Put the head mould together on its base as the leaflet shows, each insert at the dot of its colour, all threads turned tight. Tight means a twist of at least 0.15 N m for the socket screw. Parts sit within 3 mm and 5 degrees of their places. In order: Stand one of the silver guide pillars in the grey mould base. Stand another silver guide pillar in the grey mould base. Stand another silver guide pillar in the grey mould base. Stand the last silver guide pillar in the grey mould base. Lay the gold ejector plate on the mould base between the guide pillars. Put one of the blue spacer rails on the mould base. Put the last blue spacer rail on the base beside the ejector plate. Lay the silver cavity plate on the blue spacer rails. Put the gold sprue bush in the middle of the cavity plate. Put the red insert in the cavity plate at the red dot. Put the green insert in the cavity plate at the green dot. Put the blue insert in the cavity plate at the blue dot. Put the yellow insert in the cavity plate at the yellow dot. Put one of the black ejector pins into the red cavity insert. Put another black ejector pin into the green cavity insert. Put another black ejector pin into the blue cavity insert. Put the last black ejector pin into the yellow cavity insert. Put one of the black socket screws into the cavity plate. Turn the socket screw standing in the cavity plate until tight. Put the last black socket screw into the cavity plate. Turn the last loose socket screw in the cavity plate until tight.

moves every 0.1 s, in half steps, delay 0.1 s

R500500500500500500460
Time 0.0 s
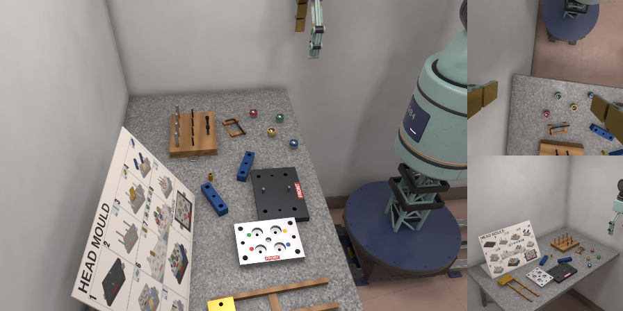C543 R558639531500600500508500400176e619454517

R494500495500500500460
R483500490500500500460
R462500480
R439500467500500500460
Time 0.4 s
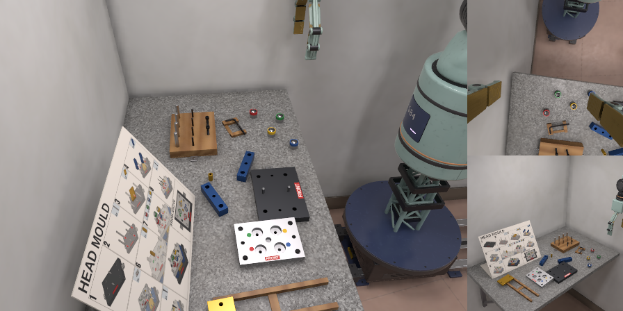C543 R554638529500600500508500400152e616455516

R418500455500500500460
R407500448500500500460
R401502445498500502460
R401502445498500504460
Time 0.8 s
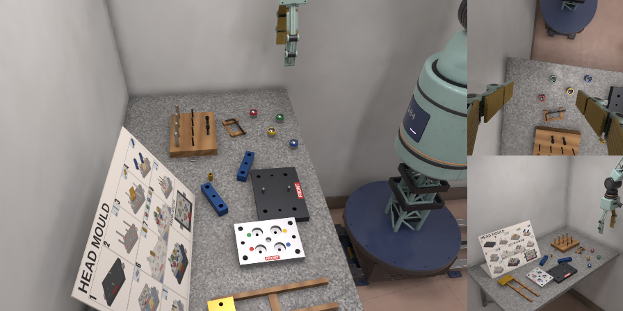C543 R535638518501600501508501400114e604460510

R401500445498500504460
R401500445498500504460
R399502445498500504460
R401502445498500504460
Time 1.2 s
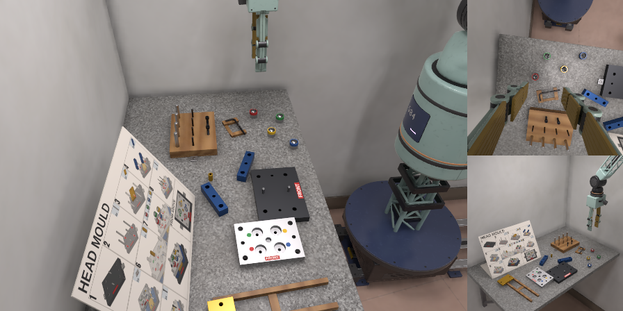C543 R516639508502600501508501400064e595465506

R401504445498498504473
R399510445
R399516445
R401520447
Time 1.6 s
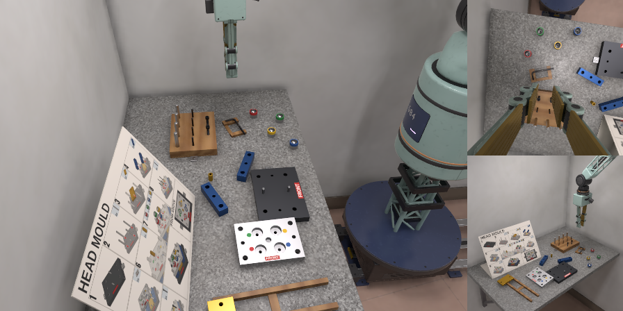C543 R492640494502600501509501400030e578477498

R403524447
R403530447
R403536447
R405540448
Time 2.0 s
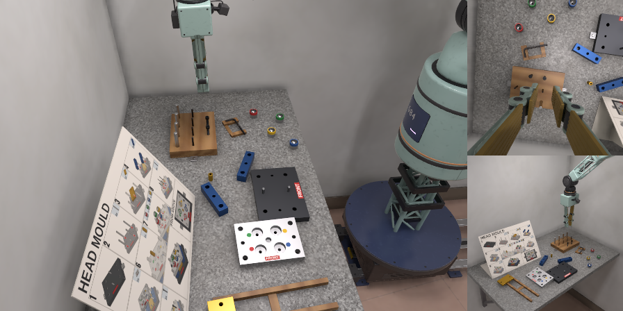C543 R474645484502600501509501400030e567486493

R409546450
R413550452
R422556459
R437558469
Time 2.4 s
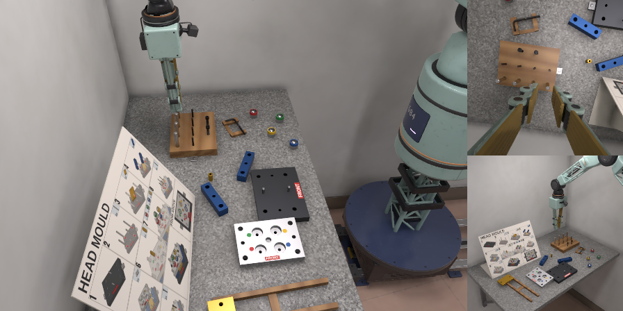C543 R453657472503600501509501400030e549508485

R458548479
R479530490
R492514497
hold
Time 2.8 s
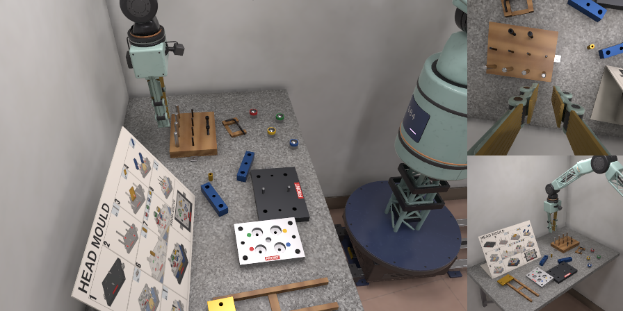C543 R447664470501600501509500400030e544515483

hold
R500500500
hold
R506504503
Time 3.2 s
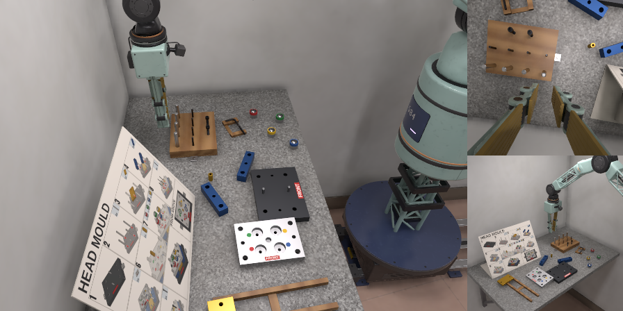C543 R447664469500600500509500400030e544514484

R517508506
R527528511
R535552512
R527568509
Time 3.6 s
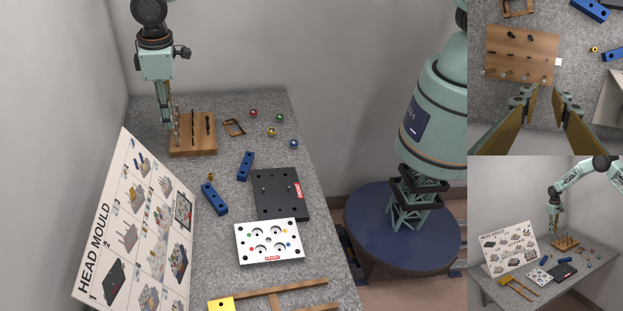C543 R452670471500600500509500400030e545513484

R514566503
R502548502
R500530502
R500512500
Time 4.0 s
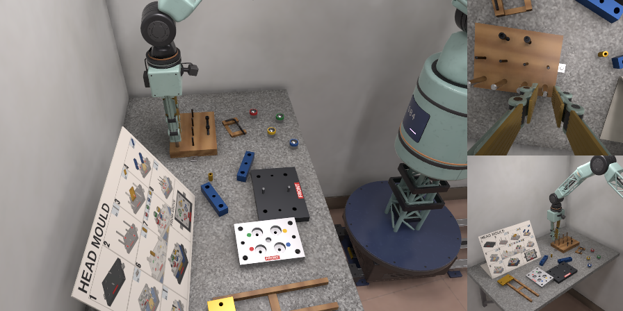C543 R454681472500600500509500400030e542518484

hold
hold
R500500500500500500470
R500500500
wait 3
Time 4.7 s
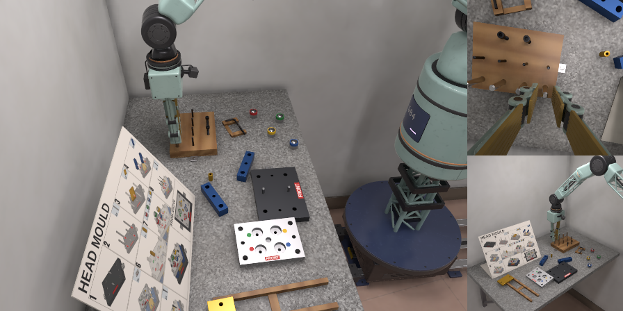C543 R454682472500600500509500400030e541519484

hold
hold
hold
hold
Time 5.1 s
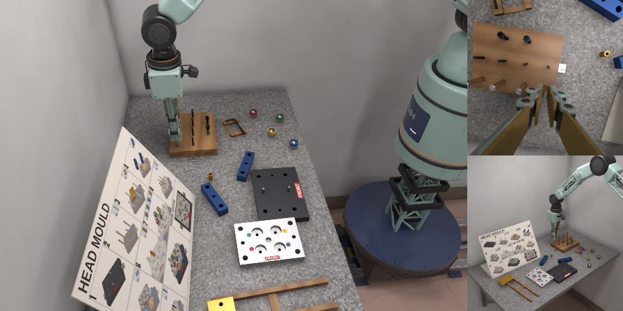C543 R454682472500600500509500400011e541519484

R500490500
R500476500
R502462500
R502456500
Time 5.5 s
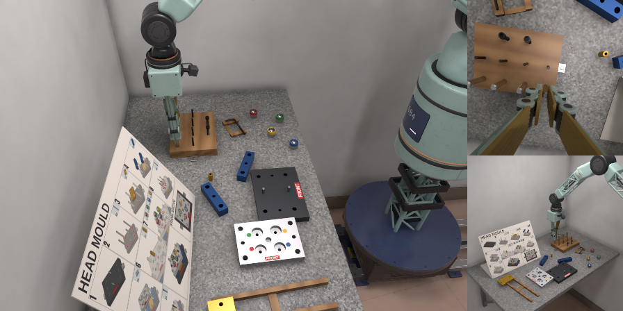C543 R454678472500600500509500400010e543516484

R511456493
R524458482
R546464467
R566470451
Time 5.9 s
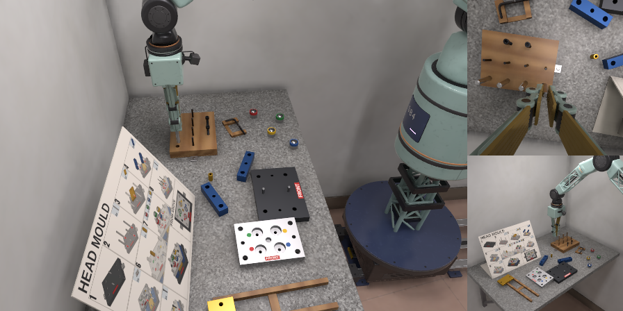C543 R458669470499600500509500400010e549508483

R579474440
R585478437
R589486435
R591492435
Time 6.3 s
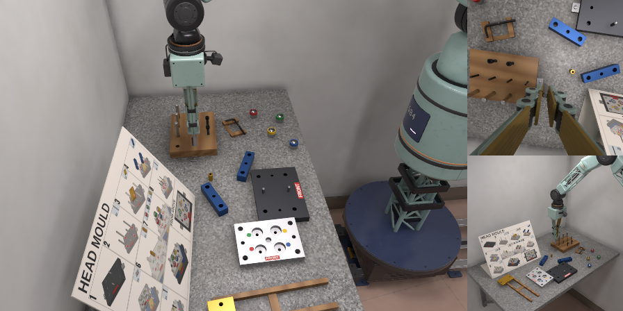C543 R475664457498600500509501400010e561496474

R591496435498500496500
R591498435
R592498433
R590500433
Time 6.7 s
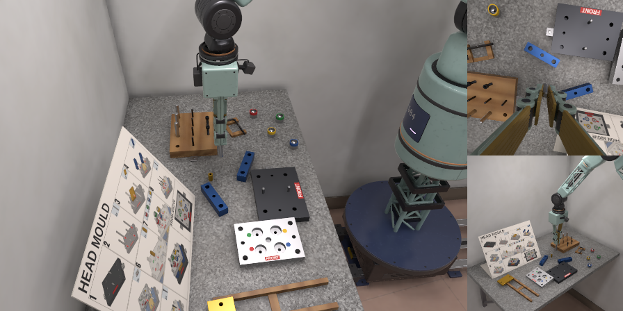C543 R495663443498600500509501400010e571488466

R591502435
R589504435
R592506433
R592512433
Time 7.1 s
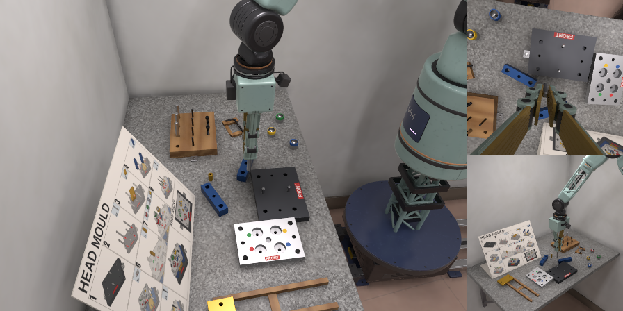C543 R514664428498600501509501400010e580483456

R587518435
R583524438
R570530447
R557536460
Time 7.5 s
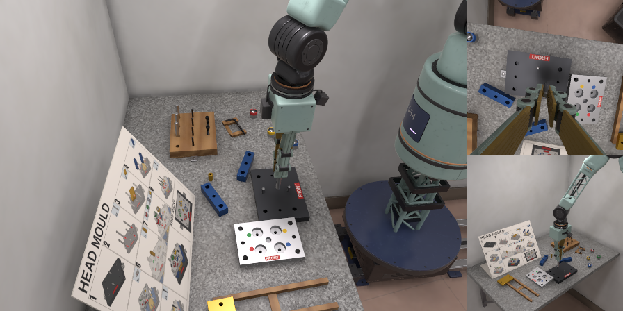C543 R533668415499600501509501400010e587483445

R535532474
R518526486
R507514495
hold
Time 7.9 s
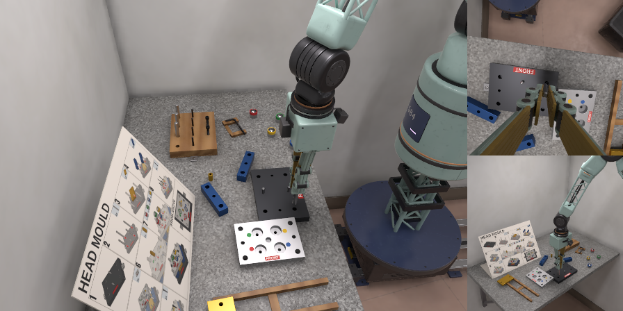C543 R540674410500600500509500400010e587486441

hold
R500500500
R500502500
R500506500
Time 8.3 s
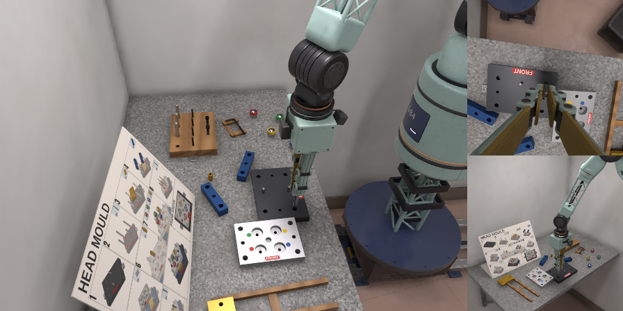C543 R540674410500600500509500400010e586486441

R498508498
R498508498
R498506498
R498506500
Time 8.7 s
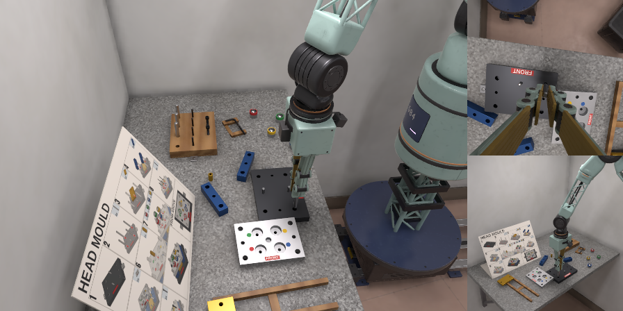C543 R540676410500600500509500400010e585487440

R500508500
R500508500
R500508500
R500510500
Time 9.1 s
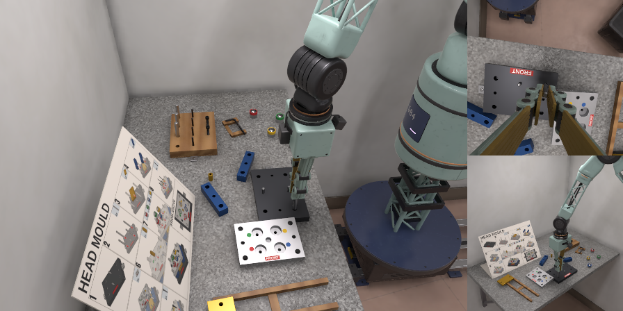C543 R540678409500600500509500400010e584488440

R500510500
R500510500
R500508500
R500508500
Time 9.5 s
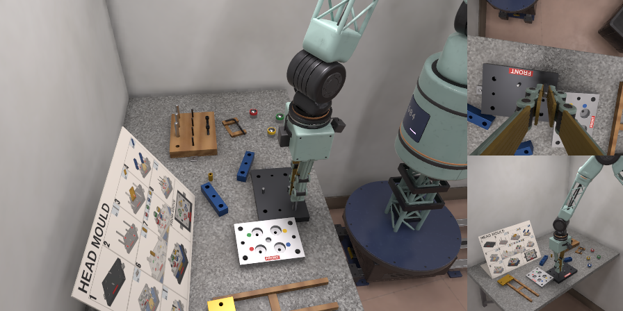C543 R540680409500600500509500400010e583490439

R500508500
R500508500
R500506500
hold
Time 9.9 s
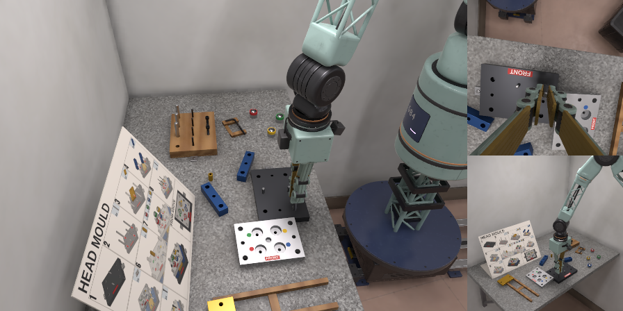C543 R540682409500600500509500400010e582491438

R500502500
hold
R500500500
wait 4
R500500500500500500519
hold
hold
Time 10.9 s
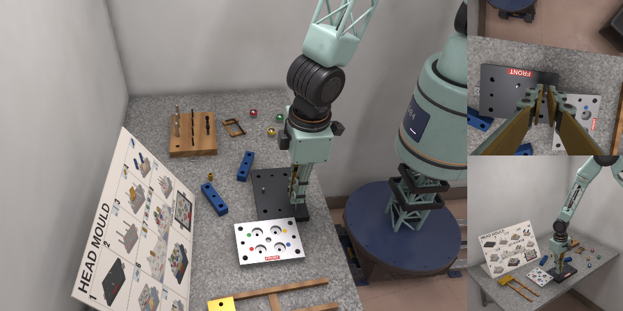C543 R540682409500600500509500400010e582491438

hold
hold
hold
R500494500
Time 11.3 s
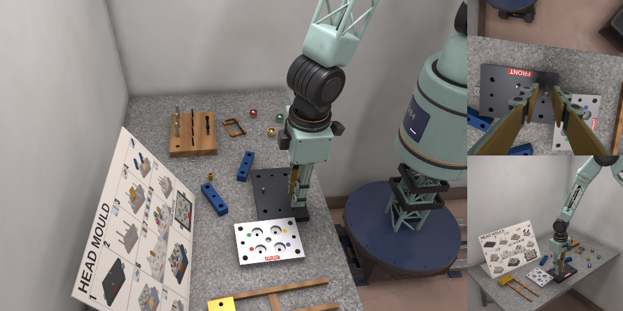C543 R540682409500600500509500400030e582491438

R500482500
R500470500
R500460500
R496460504
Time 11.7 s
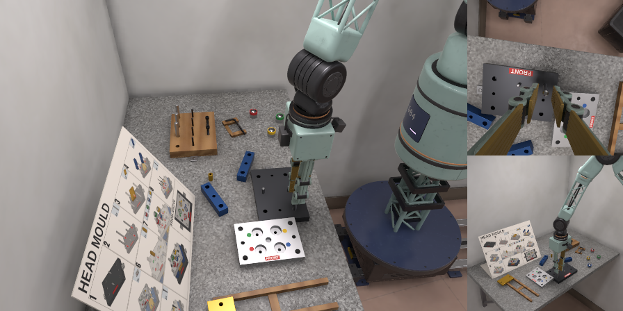C543 R540677409500600500509500400030e585487440

R487462511
R471468525
R453474541
R436480555
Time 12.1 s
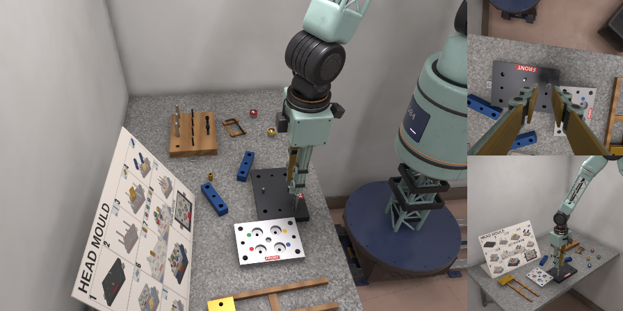C543 R535669413500600500509500400030e586483447

R423486566
R416490573
R414494573
R416498573
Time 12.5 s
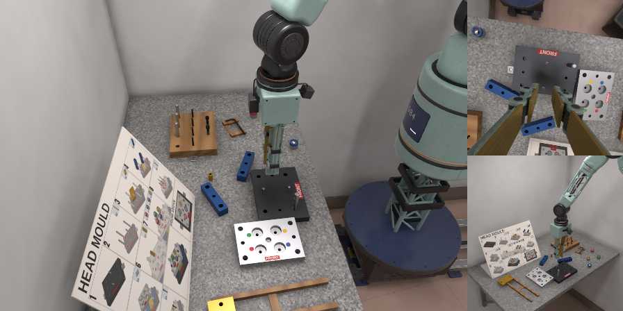C543 R519666428501600499509499400030e578485458

R416502573
R416502573
R416500571
R414500573
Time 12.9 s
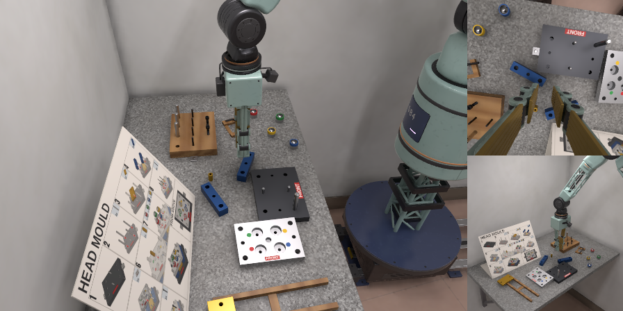C543 R500666443501600499509499400030e568490469

R416502573
R416502573
R414502573
R414502573
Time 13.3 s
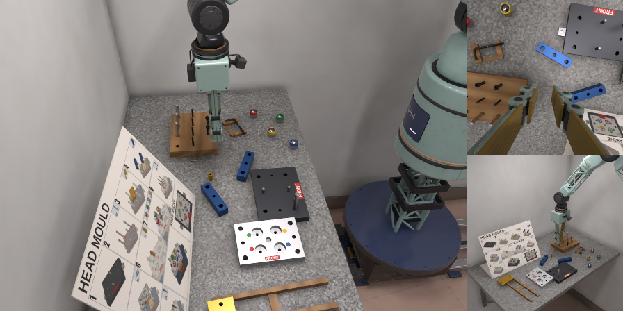C543 R482666459502600499509499400030e559496479

R416504573
R418506570
R420512568
R429518559
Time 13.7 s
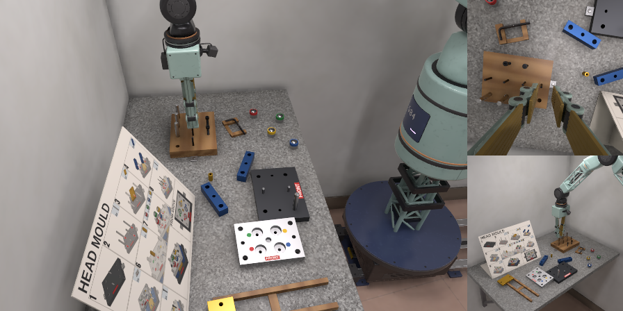C543 R464667475502600499509499400030e550506488

R445522546
R463526530
R480532516
R491540505
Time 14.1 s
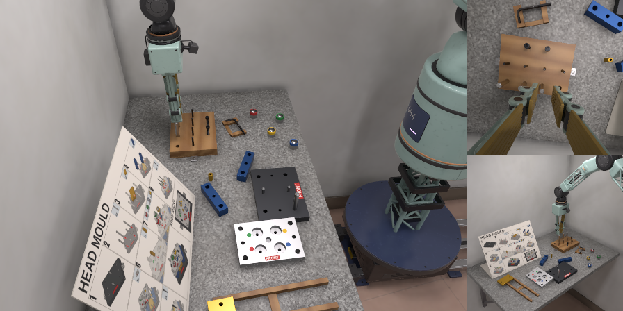C543 R454671484502600499509499400030e544514493

R498542500
R500538498
R500530498
R500518498
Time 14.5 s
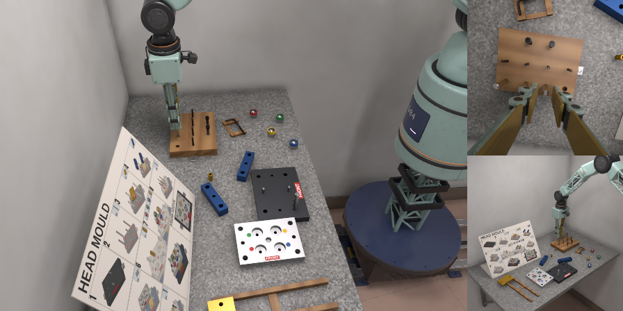C543 R453680485501600500509500400030e541518492

hold
hold
R500500500
hold
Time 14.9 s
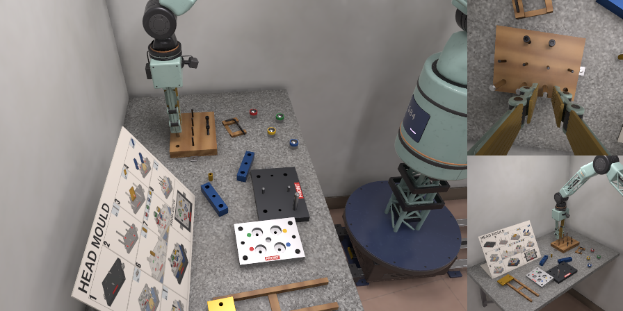C543 R453681484500600500509500400030e541518492

R500500500500500500470
hold
R500500500
hold
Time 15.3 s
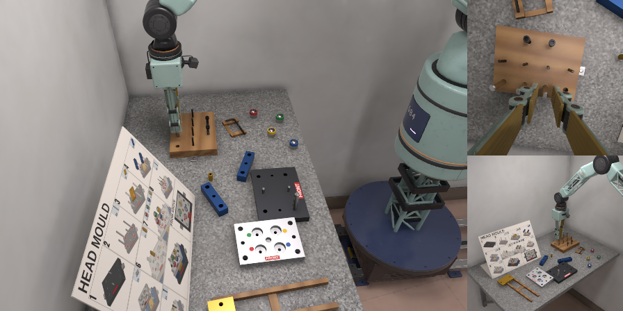C543 R453681484500600500509500400024e541518492

hold
hold
R500494500
R500480500
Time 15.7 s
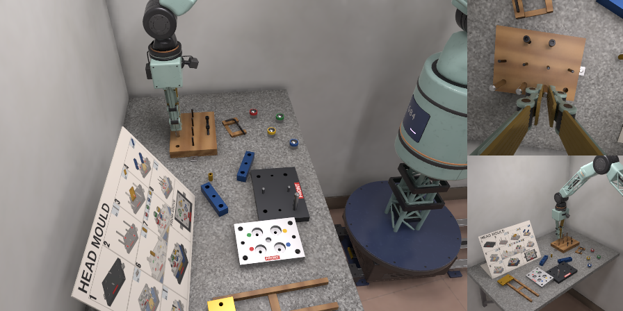C543 R453681484500600500509500400010e541518492

R500462500
R502448500
R507446493
R516450480
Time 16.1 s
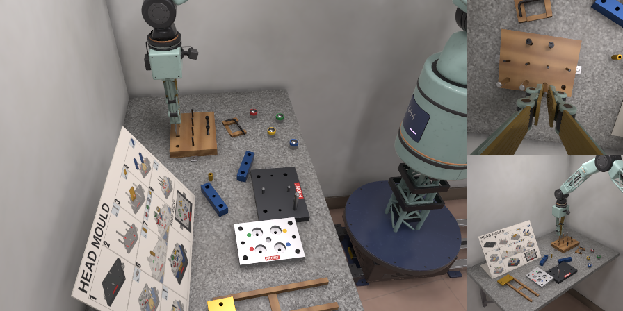C543 R454671484499600500509500400010e545512492

R532456463
R548460443
R562464428
R569470421
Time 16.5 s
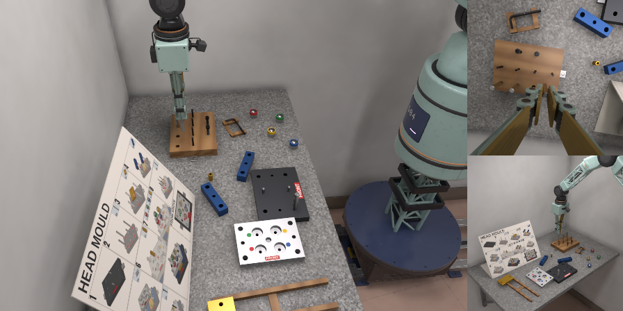C543 R461663475499600500509500400010e551505488

R573476419
R573482417
R573486415
R573492415
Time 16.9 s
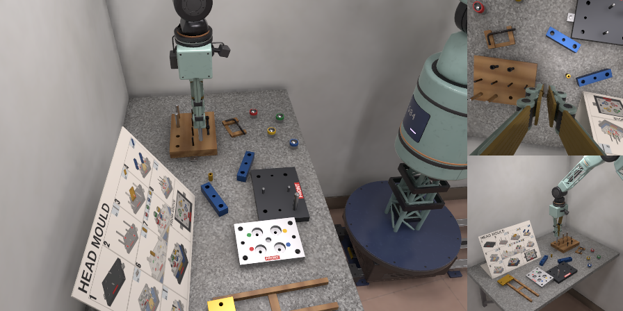C543 R479658455498600501509501400010e564493475

R573496415
R573500417
R573502417
R573504415
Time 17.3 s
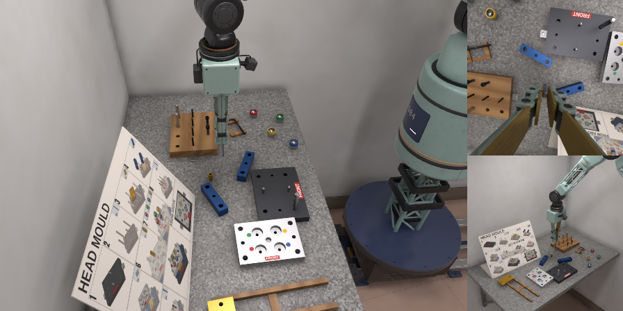C543 R495658437499600501509501400010e572488464

R571512415
R571520417
R569534421
R564548426
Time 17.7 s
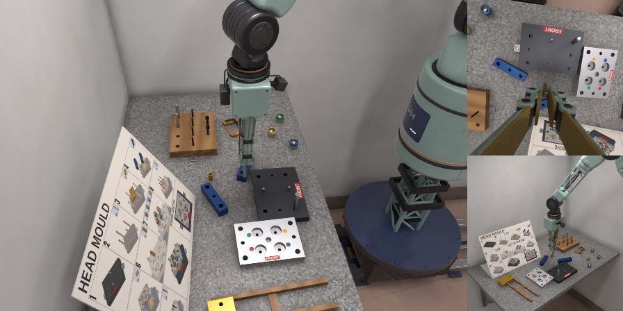C543 R509661421499600501509501400010e577486455

R553556439
R537560454
R523552470
R511534487
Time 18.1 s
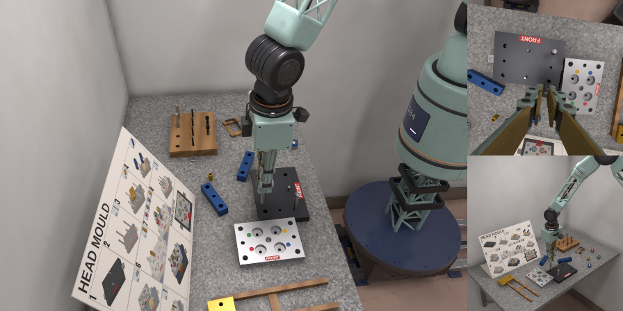C543 R519674408500600501509501400010e577493442

R504516496
hold
hold
hold
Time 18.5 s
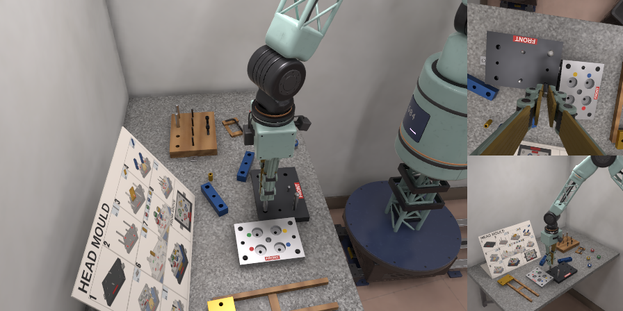C543 R520676408500600500509500400010e576494442

R500500500
R500504500
R500506500
R500508500
R500508500
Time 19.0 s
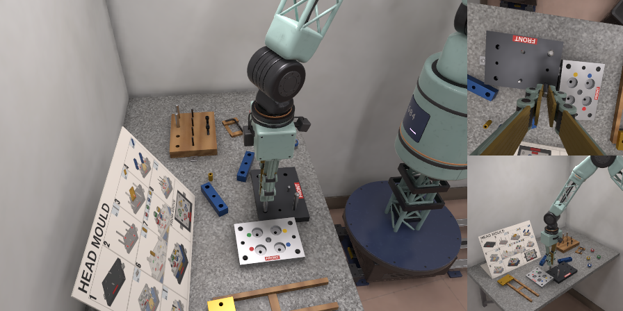C543 R520678408500600500509500400010e576494441

R500508500
R500508500
R500510500
R500510500
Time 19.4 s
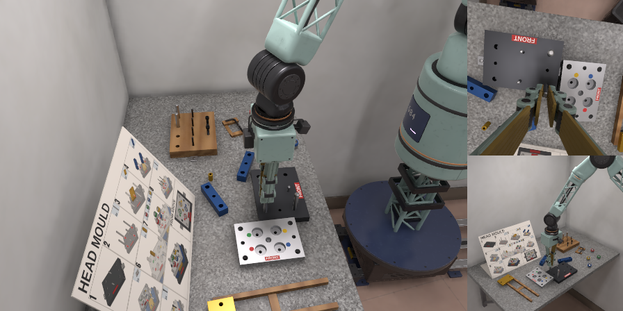C543 R520680408500600500509500400010e575496441

R500508500
R500508500
R500510500
R500508500
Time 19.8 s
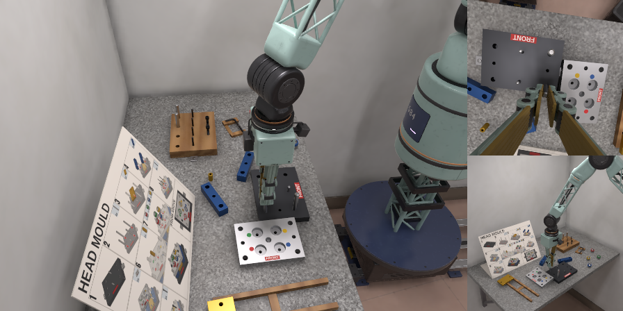C543 R520682408500600500509500400010e574497440

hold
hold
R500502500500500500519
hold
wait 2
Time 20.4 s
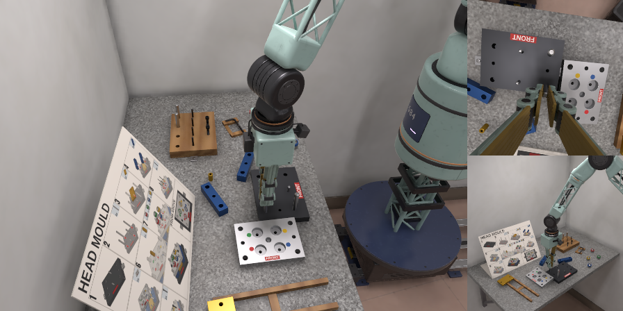C543 R520682408500600500509500400013e574497440

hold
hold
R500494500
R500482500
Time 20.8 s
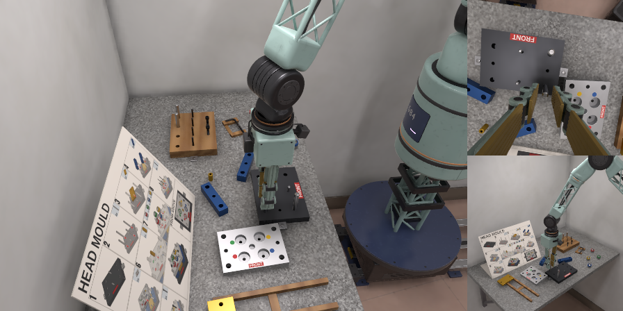C543 R520682408500600500509500400030e574497440

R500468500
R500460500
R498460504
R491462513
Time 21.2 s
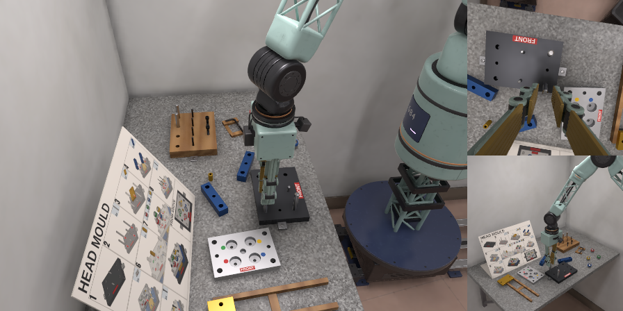C543 R520675408500600500509500400030e578492443

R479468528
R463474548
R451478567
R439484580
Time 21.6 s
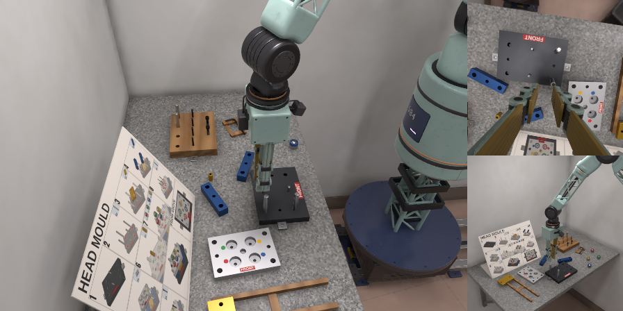C543 R514668416500600500509500400030e576489451

R433490585
R432496587
R432498587
R434498590
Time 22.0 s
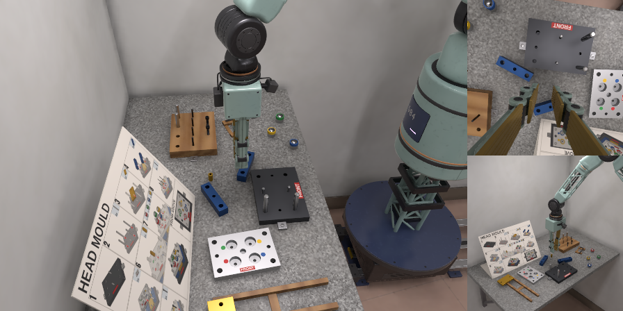C543 R500666434501600499509499400030e569491463

R432500587
R434502588
R432502587
R432500587
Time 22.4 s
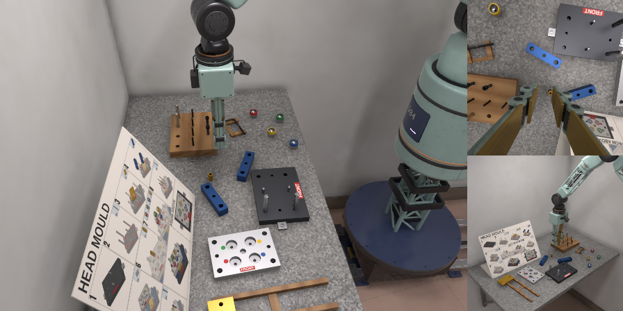C543 R486666453501600499509499400030e561495475

R432500587
R432502587
R432502587
R434504588
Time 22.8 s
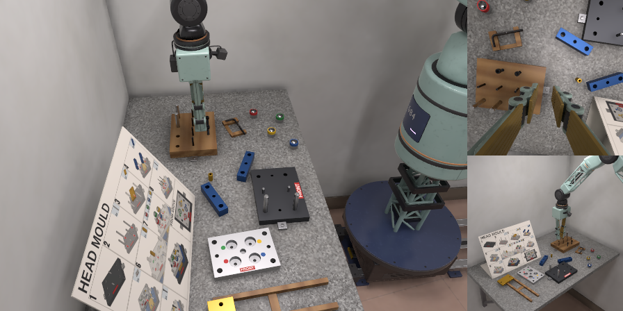C543 R471666472501600499509499400030e554501487

R435508586
R439512580
R446516569
R458522554
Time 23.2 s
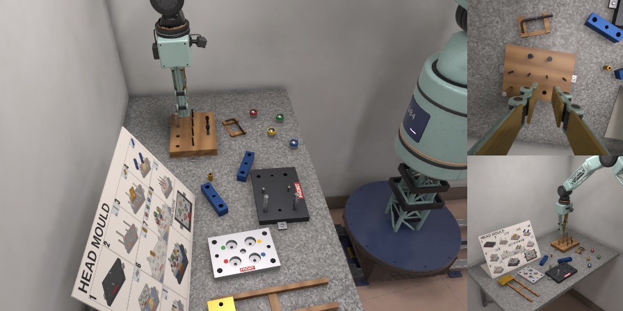C543 R457668490501600499509499400030e547509497

R472528535
R486532519
R493536507
R498540500
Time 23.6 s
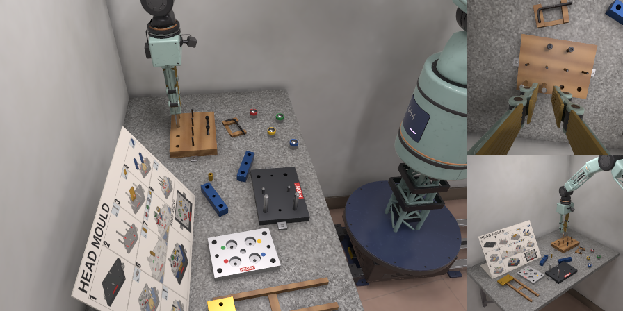C543 R452674497501600499509499400030e542515500

R500538498
R500530498
R500516500
R500506500
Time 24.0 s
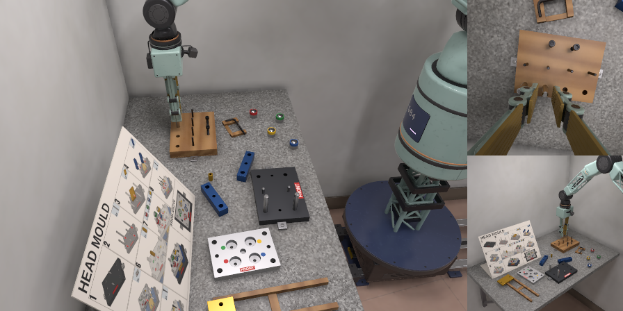C543 R452681497500600500509500400030e540518500

hold
hold
R500500500500500500470
hold
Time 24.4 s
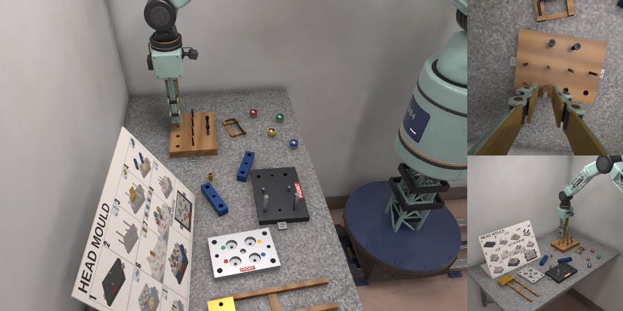C543 R452681497500600500509500400030e540518500

hold
hold
hold
hold
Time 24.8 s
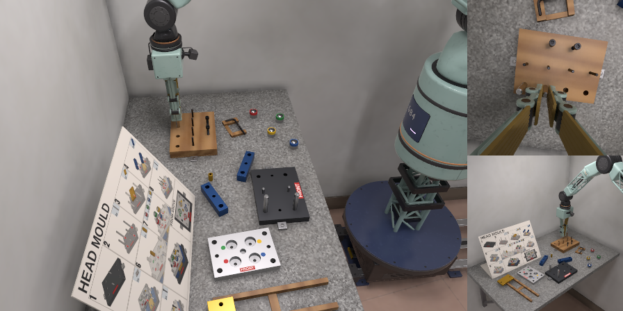C543 R452681497500600500509500400010e540518500

R500494500
R500480500
R500462500
R502448498
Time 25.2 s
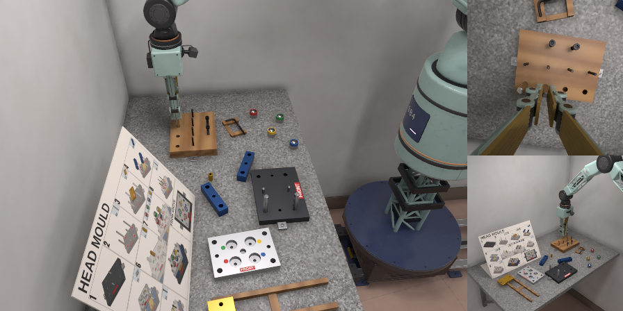C543 R452679497500600500509500400010e541517500

R509446495
R522448486
R541454474
R561460460
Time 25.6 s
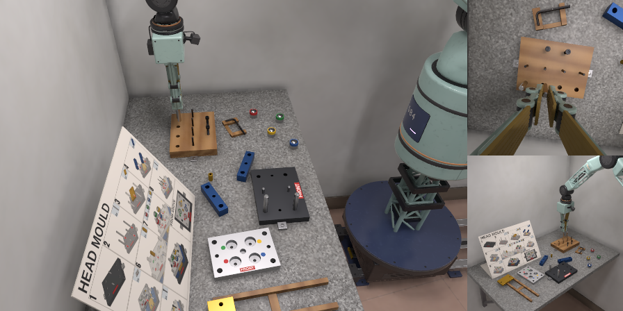C543 R457666494499600500509500400010e548507498

R578464448
R587470441
R593476442
R593482440
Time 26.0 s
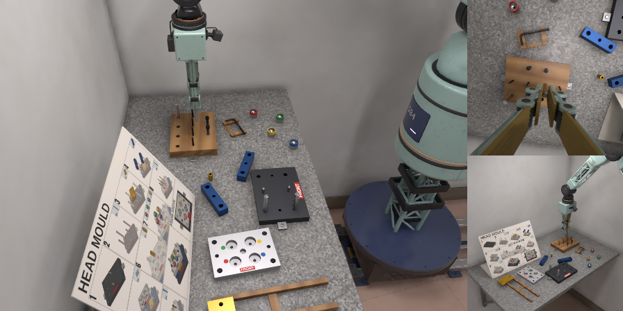C543 R472660484498600500509500400010e558496493

R593486440
R593490440
R593496440
R593498440
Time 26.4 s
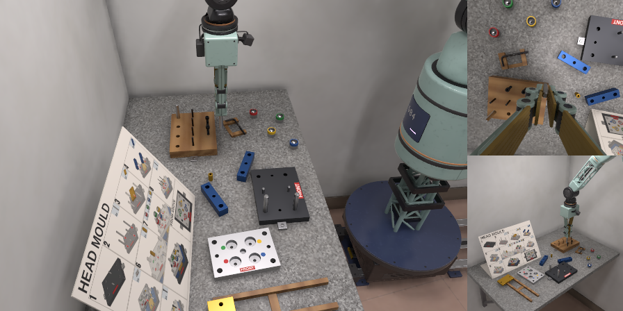C543 R495658469498600500509501400010e572483483

R593502440
R595504440
R593512440
R593522440
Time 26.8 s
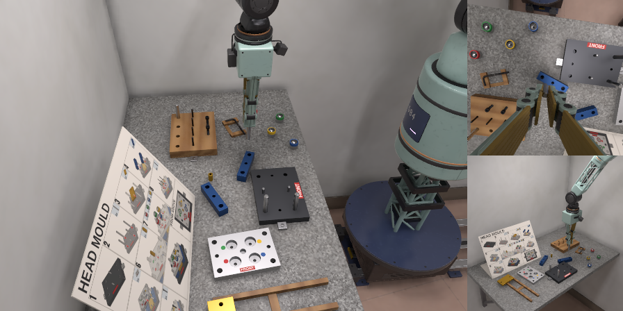C543 R515659456498600501509501400010e581477475

R587536443
R580548446
R567558455
R552562465
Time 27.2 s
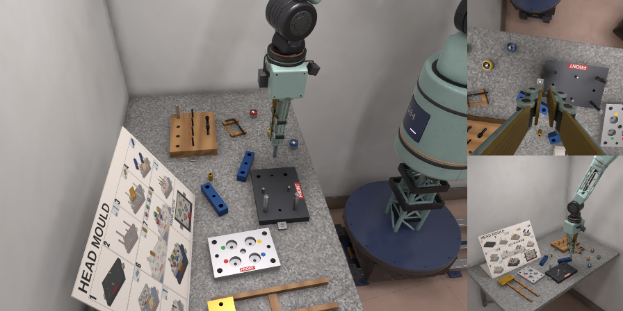C543 R531667446499600501509501400010e584477467

R532554479
R515534490
R506516497
hold
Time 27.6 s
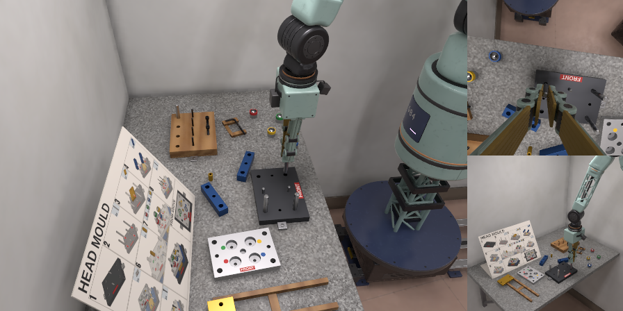C543 R537676442500600500509500400010e579483460

hold
hold
R498500500
R498502500
R500506500
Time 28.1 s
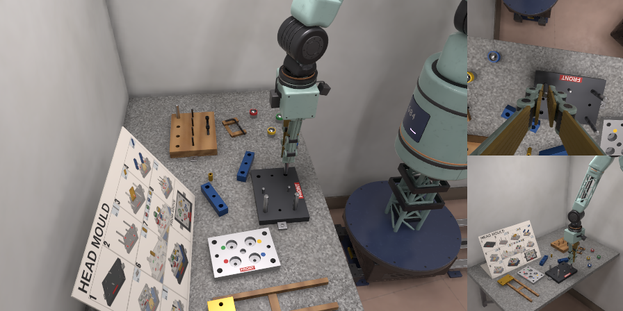C543 R537676442500600500509500400010e579483460

R500508500
R500508498
R500508498
R500510500
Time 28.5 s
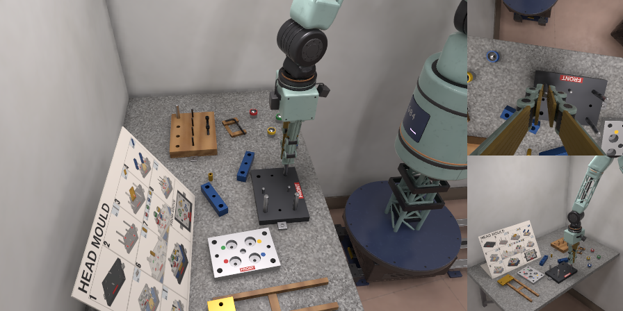C543 R537678442500600500509500400010e578484459

R500510500
R500510500
R500508500
R500508500
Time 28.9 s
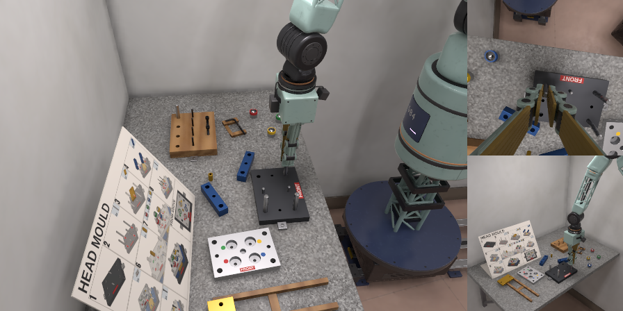C543 R537680442500600500509500400010e576486459

R500508500
R500508500
hold
hold
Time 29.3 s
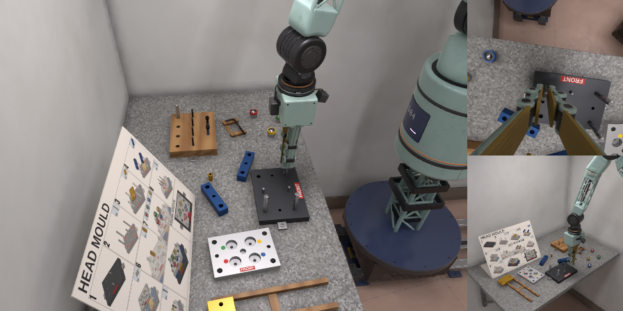C543 R537682442500600500509500400010e575487459

R500500500
hold
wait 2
R500500500500500500519
hold
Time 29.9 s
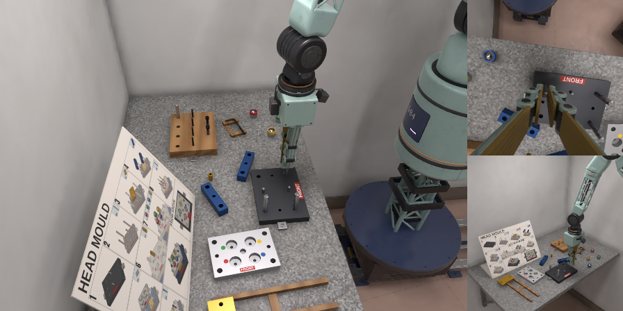C543 R537682442500600500509500400010e575487459

hold
hold
hold
hold
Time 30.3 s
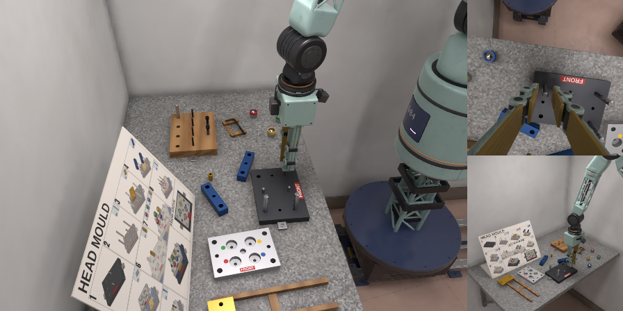C543 R537682442500600500509500400030e575487459

R500496500
R500486500
R500474500
R500464500
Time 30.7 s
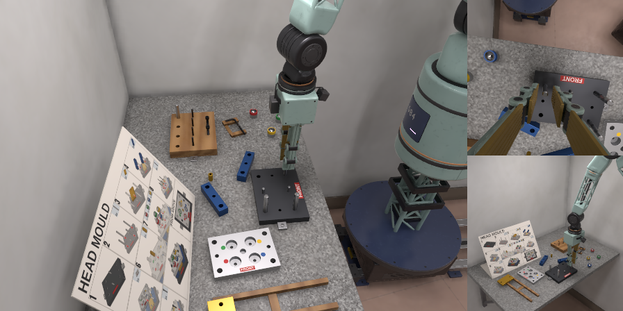C543 R537679442500600500509500400030e578485459

R498460502
R489460507
R478466518
R458474532
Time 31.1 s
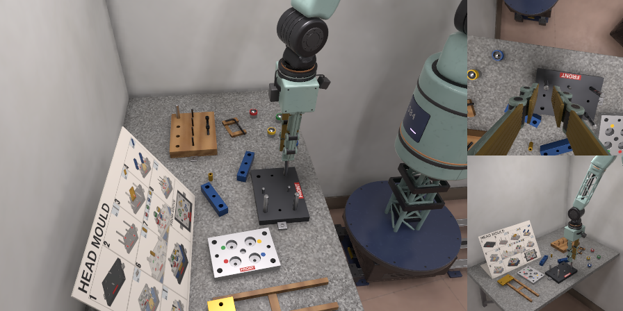C543 R535670443500600500509500400030e582479463

R443478546
R425484558
R417488565
R412494569
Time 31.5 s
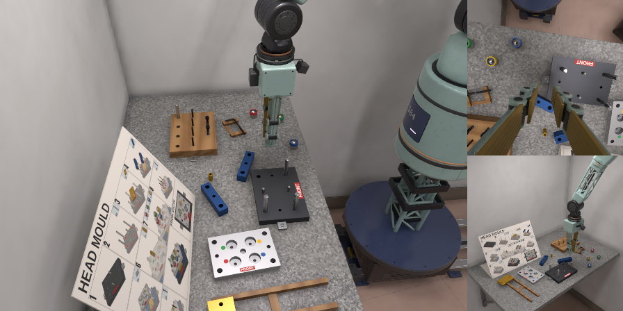C543 R520666455501600499509499400030e577481473

R414498567
R414500567
R414500567
R414500567
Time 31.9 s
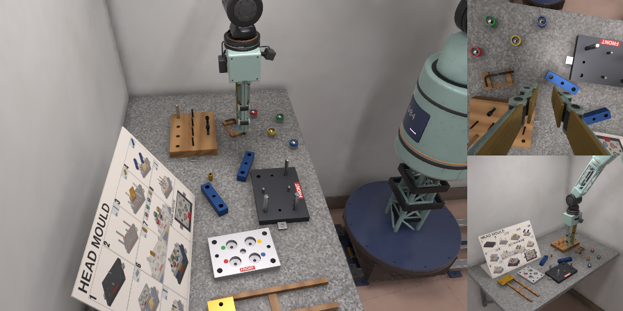C543 R501666470502600499509499400030e569486483

R414502567
R412502567
R414502567
R414502567
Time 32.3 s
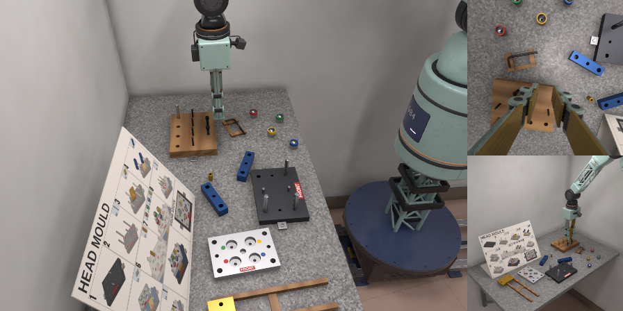C543 R483666484502600499509499400030e560493492

R414502569
R412504567
R415508565
R421512562
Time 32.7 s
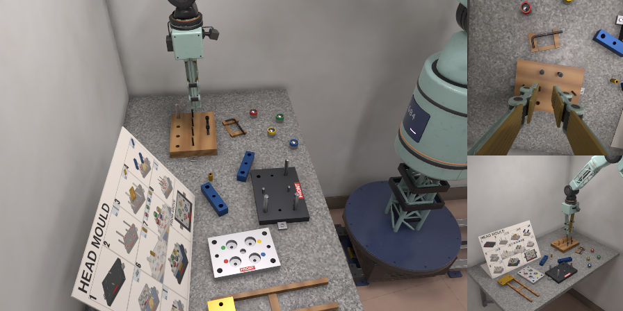C543 R464666499502600499509499400030e551503501

R430518553
R443522540
R461528528
R478532516
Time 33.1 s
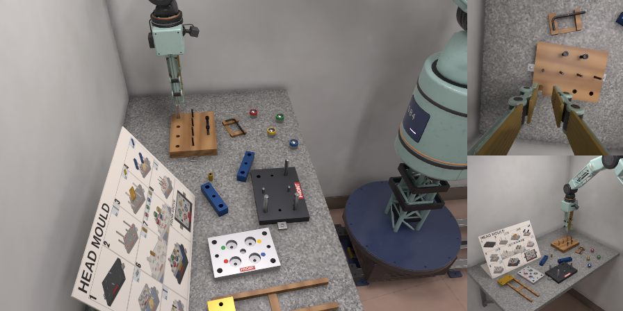C543 R453670508502600499509499400030e545511506

R491538507
R498542500
R500540498
R500530498
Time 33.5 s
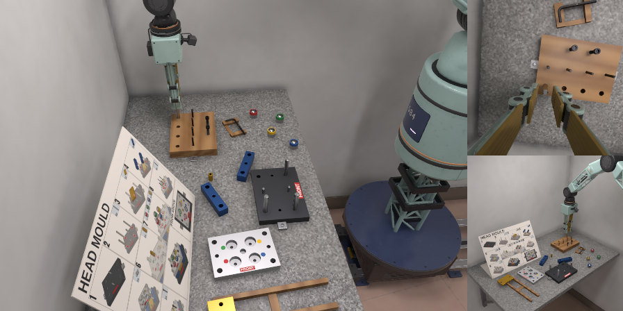C543 R451679509501600500509499400030e540518507

R500518500
hold
hold
hold
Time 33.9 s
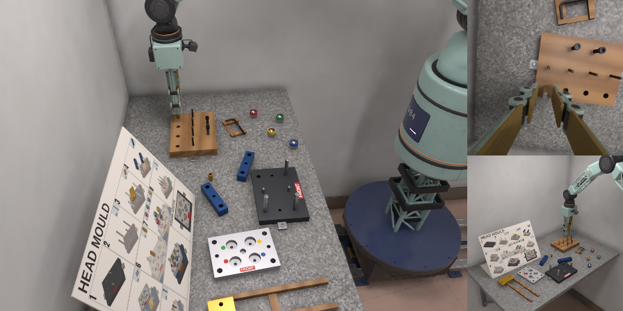C543 R451681509500600500509500400030e540519507

hold
R500500500500500500470
hold
hold
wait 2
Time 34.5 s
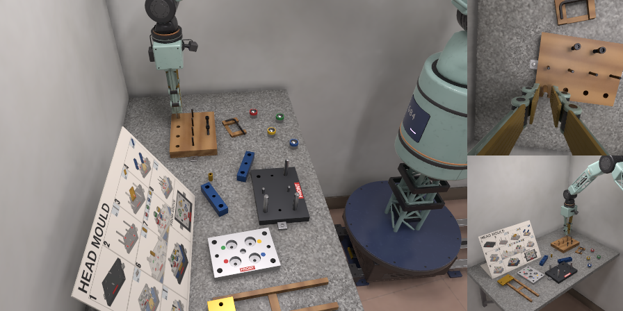C543 R451681509500600500509500400011e540519507

hold
R500496500
R500484500
R500468500
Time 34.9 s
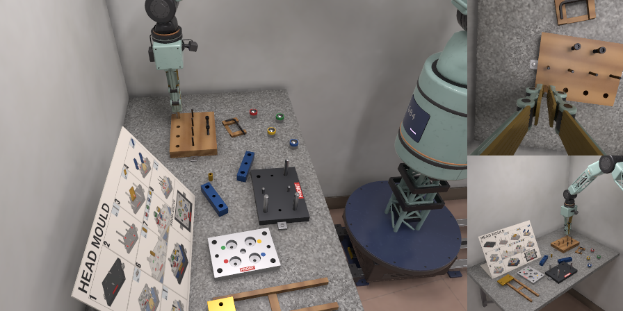C543 R451681509500600500509500400010e540518507

R500454500
R504448496
R514448485
R525452473
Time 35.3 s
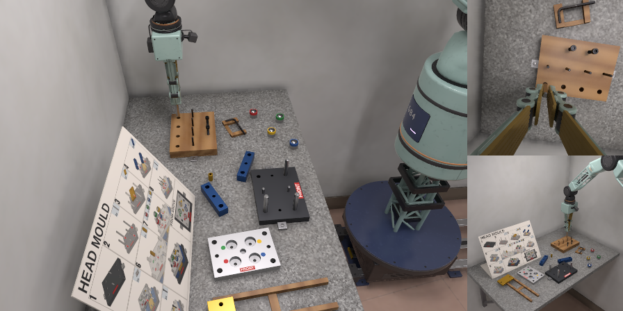C543 R452671509500600500509500400010e545511506

R543458454
R557464440
R568468429
R573474423
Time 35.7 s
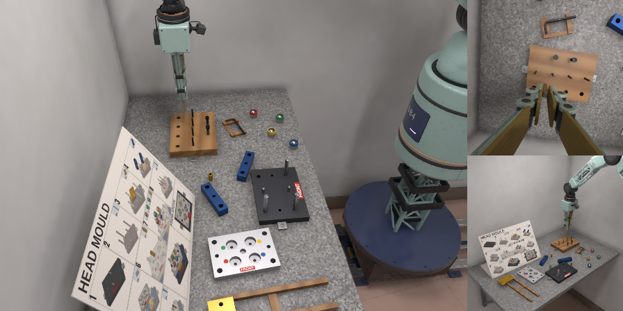C543 R460663500499600500509500400010e551503501

R575480424
R575484422
R573490421
R575494422
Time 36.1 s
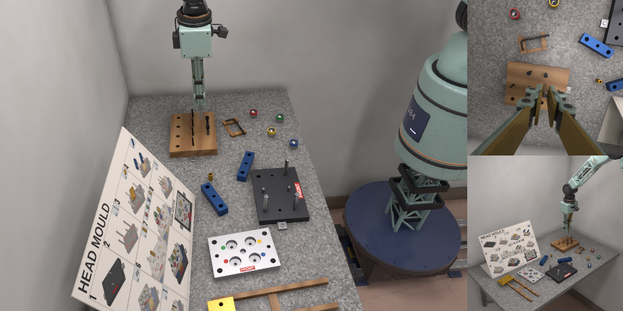C543 R477658481498600501509501400010e564490489

R575496423
R575500423
R573506421
R575512422
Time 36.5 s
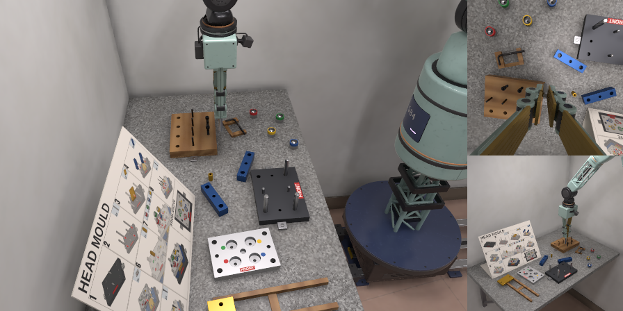C543 R494658465498600501509501400010e572484479

R573522423
R570532427
R564548432
R555556441
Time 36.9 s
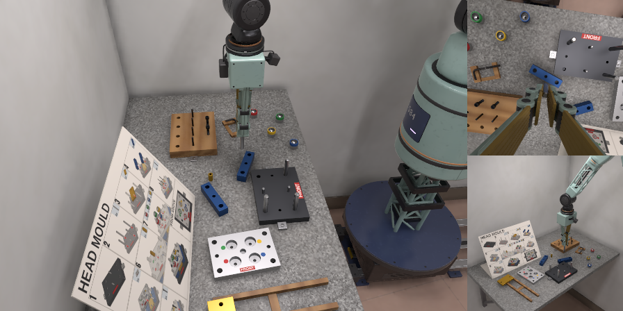C543 R509663449499600501509501400010e575483468

R539560456
R525552473
R514536485
R505518494
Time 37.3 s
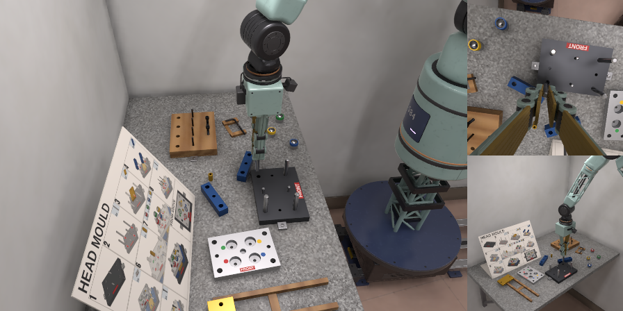C543 R516674441500600501509501400010e573488462

hold
hold
hold
R500500500
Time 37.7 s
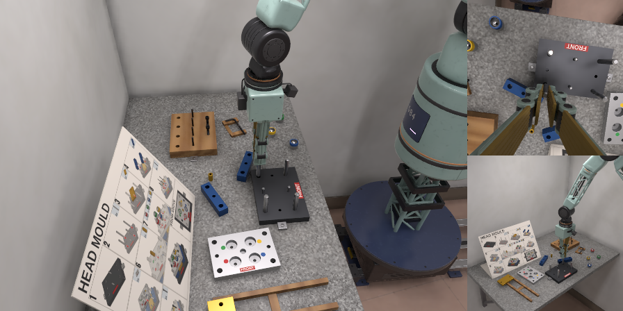C543 R517676440500600500509500400010e571489461

R502504500
R502506500
R500508500
R500508500
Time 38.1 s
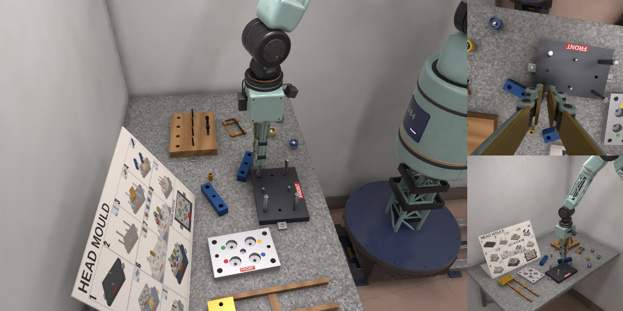C543 R517677440500600500509500400010e571490461

R500508500
R500508500
R500508500
R500508500
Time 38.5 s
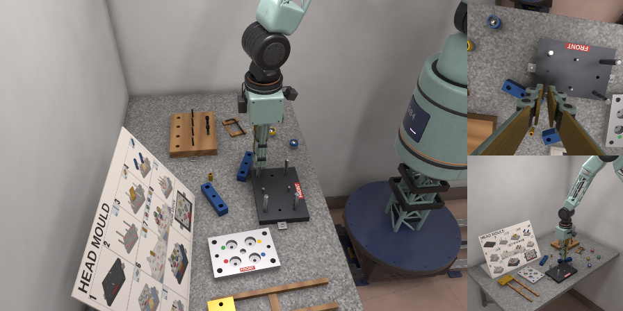C543 R517679440500600500509500400010e570491461

R500508500
R500510500
R500510500
R500508500
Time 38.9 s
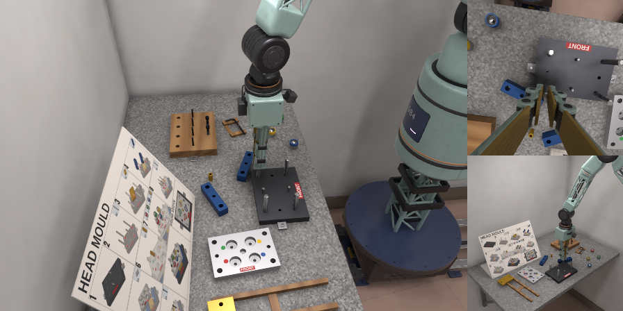C543 R517681440500600500509500400010e568492460

hold
hold
R500500500
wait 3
R500500500500500500540
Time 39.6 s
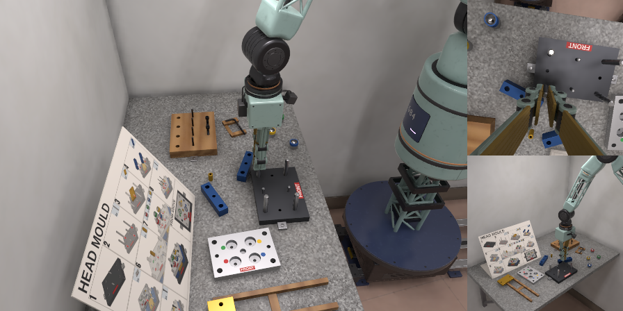C543 R517682440500600500509500400010e568492460

R500502500500500500540
R500502500500500500540
R500502500500500500540
R500500500500502500532
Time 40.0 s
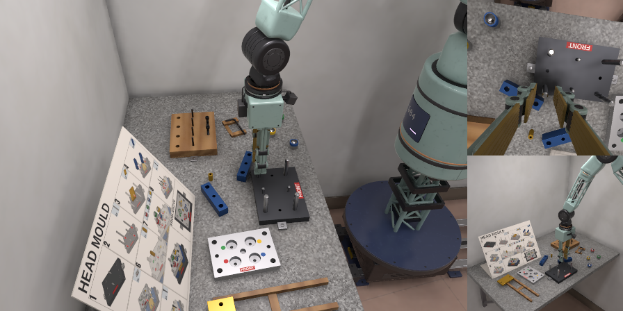C543 R517682440500600500509500400052e568493460

hold
hold
hold
hold
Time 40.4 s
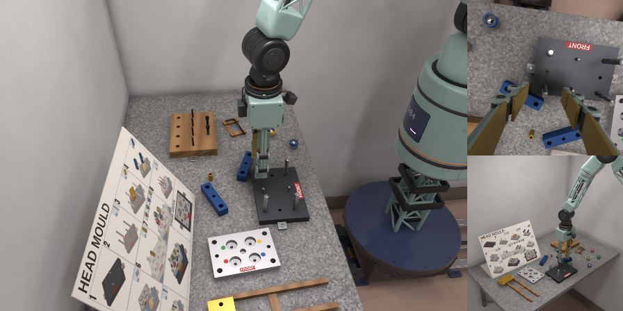C543 R517682440500600500508500400070e568493460

hold
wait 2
R500496500
R500486500
R500472500
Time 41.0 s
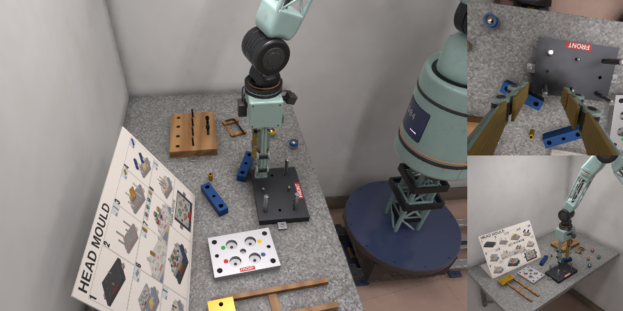C543 R517681440500600500508500400070e569492460

R499456494
R498444486500506500500
R492448463502514500500
R486460442502522498500
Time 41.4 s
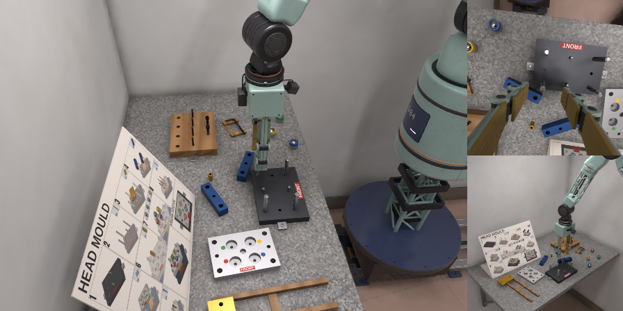C543 R516670436499600500503500400070e576486461

R482476422500530498500
R479486411500536500500
R478494405500536500500
R478500405498536500500
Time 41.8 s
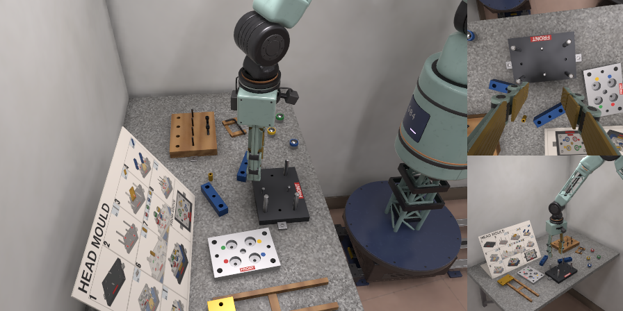C543 R512666418500600502478502402070e577489451

R480502407498536502500
R480502405498536502500
R480500405496536502500
R478502409496536502500
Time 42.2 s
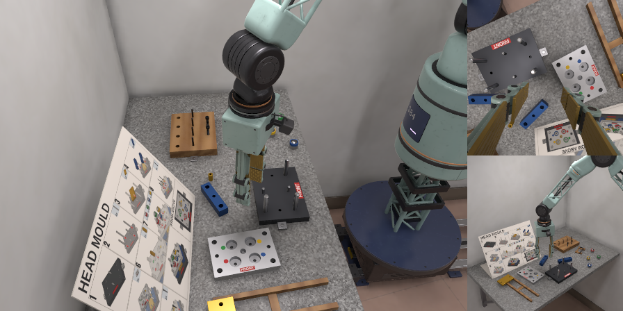C543 R508666398501600502452502412070e576495439

R480502409496536502500
R480504407498536502500
R480506407498536502500
R478514407498536502500
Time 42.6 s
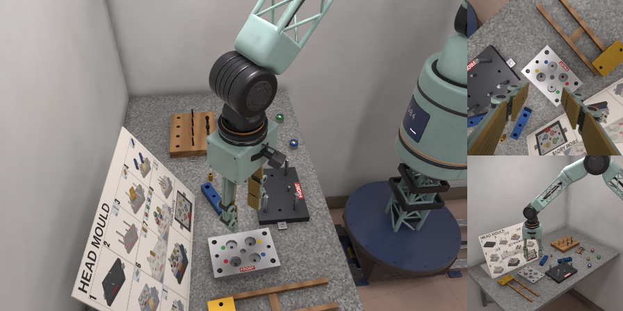C543 R503667378501600502430502429070e574504428

R478520407496536504500
R478524407496536504500
R480528407496536504500
R480534407498534502500
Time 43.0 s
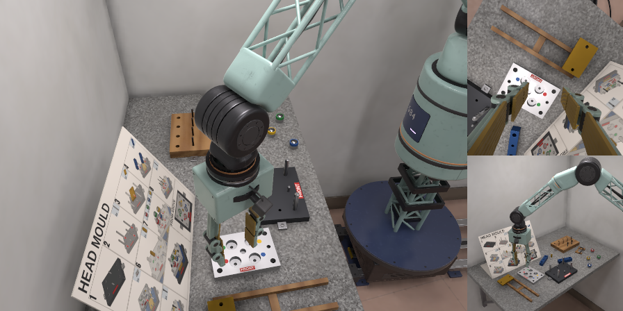C543 R499670360501600502415502448070e573513420

R480538407498534502500
R479544411496534504500
R482550426496528504500
R486550444496522504500
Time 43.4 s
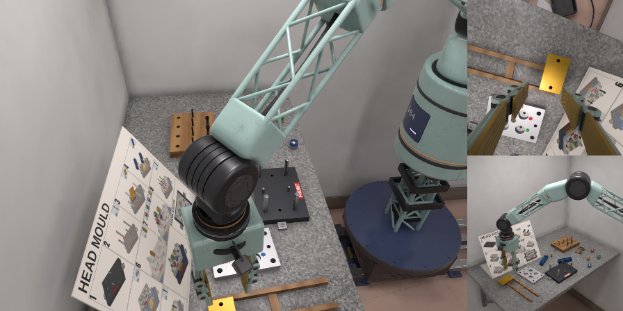C543 R495679341501600502404502471070e570530408

R490538465496514504500
R496522483496506504500
R498510496
hold
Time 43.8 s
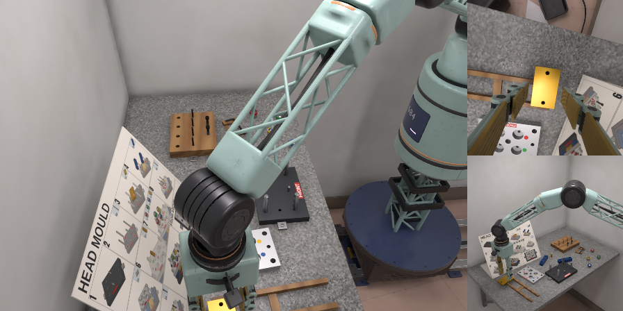C543 R494686334500600501402501480070e568541402

hold
hold
R500508500
R500518500500502500500
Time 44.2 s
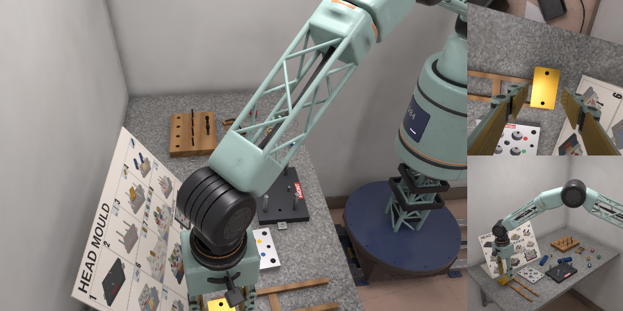C543 R493686335500600500402500480070e568540402

R500528498
R500530498
R500524500
R500514500
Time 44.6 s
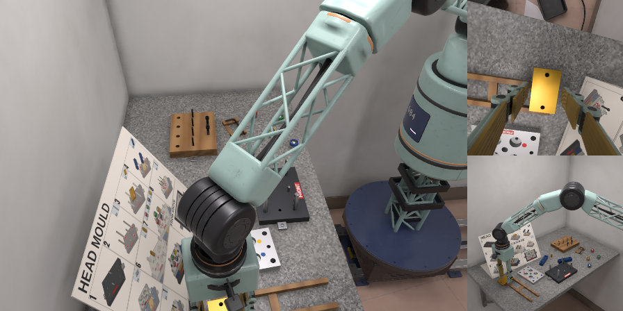C543 R493692334500600501402500481070e567544401

R500504500
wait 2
R500500500500500500460
R500500500500500500460
R500500500500500500460
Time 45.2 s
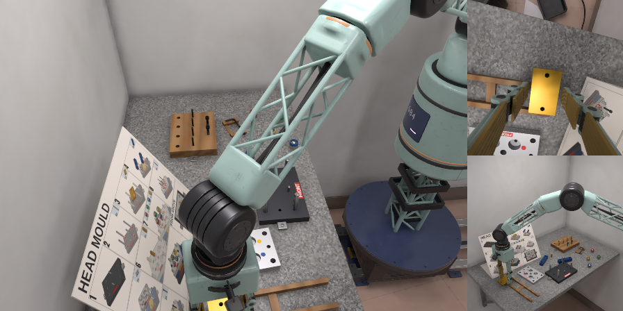C543 R493693334500600500402500481070e567544401

hold
R500500500500500500460
R500500500500500500490
R500492500500500500490
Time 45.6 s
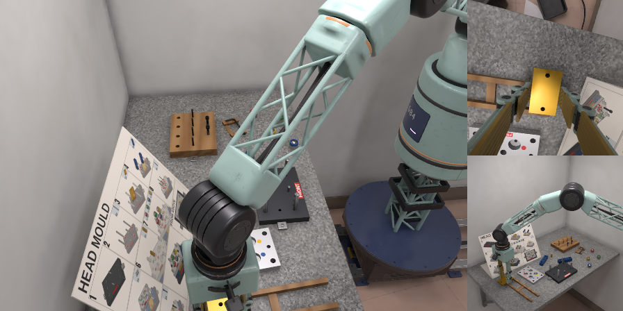C543 R493693334500600500402500481057e567544401

R500480502500500500490
R503460510500496500500
R510444523500488500500
R517434544500480500500
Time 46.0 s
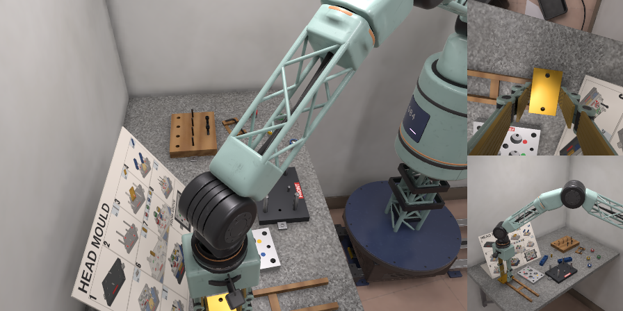C543 R494686337499600500403499477057e569537404

R527438567500470498500
R533444586500462498500
R536452596502456496500
R540456601504454496500
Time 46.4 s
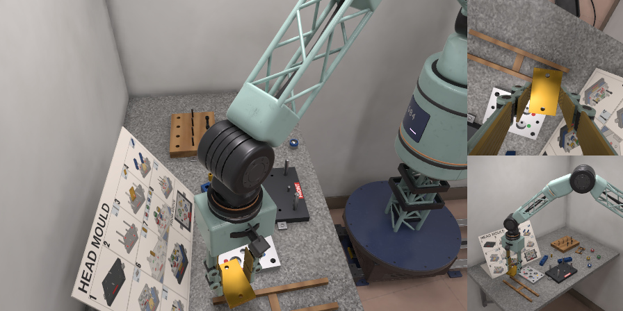C543 R501674354498600498413497451057e573517415

R540464601504454496500
R537468603504454496500
R538472601504454496500
R538478601506454497500
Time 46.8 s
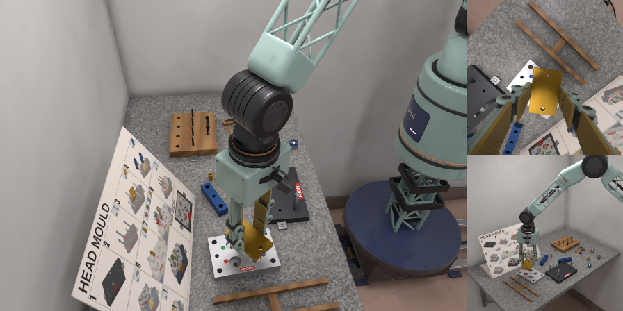C543 R509668375499600498435498424057e578501428

R540482601504452496500
R539488603504452496500
R537494603504454496500
R538498601504456498500
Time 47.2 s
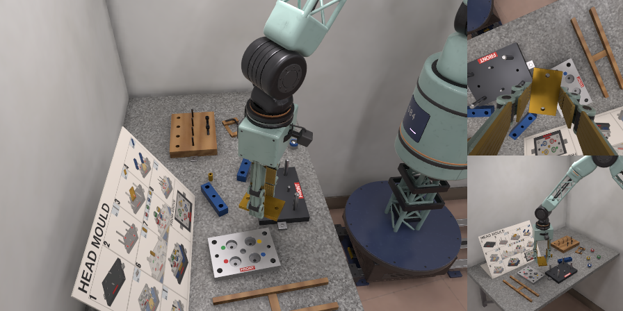C543 R518666397499600498465498406057e582490440

R538504599504454498500
R536512594504456496500
R531526584504462496500
R527540567504470496500
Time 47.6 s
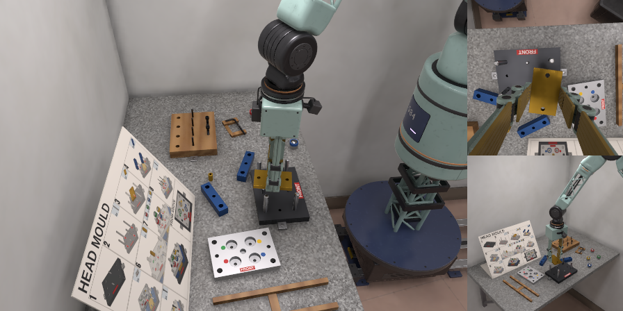C543 R526669417499600498497498400057e582485450

R519550548504478498500
R511556529504486498500
R505556513
R502546502
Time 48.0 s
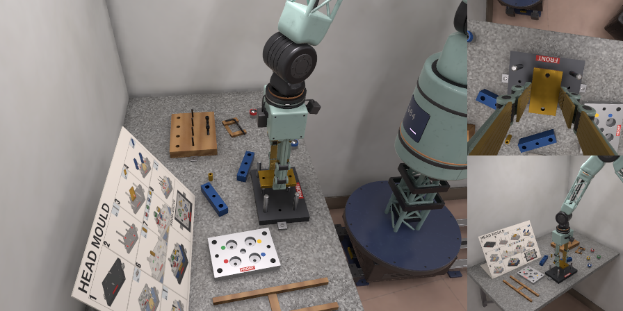C543 R528679425500600500509500400057e577489450

R500526500
R500508500
R500500500
hold
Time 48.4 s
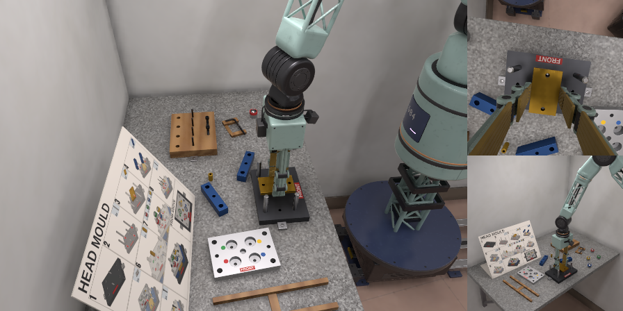C543 R528685425500600500508500400057e573494448

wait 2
R500500500
R500502500
R500504500
R502506500
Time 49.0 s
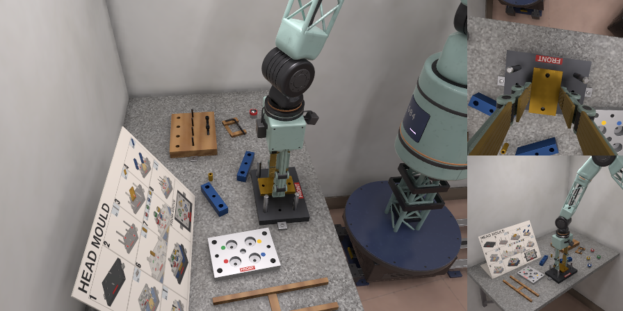C543 R528686425500600500508500400057e572494448

R502508500
R500510500
R500508500
R500508500
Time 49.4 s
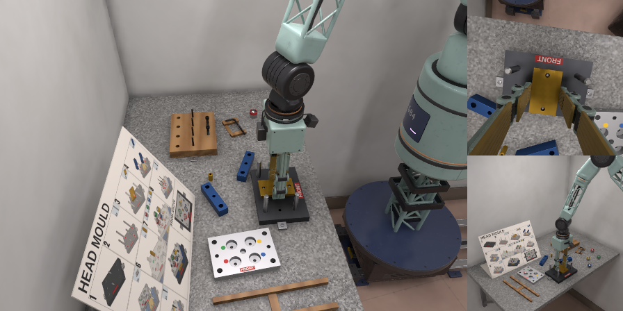C543 R529688425500600500508500400057e571496447

R500508500
R500508500
R500508500
R500506500
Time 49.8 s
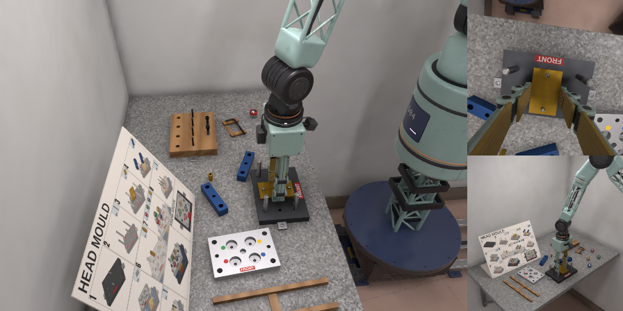C543 R529691425500600500508500400057e570498446

R500504500
hold
hold
R500498500
hold
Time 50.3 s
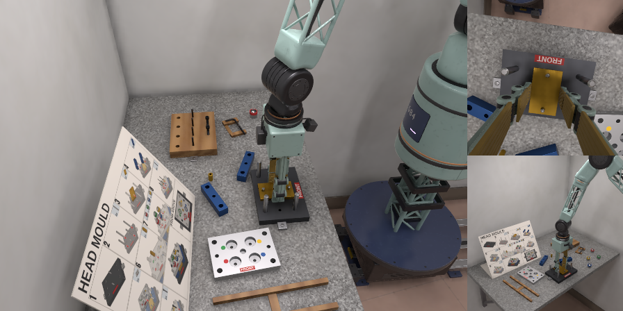C543 R529691425500600500508500400057e570498446

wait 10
R500500500500500500540
R500502500500500500540
R500502500500500500540
R500502500500500500540
R500502500500500500540
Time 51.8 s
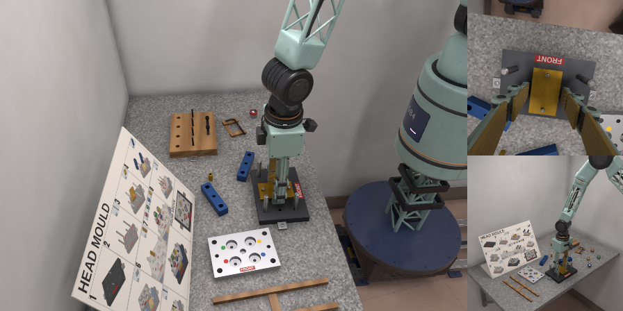C543 R528691425500600500508500400076e569498446

R500500500500500500540
R500500500500500500527
hold
hold
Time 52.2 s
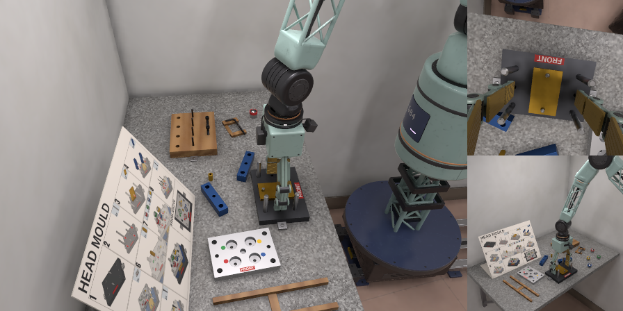C543 R528691425500600500508500400124e569498446

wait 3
R502498500
R502488500
R500474500
R500450500
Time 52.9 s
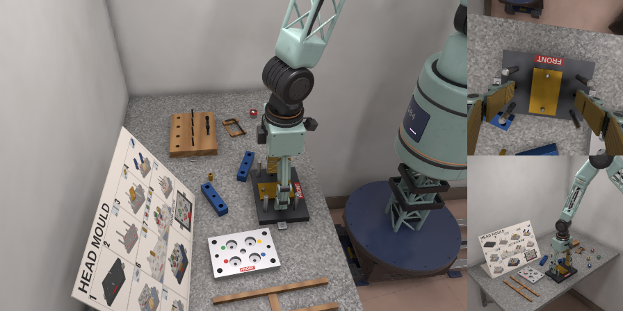C543 R529689425500600500508500400124e571496447

R498434502
R495428508500502500500
R491436513500506500500
R479448530500512498500
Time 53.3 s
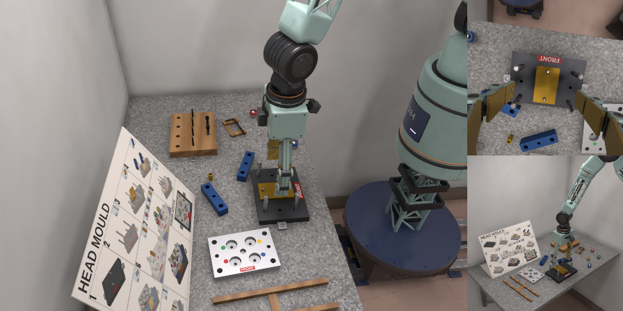C543 R528674426499600500506500400124e579486452

R465462549500518498500
R451492567500524498500
R444520574500528500500
R444546574502526500500
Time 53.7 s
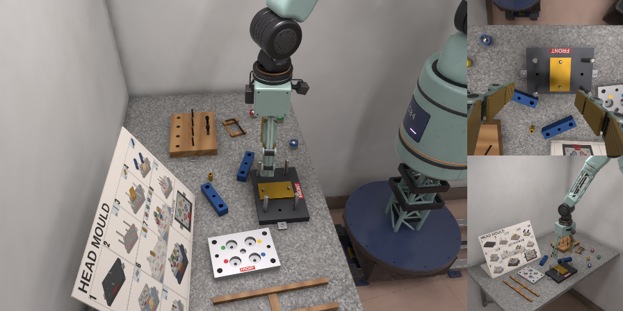C543 R518671439500600499490499401124e575486462

R453562567502524500500
R460564554502520502500
R469558545502516502500
R481540528502510502500
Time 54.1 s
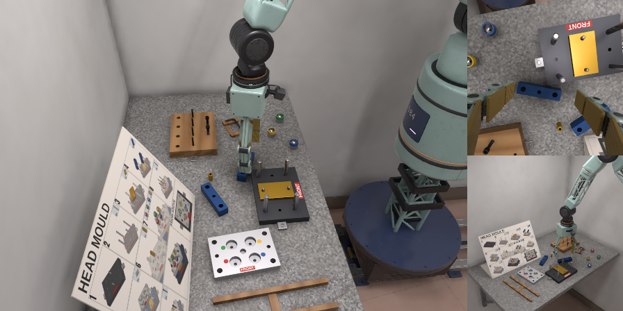C543 R510684451502600499475499403124e563496468

R489524513
hold
hold
R500500500502500502500
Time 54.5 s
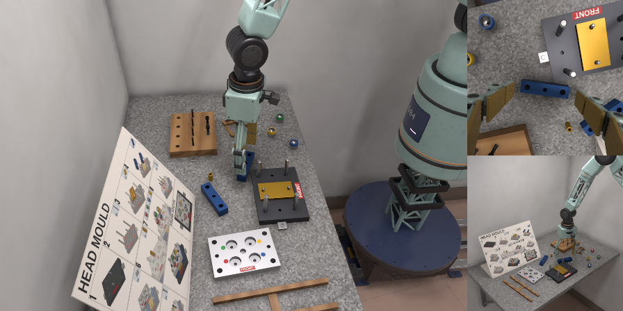C543 R508687453501600499473500404124e561498469

hold
hold
R500510500
R500520500
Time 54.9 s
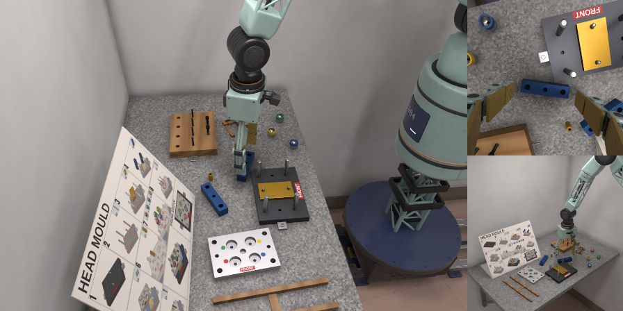C543 R508687453500600500473500404124e560498468

R498530500500502500500
R500534500
R500528500
R500514500
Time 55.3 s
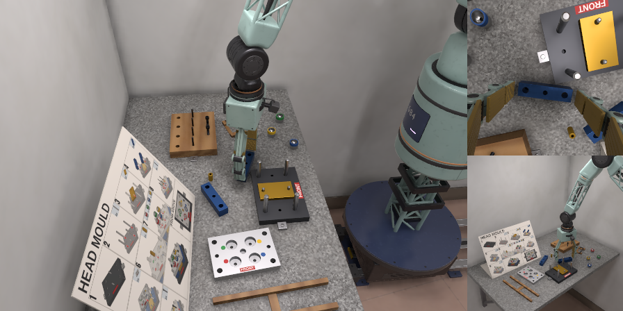C543 R508694453501600500472500404124e557503467

R500502500
R500502500
hold
hold
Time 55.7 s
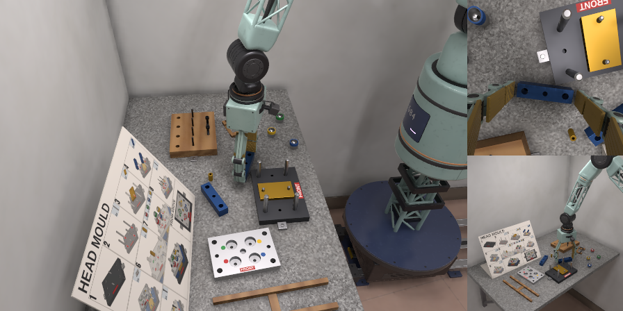C543 R508695453500600500472500404124e556503467

R500500500500500500460
R500500500500500500460
R500500500500500500460
R500500500500500500460
R500500500500500500490
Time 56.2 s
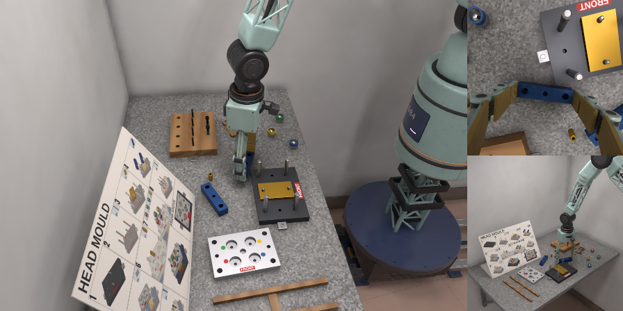C543 R508694453500600500472500404109e556503467

R500500500500500500490
R500498500500500500490
R500488500
R500472500
R502448498500502500500
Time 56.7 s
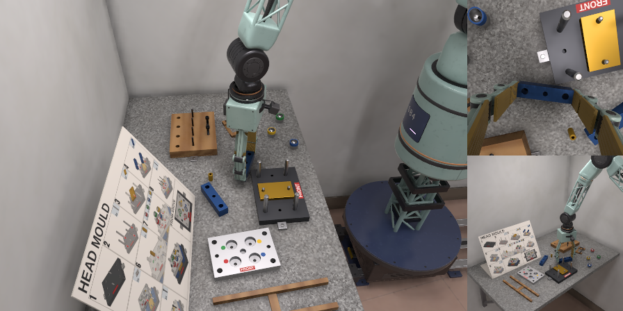C543 R508692453500600500472500404109e558501468

R504428496500508500500
R513418493500520500500
R519418488500532500500
R528422483500548498500
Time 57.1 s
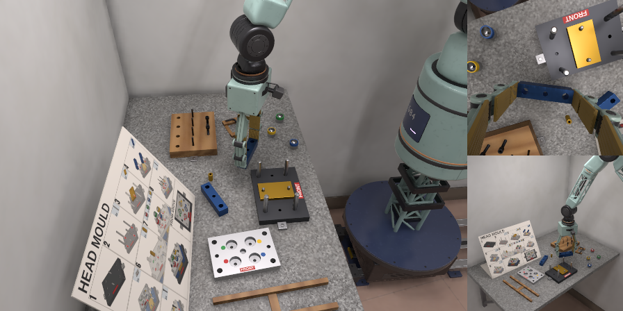C543 R511676451499600500458499409109e569489469

R532428479500558498500
R535448478500562498500
R535470478500564498500
R535490478498564496500
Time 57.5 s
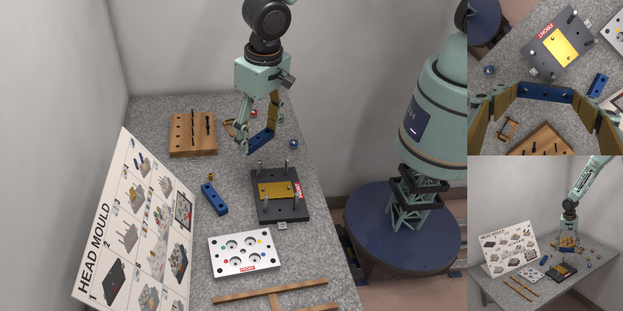C543 R517664447499600500426499433109e578481469

R535500478498562498500
R532510479498558498500
R530518481500552498500
R522528486500542498500
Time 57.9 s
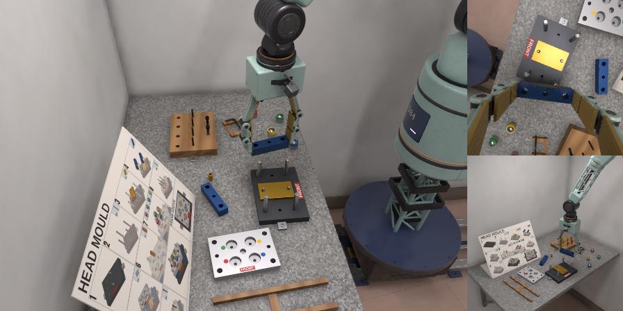C543 R525666442500600501403500477109e581480464

R515534490500528500500
R509528495498514500500
R504518498498506500500
hold
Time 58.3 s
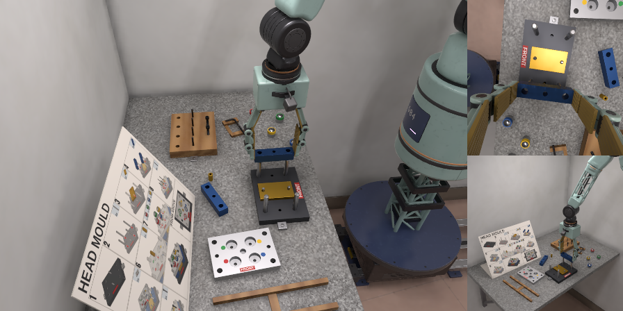C543 R527672441500600500400500491109e579483462

hold
R500498500
hold
hold
R500500500
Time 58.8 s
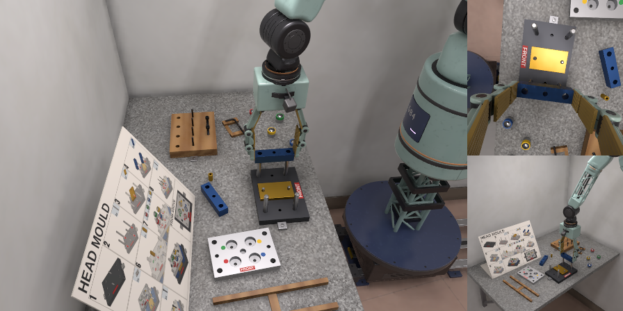C543 R527672441500600500400500491109e578483462

R500504500
R500512500
R500518500
R500526500
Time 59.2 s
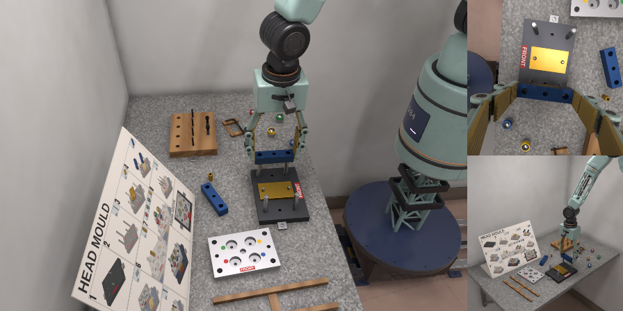C543 R527674441500600500400500491109e577484462

R500534500
R500540500
R500542500
R500540500
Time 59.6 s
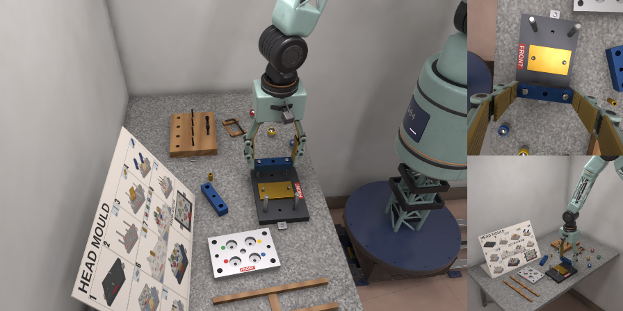C543 R527683441500600500400501491109e571491459

R500534500
R502526500
R500518500
R500508500
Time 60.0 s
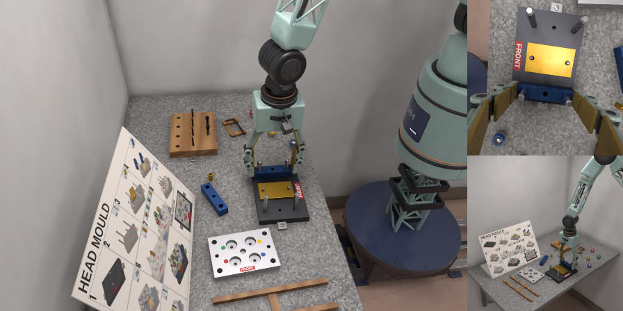C543 R527690441500600500400500491109e567495457

hold
R500502500
hold
R500502500500500500510
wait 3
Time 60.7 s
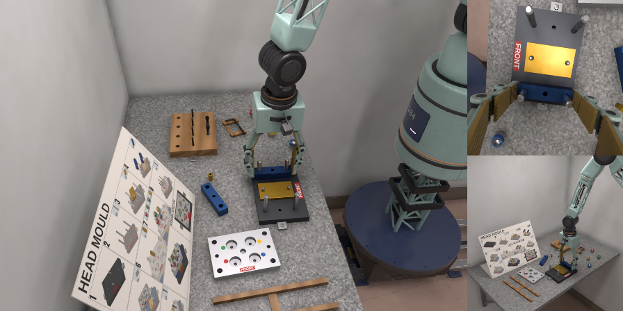C543 R527690441500600500400500492115e567495457

hold
hold
R500498500
R500488500
R500474500
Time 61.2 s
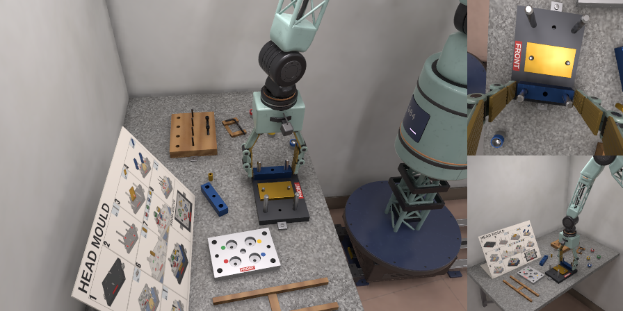C543 R527689441500600500400500491120e567495458

R500452500
R500436500
R498434500
R492442495500498500500
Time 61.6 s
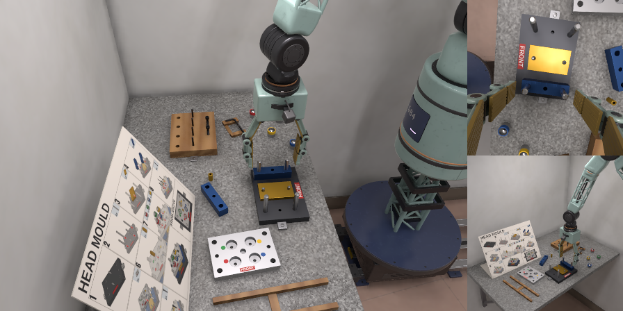C543 R527678441500600500400500491120e573488460

R477456488500494498500
R460468480502488498500
R437486469502480498500
R422500461500476500500
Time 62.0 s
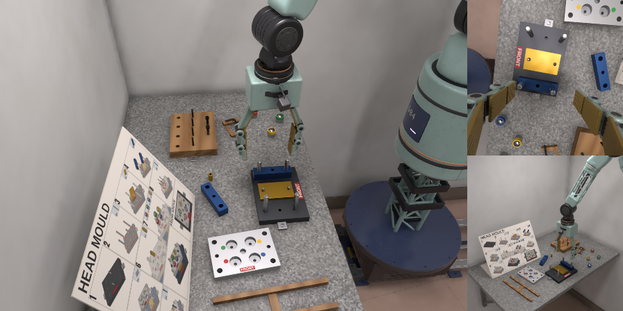C543 R519669437500600501402500483120e577485461

R412512456500474500500
R410520456500472502500
R410526454498472504500
R412532458498474504500
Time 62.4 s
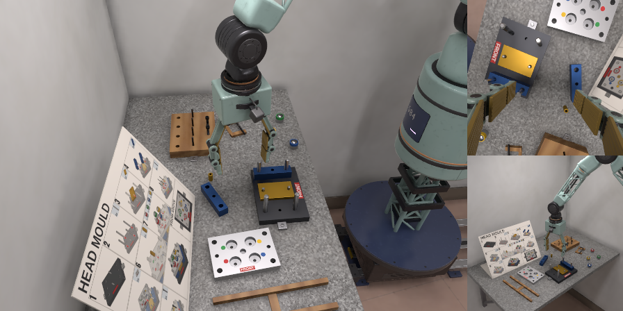C543 R500673427502600501407502463120e567496456

R425536464498478504500
R439540469498482504500
R458542479497488506500
R475544487497492506500
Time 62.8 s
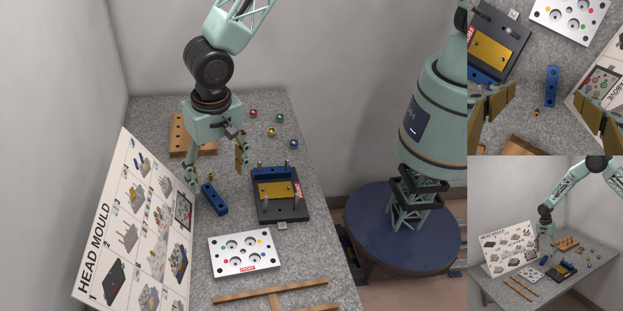C543 R486680421502600501413502451120e558508451

R490534495
R496520500
R500510502
hold
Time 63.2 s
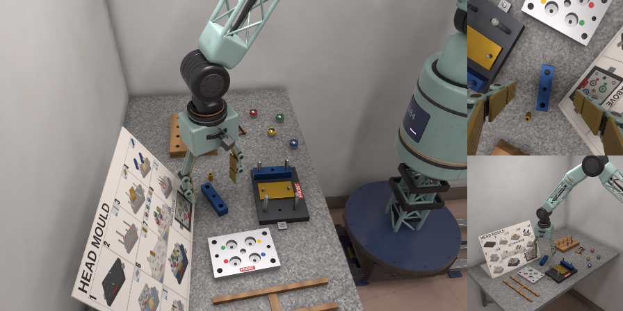C543 R485685420500600500414500449120e556511450

hold
hold
R498500500500500500460
R498500500500500500460
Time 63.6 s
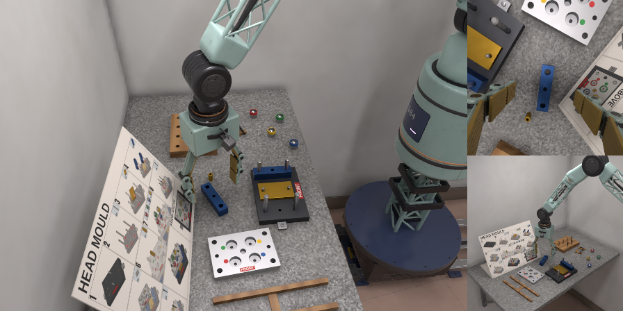C543 R485686420500600500414500449120e556511451

R500500500500500500460
R502500500500500500460
R500500498500500500460
R500500500500500500460
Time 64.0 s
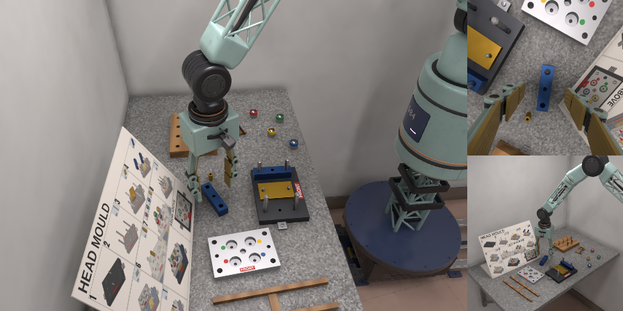C543 R485686420500600500414500449069e556511451

R500500500
hold
hold
hold
R500506500
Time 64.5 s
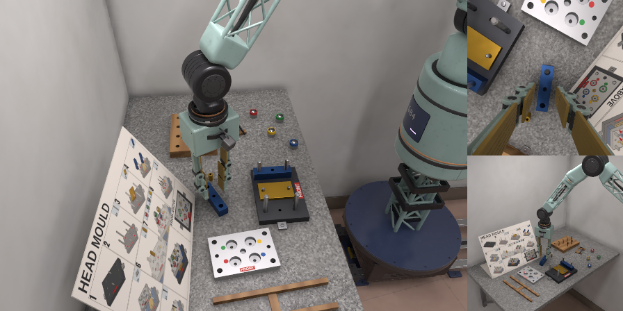C543 R485686420500600500414500449044e556511451

R500516502
R498526502
R500534500
R500530500
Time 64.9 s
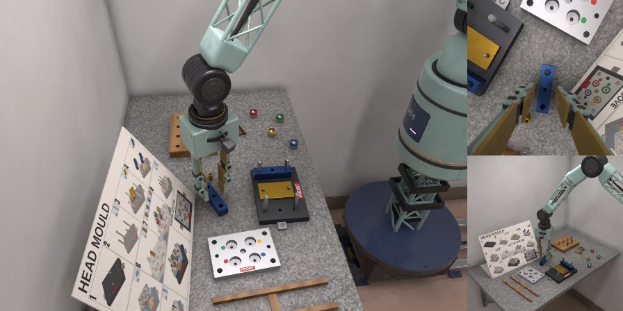C543 R485690420500600500414500449044e554515450

R500520500
R500508500
hold
hold
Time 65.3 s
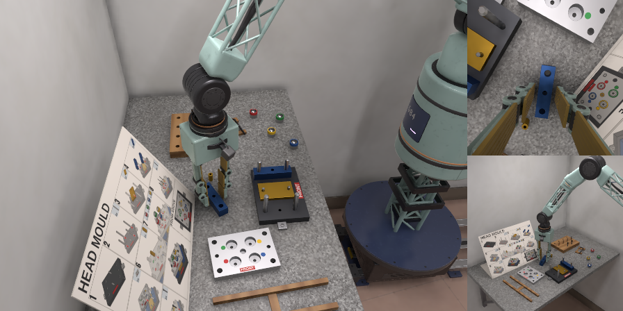C543 R485693420500600500414500449044e553516449

hold
R500500500500500500460
R500500500500500500460
R500500500500500500460
hold
R500500500500500500466
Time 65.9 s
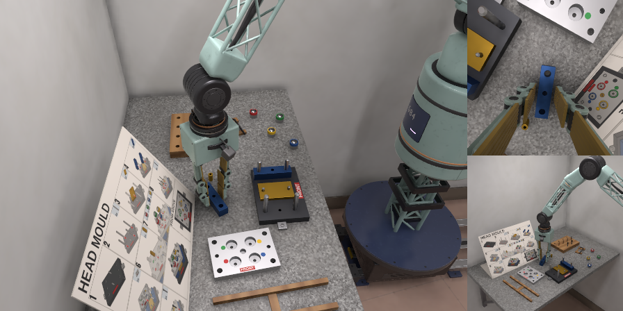C543 R485693420500600500414500449028e553516449

hold
R500494500
R500480500
R508458499500494500500
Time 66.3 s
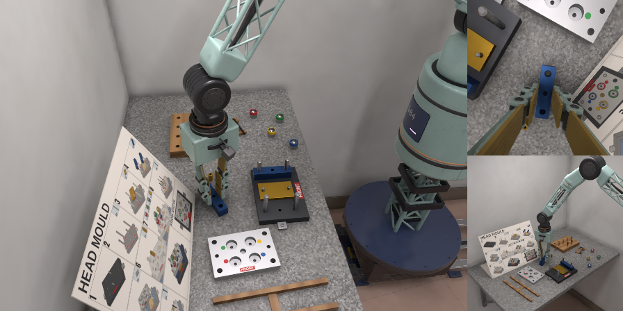C543 R485693420500600500414500449027e553515450

R523434494500484500500
R543416489502470498500
R564412483502454498500
R581418478502444498500
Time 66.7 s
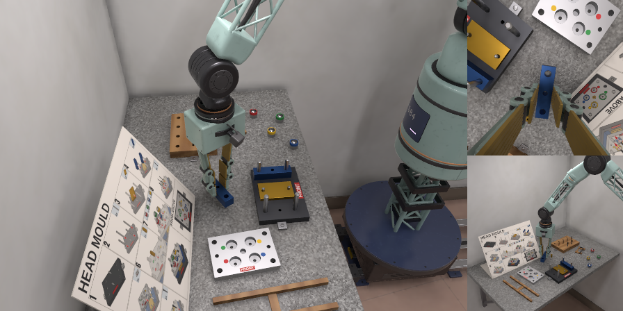C543 R492678419499600500424499436027e564501450

R589424477502438496500
R591440476502434496500
R593464474501432494500
R591490476501436494500
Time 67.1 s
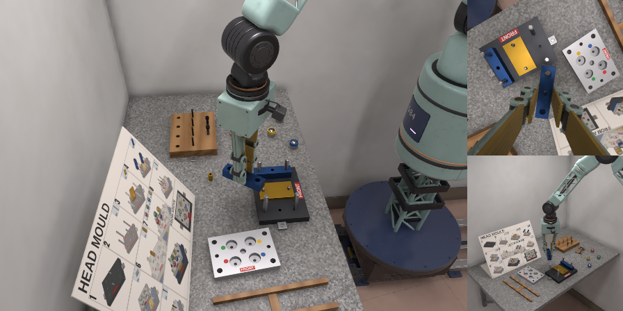C543 R511664414498600500462499408027e580487449

R583508479500442496500
R568522483500450496500
R552534487500464496500
R531536491500478496500
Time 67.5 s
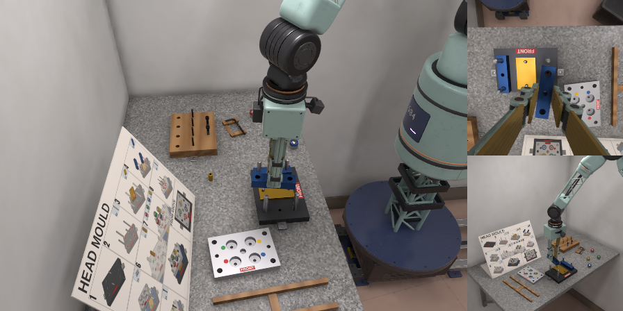C543 R527666409498600500501500400027e585485444

R515526496500490498500
R504512498500496498500
hold
hold
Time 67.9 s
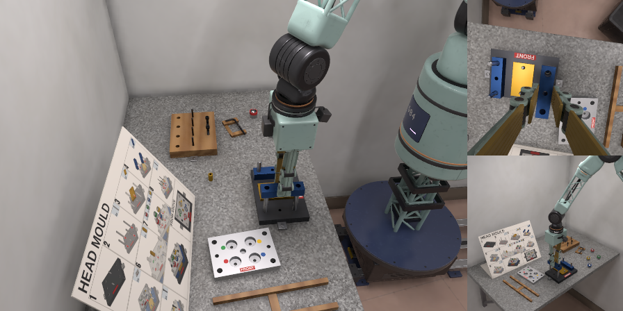C543 R530671408500600500509500400027e584487442

hold
R500502502
R500506502
R500512500
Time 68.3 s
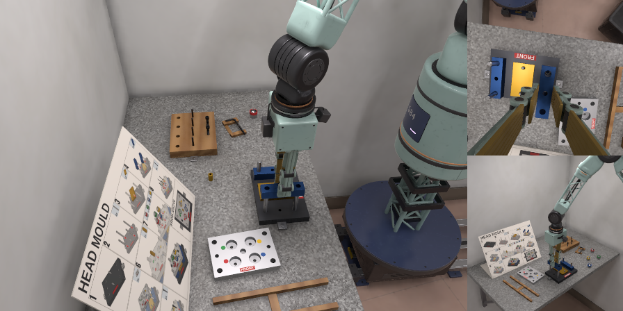C543 R530672409500600500509500400027e583487442

R502518500
R502526500
R500532500
R500540500498500502500
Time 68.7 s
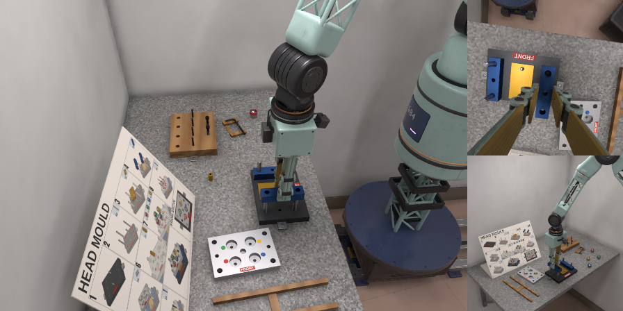C543 R530677409500600501509501400027e580491440

R500542500
R500540500
R500534500
R500526500
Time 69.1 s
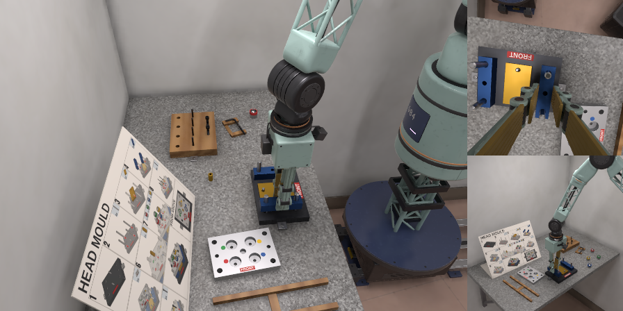C543 R530686409500600500509500400027e576496438

R500518500
R500508500
R500502500500500500500
hold
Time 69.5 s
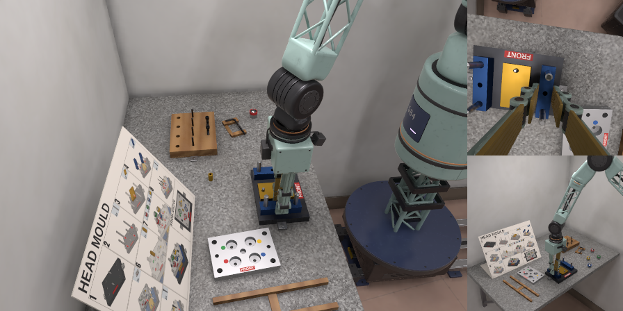C543 R530688409500600500509500400027e575498437

hold
hold
R500500500
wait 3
R500500500500500500540
R500502500500500500540
R500502500500500500540
R500502500500500500540
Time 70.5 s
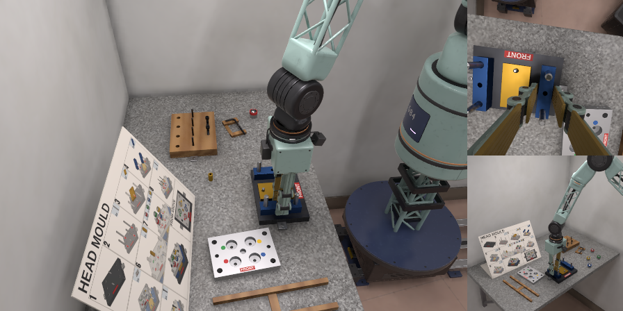C543 R530689409500600500509500400047e575498437

R500500500500500500540
R500500500500500500540
R500500500500500500540
R500500500500500500533
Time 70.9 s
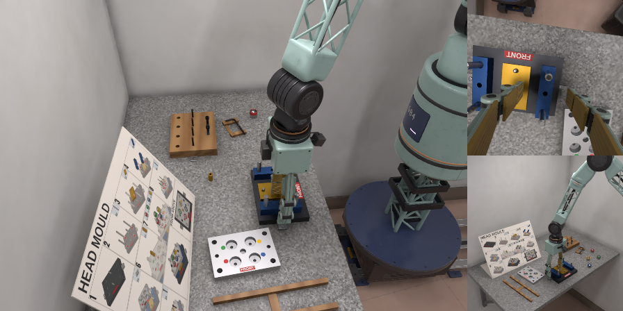C543 R530689409500600500509500400105e574498437

hold
hold
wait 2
R500498500
hold
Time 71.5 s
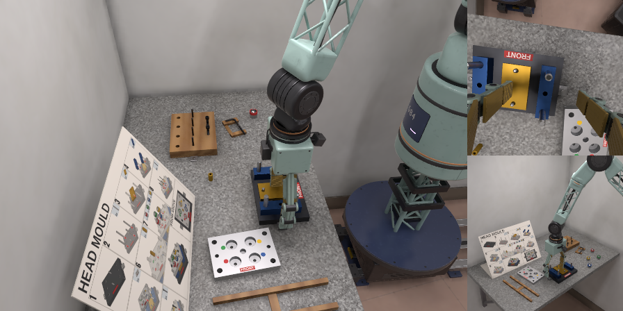C543 R530689409500600500509500400130e575498437

R500496500
R500488500
R500476500
R496452496
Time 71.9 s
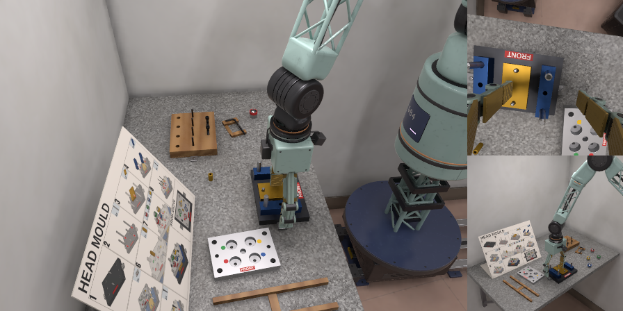C543 R530687409500600500509500400130e575497437

R489434487500498500500
R475424469500496500500
R463434454500496498500
R448462436502494498500
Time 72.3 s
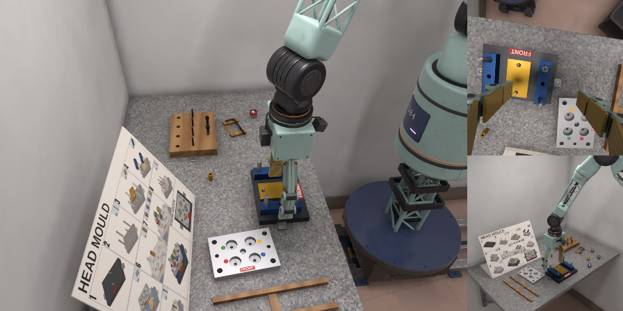C543 R526673404499600499510499401130e582490440

R441492427502492498500
R438522423500492500500
R439540427498492502500
R447556434498494502500
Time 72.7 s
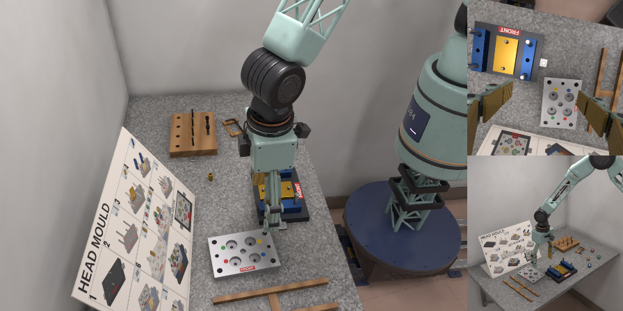C543 R514672389501600501516501401130e576500432

R454566441498494502500
R466564456
R479554472495498506500
R490536485495498506500
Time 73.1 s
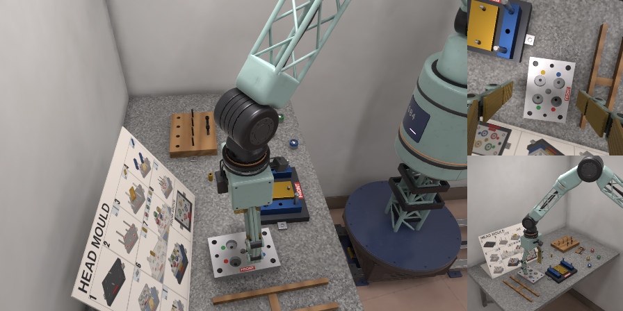C543 R506683379502600502519501402130e570512425

R495520493
hold
hold
R500502500
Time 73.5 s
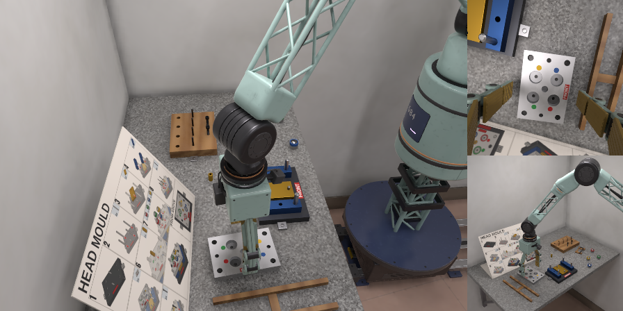C543 R504688377500600500520500402130e568515423

hold
R500502500
R500510502
R500522502
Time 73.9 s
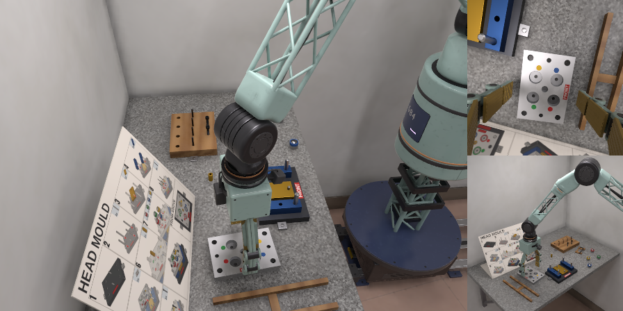C543 R504688377500600500520500402130e568516423

R500536500
R500540500
R500530500
R500514500
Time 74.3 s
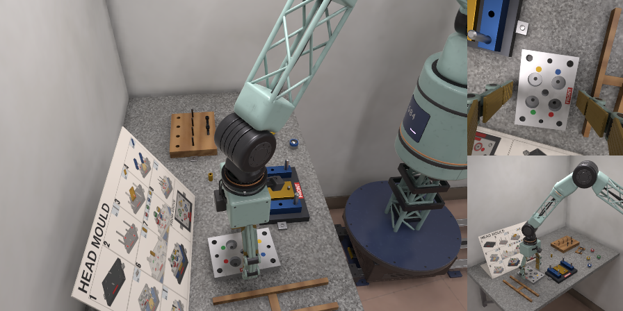C543 R504696377500600500520500402130e566520421

R500506500
hold
hold
hold
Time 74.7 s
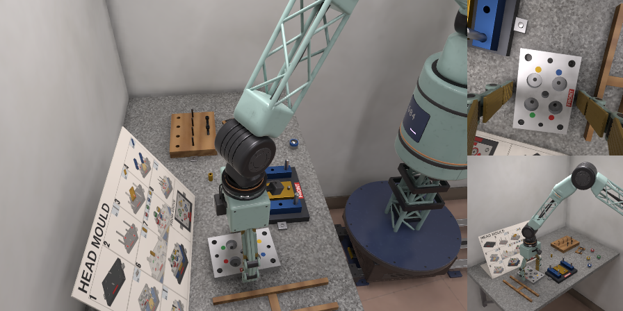C543 R504697377500600500520500402130e565521421

R500500500500500500460
R500500500500500500460
R500500500500500500460
R500500500500500500460
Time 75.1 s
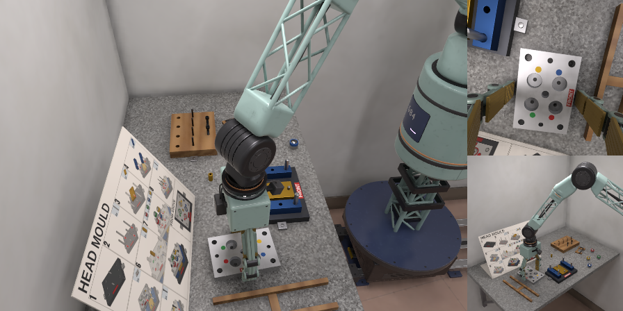C543 R504697377500600500520500402112e565521421

R500500500500500500460
R500500500500500500490
R500492500500500500490
R500478500500500500490
R500454500
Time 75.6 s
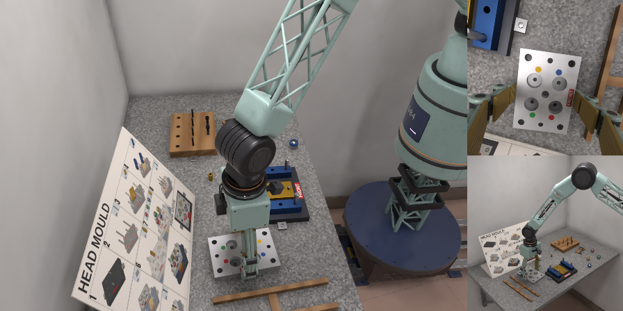C543 R504697377500600500520500402111e565521421

R500428500
R502410504500498500500
R505408511500490498500
R513420526500476498500
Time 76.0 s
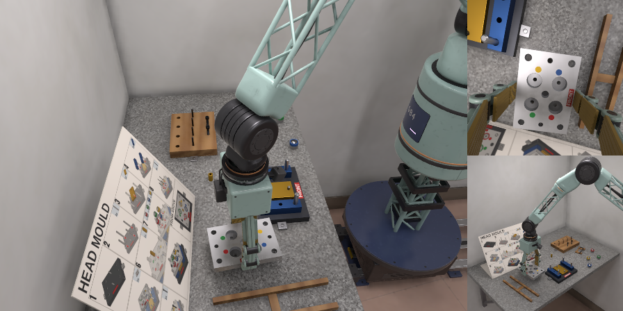C543 R505684378499600500520500402111e570512425

R523434547500460500500
R531446564500448500500
R539454573502438498500
R538470576504434496500
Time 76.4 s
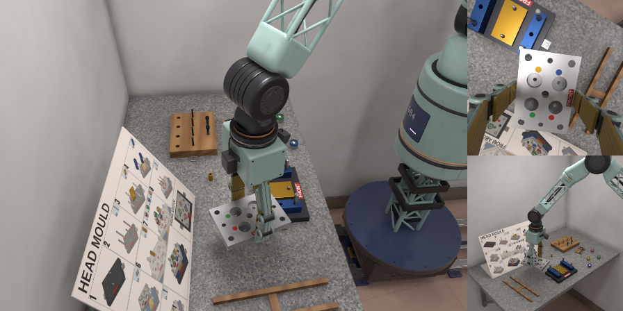C543 R510669388498600498552499415111e578495436

R540482579504434496500
R540492579502434498500
R540496579502434498500
R540500577504434498500
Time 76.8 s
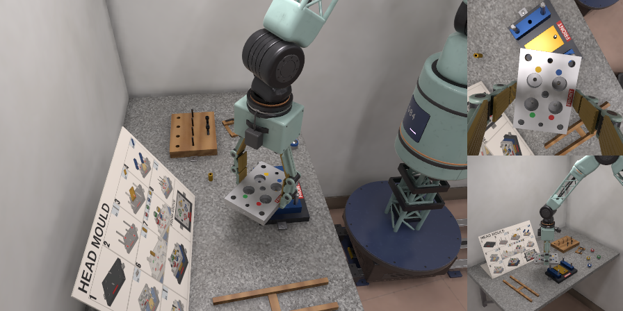C543 R519666405499600498587500452111e582487445

R538508574504436496500
R535520568504442496500
R528530555502452498500
R520530538502468498500
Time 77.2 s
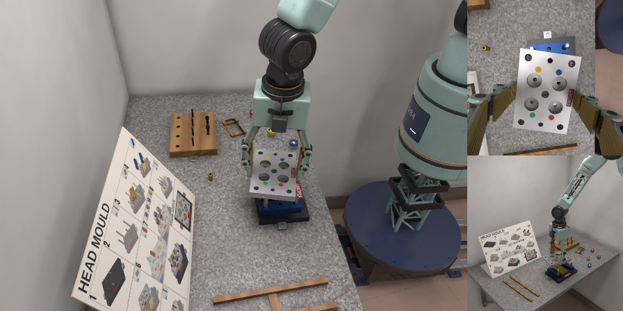C543 R527670421500600499600500496111e581485452

R512522521504482498500
R505510509504492498500
R502502502
hold
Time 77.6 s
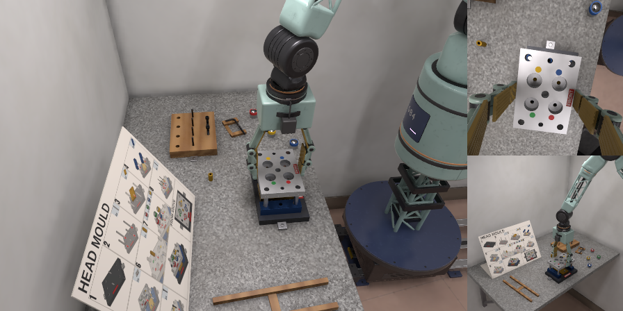C543 R529675425500600500600500509111e579487451

hold
R500496500
R500498500
R500502500
R500506500
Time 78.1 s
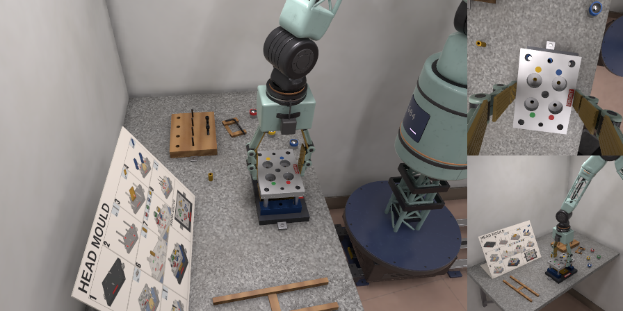C543 R529675425500600500600500509111e579487451

R500506500
R500506500
R500506500
R500508500
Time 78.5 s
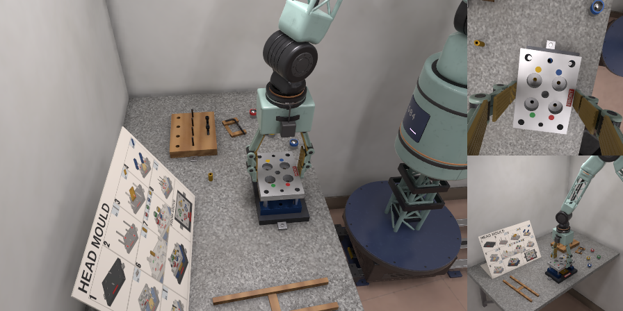C543 R529677425500600500600500509111e577489450

R500508500
R500506500
R500506500
R500506500
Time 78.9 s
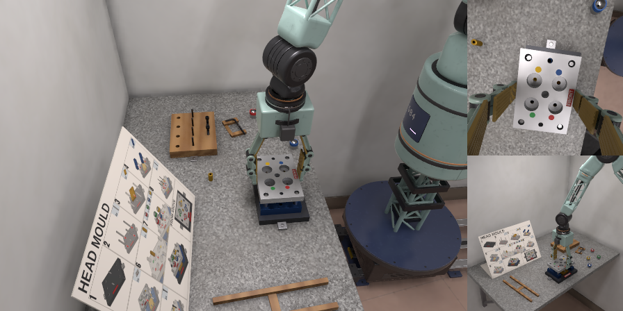C543 R528680425500600500600500509111e576490449

R500506500
R502506500
R502506500
R500506500
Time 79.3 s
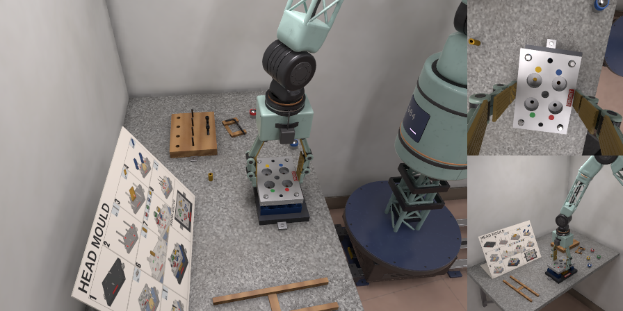C543 R529682425500600500600500508111e575492449

R500506500
R500506500
R500508500
R500506500
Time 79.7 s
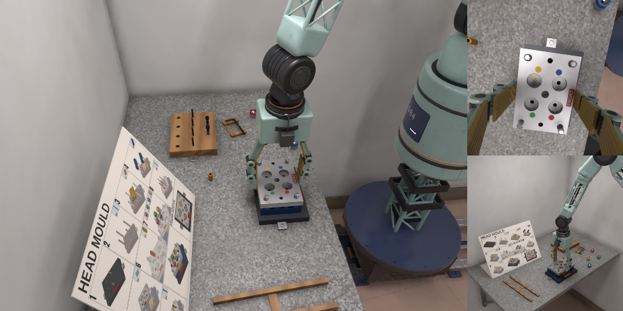C543 R529685425500600500600500509111e573493448

R500504500
hold
hold
hold
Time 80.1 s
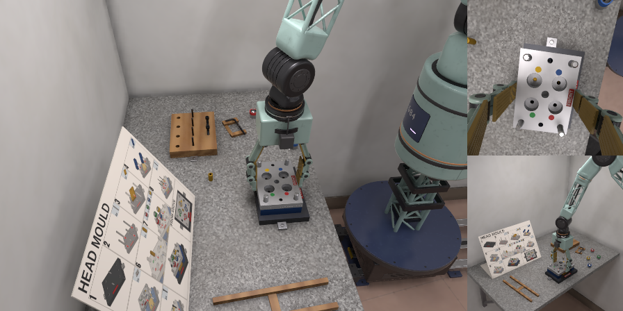C543 R529686425500600500600500509111e573494448

hold
hold
hold
hold
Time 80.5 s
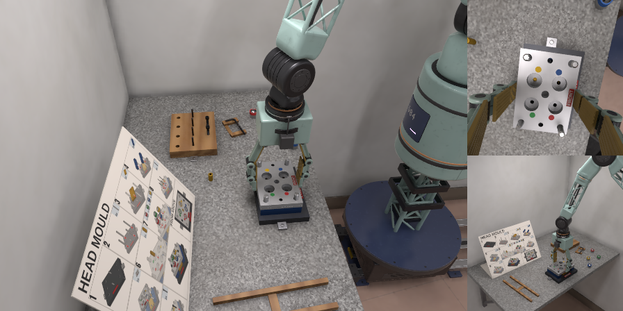C543 R529686425500600500600500509111e573494448

hold
hold
hold
hold
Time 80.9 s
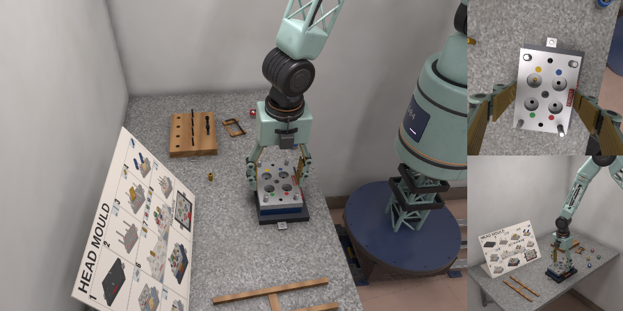C543 R529686425500600500600500509111e573494448

hold
hold
R500496500
hold
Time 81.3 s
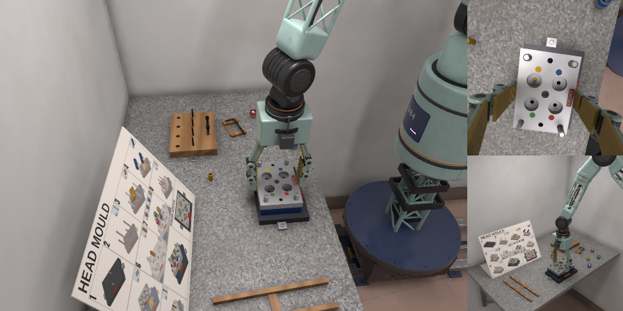C543 R529686425500600500600500509111e573494448

hold
hold
R500500500500500500510
hold
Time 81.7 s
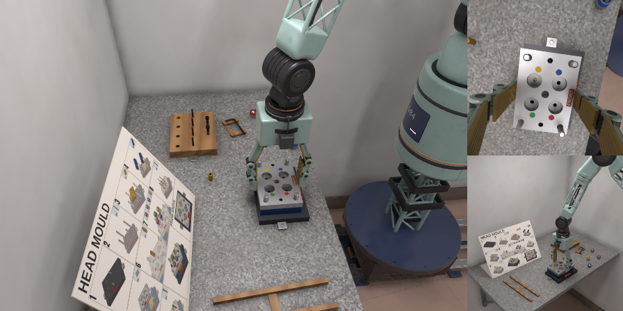C543 R529686425500600500600500509111e573494448

hold
hold
R500498500
R500486500
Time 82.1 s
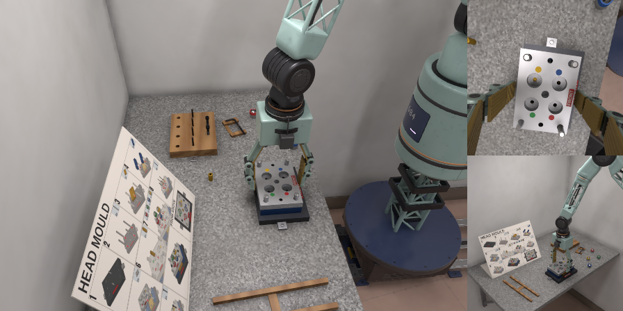C543 R528686425500600500600500509122e573494448

R500470500
R494450503500502500500
R483440506500504500500
R462442514500510500500
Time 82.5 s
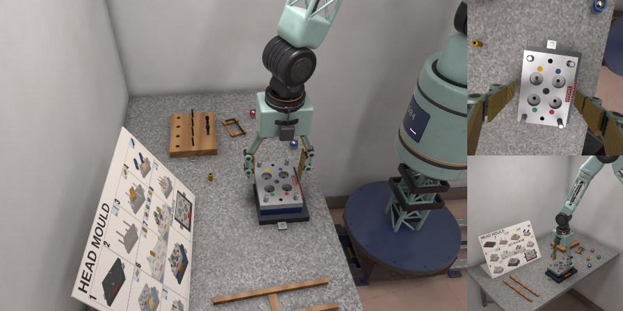C543 R527676425500600500600500507122e578488451

R439456522500516498500
R414474531500522498500
R400488536500526500500
R395510537500528502500
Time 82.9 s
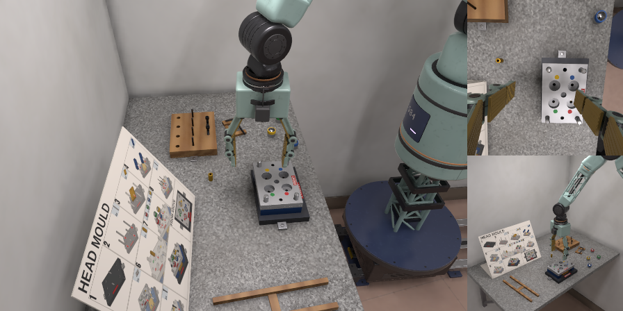C543 R510669431501600500600499492122e573488459

R397528537500528502500
R402544536502526502500
R410554533502522504500
R427562526502518504500
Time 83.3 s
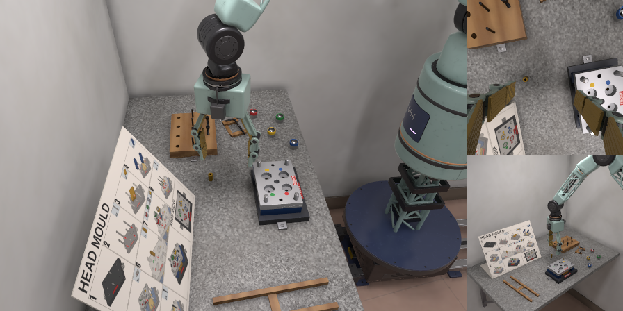C543 R490677439502600500596498473122e559501463

R448558519500514504500
R469542511499508506500
R483522506501504506500
R496508502
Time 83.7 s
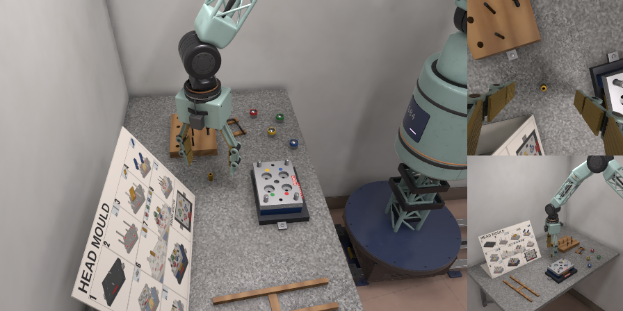C543 R482686442502600500594498466122e552510464

hold
hold
hold
R500510500500500500460
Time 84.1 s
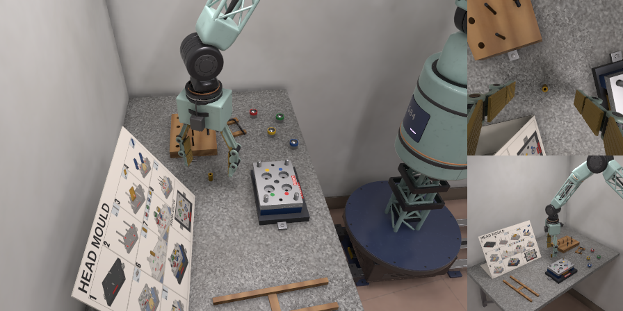C543 R482686442500600500594500466122e552509464

R500520500500500500460
R498530500500500500460
R500532500500500502460
R500526500500500502460
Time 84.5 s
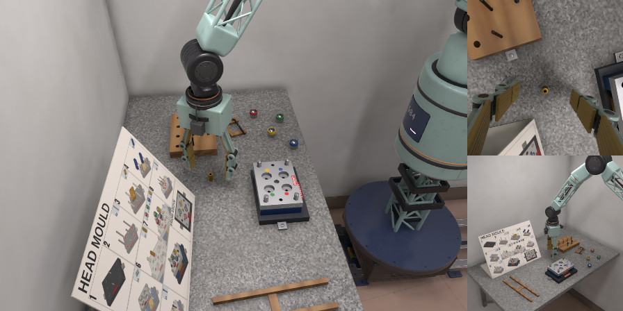C543 R482690442500600500594500466099e551512463

R502514500500500500460
R500504500500500500460
R498502500500500500465
hold
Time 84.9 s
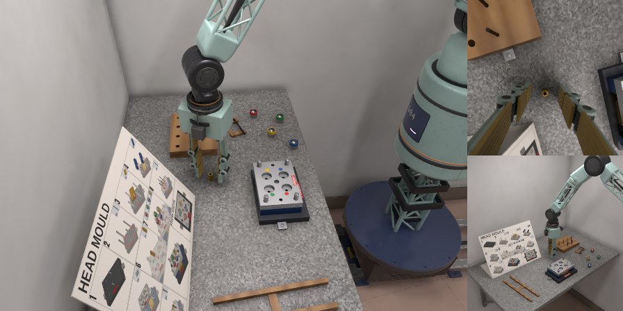C543 R482693442500600500594500466043e549514463

hold
hold
hold
R500498500500500500464
hold
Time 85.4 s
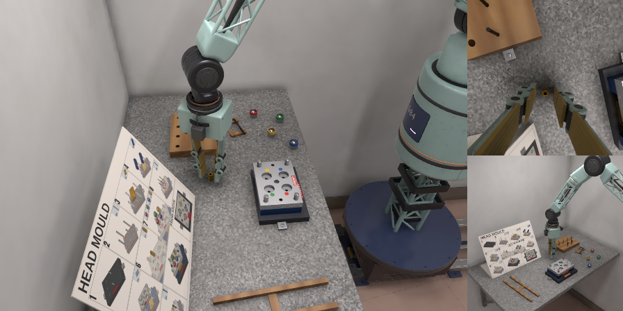C543 R482693442500600500594500466027e549514463

hold
hold
hold
hold
R502494500
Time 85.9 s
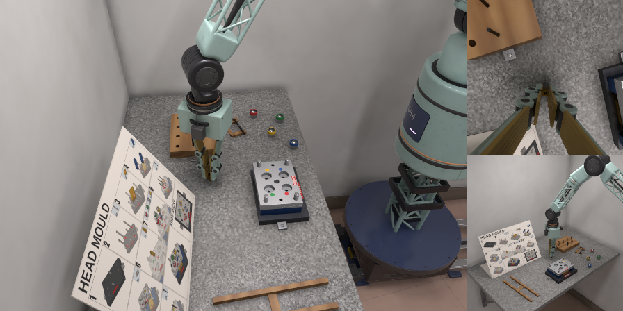C543 R482693442500600500594500466012e549514463

R502480500
R508458497
R521434492
R542422484
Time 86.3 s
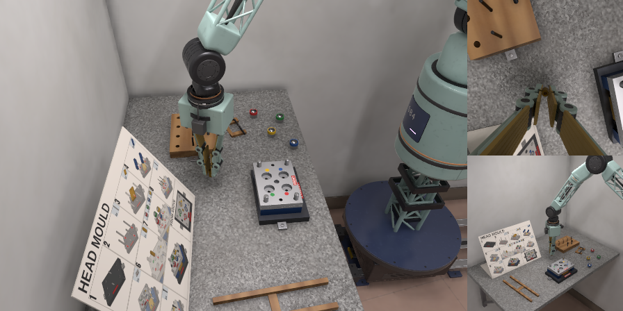C543 R483687441500600500594500466012e552511463

R559422478
R573432474500500498500
R584446471
R592464468
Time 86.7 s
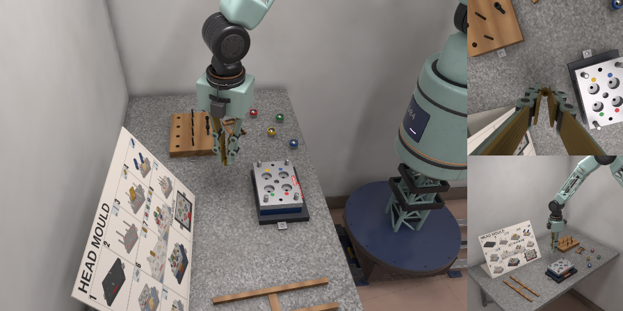C543 R499670435498600500594502466012e568492461

R596486464
R596502466
R590514467
R577524472
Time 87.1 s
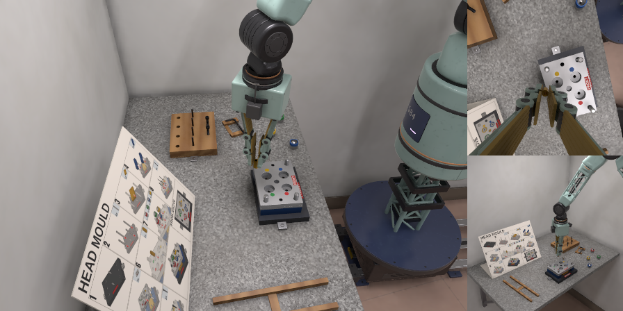C543 R519669428498600500594502466012e579485456

R558536480
R540538486
R521528492
R508514497
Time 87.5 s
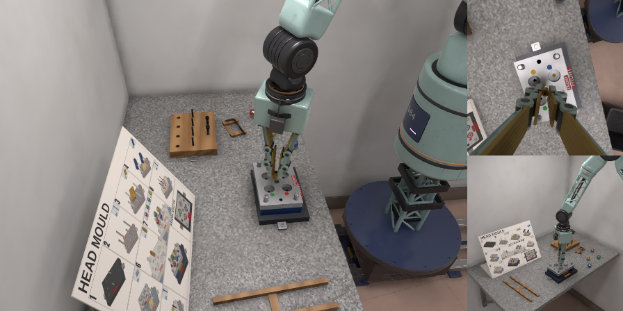C543 R528676425499600500594501466012e579487451

hold
hold
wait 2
R502502500
R502506502
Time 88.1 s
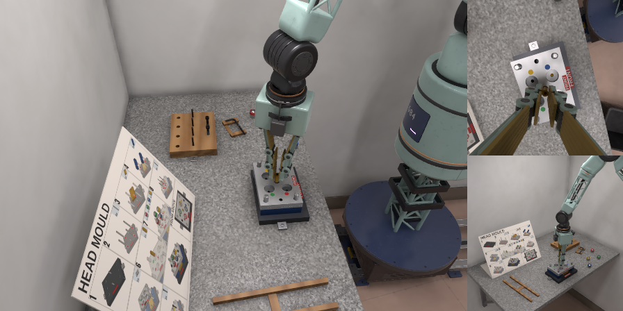C543 R528676425500600500594500466012e578488451

R500508502
R498508500
R500508500
R500510500
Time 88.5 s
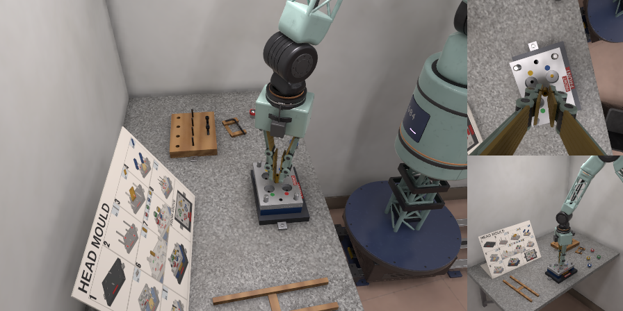C543 R528678425500600500594500466012e577489450

R500510500
R500510500
R500508500
R500508500
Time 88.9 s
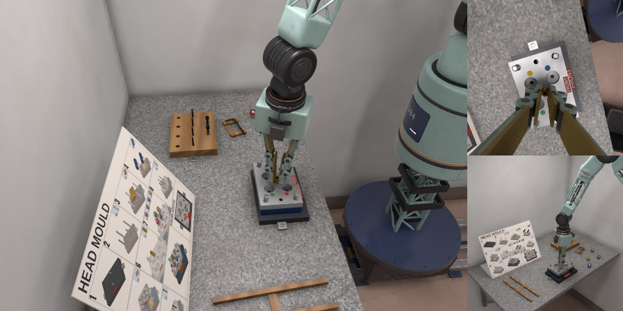C543 R529680425500600500594500466012e576490450

hold
hold
R500500500
hold
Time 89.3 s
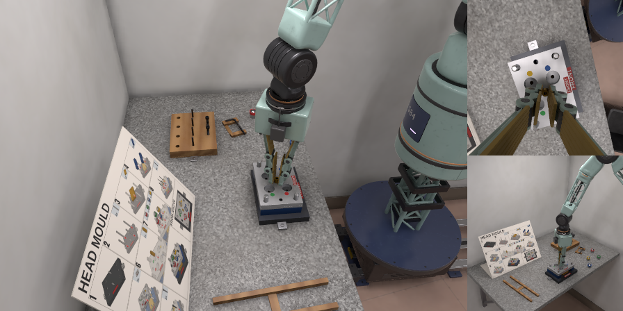C543 R529680425500600500594500466012e576490449

hold
hold
R500500500500500500523
hold
hold
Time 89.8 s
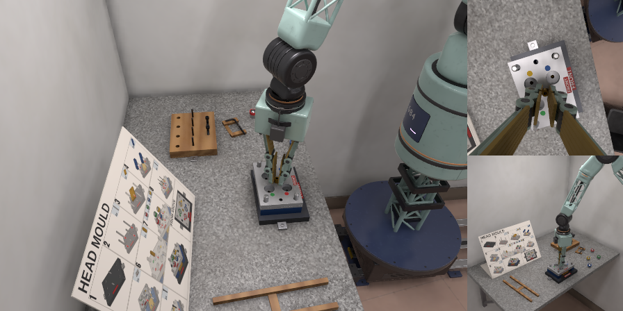C543 R528680425500600500594500466019e576490450

hold
hold
hold
R500496500
R500484500
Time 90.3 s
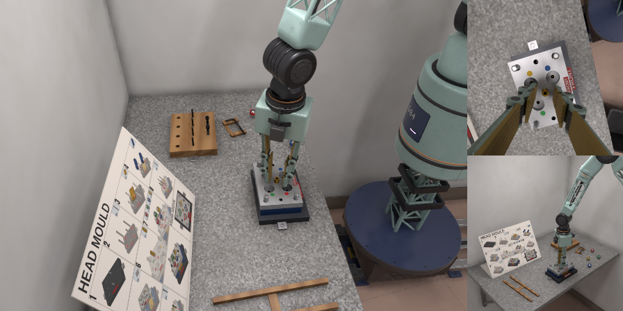C543 R528680425500600500594500466036e576490450

R500470504
R499454512
R497450530
R494454554
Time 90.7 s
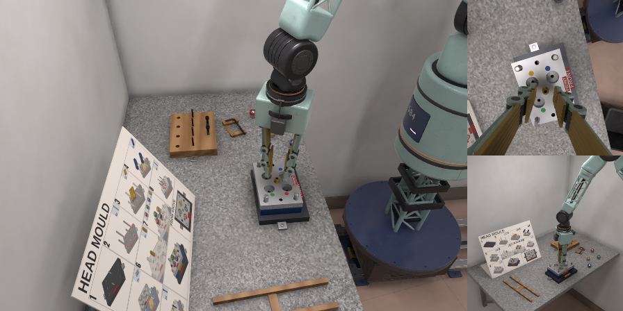C543 R528673427499600500594500466036e581484454

R490468575
R486480591
R487490603
R485496607
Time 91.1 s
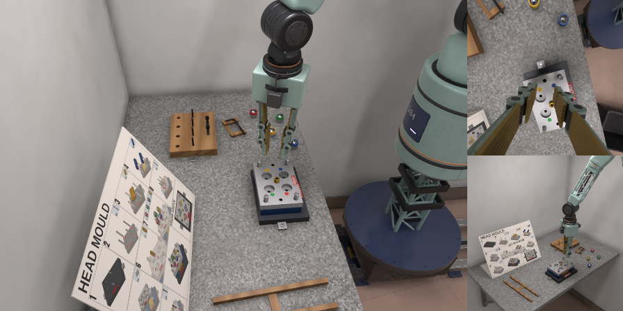C543 R526667444500600499594500466036e581479468

R485500605
R487504605
R487506607
R487510607
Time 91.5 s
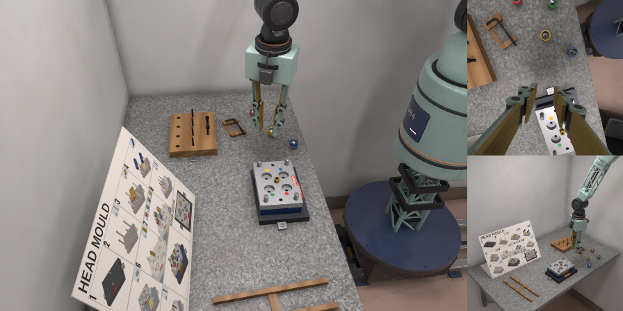C543 R523666467500600498594499466036e578478483

R487516605
R487520605
R485524605
R485528603
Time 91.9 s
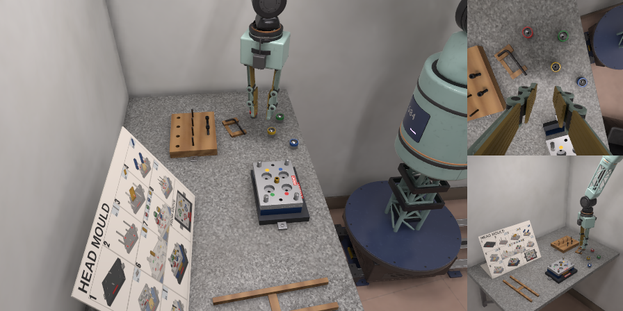C543 R520670490500600498594499466036e573481497

R487534601
R488540597
R487544585
R489548565
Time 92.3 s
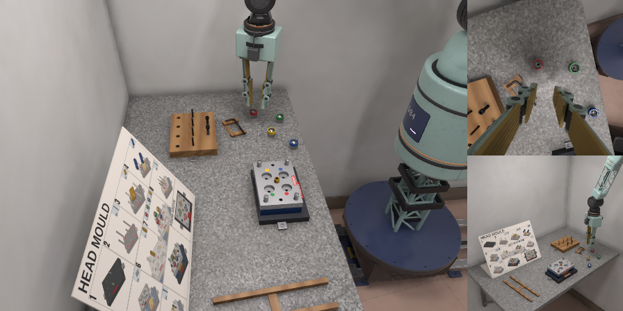C543 R517677511500600498594499466036e566487511

R493544546
R497532526
R499518512
hold
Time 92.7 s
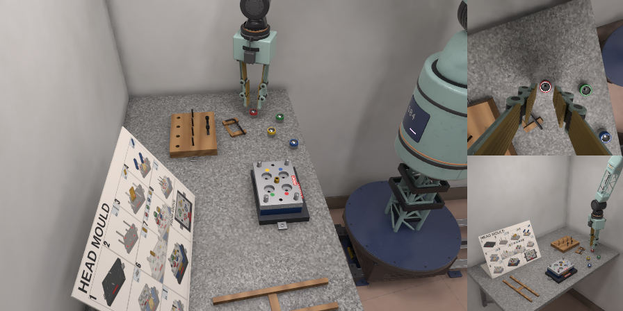C543 R516685519500600498594499466036e562492516

hold
hold
R502510498
R502520498
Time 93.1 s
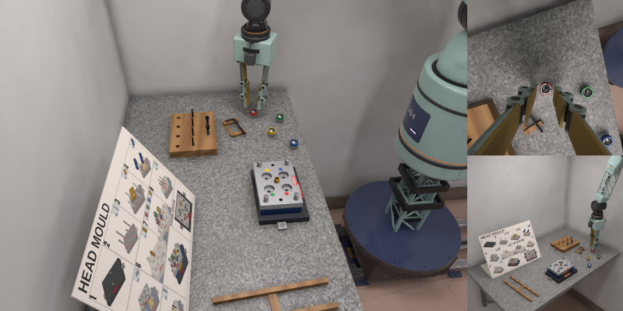C543 R516686520500600500594500466036e561492515

R502530498
R502534500
R500526500
R500514500
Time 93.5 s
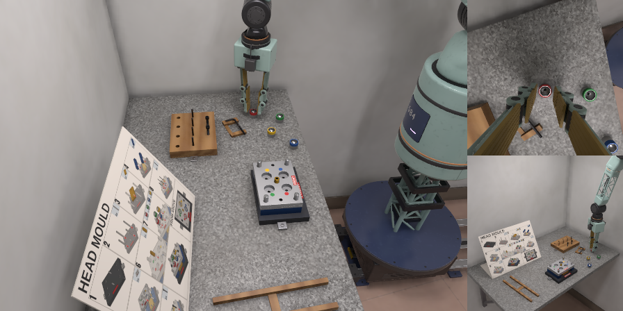C543 R517692519500600500594500466036e557497515

hold
hold
R500500500
hold
R500500500500500500464
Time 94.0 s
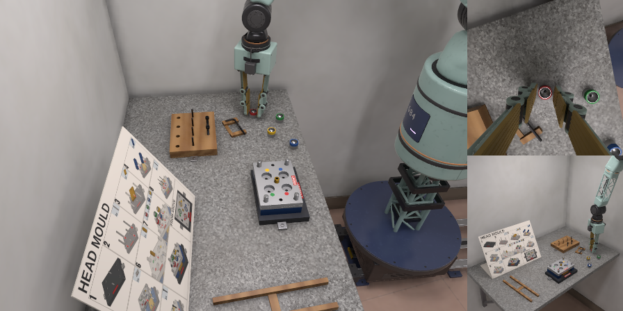C543 R517693519500600500594500466036e556497515

hold
hold
hold
R500498500
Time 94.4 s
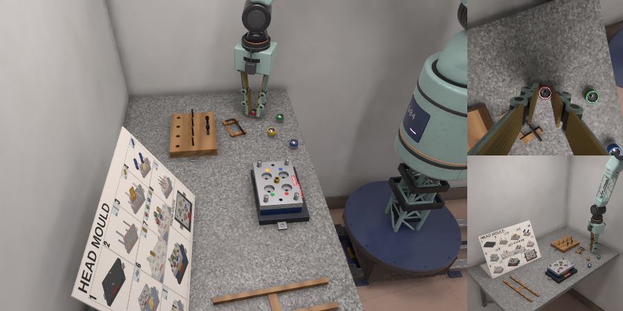C543 R517693519500600500594500466027e556497515

R500486500
R500470496
R504450482500496500500
R506440462500492500500
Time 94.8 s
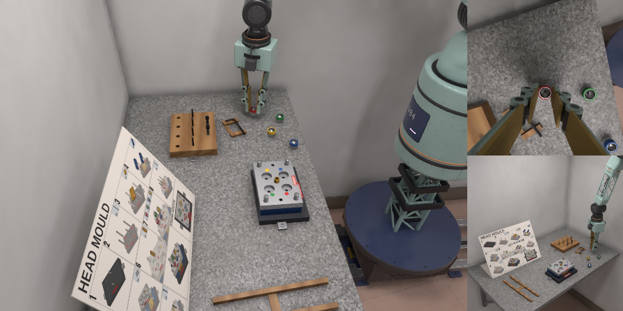C543 R517687518499600500594500467027e561493514

R511436437500486498500
R515444417500482498500
R518452405500478498500
R519456401498476500500
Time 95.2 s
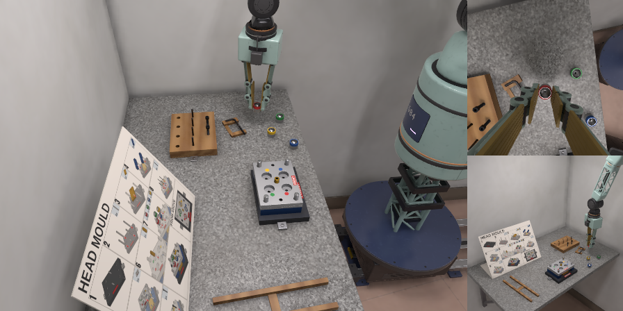C543 R520675501499600501598501479027e570483501

R519460397496478498500
R519464395496478498500
R517470393496476498500
R519474393496474498500
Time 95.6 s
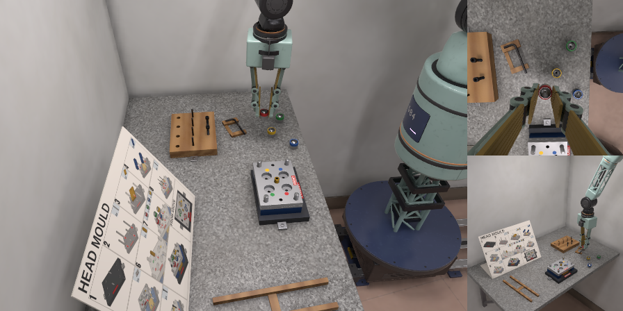C543 R524667479499600502600501496027e578477487

R520480391496476500500
R518482391496476500500
R518490391496476498500
R520496389496474498500
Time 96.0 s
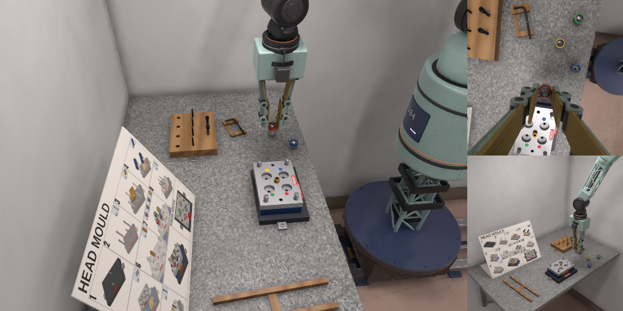C543 R528663456499600502599500514027e584476473

R520504389496474500500
R520508391496476500500
R517516397496478500500
R518522405496478498500
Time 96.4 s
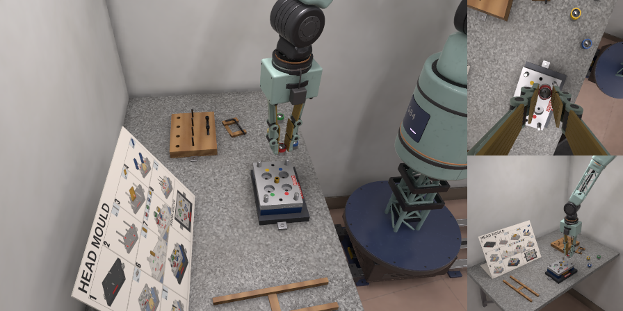C543 R532664433499600502595500532027e587478458

R514528423496482498500
R510532443494488499500
R506538466494492499500
R502540484
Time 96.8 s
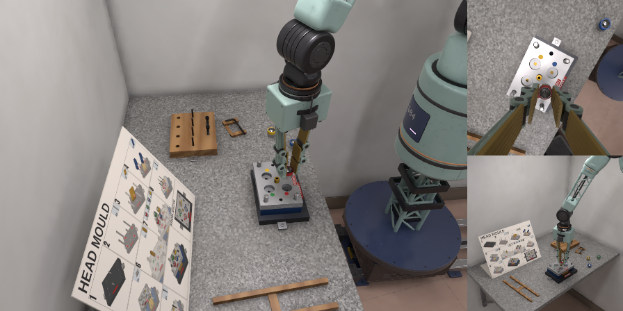C543 R535671420500600501591500542027e585483448

R499534494
R500520500
R500510502
hold
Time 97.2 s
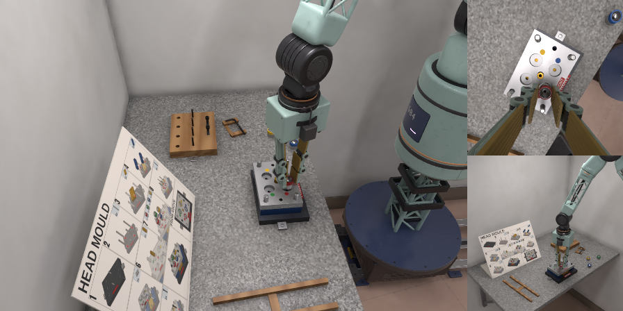C543 R535676419500600500591500542027e581487447

hold
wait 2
R500502500
R500506500
R500508500
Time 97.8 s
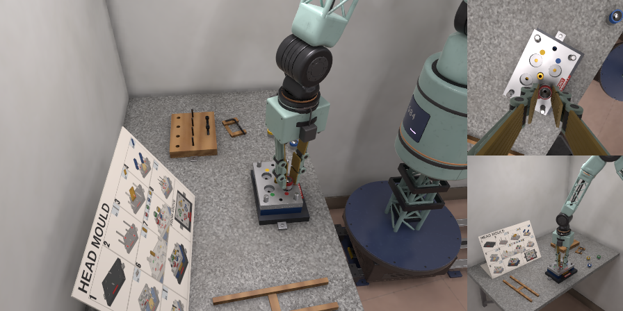C543 R535677419500600500591500542027e581487447

R500508500
R500508500
R500510500
R500512500
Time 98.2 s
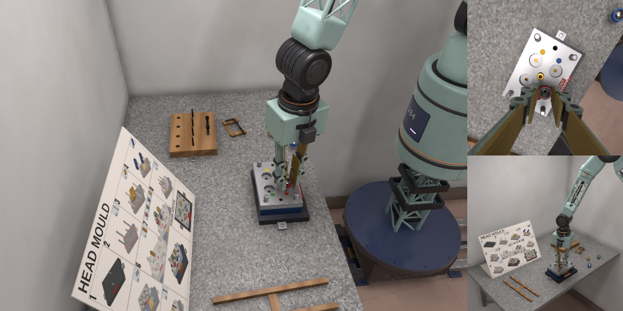C543 R535678419500600500591500542027e580488446

R500510500
R500508500
R500506500
hold
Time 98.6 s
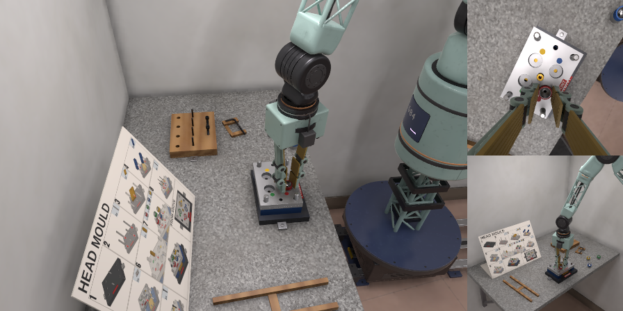C543 R535680419500600500591500542027e579489445

hold
R500500500
hold
hold
hold
R500500500500500500510
R500500500500500500509
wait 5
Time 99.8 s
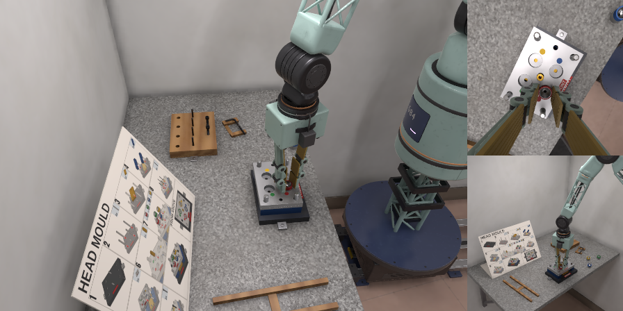C543 R535680419500600500591500542028e579489445

hold
hold
hold
R500496500
R500484500
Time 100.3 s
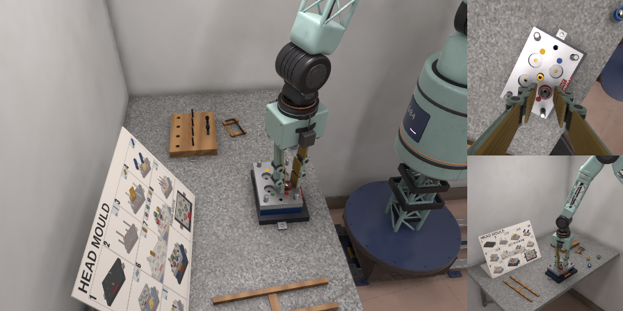C543 R535680419500600500591500542036e579489445

R500468502
R499454508500502500500
R502450520502506500500
R504456541502514500500
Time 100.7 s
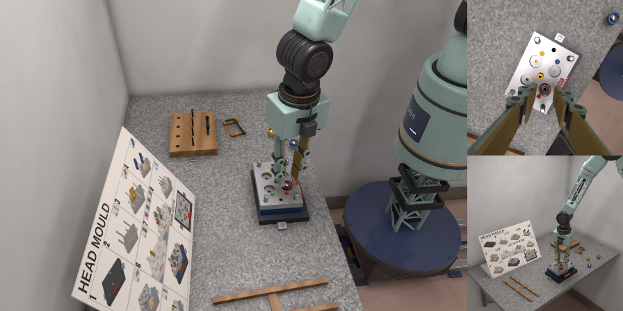C543 R535671421500600500592500540036e584483450

R503468563500520500500
R503480587500528500500
R505488599500532498500
R505496605502534498500
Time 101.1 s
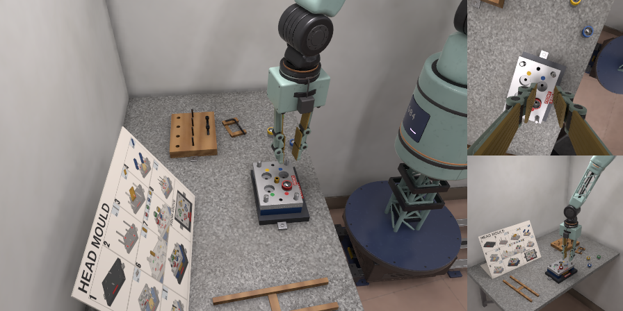C543 R536666436499600499597501525036e586478458

R505500607502534498500
R507504607502534498500
R505506607504534500500
R505510607504534500500
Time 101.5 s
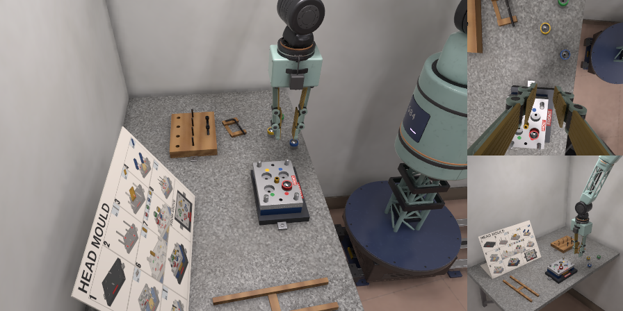C543 R537667462500600498600500496036e584475476

R507514607504534498500
R505520607504534498500
R505524605504534498500
R505528603504534500500
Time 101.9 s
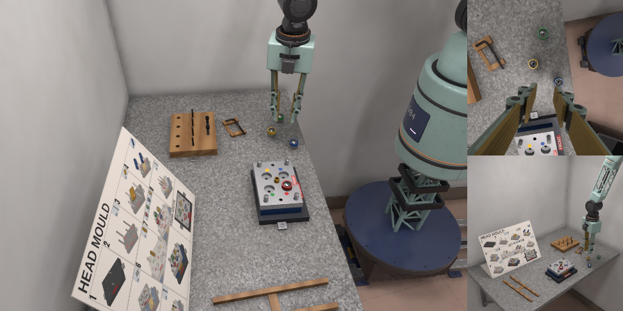C543 R538671484500600498596499471036e580476491

R505534603504534500500
R506540597504532498500
R505544587504528498500
R503548569504522500500
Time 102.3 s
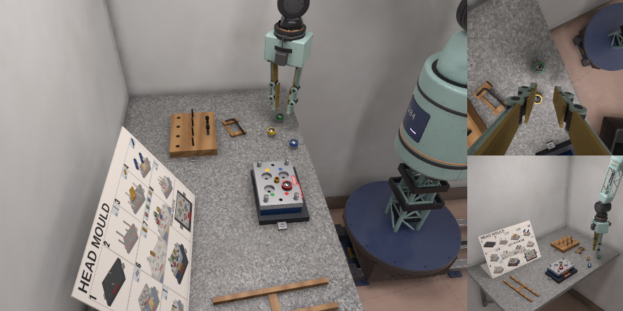C543 R540679505501600498586499449036e573481506

R501544546504514500500
R501532526504508500500
R499518512
hold
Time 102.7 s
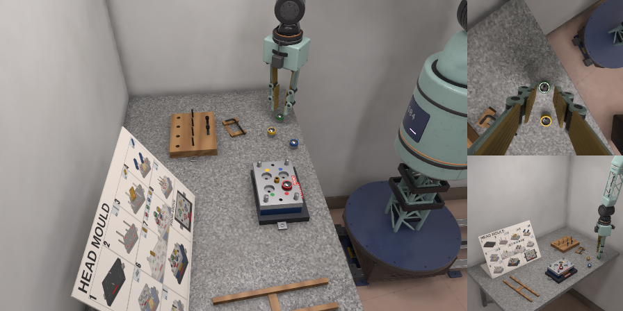C543 R540685512500600499582499442036e567486511

R500502500
R500500500502500500500
hold
hold
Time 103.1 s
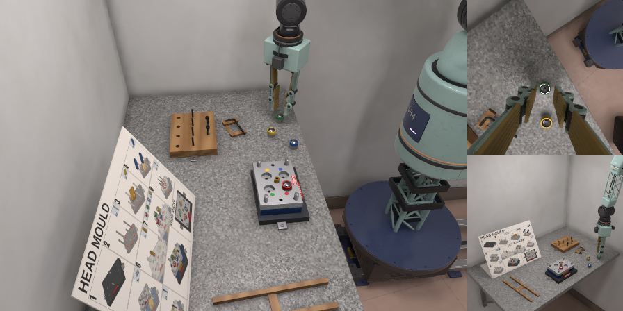C543 R540686512500600500582500443036e567486510

R498510500
R498520500
R498530502
R500532502
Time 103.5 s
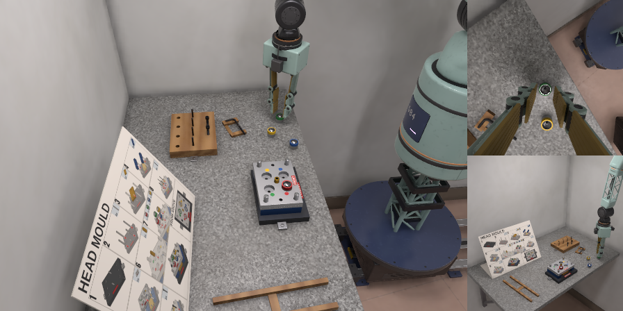C543 R539689512500600500582500443036e564489511

R500526500
R500514500
hold
hold
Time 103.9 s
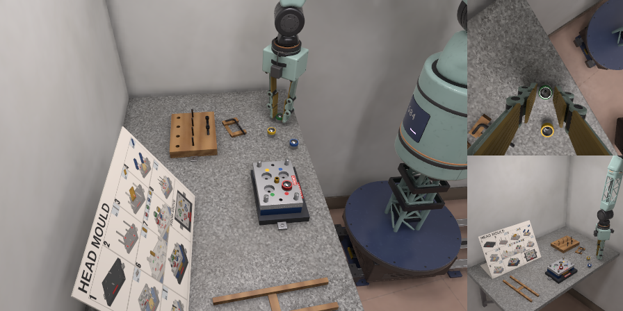C543 R539693512500600500582500443036e561492511

hold
R500500500500500500464
hold
hold
hold
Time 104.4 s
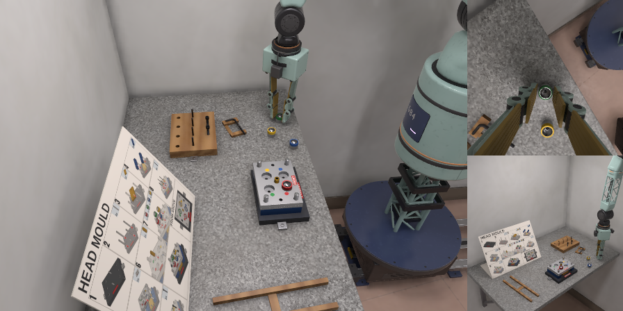C543 R539693512500600500582500443027e561492511

hold
hold
R500498500
R500486498
R500472496
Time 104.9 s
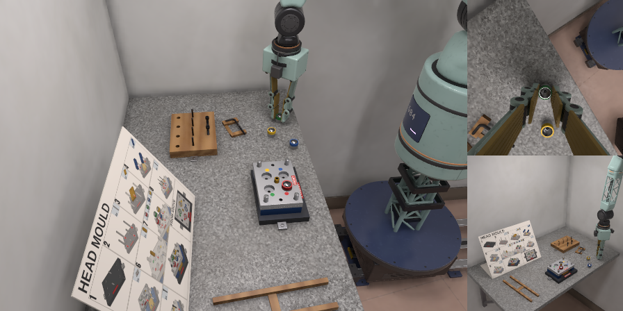C543 R539693512500600500582500443026e561492511

R498454484500502500500
R493444467
R490442445500504498500
R486448424500506500500
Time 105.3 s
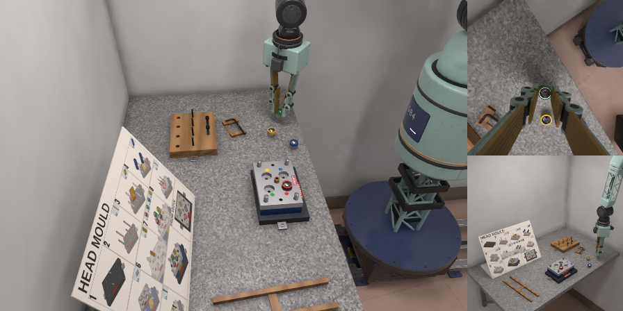C543 R539683507500600500581500441026e570483505

R484454410500506500500
R484458404498506500500
R483462400496508500500
R483468400496508500500
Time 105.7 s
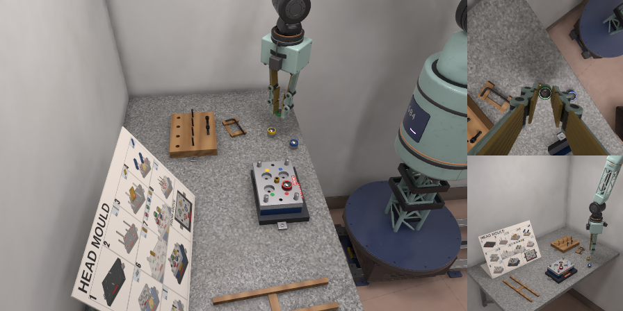C543 R535673488500600502578501437026e578477490

R483474400496508500500
R481476397496508500500
R481480395496508500500
R481484393496508500500
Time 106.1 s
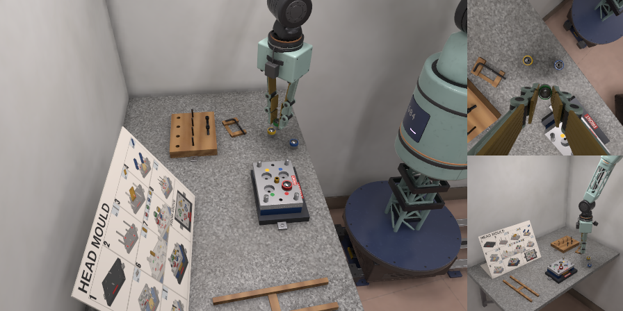C543 R532667469500600502574501433026e581476479

R481490393496508502500
R481496393496508502500
R481502395494508501500
R483508398494508499500
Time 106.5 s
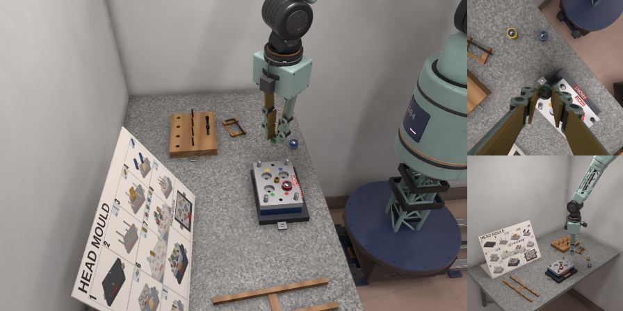C543 R527665444500600502569502428026e583479463

R484514404496508500500
R485518412496506502500
R487524430496504502500
R489526451496504502500
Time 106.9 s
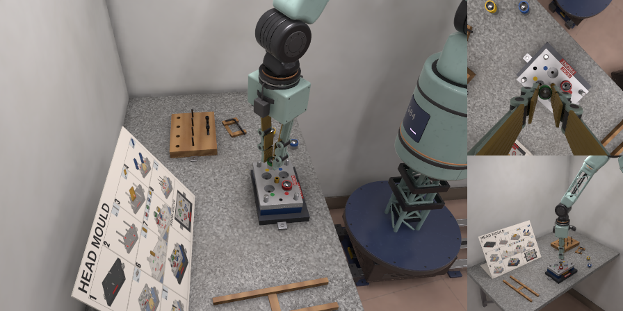C543 R524668424500600502566501425026e581485451

R495532471
R497534488
R498530498
R500522500
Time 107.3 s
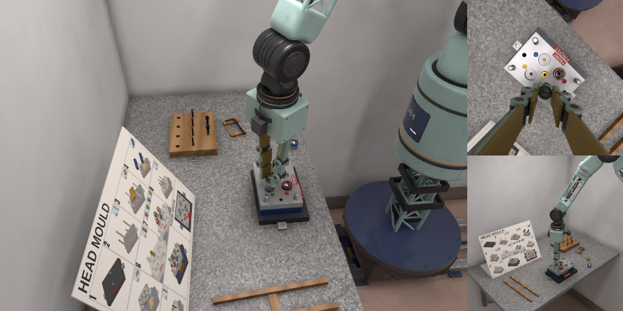C543 R523674418500600501564501424026e577490448

hold
hold
hold
R498502500
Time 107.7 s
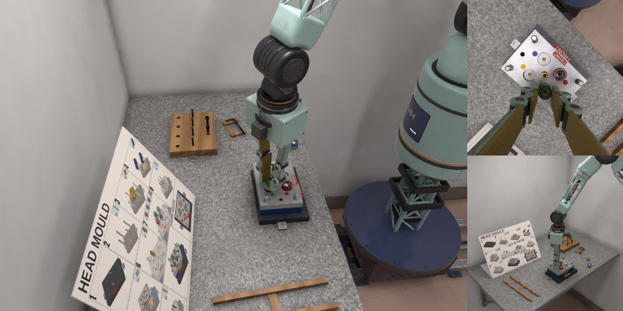C543 R523676418500600500564500424026e577490447

R498504500
R500506500
R500508500
R500508500
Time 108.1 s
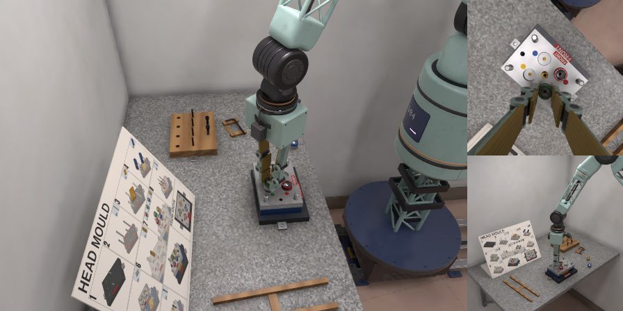C543 R523677418500600500564500424026e576491447

R500508500
R500508502
R500510500
R500510500
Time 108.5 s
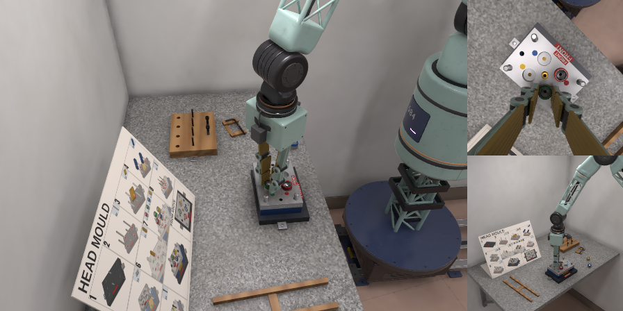C543 R523679418500600500564500424026e575492447

R500508500
R500506500
hold
hold
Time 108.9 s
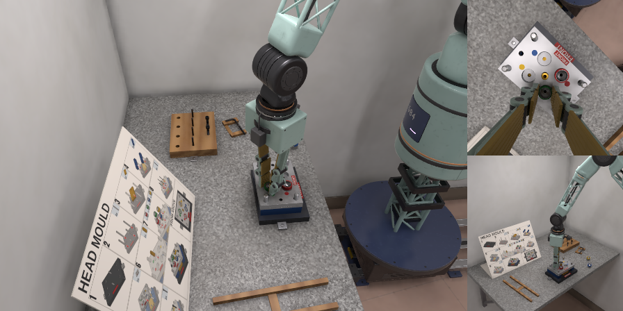C543 R523681418500600500564500424026e574493446

R500500500
hold
hold
hold
R500500500500500500510
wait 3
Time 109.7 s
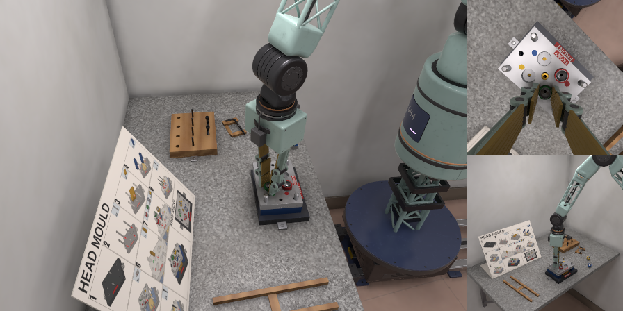C543 R523681418500600500564500424035e574493446

R500496500
R500486500
R502470502
R504456504
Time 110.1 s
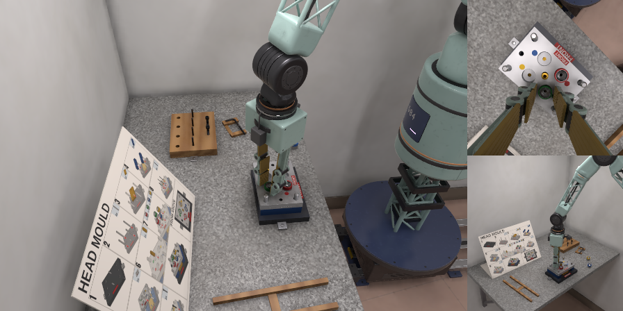C543 R523678418500600500564500424036e576491447

R506450515
R513454532500498500500
R521466552500496498500
R529478571500494498500
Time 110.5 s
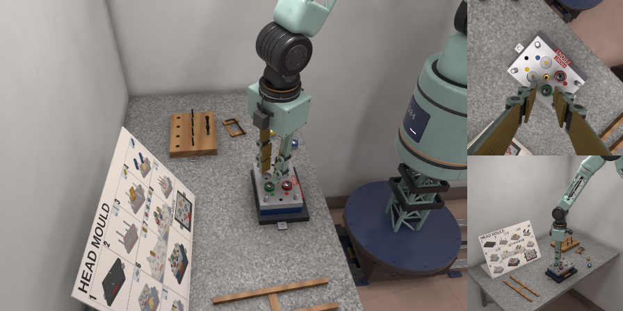C543 R525669423499600500565500424036e582483454

R535488586500492498500
R538496593500492500500
R538502595502492498500
R540510597504492498500
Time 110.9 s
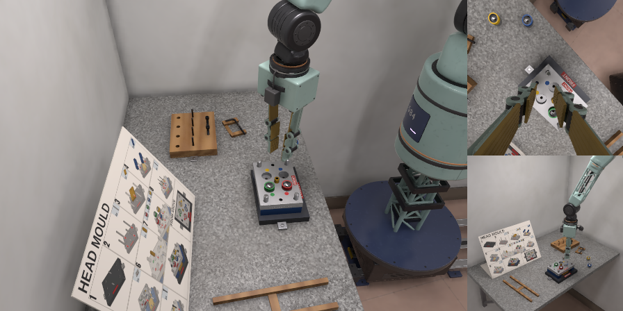C543 R532666442499600499569500428036e585477466

R538520595504492498500
R537530590502492498500
R535540586502494498500
R533550582504494498500
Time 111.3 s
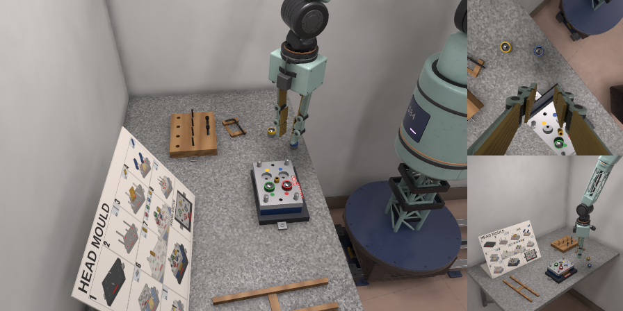C543 R540671462499600498574500432036e581477476

R529556571504494498500
R522556555
R516548538502496498500
R510530519
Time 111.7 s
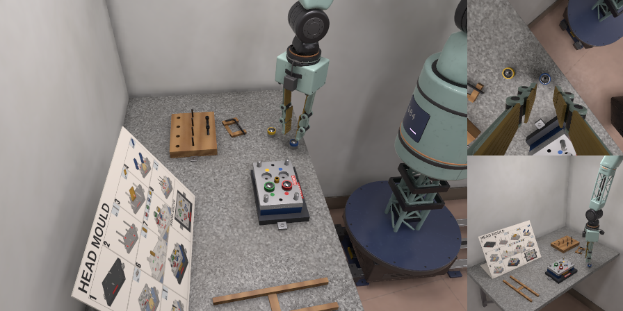C543 R546683476500600499576499435036e571484482

R505514511
hold
hold
hold
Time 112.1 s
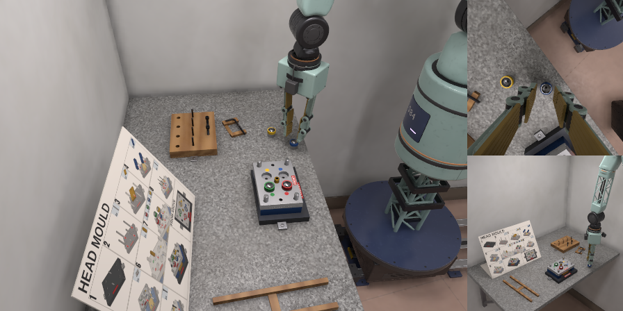C543 R547686478500600500577500436036e570485483

R502510498
R504522496
R502532498
R500532500
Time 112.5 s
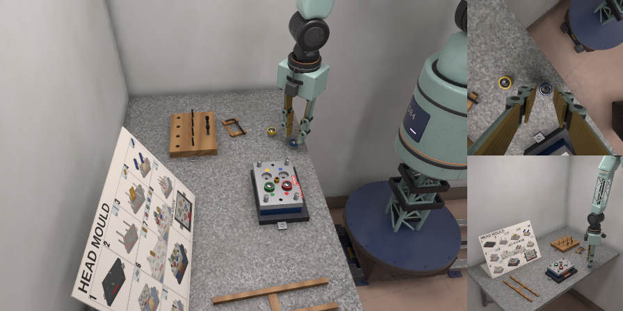C543 R548689477500600500577500436036e566489481

R500524500
R500512500
R500504500
R500502500
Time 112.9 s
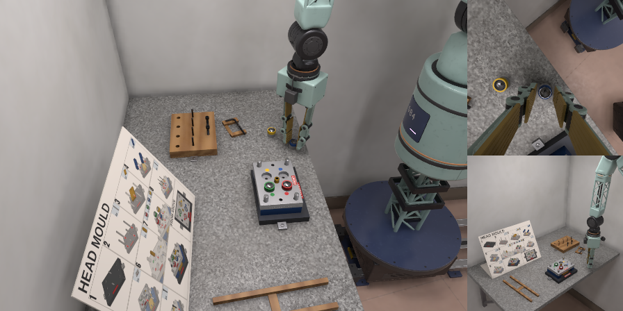C543 R548693478500600500577500436036e563492481

hold
hold
R500500500500500500463
hold
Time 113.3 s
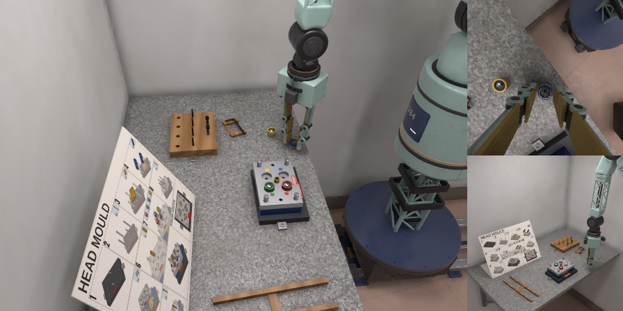C543 R548693477500600500577500436036e563492481

hold
hold
hold
hold
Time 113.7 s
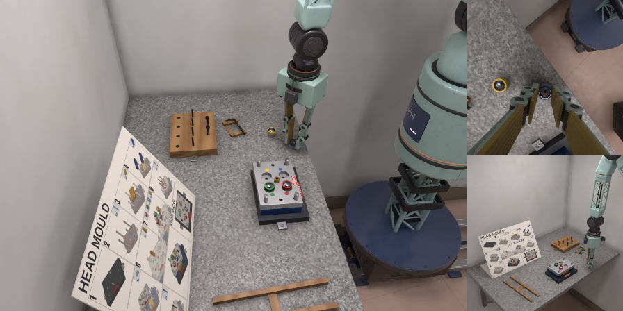C543 R548693477500600500577500436027e563492481

R500498500
R500488500
R498472498
R496448485
R491430471500498500500
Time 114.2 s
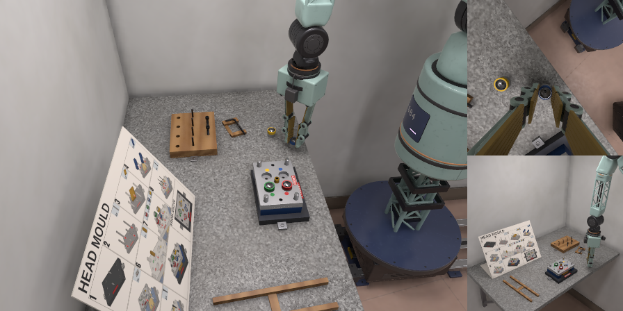C543 R548691477500600500577500436027e566489481

R487422452502494500500
R483424438500492500500
R478434425500492498500
R474444419498490498500
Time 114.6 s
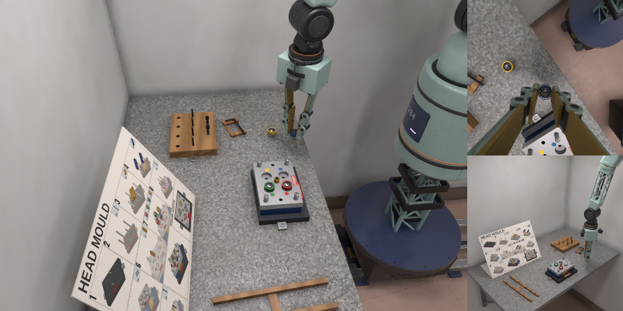C543 R545675468499600501579501438027e580478477

R471464410498490500500
R472480406498490502500
R472498404496490502500
R475506413496490500500
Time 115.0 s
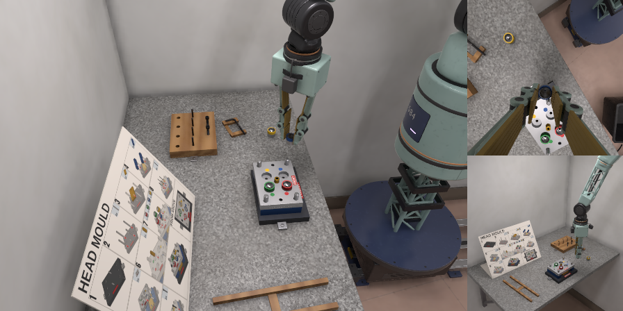C543 R538666447500600502583501445027e587476464

R477518429496492500500
R484528444496494502500
R489538467
R494542481496498502500
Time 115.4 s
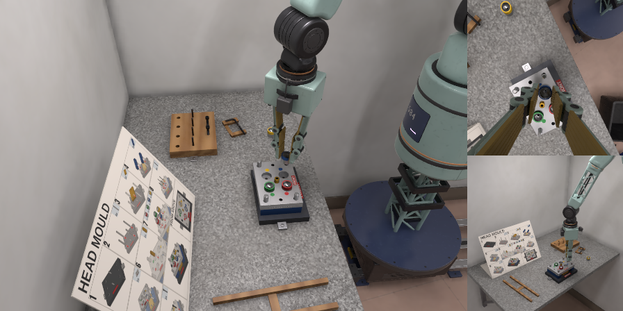C543 R534670433500600502586501450027e583482455

R499534494
R500520500
R502506502
hold
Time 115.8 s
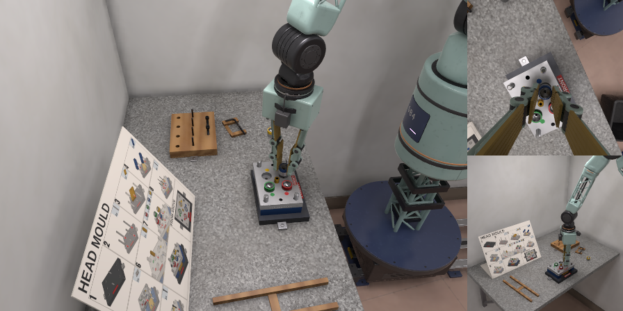C543 R534676431500600500587500450027e580485454

hold
R500500500
hold
R500502500
R500506500
R500508500
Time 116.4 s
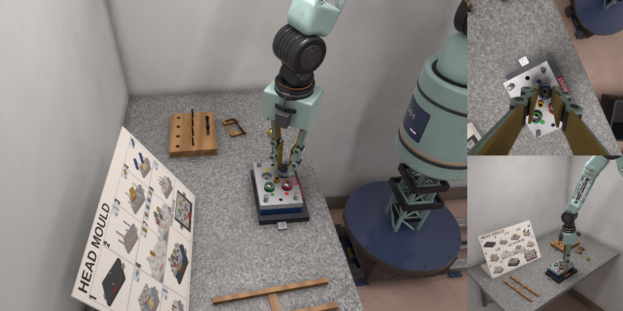C543 R534676431500600500587500450027e579485454

R500508500
R500508500
R500508500
R500508500
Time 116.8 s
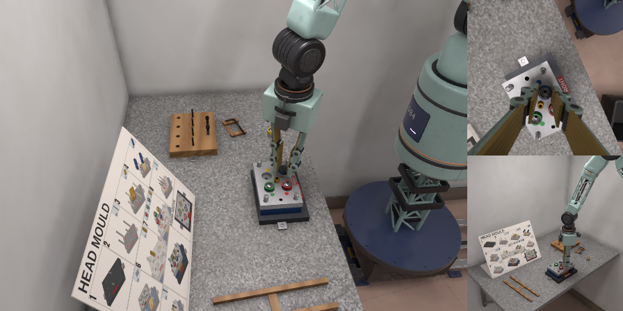C543 R534679431500600500587500450027e578487453

R500508500
R500508500
R500508500
hold
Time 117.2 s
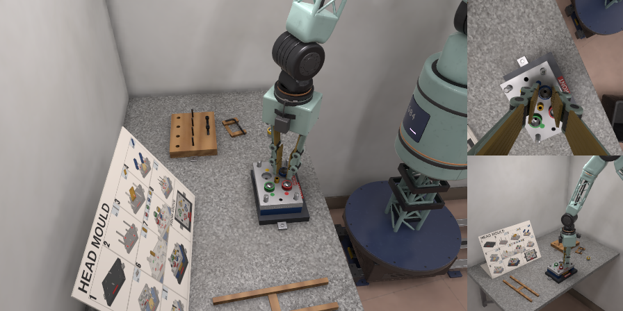C543 R534680431500600500587500450027e577488453

hold
R500502500500500500510
R500502500500500500509
hold
R500502500
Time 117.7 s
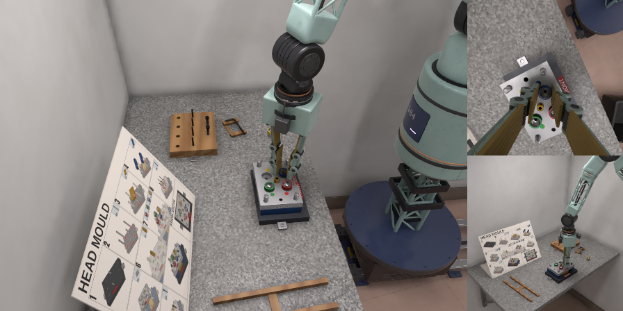C543 R534681431500600500587500450036e577488453

R500498500
R500486500
R500470502
R499454506
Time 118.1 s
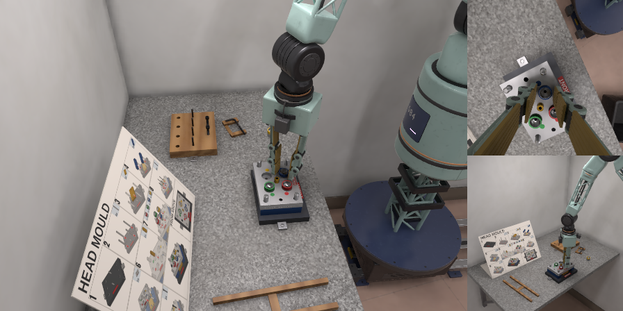C543 R534679431500600500587500450036e578486454

R500446516
R500452538
R495464562
R493480588
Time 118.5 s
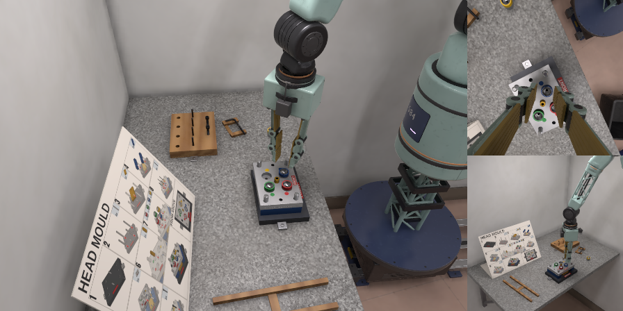C543 R534668437499600500587500450036e584479462

R495490604
R494500610
R494508610
R494522610
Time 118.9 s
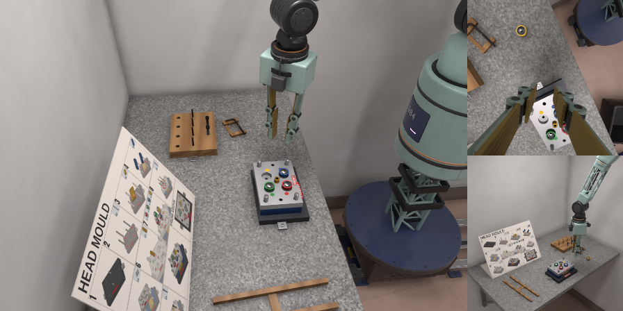C543 R532667456500600499587499450036e583476473

R493534608
R495546602
R496556594
R496562576
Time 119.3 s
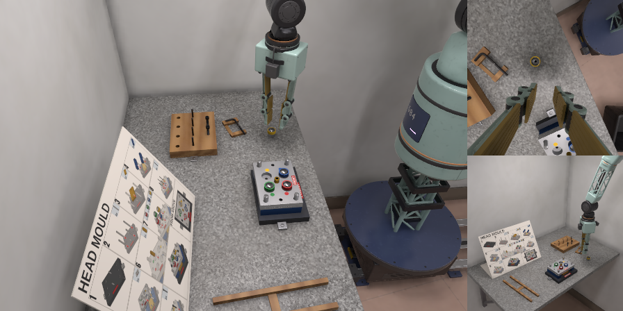C543 R531675482500600498587499450036e573481491

R496558556
R498542534
R500524518
hold
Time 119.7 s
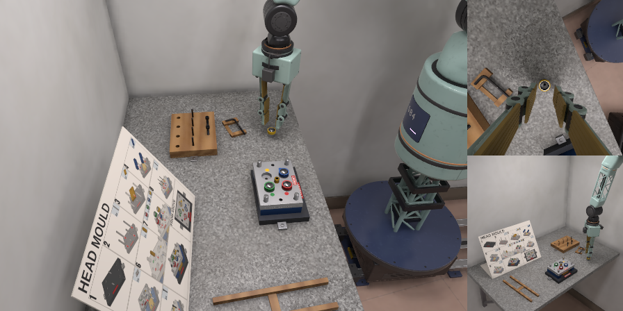C543 R530685492500600499587499450036e566487495

hold
R500502500
hold
hold
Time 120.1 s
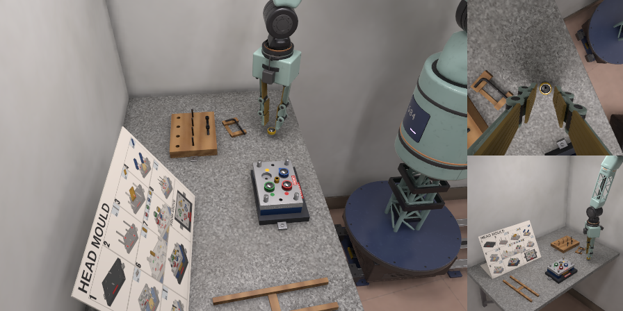C543 R531686493500600500587500450036e565488495

hold
R500508500
R502520498
R502530498
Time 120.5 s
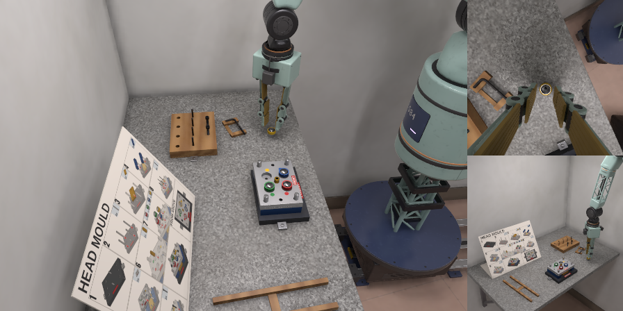C543 R531688493500600500587500450036e563490495

R500532500
R500524500
R500514500
R500504500
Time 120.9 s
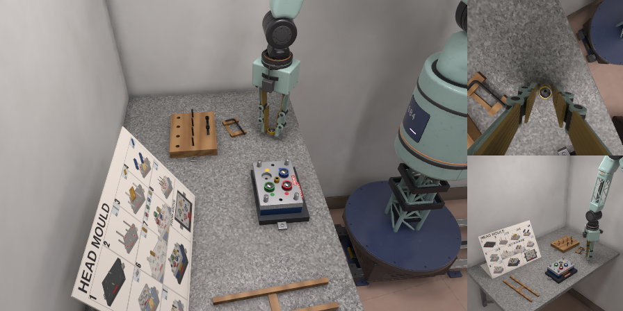C543 R531693493500600500587500450036e559494495

hold
hold
R500500500500500500464
hold
hold
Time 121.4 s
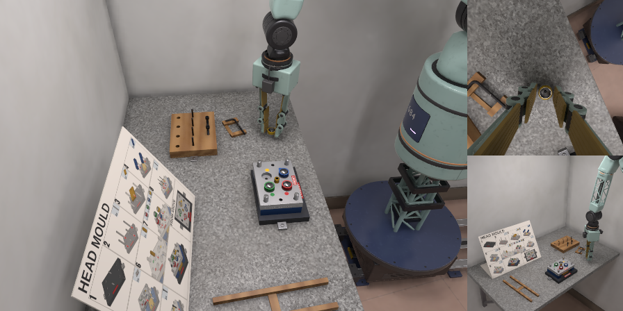C543 R531693493500600500587500450030e559494495

hold
hold
hold
R500498500
R500484500
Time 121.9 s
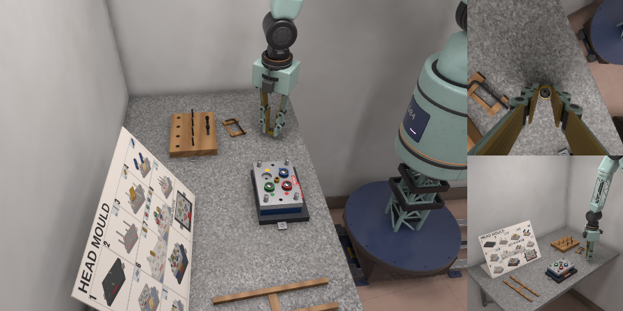C543 R531693493500600500587500450026e559494495

R500466496500498500500
R498442482500488500500
R494424461500476500500
R491414433500458498500
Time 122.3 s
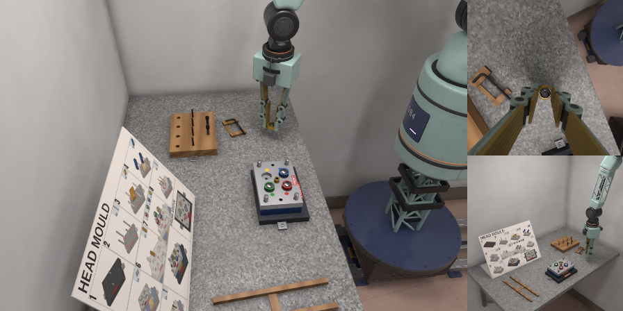C543 R530682489499600500591501458026e568485492

R487420412500444498500
R485434398500434500500
R485446392498430500500
R484460388498430500500
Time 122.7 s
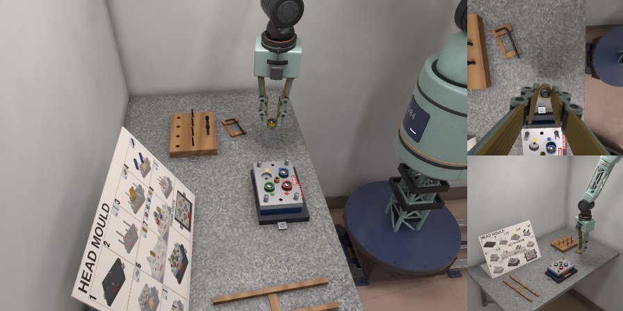C543 R528668471499600502600501497026e578478483

R484474388496430498500
R484492388496428498500
R483508392496430500500
R486526402496440502500
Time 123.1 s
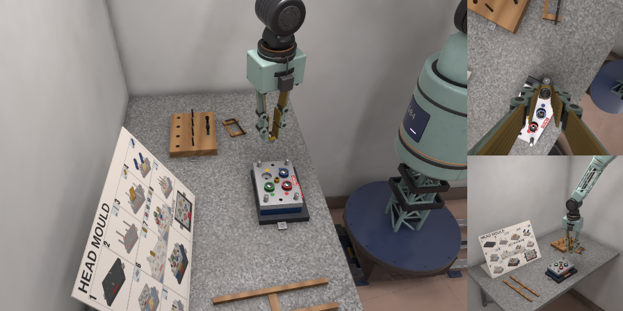C543 R524664445500600502585498553026e582479466

R489538418494448501500
R490550441494462501500
R494552463496478500500
R498542482496490500500
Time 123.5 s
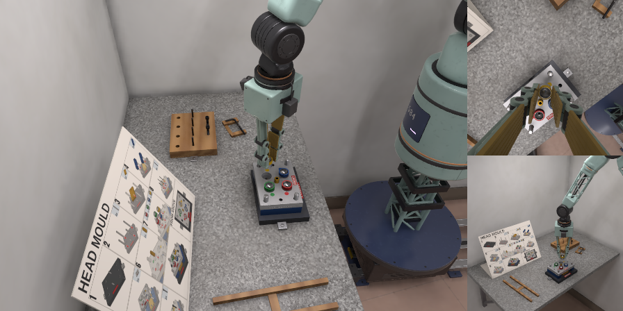C543 R522673431501600501566499575026e577487456

R498524496498496502500
R500510502
hold
hold
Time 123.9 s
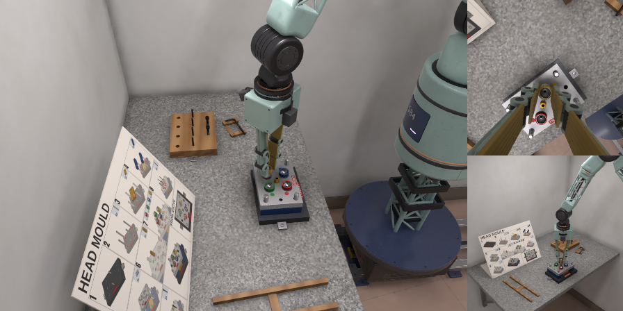C543 R522676430500600500564500577026e575489455

hold
R500502500
R500504500
R500506500
R500506500
R500508500
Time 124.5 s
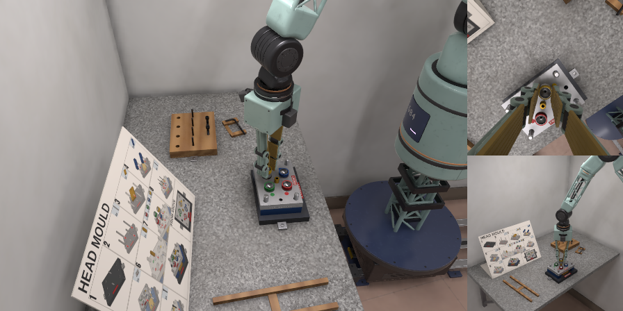C543 R522677430500600500564500577026e574490454

R500508500
R500510500
R500514500
R498498500
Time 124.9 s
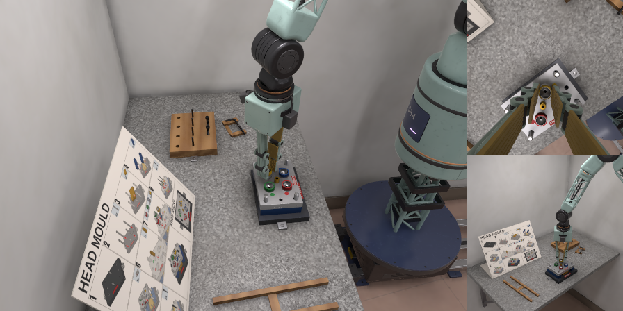C543 R522679430500600500564500577026e573491454

R498488502
hold
hold
R500500500
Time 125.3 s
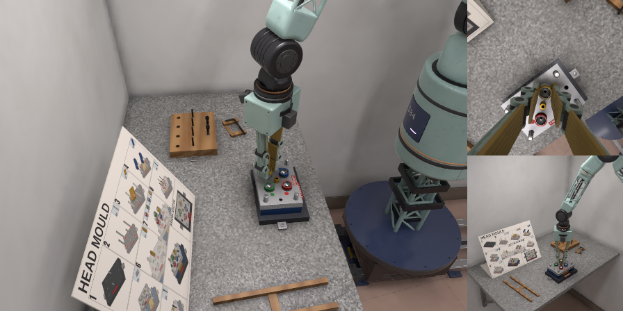C543 R522678430500600500564500576026e574490454

hold
hold
R500504500
hold
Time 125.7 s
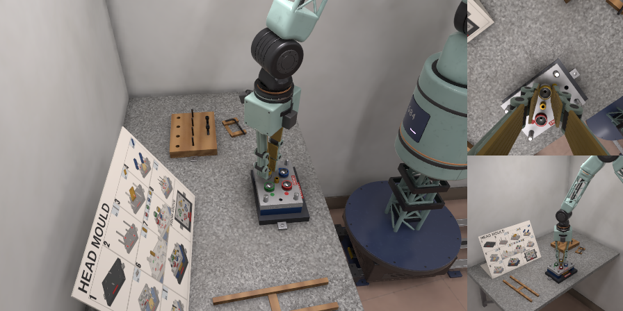C543 R522678430500600500564500577026e574490454

hold
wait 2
R500506500
R498506500
hold
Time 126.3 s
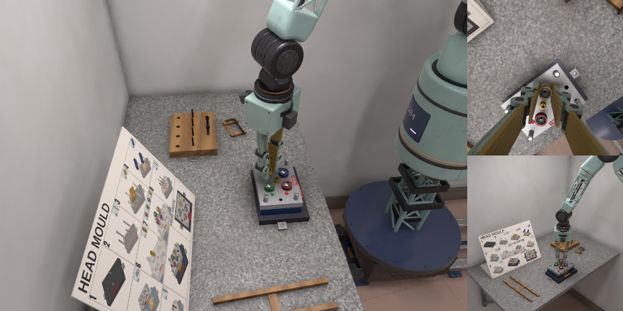C543 R522679430500600500564500577026e574490454

R500500502
R500500502
R500504502500500500500
R500506500500500498500
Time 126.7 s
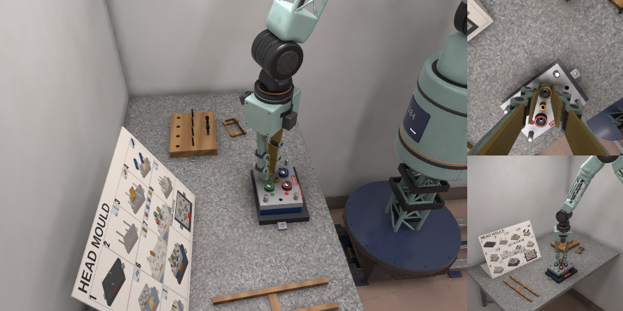C543 R522679430500600500564500577026e573491454

R500508500
R502506500498500500500
R502506500
R500506500
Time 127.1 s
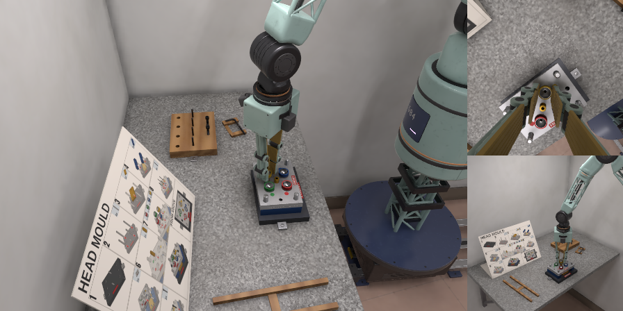C543 R522681430500600499564501576026e572491454

R500506498
R500508498
R500510500
hold
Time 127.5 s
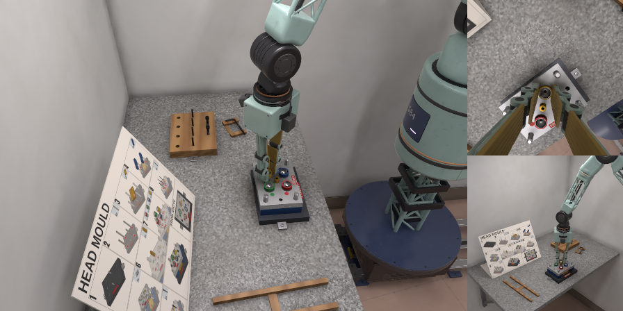C543 R522681430500600499564500577026e572492454

R500508500
hold
R500506500502500500500
hold
R500500500500500500500
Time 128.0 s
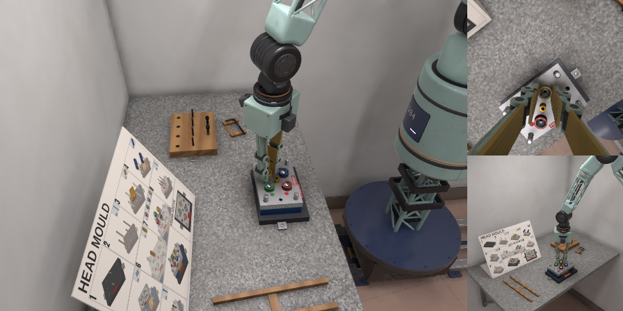C543 R522681430500600500564500577026e572492454

R500500500498500500500
hold
hold
hold
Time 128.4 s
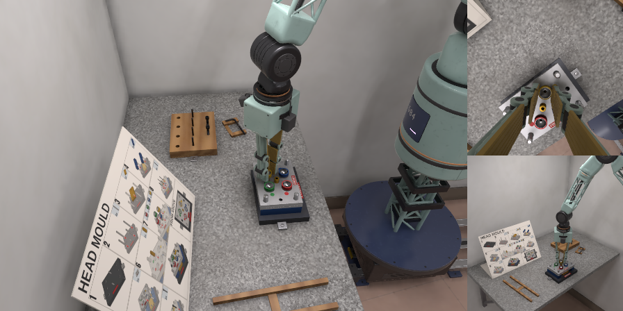C543 R522681430500600499564500576026e572492454

R500500500500500500510
hold
hold
hold
hold
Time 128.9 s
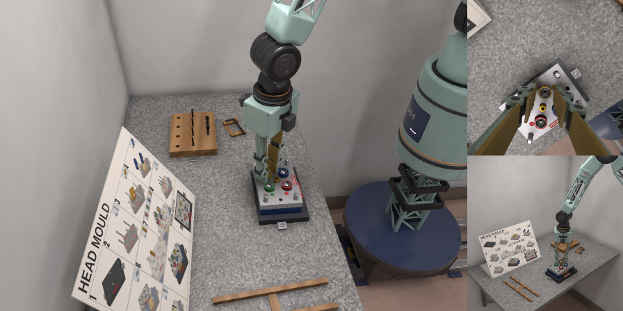C543 R522681430500600499564501576036e572492454

hold
R500494500
R500480500
R498464502
R494452503500504500500
R483450512500510500500
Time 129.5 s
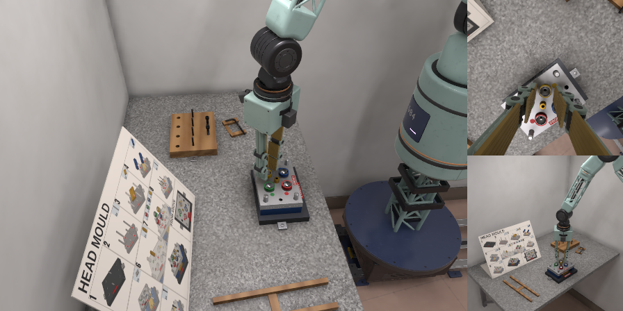C543 R522675431500600499565501576036e576487456

R467458525500518498500
R447472541500530498500
R432484553502540498500
R423492560502546500500
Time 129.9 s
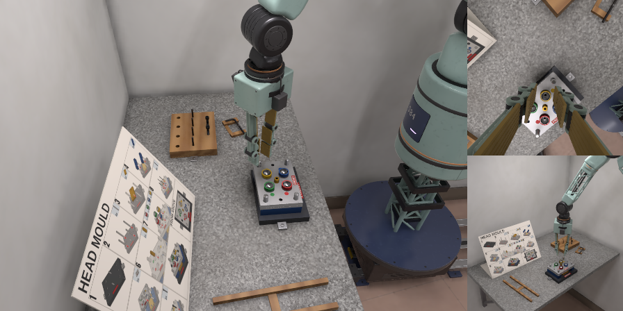C543 R515667436500600499575501567036e576485462

R417498564502548500500
R415504565502548502500
R417510564502548502500
R419514564502548502500
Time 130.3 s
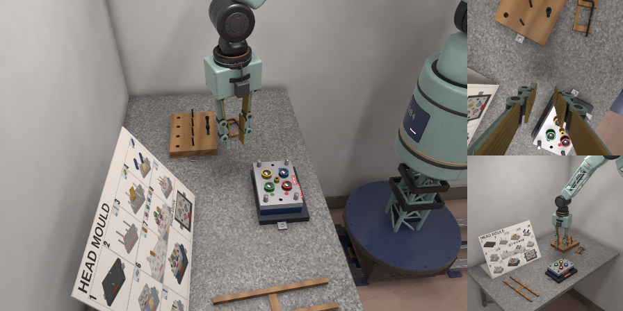C543 R498666449502600499593499537036e568490471

R417518565502548504500
R419524564504548504500
R421528560504546504500
R430534551502540504500
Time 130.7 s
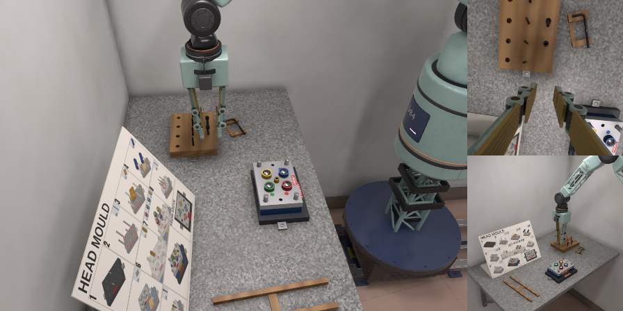C543 R480670463502600499600498501036e557499479

R445538542502532504500
R463542530502522504500
R476544516502512504500
R489540507
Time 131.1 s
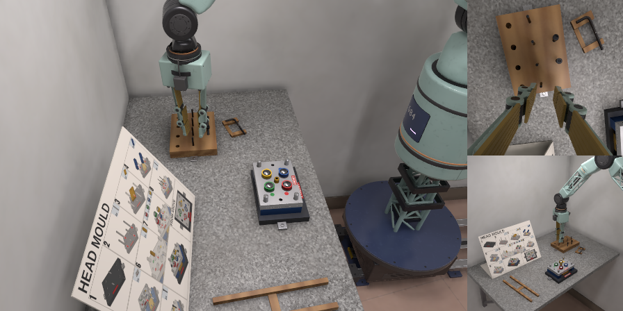C543 R467679473502600499597498475036e547511485

R498526500
R500514500502500502500
R500506500
hold
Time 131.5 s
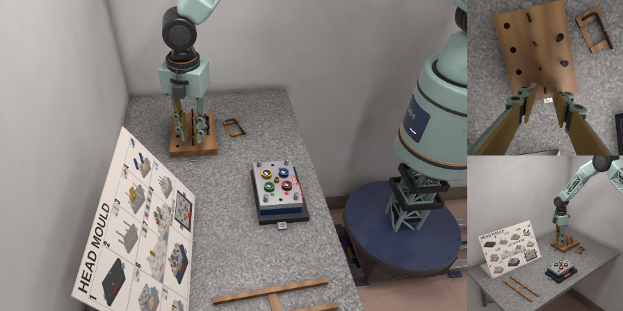C543 R466684473501600500597499474036e545513485

hold
hold
R500500498500500500464
hold
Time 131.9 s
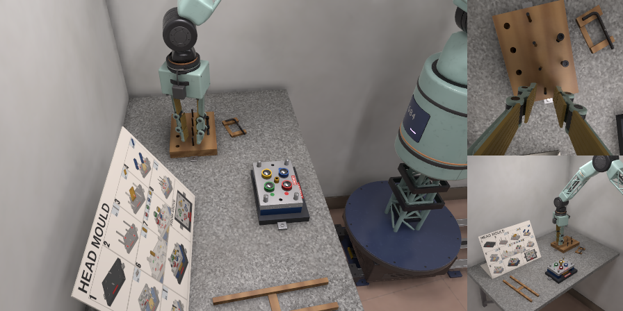C543 R467684473500600500597500474036e545513484

R500500500
hold
hold
hold
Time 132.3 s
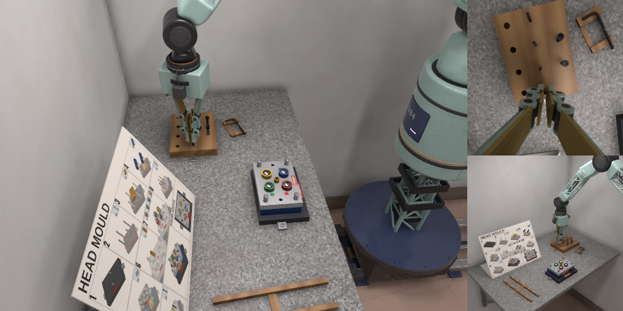C543 R467684473500600500597500474004e545513484

R500492500
R500478500
R500460500
R500446500
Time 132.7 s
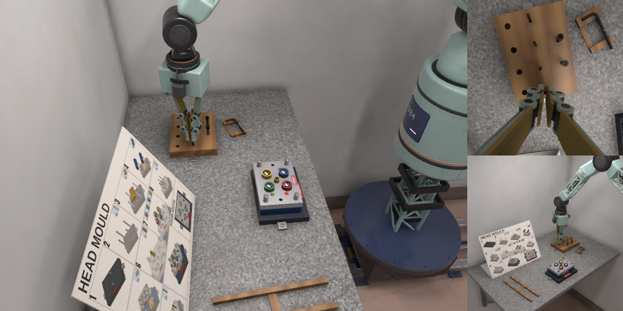C543 R467681473500600500597500474004e547510485

R507440493
R520440484
R537448470
R559454456
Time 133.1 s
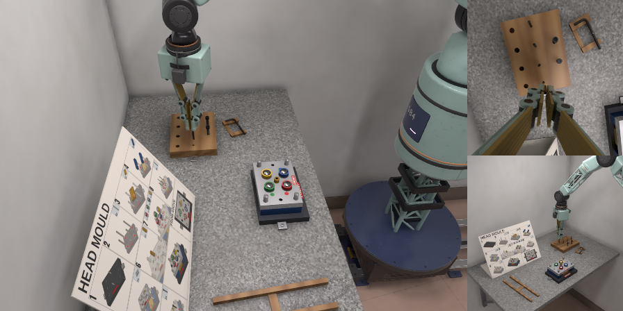C543 R469668471500600500597500474004e555500483

R572458443
R579462436500500498500
R583468435
R585474435
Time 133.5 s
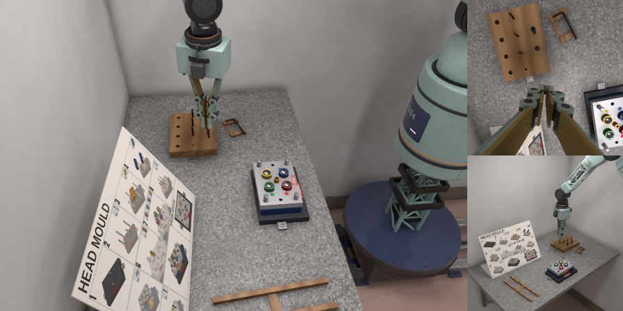C543 R485660458498600500597502474004e568488476

R586478433
R586484433
R588490433
R586494433
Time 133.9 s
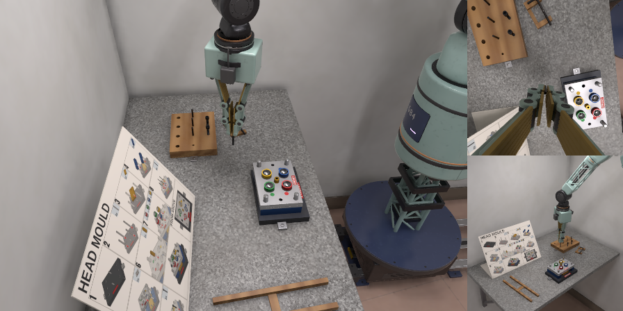C543 R504655444498600501597502474004e579480468

R586500433
R586508433
R581518434
R575530440
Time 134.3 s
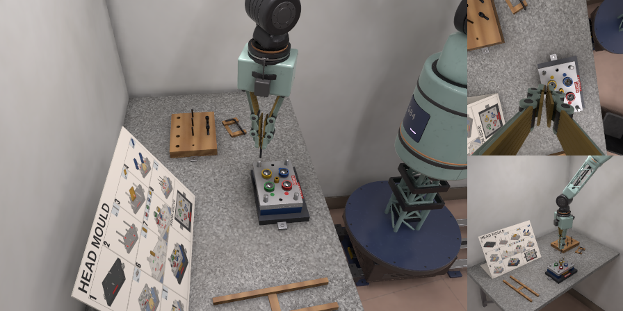C543 R522656430499600501597502474004e588477458

R561540452
R544550464
R526546479
R513532489
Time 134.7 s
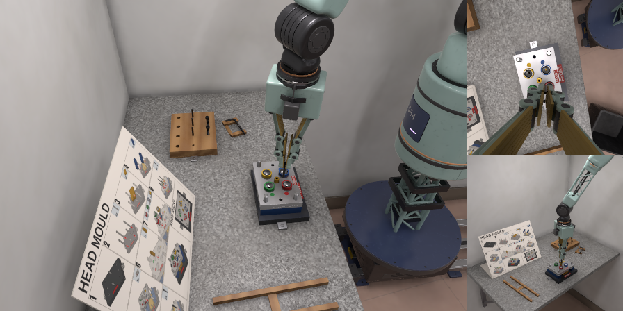C543 R534665420499600501597501474004e588480450

R504514496
R500506500
hold
hold
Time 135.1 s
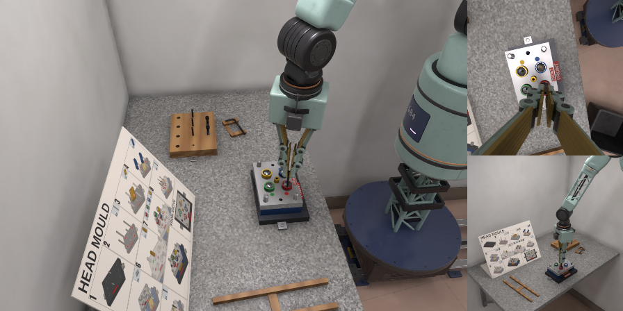C543 R535668419500600500597500474004e586481450

hold
hold
R500504500
R500508500
R500510500
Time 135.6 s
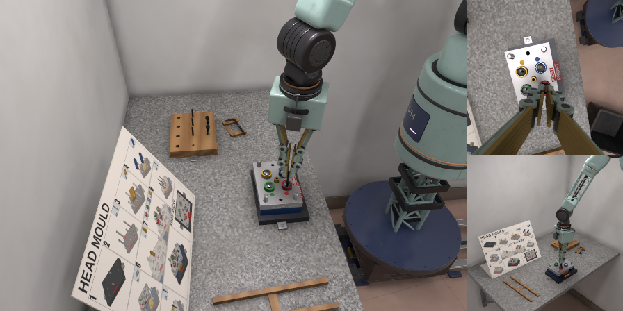C543 R535669419500600500597500474004e586482449

R500510500
R500510500
R500510500
R500510500
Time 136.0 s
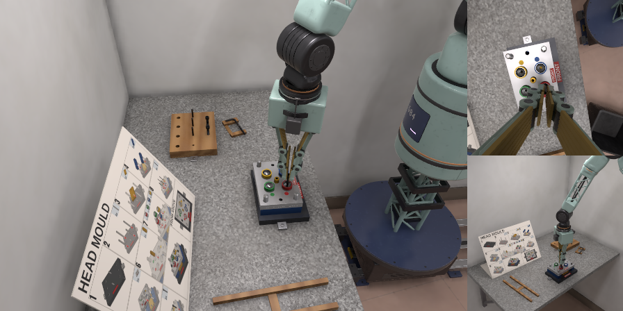C543 R535671419500600500597500474004e585483449

R498512500
R498512500
R500512500
R502510500
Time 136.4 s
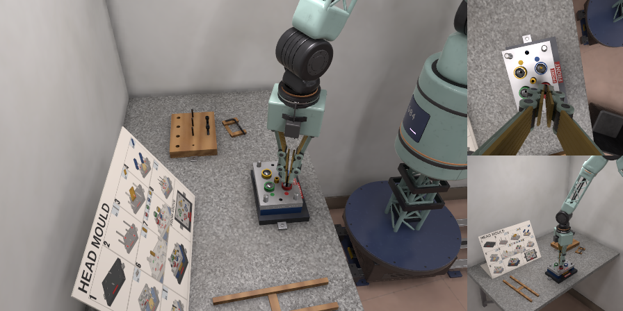C543 R535673419500600500597500474004e583485448

R500510500
R500510500
R500512500
R500512500
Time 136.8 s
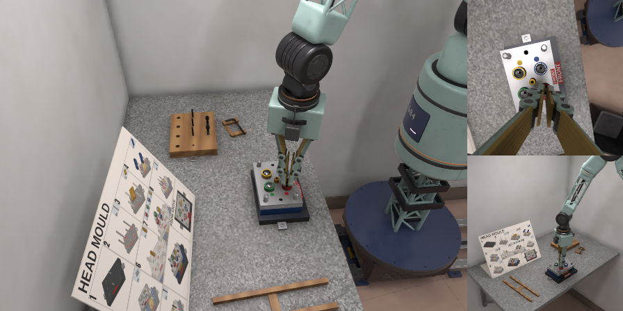C543 R535676419500600500597500474004e582486447

R500510500
R500510500
R500508500
hold
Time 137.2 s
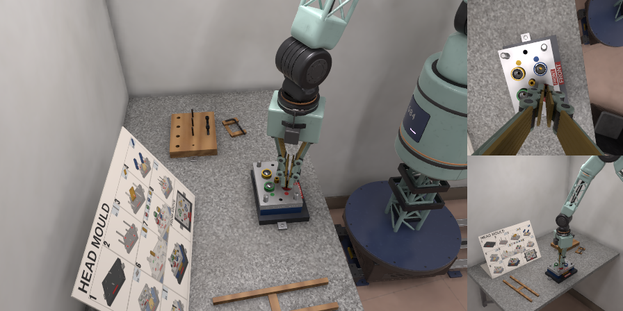C543 R535678419500600500597500474004e580488446

hold
R500502500500500500514
hold
hold
hold
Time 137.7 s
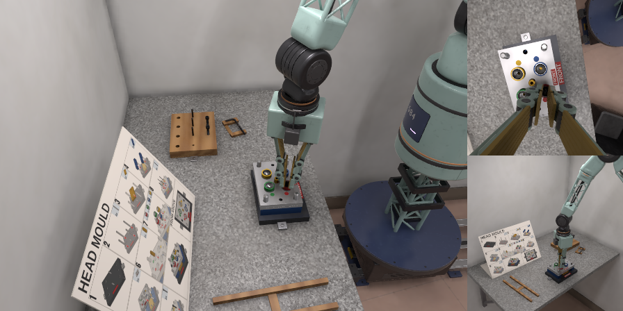C543 R535678419500600500597500474017e580488446

R500494500
R502482500
R498470504
R493466507
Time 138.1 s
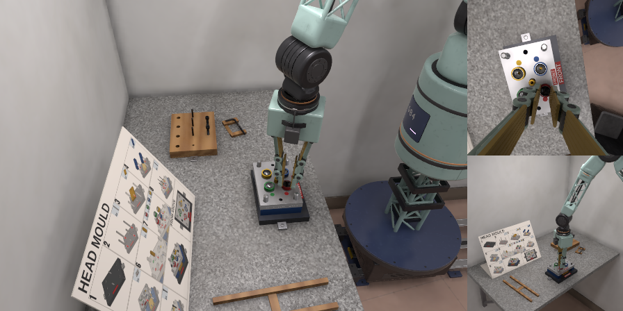C543 R535676419500600500597500474020e581487447

R480468518500502500500
R464470534
R444476552500502500500
R428482567500502500500
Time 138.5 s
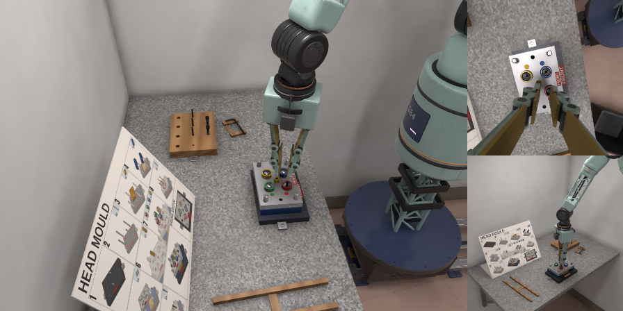C543 R531669423500600500596500473020e583483452

R422488574500504500500
R419492578
R417496578502502502500
R417500578504504502500
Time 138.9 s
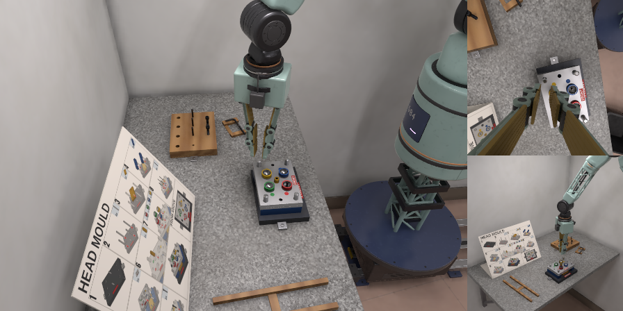C543 R512666441501600499596499471020e574485467

R419502578
R419502576
R419504578502502502500
R419508578502504502500
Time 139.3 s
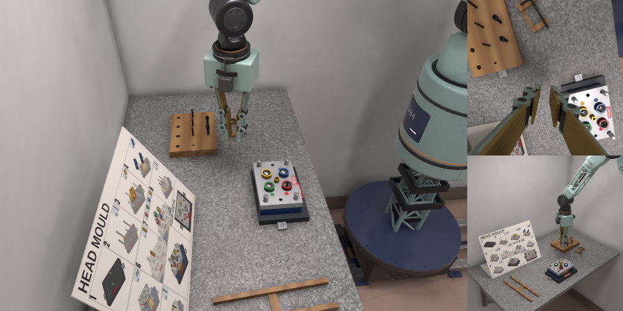C543 R495666457501600499595498470020e565491477

R419512578502504504500
R421516576504504504500
R424522572
R429528565502502504500
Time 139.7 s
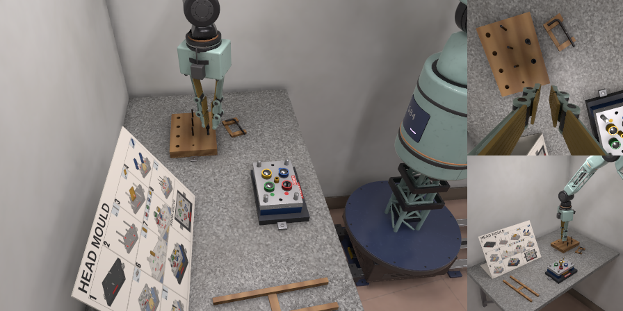C543 R478668474502600499594498467020e555499487

R442534554502502504500
R458538540
R473544523
R489548511
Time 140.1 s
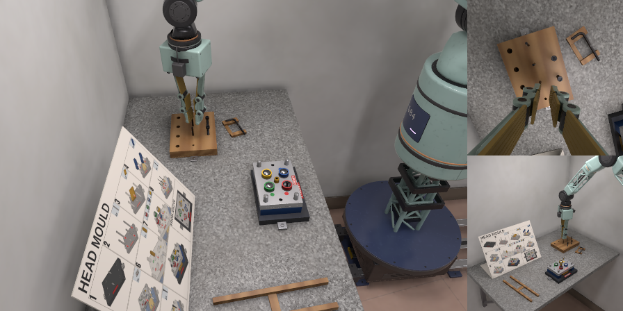C543 R467675484502600499594498466020e549507492

R496544502
R500530498
R500514498
hold
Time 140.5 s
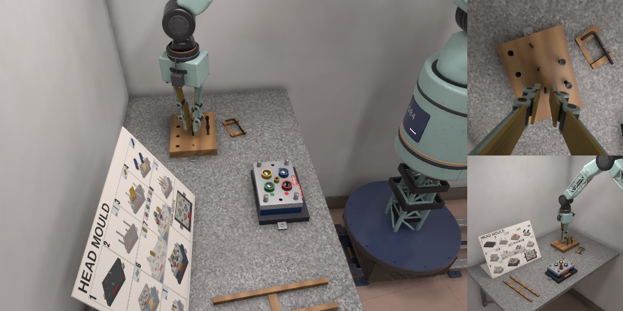C543 R465684486500600500594499466020e545512492

hold
hold
R500502500500502500480
hold
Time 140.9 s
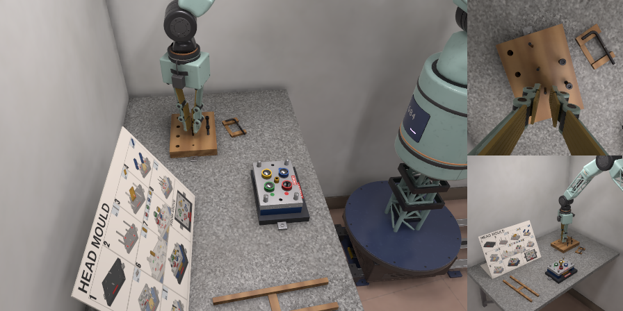C543 R465684486500600500594500466020e545512492

R500500500500500500500
hold
hold
hold
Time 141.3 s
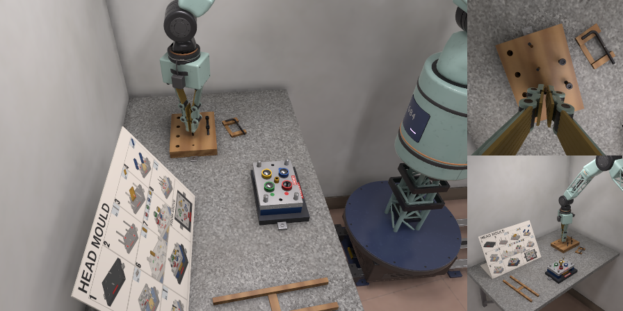C543 R465684486500600500594500466004e545512492

R500492500
R500478500
R500460500
R502448498
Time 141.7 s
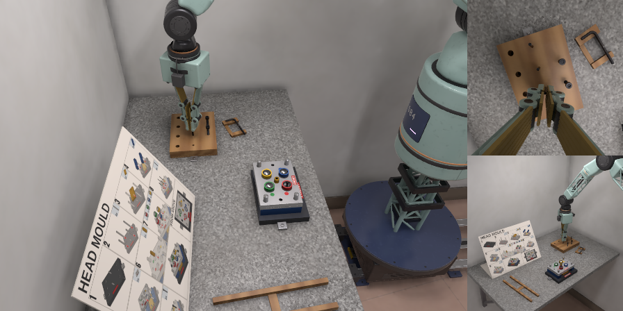C543 R465681486500600500594500466004e547509492

R507442493
R516444480
R532450461
R550456443
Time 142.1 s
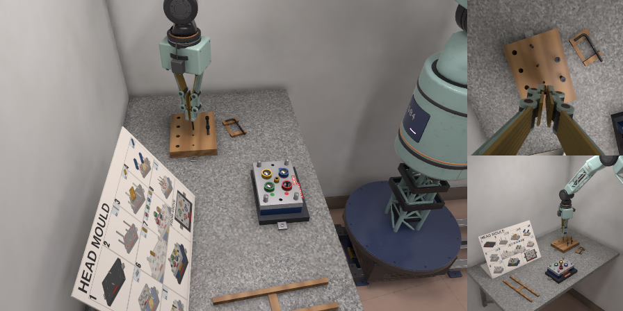C543 R468669483499600500594501466004e554501490

R560460430
R567466421
R569472419
R571476417
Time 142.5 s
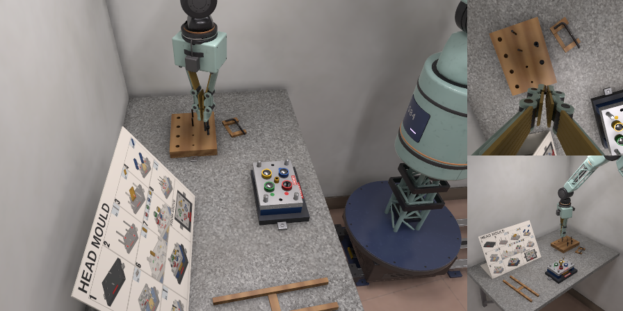C543 R481661467498600501594502465004e565490480

R571482417
R571488417
R571492415
R573496415
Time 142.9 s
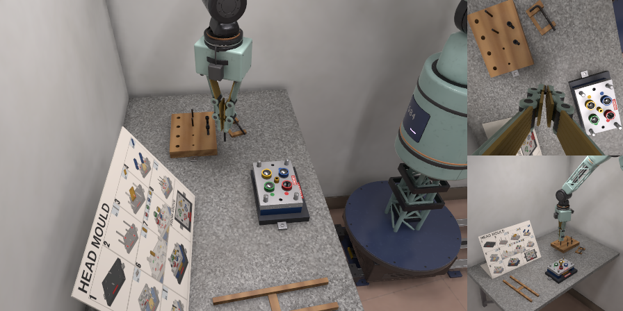C543 R497657449498600501594502466004e574484470

R571502415
R571504415
R569510419
R562520426
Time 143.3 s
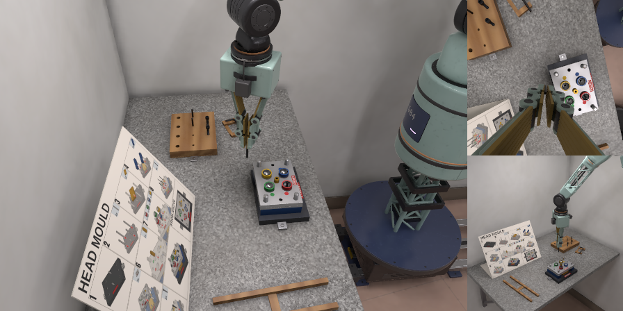C543 R512657431499600501594502466004e582481459

R551534439
R537544456
R521544474
R509532487
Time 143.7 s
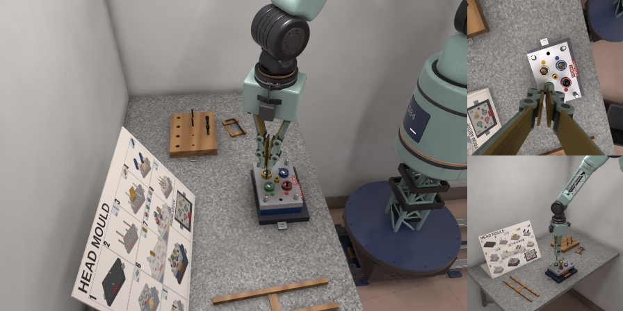C543 R522665419499600501594501466004e582484451

R502516496
hold
hold
hold
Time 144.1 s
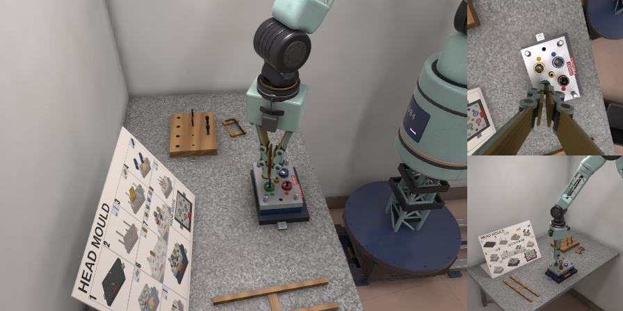C543 R523668419500600500594500466004e581485450

hold
hold
R500504500
R500508500
R500510500
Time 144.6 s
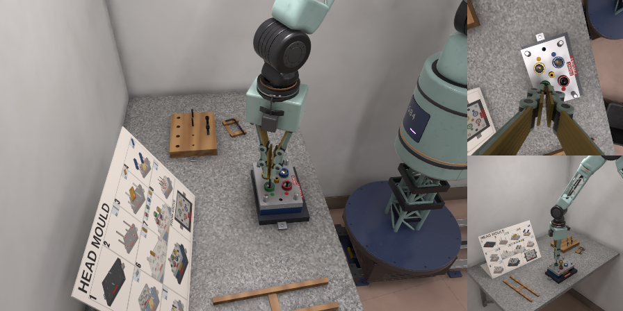C543 R523669419500600500594500466004e581486450

R500510500
R500510500
R500510500
R500510500
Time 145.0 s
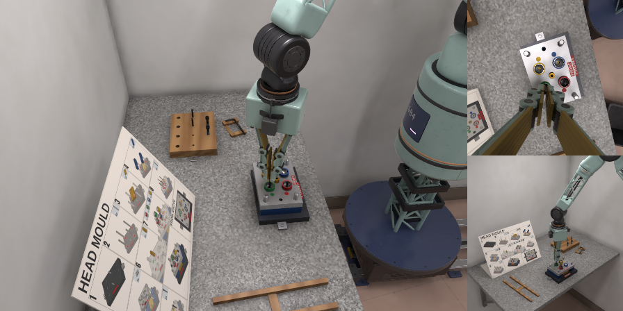C543 R523671419500600500594500466004e579487449

R500512498
R500512498
R500512500
R500510502
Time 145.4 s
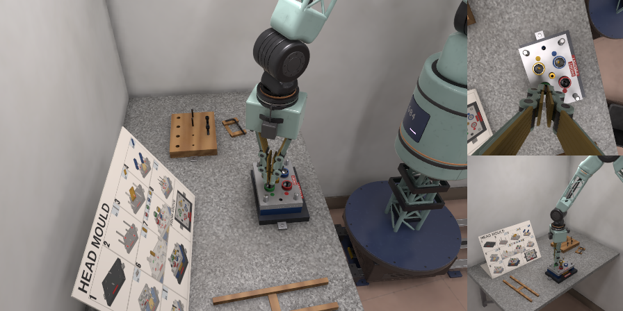C543 R523673418500600500594500466004e578489448

R500510500
R500510500
R500512500
R500512500
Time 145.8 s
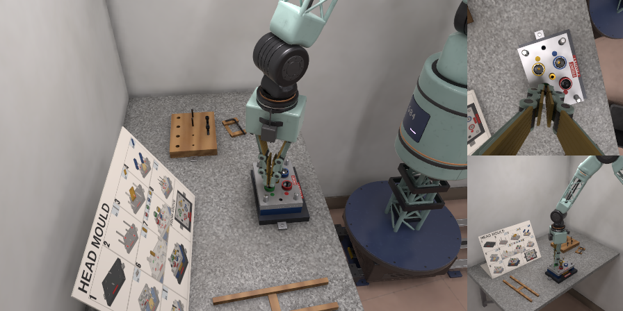C543 R523676418500600500594500466004e577490448

R500510500
R500510500
R500508500
hold
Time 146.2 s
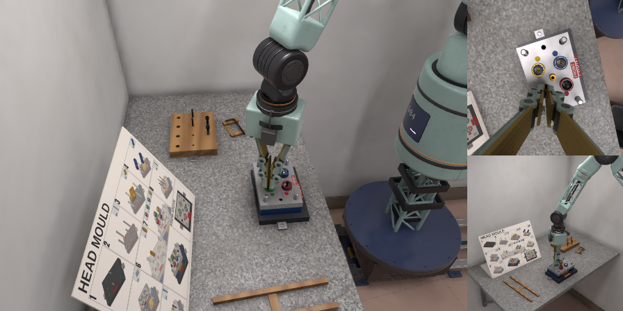C543 R523678418500600500594500466004e576491447

R500500500
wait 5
R500500500500500500514
hold
hold
hold
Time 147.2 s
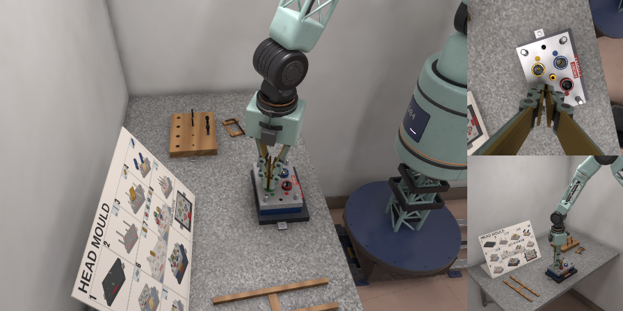C543 R523678418500600500594500466015e576491447

hold
hold
R500498500
R500486500
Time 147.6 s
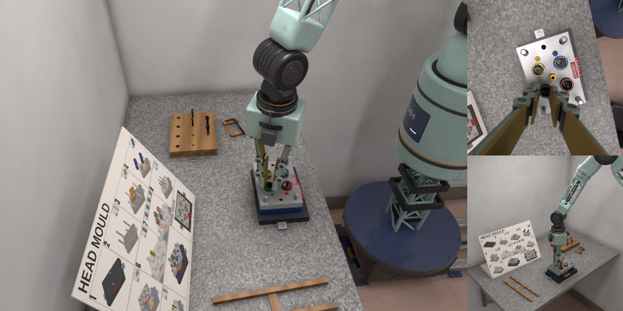C543 R523678418500600500594500466020e576491447

R500470502
R493458509
R484454520
R469462543500502500500
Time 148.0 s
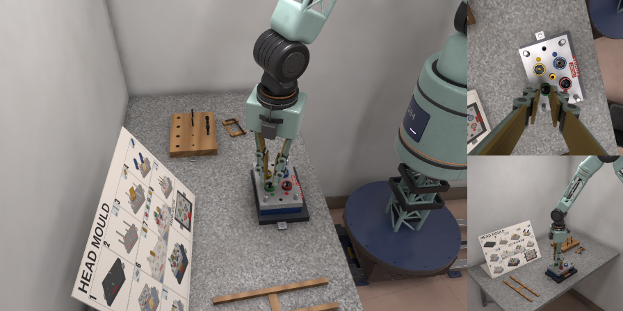C543 R522671420500600500594500466020e579487451

R453474561
R441488578500502498500
R437496586502504498500
R434500590502504500500
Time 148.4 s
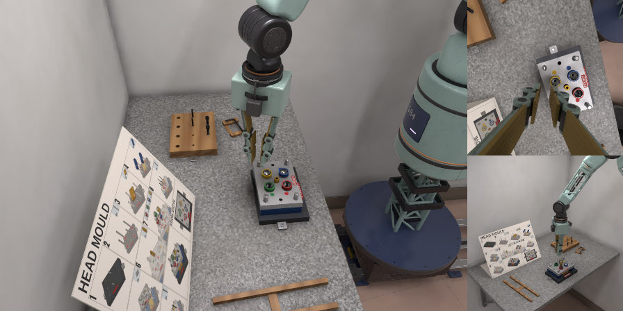C543 R512666434500600499593499464020e574486462

R434500591
R432500591502502502500
R434502589502504502500
R434502590
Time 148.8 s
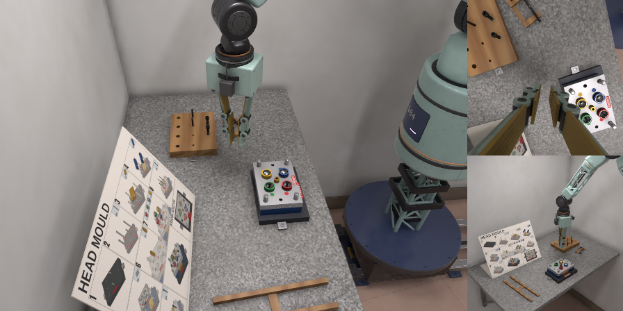C543 R497666453501600499593499462020e567490475

R434502591504504502500
R434504589
R434510590504502502500
R434516589502502502500
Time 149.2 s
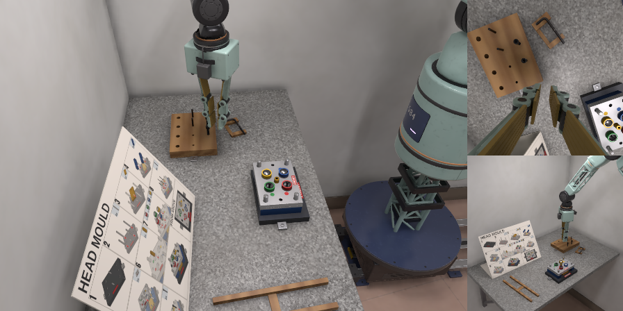C543 R483666473501600499592498460020e559495487

R436518588502504504500
R439524582
R446528571
R458536554504502502500
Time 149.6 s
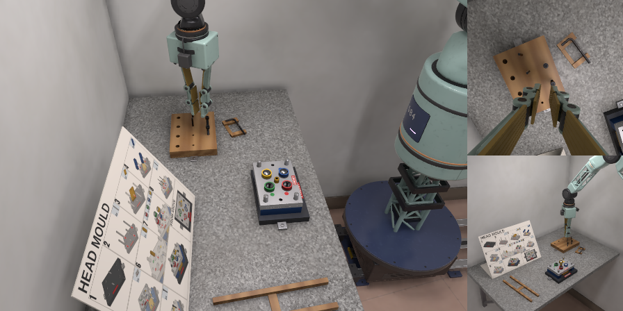C543 R470671491501600499591498458020e551503498

R472542535
R486546519
R495546508
R498536500
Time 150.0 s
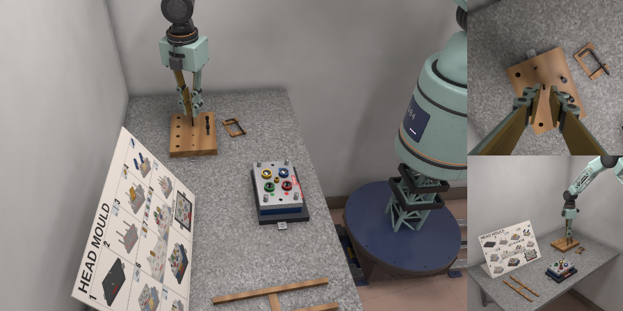C543 R464680498501600499591499457020e545511500

R500522498
R500510498
hold
hold
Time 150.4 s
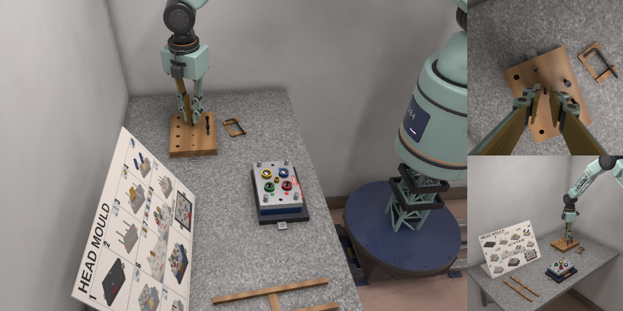C543 R464684498500600500591500458020e544513500

hold
R500500500500500500480
hold
hold
hold
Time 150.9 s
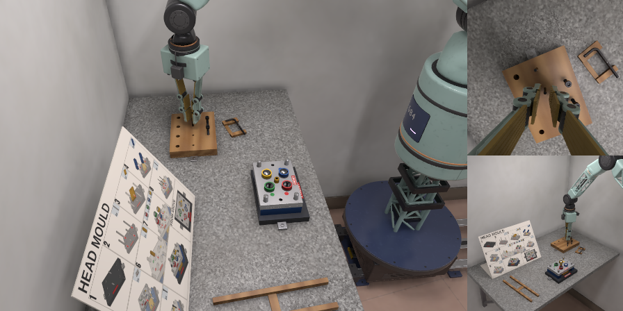C543 R464684498500600500591500458015e544512500

hold
hold
R500492500
R500478500
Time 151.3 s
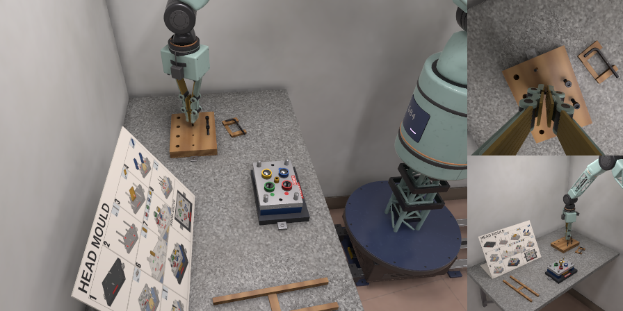C543 R464684498500600500591500458004e544512500

R500462500
R500448500
R507442495
R518444484
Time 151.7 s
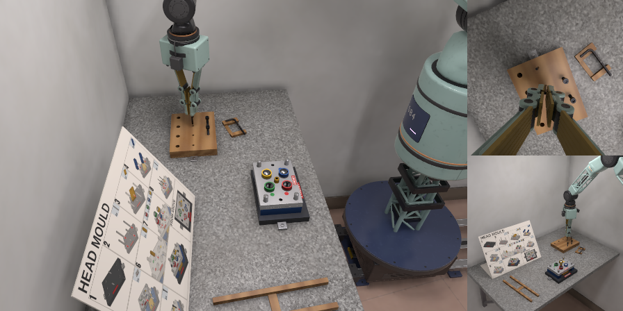C543 R464675498500600500591500458004e548508500

R532452467
R549456451
R563460438
R572466431
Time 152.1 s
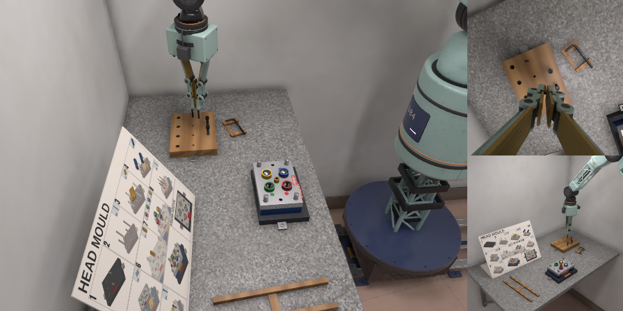C543 R473665490499600500590501457004e556498496

R574472429
R576476428
R578480426
R578486426
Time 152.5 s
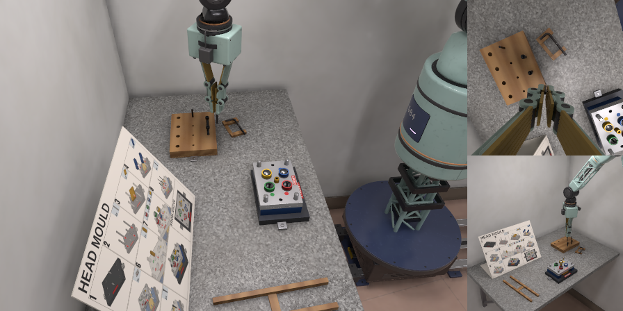C543 R491658472498600501591502458004e570485485

R578492426
R579496424
R579498424
R579500424
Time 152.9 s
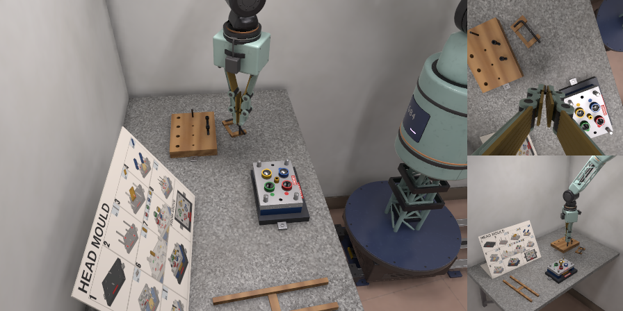C543 R508657456498600501591502458004e579479475

R578502426
R578506426
R572512429
R565522435
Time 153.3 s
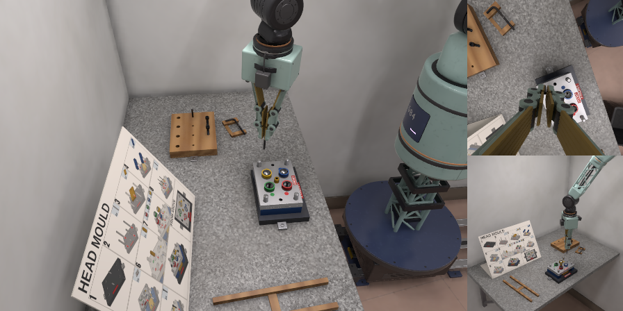C543 R524658441499600501591502458004e587476465

R554534447
R538544462
R522542478
R509530489
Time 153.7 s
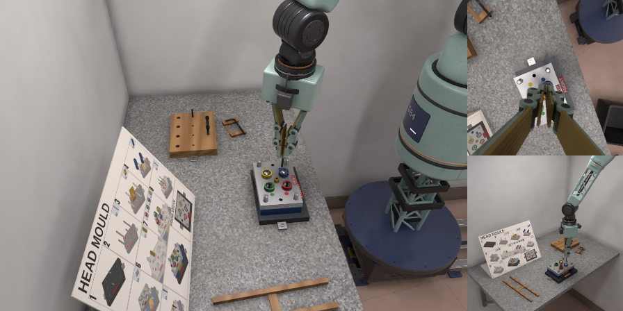C543 R533666432500600501591501458004e586479457

R504514496
hold
hold
hold
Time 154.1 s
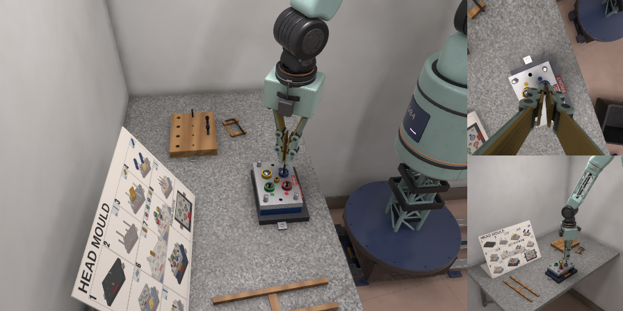C543 R534668431500600500591500458004e585480457

R500502500
R500504500
R498508500
R500510500
R500510500
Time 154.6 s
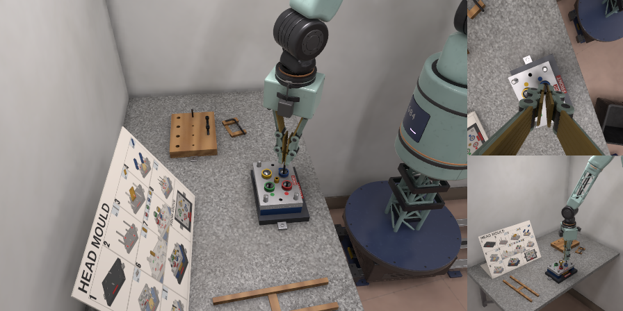C543 R534669431500600500591500458004e584481456

R500510500
R500512500
R500512500
R500512500
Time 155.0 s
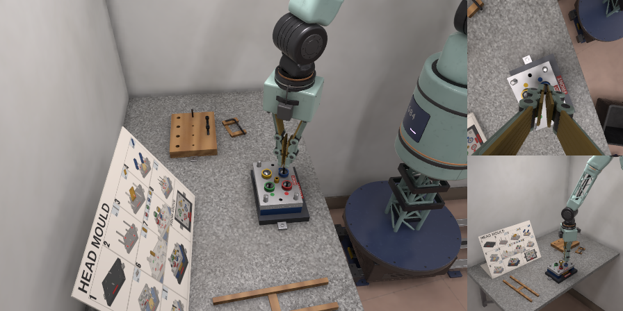C543 R534671431500600500591500458004e582482456

R500510500
R500510500
R500510500
R500512500
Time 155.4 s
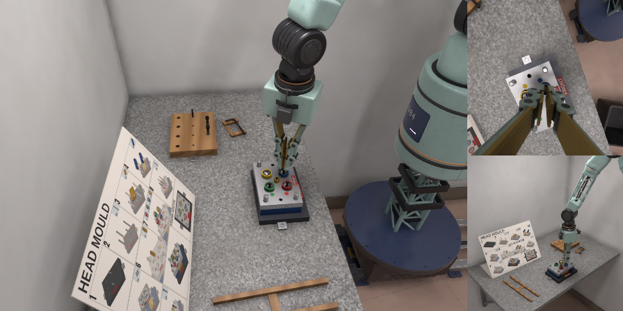C543 R534674431500600500591500458004e581484455

R500512500
R500510500
R500510500
R500512500
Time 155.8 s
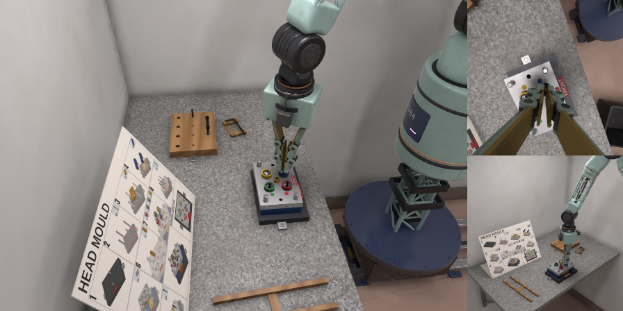C543 R534676431500600500591500458004e580485454

R500512500
R500508500
hold
R500502500
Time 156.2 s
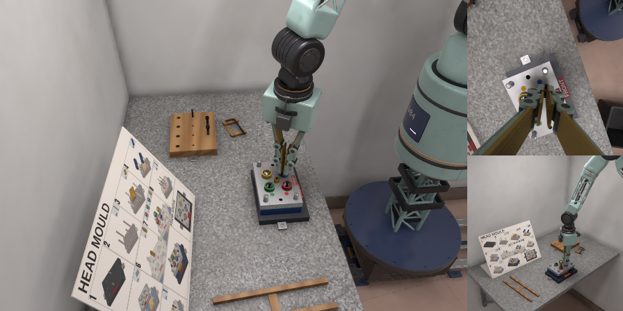C543 R534678431500600500591500458004e578486453

hold
hold
R500502500500500500514
hold
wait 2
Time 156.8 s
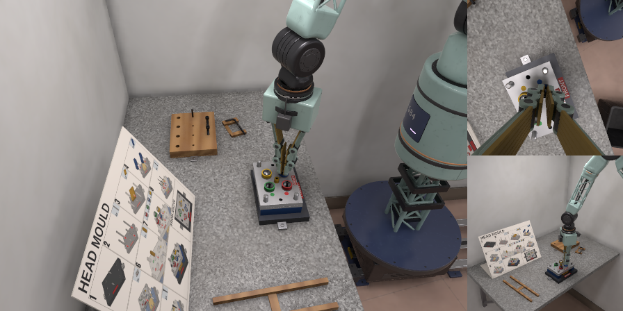C543 R534678431500600500591500458016e578486453

hold
hold
R500492500
R500478500
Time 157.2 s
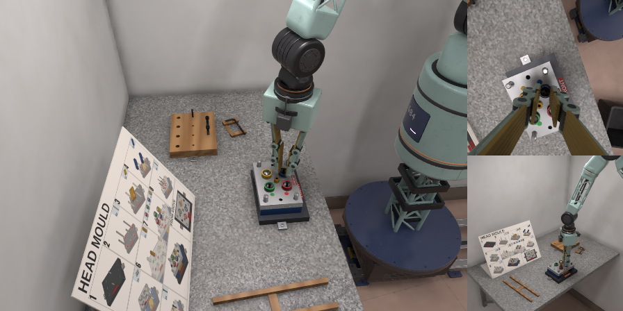C543 R534678431500600500591500458020e579486454

R500464502
R495456508
R482458520
R466466537500500500500
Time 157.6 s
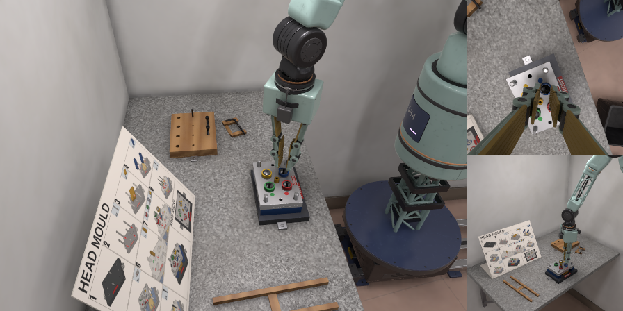C543 R533670433500600500591500458020e583481458

R450480555
R436490570
R429498579
R425500582
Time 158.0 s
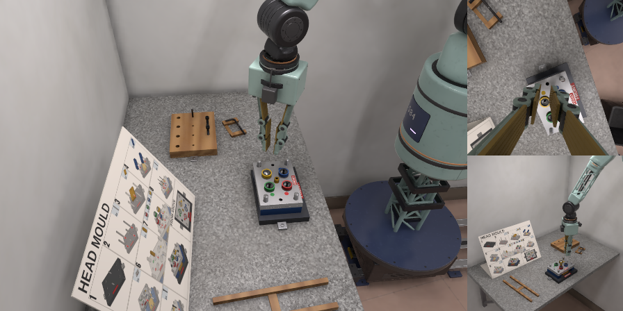C543 R522666445500600499591499458020e578481468

R427500585
R427502583
R427502583
R425500582
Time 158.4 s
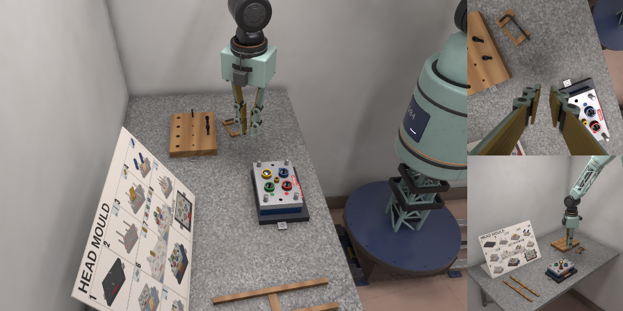C543 R506666463501600499591498458020e570485480

R427502583
R427502583
R427504583
R427508583
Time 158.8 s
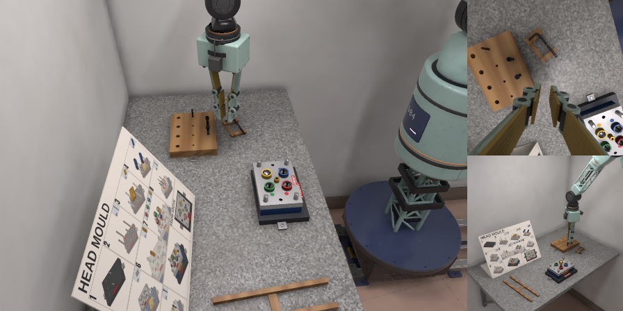C543 R490666481501600499591498458020e562491492

R425512582
R427518583
R429524577
R436528570
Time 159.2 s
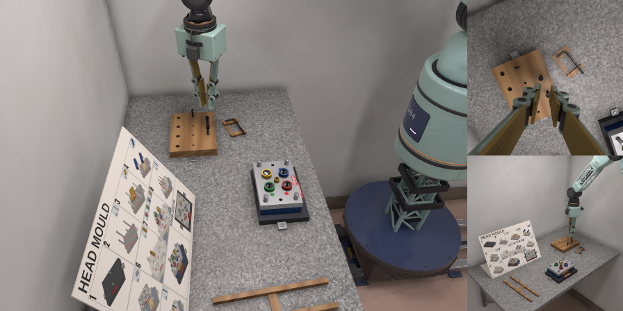C543 R474669499502600499591498458020e554500502

R448532557
R461538542
R477546524
R491548511
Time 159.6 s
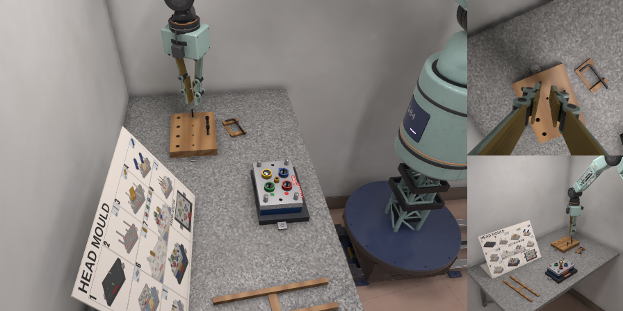C543 R464676510501600499591498458020e546509508

R498542502
R498528500
R500516498
hold
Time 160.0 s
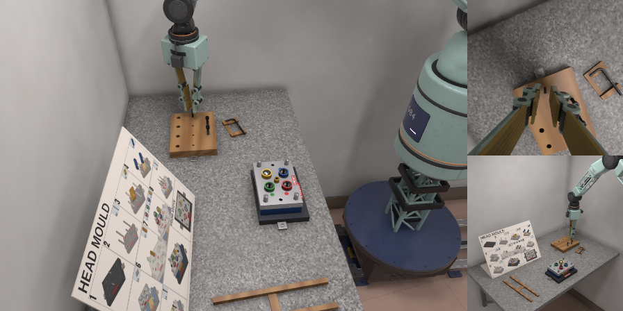C543 R463683511501600500591499458020e544513508

hold
hold
hold
R500500500500500500480
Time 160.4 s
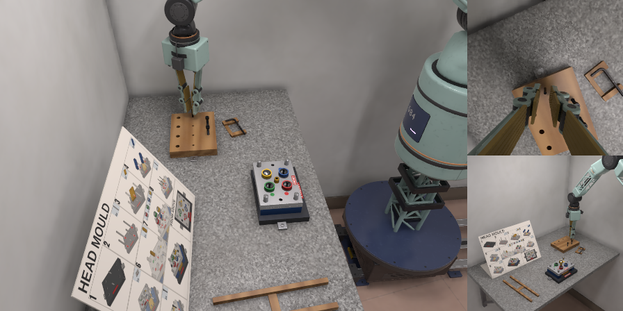C543 R463684510500600500591500458020e544513508

hold
hold
hold
hold
hold
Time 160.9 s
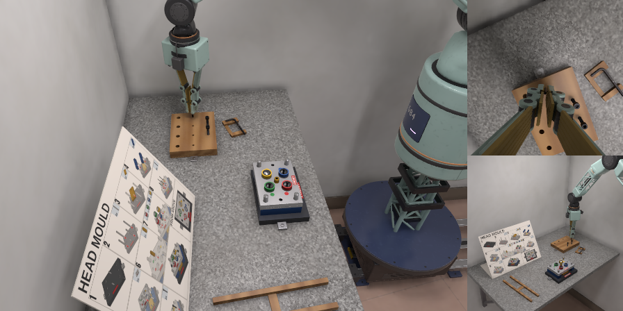C543 R463684510500600500591500458005e544513508

R500492500
R500478500
R500460500
R500446500
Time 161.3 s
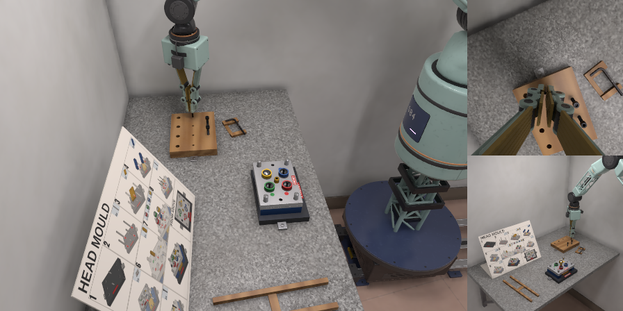C543 R463682510500600500591500458004e545512508

R505440492
R516440480
R528448461
R543452440
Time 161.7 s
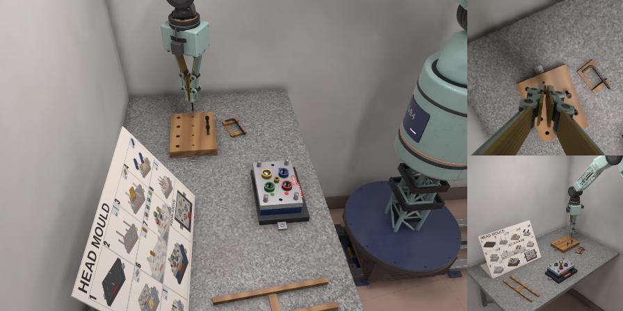C543 R466668508499600500591501457004e553501505

R554458423
R561464418
R563470416
R564474412
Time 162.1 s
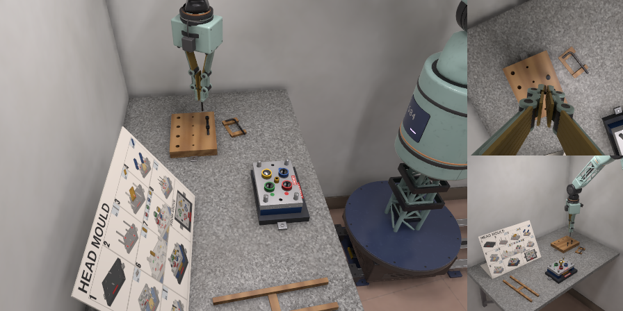C543 R477660491498600501590502457004e563490494

R564478412
R566484412
R564490412
R564494410
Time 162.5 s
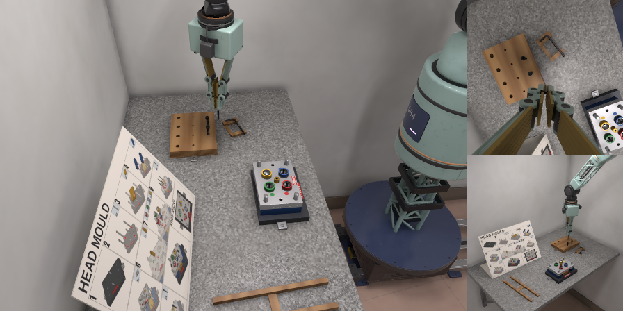C543 R491655472498600501591502458004e572483484

R564498408
R566500409
R566504410
R566508410
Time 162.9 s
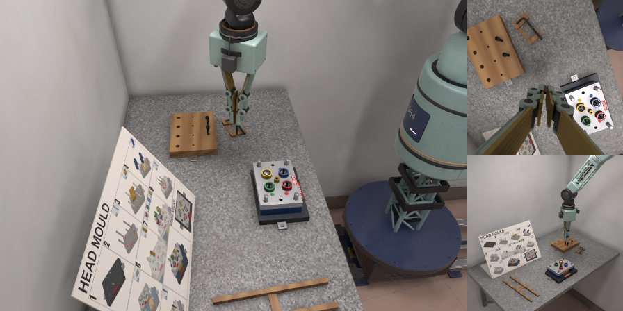C543 R505655453498600501591502458004e580479472

R561518416
R557530422
R545542436
R533550453
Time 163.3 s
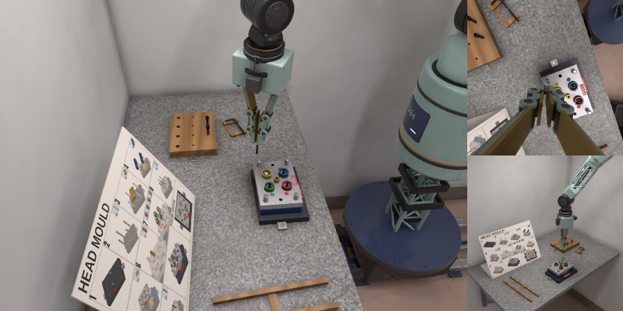C543 R518659436499600501591502458004e583480461

R519546472
R509532487
R502516496
hold
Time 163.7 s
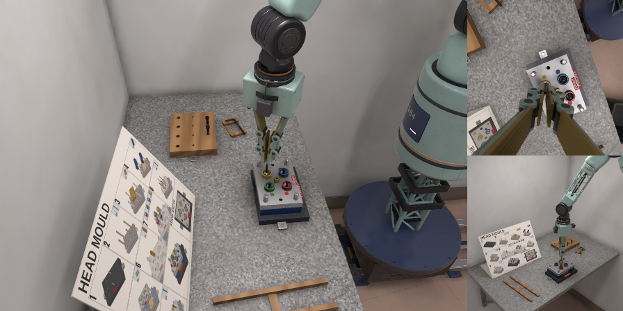C543 R522667430500600501591500458004e580484457

hold
R500500500
R500504500
R500506500
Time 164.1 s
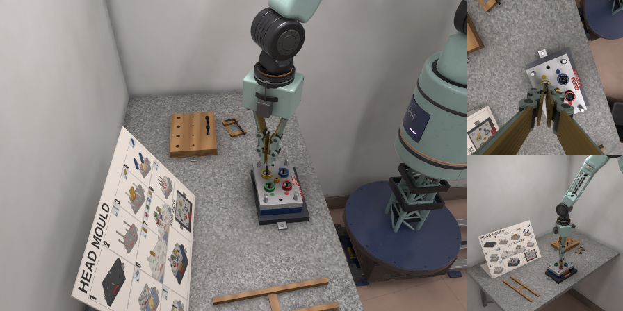C543 R522668430500600500591500458004e580484457

R500508500
R500510500
R500512500
R500512500
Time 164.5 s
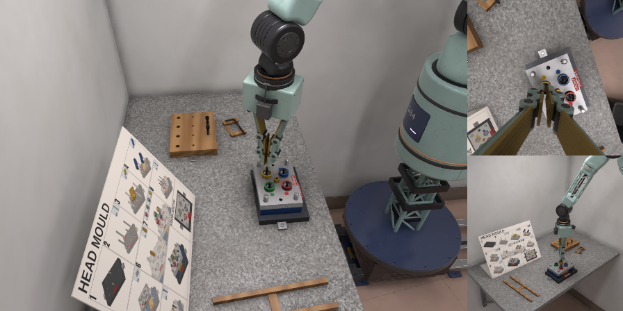C543 R522670430500600500591500458004e578485457

R500510500
R500512500
R500512500
R500512500
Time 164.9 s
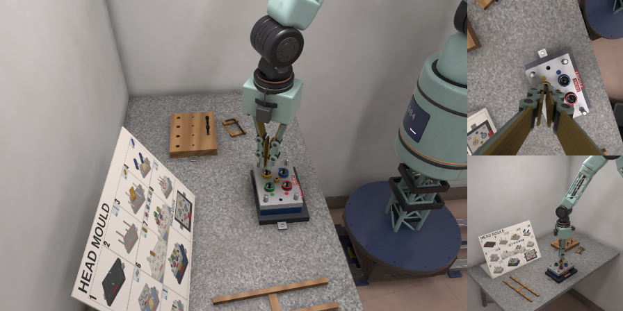C543 R522672430500600500591500458004e577487456

R500510500
R500510500
R500510500
R502510500
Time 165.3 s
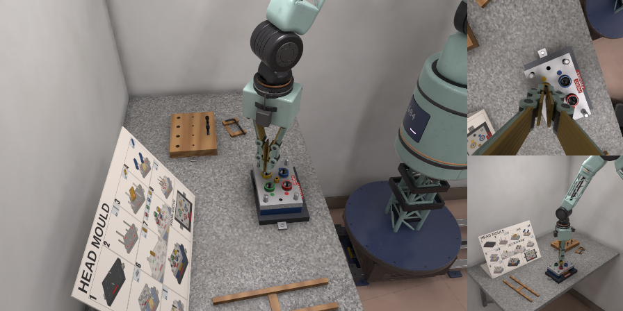C543 R522675430500600500591500458004e575488455

R502512500
R500512500
R500512500
R500510500
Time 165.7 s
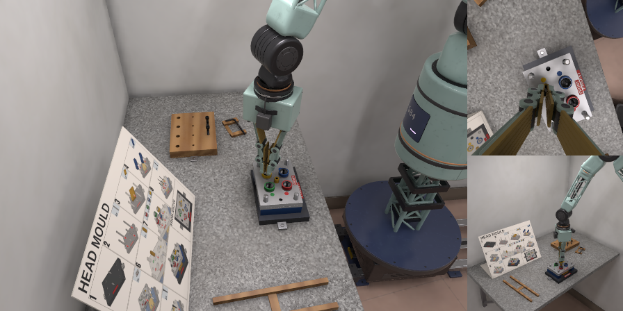C543 R522677430500600500591500458004e574490455

hold
hold
R500504500500500500514
hold
hold
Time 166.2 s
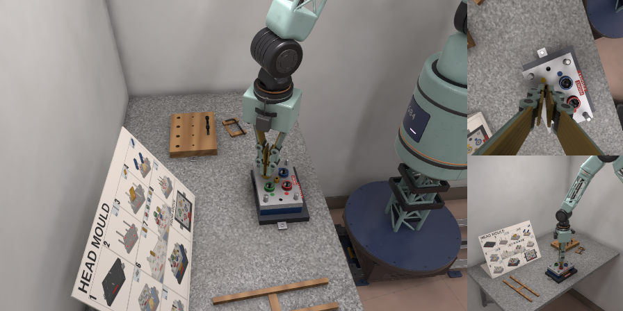C543 R522678430500600500591500458004e574490454

hold
R500500500
hold
R500496500
R500484500
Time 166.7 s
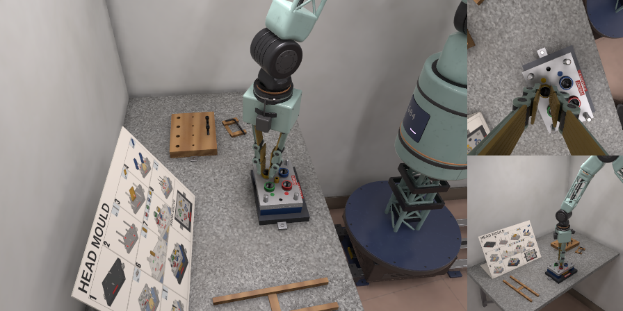C543 R522678430500600500591500458020e574490454

R498468502
R495456506500498500500
R488456515500492500500
R476464532500484500500
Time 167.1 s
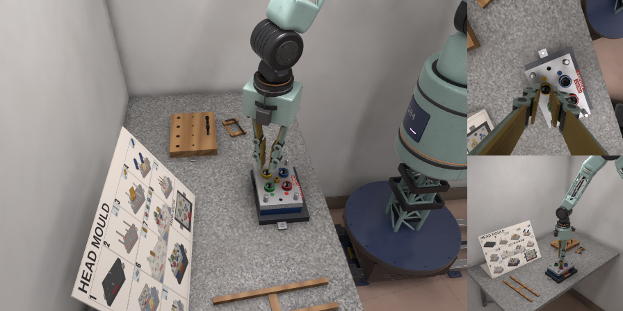C543 R521671431500600500591500459020e578485458

R463476546500476500500
R453488559500468498500
R449494565500464498500
R447500567500464500500
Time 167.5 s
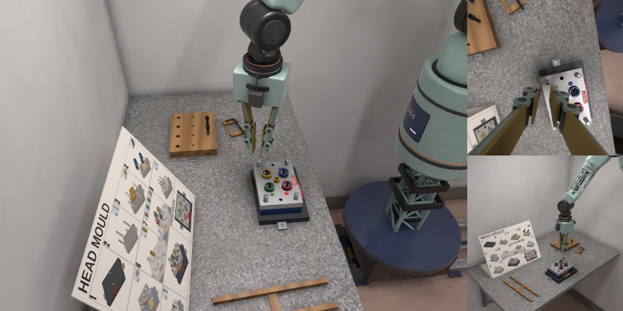C543 R513666442500600499598499478020e575484467

R447500567502466502500
R449502567502466502500
R449502567502464502500
R449506567502464502500
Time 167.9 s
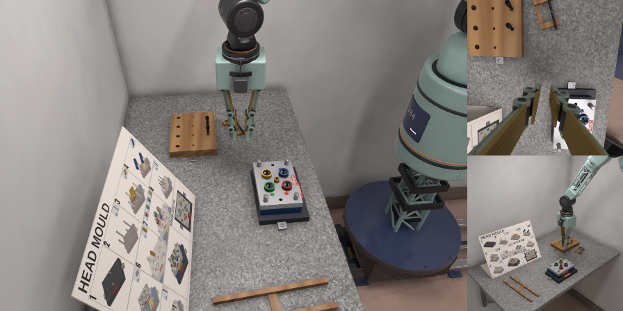C543 R502666456501600499600499505020e569487476

R449510565502466502500
R447516567502466502500
R449520567502466502500
R449524567502466502500
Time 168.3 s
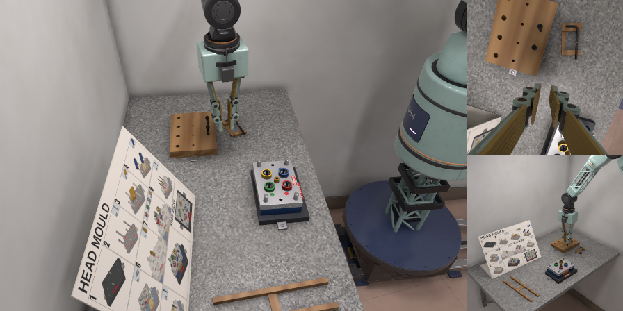C543 R492668469501600499596499528020e563491483

R451530563502466504500
R456534556502470504500
R467538545502476502500
R477542528502486502500
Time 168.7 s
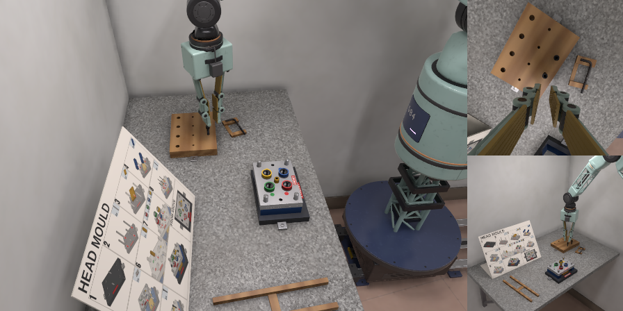C543 R480675484501600499585500553020e553501492

R489540513504492504500
R496528504
R500518500502500502500
hold
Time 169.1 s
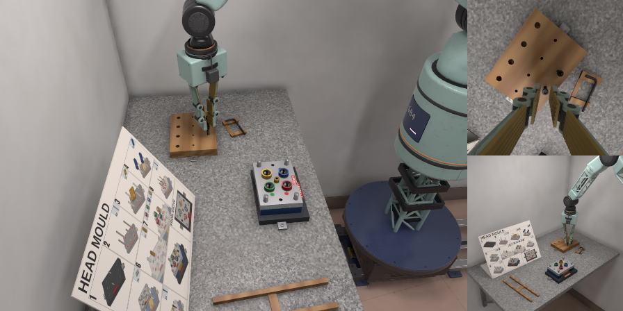C543 R478682487501600500582500558020e550505493

hold
hold
hold
R502500500500500500480
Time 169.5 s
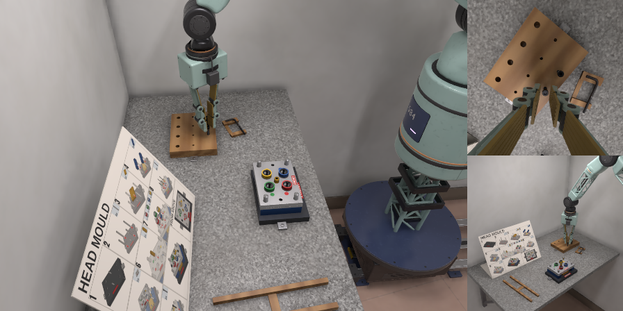C543 R478683487500600500582500557020e550505493

hold
R500500500
hold
hold
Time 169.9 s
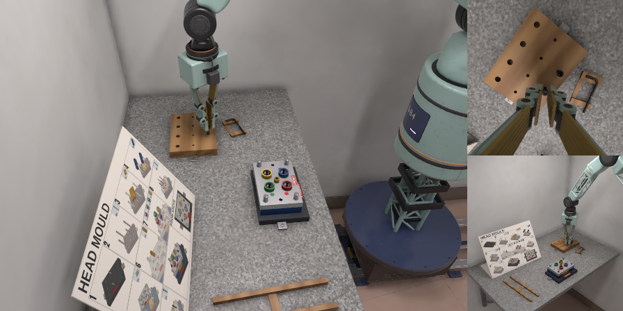C543 R478683487500600500582500557010e550505493

hold
R500496500
R500482500
R500466500
R500450500
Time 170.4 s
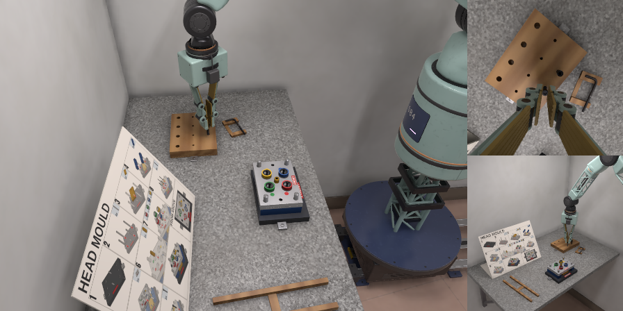C543 R478679487500600500582500557010e552503493

R503442494500498500500
R512440483500492500500
R522446468500486498500
R533452451500478498500
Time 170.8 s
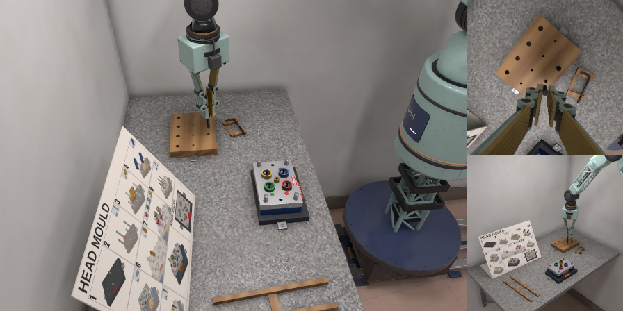C543 R480667483499600500579501562010e559494491

R541456436500470498500
R548460427500466498500
R548466427500464498500
R550472427498464498500
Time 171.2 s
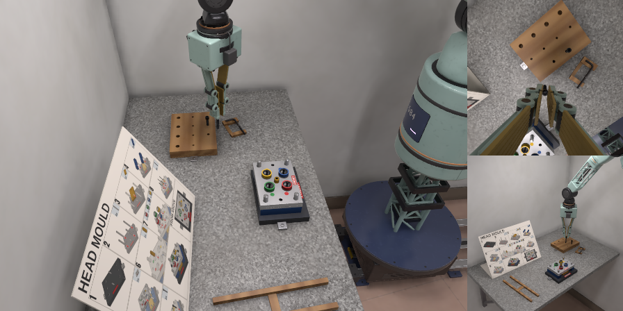C543 R490658469499600501561500579010e569486482

R548476425498464498500
R550482425498464496500
R550486425498464496500
R550492427498464498500
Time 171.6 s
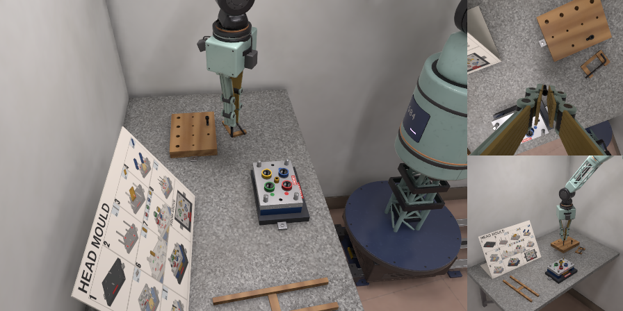C543 R501654452499600501538500593010e577481474

R548496427498466498500
R550498425498466498500
R548498425498464498500
R548500425498464498500
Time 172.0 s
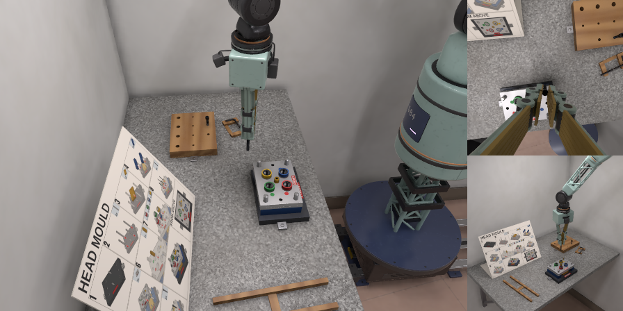C543 R512653436499600501512499599010e583478464

R550506425498464498500
R550512427498466498500
R548520429496466498500
R546534430496466498500
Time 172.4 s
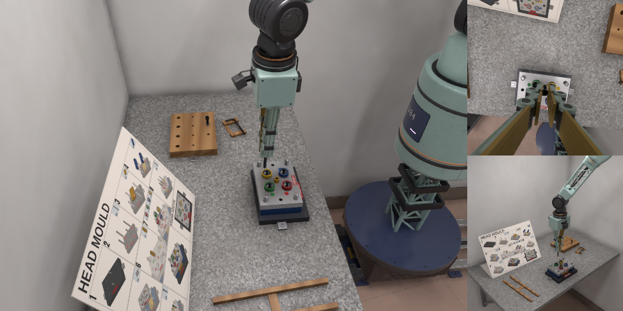C543 R522655420499600501485499599010e588479454

R541544438498470498500
R531550453498478498500
R520546468496486500500
R510534483496492500500
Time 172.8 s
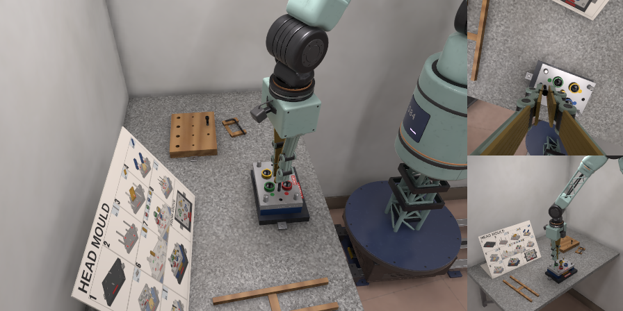C543 R529665409500600501468499595010e586484445

R505516494
hold
hold
hold
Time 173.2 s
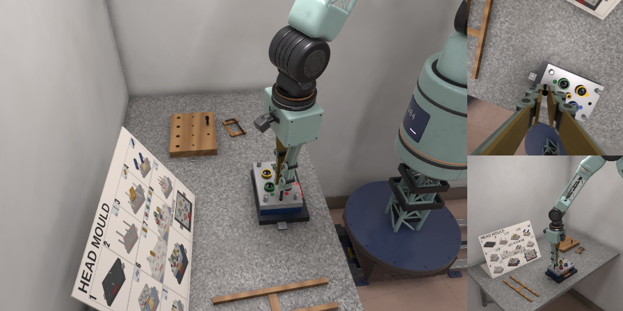C543 R530667409500600500467500594010e585485444

hold
R500504500
R498506502
R498510502
R500510500
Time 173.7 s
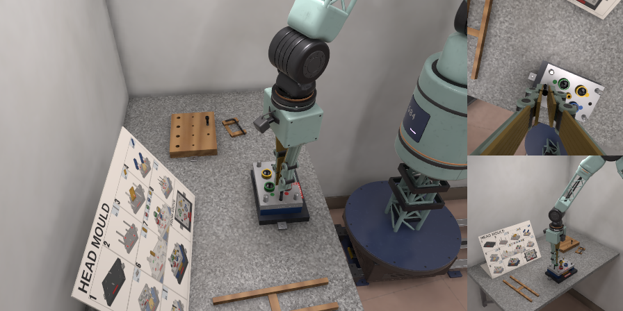C543 R530668409500600500467500594010e585486444

R500512498
R500510500
R500510500
R500510500
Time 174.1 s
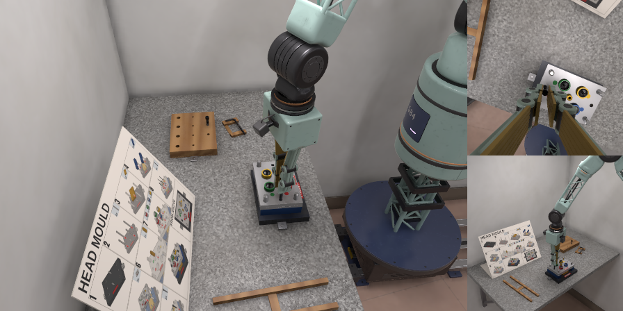C543 R530671409500600500467500594010e583487443

R500510500
R500512500
R500512500
R500512500
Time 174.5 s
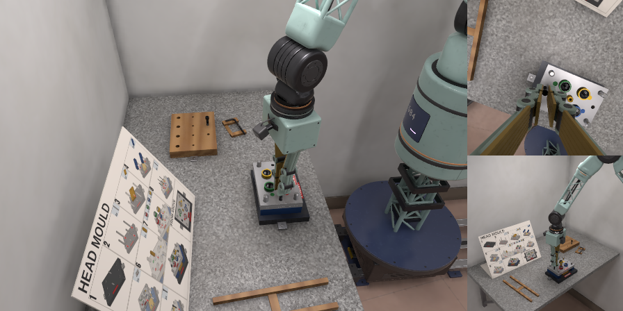C543 R530673409500600500467500594010e582489442

R500510500
R500510500
R500512500
R500512500
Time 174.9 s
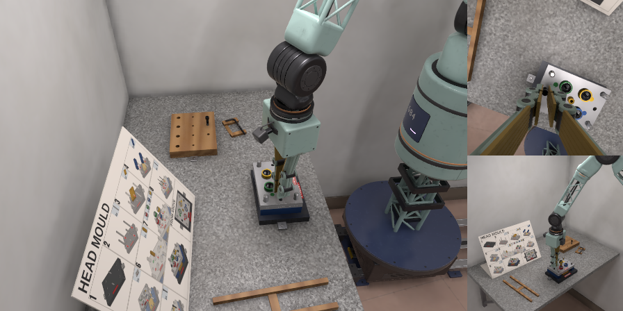C543 R530676409500600500467500594010e581490441

R500510500
R502510500
R502510500
R500512500
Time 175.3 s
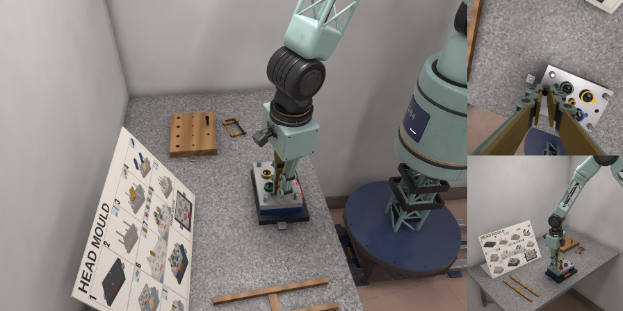C543 R530678409500600500467500594010e580491441

R500512500
R500500500500500500500
hold
hold
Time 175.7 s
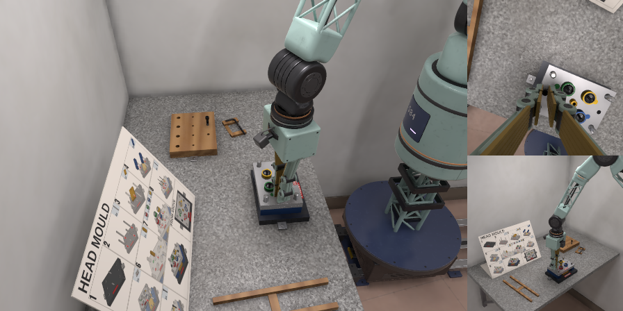C543 R530679408500600499467501594010e579492440

hold
hold
R502500500500506500500
R502500500500534500500
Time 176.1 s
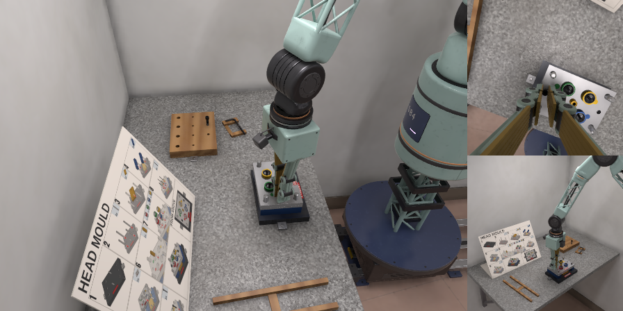C543 R530679408500600499467501594010e579492440

R502500500500564500500
R502500498500580500500
R502500498498584500500
R502500498498582498500
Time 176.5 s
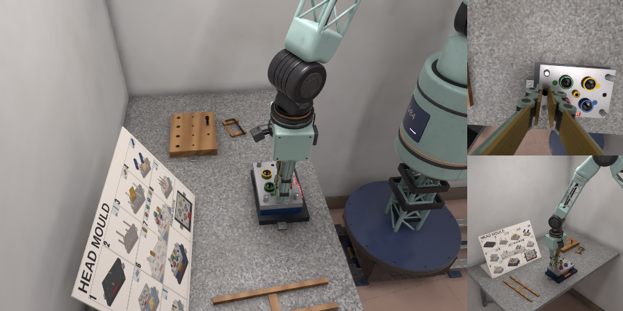C543 R530679409499600500514500599010e580492440

R502500498498580498500
R502500498500578500500
R502500498500578500500
R500500498498580498500
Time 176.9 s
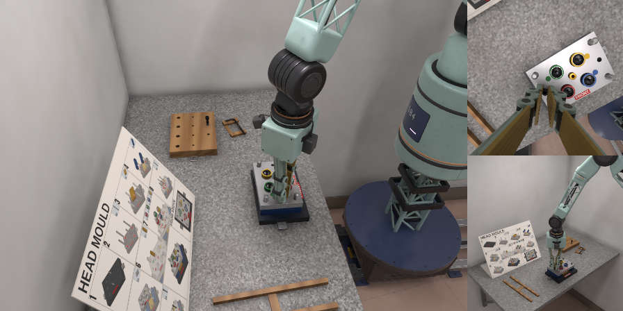C543 R530679409499600499561501579010e580491440

R500500498498580498500
R500500498500580500500
R500500498500578502500
R500500498498578500500
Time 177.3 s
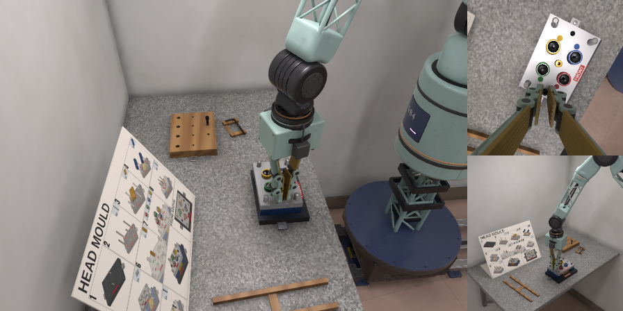C543 R530679409499600500595501531010e580492440

R500500498498578500500
R500500498500578500500
R500500498500578500500
R500500498498578500500
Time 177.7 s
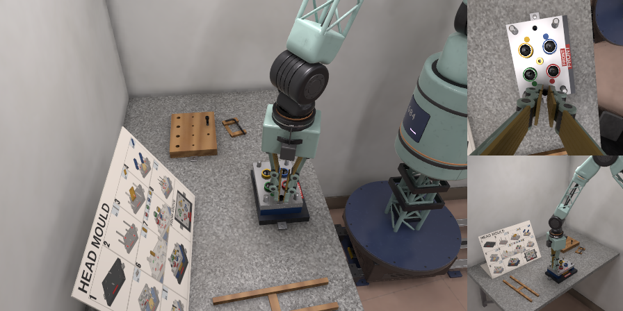C543 R530679409499600501594502466010e580492440

R500500498498578500500
R498500498498580502500
R498500498498582500500
R498500498500582500500
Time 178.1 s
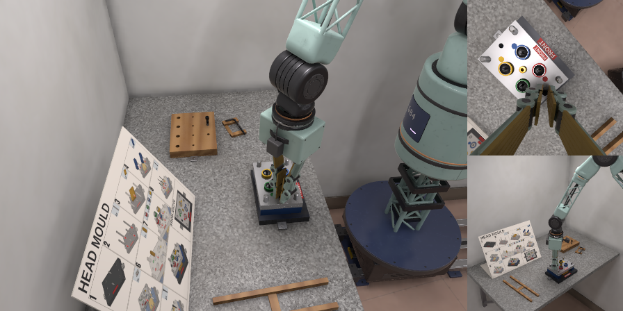C543 R530679409499600501558501418010e580492440

R498500498500580500500
R500500498500580502500
R498500500500582502500
R498500500500582500500
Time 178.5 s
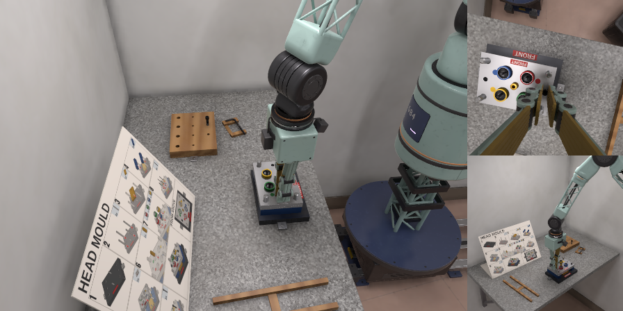C543 R530679408500600501500501400010e580492439

R498500500498582500500
R500500500500582502500
R500500500500580502500
R500500500500580500500
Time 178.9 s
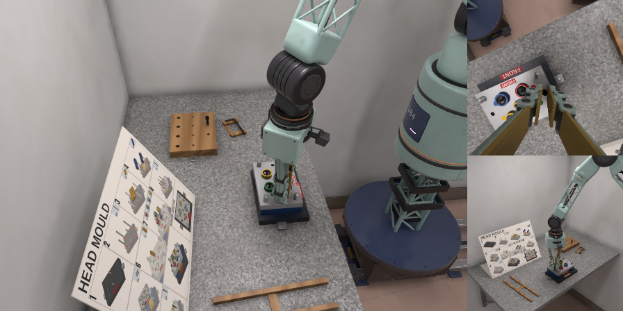C543 R530679408500600501448501415010e579492439

R500500500498582500500
R500500500500582500500
R500500500500580500500
R500500500500580500500
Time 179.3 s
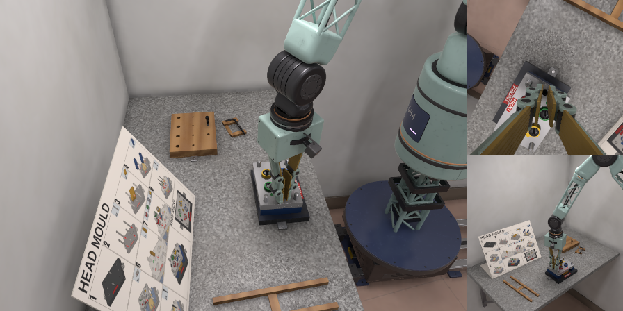C543 R530679408501600501405501467010e579492440

R500500500500582500500
R500500500500582500500
R500500500500580500500
R502500500500580500500
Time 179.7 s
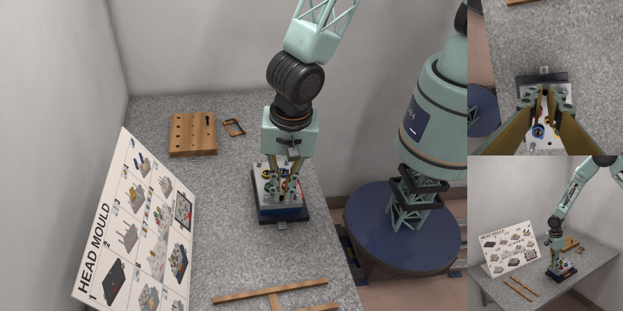C543 R530679408501600500404501528010e579492440

R502500500500580500500
R502500500500560500500
R502500500500528500500
hold
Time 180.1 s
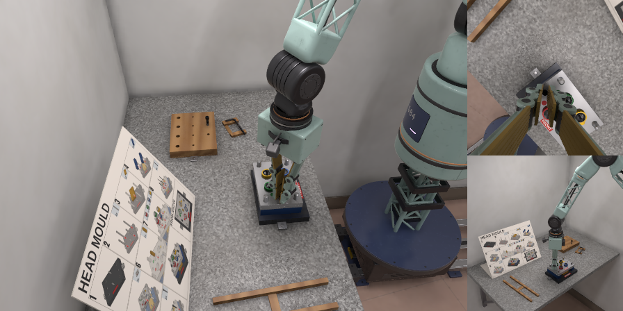C543 R530679408500600500429500570010e579492440

hold
R502500500500500498510
R502500500500500498506
hold
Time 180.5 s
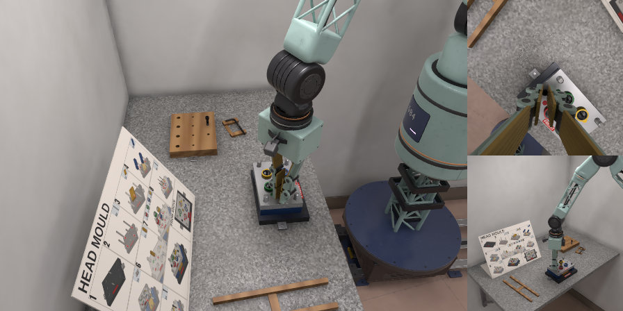C543 R530679408501600500430501572011e579492440

hold
R500500500500492500500
R500500500500462500500
R500500500500432500500
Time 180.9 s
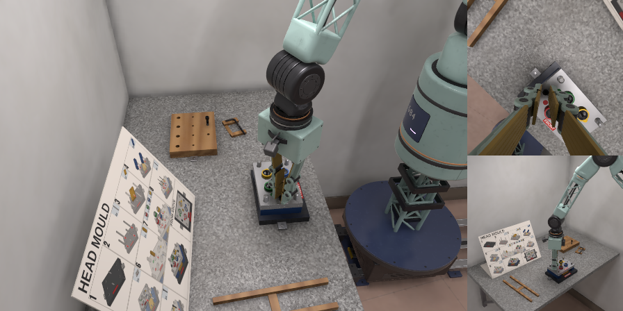C543 R530679408501600500429501570016e579492440

R500502500500420500500
R500500500500418500500
R500500500500418500500
R500500500500418500500
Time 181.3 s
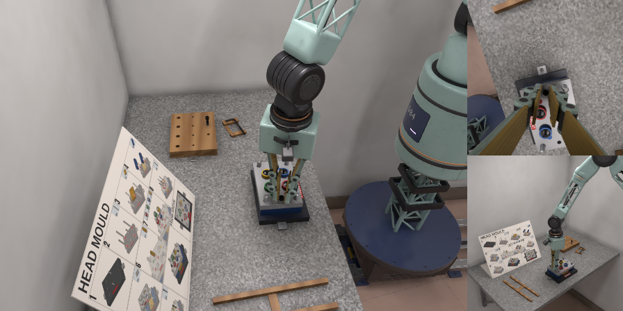C543 R530679408501600500401501514016e579492440

R500500500500418500500
R500500500500418500500
R500500500500420500500
R500500500500420500500
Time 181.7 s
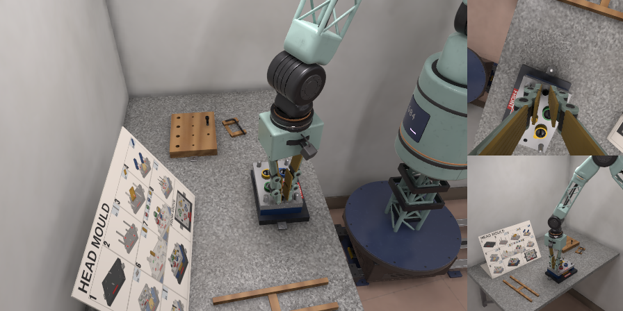C543 R530679408500600501411501454016e579492440

R500500500500420500500
R500500500500420500500
R500500500500418500500
R500500500500418500500
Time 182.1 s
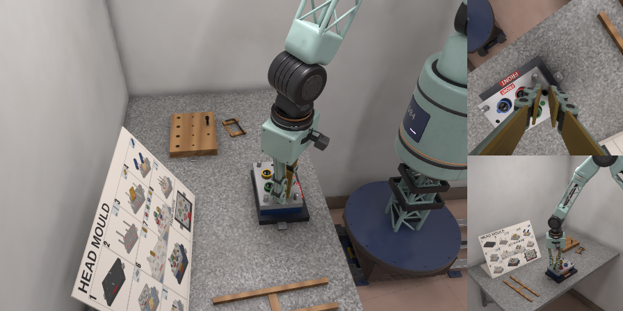C543 R530679408500600501454501411016e580492439

R500500500500420500500
R500500500500420500500
R500500500500418500500
R500500500500418500500
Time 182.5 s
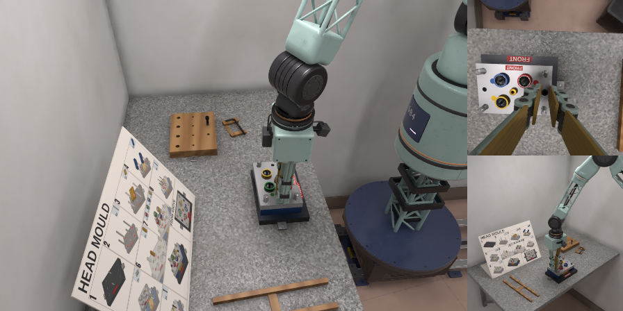C543 R530679408500600501514501401016e580492440

R500500500500420500500
R500500500500420500500
R498500500500418500500
R500500500500418500500
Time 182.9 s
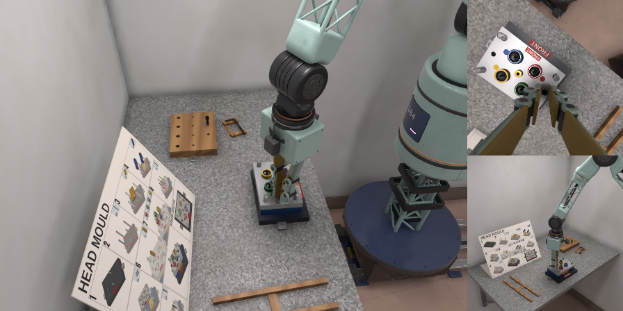C543 R530679408499600500568501427016e580492440

R500500500500418500500
R500500500500420500500
R500500500500422500500
R500500500500422500500
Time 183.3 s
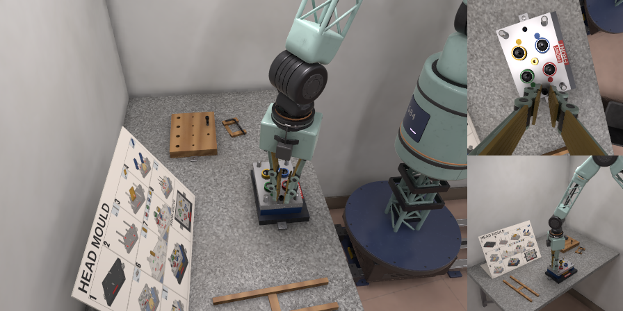C543 R530679408499600500596500473016e580492440

R500500500500422500500
R500500500500424500500
R500500500500424502500
R500500500500422502500
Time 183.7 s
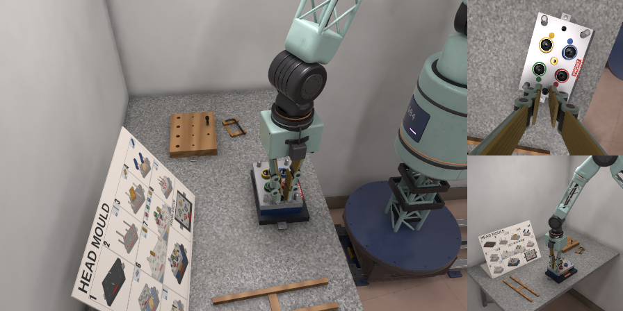C543 R530679408500600499593501537016e580492440

R500500500500422500500
R500500500500420500500
R500500500500418500500
R500500500500422500500
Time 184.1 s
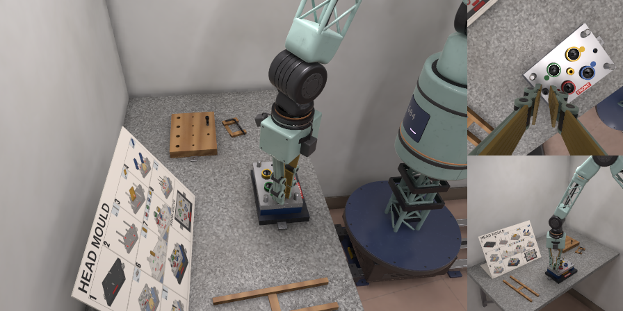C543 R530679408500600499555501583016e579492440

R500500500500446500500
hold
hold
hold
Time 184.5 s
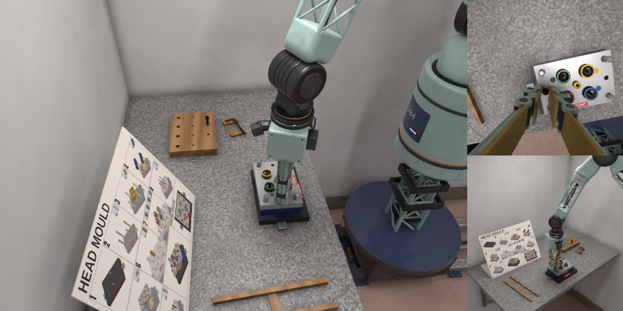C543 R530679408500600499526501596016e579492440

R500500500500500500483
hold
hold
hold
hold
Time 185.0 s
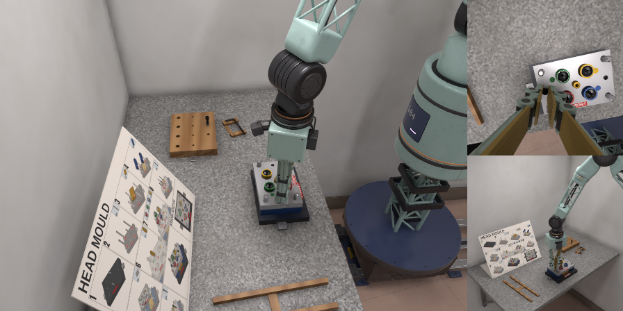C543 R530679409500600499526501596011e579492440

hold
R498500498500514500500
R498500498500544500500
R498500498500570500500
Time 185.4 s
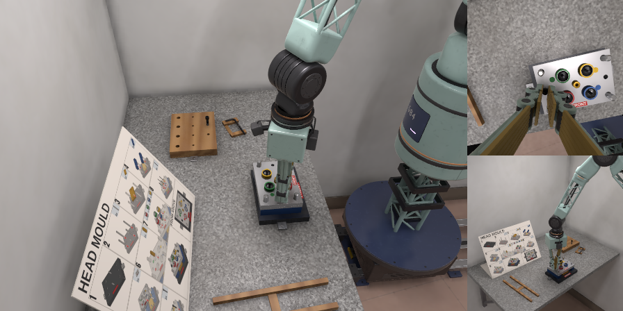C543 R530679408500600499534501594010e579492440

R498500500500580500500
R500500500500582500500
R500500500500582500500
R500500500500580500500
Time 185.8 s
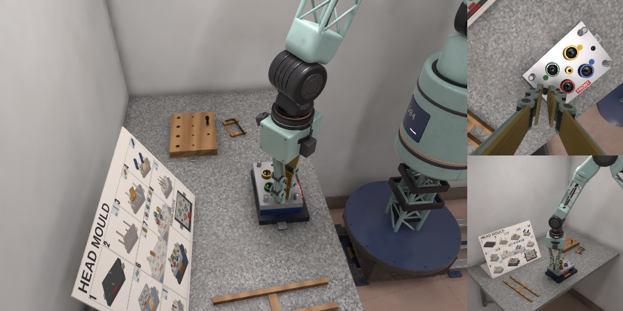C543 R530679408499600499581501559010e580492440

R500500500500578500500
R500500500500576500500
R500500500500576500500
R500500500500578500500
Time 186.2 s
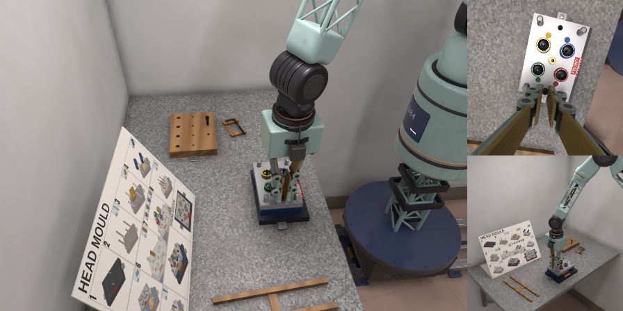C543 R530679408499600500600501504010e580492440

R500500500500578500500
R500500500498580500500
R502500500500582500500
R502500500500582500500
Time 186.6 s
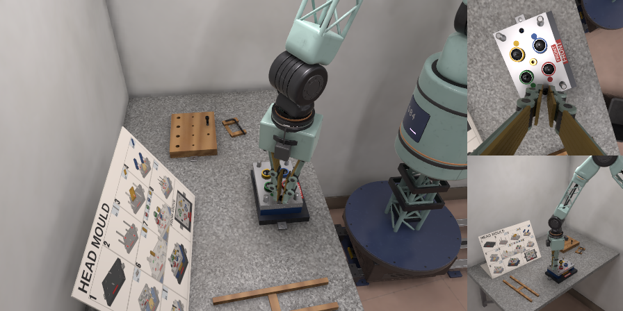C543 R530679408499600500585501447010e580492439

R502500500500582500500
R502500500498580500500
R502500500500582500500
R502500500500582498500
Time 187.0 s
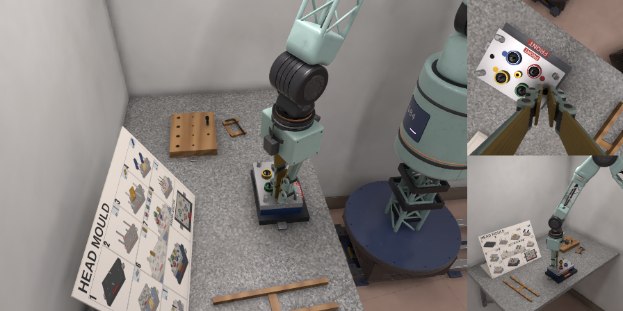C543 R530679408499600501538501408010e580492439

R502500500498580498500
R502500500498580500500
R502500500500582500500
R502500498500582500500
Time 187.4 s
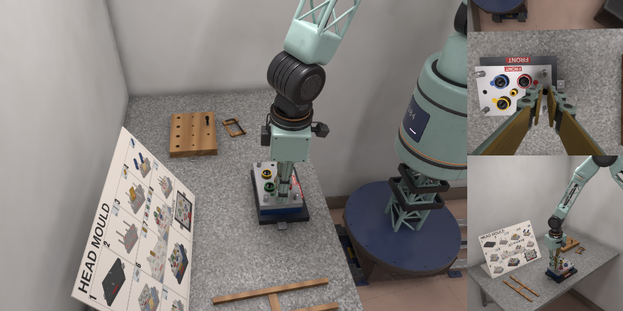C543 R530679409499600501478501403010e579492439

R502500498500582498500
R502500498500580500500
R502500498498580500500
R502500498498582500500
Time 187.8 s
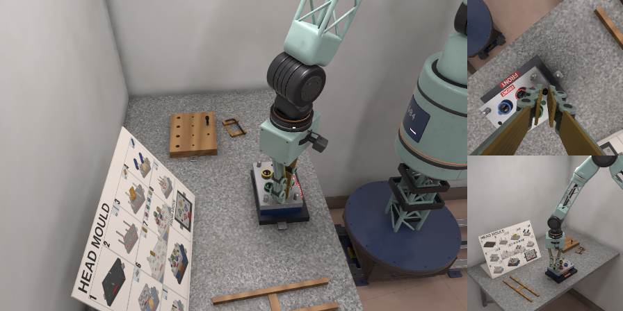C543 R530680409500600502431501428010e579492439

R502500498500582498500
R502500498500578500500
R502500498498558500500
R502500498498538500500
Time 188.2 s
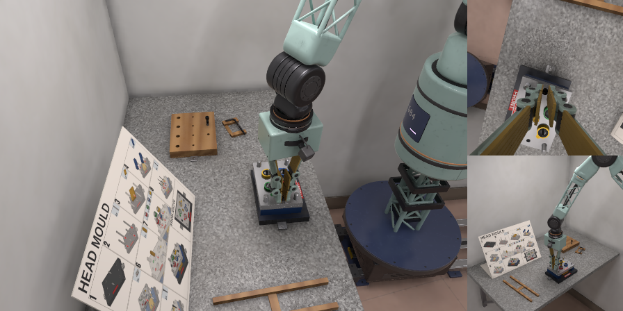C543 R530680409500600501401500486010e579492440

R500500496500528498500
R500500496500526500500
R500500496498526500500
R500500498498530500500
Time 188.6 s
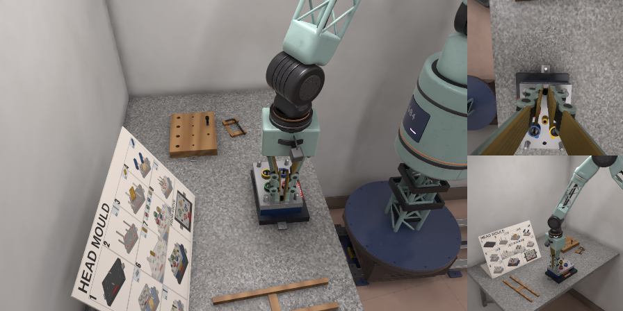C543 R530680409501600501400501506010e579493440

R500500498498550500500
R500500496500570500500
R500500496500578500500
R500500496498574500500
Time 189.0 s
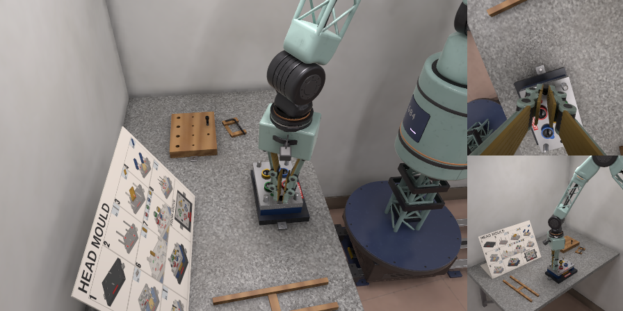C543 R530680409501600501413500549010e579492440

R500500498498546500500
R500500498498516500500
R500500498500502500500
hold
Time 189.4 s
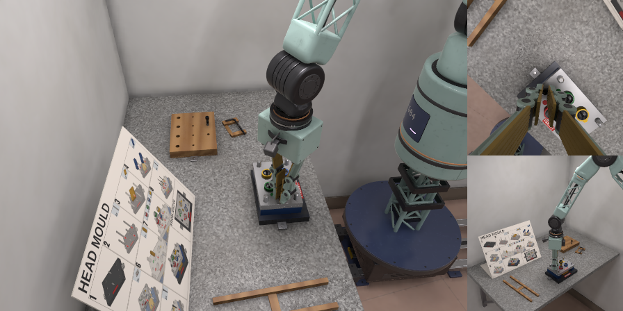C543 R530680409501600500430501571010e579492440

hold
R500500500500500500500
hold
hold
hold
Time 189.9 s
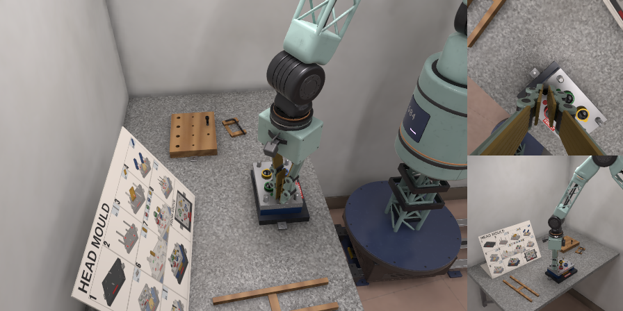C543 R530680409501600500430501572010e579492440

R500500500500500500510
R500500500500500500506
hold
hold
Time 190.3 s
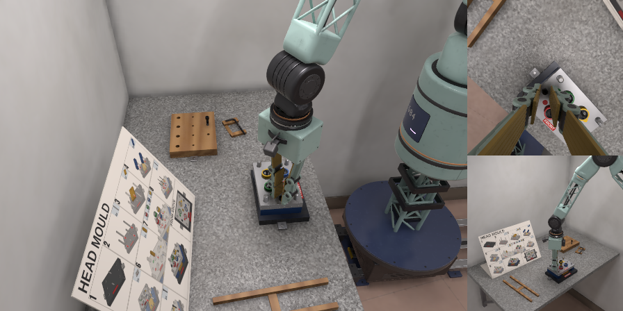C543 R530680409501600500430501572016e579492440

R500500500500498500500
R500500498500476500500
R500500498500450500500
R500500498500434500500
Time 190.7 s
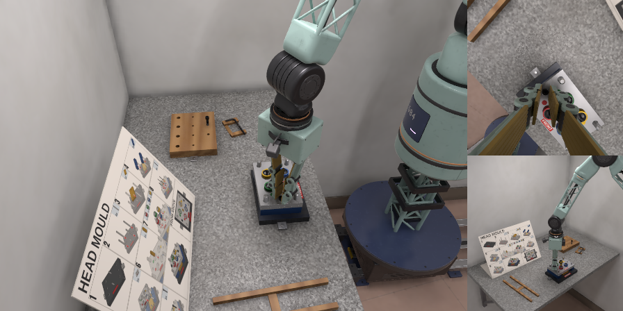C543 R530680408501600500418500558016e579492440

R500500500500426500500
R500500500500422500500
R502500500500420500500
R502500500500418500500
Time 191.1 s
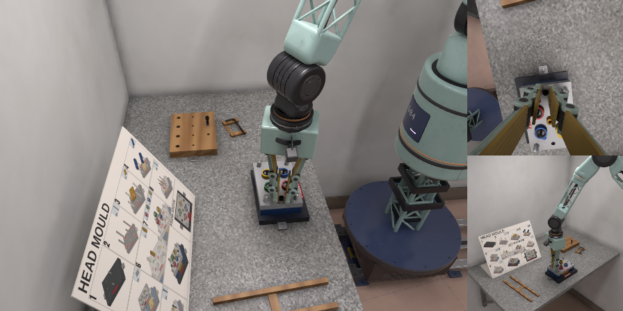C543 R530680408501600500401500511016e579492440

R500500500500418500500
R500500500500418498500
R500500500500418498500
R500500500500420500500
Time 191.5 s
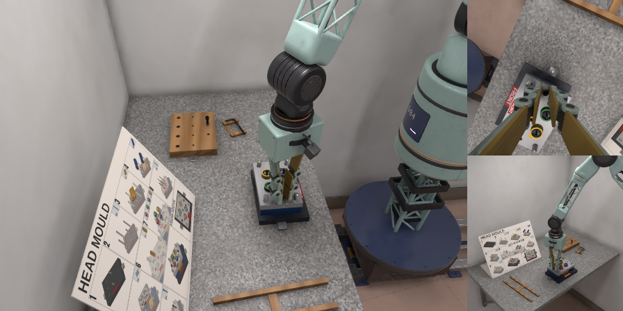C543 R530680408501600501417501444016e579492439

R500500500500420500500
R500500500500418500500
R500500502500418500500
R500500502500420500500
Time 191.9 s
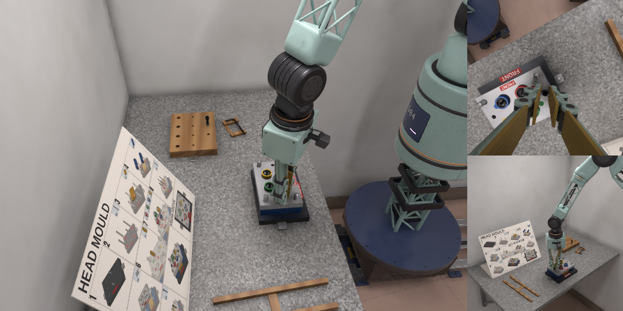C543 R530680408500600501457501410016e579492439

R500500500500418500500
R500500500500418500500
R500500500500420500500
R500500500500420500500
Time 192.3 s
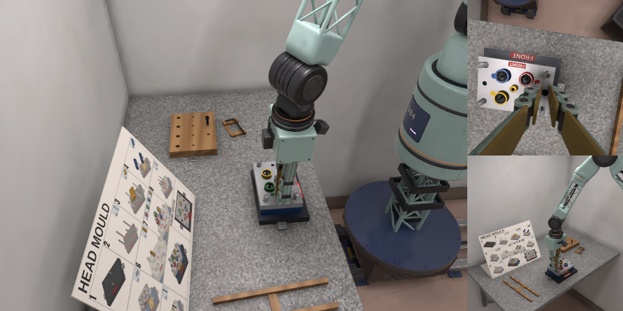C543 R530680409500600501517501401016e579492439

R500500500500418500500
R500500500500418500500
R500500500500420500500
R500500500500418500500
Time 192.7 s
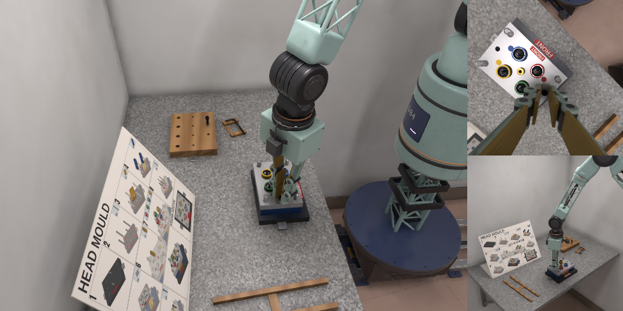C543 R530680409499600500576501435016e580492440

R500500500500418500500
R500500500500420500500
R500500500500422500500
R500500500500422500500
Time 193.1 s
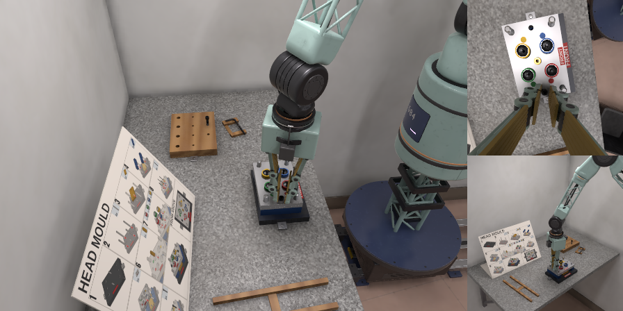C543 R530680409499600500599501490016e580492440

R500500500500422500500
R500500500500422500500
R500500500500424500500
R500500500500424500500
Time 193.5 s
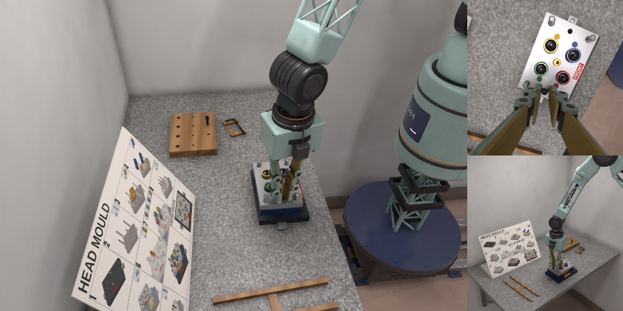C543 R530680409499600500588501547016e579492440

R500500500500422500500
R500500500500420500500
R500500500500418500500
R500500500500424500500
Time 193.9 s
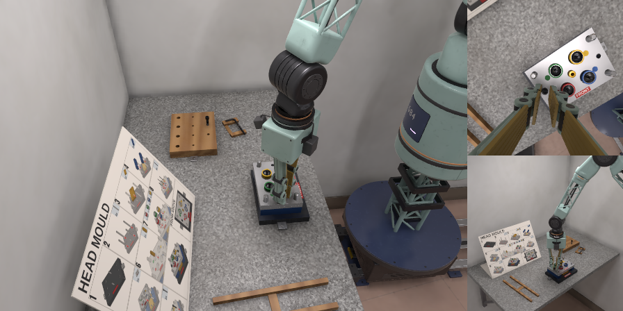C543 R530680408500600499553501585016e579492440

R500500500500454500500
R500500500500484500500
hold
hold
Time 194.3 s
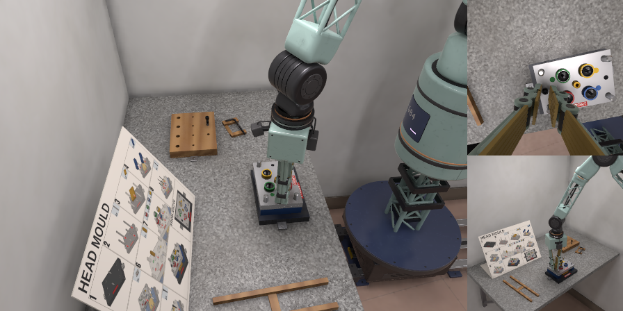C543 R531680408500600499526501597016e579492440

R500500500500500500483
hold
hold
hold
R500500500500506500500
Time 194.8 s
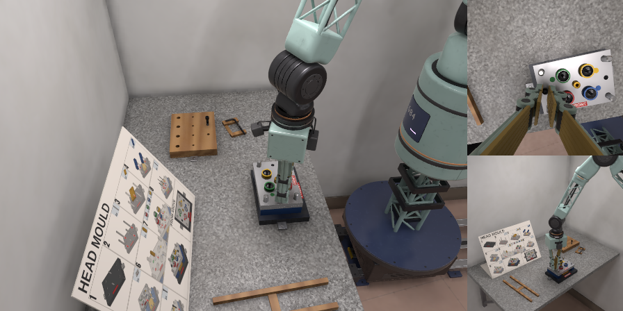C543 R531680408500600499526501597010e579492440

R500500500500536500500
R500500500500566500500
R500500500500578500500
R500500500500580500500
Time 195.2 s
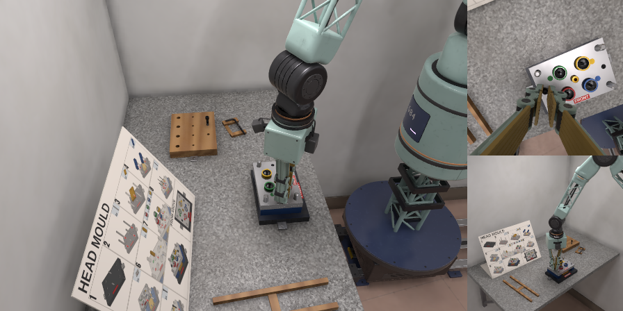C543 R530680408500600499556501583010e579492440

R500500502500580500500
R500500502500578500500
R502500502500578500500
R502500502500578500500
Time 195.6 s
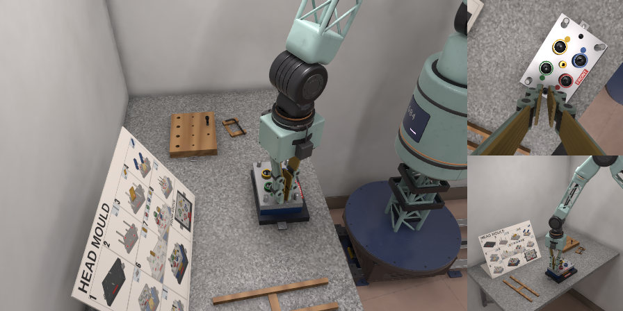C543 R530680408499600500593501536010e580492440

R502500502500576500500
R502500502500576498500
R502500502500578498500
R502500502500580500500
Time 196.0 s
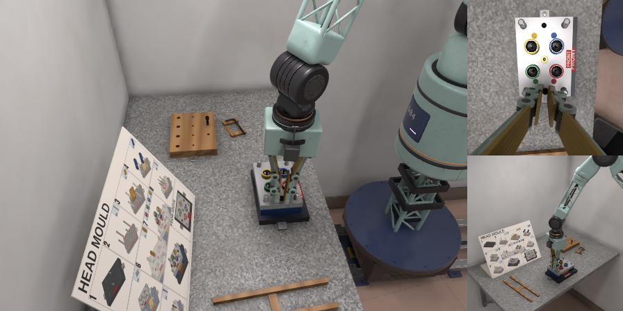C543 R530680408499600500599501486010e580492440

R504500502500582500500
R504500502500582498500
R504500502500582498500
R504500502500582498500
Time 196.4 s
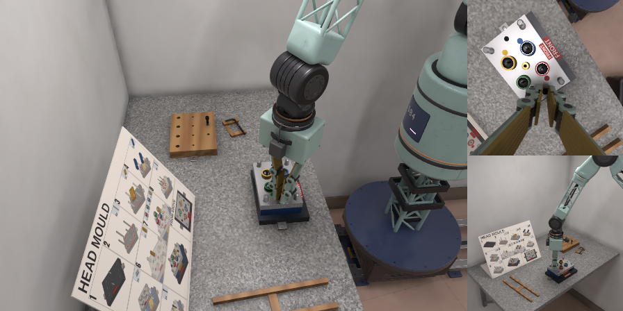C543 R530680408499600500568501426010e580492439

R504500502500580500500
R506500503500580498500
R506500501500582498500
R506500501500582498500
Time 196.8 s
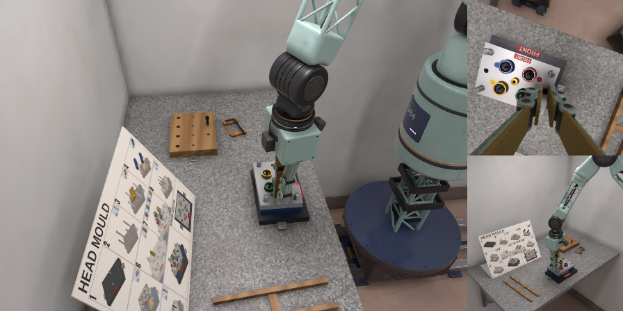C543 R530680408499600501521501402010e580492439

R506500501500582498500
R506500501498582498500
R506500501498582498500
R506500499500580498500
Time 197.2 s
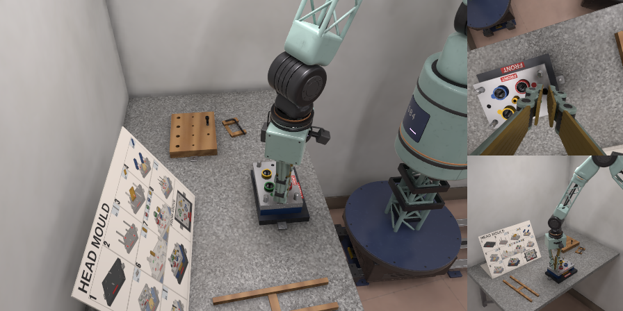C543 R530680409500600500453500412010e579492440

R506500499502580498500
R504500498500580500500
R504500498498582500500
R504500498498582498500
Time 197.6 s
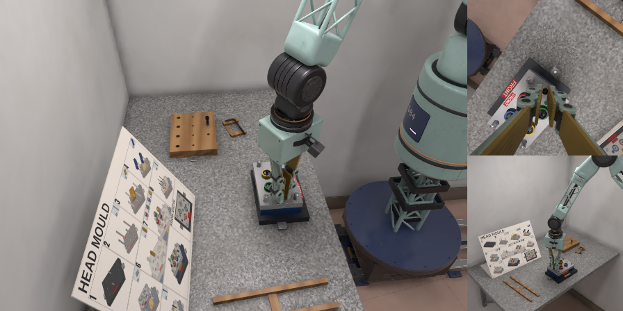C543 R530680409500600501411500455010e579492439

R504500498498582498500
R504500496498580500500
R504500496500580500500
R502500496500582498500
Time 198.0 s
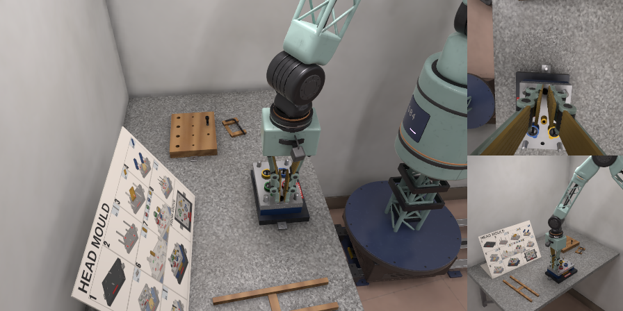C543 R530680409500600500401500515010e579492440

R502500496498582498500
R502500498498580500500
R502500498498556500500
R502500498500524500500
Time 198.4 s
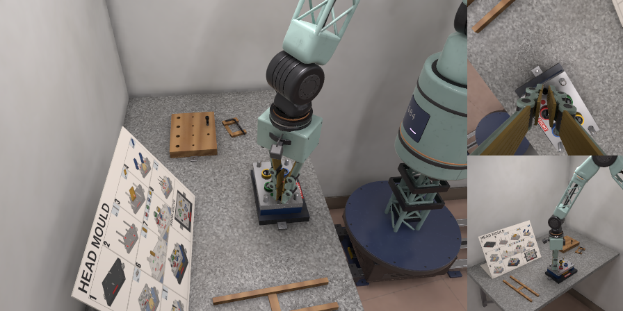C543 R530680409501600500426501568010e579492440

hold
hold
R500500500500500500500
hold
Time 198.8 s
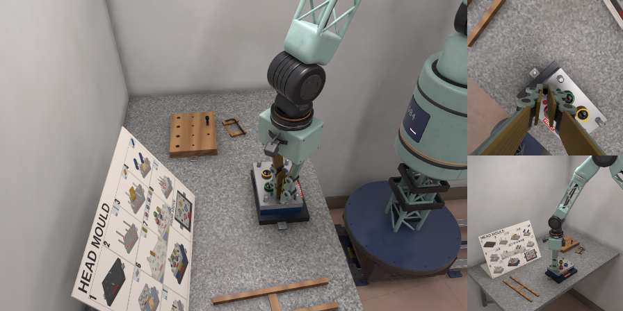C543 R530680409501600500430500572010e579492440

hold
hold
hold
R500500500500500500510
R500500500500500500506
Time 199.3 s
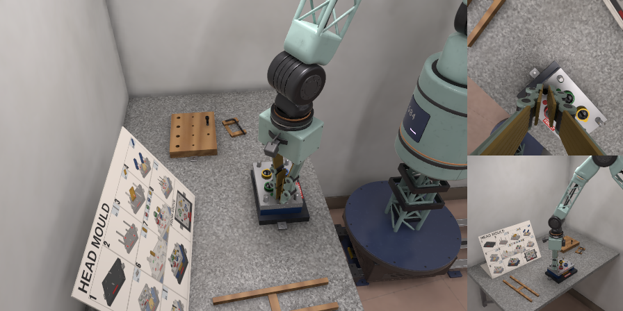C543 R530680409500600500430500572010e579492440

hold
hold
R500500500500486500500
R500500498498460500500
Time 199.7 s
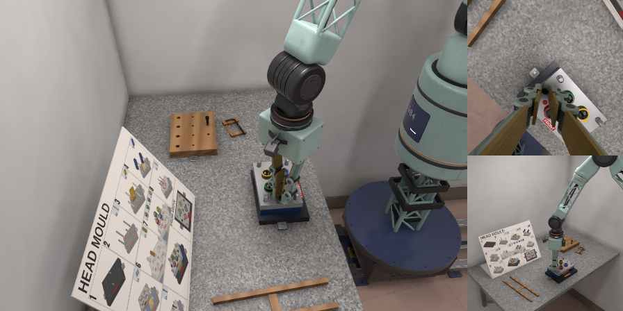C543 R530680409500600500429500571016e579492440

R502500498498444500500
R502500500500432500500
R500500500500424500500
R500500500500420500500
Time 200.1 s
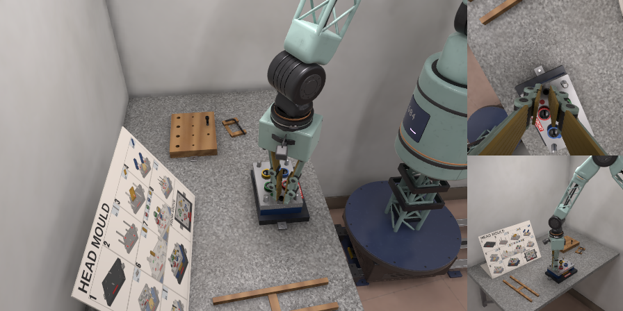C543 R531680409501600500406501533017e579492440

R500500500500418500500
R500500500500420500500
R500500500500420500500
R500500500502418500500
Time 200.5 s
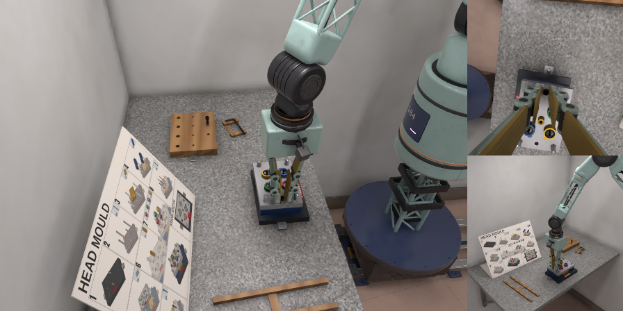C543 R531680409501600500404501473016e579492440

R500500500502418500500
R500500500500420500500
R500500500500420500500
R500500500500418500500
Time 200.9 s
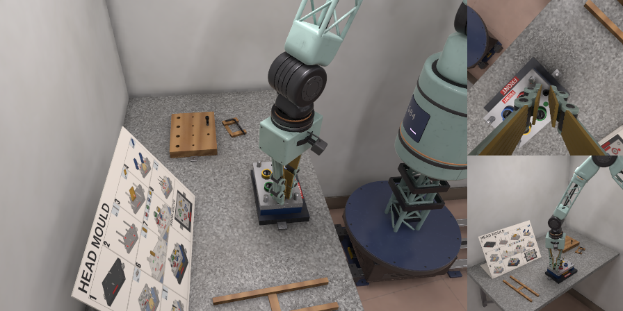C543 R530680409500600501437501422017e579492439

R500500500500418500500
R500500500500418500500
R500500500500420500500
R500500500500420500500
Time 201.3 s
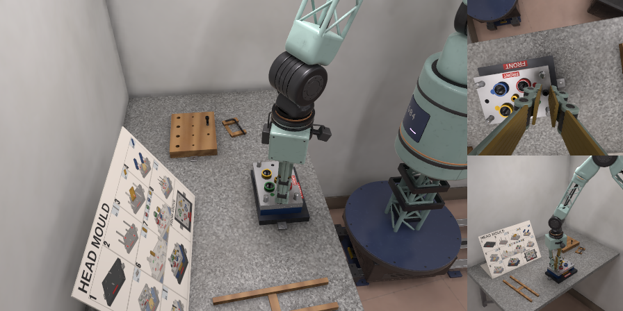C543 R531680409500600501494501400016e579492439

R500500500500420500500
R500500500500418500500
R500500500500418500500
R500500500500420500500
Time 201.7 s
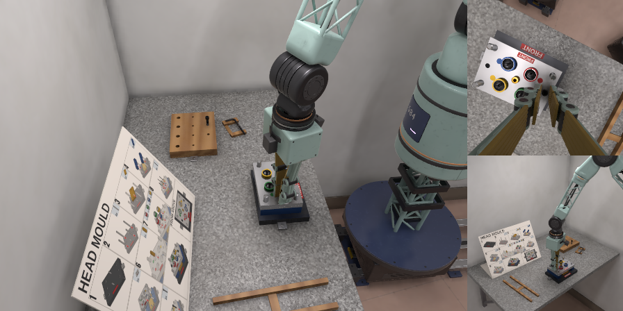C543 R531680409499600500553501415016e579492440

R500500500500420500500
R500500500500418500500
R500500500500418500500
R500500500500420500500
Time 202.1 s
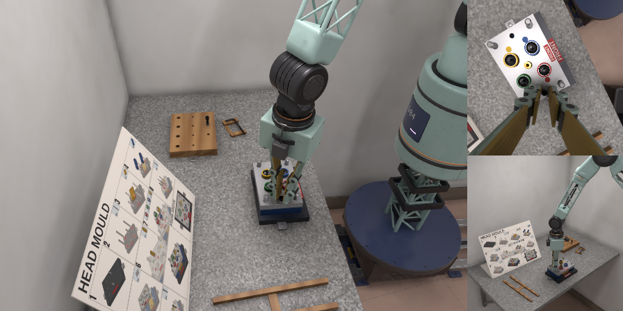C543 R531680409499600500592501461016e579492440

R500500500500422500500
R500500500500424500500
R500500500500424500500
R500500500500422500500
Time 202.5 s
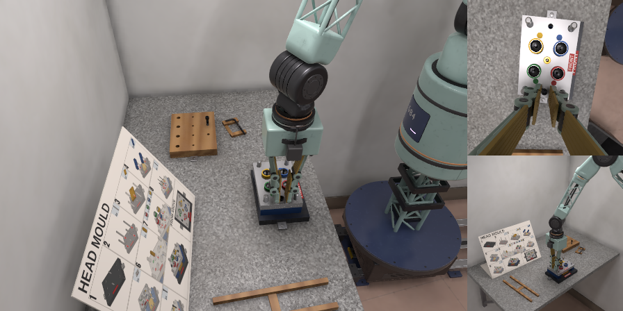C543 R531680409500600499598501519016e579492440

R500500500500422500500
R500500500500422500500
R500500500500420500500
R500500500500420500500
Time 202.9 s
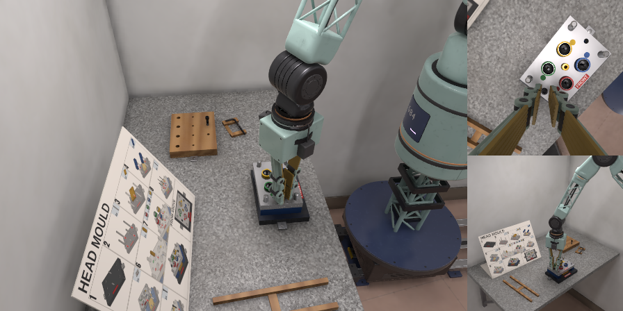C543 R531680409500600499571500571016e579492440

R500500500500420500500
R500500500500438500500
R500500500500470500500
hold
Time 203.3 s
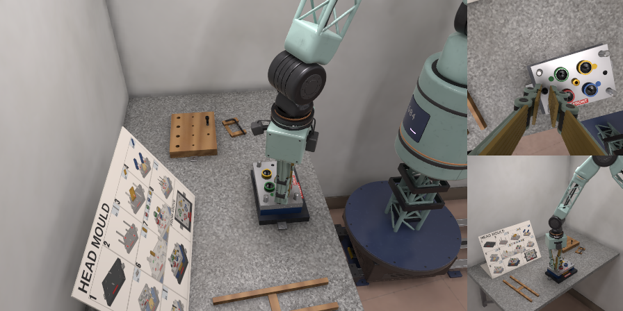C543 R531680409500600499527500596016e579492440

R500500500500500500500
hold
hold
R500500500500500500483
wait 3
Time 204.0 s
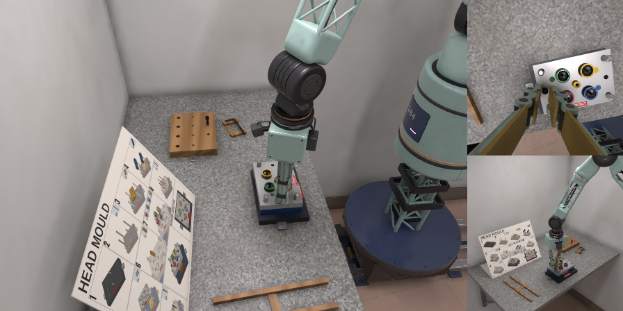C543 R531680408500600499526500596011e579492440

hold
hold
R500500502500518500500
R500500502500552500500
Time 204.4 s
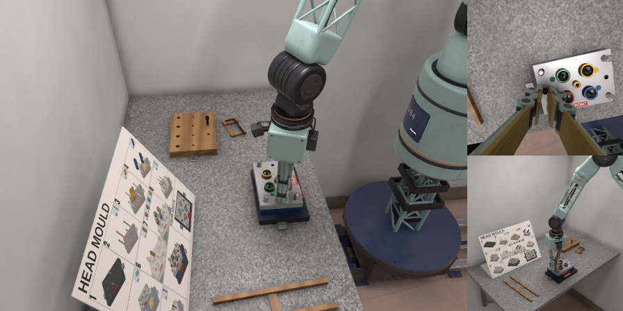C543 R531680408500600499528500596010e579492440

R500500502500574500500
R500500502500580500500
R502500502500578500500
R502500502500578500500
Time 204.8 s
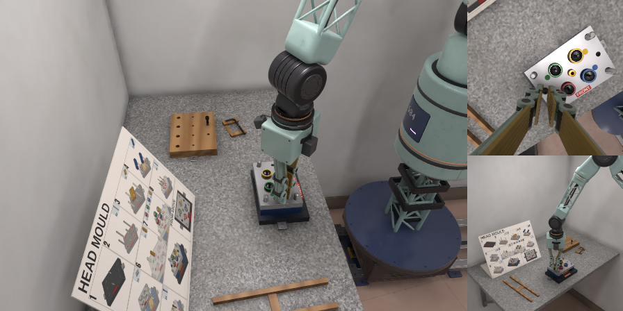C543 R530680408500600499567501574010e579492440

R502500502500570500500
R502500504500550500500
R502500504502534500500
R502500504502528500500
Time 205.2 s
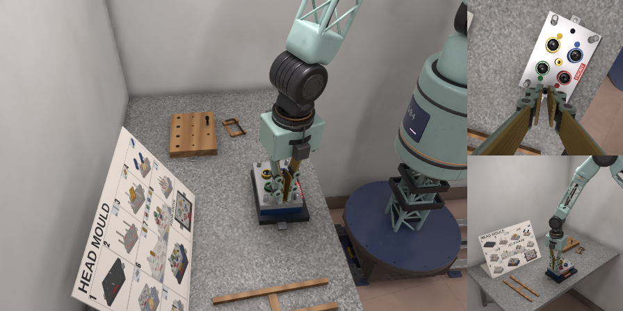C543 R530680408499600499595501531010e579492440

R502500504502528498500
R504500504500528498500
R504500504500532500500
R504500504502550500500
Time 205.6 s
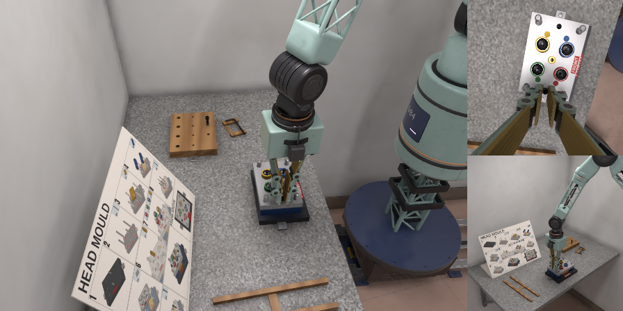C543 R530680408499600499599501510010e580492440

R504500504502568498500
R504500504500578498500
R504500504500582498500
R504500504500582498500
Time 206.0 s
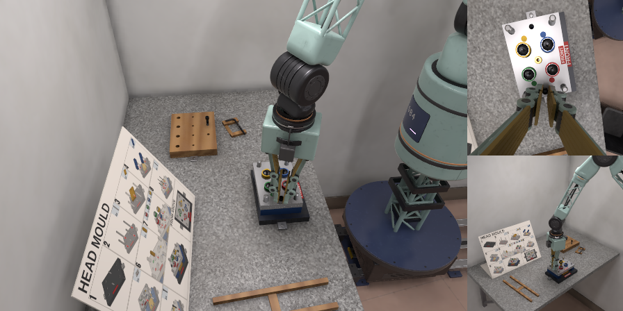C543 R530680408498600500595502468010e580492439

R506500505500580498500
R506500505500560498500
R506500503500538498500
R506500503502530498500
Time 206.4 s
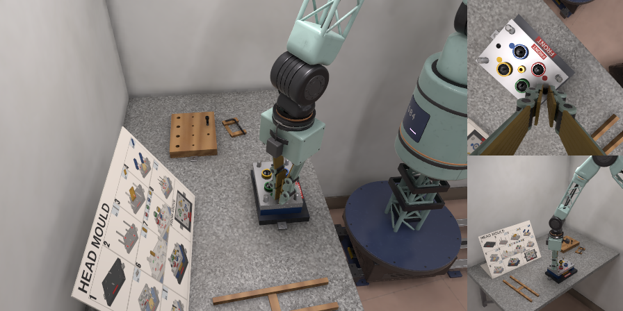C543 R530680408498600500562501421010e580492440

R506500503502528498500
R506500503500526496500
R506500503500530496500
R506500503500548498500
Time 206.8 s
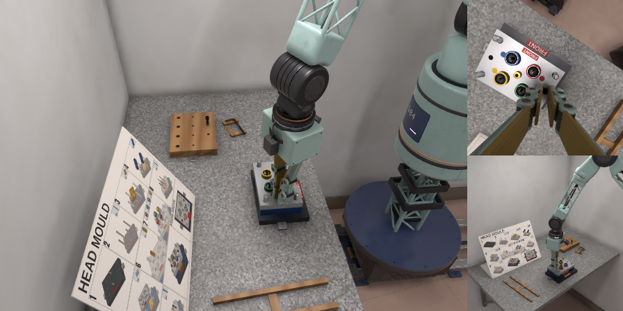C543 R530680408499600500544500410010e579492440

R508500503502570500500
R508500503500580498500
R508500501500580496500
R506500501498562496500
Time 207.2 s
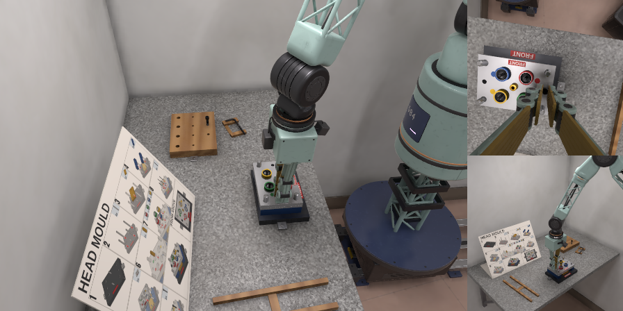C543 R530680408498600501502501400010e580492439

R506500501500542498500
R506500501500530500500
R508500501500528498500
R508500501500528498500
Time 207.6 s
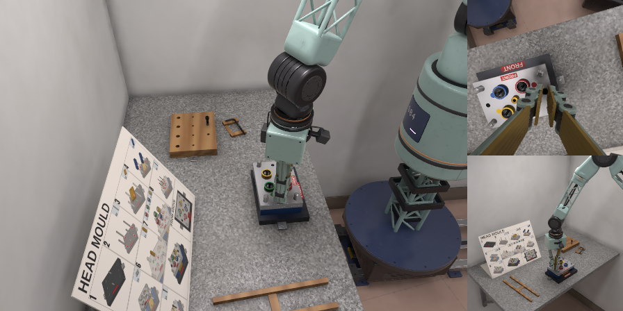C543 R530680409499600501465500406010e579492439

R506500501500530498500
R506500499500548498500
R506500499500568498500
R506500499498580498500
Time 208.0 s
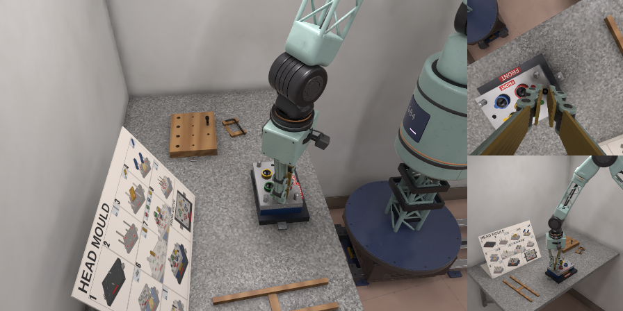C543 R530680409499600501438501422010e579492439

R506500499498582498500
R506500499498584498500
R506500499500584498500
R504500498500582498500
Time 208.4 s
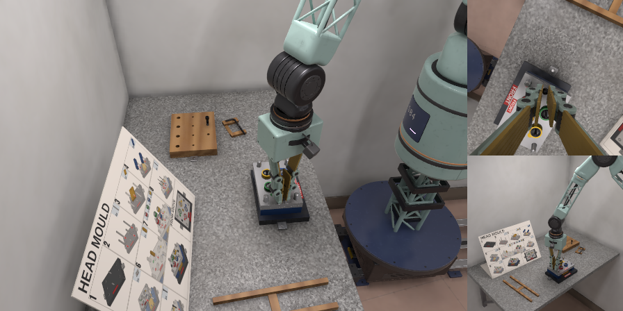C543 R530680409500600501406500465010e579492440

R504500498500582498500
R504500496498582500500
R504500496498582500500
R504500498498582498500
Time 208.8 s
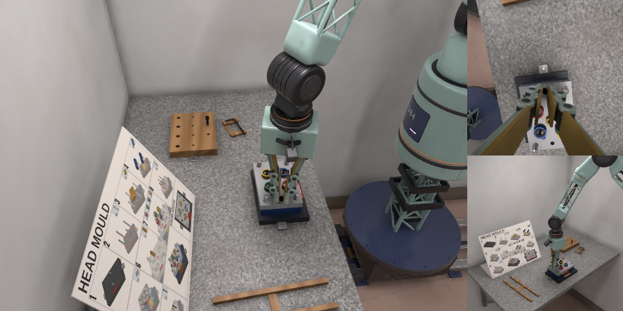C543 R530680409500600500405500532010e579492440

R502500498500578498500
R502500498500552498500
hold
R502500498498504500500
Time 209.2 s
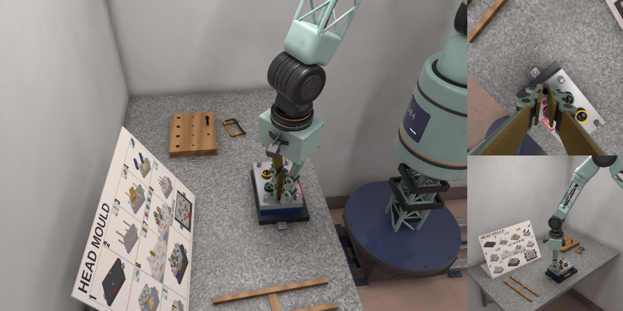C543 R530680409500600500428500570010e579493440

hold
hold
R500500500500500500500
hold
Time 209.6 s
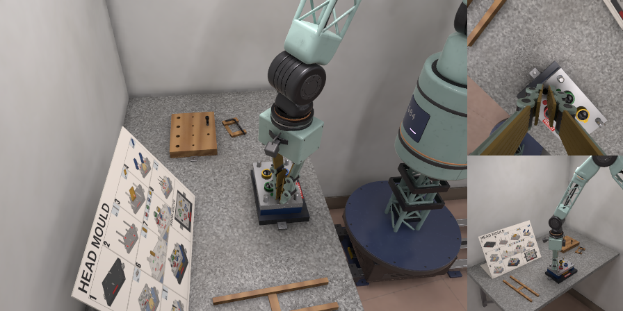C543 R530680409500600500430500571010e579492440

hold
hold
R500500500500500500510
R500500500500500500506
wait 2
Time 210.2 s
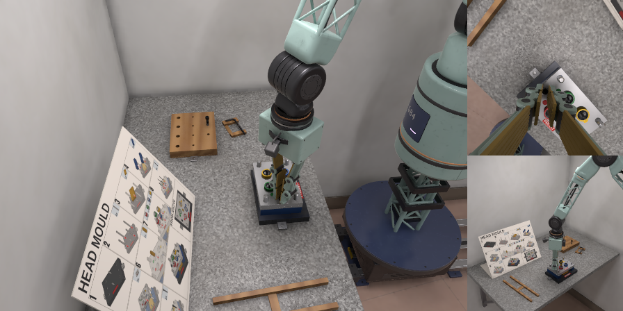C543 R530680409500600500430500571020e579492440

hold
R500500500500480498500
R502500498500450498500
R502500498500430500500
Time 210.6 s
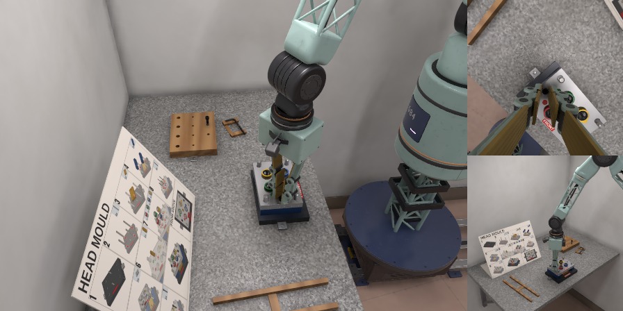C543 R530680409501600500422501563016e579493440

R502500498500424500500
R500500500500420500500
R500500500500418500500
R500500500500418500500
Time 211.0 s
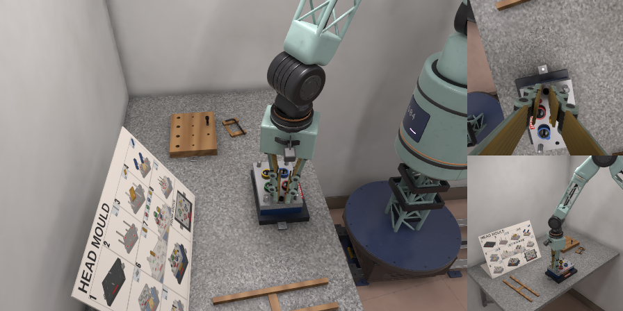C543 R531680409501600500400501509017e579492440

R502500500500418500500
R502500500500418500500
R500500500500418500500
R500500498500418500500
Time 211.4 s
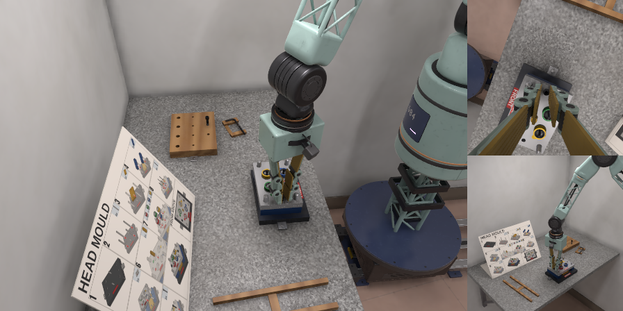C543 R531680409500600501414500449017e579492439

R500500500500418500500
R500500500500420500500
R500500500500420498500
R500500500500418500500
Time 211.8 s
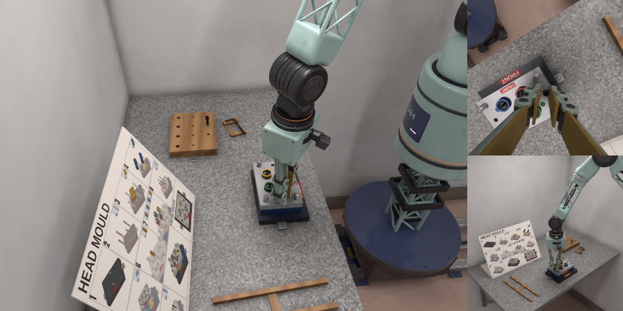C543 R531680409500600501452500412016e579492439

R500500500500418500500
R500500500500420500500
R500500500502420500500
R500500500500420500500
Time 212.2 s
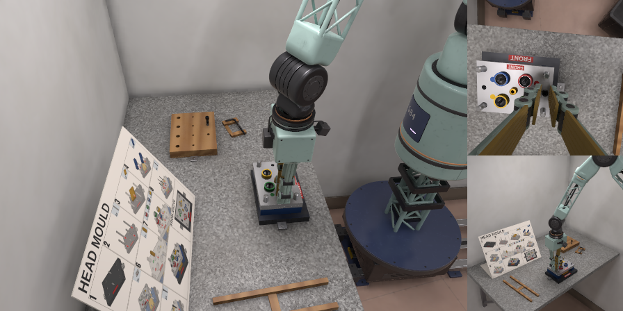C543 R531680409500600501519501402016e579492439

R500500500500420500500
R500500502500418500500
R500500500500418500500
R500500500500420500500
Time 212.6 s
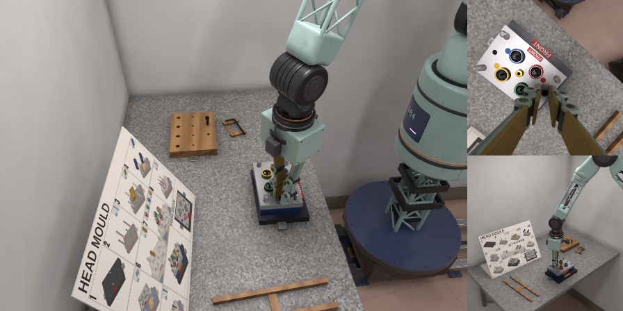C543 R531680409499600500572501431016e579492440

R500500500500420500500
R500500500500420500500
R500500500500420500500
R500500500500420500500
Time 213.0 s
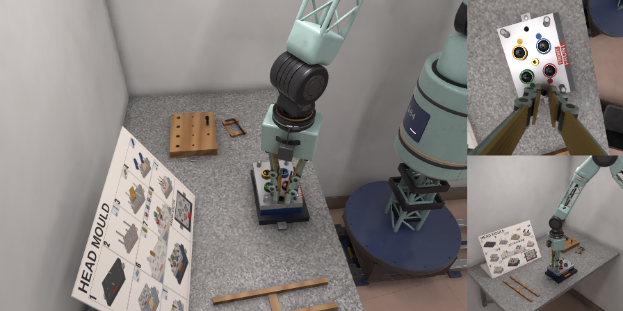C543 R531680409499600500597501477017e579492440

R500500500500428500500
R500500500500458500500
hold
hold
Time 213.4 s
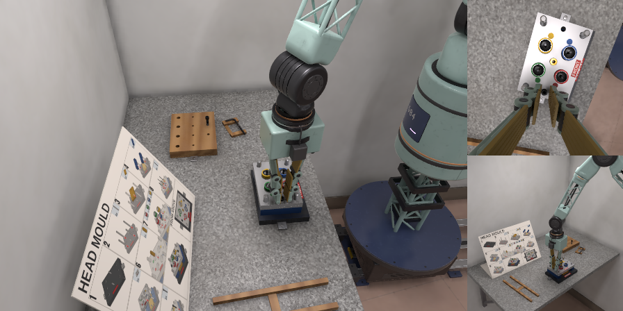C543 R531680409499600500597501526017e579492440

R502500500500502500483
hold
R500500500500500500500
R504500500
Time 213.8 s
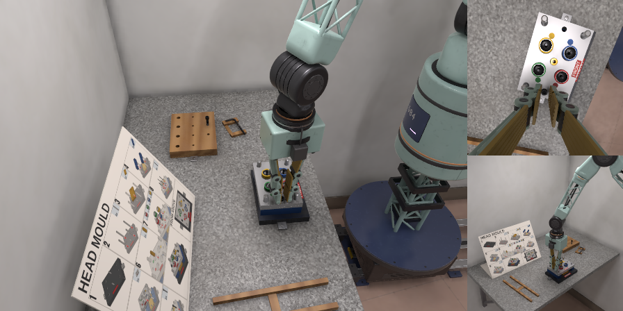C543 R530680409499600500597501525012e579492440

hold
R504500500500522498500
R504500500500554498500
R504500500500574500500
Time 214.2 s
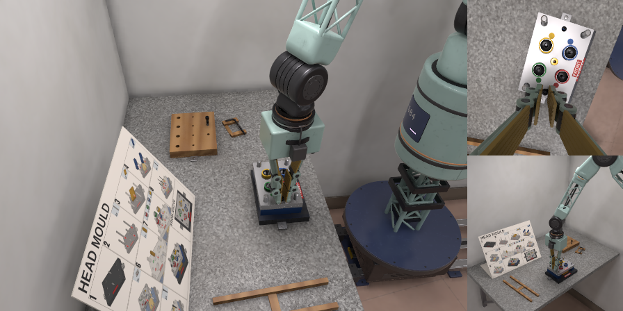C543 R530680409499600500599501514012e579492440

R504500500500580500500
R504500500500582498500
R504500500498582498500
R504500500498582498500
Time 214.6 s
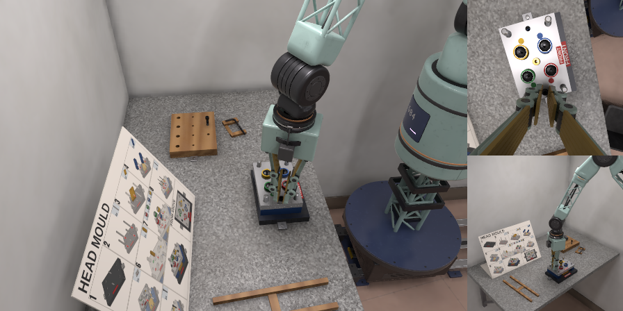C543 R530680409499600501590501456012e580492439

R504500500498584500500
R504500500500584498500
R504500500500582498500
R504500500500582498500
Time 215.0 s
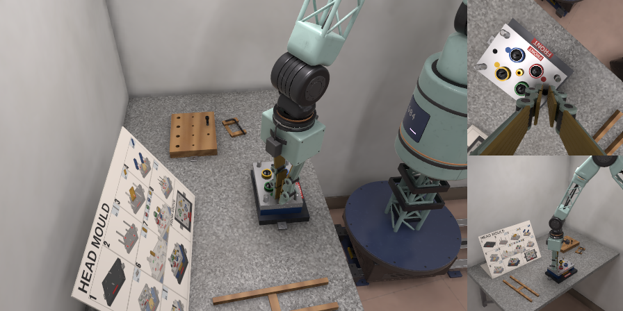C543 R530680409499600501548501412012e579492439

R504500500500582500500
R504500502498582500500
R504500502498582498500
R504500502500582498500
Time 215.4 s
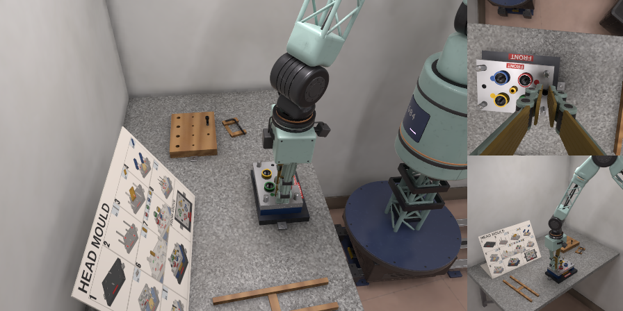C543 R530680408499600500489500401012e579492439

R504500500502582498500
R504500500500582500500
R504500502498582498500
R504500502498582498500
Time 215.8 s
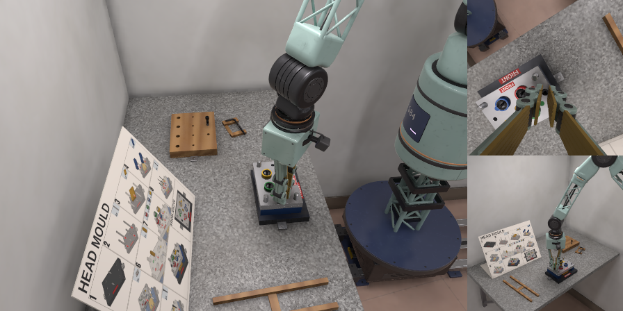C543 R530680408500600501434500425011e579493440

R504500502502582500500
R504500502502582500500
R504500500500582498500
R504500500498572498500
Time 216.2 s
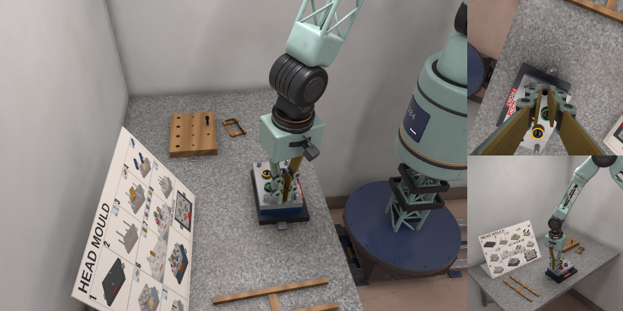C543 R530680408500600501403500476011e579493440

R504500502502556498500
R504500502502546500500
R506500503498542498500
R506500501498542498500
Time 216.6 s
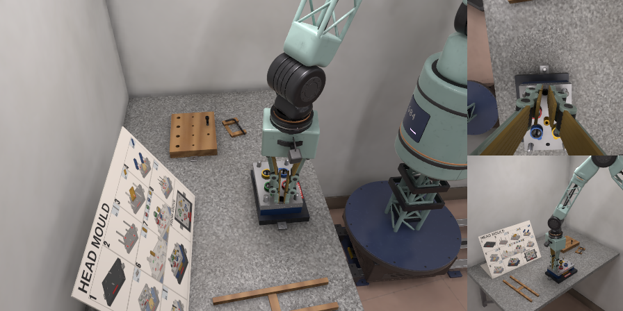C543 R530680408500600500402500518011e579493440

R504500502500544498500
R504500500502544498500
R506500501500542500500
R506500501500532500500
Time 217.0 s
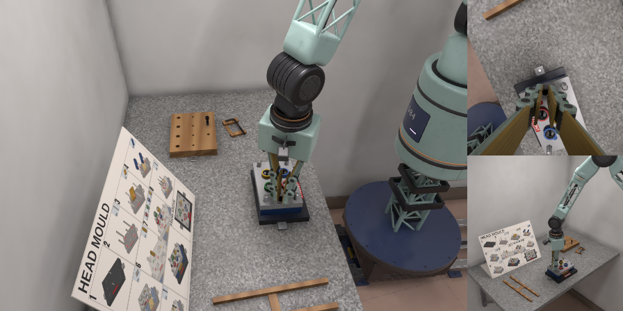C543 R530680409500600500412501547011e579492440

hold
hold
R500500500500500500500
hold
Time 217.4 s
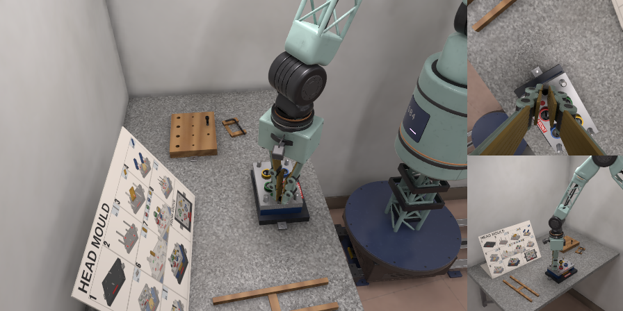C543 R530680409500600500417500555011e579492440

hold
hold
hold
R500500500500500500510
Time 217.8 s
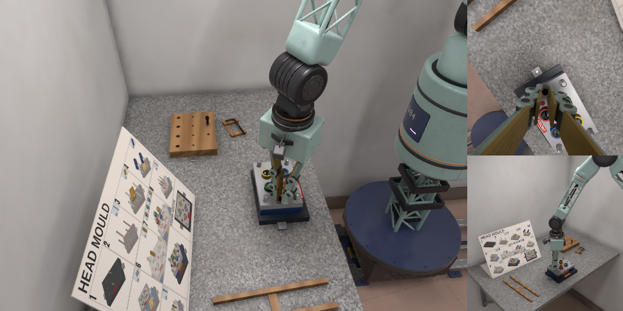C543 R530680409499600500417499555011e579492440

R500500500500500500508
hold
hold
hold
hold
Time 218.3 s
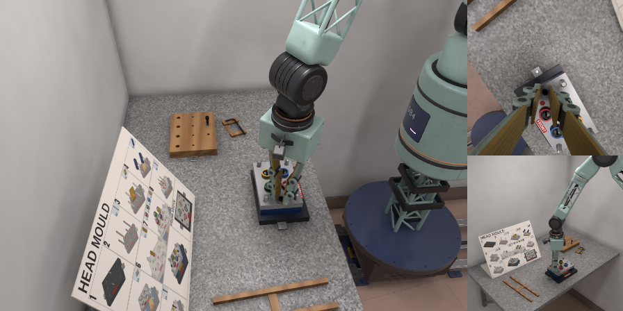C543 R530680409499600500417499555020e579492440

R502494500500502498500
R504480500500502496500
R502464502
R497452506500496500500
R490450519500486500500
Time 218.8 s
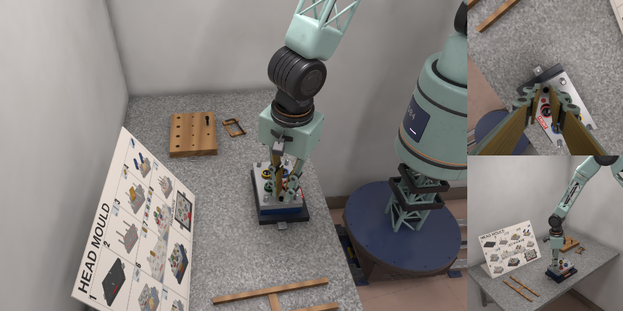C543 R531675409501600500417501556020e582488442

R478458538500474498500
R466470559500460498500
R454484576500446500500
R448492587500438500500
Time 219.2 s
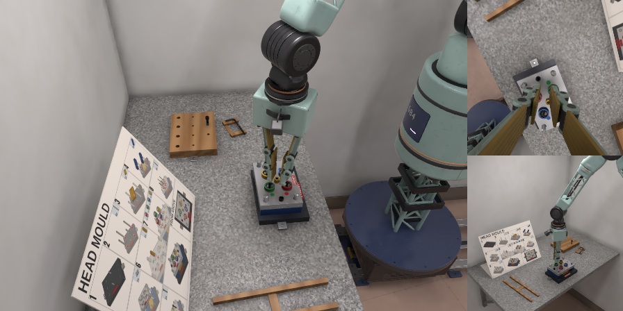C543 R526667416501600500408501539020e583484449

R446498591502434500500
R444500593502434502500
R444502593502434502500
R446500593502434502500
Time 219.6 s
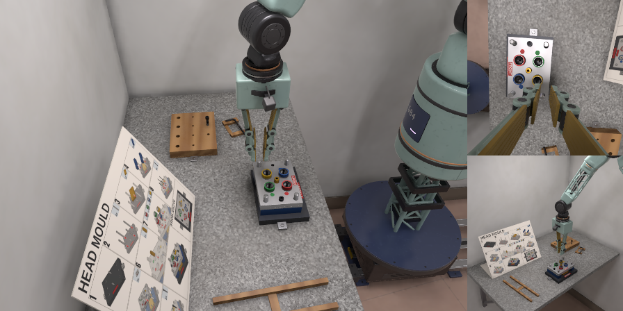C543 R513666438501600499401501486020e575485465

R446500593502434502500
R446500591504434502500
R444502593504434502500
R444504591504434502500
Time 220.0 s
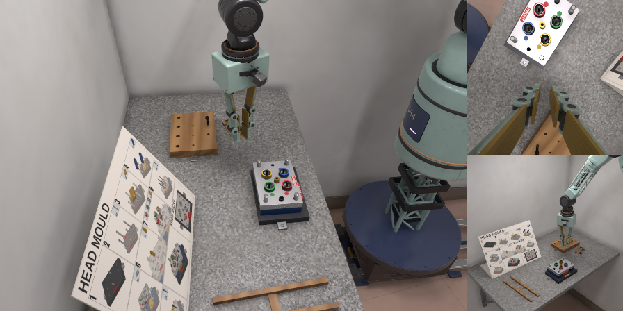C543 R501666458501600499420500440020e568487478

R446506593502434502500
R446510593502434504500
R446514593504434504500
R446520587504438502500
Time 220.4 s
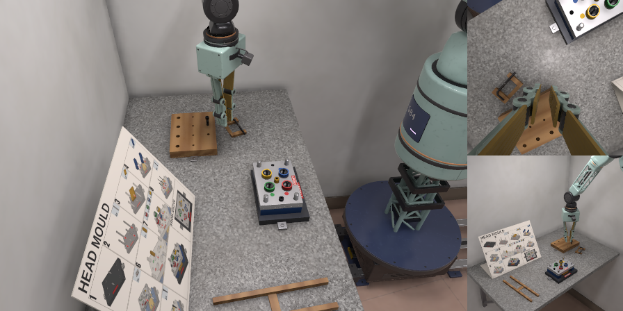C543 R490668479501600499459499409020e562492490

R451526581504442502500
R456532574502448502500
R466534555502460504500
R478540536504474504500
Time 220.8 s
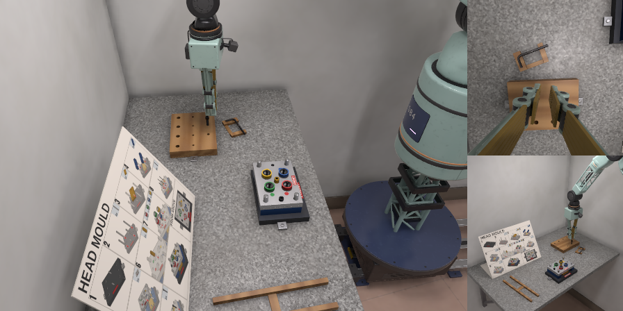C543 R480673495501600499499499400020e554499500

R490542519504486502500
R495540506
R498530500
R500516498502500502500
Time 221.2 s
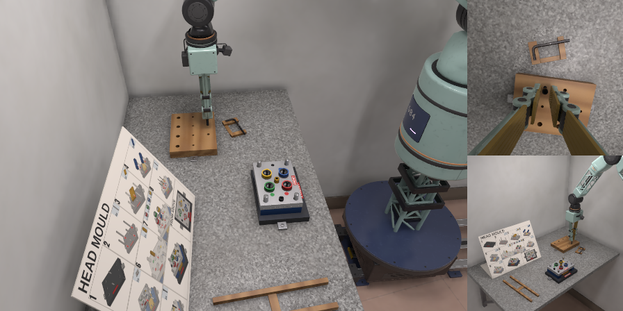C543 R477682499501600500509500400020e550505501

hold
hold
hold
R502500500500500500480
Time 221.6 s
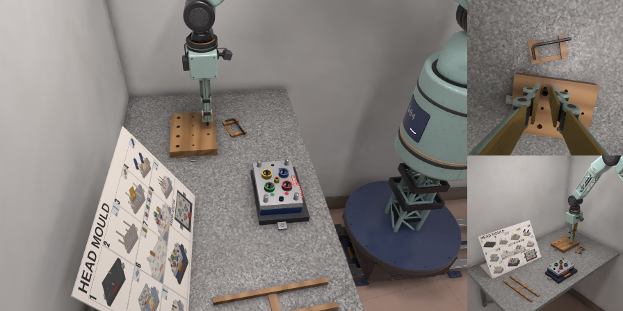C543 R477683499500600500509500400020e550505500

hold
R500500500
hold
hold
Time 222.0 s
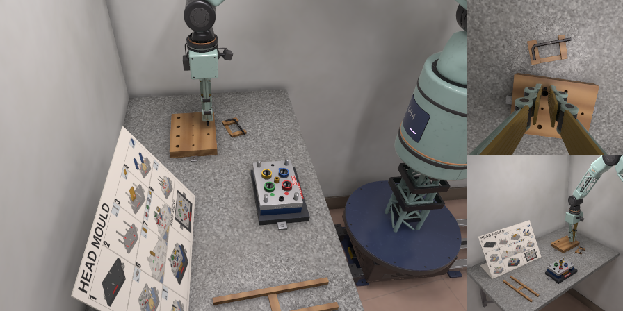C543 R477683499500600500509500400011e550505500

hold
R500494500
R500480500
R500464500
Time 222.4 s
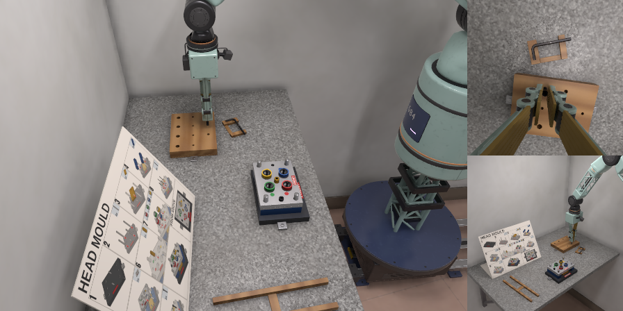C543 R477683499500600500509500400010e550505500

R500450500
R504446496500494500500
R511446487500482500500
R518456478500466500500
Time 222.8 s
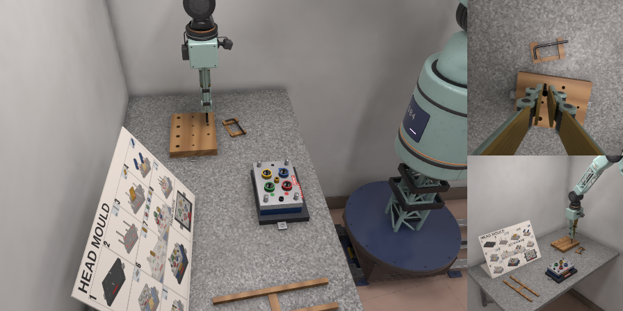C543 R478671499499600500512500401010e557496500

R526460467500448498500
R535464459500436498500
R539470456500432498500
R539476456500430498500
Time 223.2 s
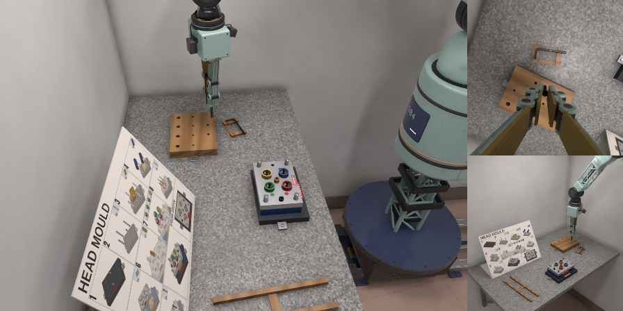C543 R484663491499600500551501414010e564489495

R537482456500430498500
R537486456498430496500
R537490456498430496500
R539496456498430498500
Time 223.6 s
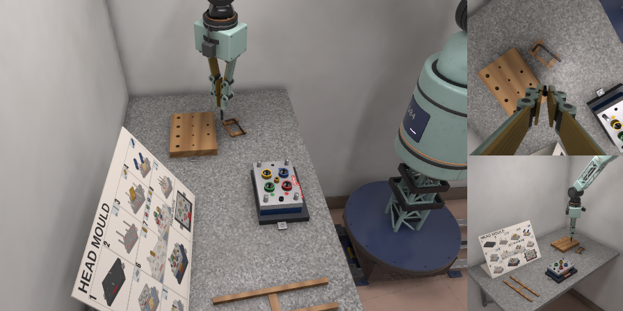C543 R492659481499600500588501452010e570484489

R539500456498430500500
R539498456500430498500
R537498456500432498500
R539500456498430498500
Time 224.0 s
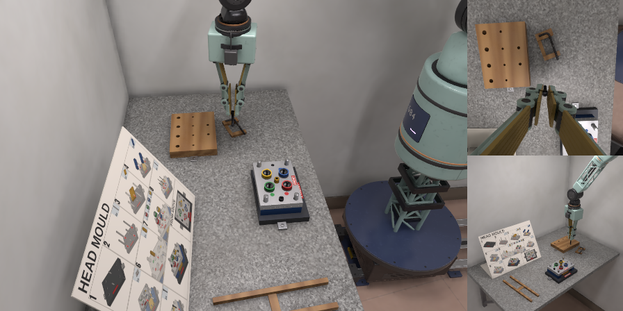C543 R501659472499600500600501503010e574481484

R539502456498430498500
R539500456498430498500
R539500456500430498500
R537498456498430498500
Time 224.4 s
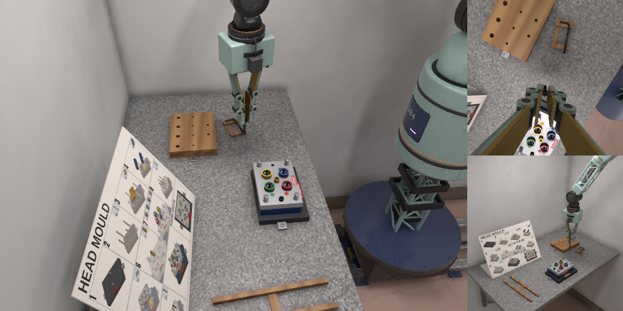C543 R509659462499600500585500553010e578479478

R539500456498430498500
R539502456498430498500
R539506456498430498500
R537510456498430498500
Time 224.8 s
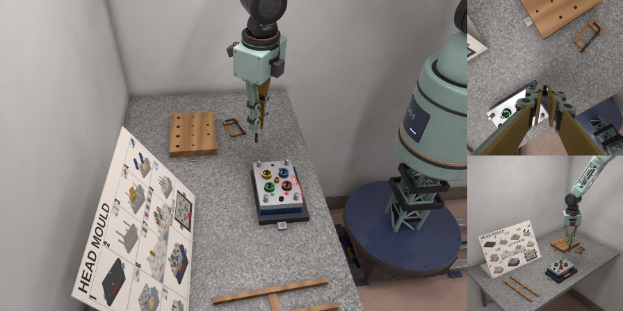C543 R516659454500600500551500586010e581478473

R537516456498432500500
R535520459498438500500
R528526467498448500500
R521526476498462498500
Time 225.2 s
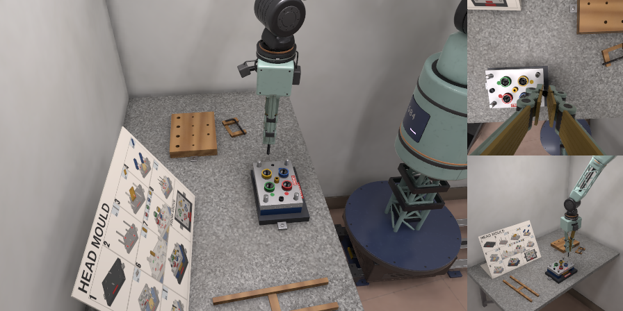C543 R525663443499600500498500600010e583478465

R511524487498478498500
R506516497
R502508498500498500500
hold
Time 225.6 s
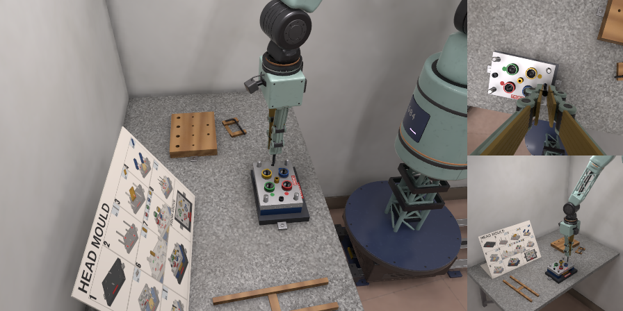C543 R527668441501600500484500599010e581480463

hold
hold
hold
R498502502
R498504502
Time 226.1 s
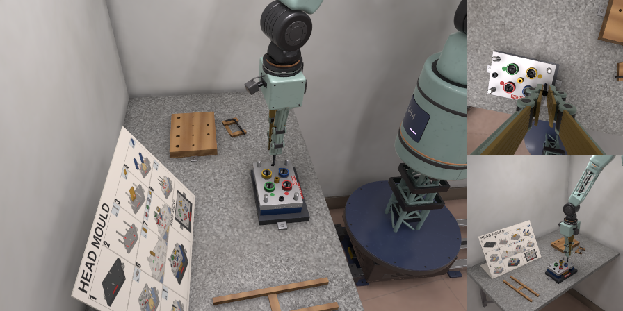C543 R527668441500600500484500599010e581481463

R498508502
R500510500
R500512500
R500512500
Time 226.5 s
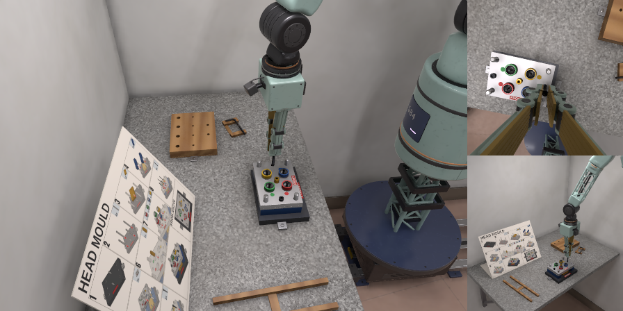C543 R527669441500600500484500599010e580482463

R500510500
R502510500
R502510500
R500510500
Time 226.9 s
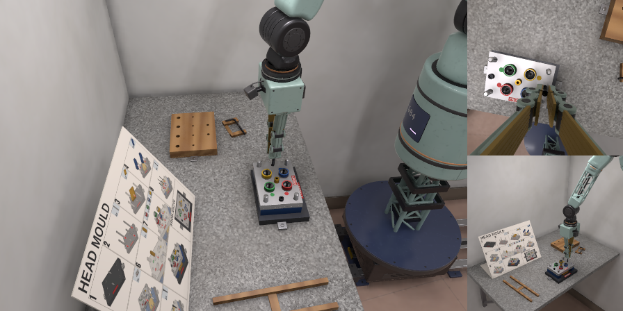C543 R527672441500600500484500599010e578483462

R500510500
R500510500
R500510500
R500510500
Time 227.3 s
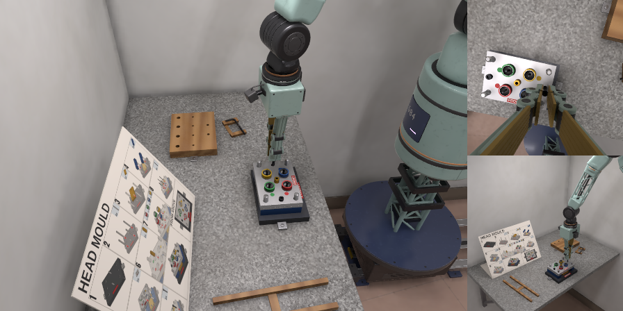C543 R527674441500600500484500599010e577485461

R500510500
R500510500
R500510500
R500512500
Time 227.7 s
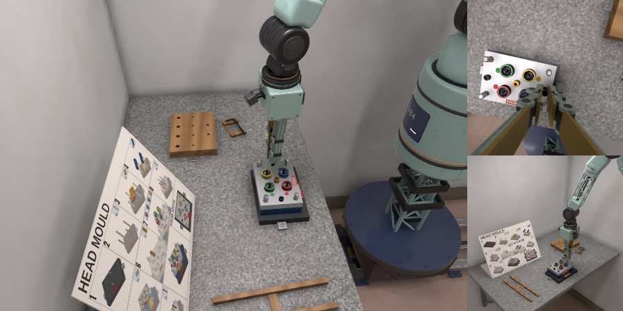C543 R527676441500600500484500599010e575486461

R500510500
R500508500
R500506500
R500506498
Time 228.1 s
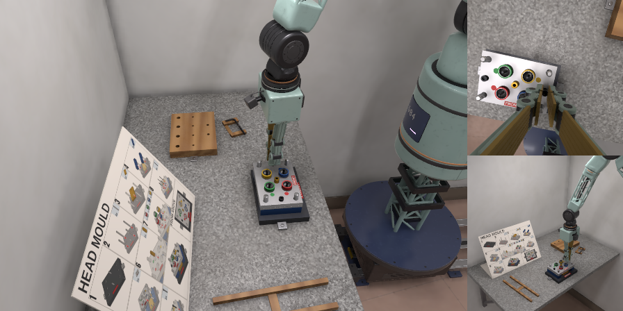C543 R527678441500600500484500599010e574487460

R500506500
R500506500
R502506500
R500500500
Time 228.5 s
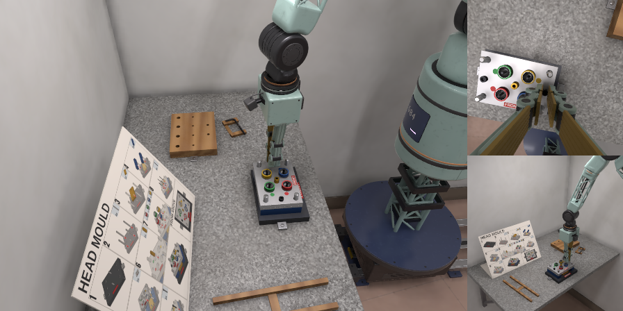C543 R527679441500600500484500599010e573488460

hold
hold
hold
hold
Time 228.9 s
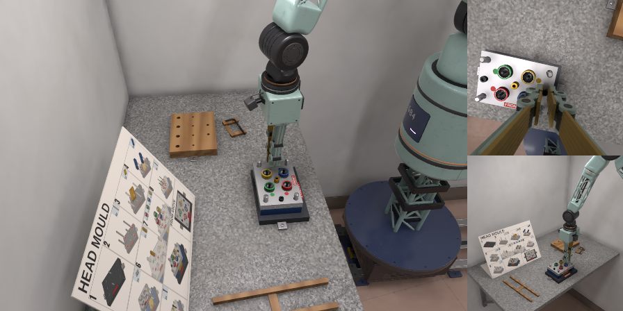C543 R527679441500600500484500599010e573488460

hold
R502500502500534500500
R502500502500568500500
R502500500500582500500
R502500500500582500500
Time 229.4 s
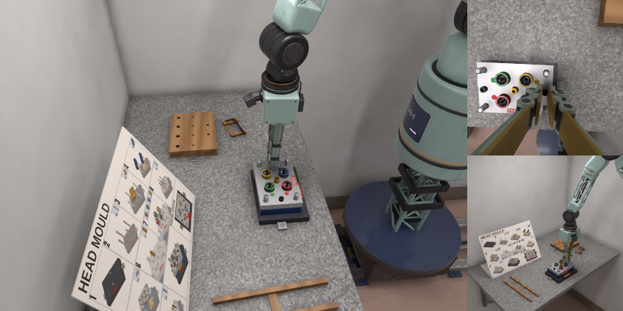C543 R527679441500600500508500600010e573488460

R500500500500582500500
R500500500500582500500
R500500500500582500500
R500500500498582500500
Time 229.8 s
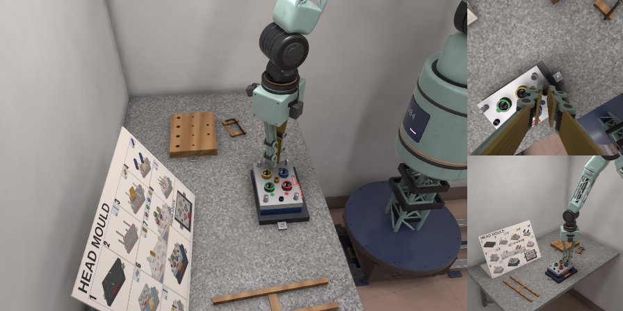C543 R527679441500600500571500571010e574488460

R500500500498582500500
R500500500500580500500
R500500500502580500500
R500500500500582500500
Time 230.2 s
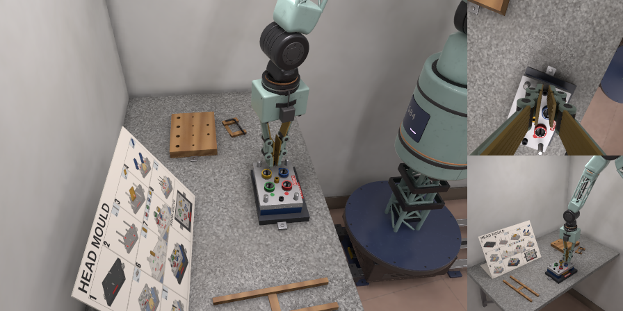C543 R527679441500600500599500517010e574488460

R500500500500582500500
R500500500500580500500
R500500500500580500500
R498500500498582500500
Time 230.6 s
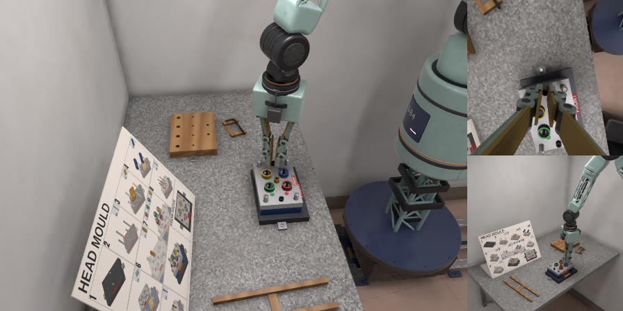C543 R527679441500600500590501457010e574488460

R498500500500582500500
R498500500500582500500
R498500500500582500500
R498500500500582502500
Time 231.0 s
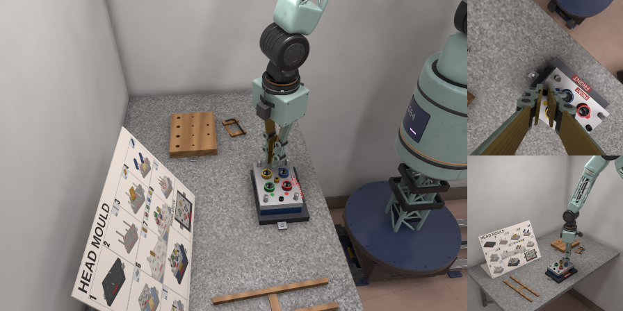C543 R527679441500600500548500412010e573488460

R498500500500582502500
R498500500500580500500
R498500502498580500500
R498500502500582502500
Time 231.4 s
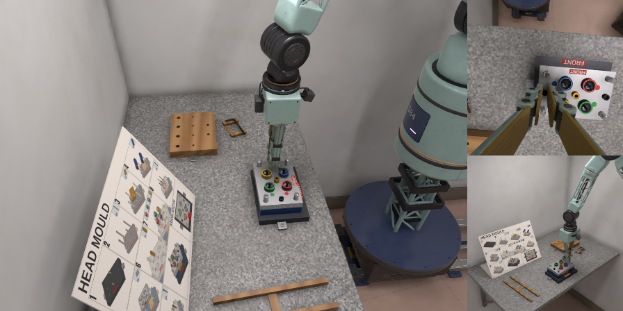C543 R527679441501600500489500401010e573488460

R498500502502582502500
R498500502500582500500
R498500502500582500500
R498500502500582500500
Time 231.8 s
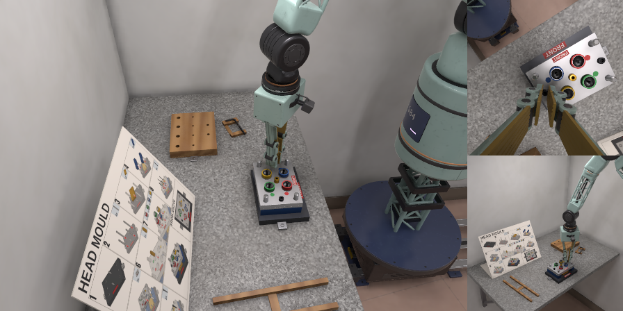C543 R527679441500600500433500426010e573488460

R498500502502582500500
R500500502500580500500
R500500502500580502500
R500500502502582500500
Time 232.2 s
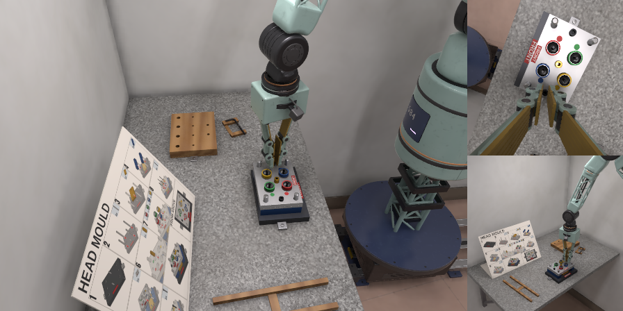C543 R527680441501600500402500479010e573488460

R500500502502582500500
R500500502500582500500
R500500502500582502500
R500500502500582500500
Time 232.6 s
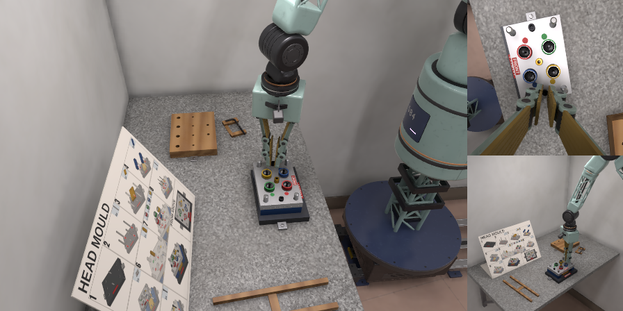C543 R527680441500600500408500539010e573488460

R500500502500580500500
R500500502500572500500
R500500502502542500500
hold
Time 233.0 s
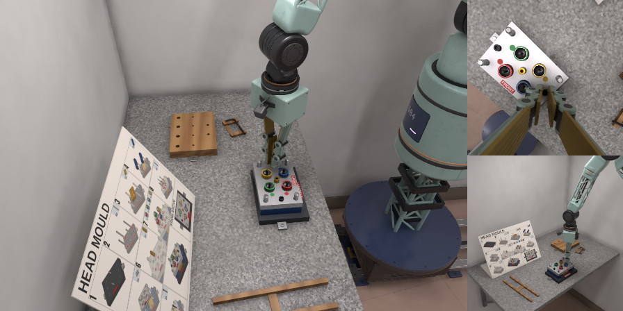C543 R527680441500600500442500582010e573488460

hold
R500500500
hold
R500500500500500500500
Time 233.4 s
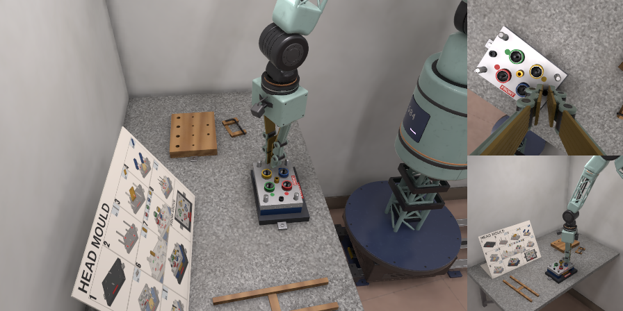C543 R527680441500600500444500583010e573488460

hold
hold
R500500500500500500510
R500500500500500500506
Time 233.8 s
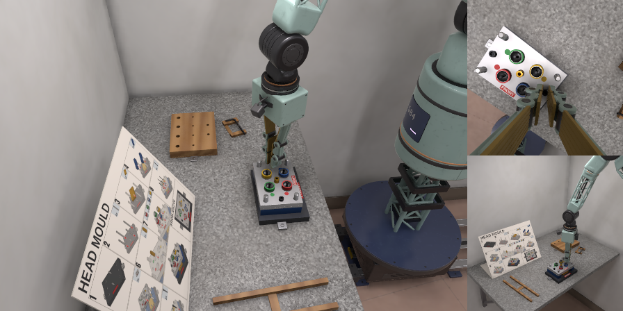C543 R527680441500600500444500583010e573488460

hold
hold
R500500500500482500500
R500500500500450500500
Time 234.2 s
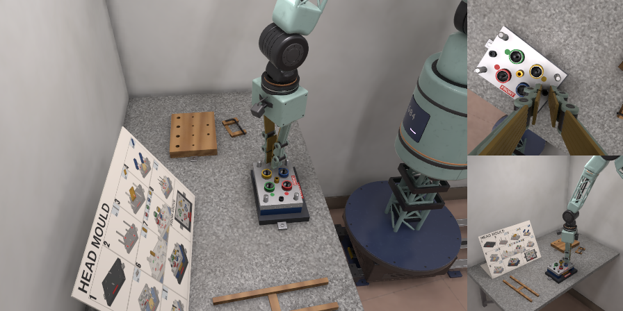C543 R527680441500600500440500580016e573488460

R500500502500428500500
R500500502500420500500
R500500500500420500500
R500500500500420500500
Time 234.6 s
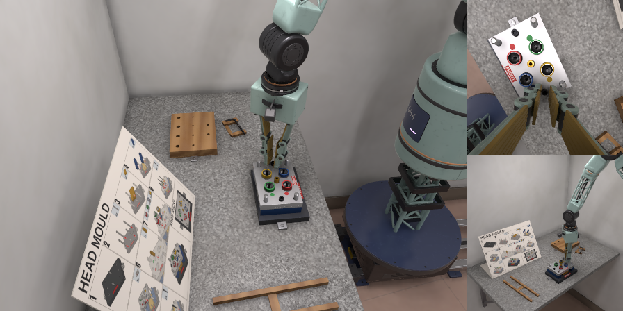C543 R527680441500600500406500534016e573488460

R500500500500418500500
R500500500500418500500
R500500498500420500500
R500500500500420500500
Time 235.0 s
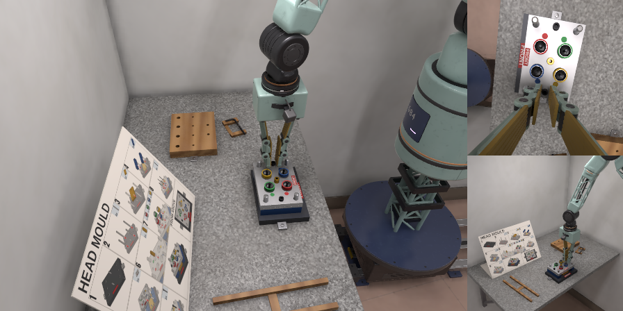C543 R527680441500600500404500473016e573488460

R500500500500420500500
R500500500500418500500
R500500500500418500500
R500500500500420500500
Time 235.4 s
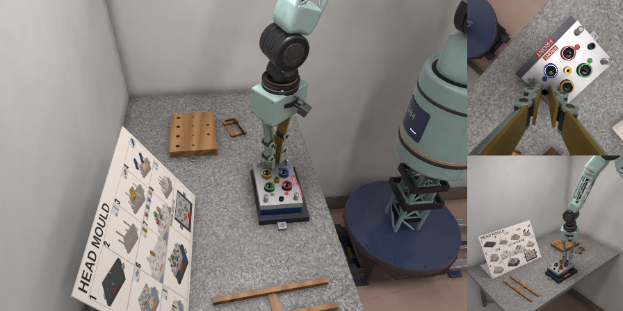C543 R527680441500600500437500422016e573488460

R500500500500420500500
R500500500500420500500
R500500500500418500500
R500500500500418500500
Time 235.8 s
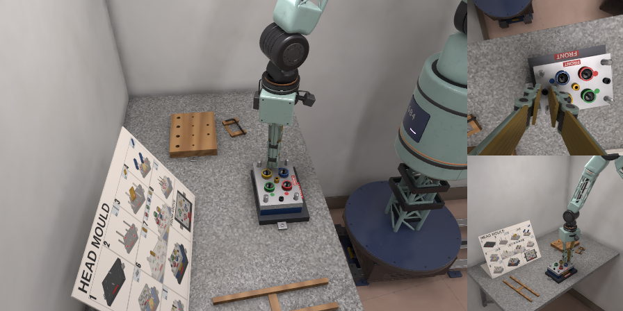C543 R527680441500600500493500400016e573488460

R500500500502420500500
R500500500502420500500
R502500500500420500500
R500500500500418500500
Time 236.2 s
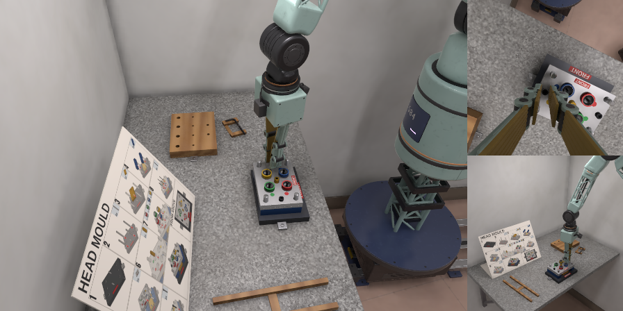C543 R527680441500600500552500414016e574488460

R500500500500418500500
R500500500500420500500
R500500500500420500500
R500500500500420500500
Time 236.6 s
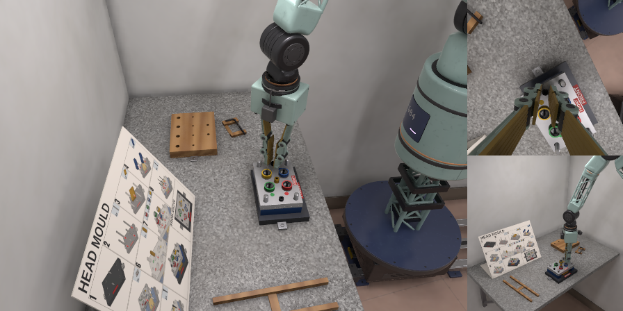C543 R527680441500600500588500453016e573488460

R500500500500418500500
R500500500500418500500
R500500500500420500500
R500500500500420500500
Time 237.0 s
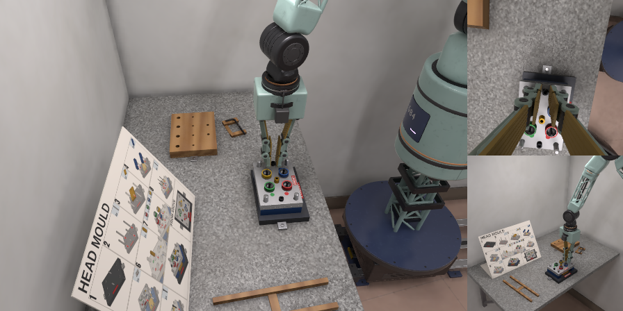C543 R527680441500600500598500520016e573488460

R500500500500418500500
R500500500500418500500
R500500500500418500500
R500500500500420500500
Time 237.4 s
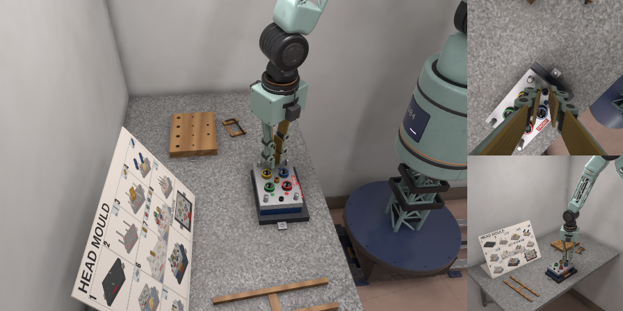C543 R527680441500600500568500573016e573488460

R500500500500434500500
R500500500500466500500
hold
hold
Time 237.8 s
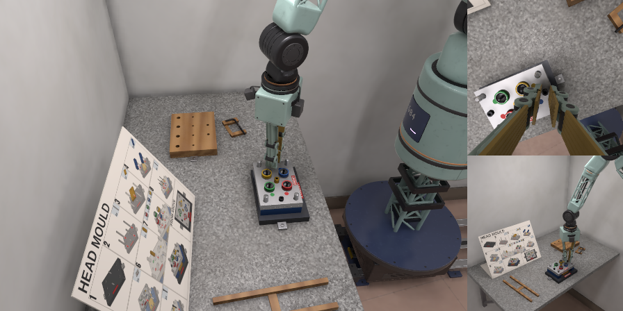C543 R527680441500600500543500590016e573488460

R500500500500502500483
hold
hold
hold
R500500500500504500500
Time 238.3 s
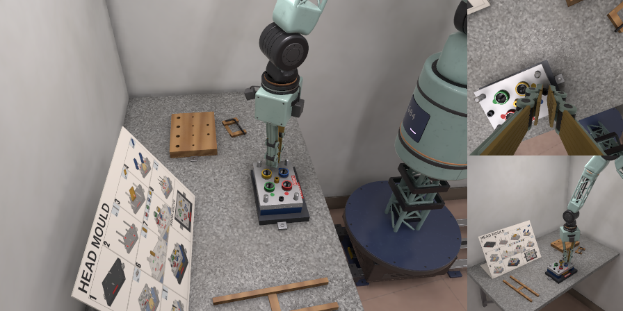C543 R527680441500600500543500590010e573488460

R500500500500530500500
R500500500500562500500
R500500500500578500500
R500500500500580500500
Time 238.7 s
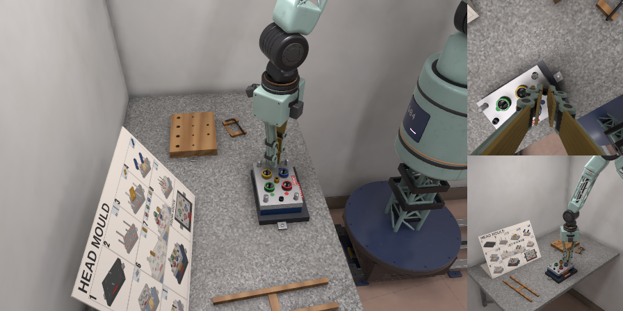C543 R527680441500600500569500572010e573488460

R500500500500580500500
R500500500500582500500
R500500500500582500500
R500500500500582500500
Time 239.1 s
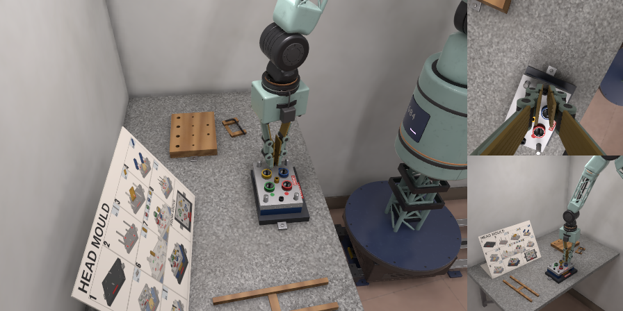C543 R527680441500600500598500519010e573488460

R500500500500582500500
R500500500500582500500
R500500500500580500500
R500500500500580500500
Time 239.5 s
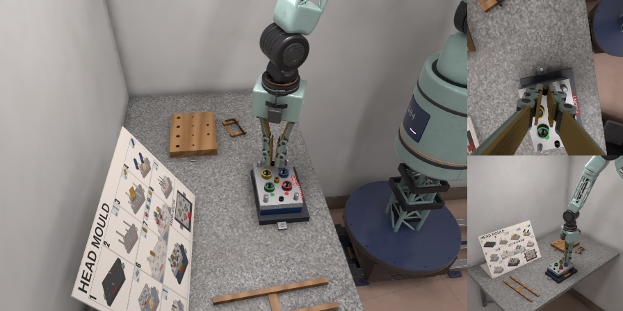C543 R527680441500600500591500459010e573488460

R500500500500582500500
R500500500500582500500
R500500500500582500500
R500500500500582500500
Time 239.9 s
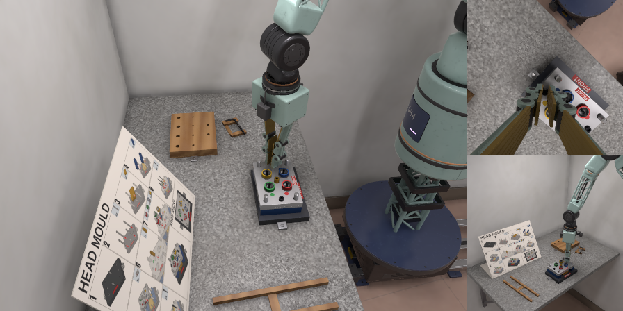C543 R527680441500600500551500414010e573488460

R500500500500580500500
R500500500500580500500
R500500500500580500500
R500500500500582500500
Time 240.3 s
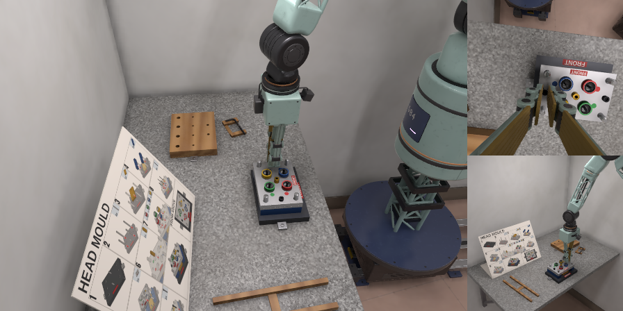C543 R527680441500600501492501400010e573488460

R500500500498582500500
R500500500500580500500
R500500500500580500500
R500500500500582500500
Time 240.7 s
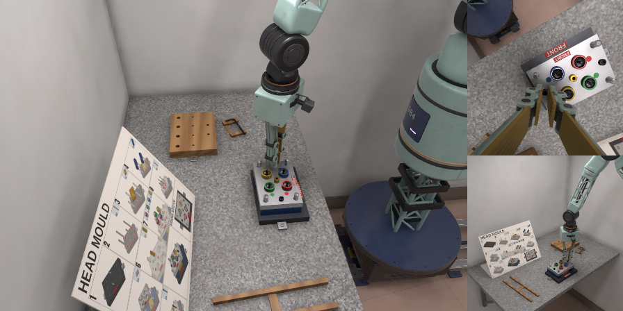C543 R527680441500600501436501423010e573488460

R500500500500582500500
R500500500500582500500
R500500500500582502500
R500500500500580500500
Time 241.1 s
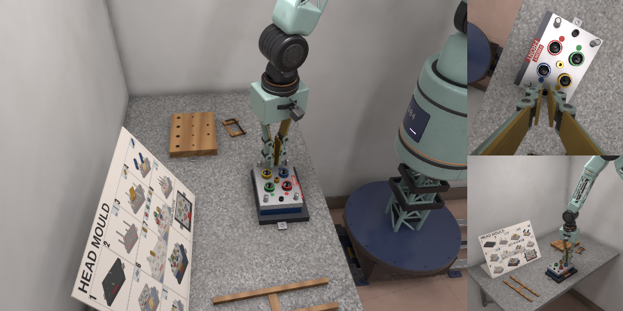C543 R527680441500600500403500475010e573488460

R500500500500580500500
R500500500500582500500
R500500500500580502500
R500500500500580500500
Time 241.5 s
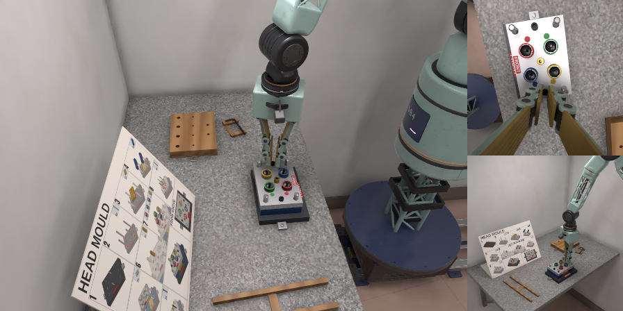C543 R527680441500600500406500535010e573488460

R500500500500582500500
R500500500500578500500
R500500500500550500500
R500500500500518500500
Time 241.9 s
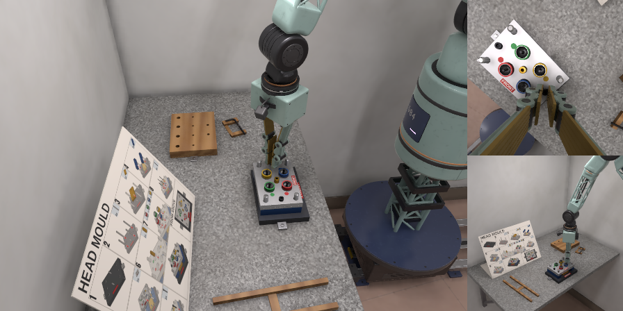C543 R527680441500600500441500581010e573488460

hold
hold
R500500500500500500510
R500500500500500500506
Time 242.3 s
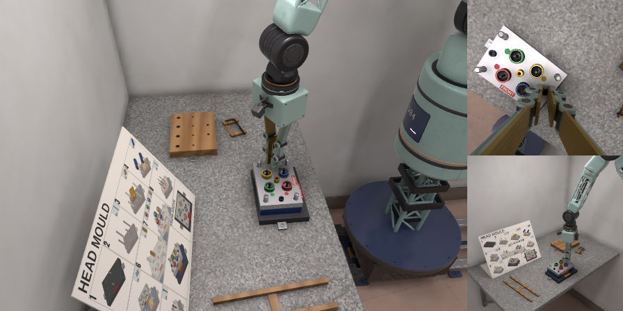C543 R527680441500600500444500583010e573488460

hold
hold
R500500500500496500500
R500500500500468500500
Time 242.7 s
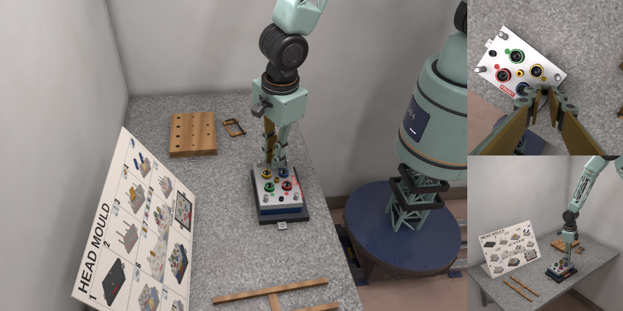C543 R527680441500600500443500582016e573488460

R500500500500438500500
R500500500500422500500
R500500500500418500500
R500500500500418500500
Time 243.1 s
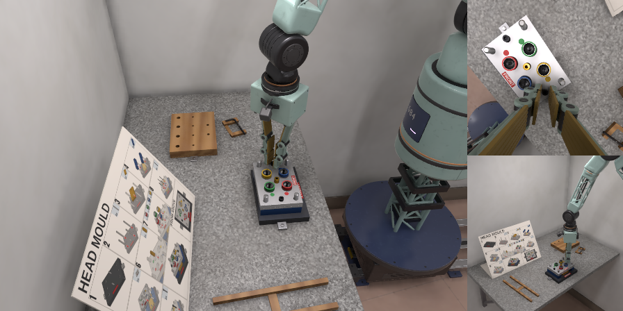C543 R527680441500600500412500548016e573488460

R500500500500420500500
R500500500500420500500
R500500500500418500500
R500500500500418500500
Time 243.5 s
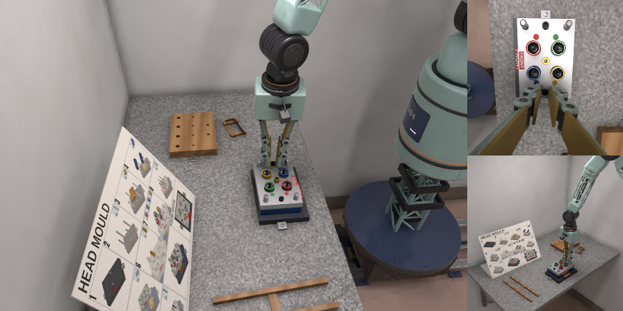C543 R527680441500600500400500497016e573488460

R500500500500418500500
R500500500500420500500
R500500500500420500500
R500500500500418500500
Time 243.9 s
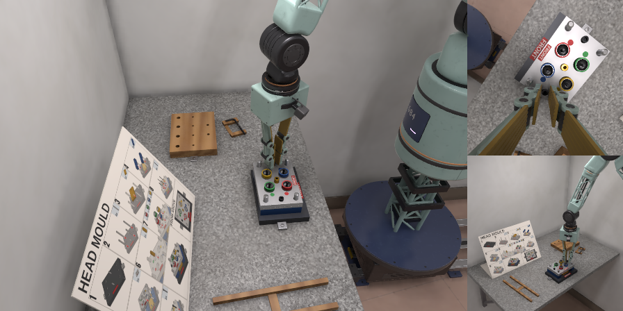C543 R527680441500600500425500433016e573488460

R500500500500420500500
R500500500500420500500
R500500500500420500500
R500500500500418500500
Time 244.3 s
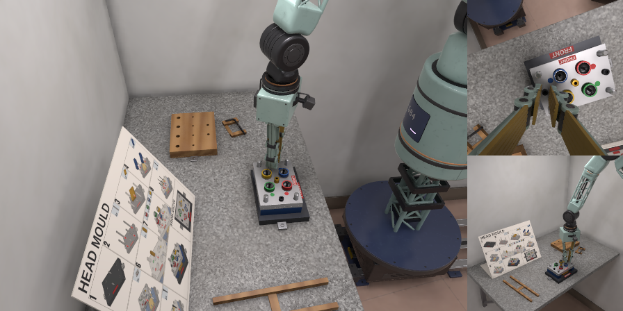C543 R527680441500600500477500403016e573488460

R500500500500418500500
R500500500500418500500
R500500500500420500500
R500500500500420500500
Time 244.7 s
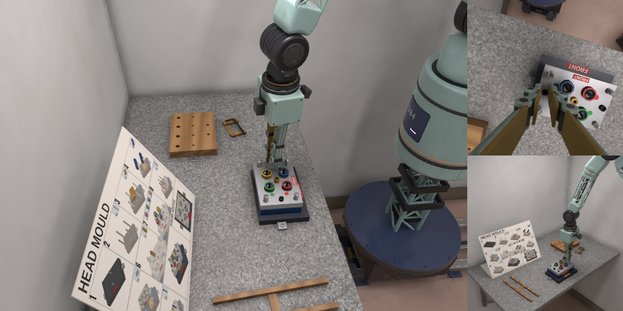C543 R527680441500600500538500408016e573488460

R500500500500418500500
R500500500500418500500
R500500500500420500500
R500500500500420500500
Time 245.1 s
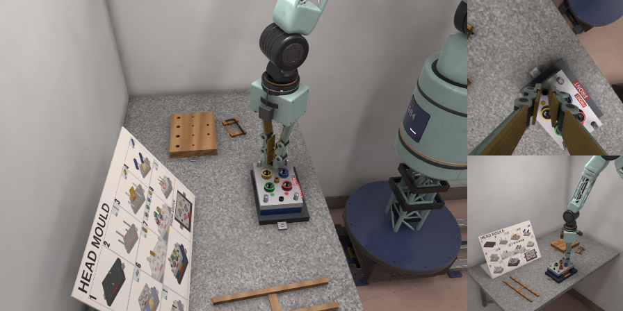C543 R527680441500600500585500447016e573488460

R500500500500418500500
R500500500500418502500
R500500500500420502500
R502500500500420500500
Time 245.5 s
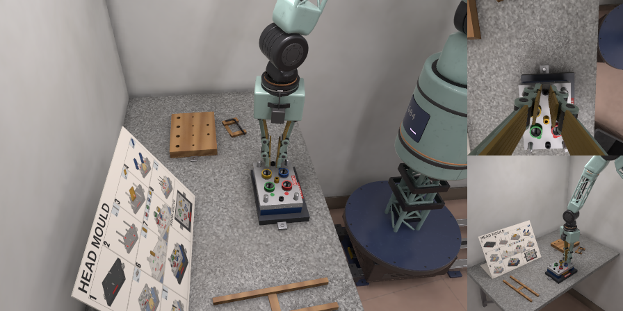C543 R527680441500600499600500505016e573488460

R500500500500418500500
R500500500500418500500
R500500500500420500500
R500500500500418500500
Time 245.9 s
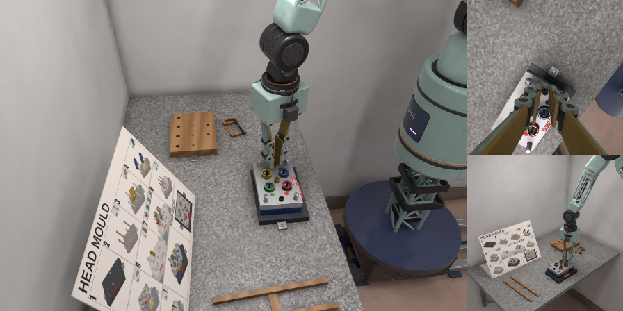C543 R527680441500600499578500562016e573488460

R500500500500422500500
R500500500500450500500
hold
hold
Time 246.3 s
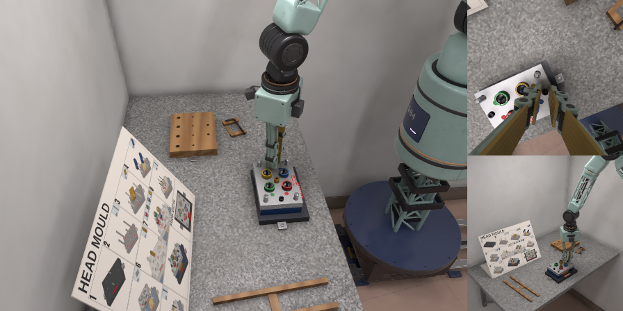C543 R527680441500600500543500590016e573488460

hold
R500500500500500500483
hold
hold
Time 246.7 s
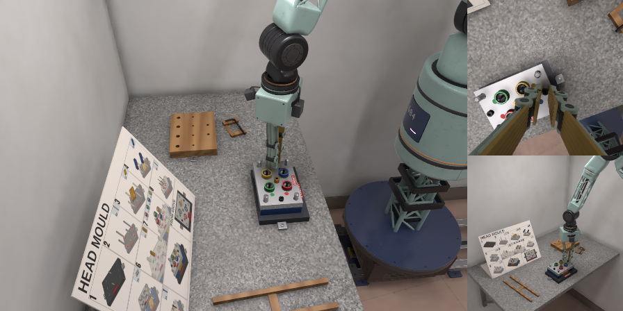C543 R527680441500600500543500590011e573488460

hold
R500500500500516500500
R500500500500548500500
R500500500500572500500
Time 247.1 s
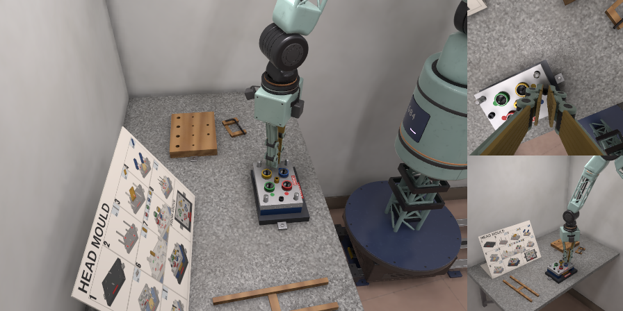C543 R527680441500600500557500582010e573488460

R500500500500582500500
R500500500500582500500
R500500500500580500500
R500500500500580500500
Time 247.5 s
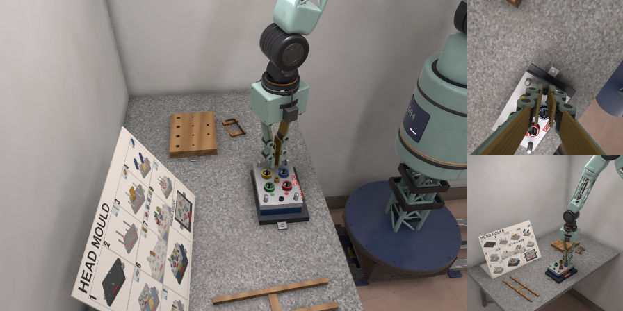C543 R527680441500600499594500534010e573488460

R500500500500582500500
R500500500500582500500
R500500500500580500500
R500500500500580500500
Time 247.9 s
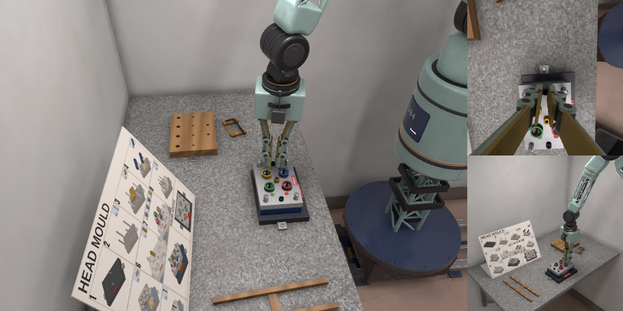C543 R527680441500600500597500474010e573488460

R500500500500582500500
R500500500500582500500
R500500500500582500500
R502500500500582500500
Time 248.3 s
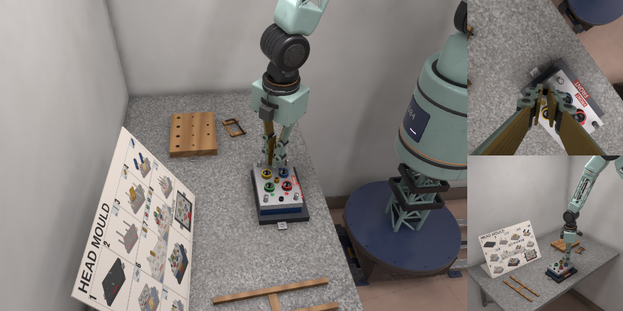C543 R527680441500600500563500423010e573488460

R502500500500580500500
R502500500498580500500
R502500500498582498500
R502500500500582498500
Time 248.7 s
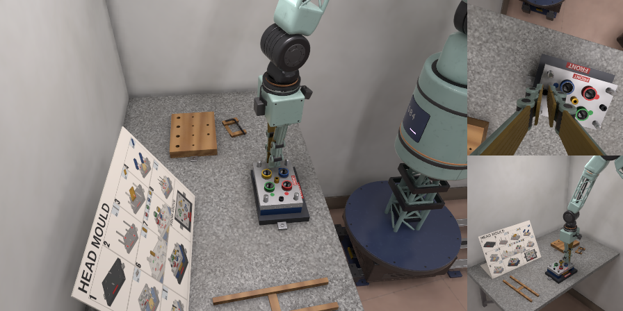C543 R527680441499600500507500400010e573488460

R502500500500580500500
R502500500500582500500
R502500500498582500500
R502500500498582498500
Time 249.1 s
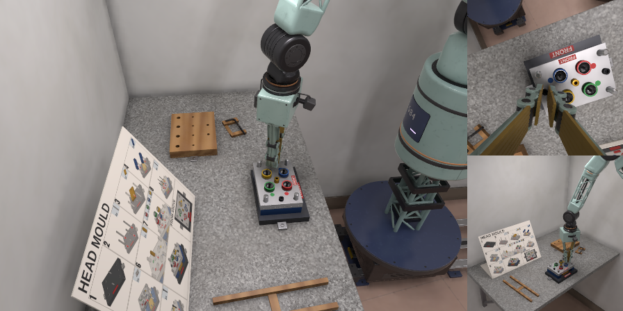C543 R527680441500600500448500415010e573488460

R502500500500580500500
R500500500500580500500
R500500498500580500500
R500500500498582498500
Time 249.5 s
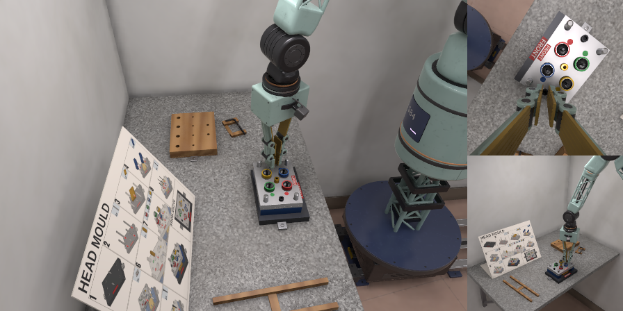C543 R527680441500600501408500460010e573488459

R500500500500582500500
R500500500500580500500
R500500498500580500500
R500500500498580500500
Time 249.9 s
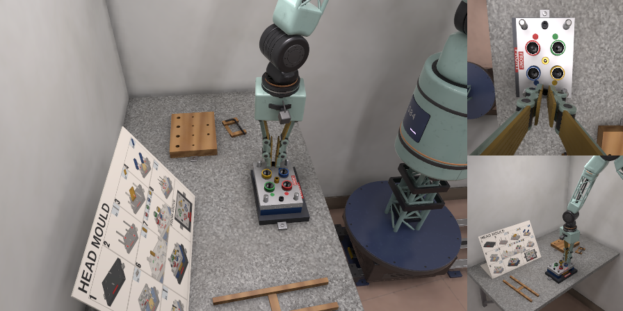C543 R527680441500600501401500513010e573488460

R500500500500582500500
R500500500502580500500
R500500498500580500500
R500500498498564500500
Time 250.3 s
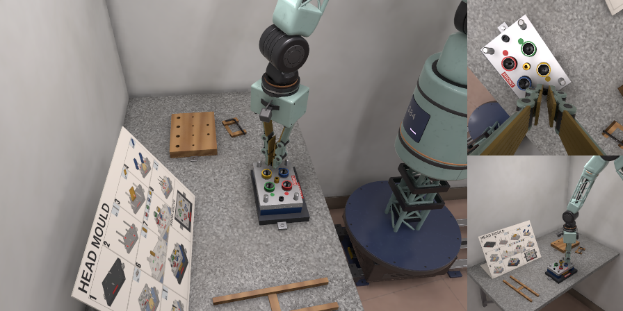C543 R527680441501600500432500573010e573488460

R500500500500534500500
hold
hold
R500500500500500500510
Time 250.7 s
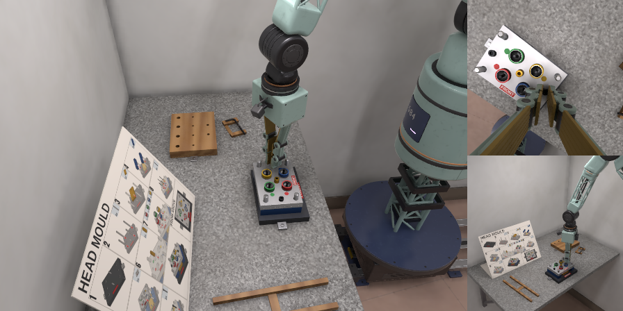C543 R527680441501600500444500583010e573488460

R500500500500500500506
hold
hold
R500500500500496500500
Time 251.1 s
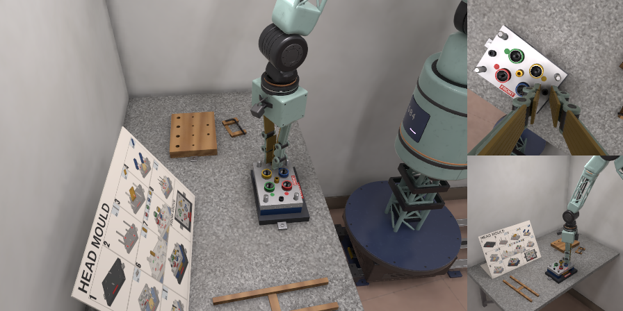C543 R527680441501600500444500583016e573488460

R500500500500468500500
R500500500500436500500
R500500500500420502500
R500500500500418500500
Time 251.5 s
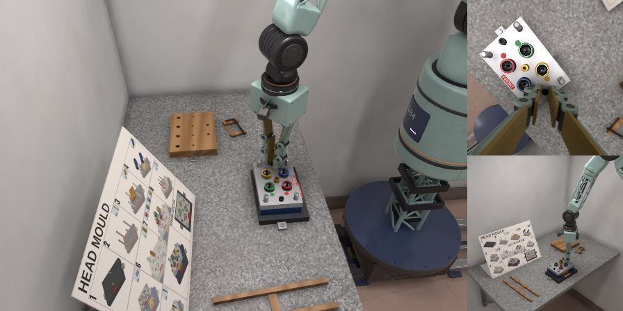C543 R527680441501600500421500561016e573488460

R500500500500420500500
R500500500500420500500
R502500500500418500500
R500500500500418500500
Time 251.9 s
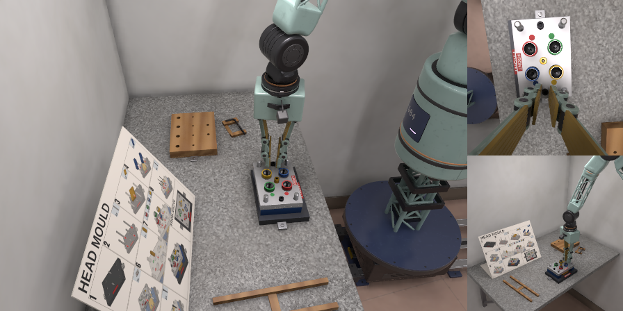C543 R527680441500600500400500496016e573488460

R500500500500418500500
R500500500500418500500
R500500500500420500500
R500500500500420500500
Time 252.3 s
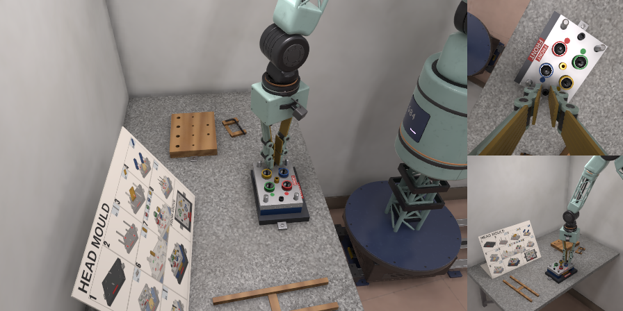C543 R527680441500600500416500445016e573488460

R500500500500418500500
R500500500500420500500
R500500500500420500500
R500500500500420500500
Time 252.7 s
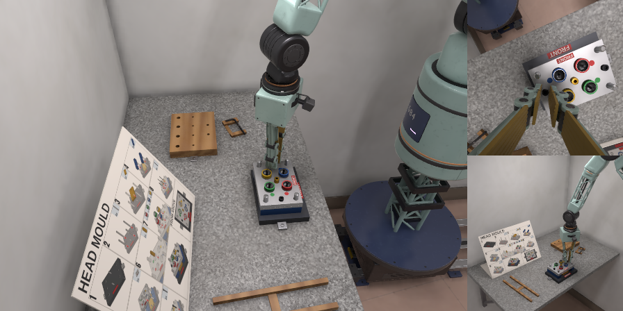C543 R527680441500600500470500405016e573488460

R500500500500418500500
R500500500500418500500
R500500500500418500500
R500500500500418500500
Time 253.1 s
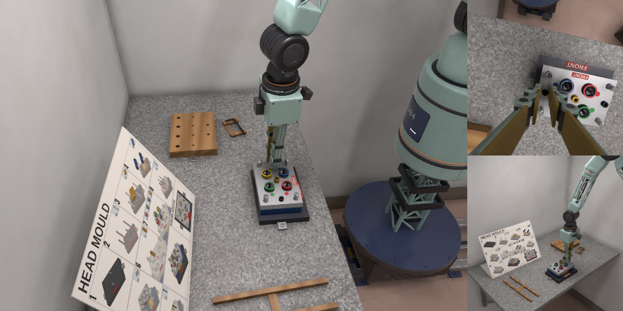C543 R527680441500600500531500405016e573488460

R500500500500418500500
R500500500500420500500
R500500500500420500500
R500500500500418500500
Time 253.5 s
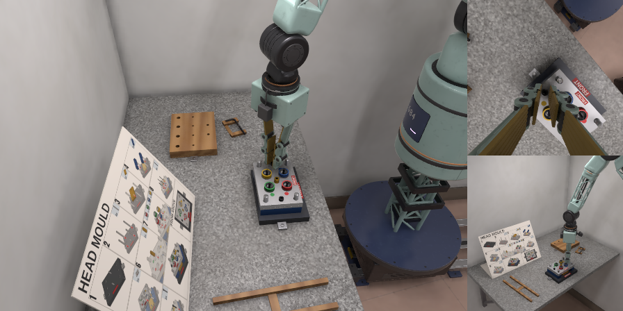C543 R527680441500600500580500440016e573488460

R500500500500418500500
R500500500500418500500
R500500500500420502500
R500500500500420502500
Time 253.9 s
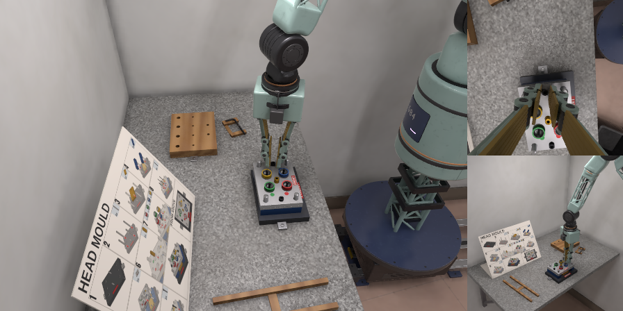C543 R527680441500600500600500498016e573488460

R500500500500420500500
R500500500500420500500
R500500500500418500500
R500500500500418500500
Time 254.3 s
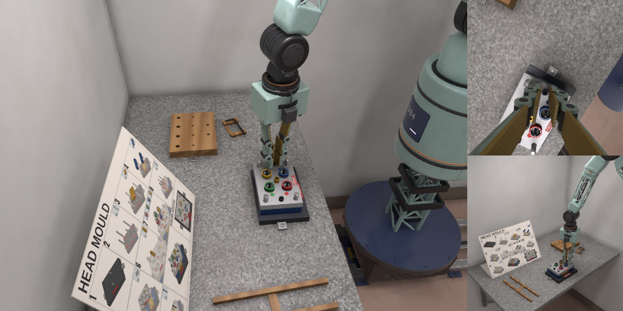C543 R527680441500600500583500556016e573488460

R500500500500418500500
R500500500500422500500
R500500500500450500500
hold
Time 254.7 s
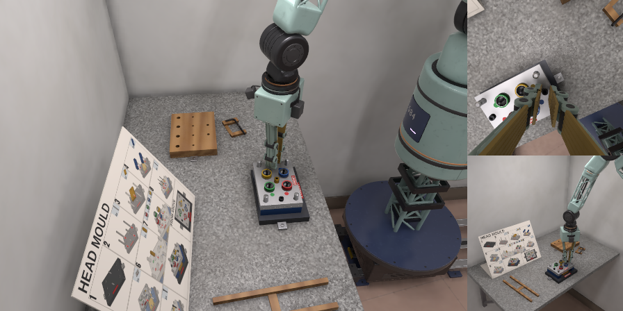C543 R527680441500600500544500590016e573488460

hold
hold
R500500500500500500483
hold
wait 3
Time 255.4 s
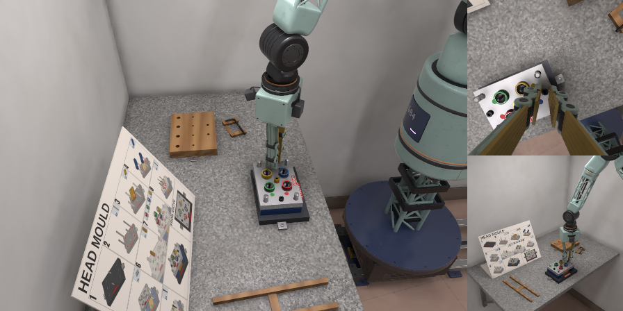C543 R527680441500600500543500590016e573488460

hold
hold
hold
R500500500500516500500
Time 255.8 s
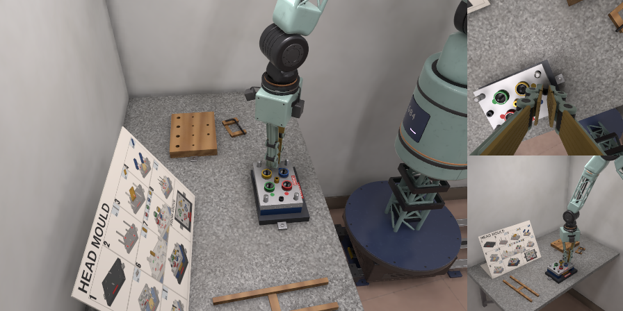C543 R527680441500600500543500590010e573488460

R500500500500548500500
R500500500500572500500
R500500500500580500500
R500500500500582500500
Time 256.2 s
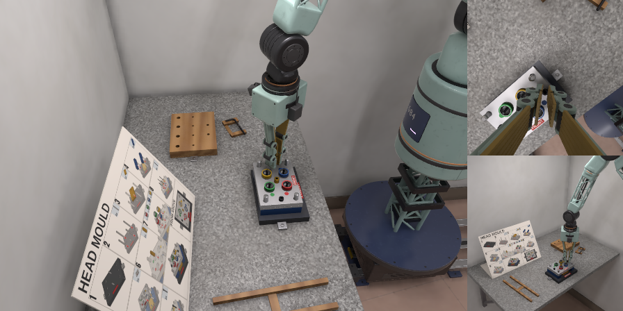C543 R527680441500600500579500561010e573488460

R500500500500582500500
R500500500500582500500
R500500500500580500500
R500500500500580500500
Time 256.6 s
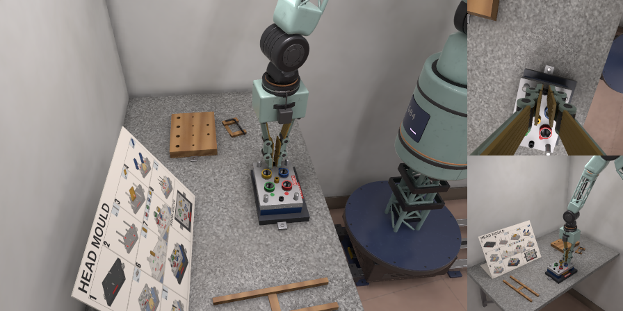C543 R527680441500600500600500504010e573488460

R500500500500580500500
R502500500500582500500
R502500500500582500500
R502500500500582500500
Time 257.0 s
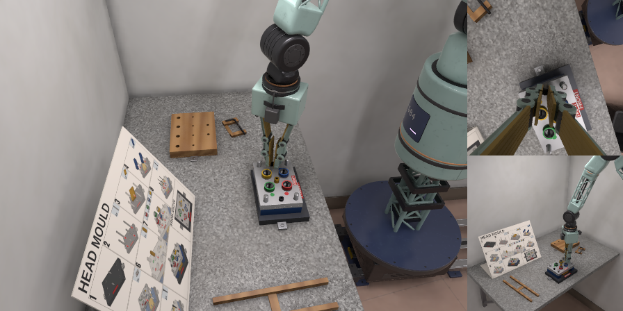C543 R527680441499600500584501445010e573488460

R502500500500580500500
R502500500500580500500
R502500500498582500500
R502500500498582500500
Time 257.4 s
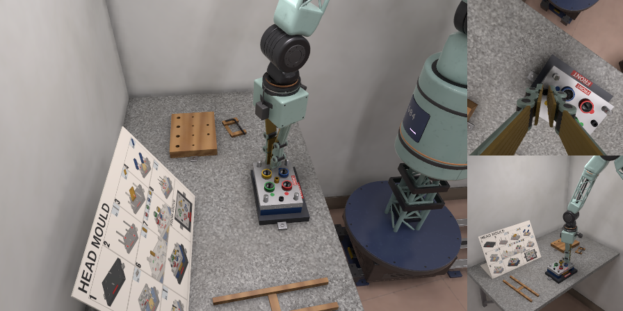C543 R527680441499600500537500407010e573488460

R502500500500582498500
R502500500500582498500
R502500500500580500500
R502500500498580500500
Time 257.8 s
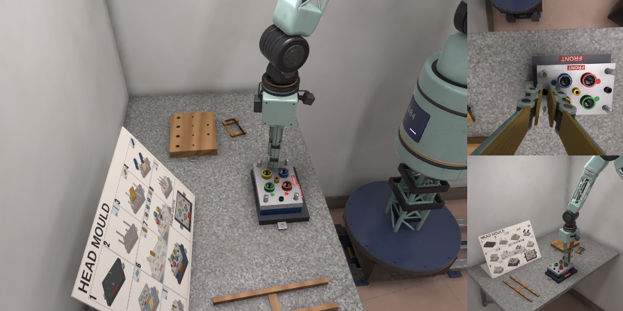C543 R527680441499600500476500403010e573488459

R502500500500580500500
R502500500500582498500
R502500500500582500500
R502500500498580500500
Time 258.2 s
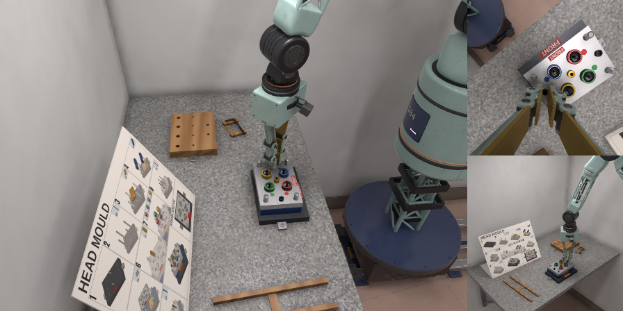C543 R527680441500600501425500434010e573488459

R502500500498580500500
R502500500500582498500
R502500500500582498500
R502500498500580500500
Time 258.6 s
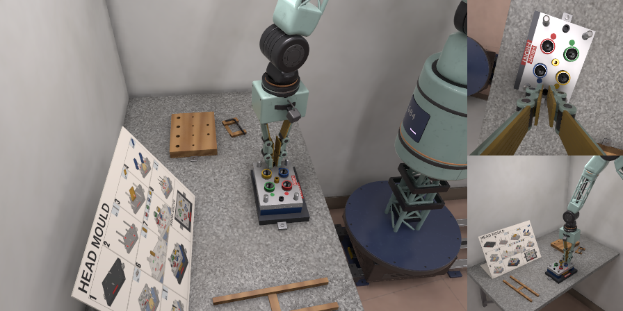C543 R527680441500600500401500490010e573488460

R502500498500580500500
R500500498500582500500
R500500500498582498500
R500500500498580500500
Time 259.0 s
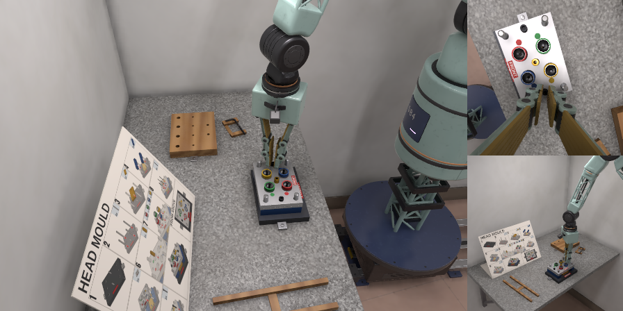C543 R527680441500600500413500549010e573489460

R500500500500580500500
R500500500500564500500
R500500500500532500500
R500500500500510500500
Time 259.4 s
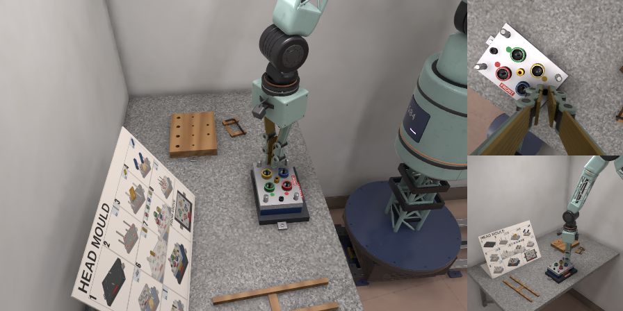C543 R527680441500600500443500582010e573489460

hold
hold
R500500500500498500510
R500500500500500500506
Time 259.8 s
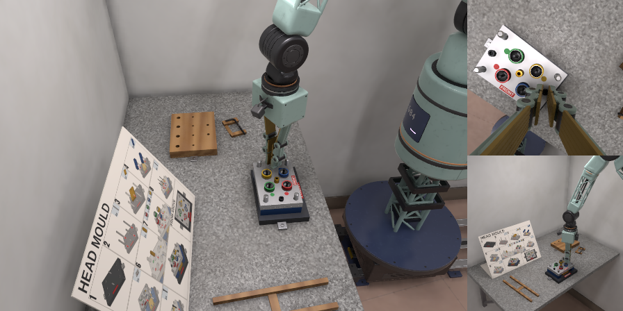C543 R527680441500600500443500582011e573489460

hold
hold
R500500500500484500500
R500500500500452500500
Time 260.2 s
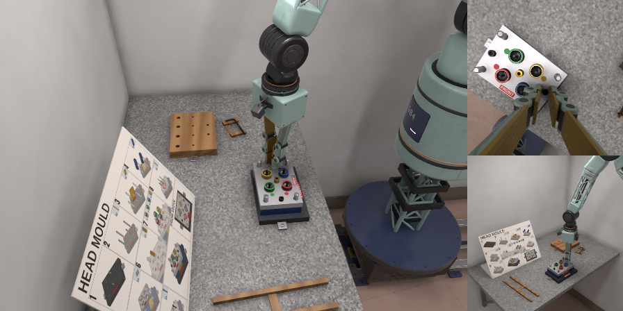C543 R527680441500600500440500580016e573489460

R500500500500426500500
R500500500500418500500
R500500500500420500500
R500500500500420500500
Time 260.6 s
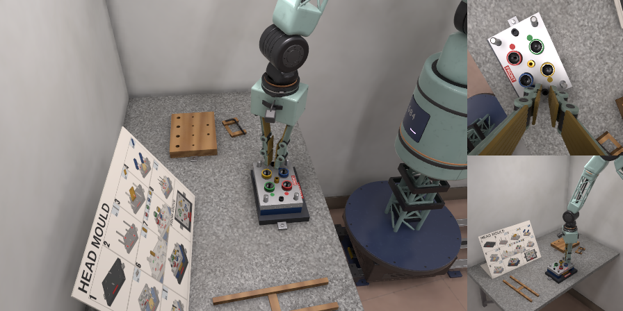C543 R527680441500600500406500534016e573489460

R500500500500418500500
R500500500500418500500
R500500500500418500500
R500500500500420500500
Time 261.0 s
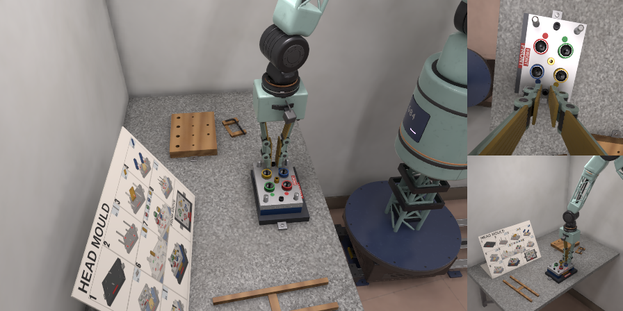C543 R527680441500600500404500474016e573488460

R500500500500420500500
R500500500500420500500
R500500500500418500500
R500500500500418500500
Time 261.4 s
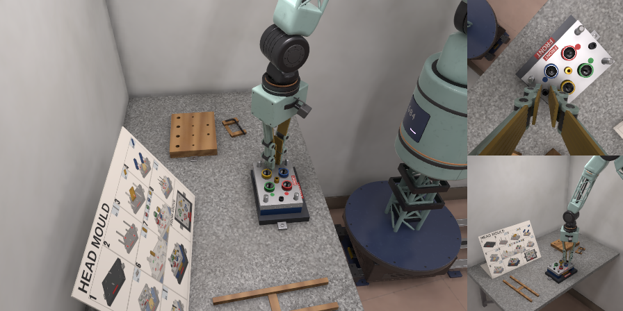C543 R527680441500600500436500423016e573488460

R500500500500420500500
R500500500500420500500
R500500500500420500500
R500500500500420500500
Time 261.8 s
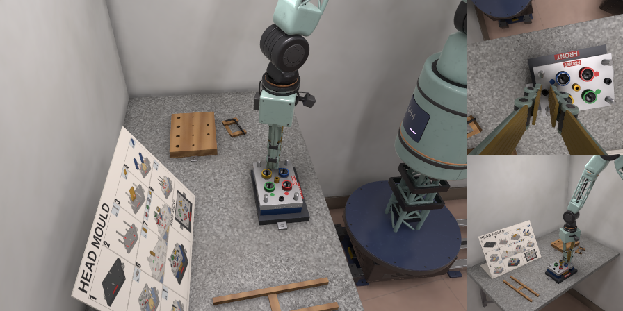C543 R527680441500600500492500400016e573488460

R500500500500420500500
R500500500500418500500
R500500500500418500500
R500500500500420500500
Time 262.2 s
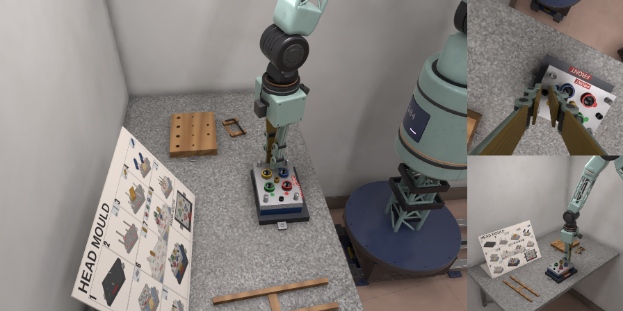C543 R527680441500600500551500414016e573488460

R500500500500420500500
R500500500500420500500
R500500500500420500500
R500500500500418500500
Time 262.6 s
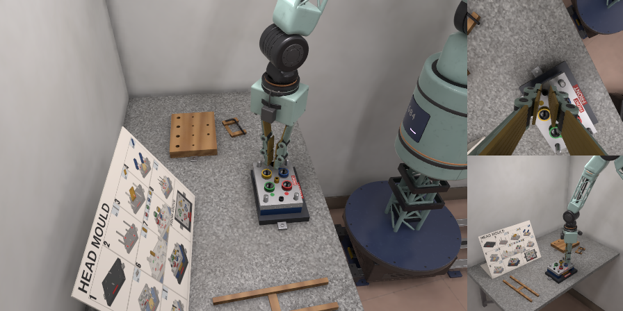C543 R527680441500600500591500459016e573488460

R500500500500420502500
R500500500500426502500
R500500500500456500500
R500500500
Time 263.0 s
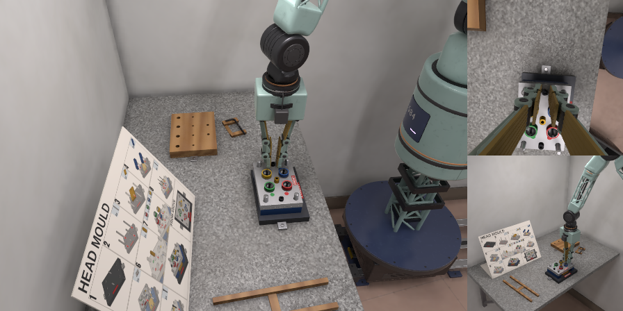C543 R527680441500600499600500508016e573488460

hold
hold
R500500500500500500483
hold
hold
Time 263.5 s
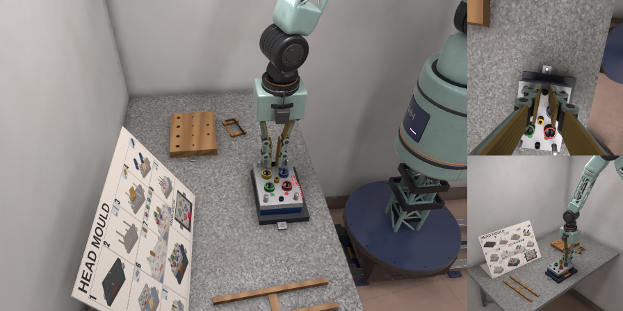C543 R527680441500600499600500508017e573488460

hold
hold
hold
R502500500500508500500
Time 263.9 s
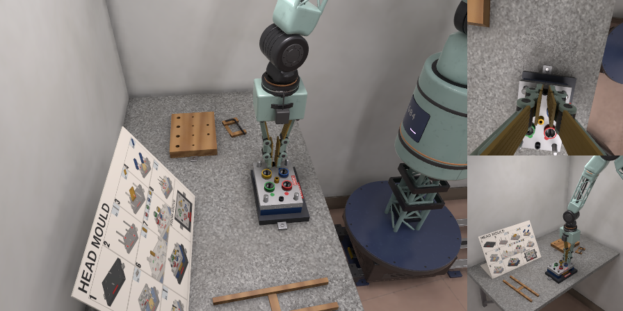C543 R527680441500600499600500508010e573488460

R502500500500538500500
R502500500500566500500
R502500500500580500500
R502500500500582500500
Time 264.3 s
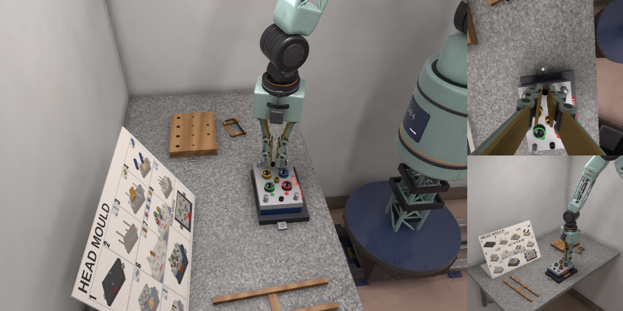C543 R527680441500600500594500467010e573488460

R502500500500582500500
R502500500500582500500
R502500500500582498500
R502500500500582498500
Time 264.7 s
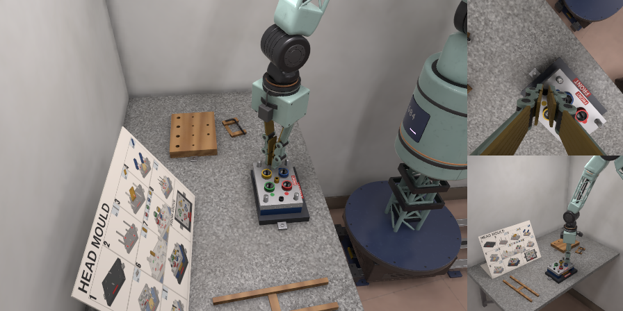C543 R527680441499600500559500419010e573488460

R502500500500582500500
R502500500500582500500
R502500500500580500500
R502500500498582498500
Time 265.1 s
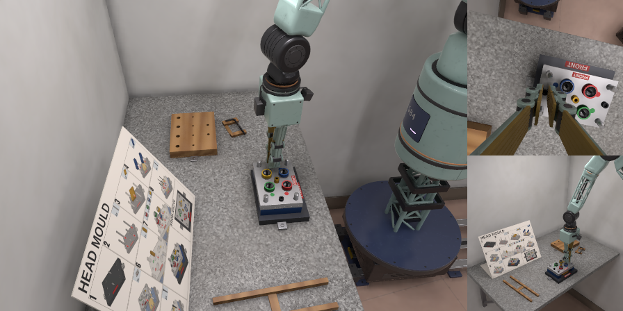C543 R527680441499600501502501400010e573488459

R502500500498582500500
R502500500500582500500
R502500500502582500500
R502500500500582498500
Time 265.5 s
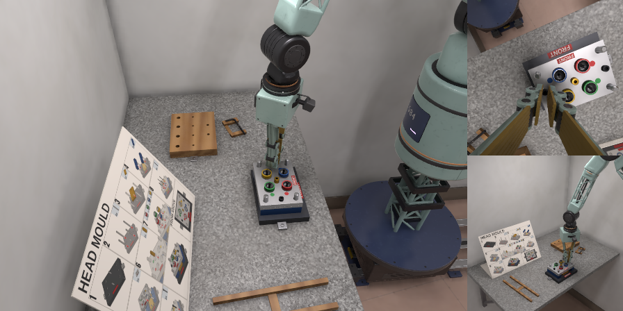C543 R527680441499600502444501417010e573488459

R502500500496580498500
R502500500498582500500
R502500500504582502500
R502500500502582500500
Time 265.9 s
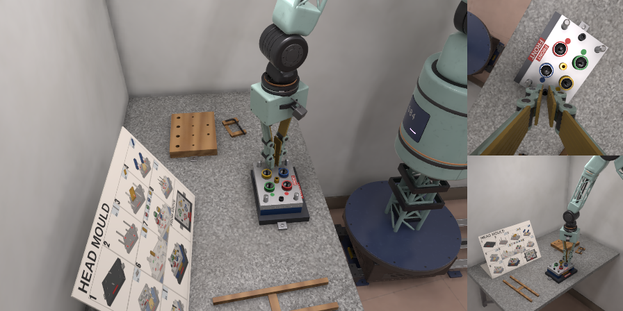C543 R527680441499600502407499464010e573488459

R502500500496582498500
R502500500494578497500
R502500500502564500500
R502500500506550501500
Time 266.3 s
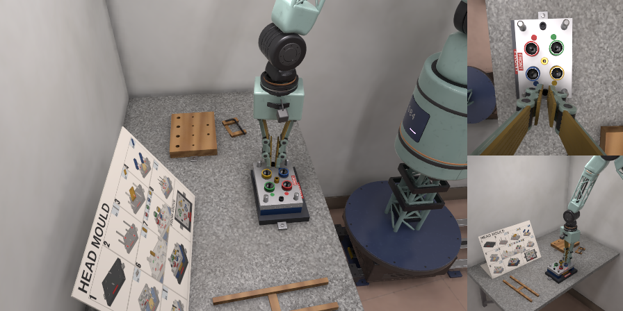C543 R527680441500600499401500514010e572489461

R502500500498542500500
R502500500494542497500
R502500500500544500500
R502500500506544499500
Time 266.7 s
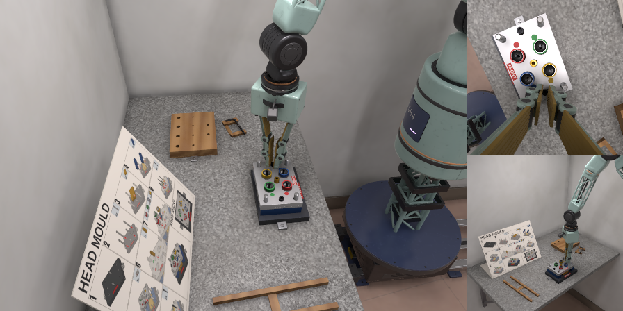C543 R527680441500600500412500548011e573488460

R502500500502542500500
R502500500496538500500
R502500500496526500500
hold
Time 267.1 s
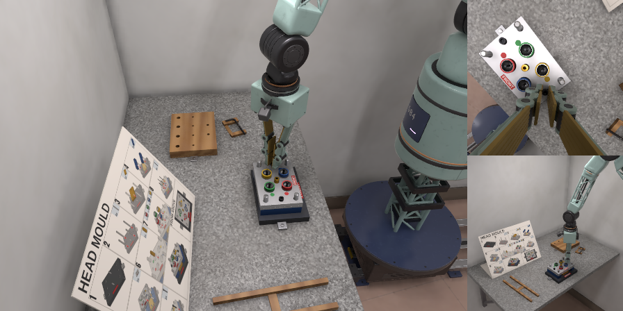C543 R527680441500600499427500569011e573488460

hold
R500500500502500498510
R500500500500500500508
hold
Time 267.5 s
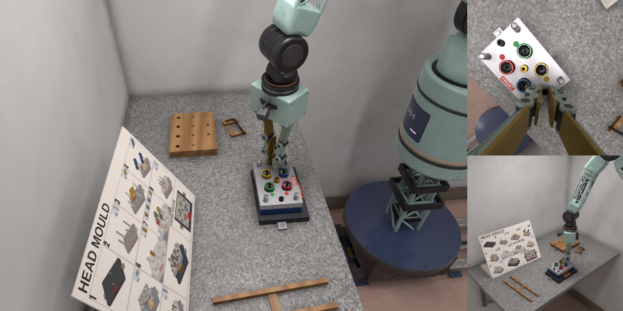C543 R527680441500600500428500569017e573489460

hold
hold
R500488500
R500468500
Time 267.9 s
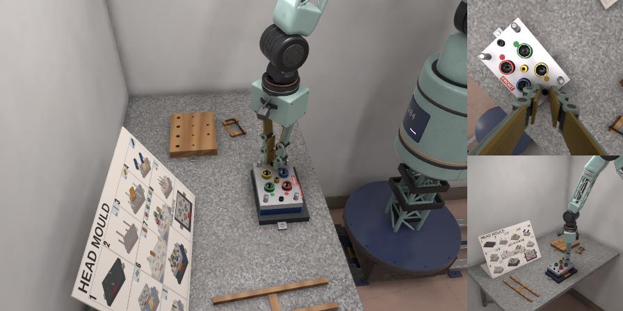C543 R527680441500600500428500569020e573488460

R502452500
R500446500
R500460500
hold
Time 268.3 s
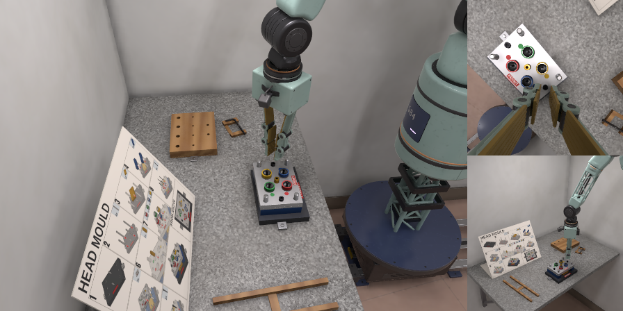C543 R528669441499600500428500569020e580481463

R500498500
hold
R500500500500500498540
R506486503500500500540
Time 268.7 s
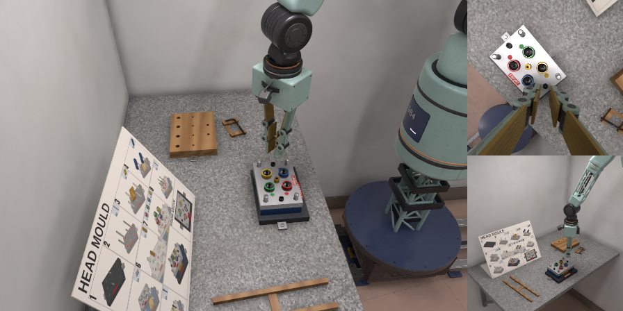C543 R528669441500600500428500569020e580481463

R515464506500500500540
R527440511500500500540
R533430514500500500540
R535428516502500498540
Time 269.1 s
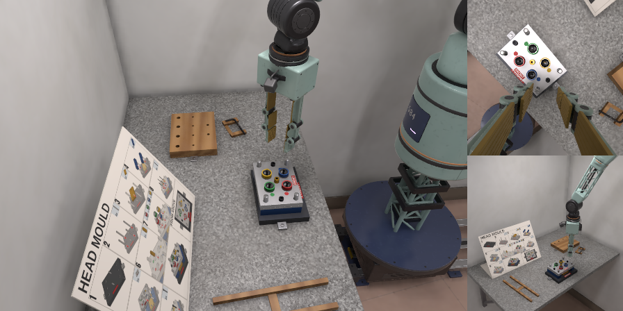C543 R532658443500600499428500569065e590473467

R533432514502500498540
R525446509500500498540
R521456508500500498540
R512474505500500496540
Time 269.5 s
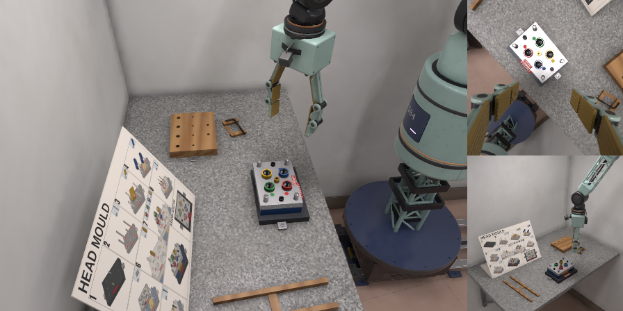C543 R538647445499600499428500569115e600466471

R504490502500500496540
R498500500502500498539
hold
hold
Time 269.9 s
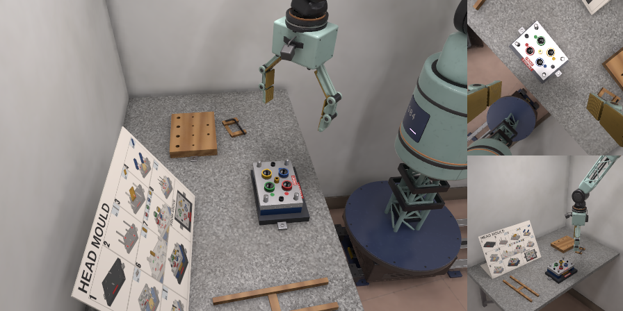C543 R539644446500600500428500569176e603464472

hold
hold
hold
hold
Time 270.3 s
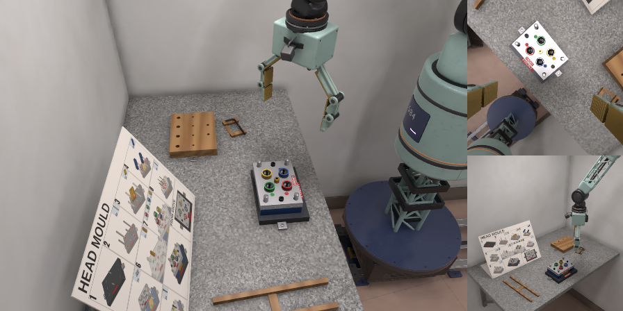C543 R539644446500600500428500569176e603464472

hold
hold
hold
hold
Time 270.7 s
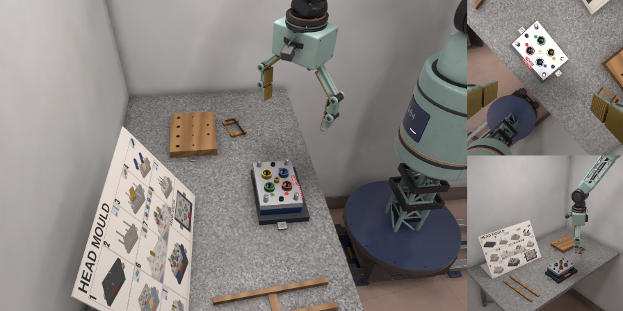C543 R539644446500600500428500569176e603464472

done
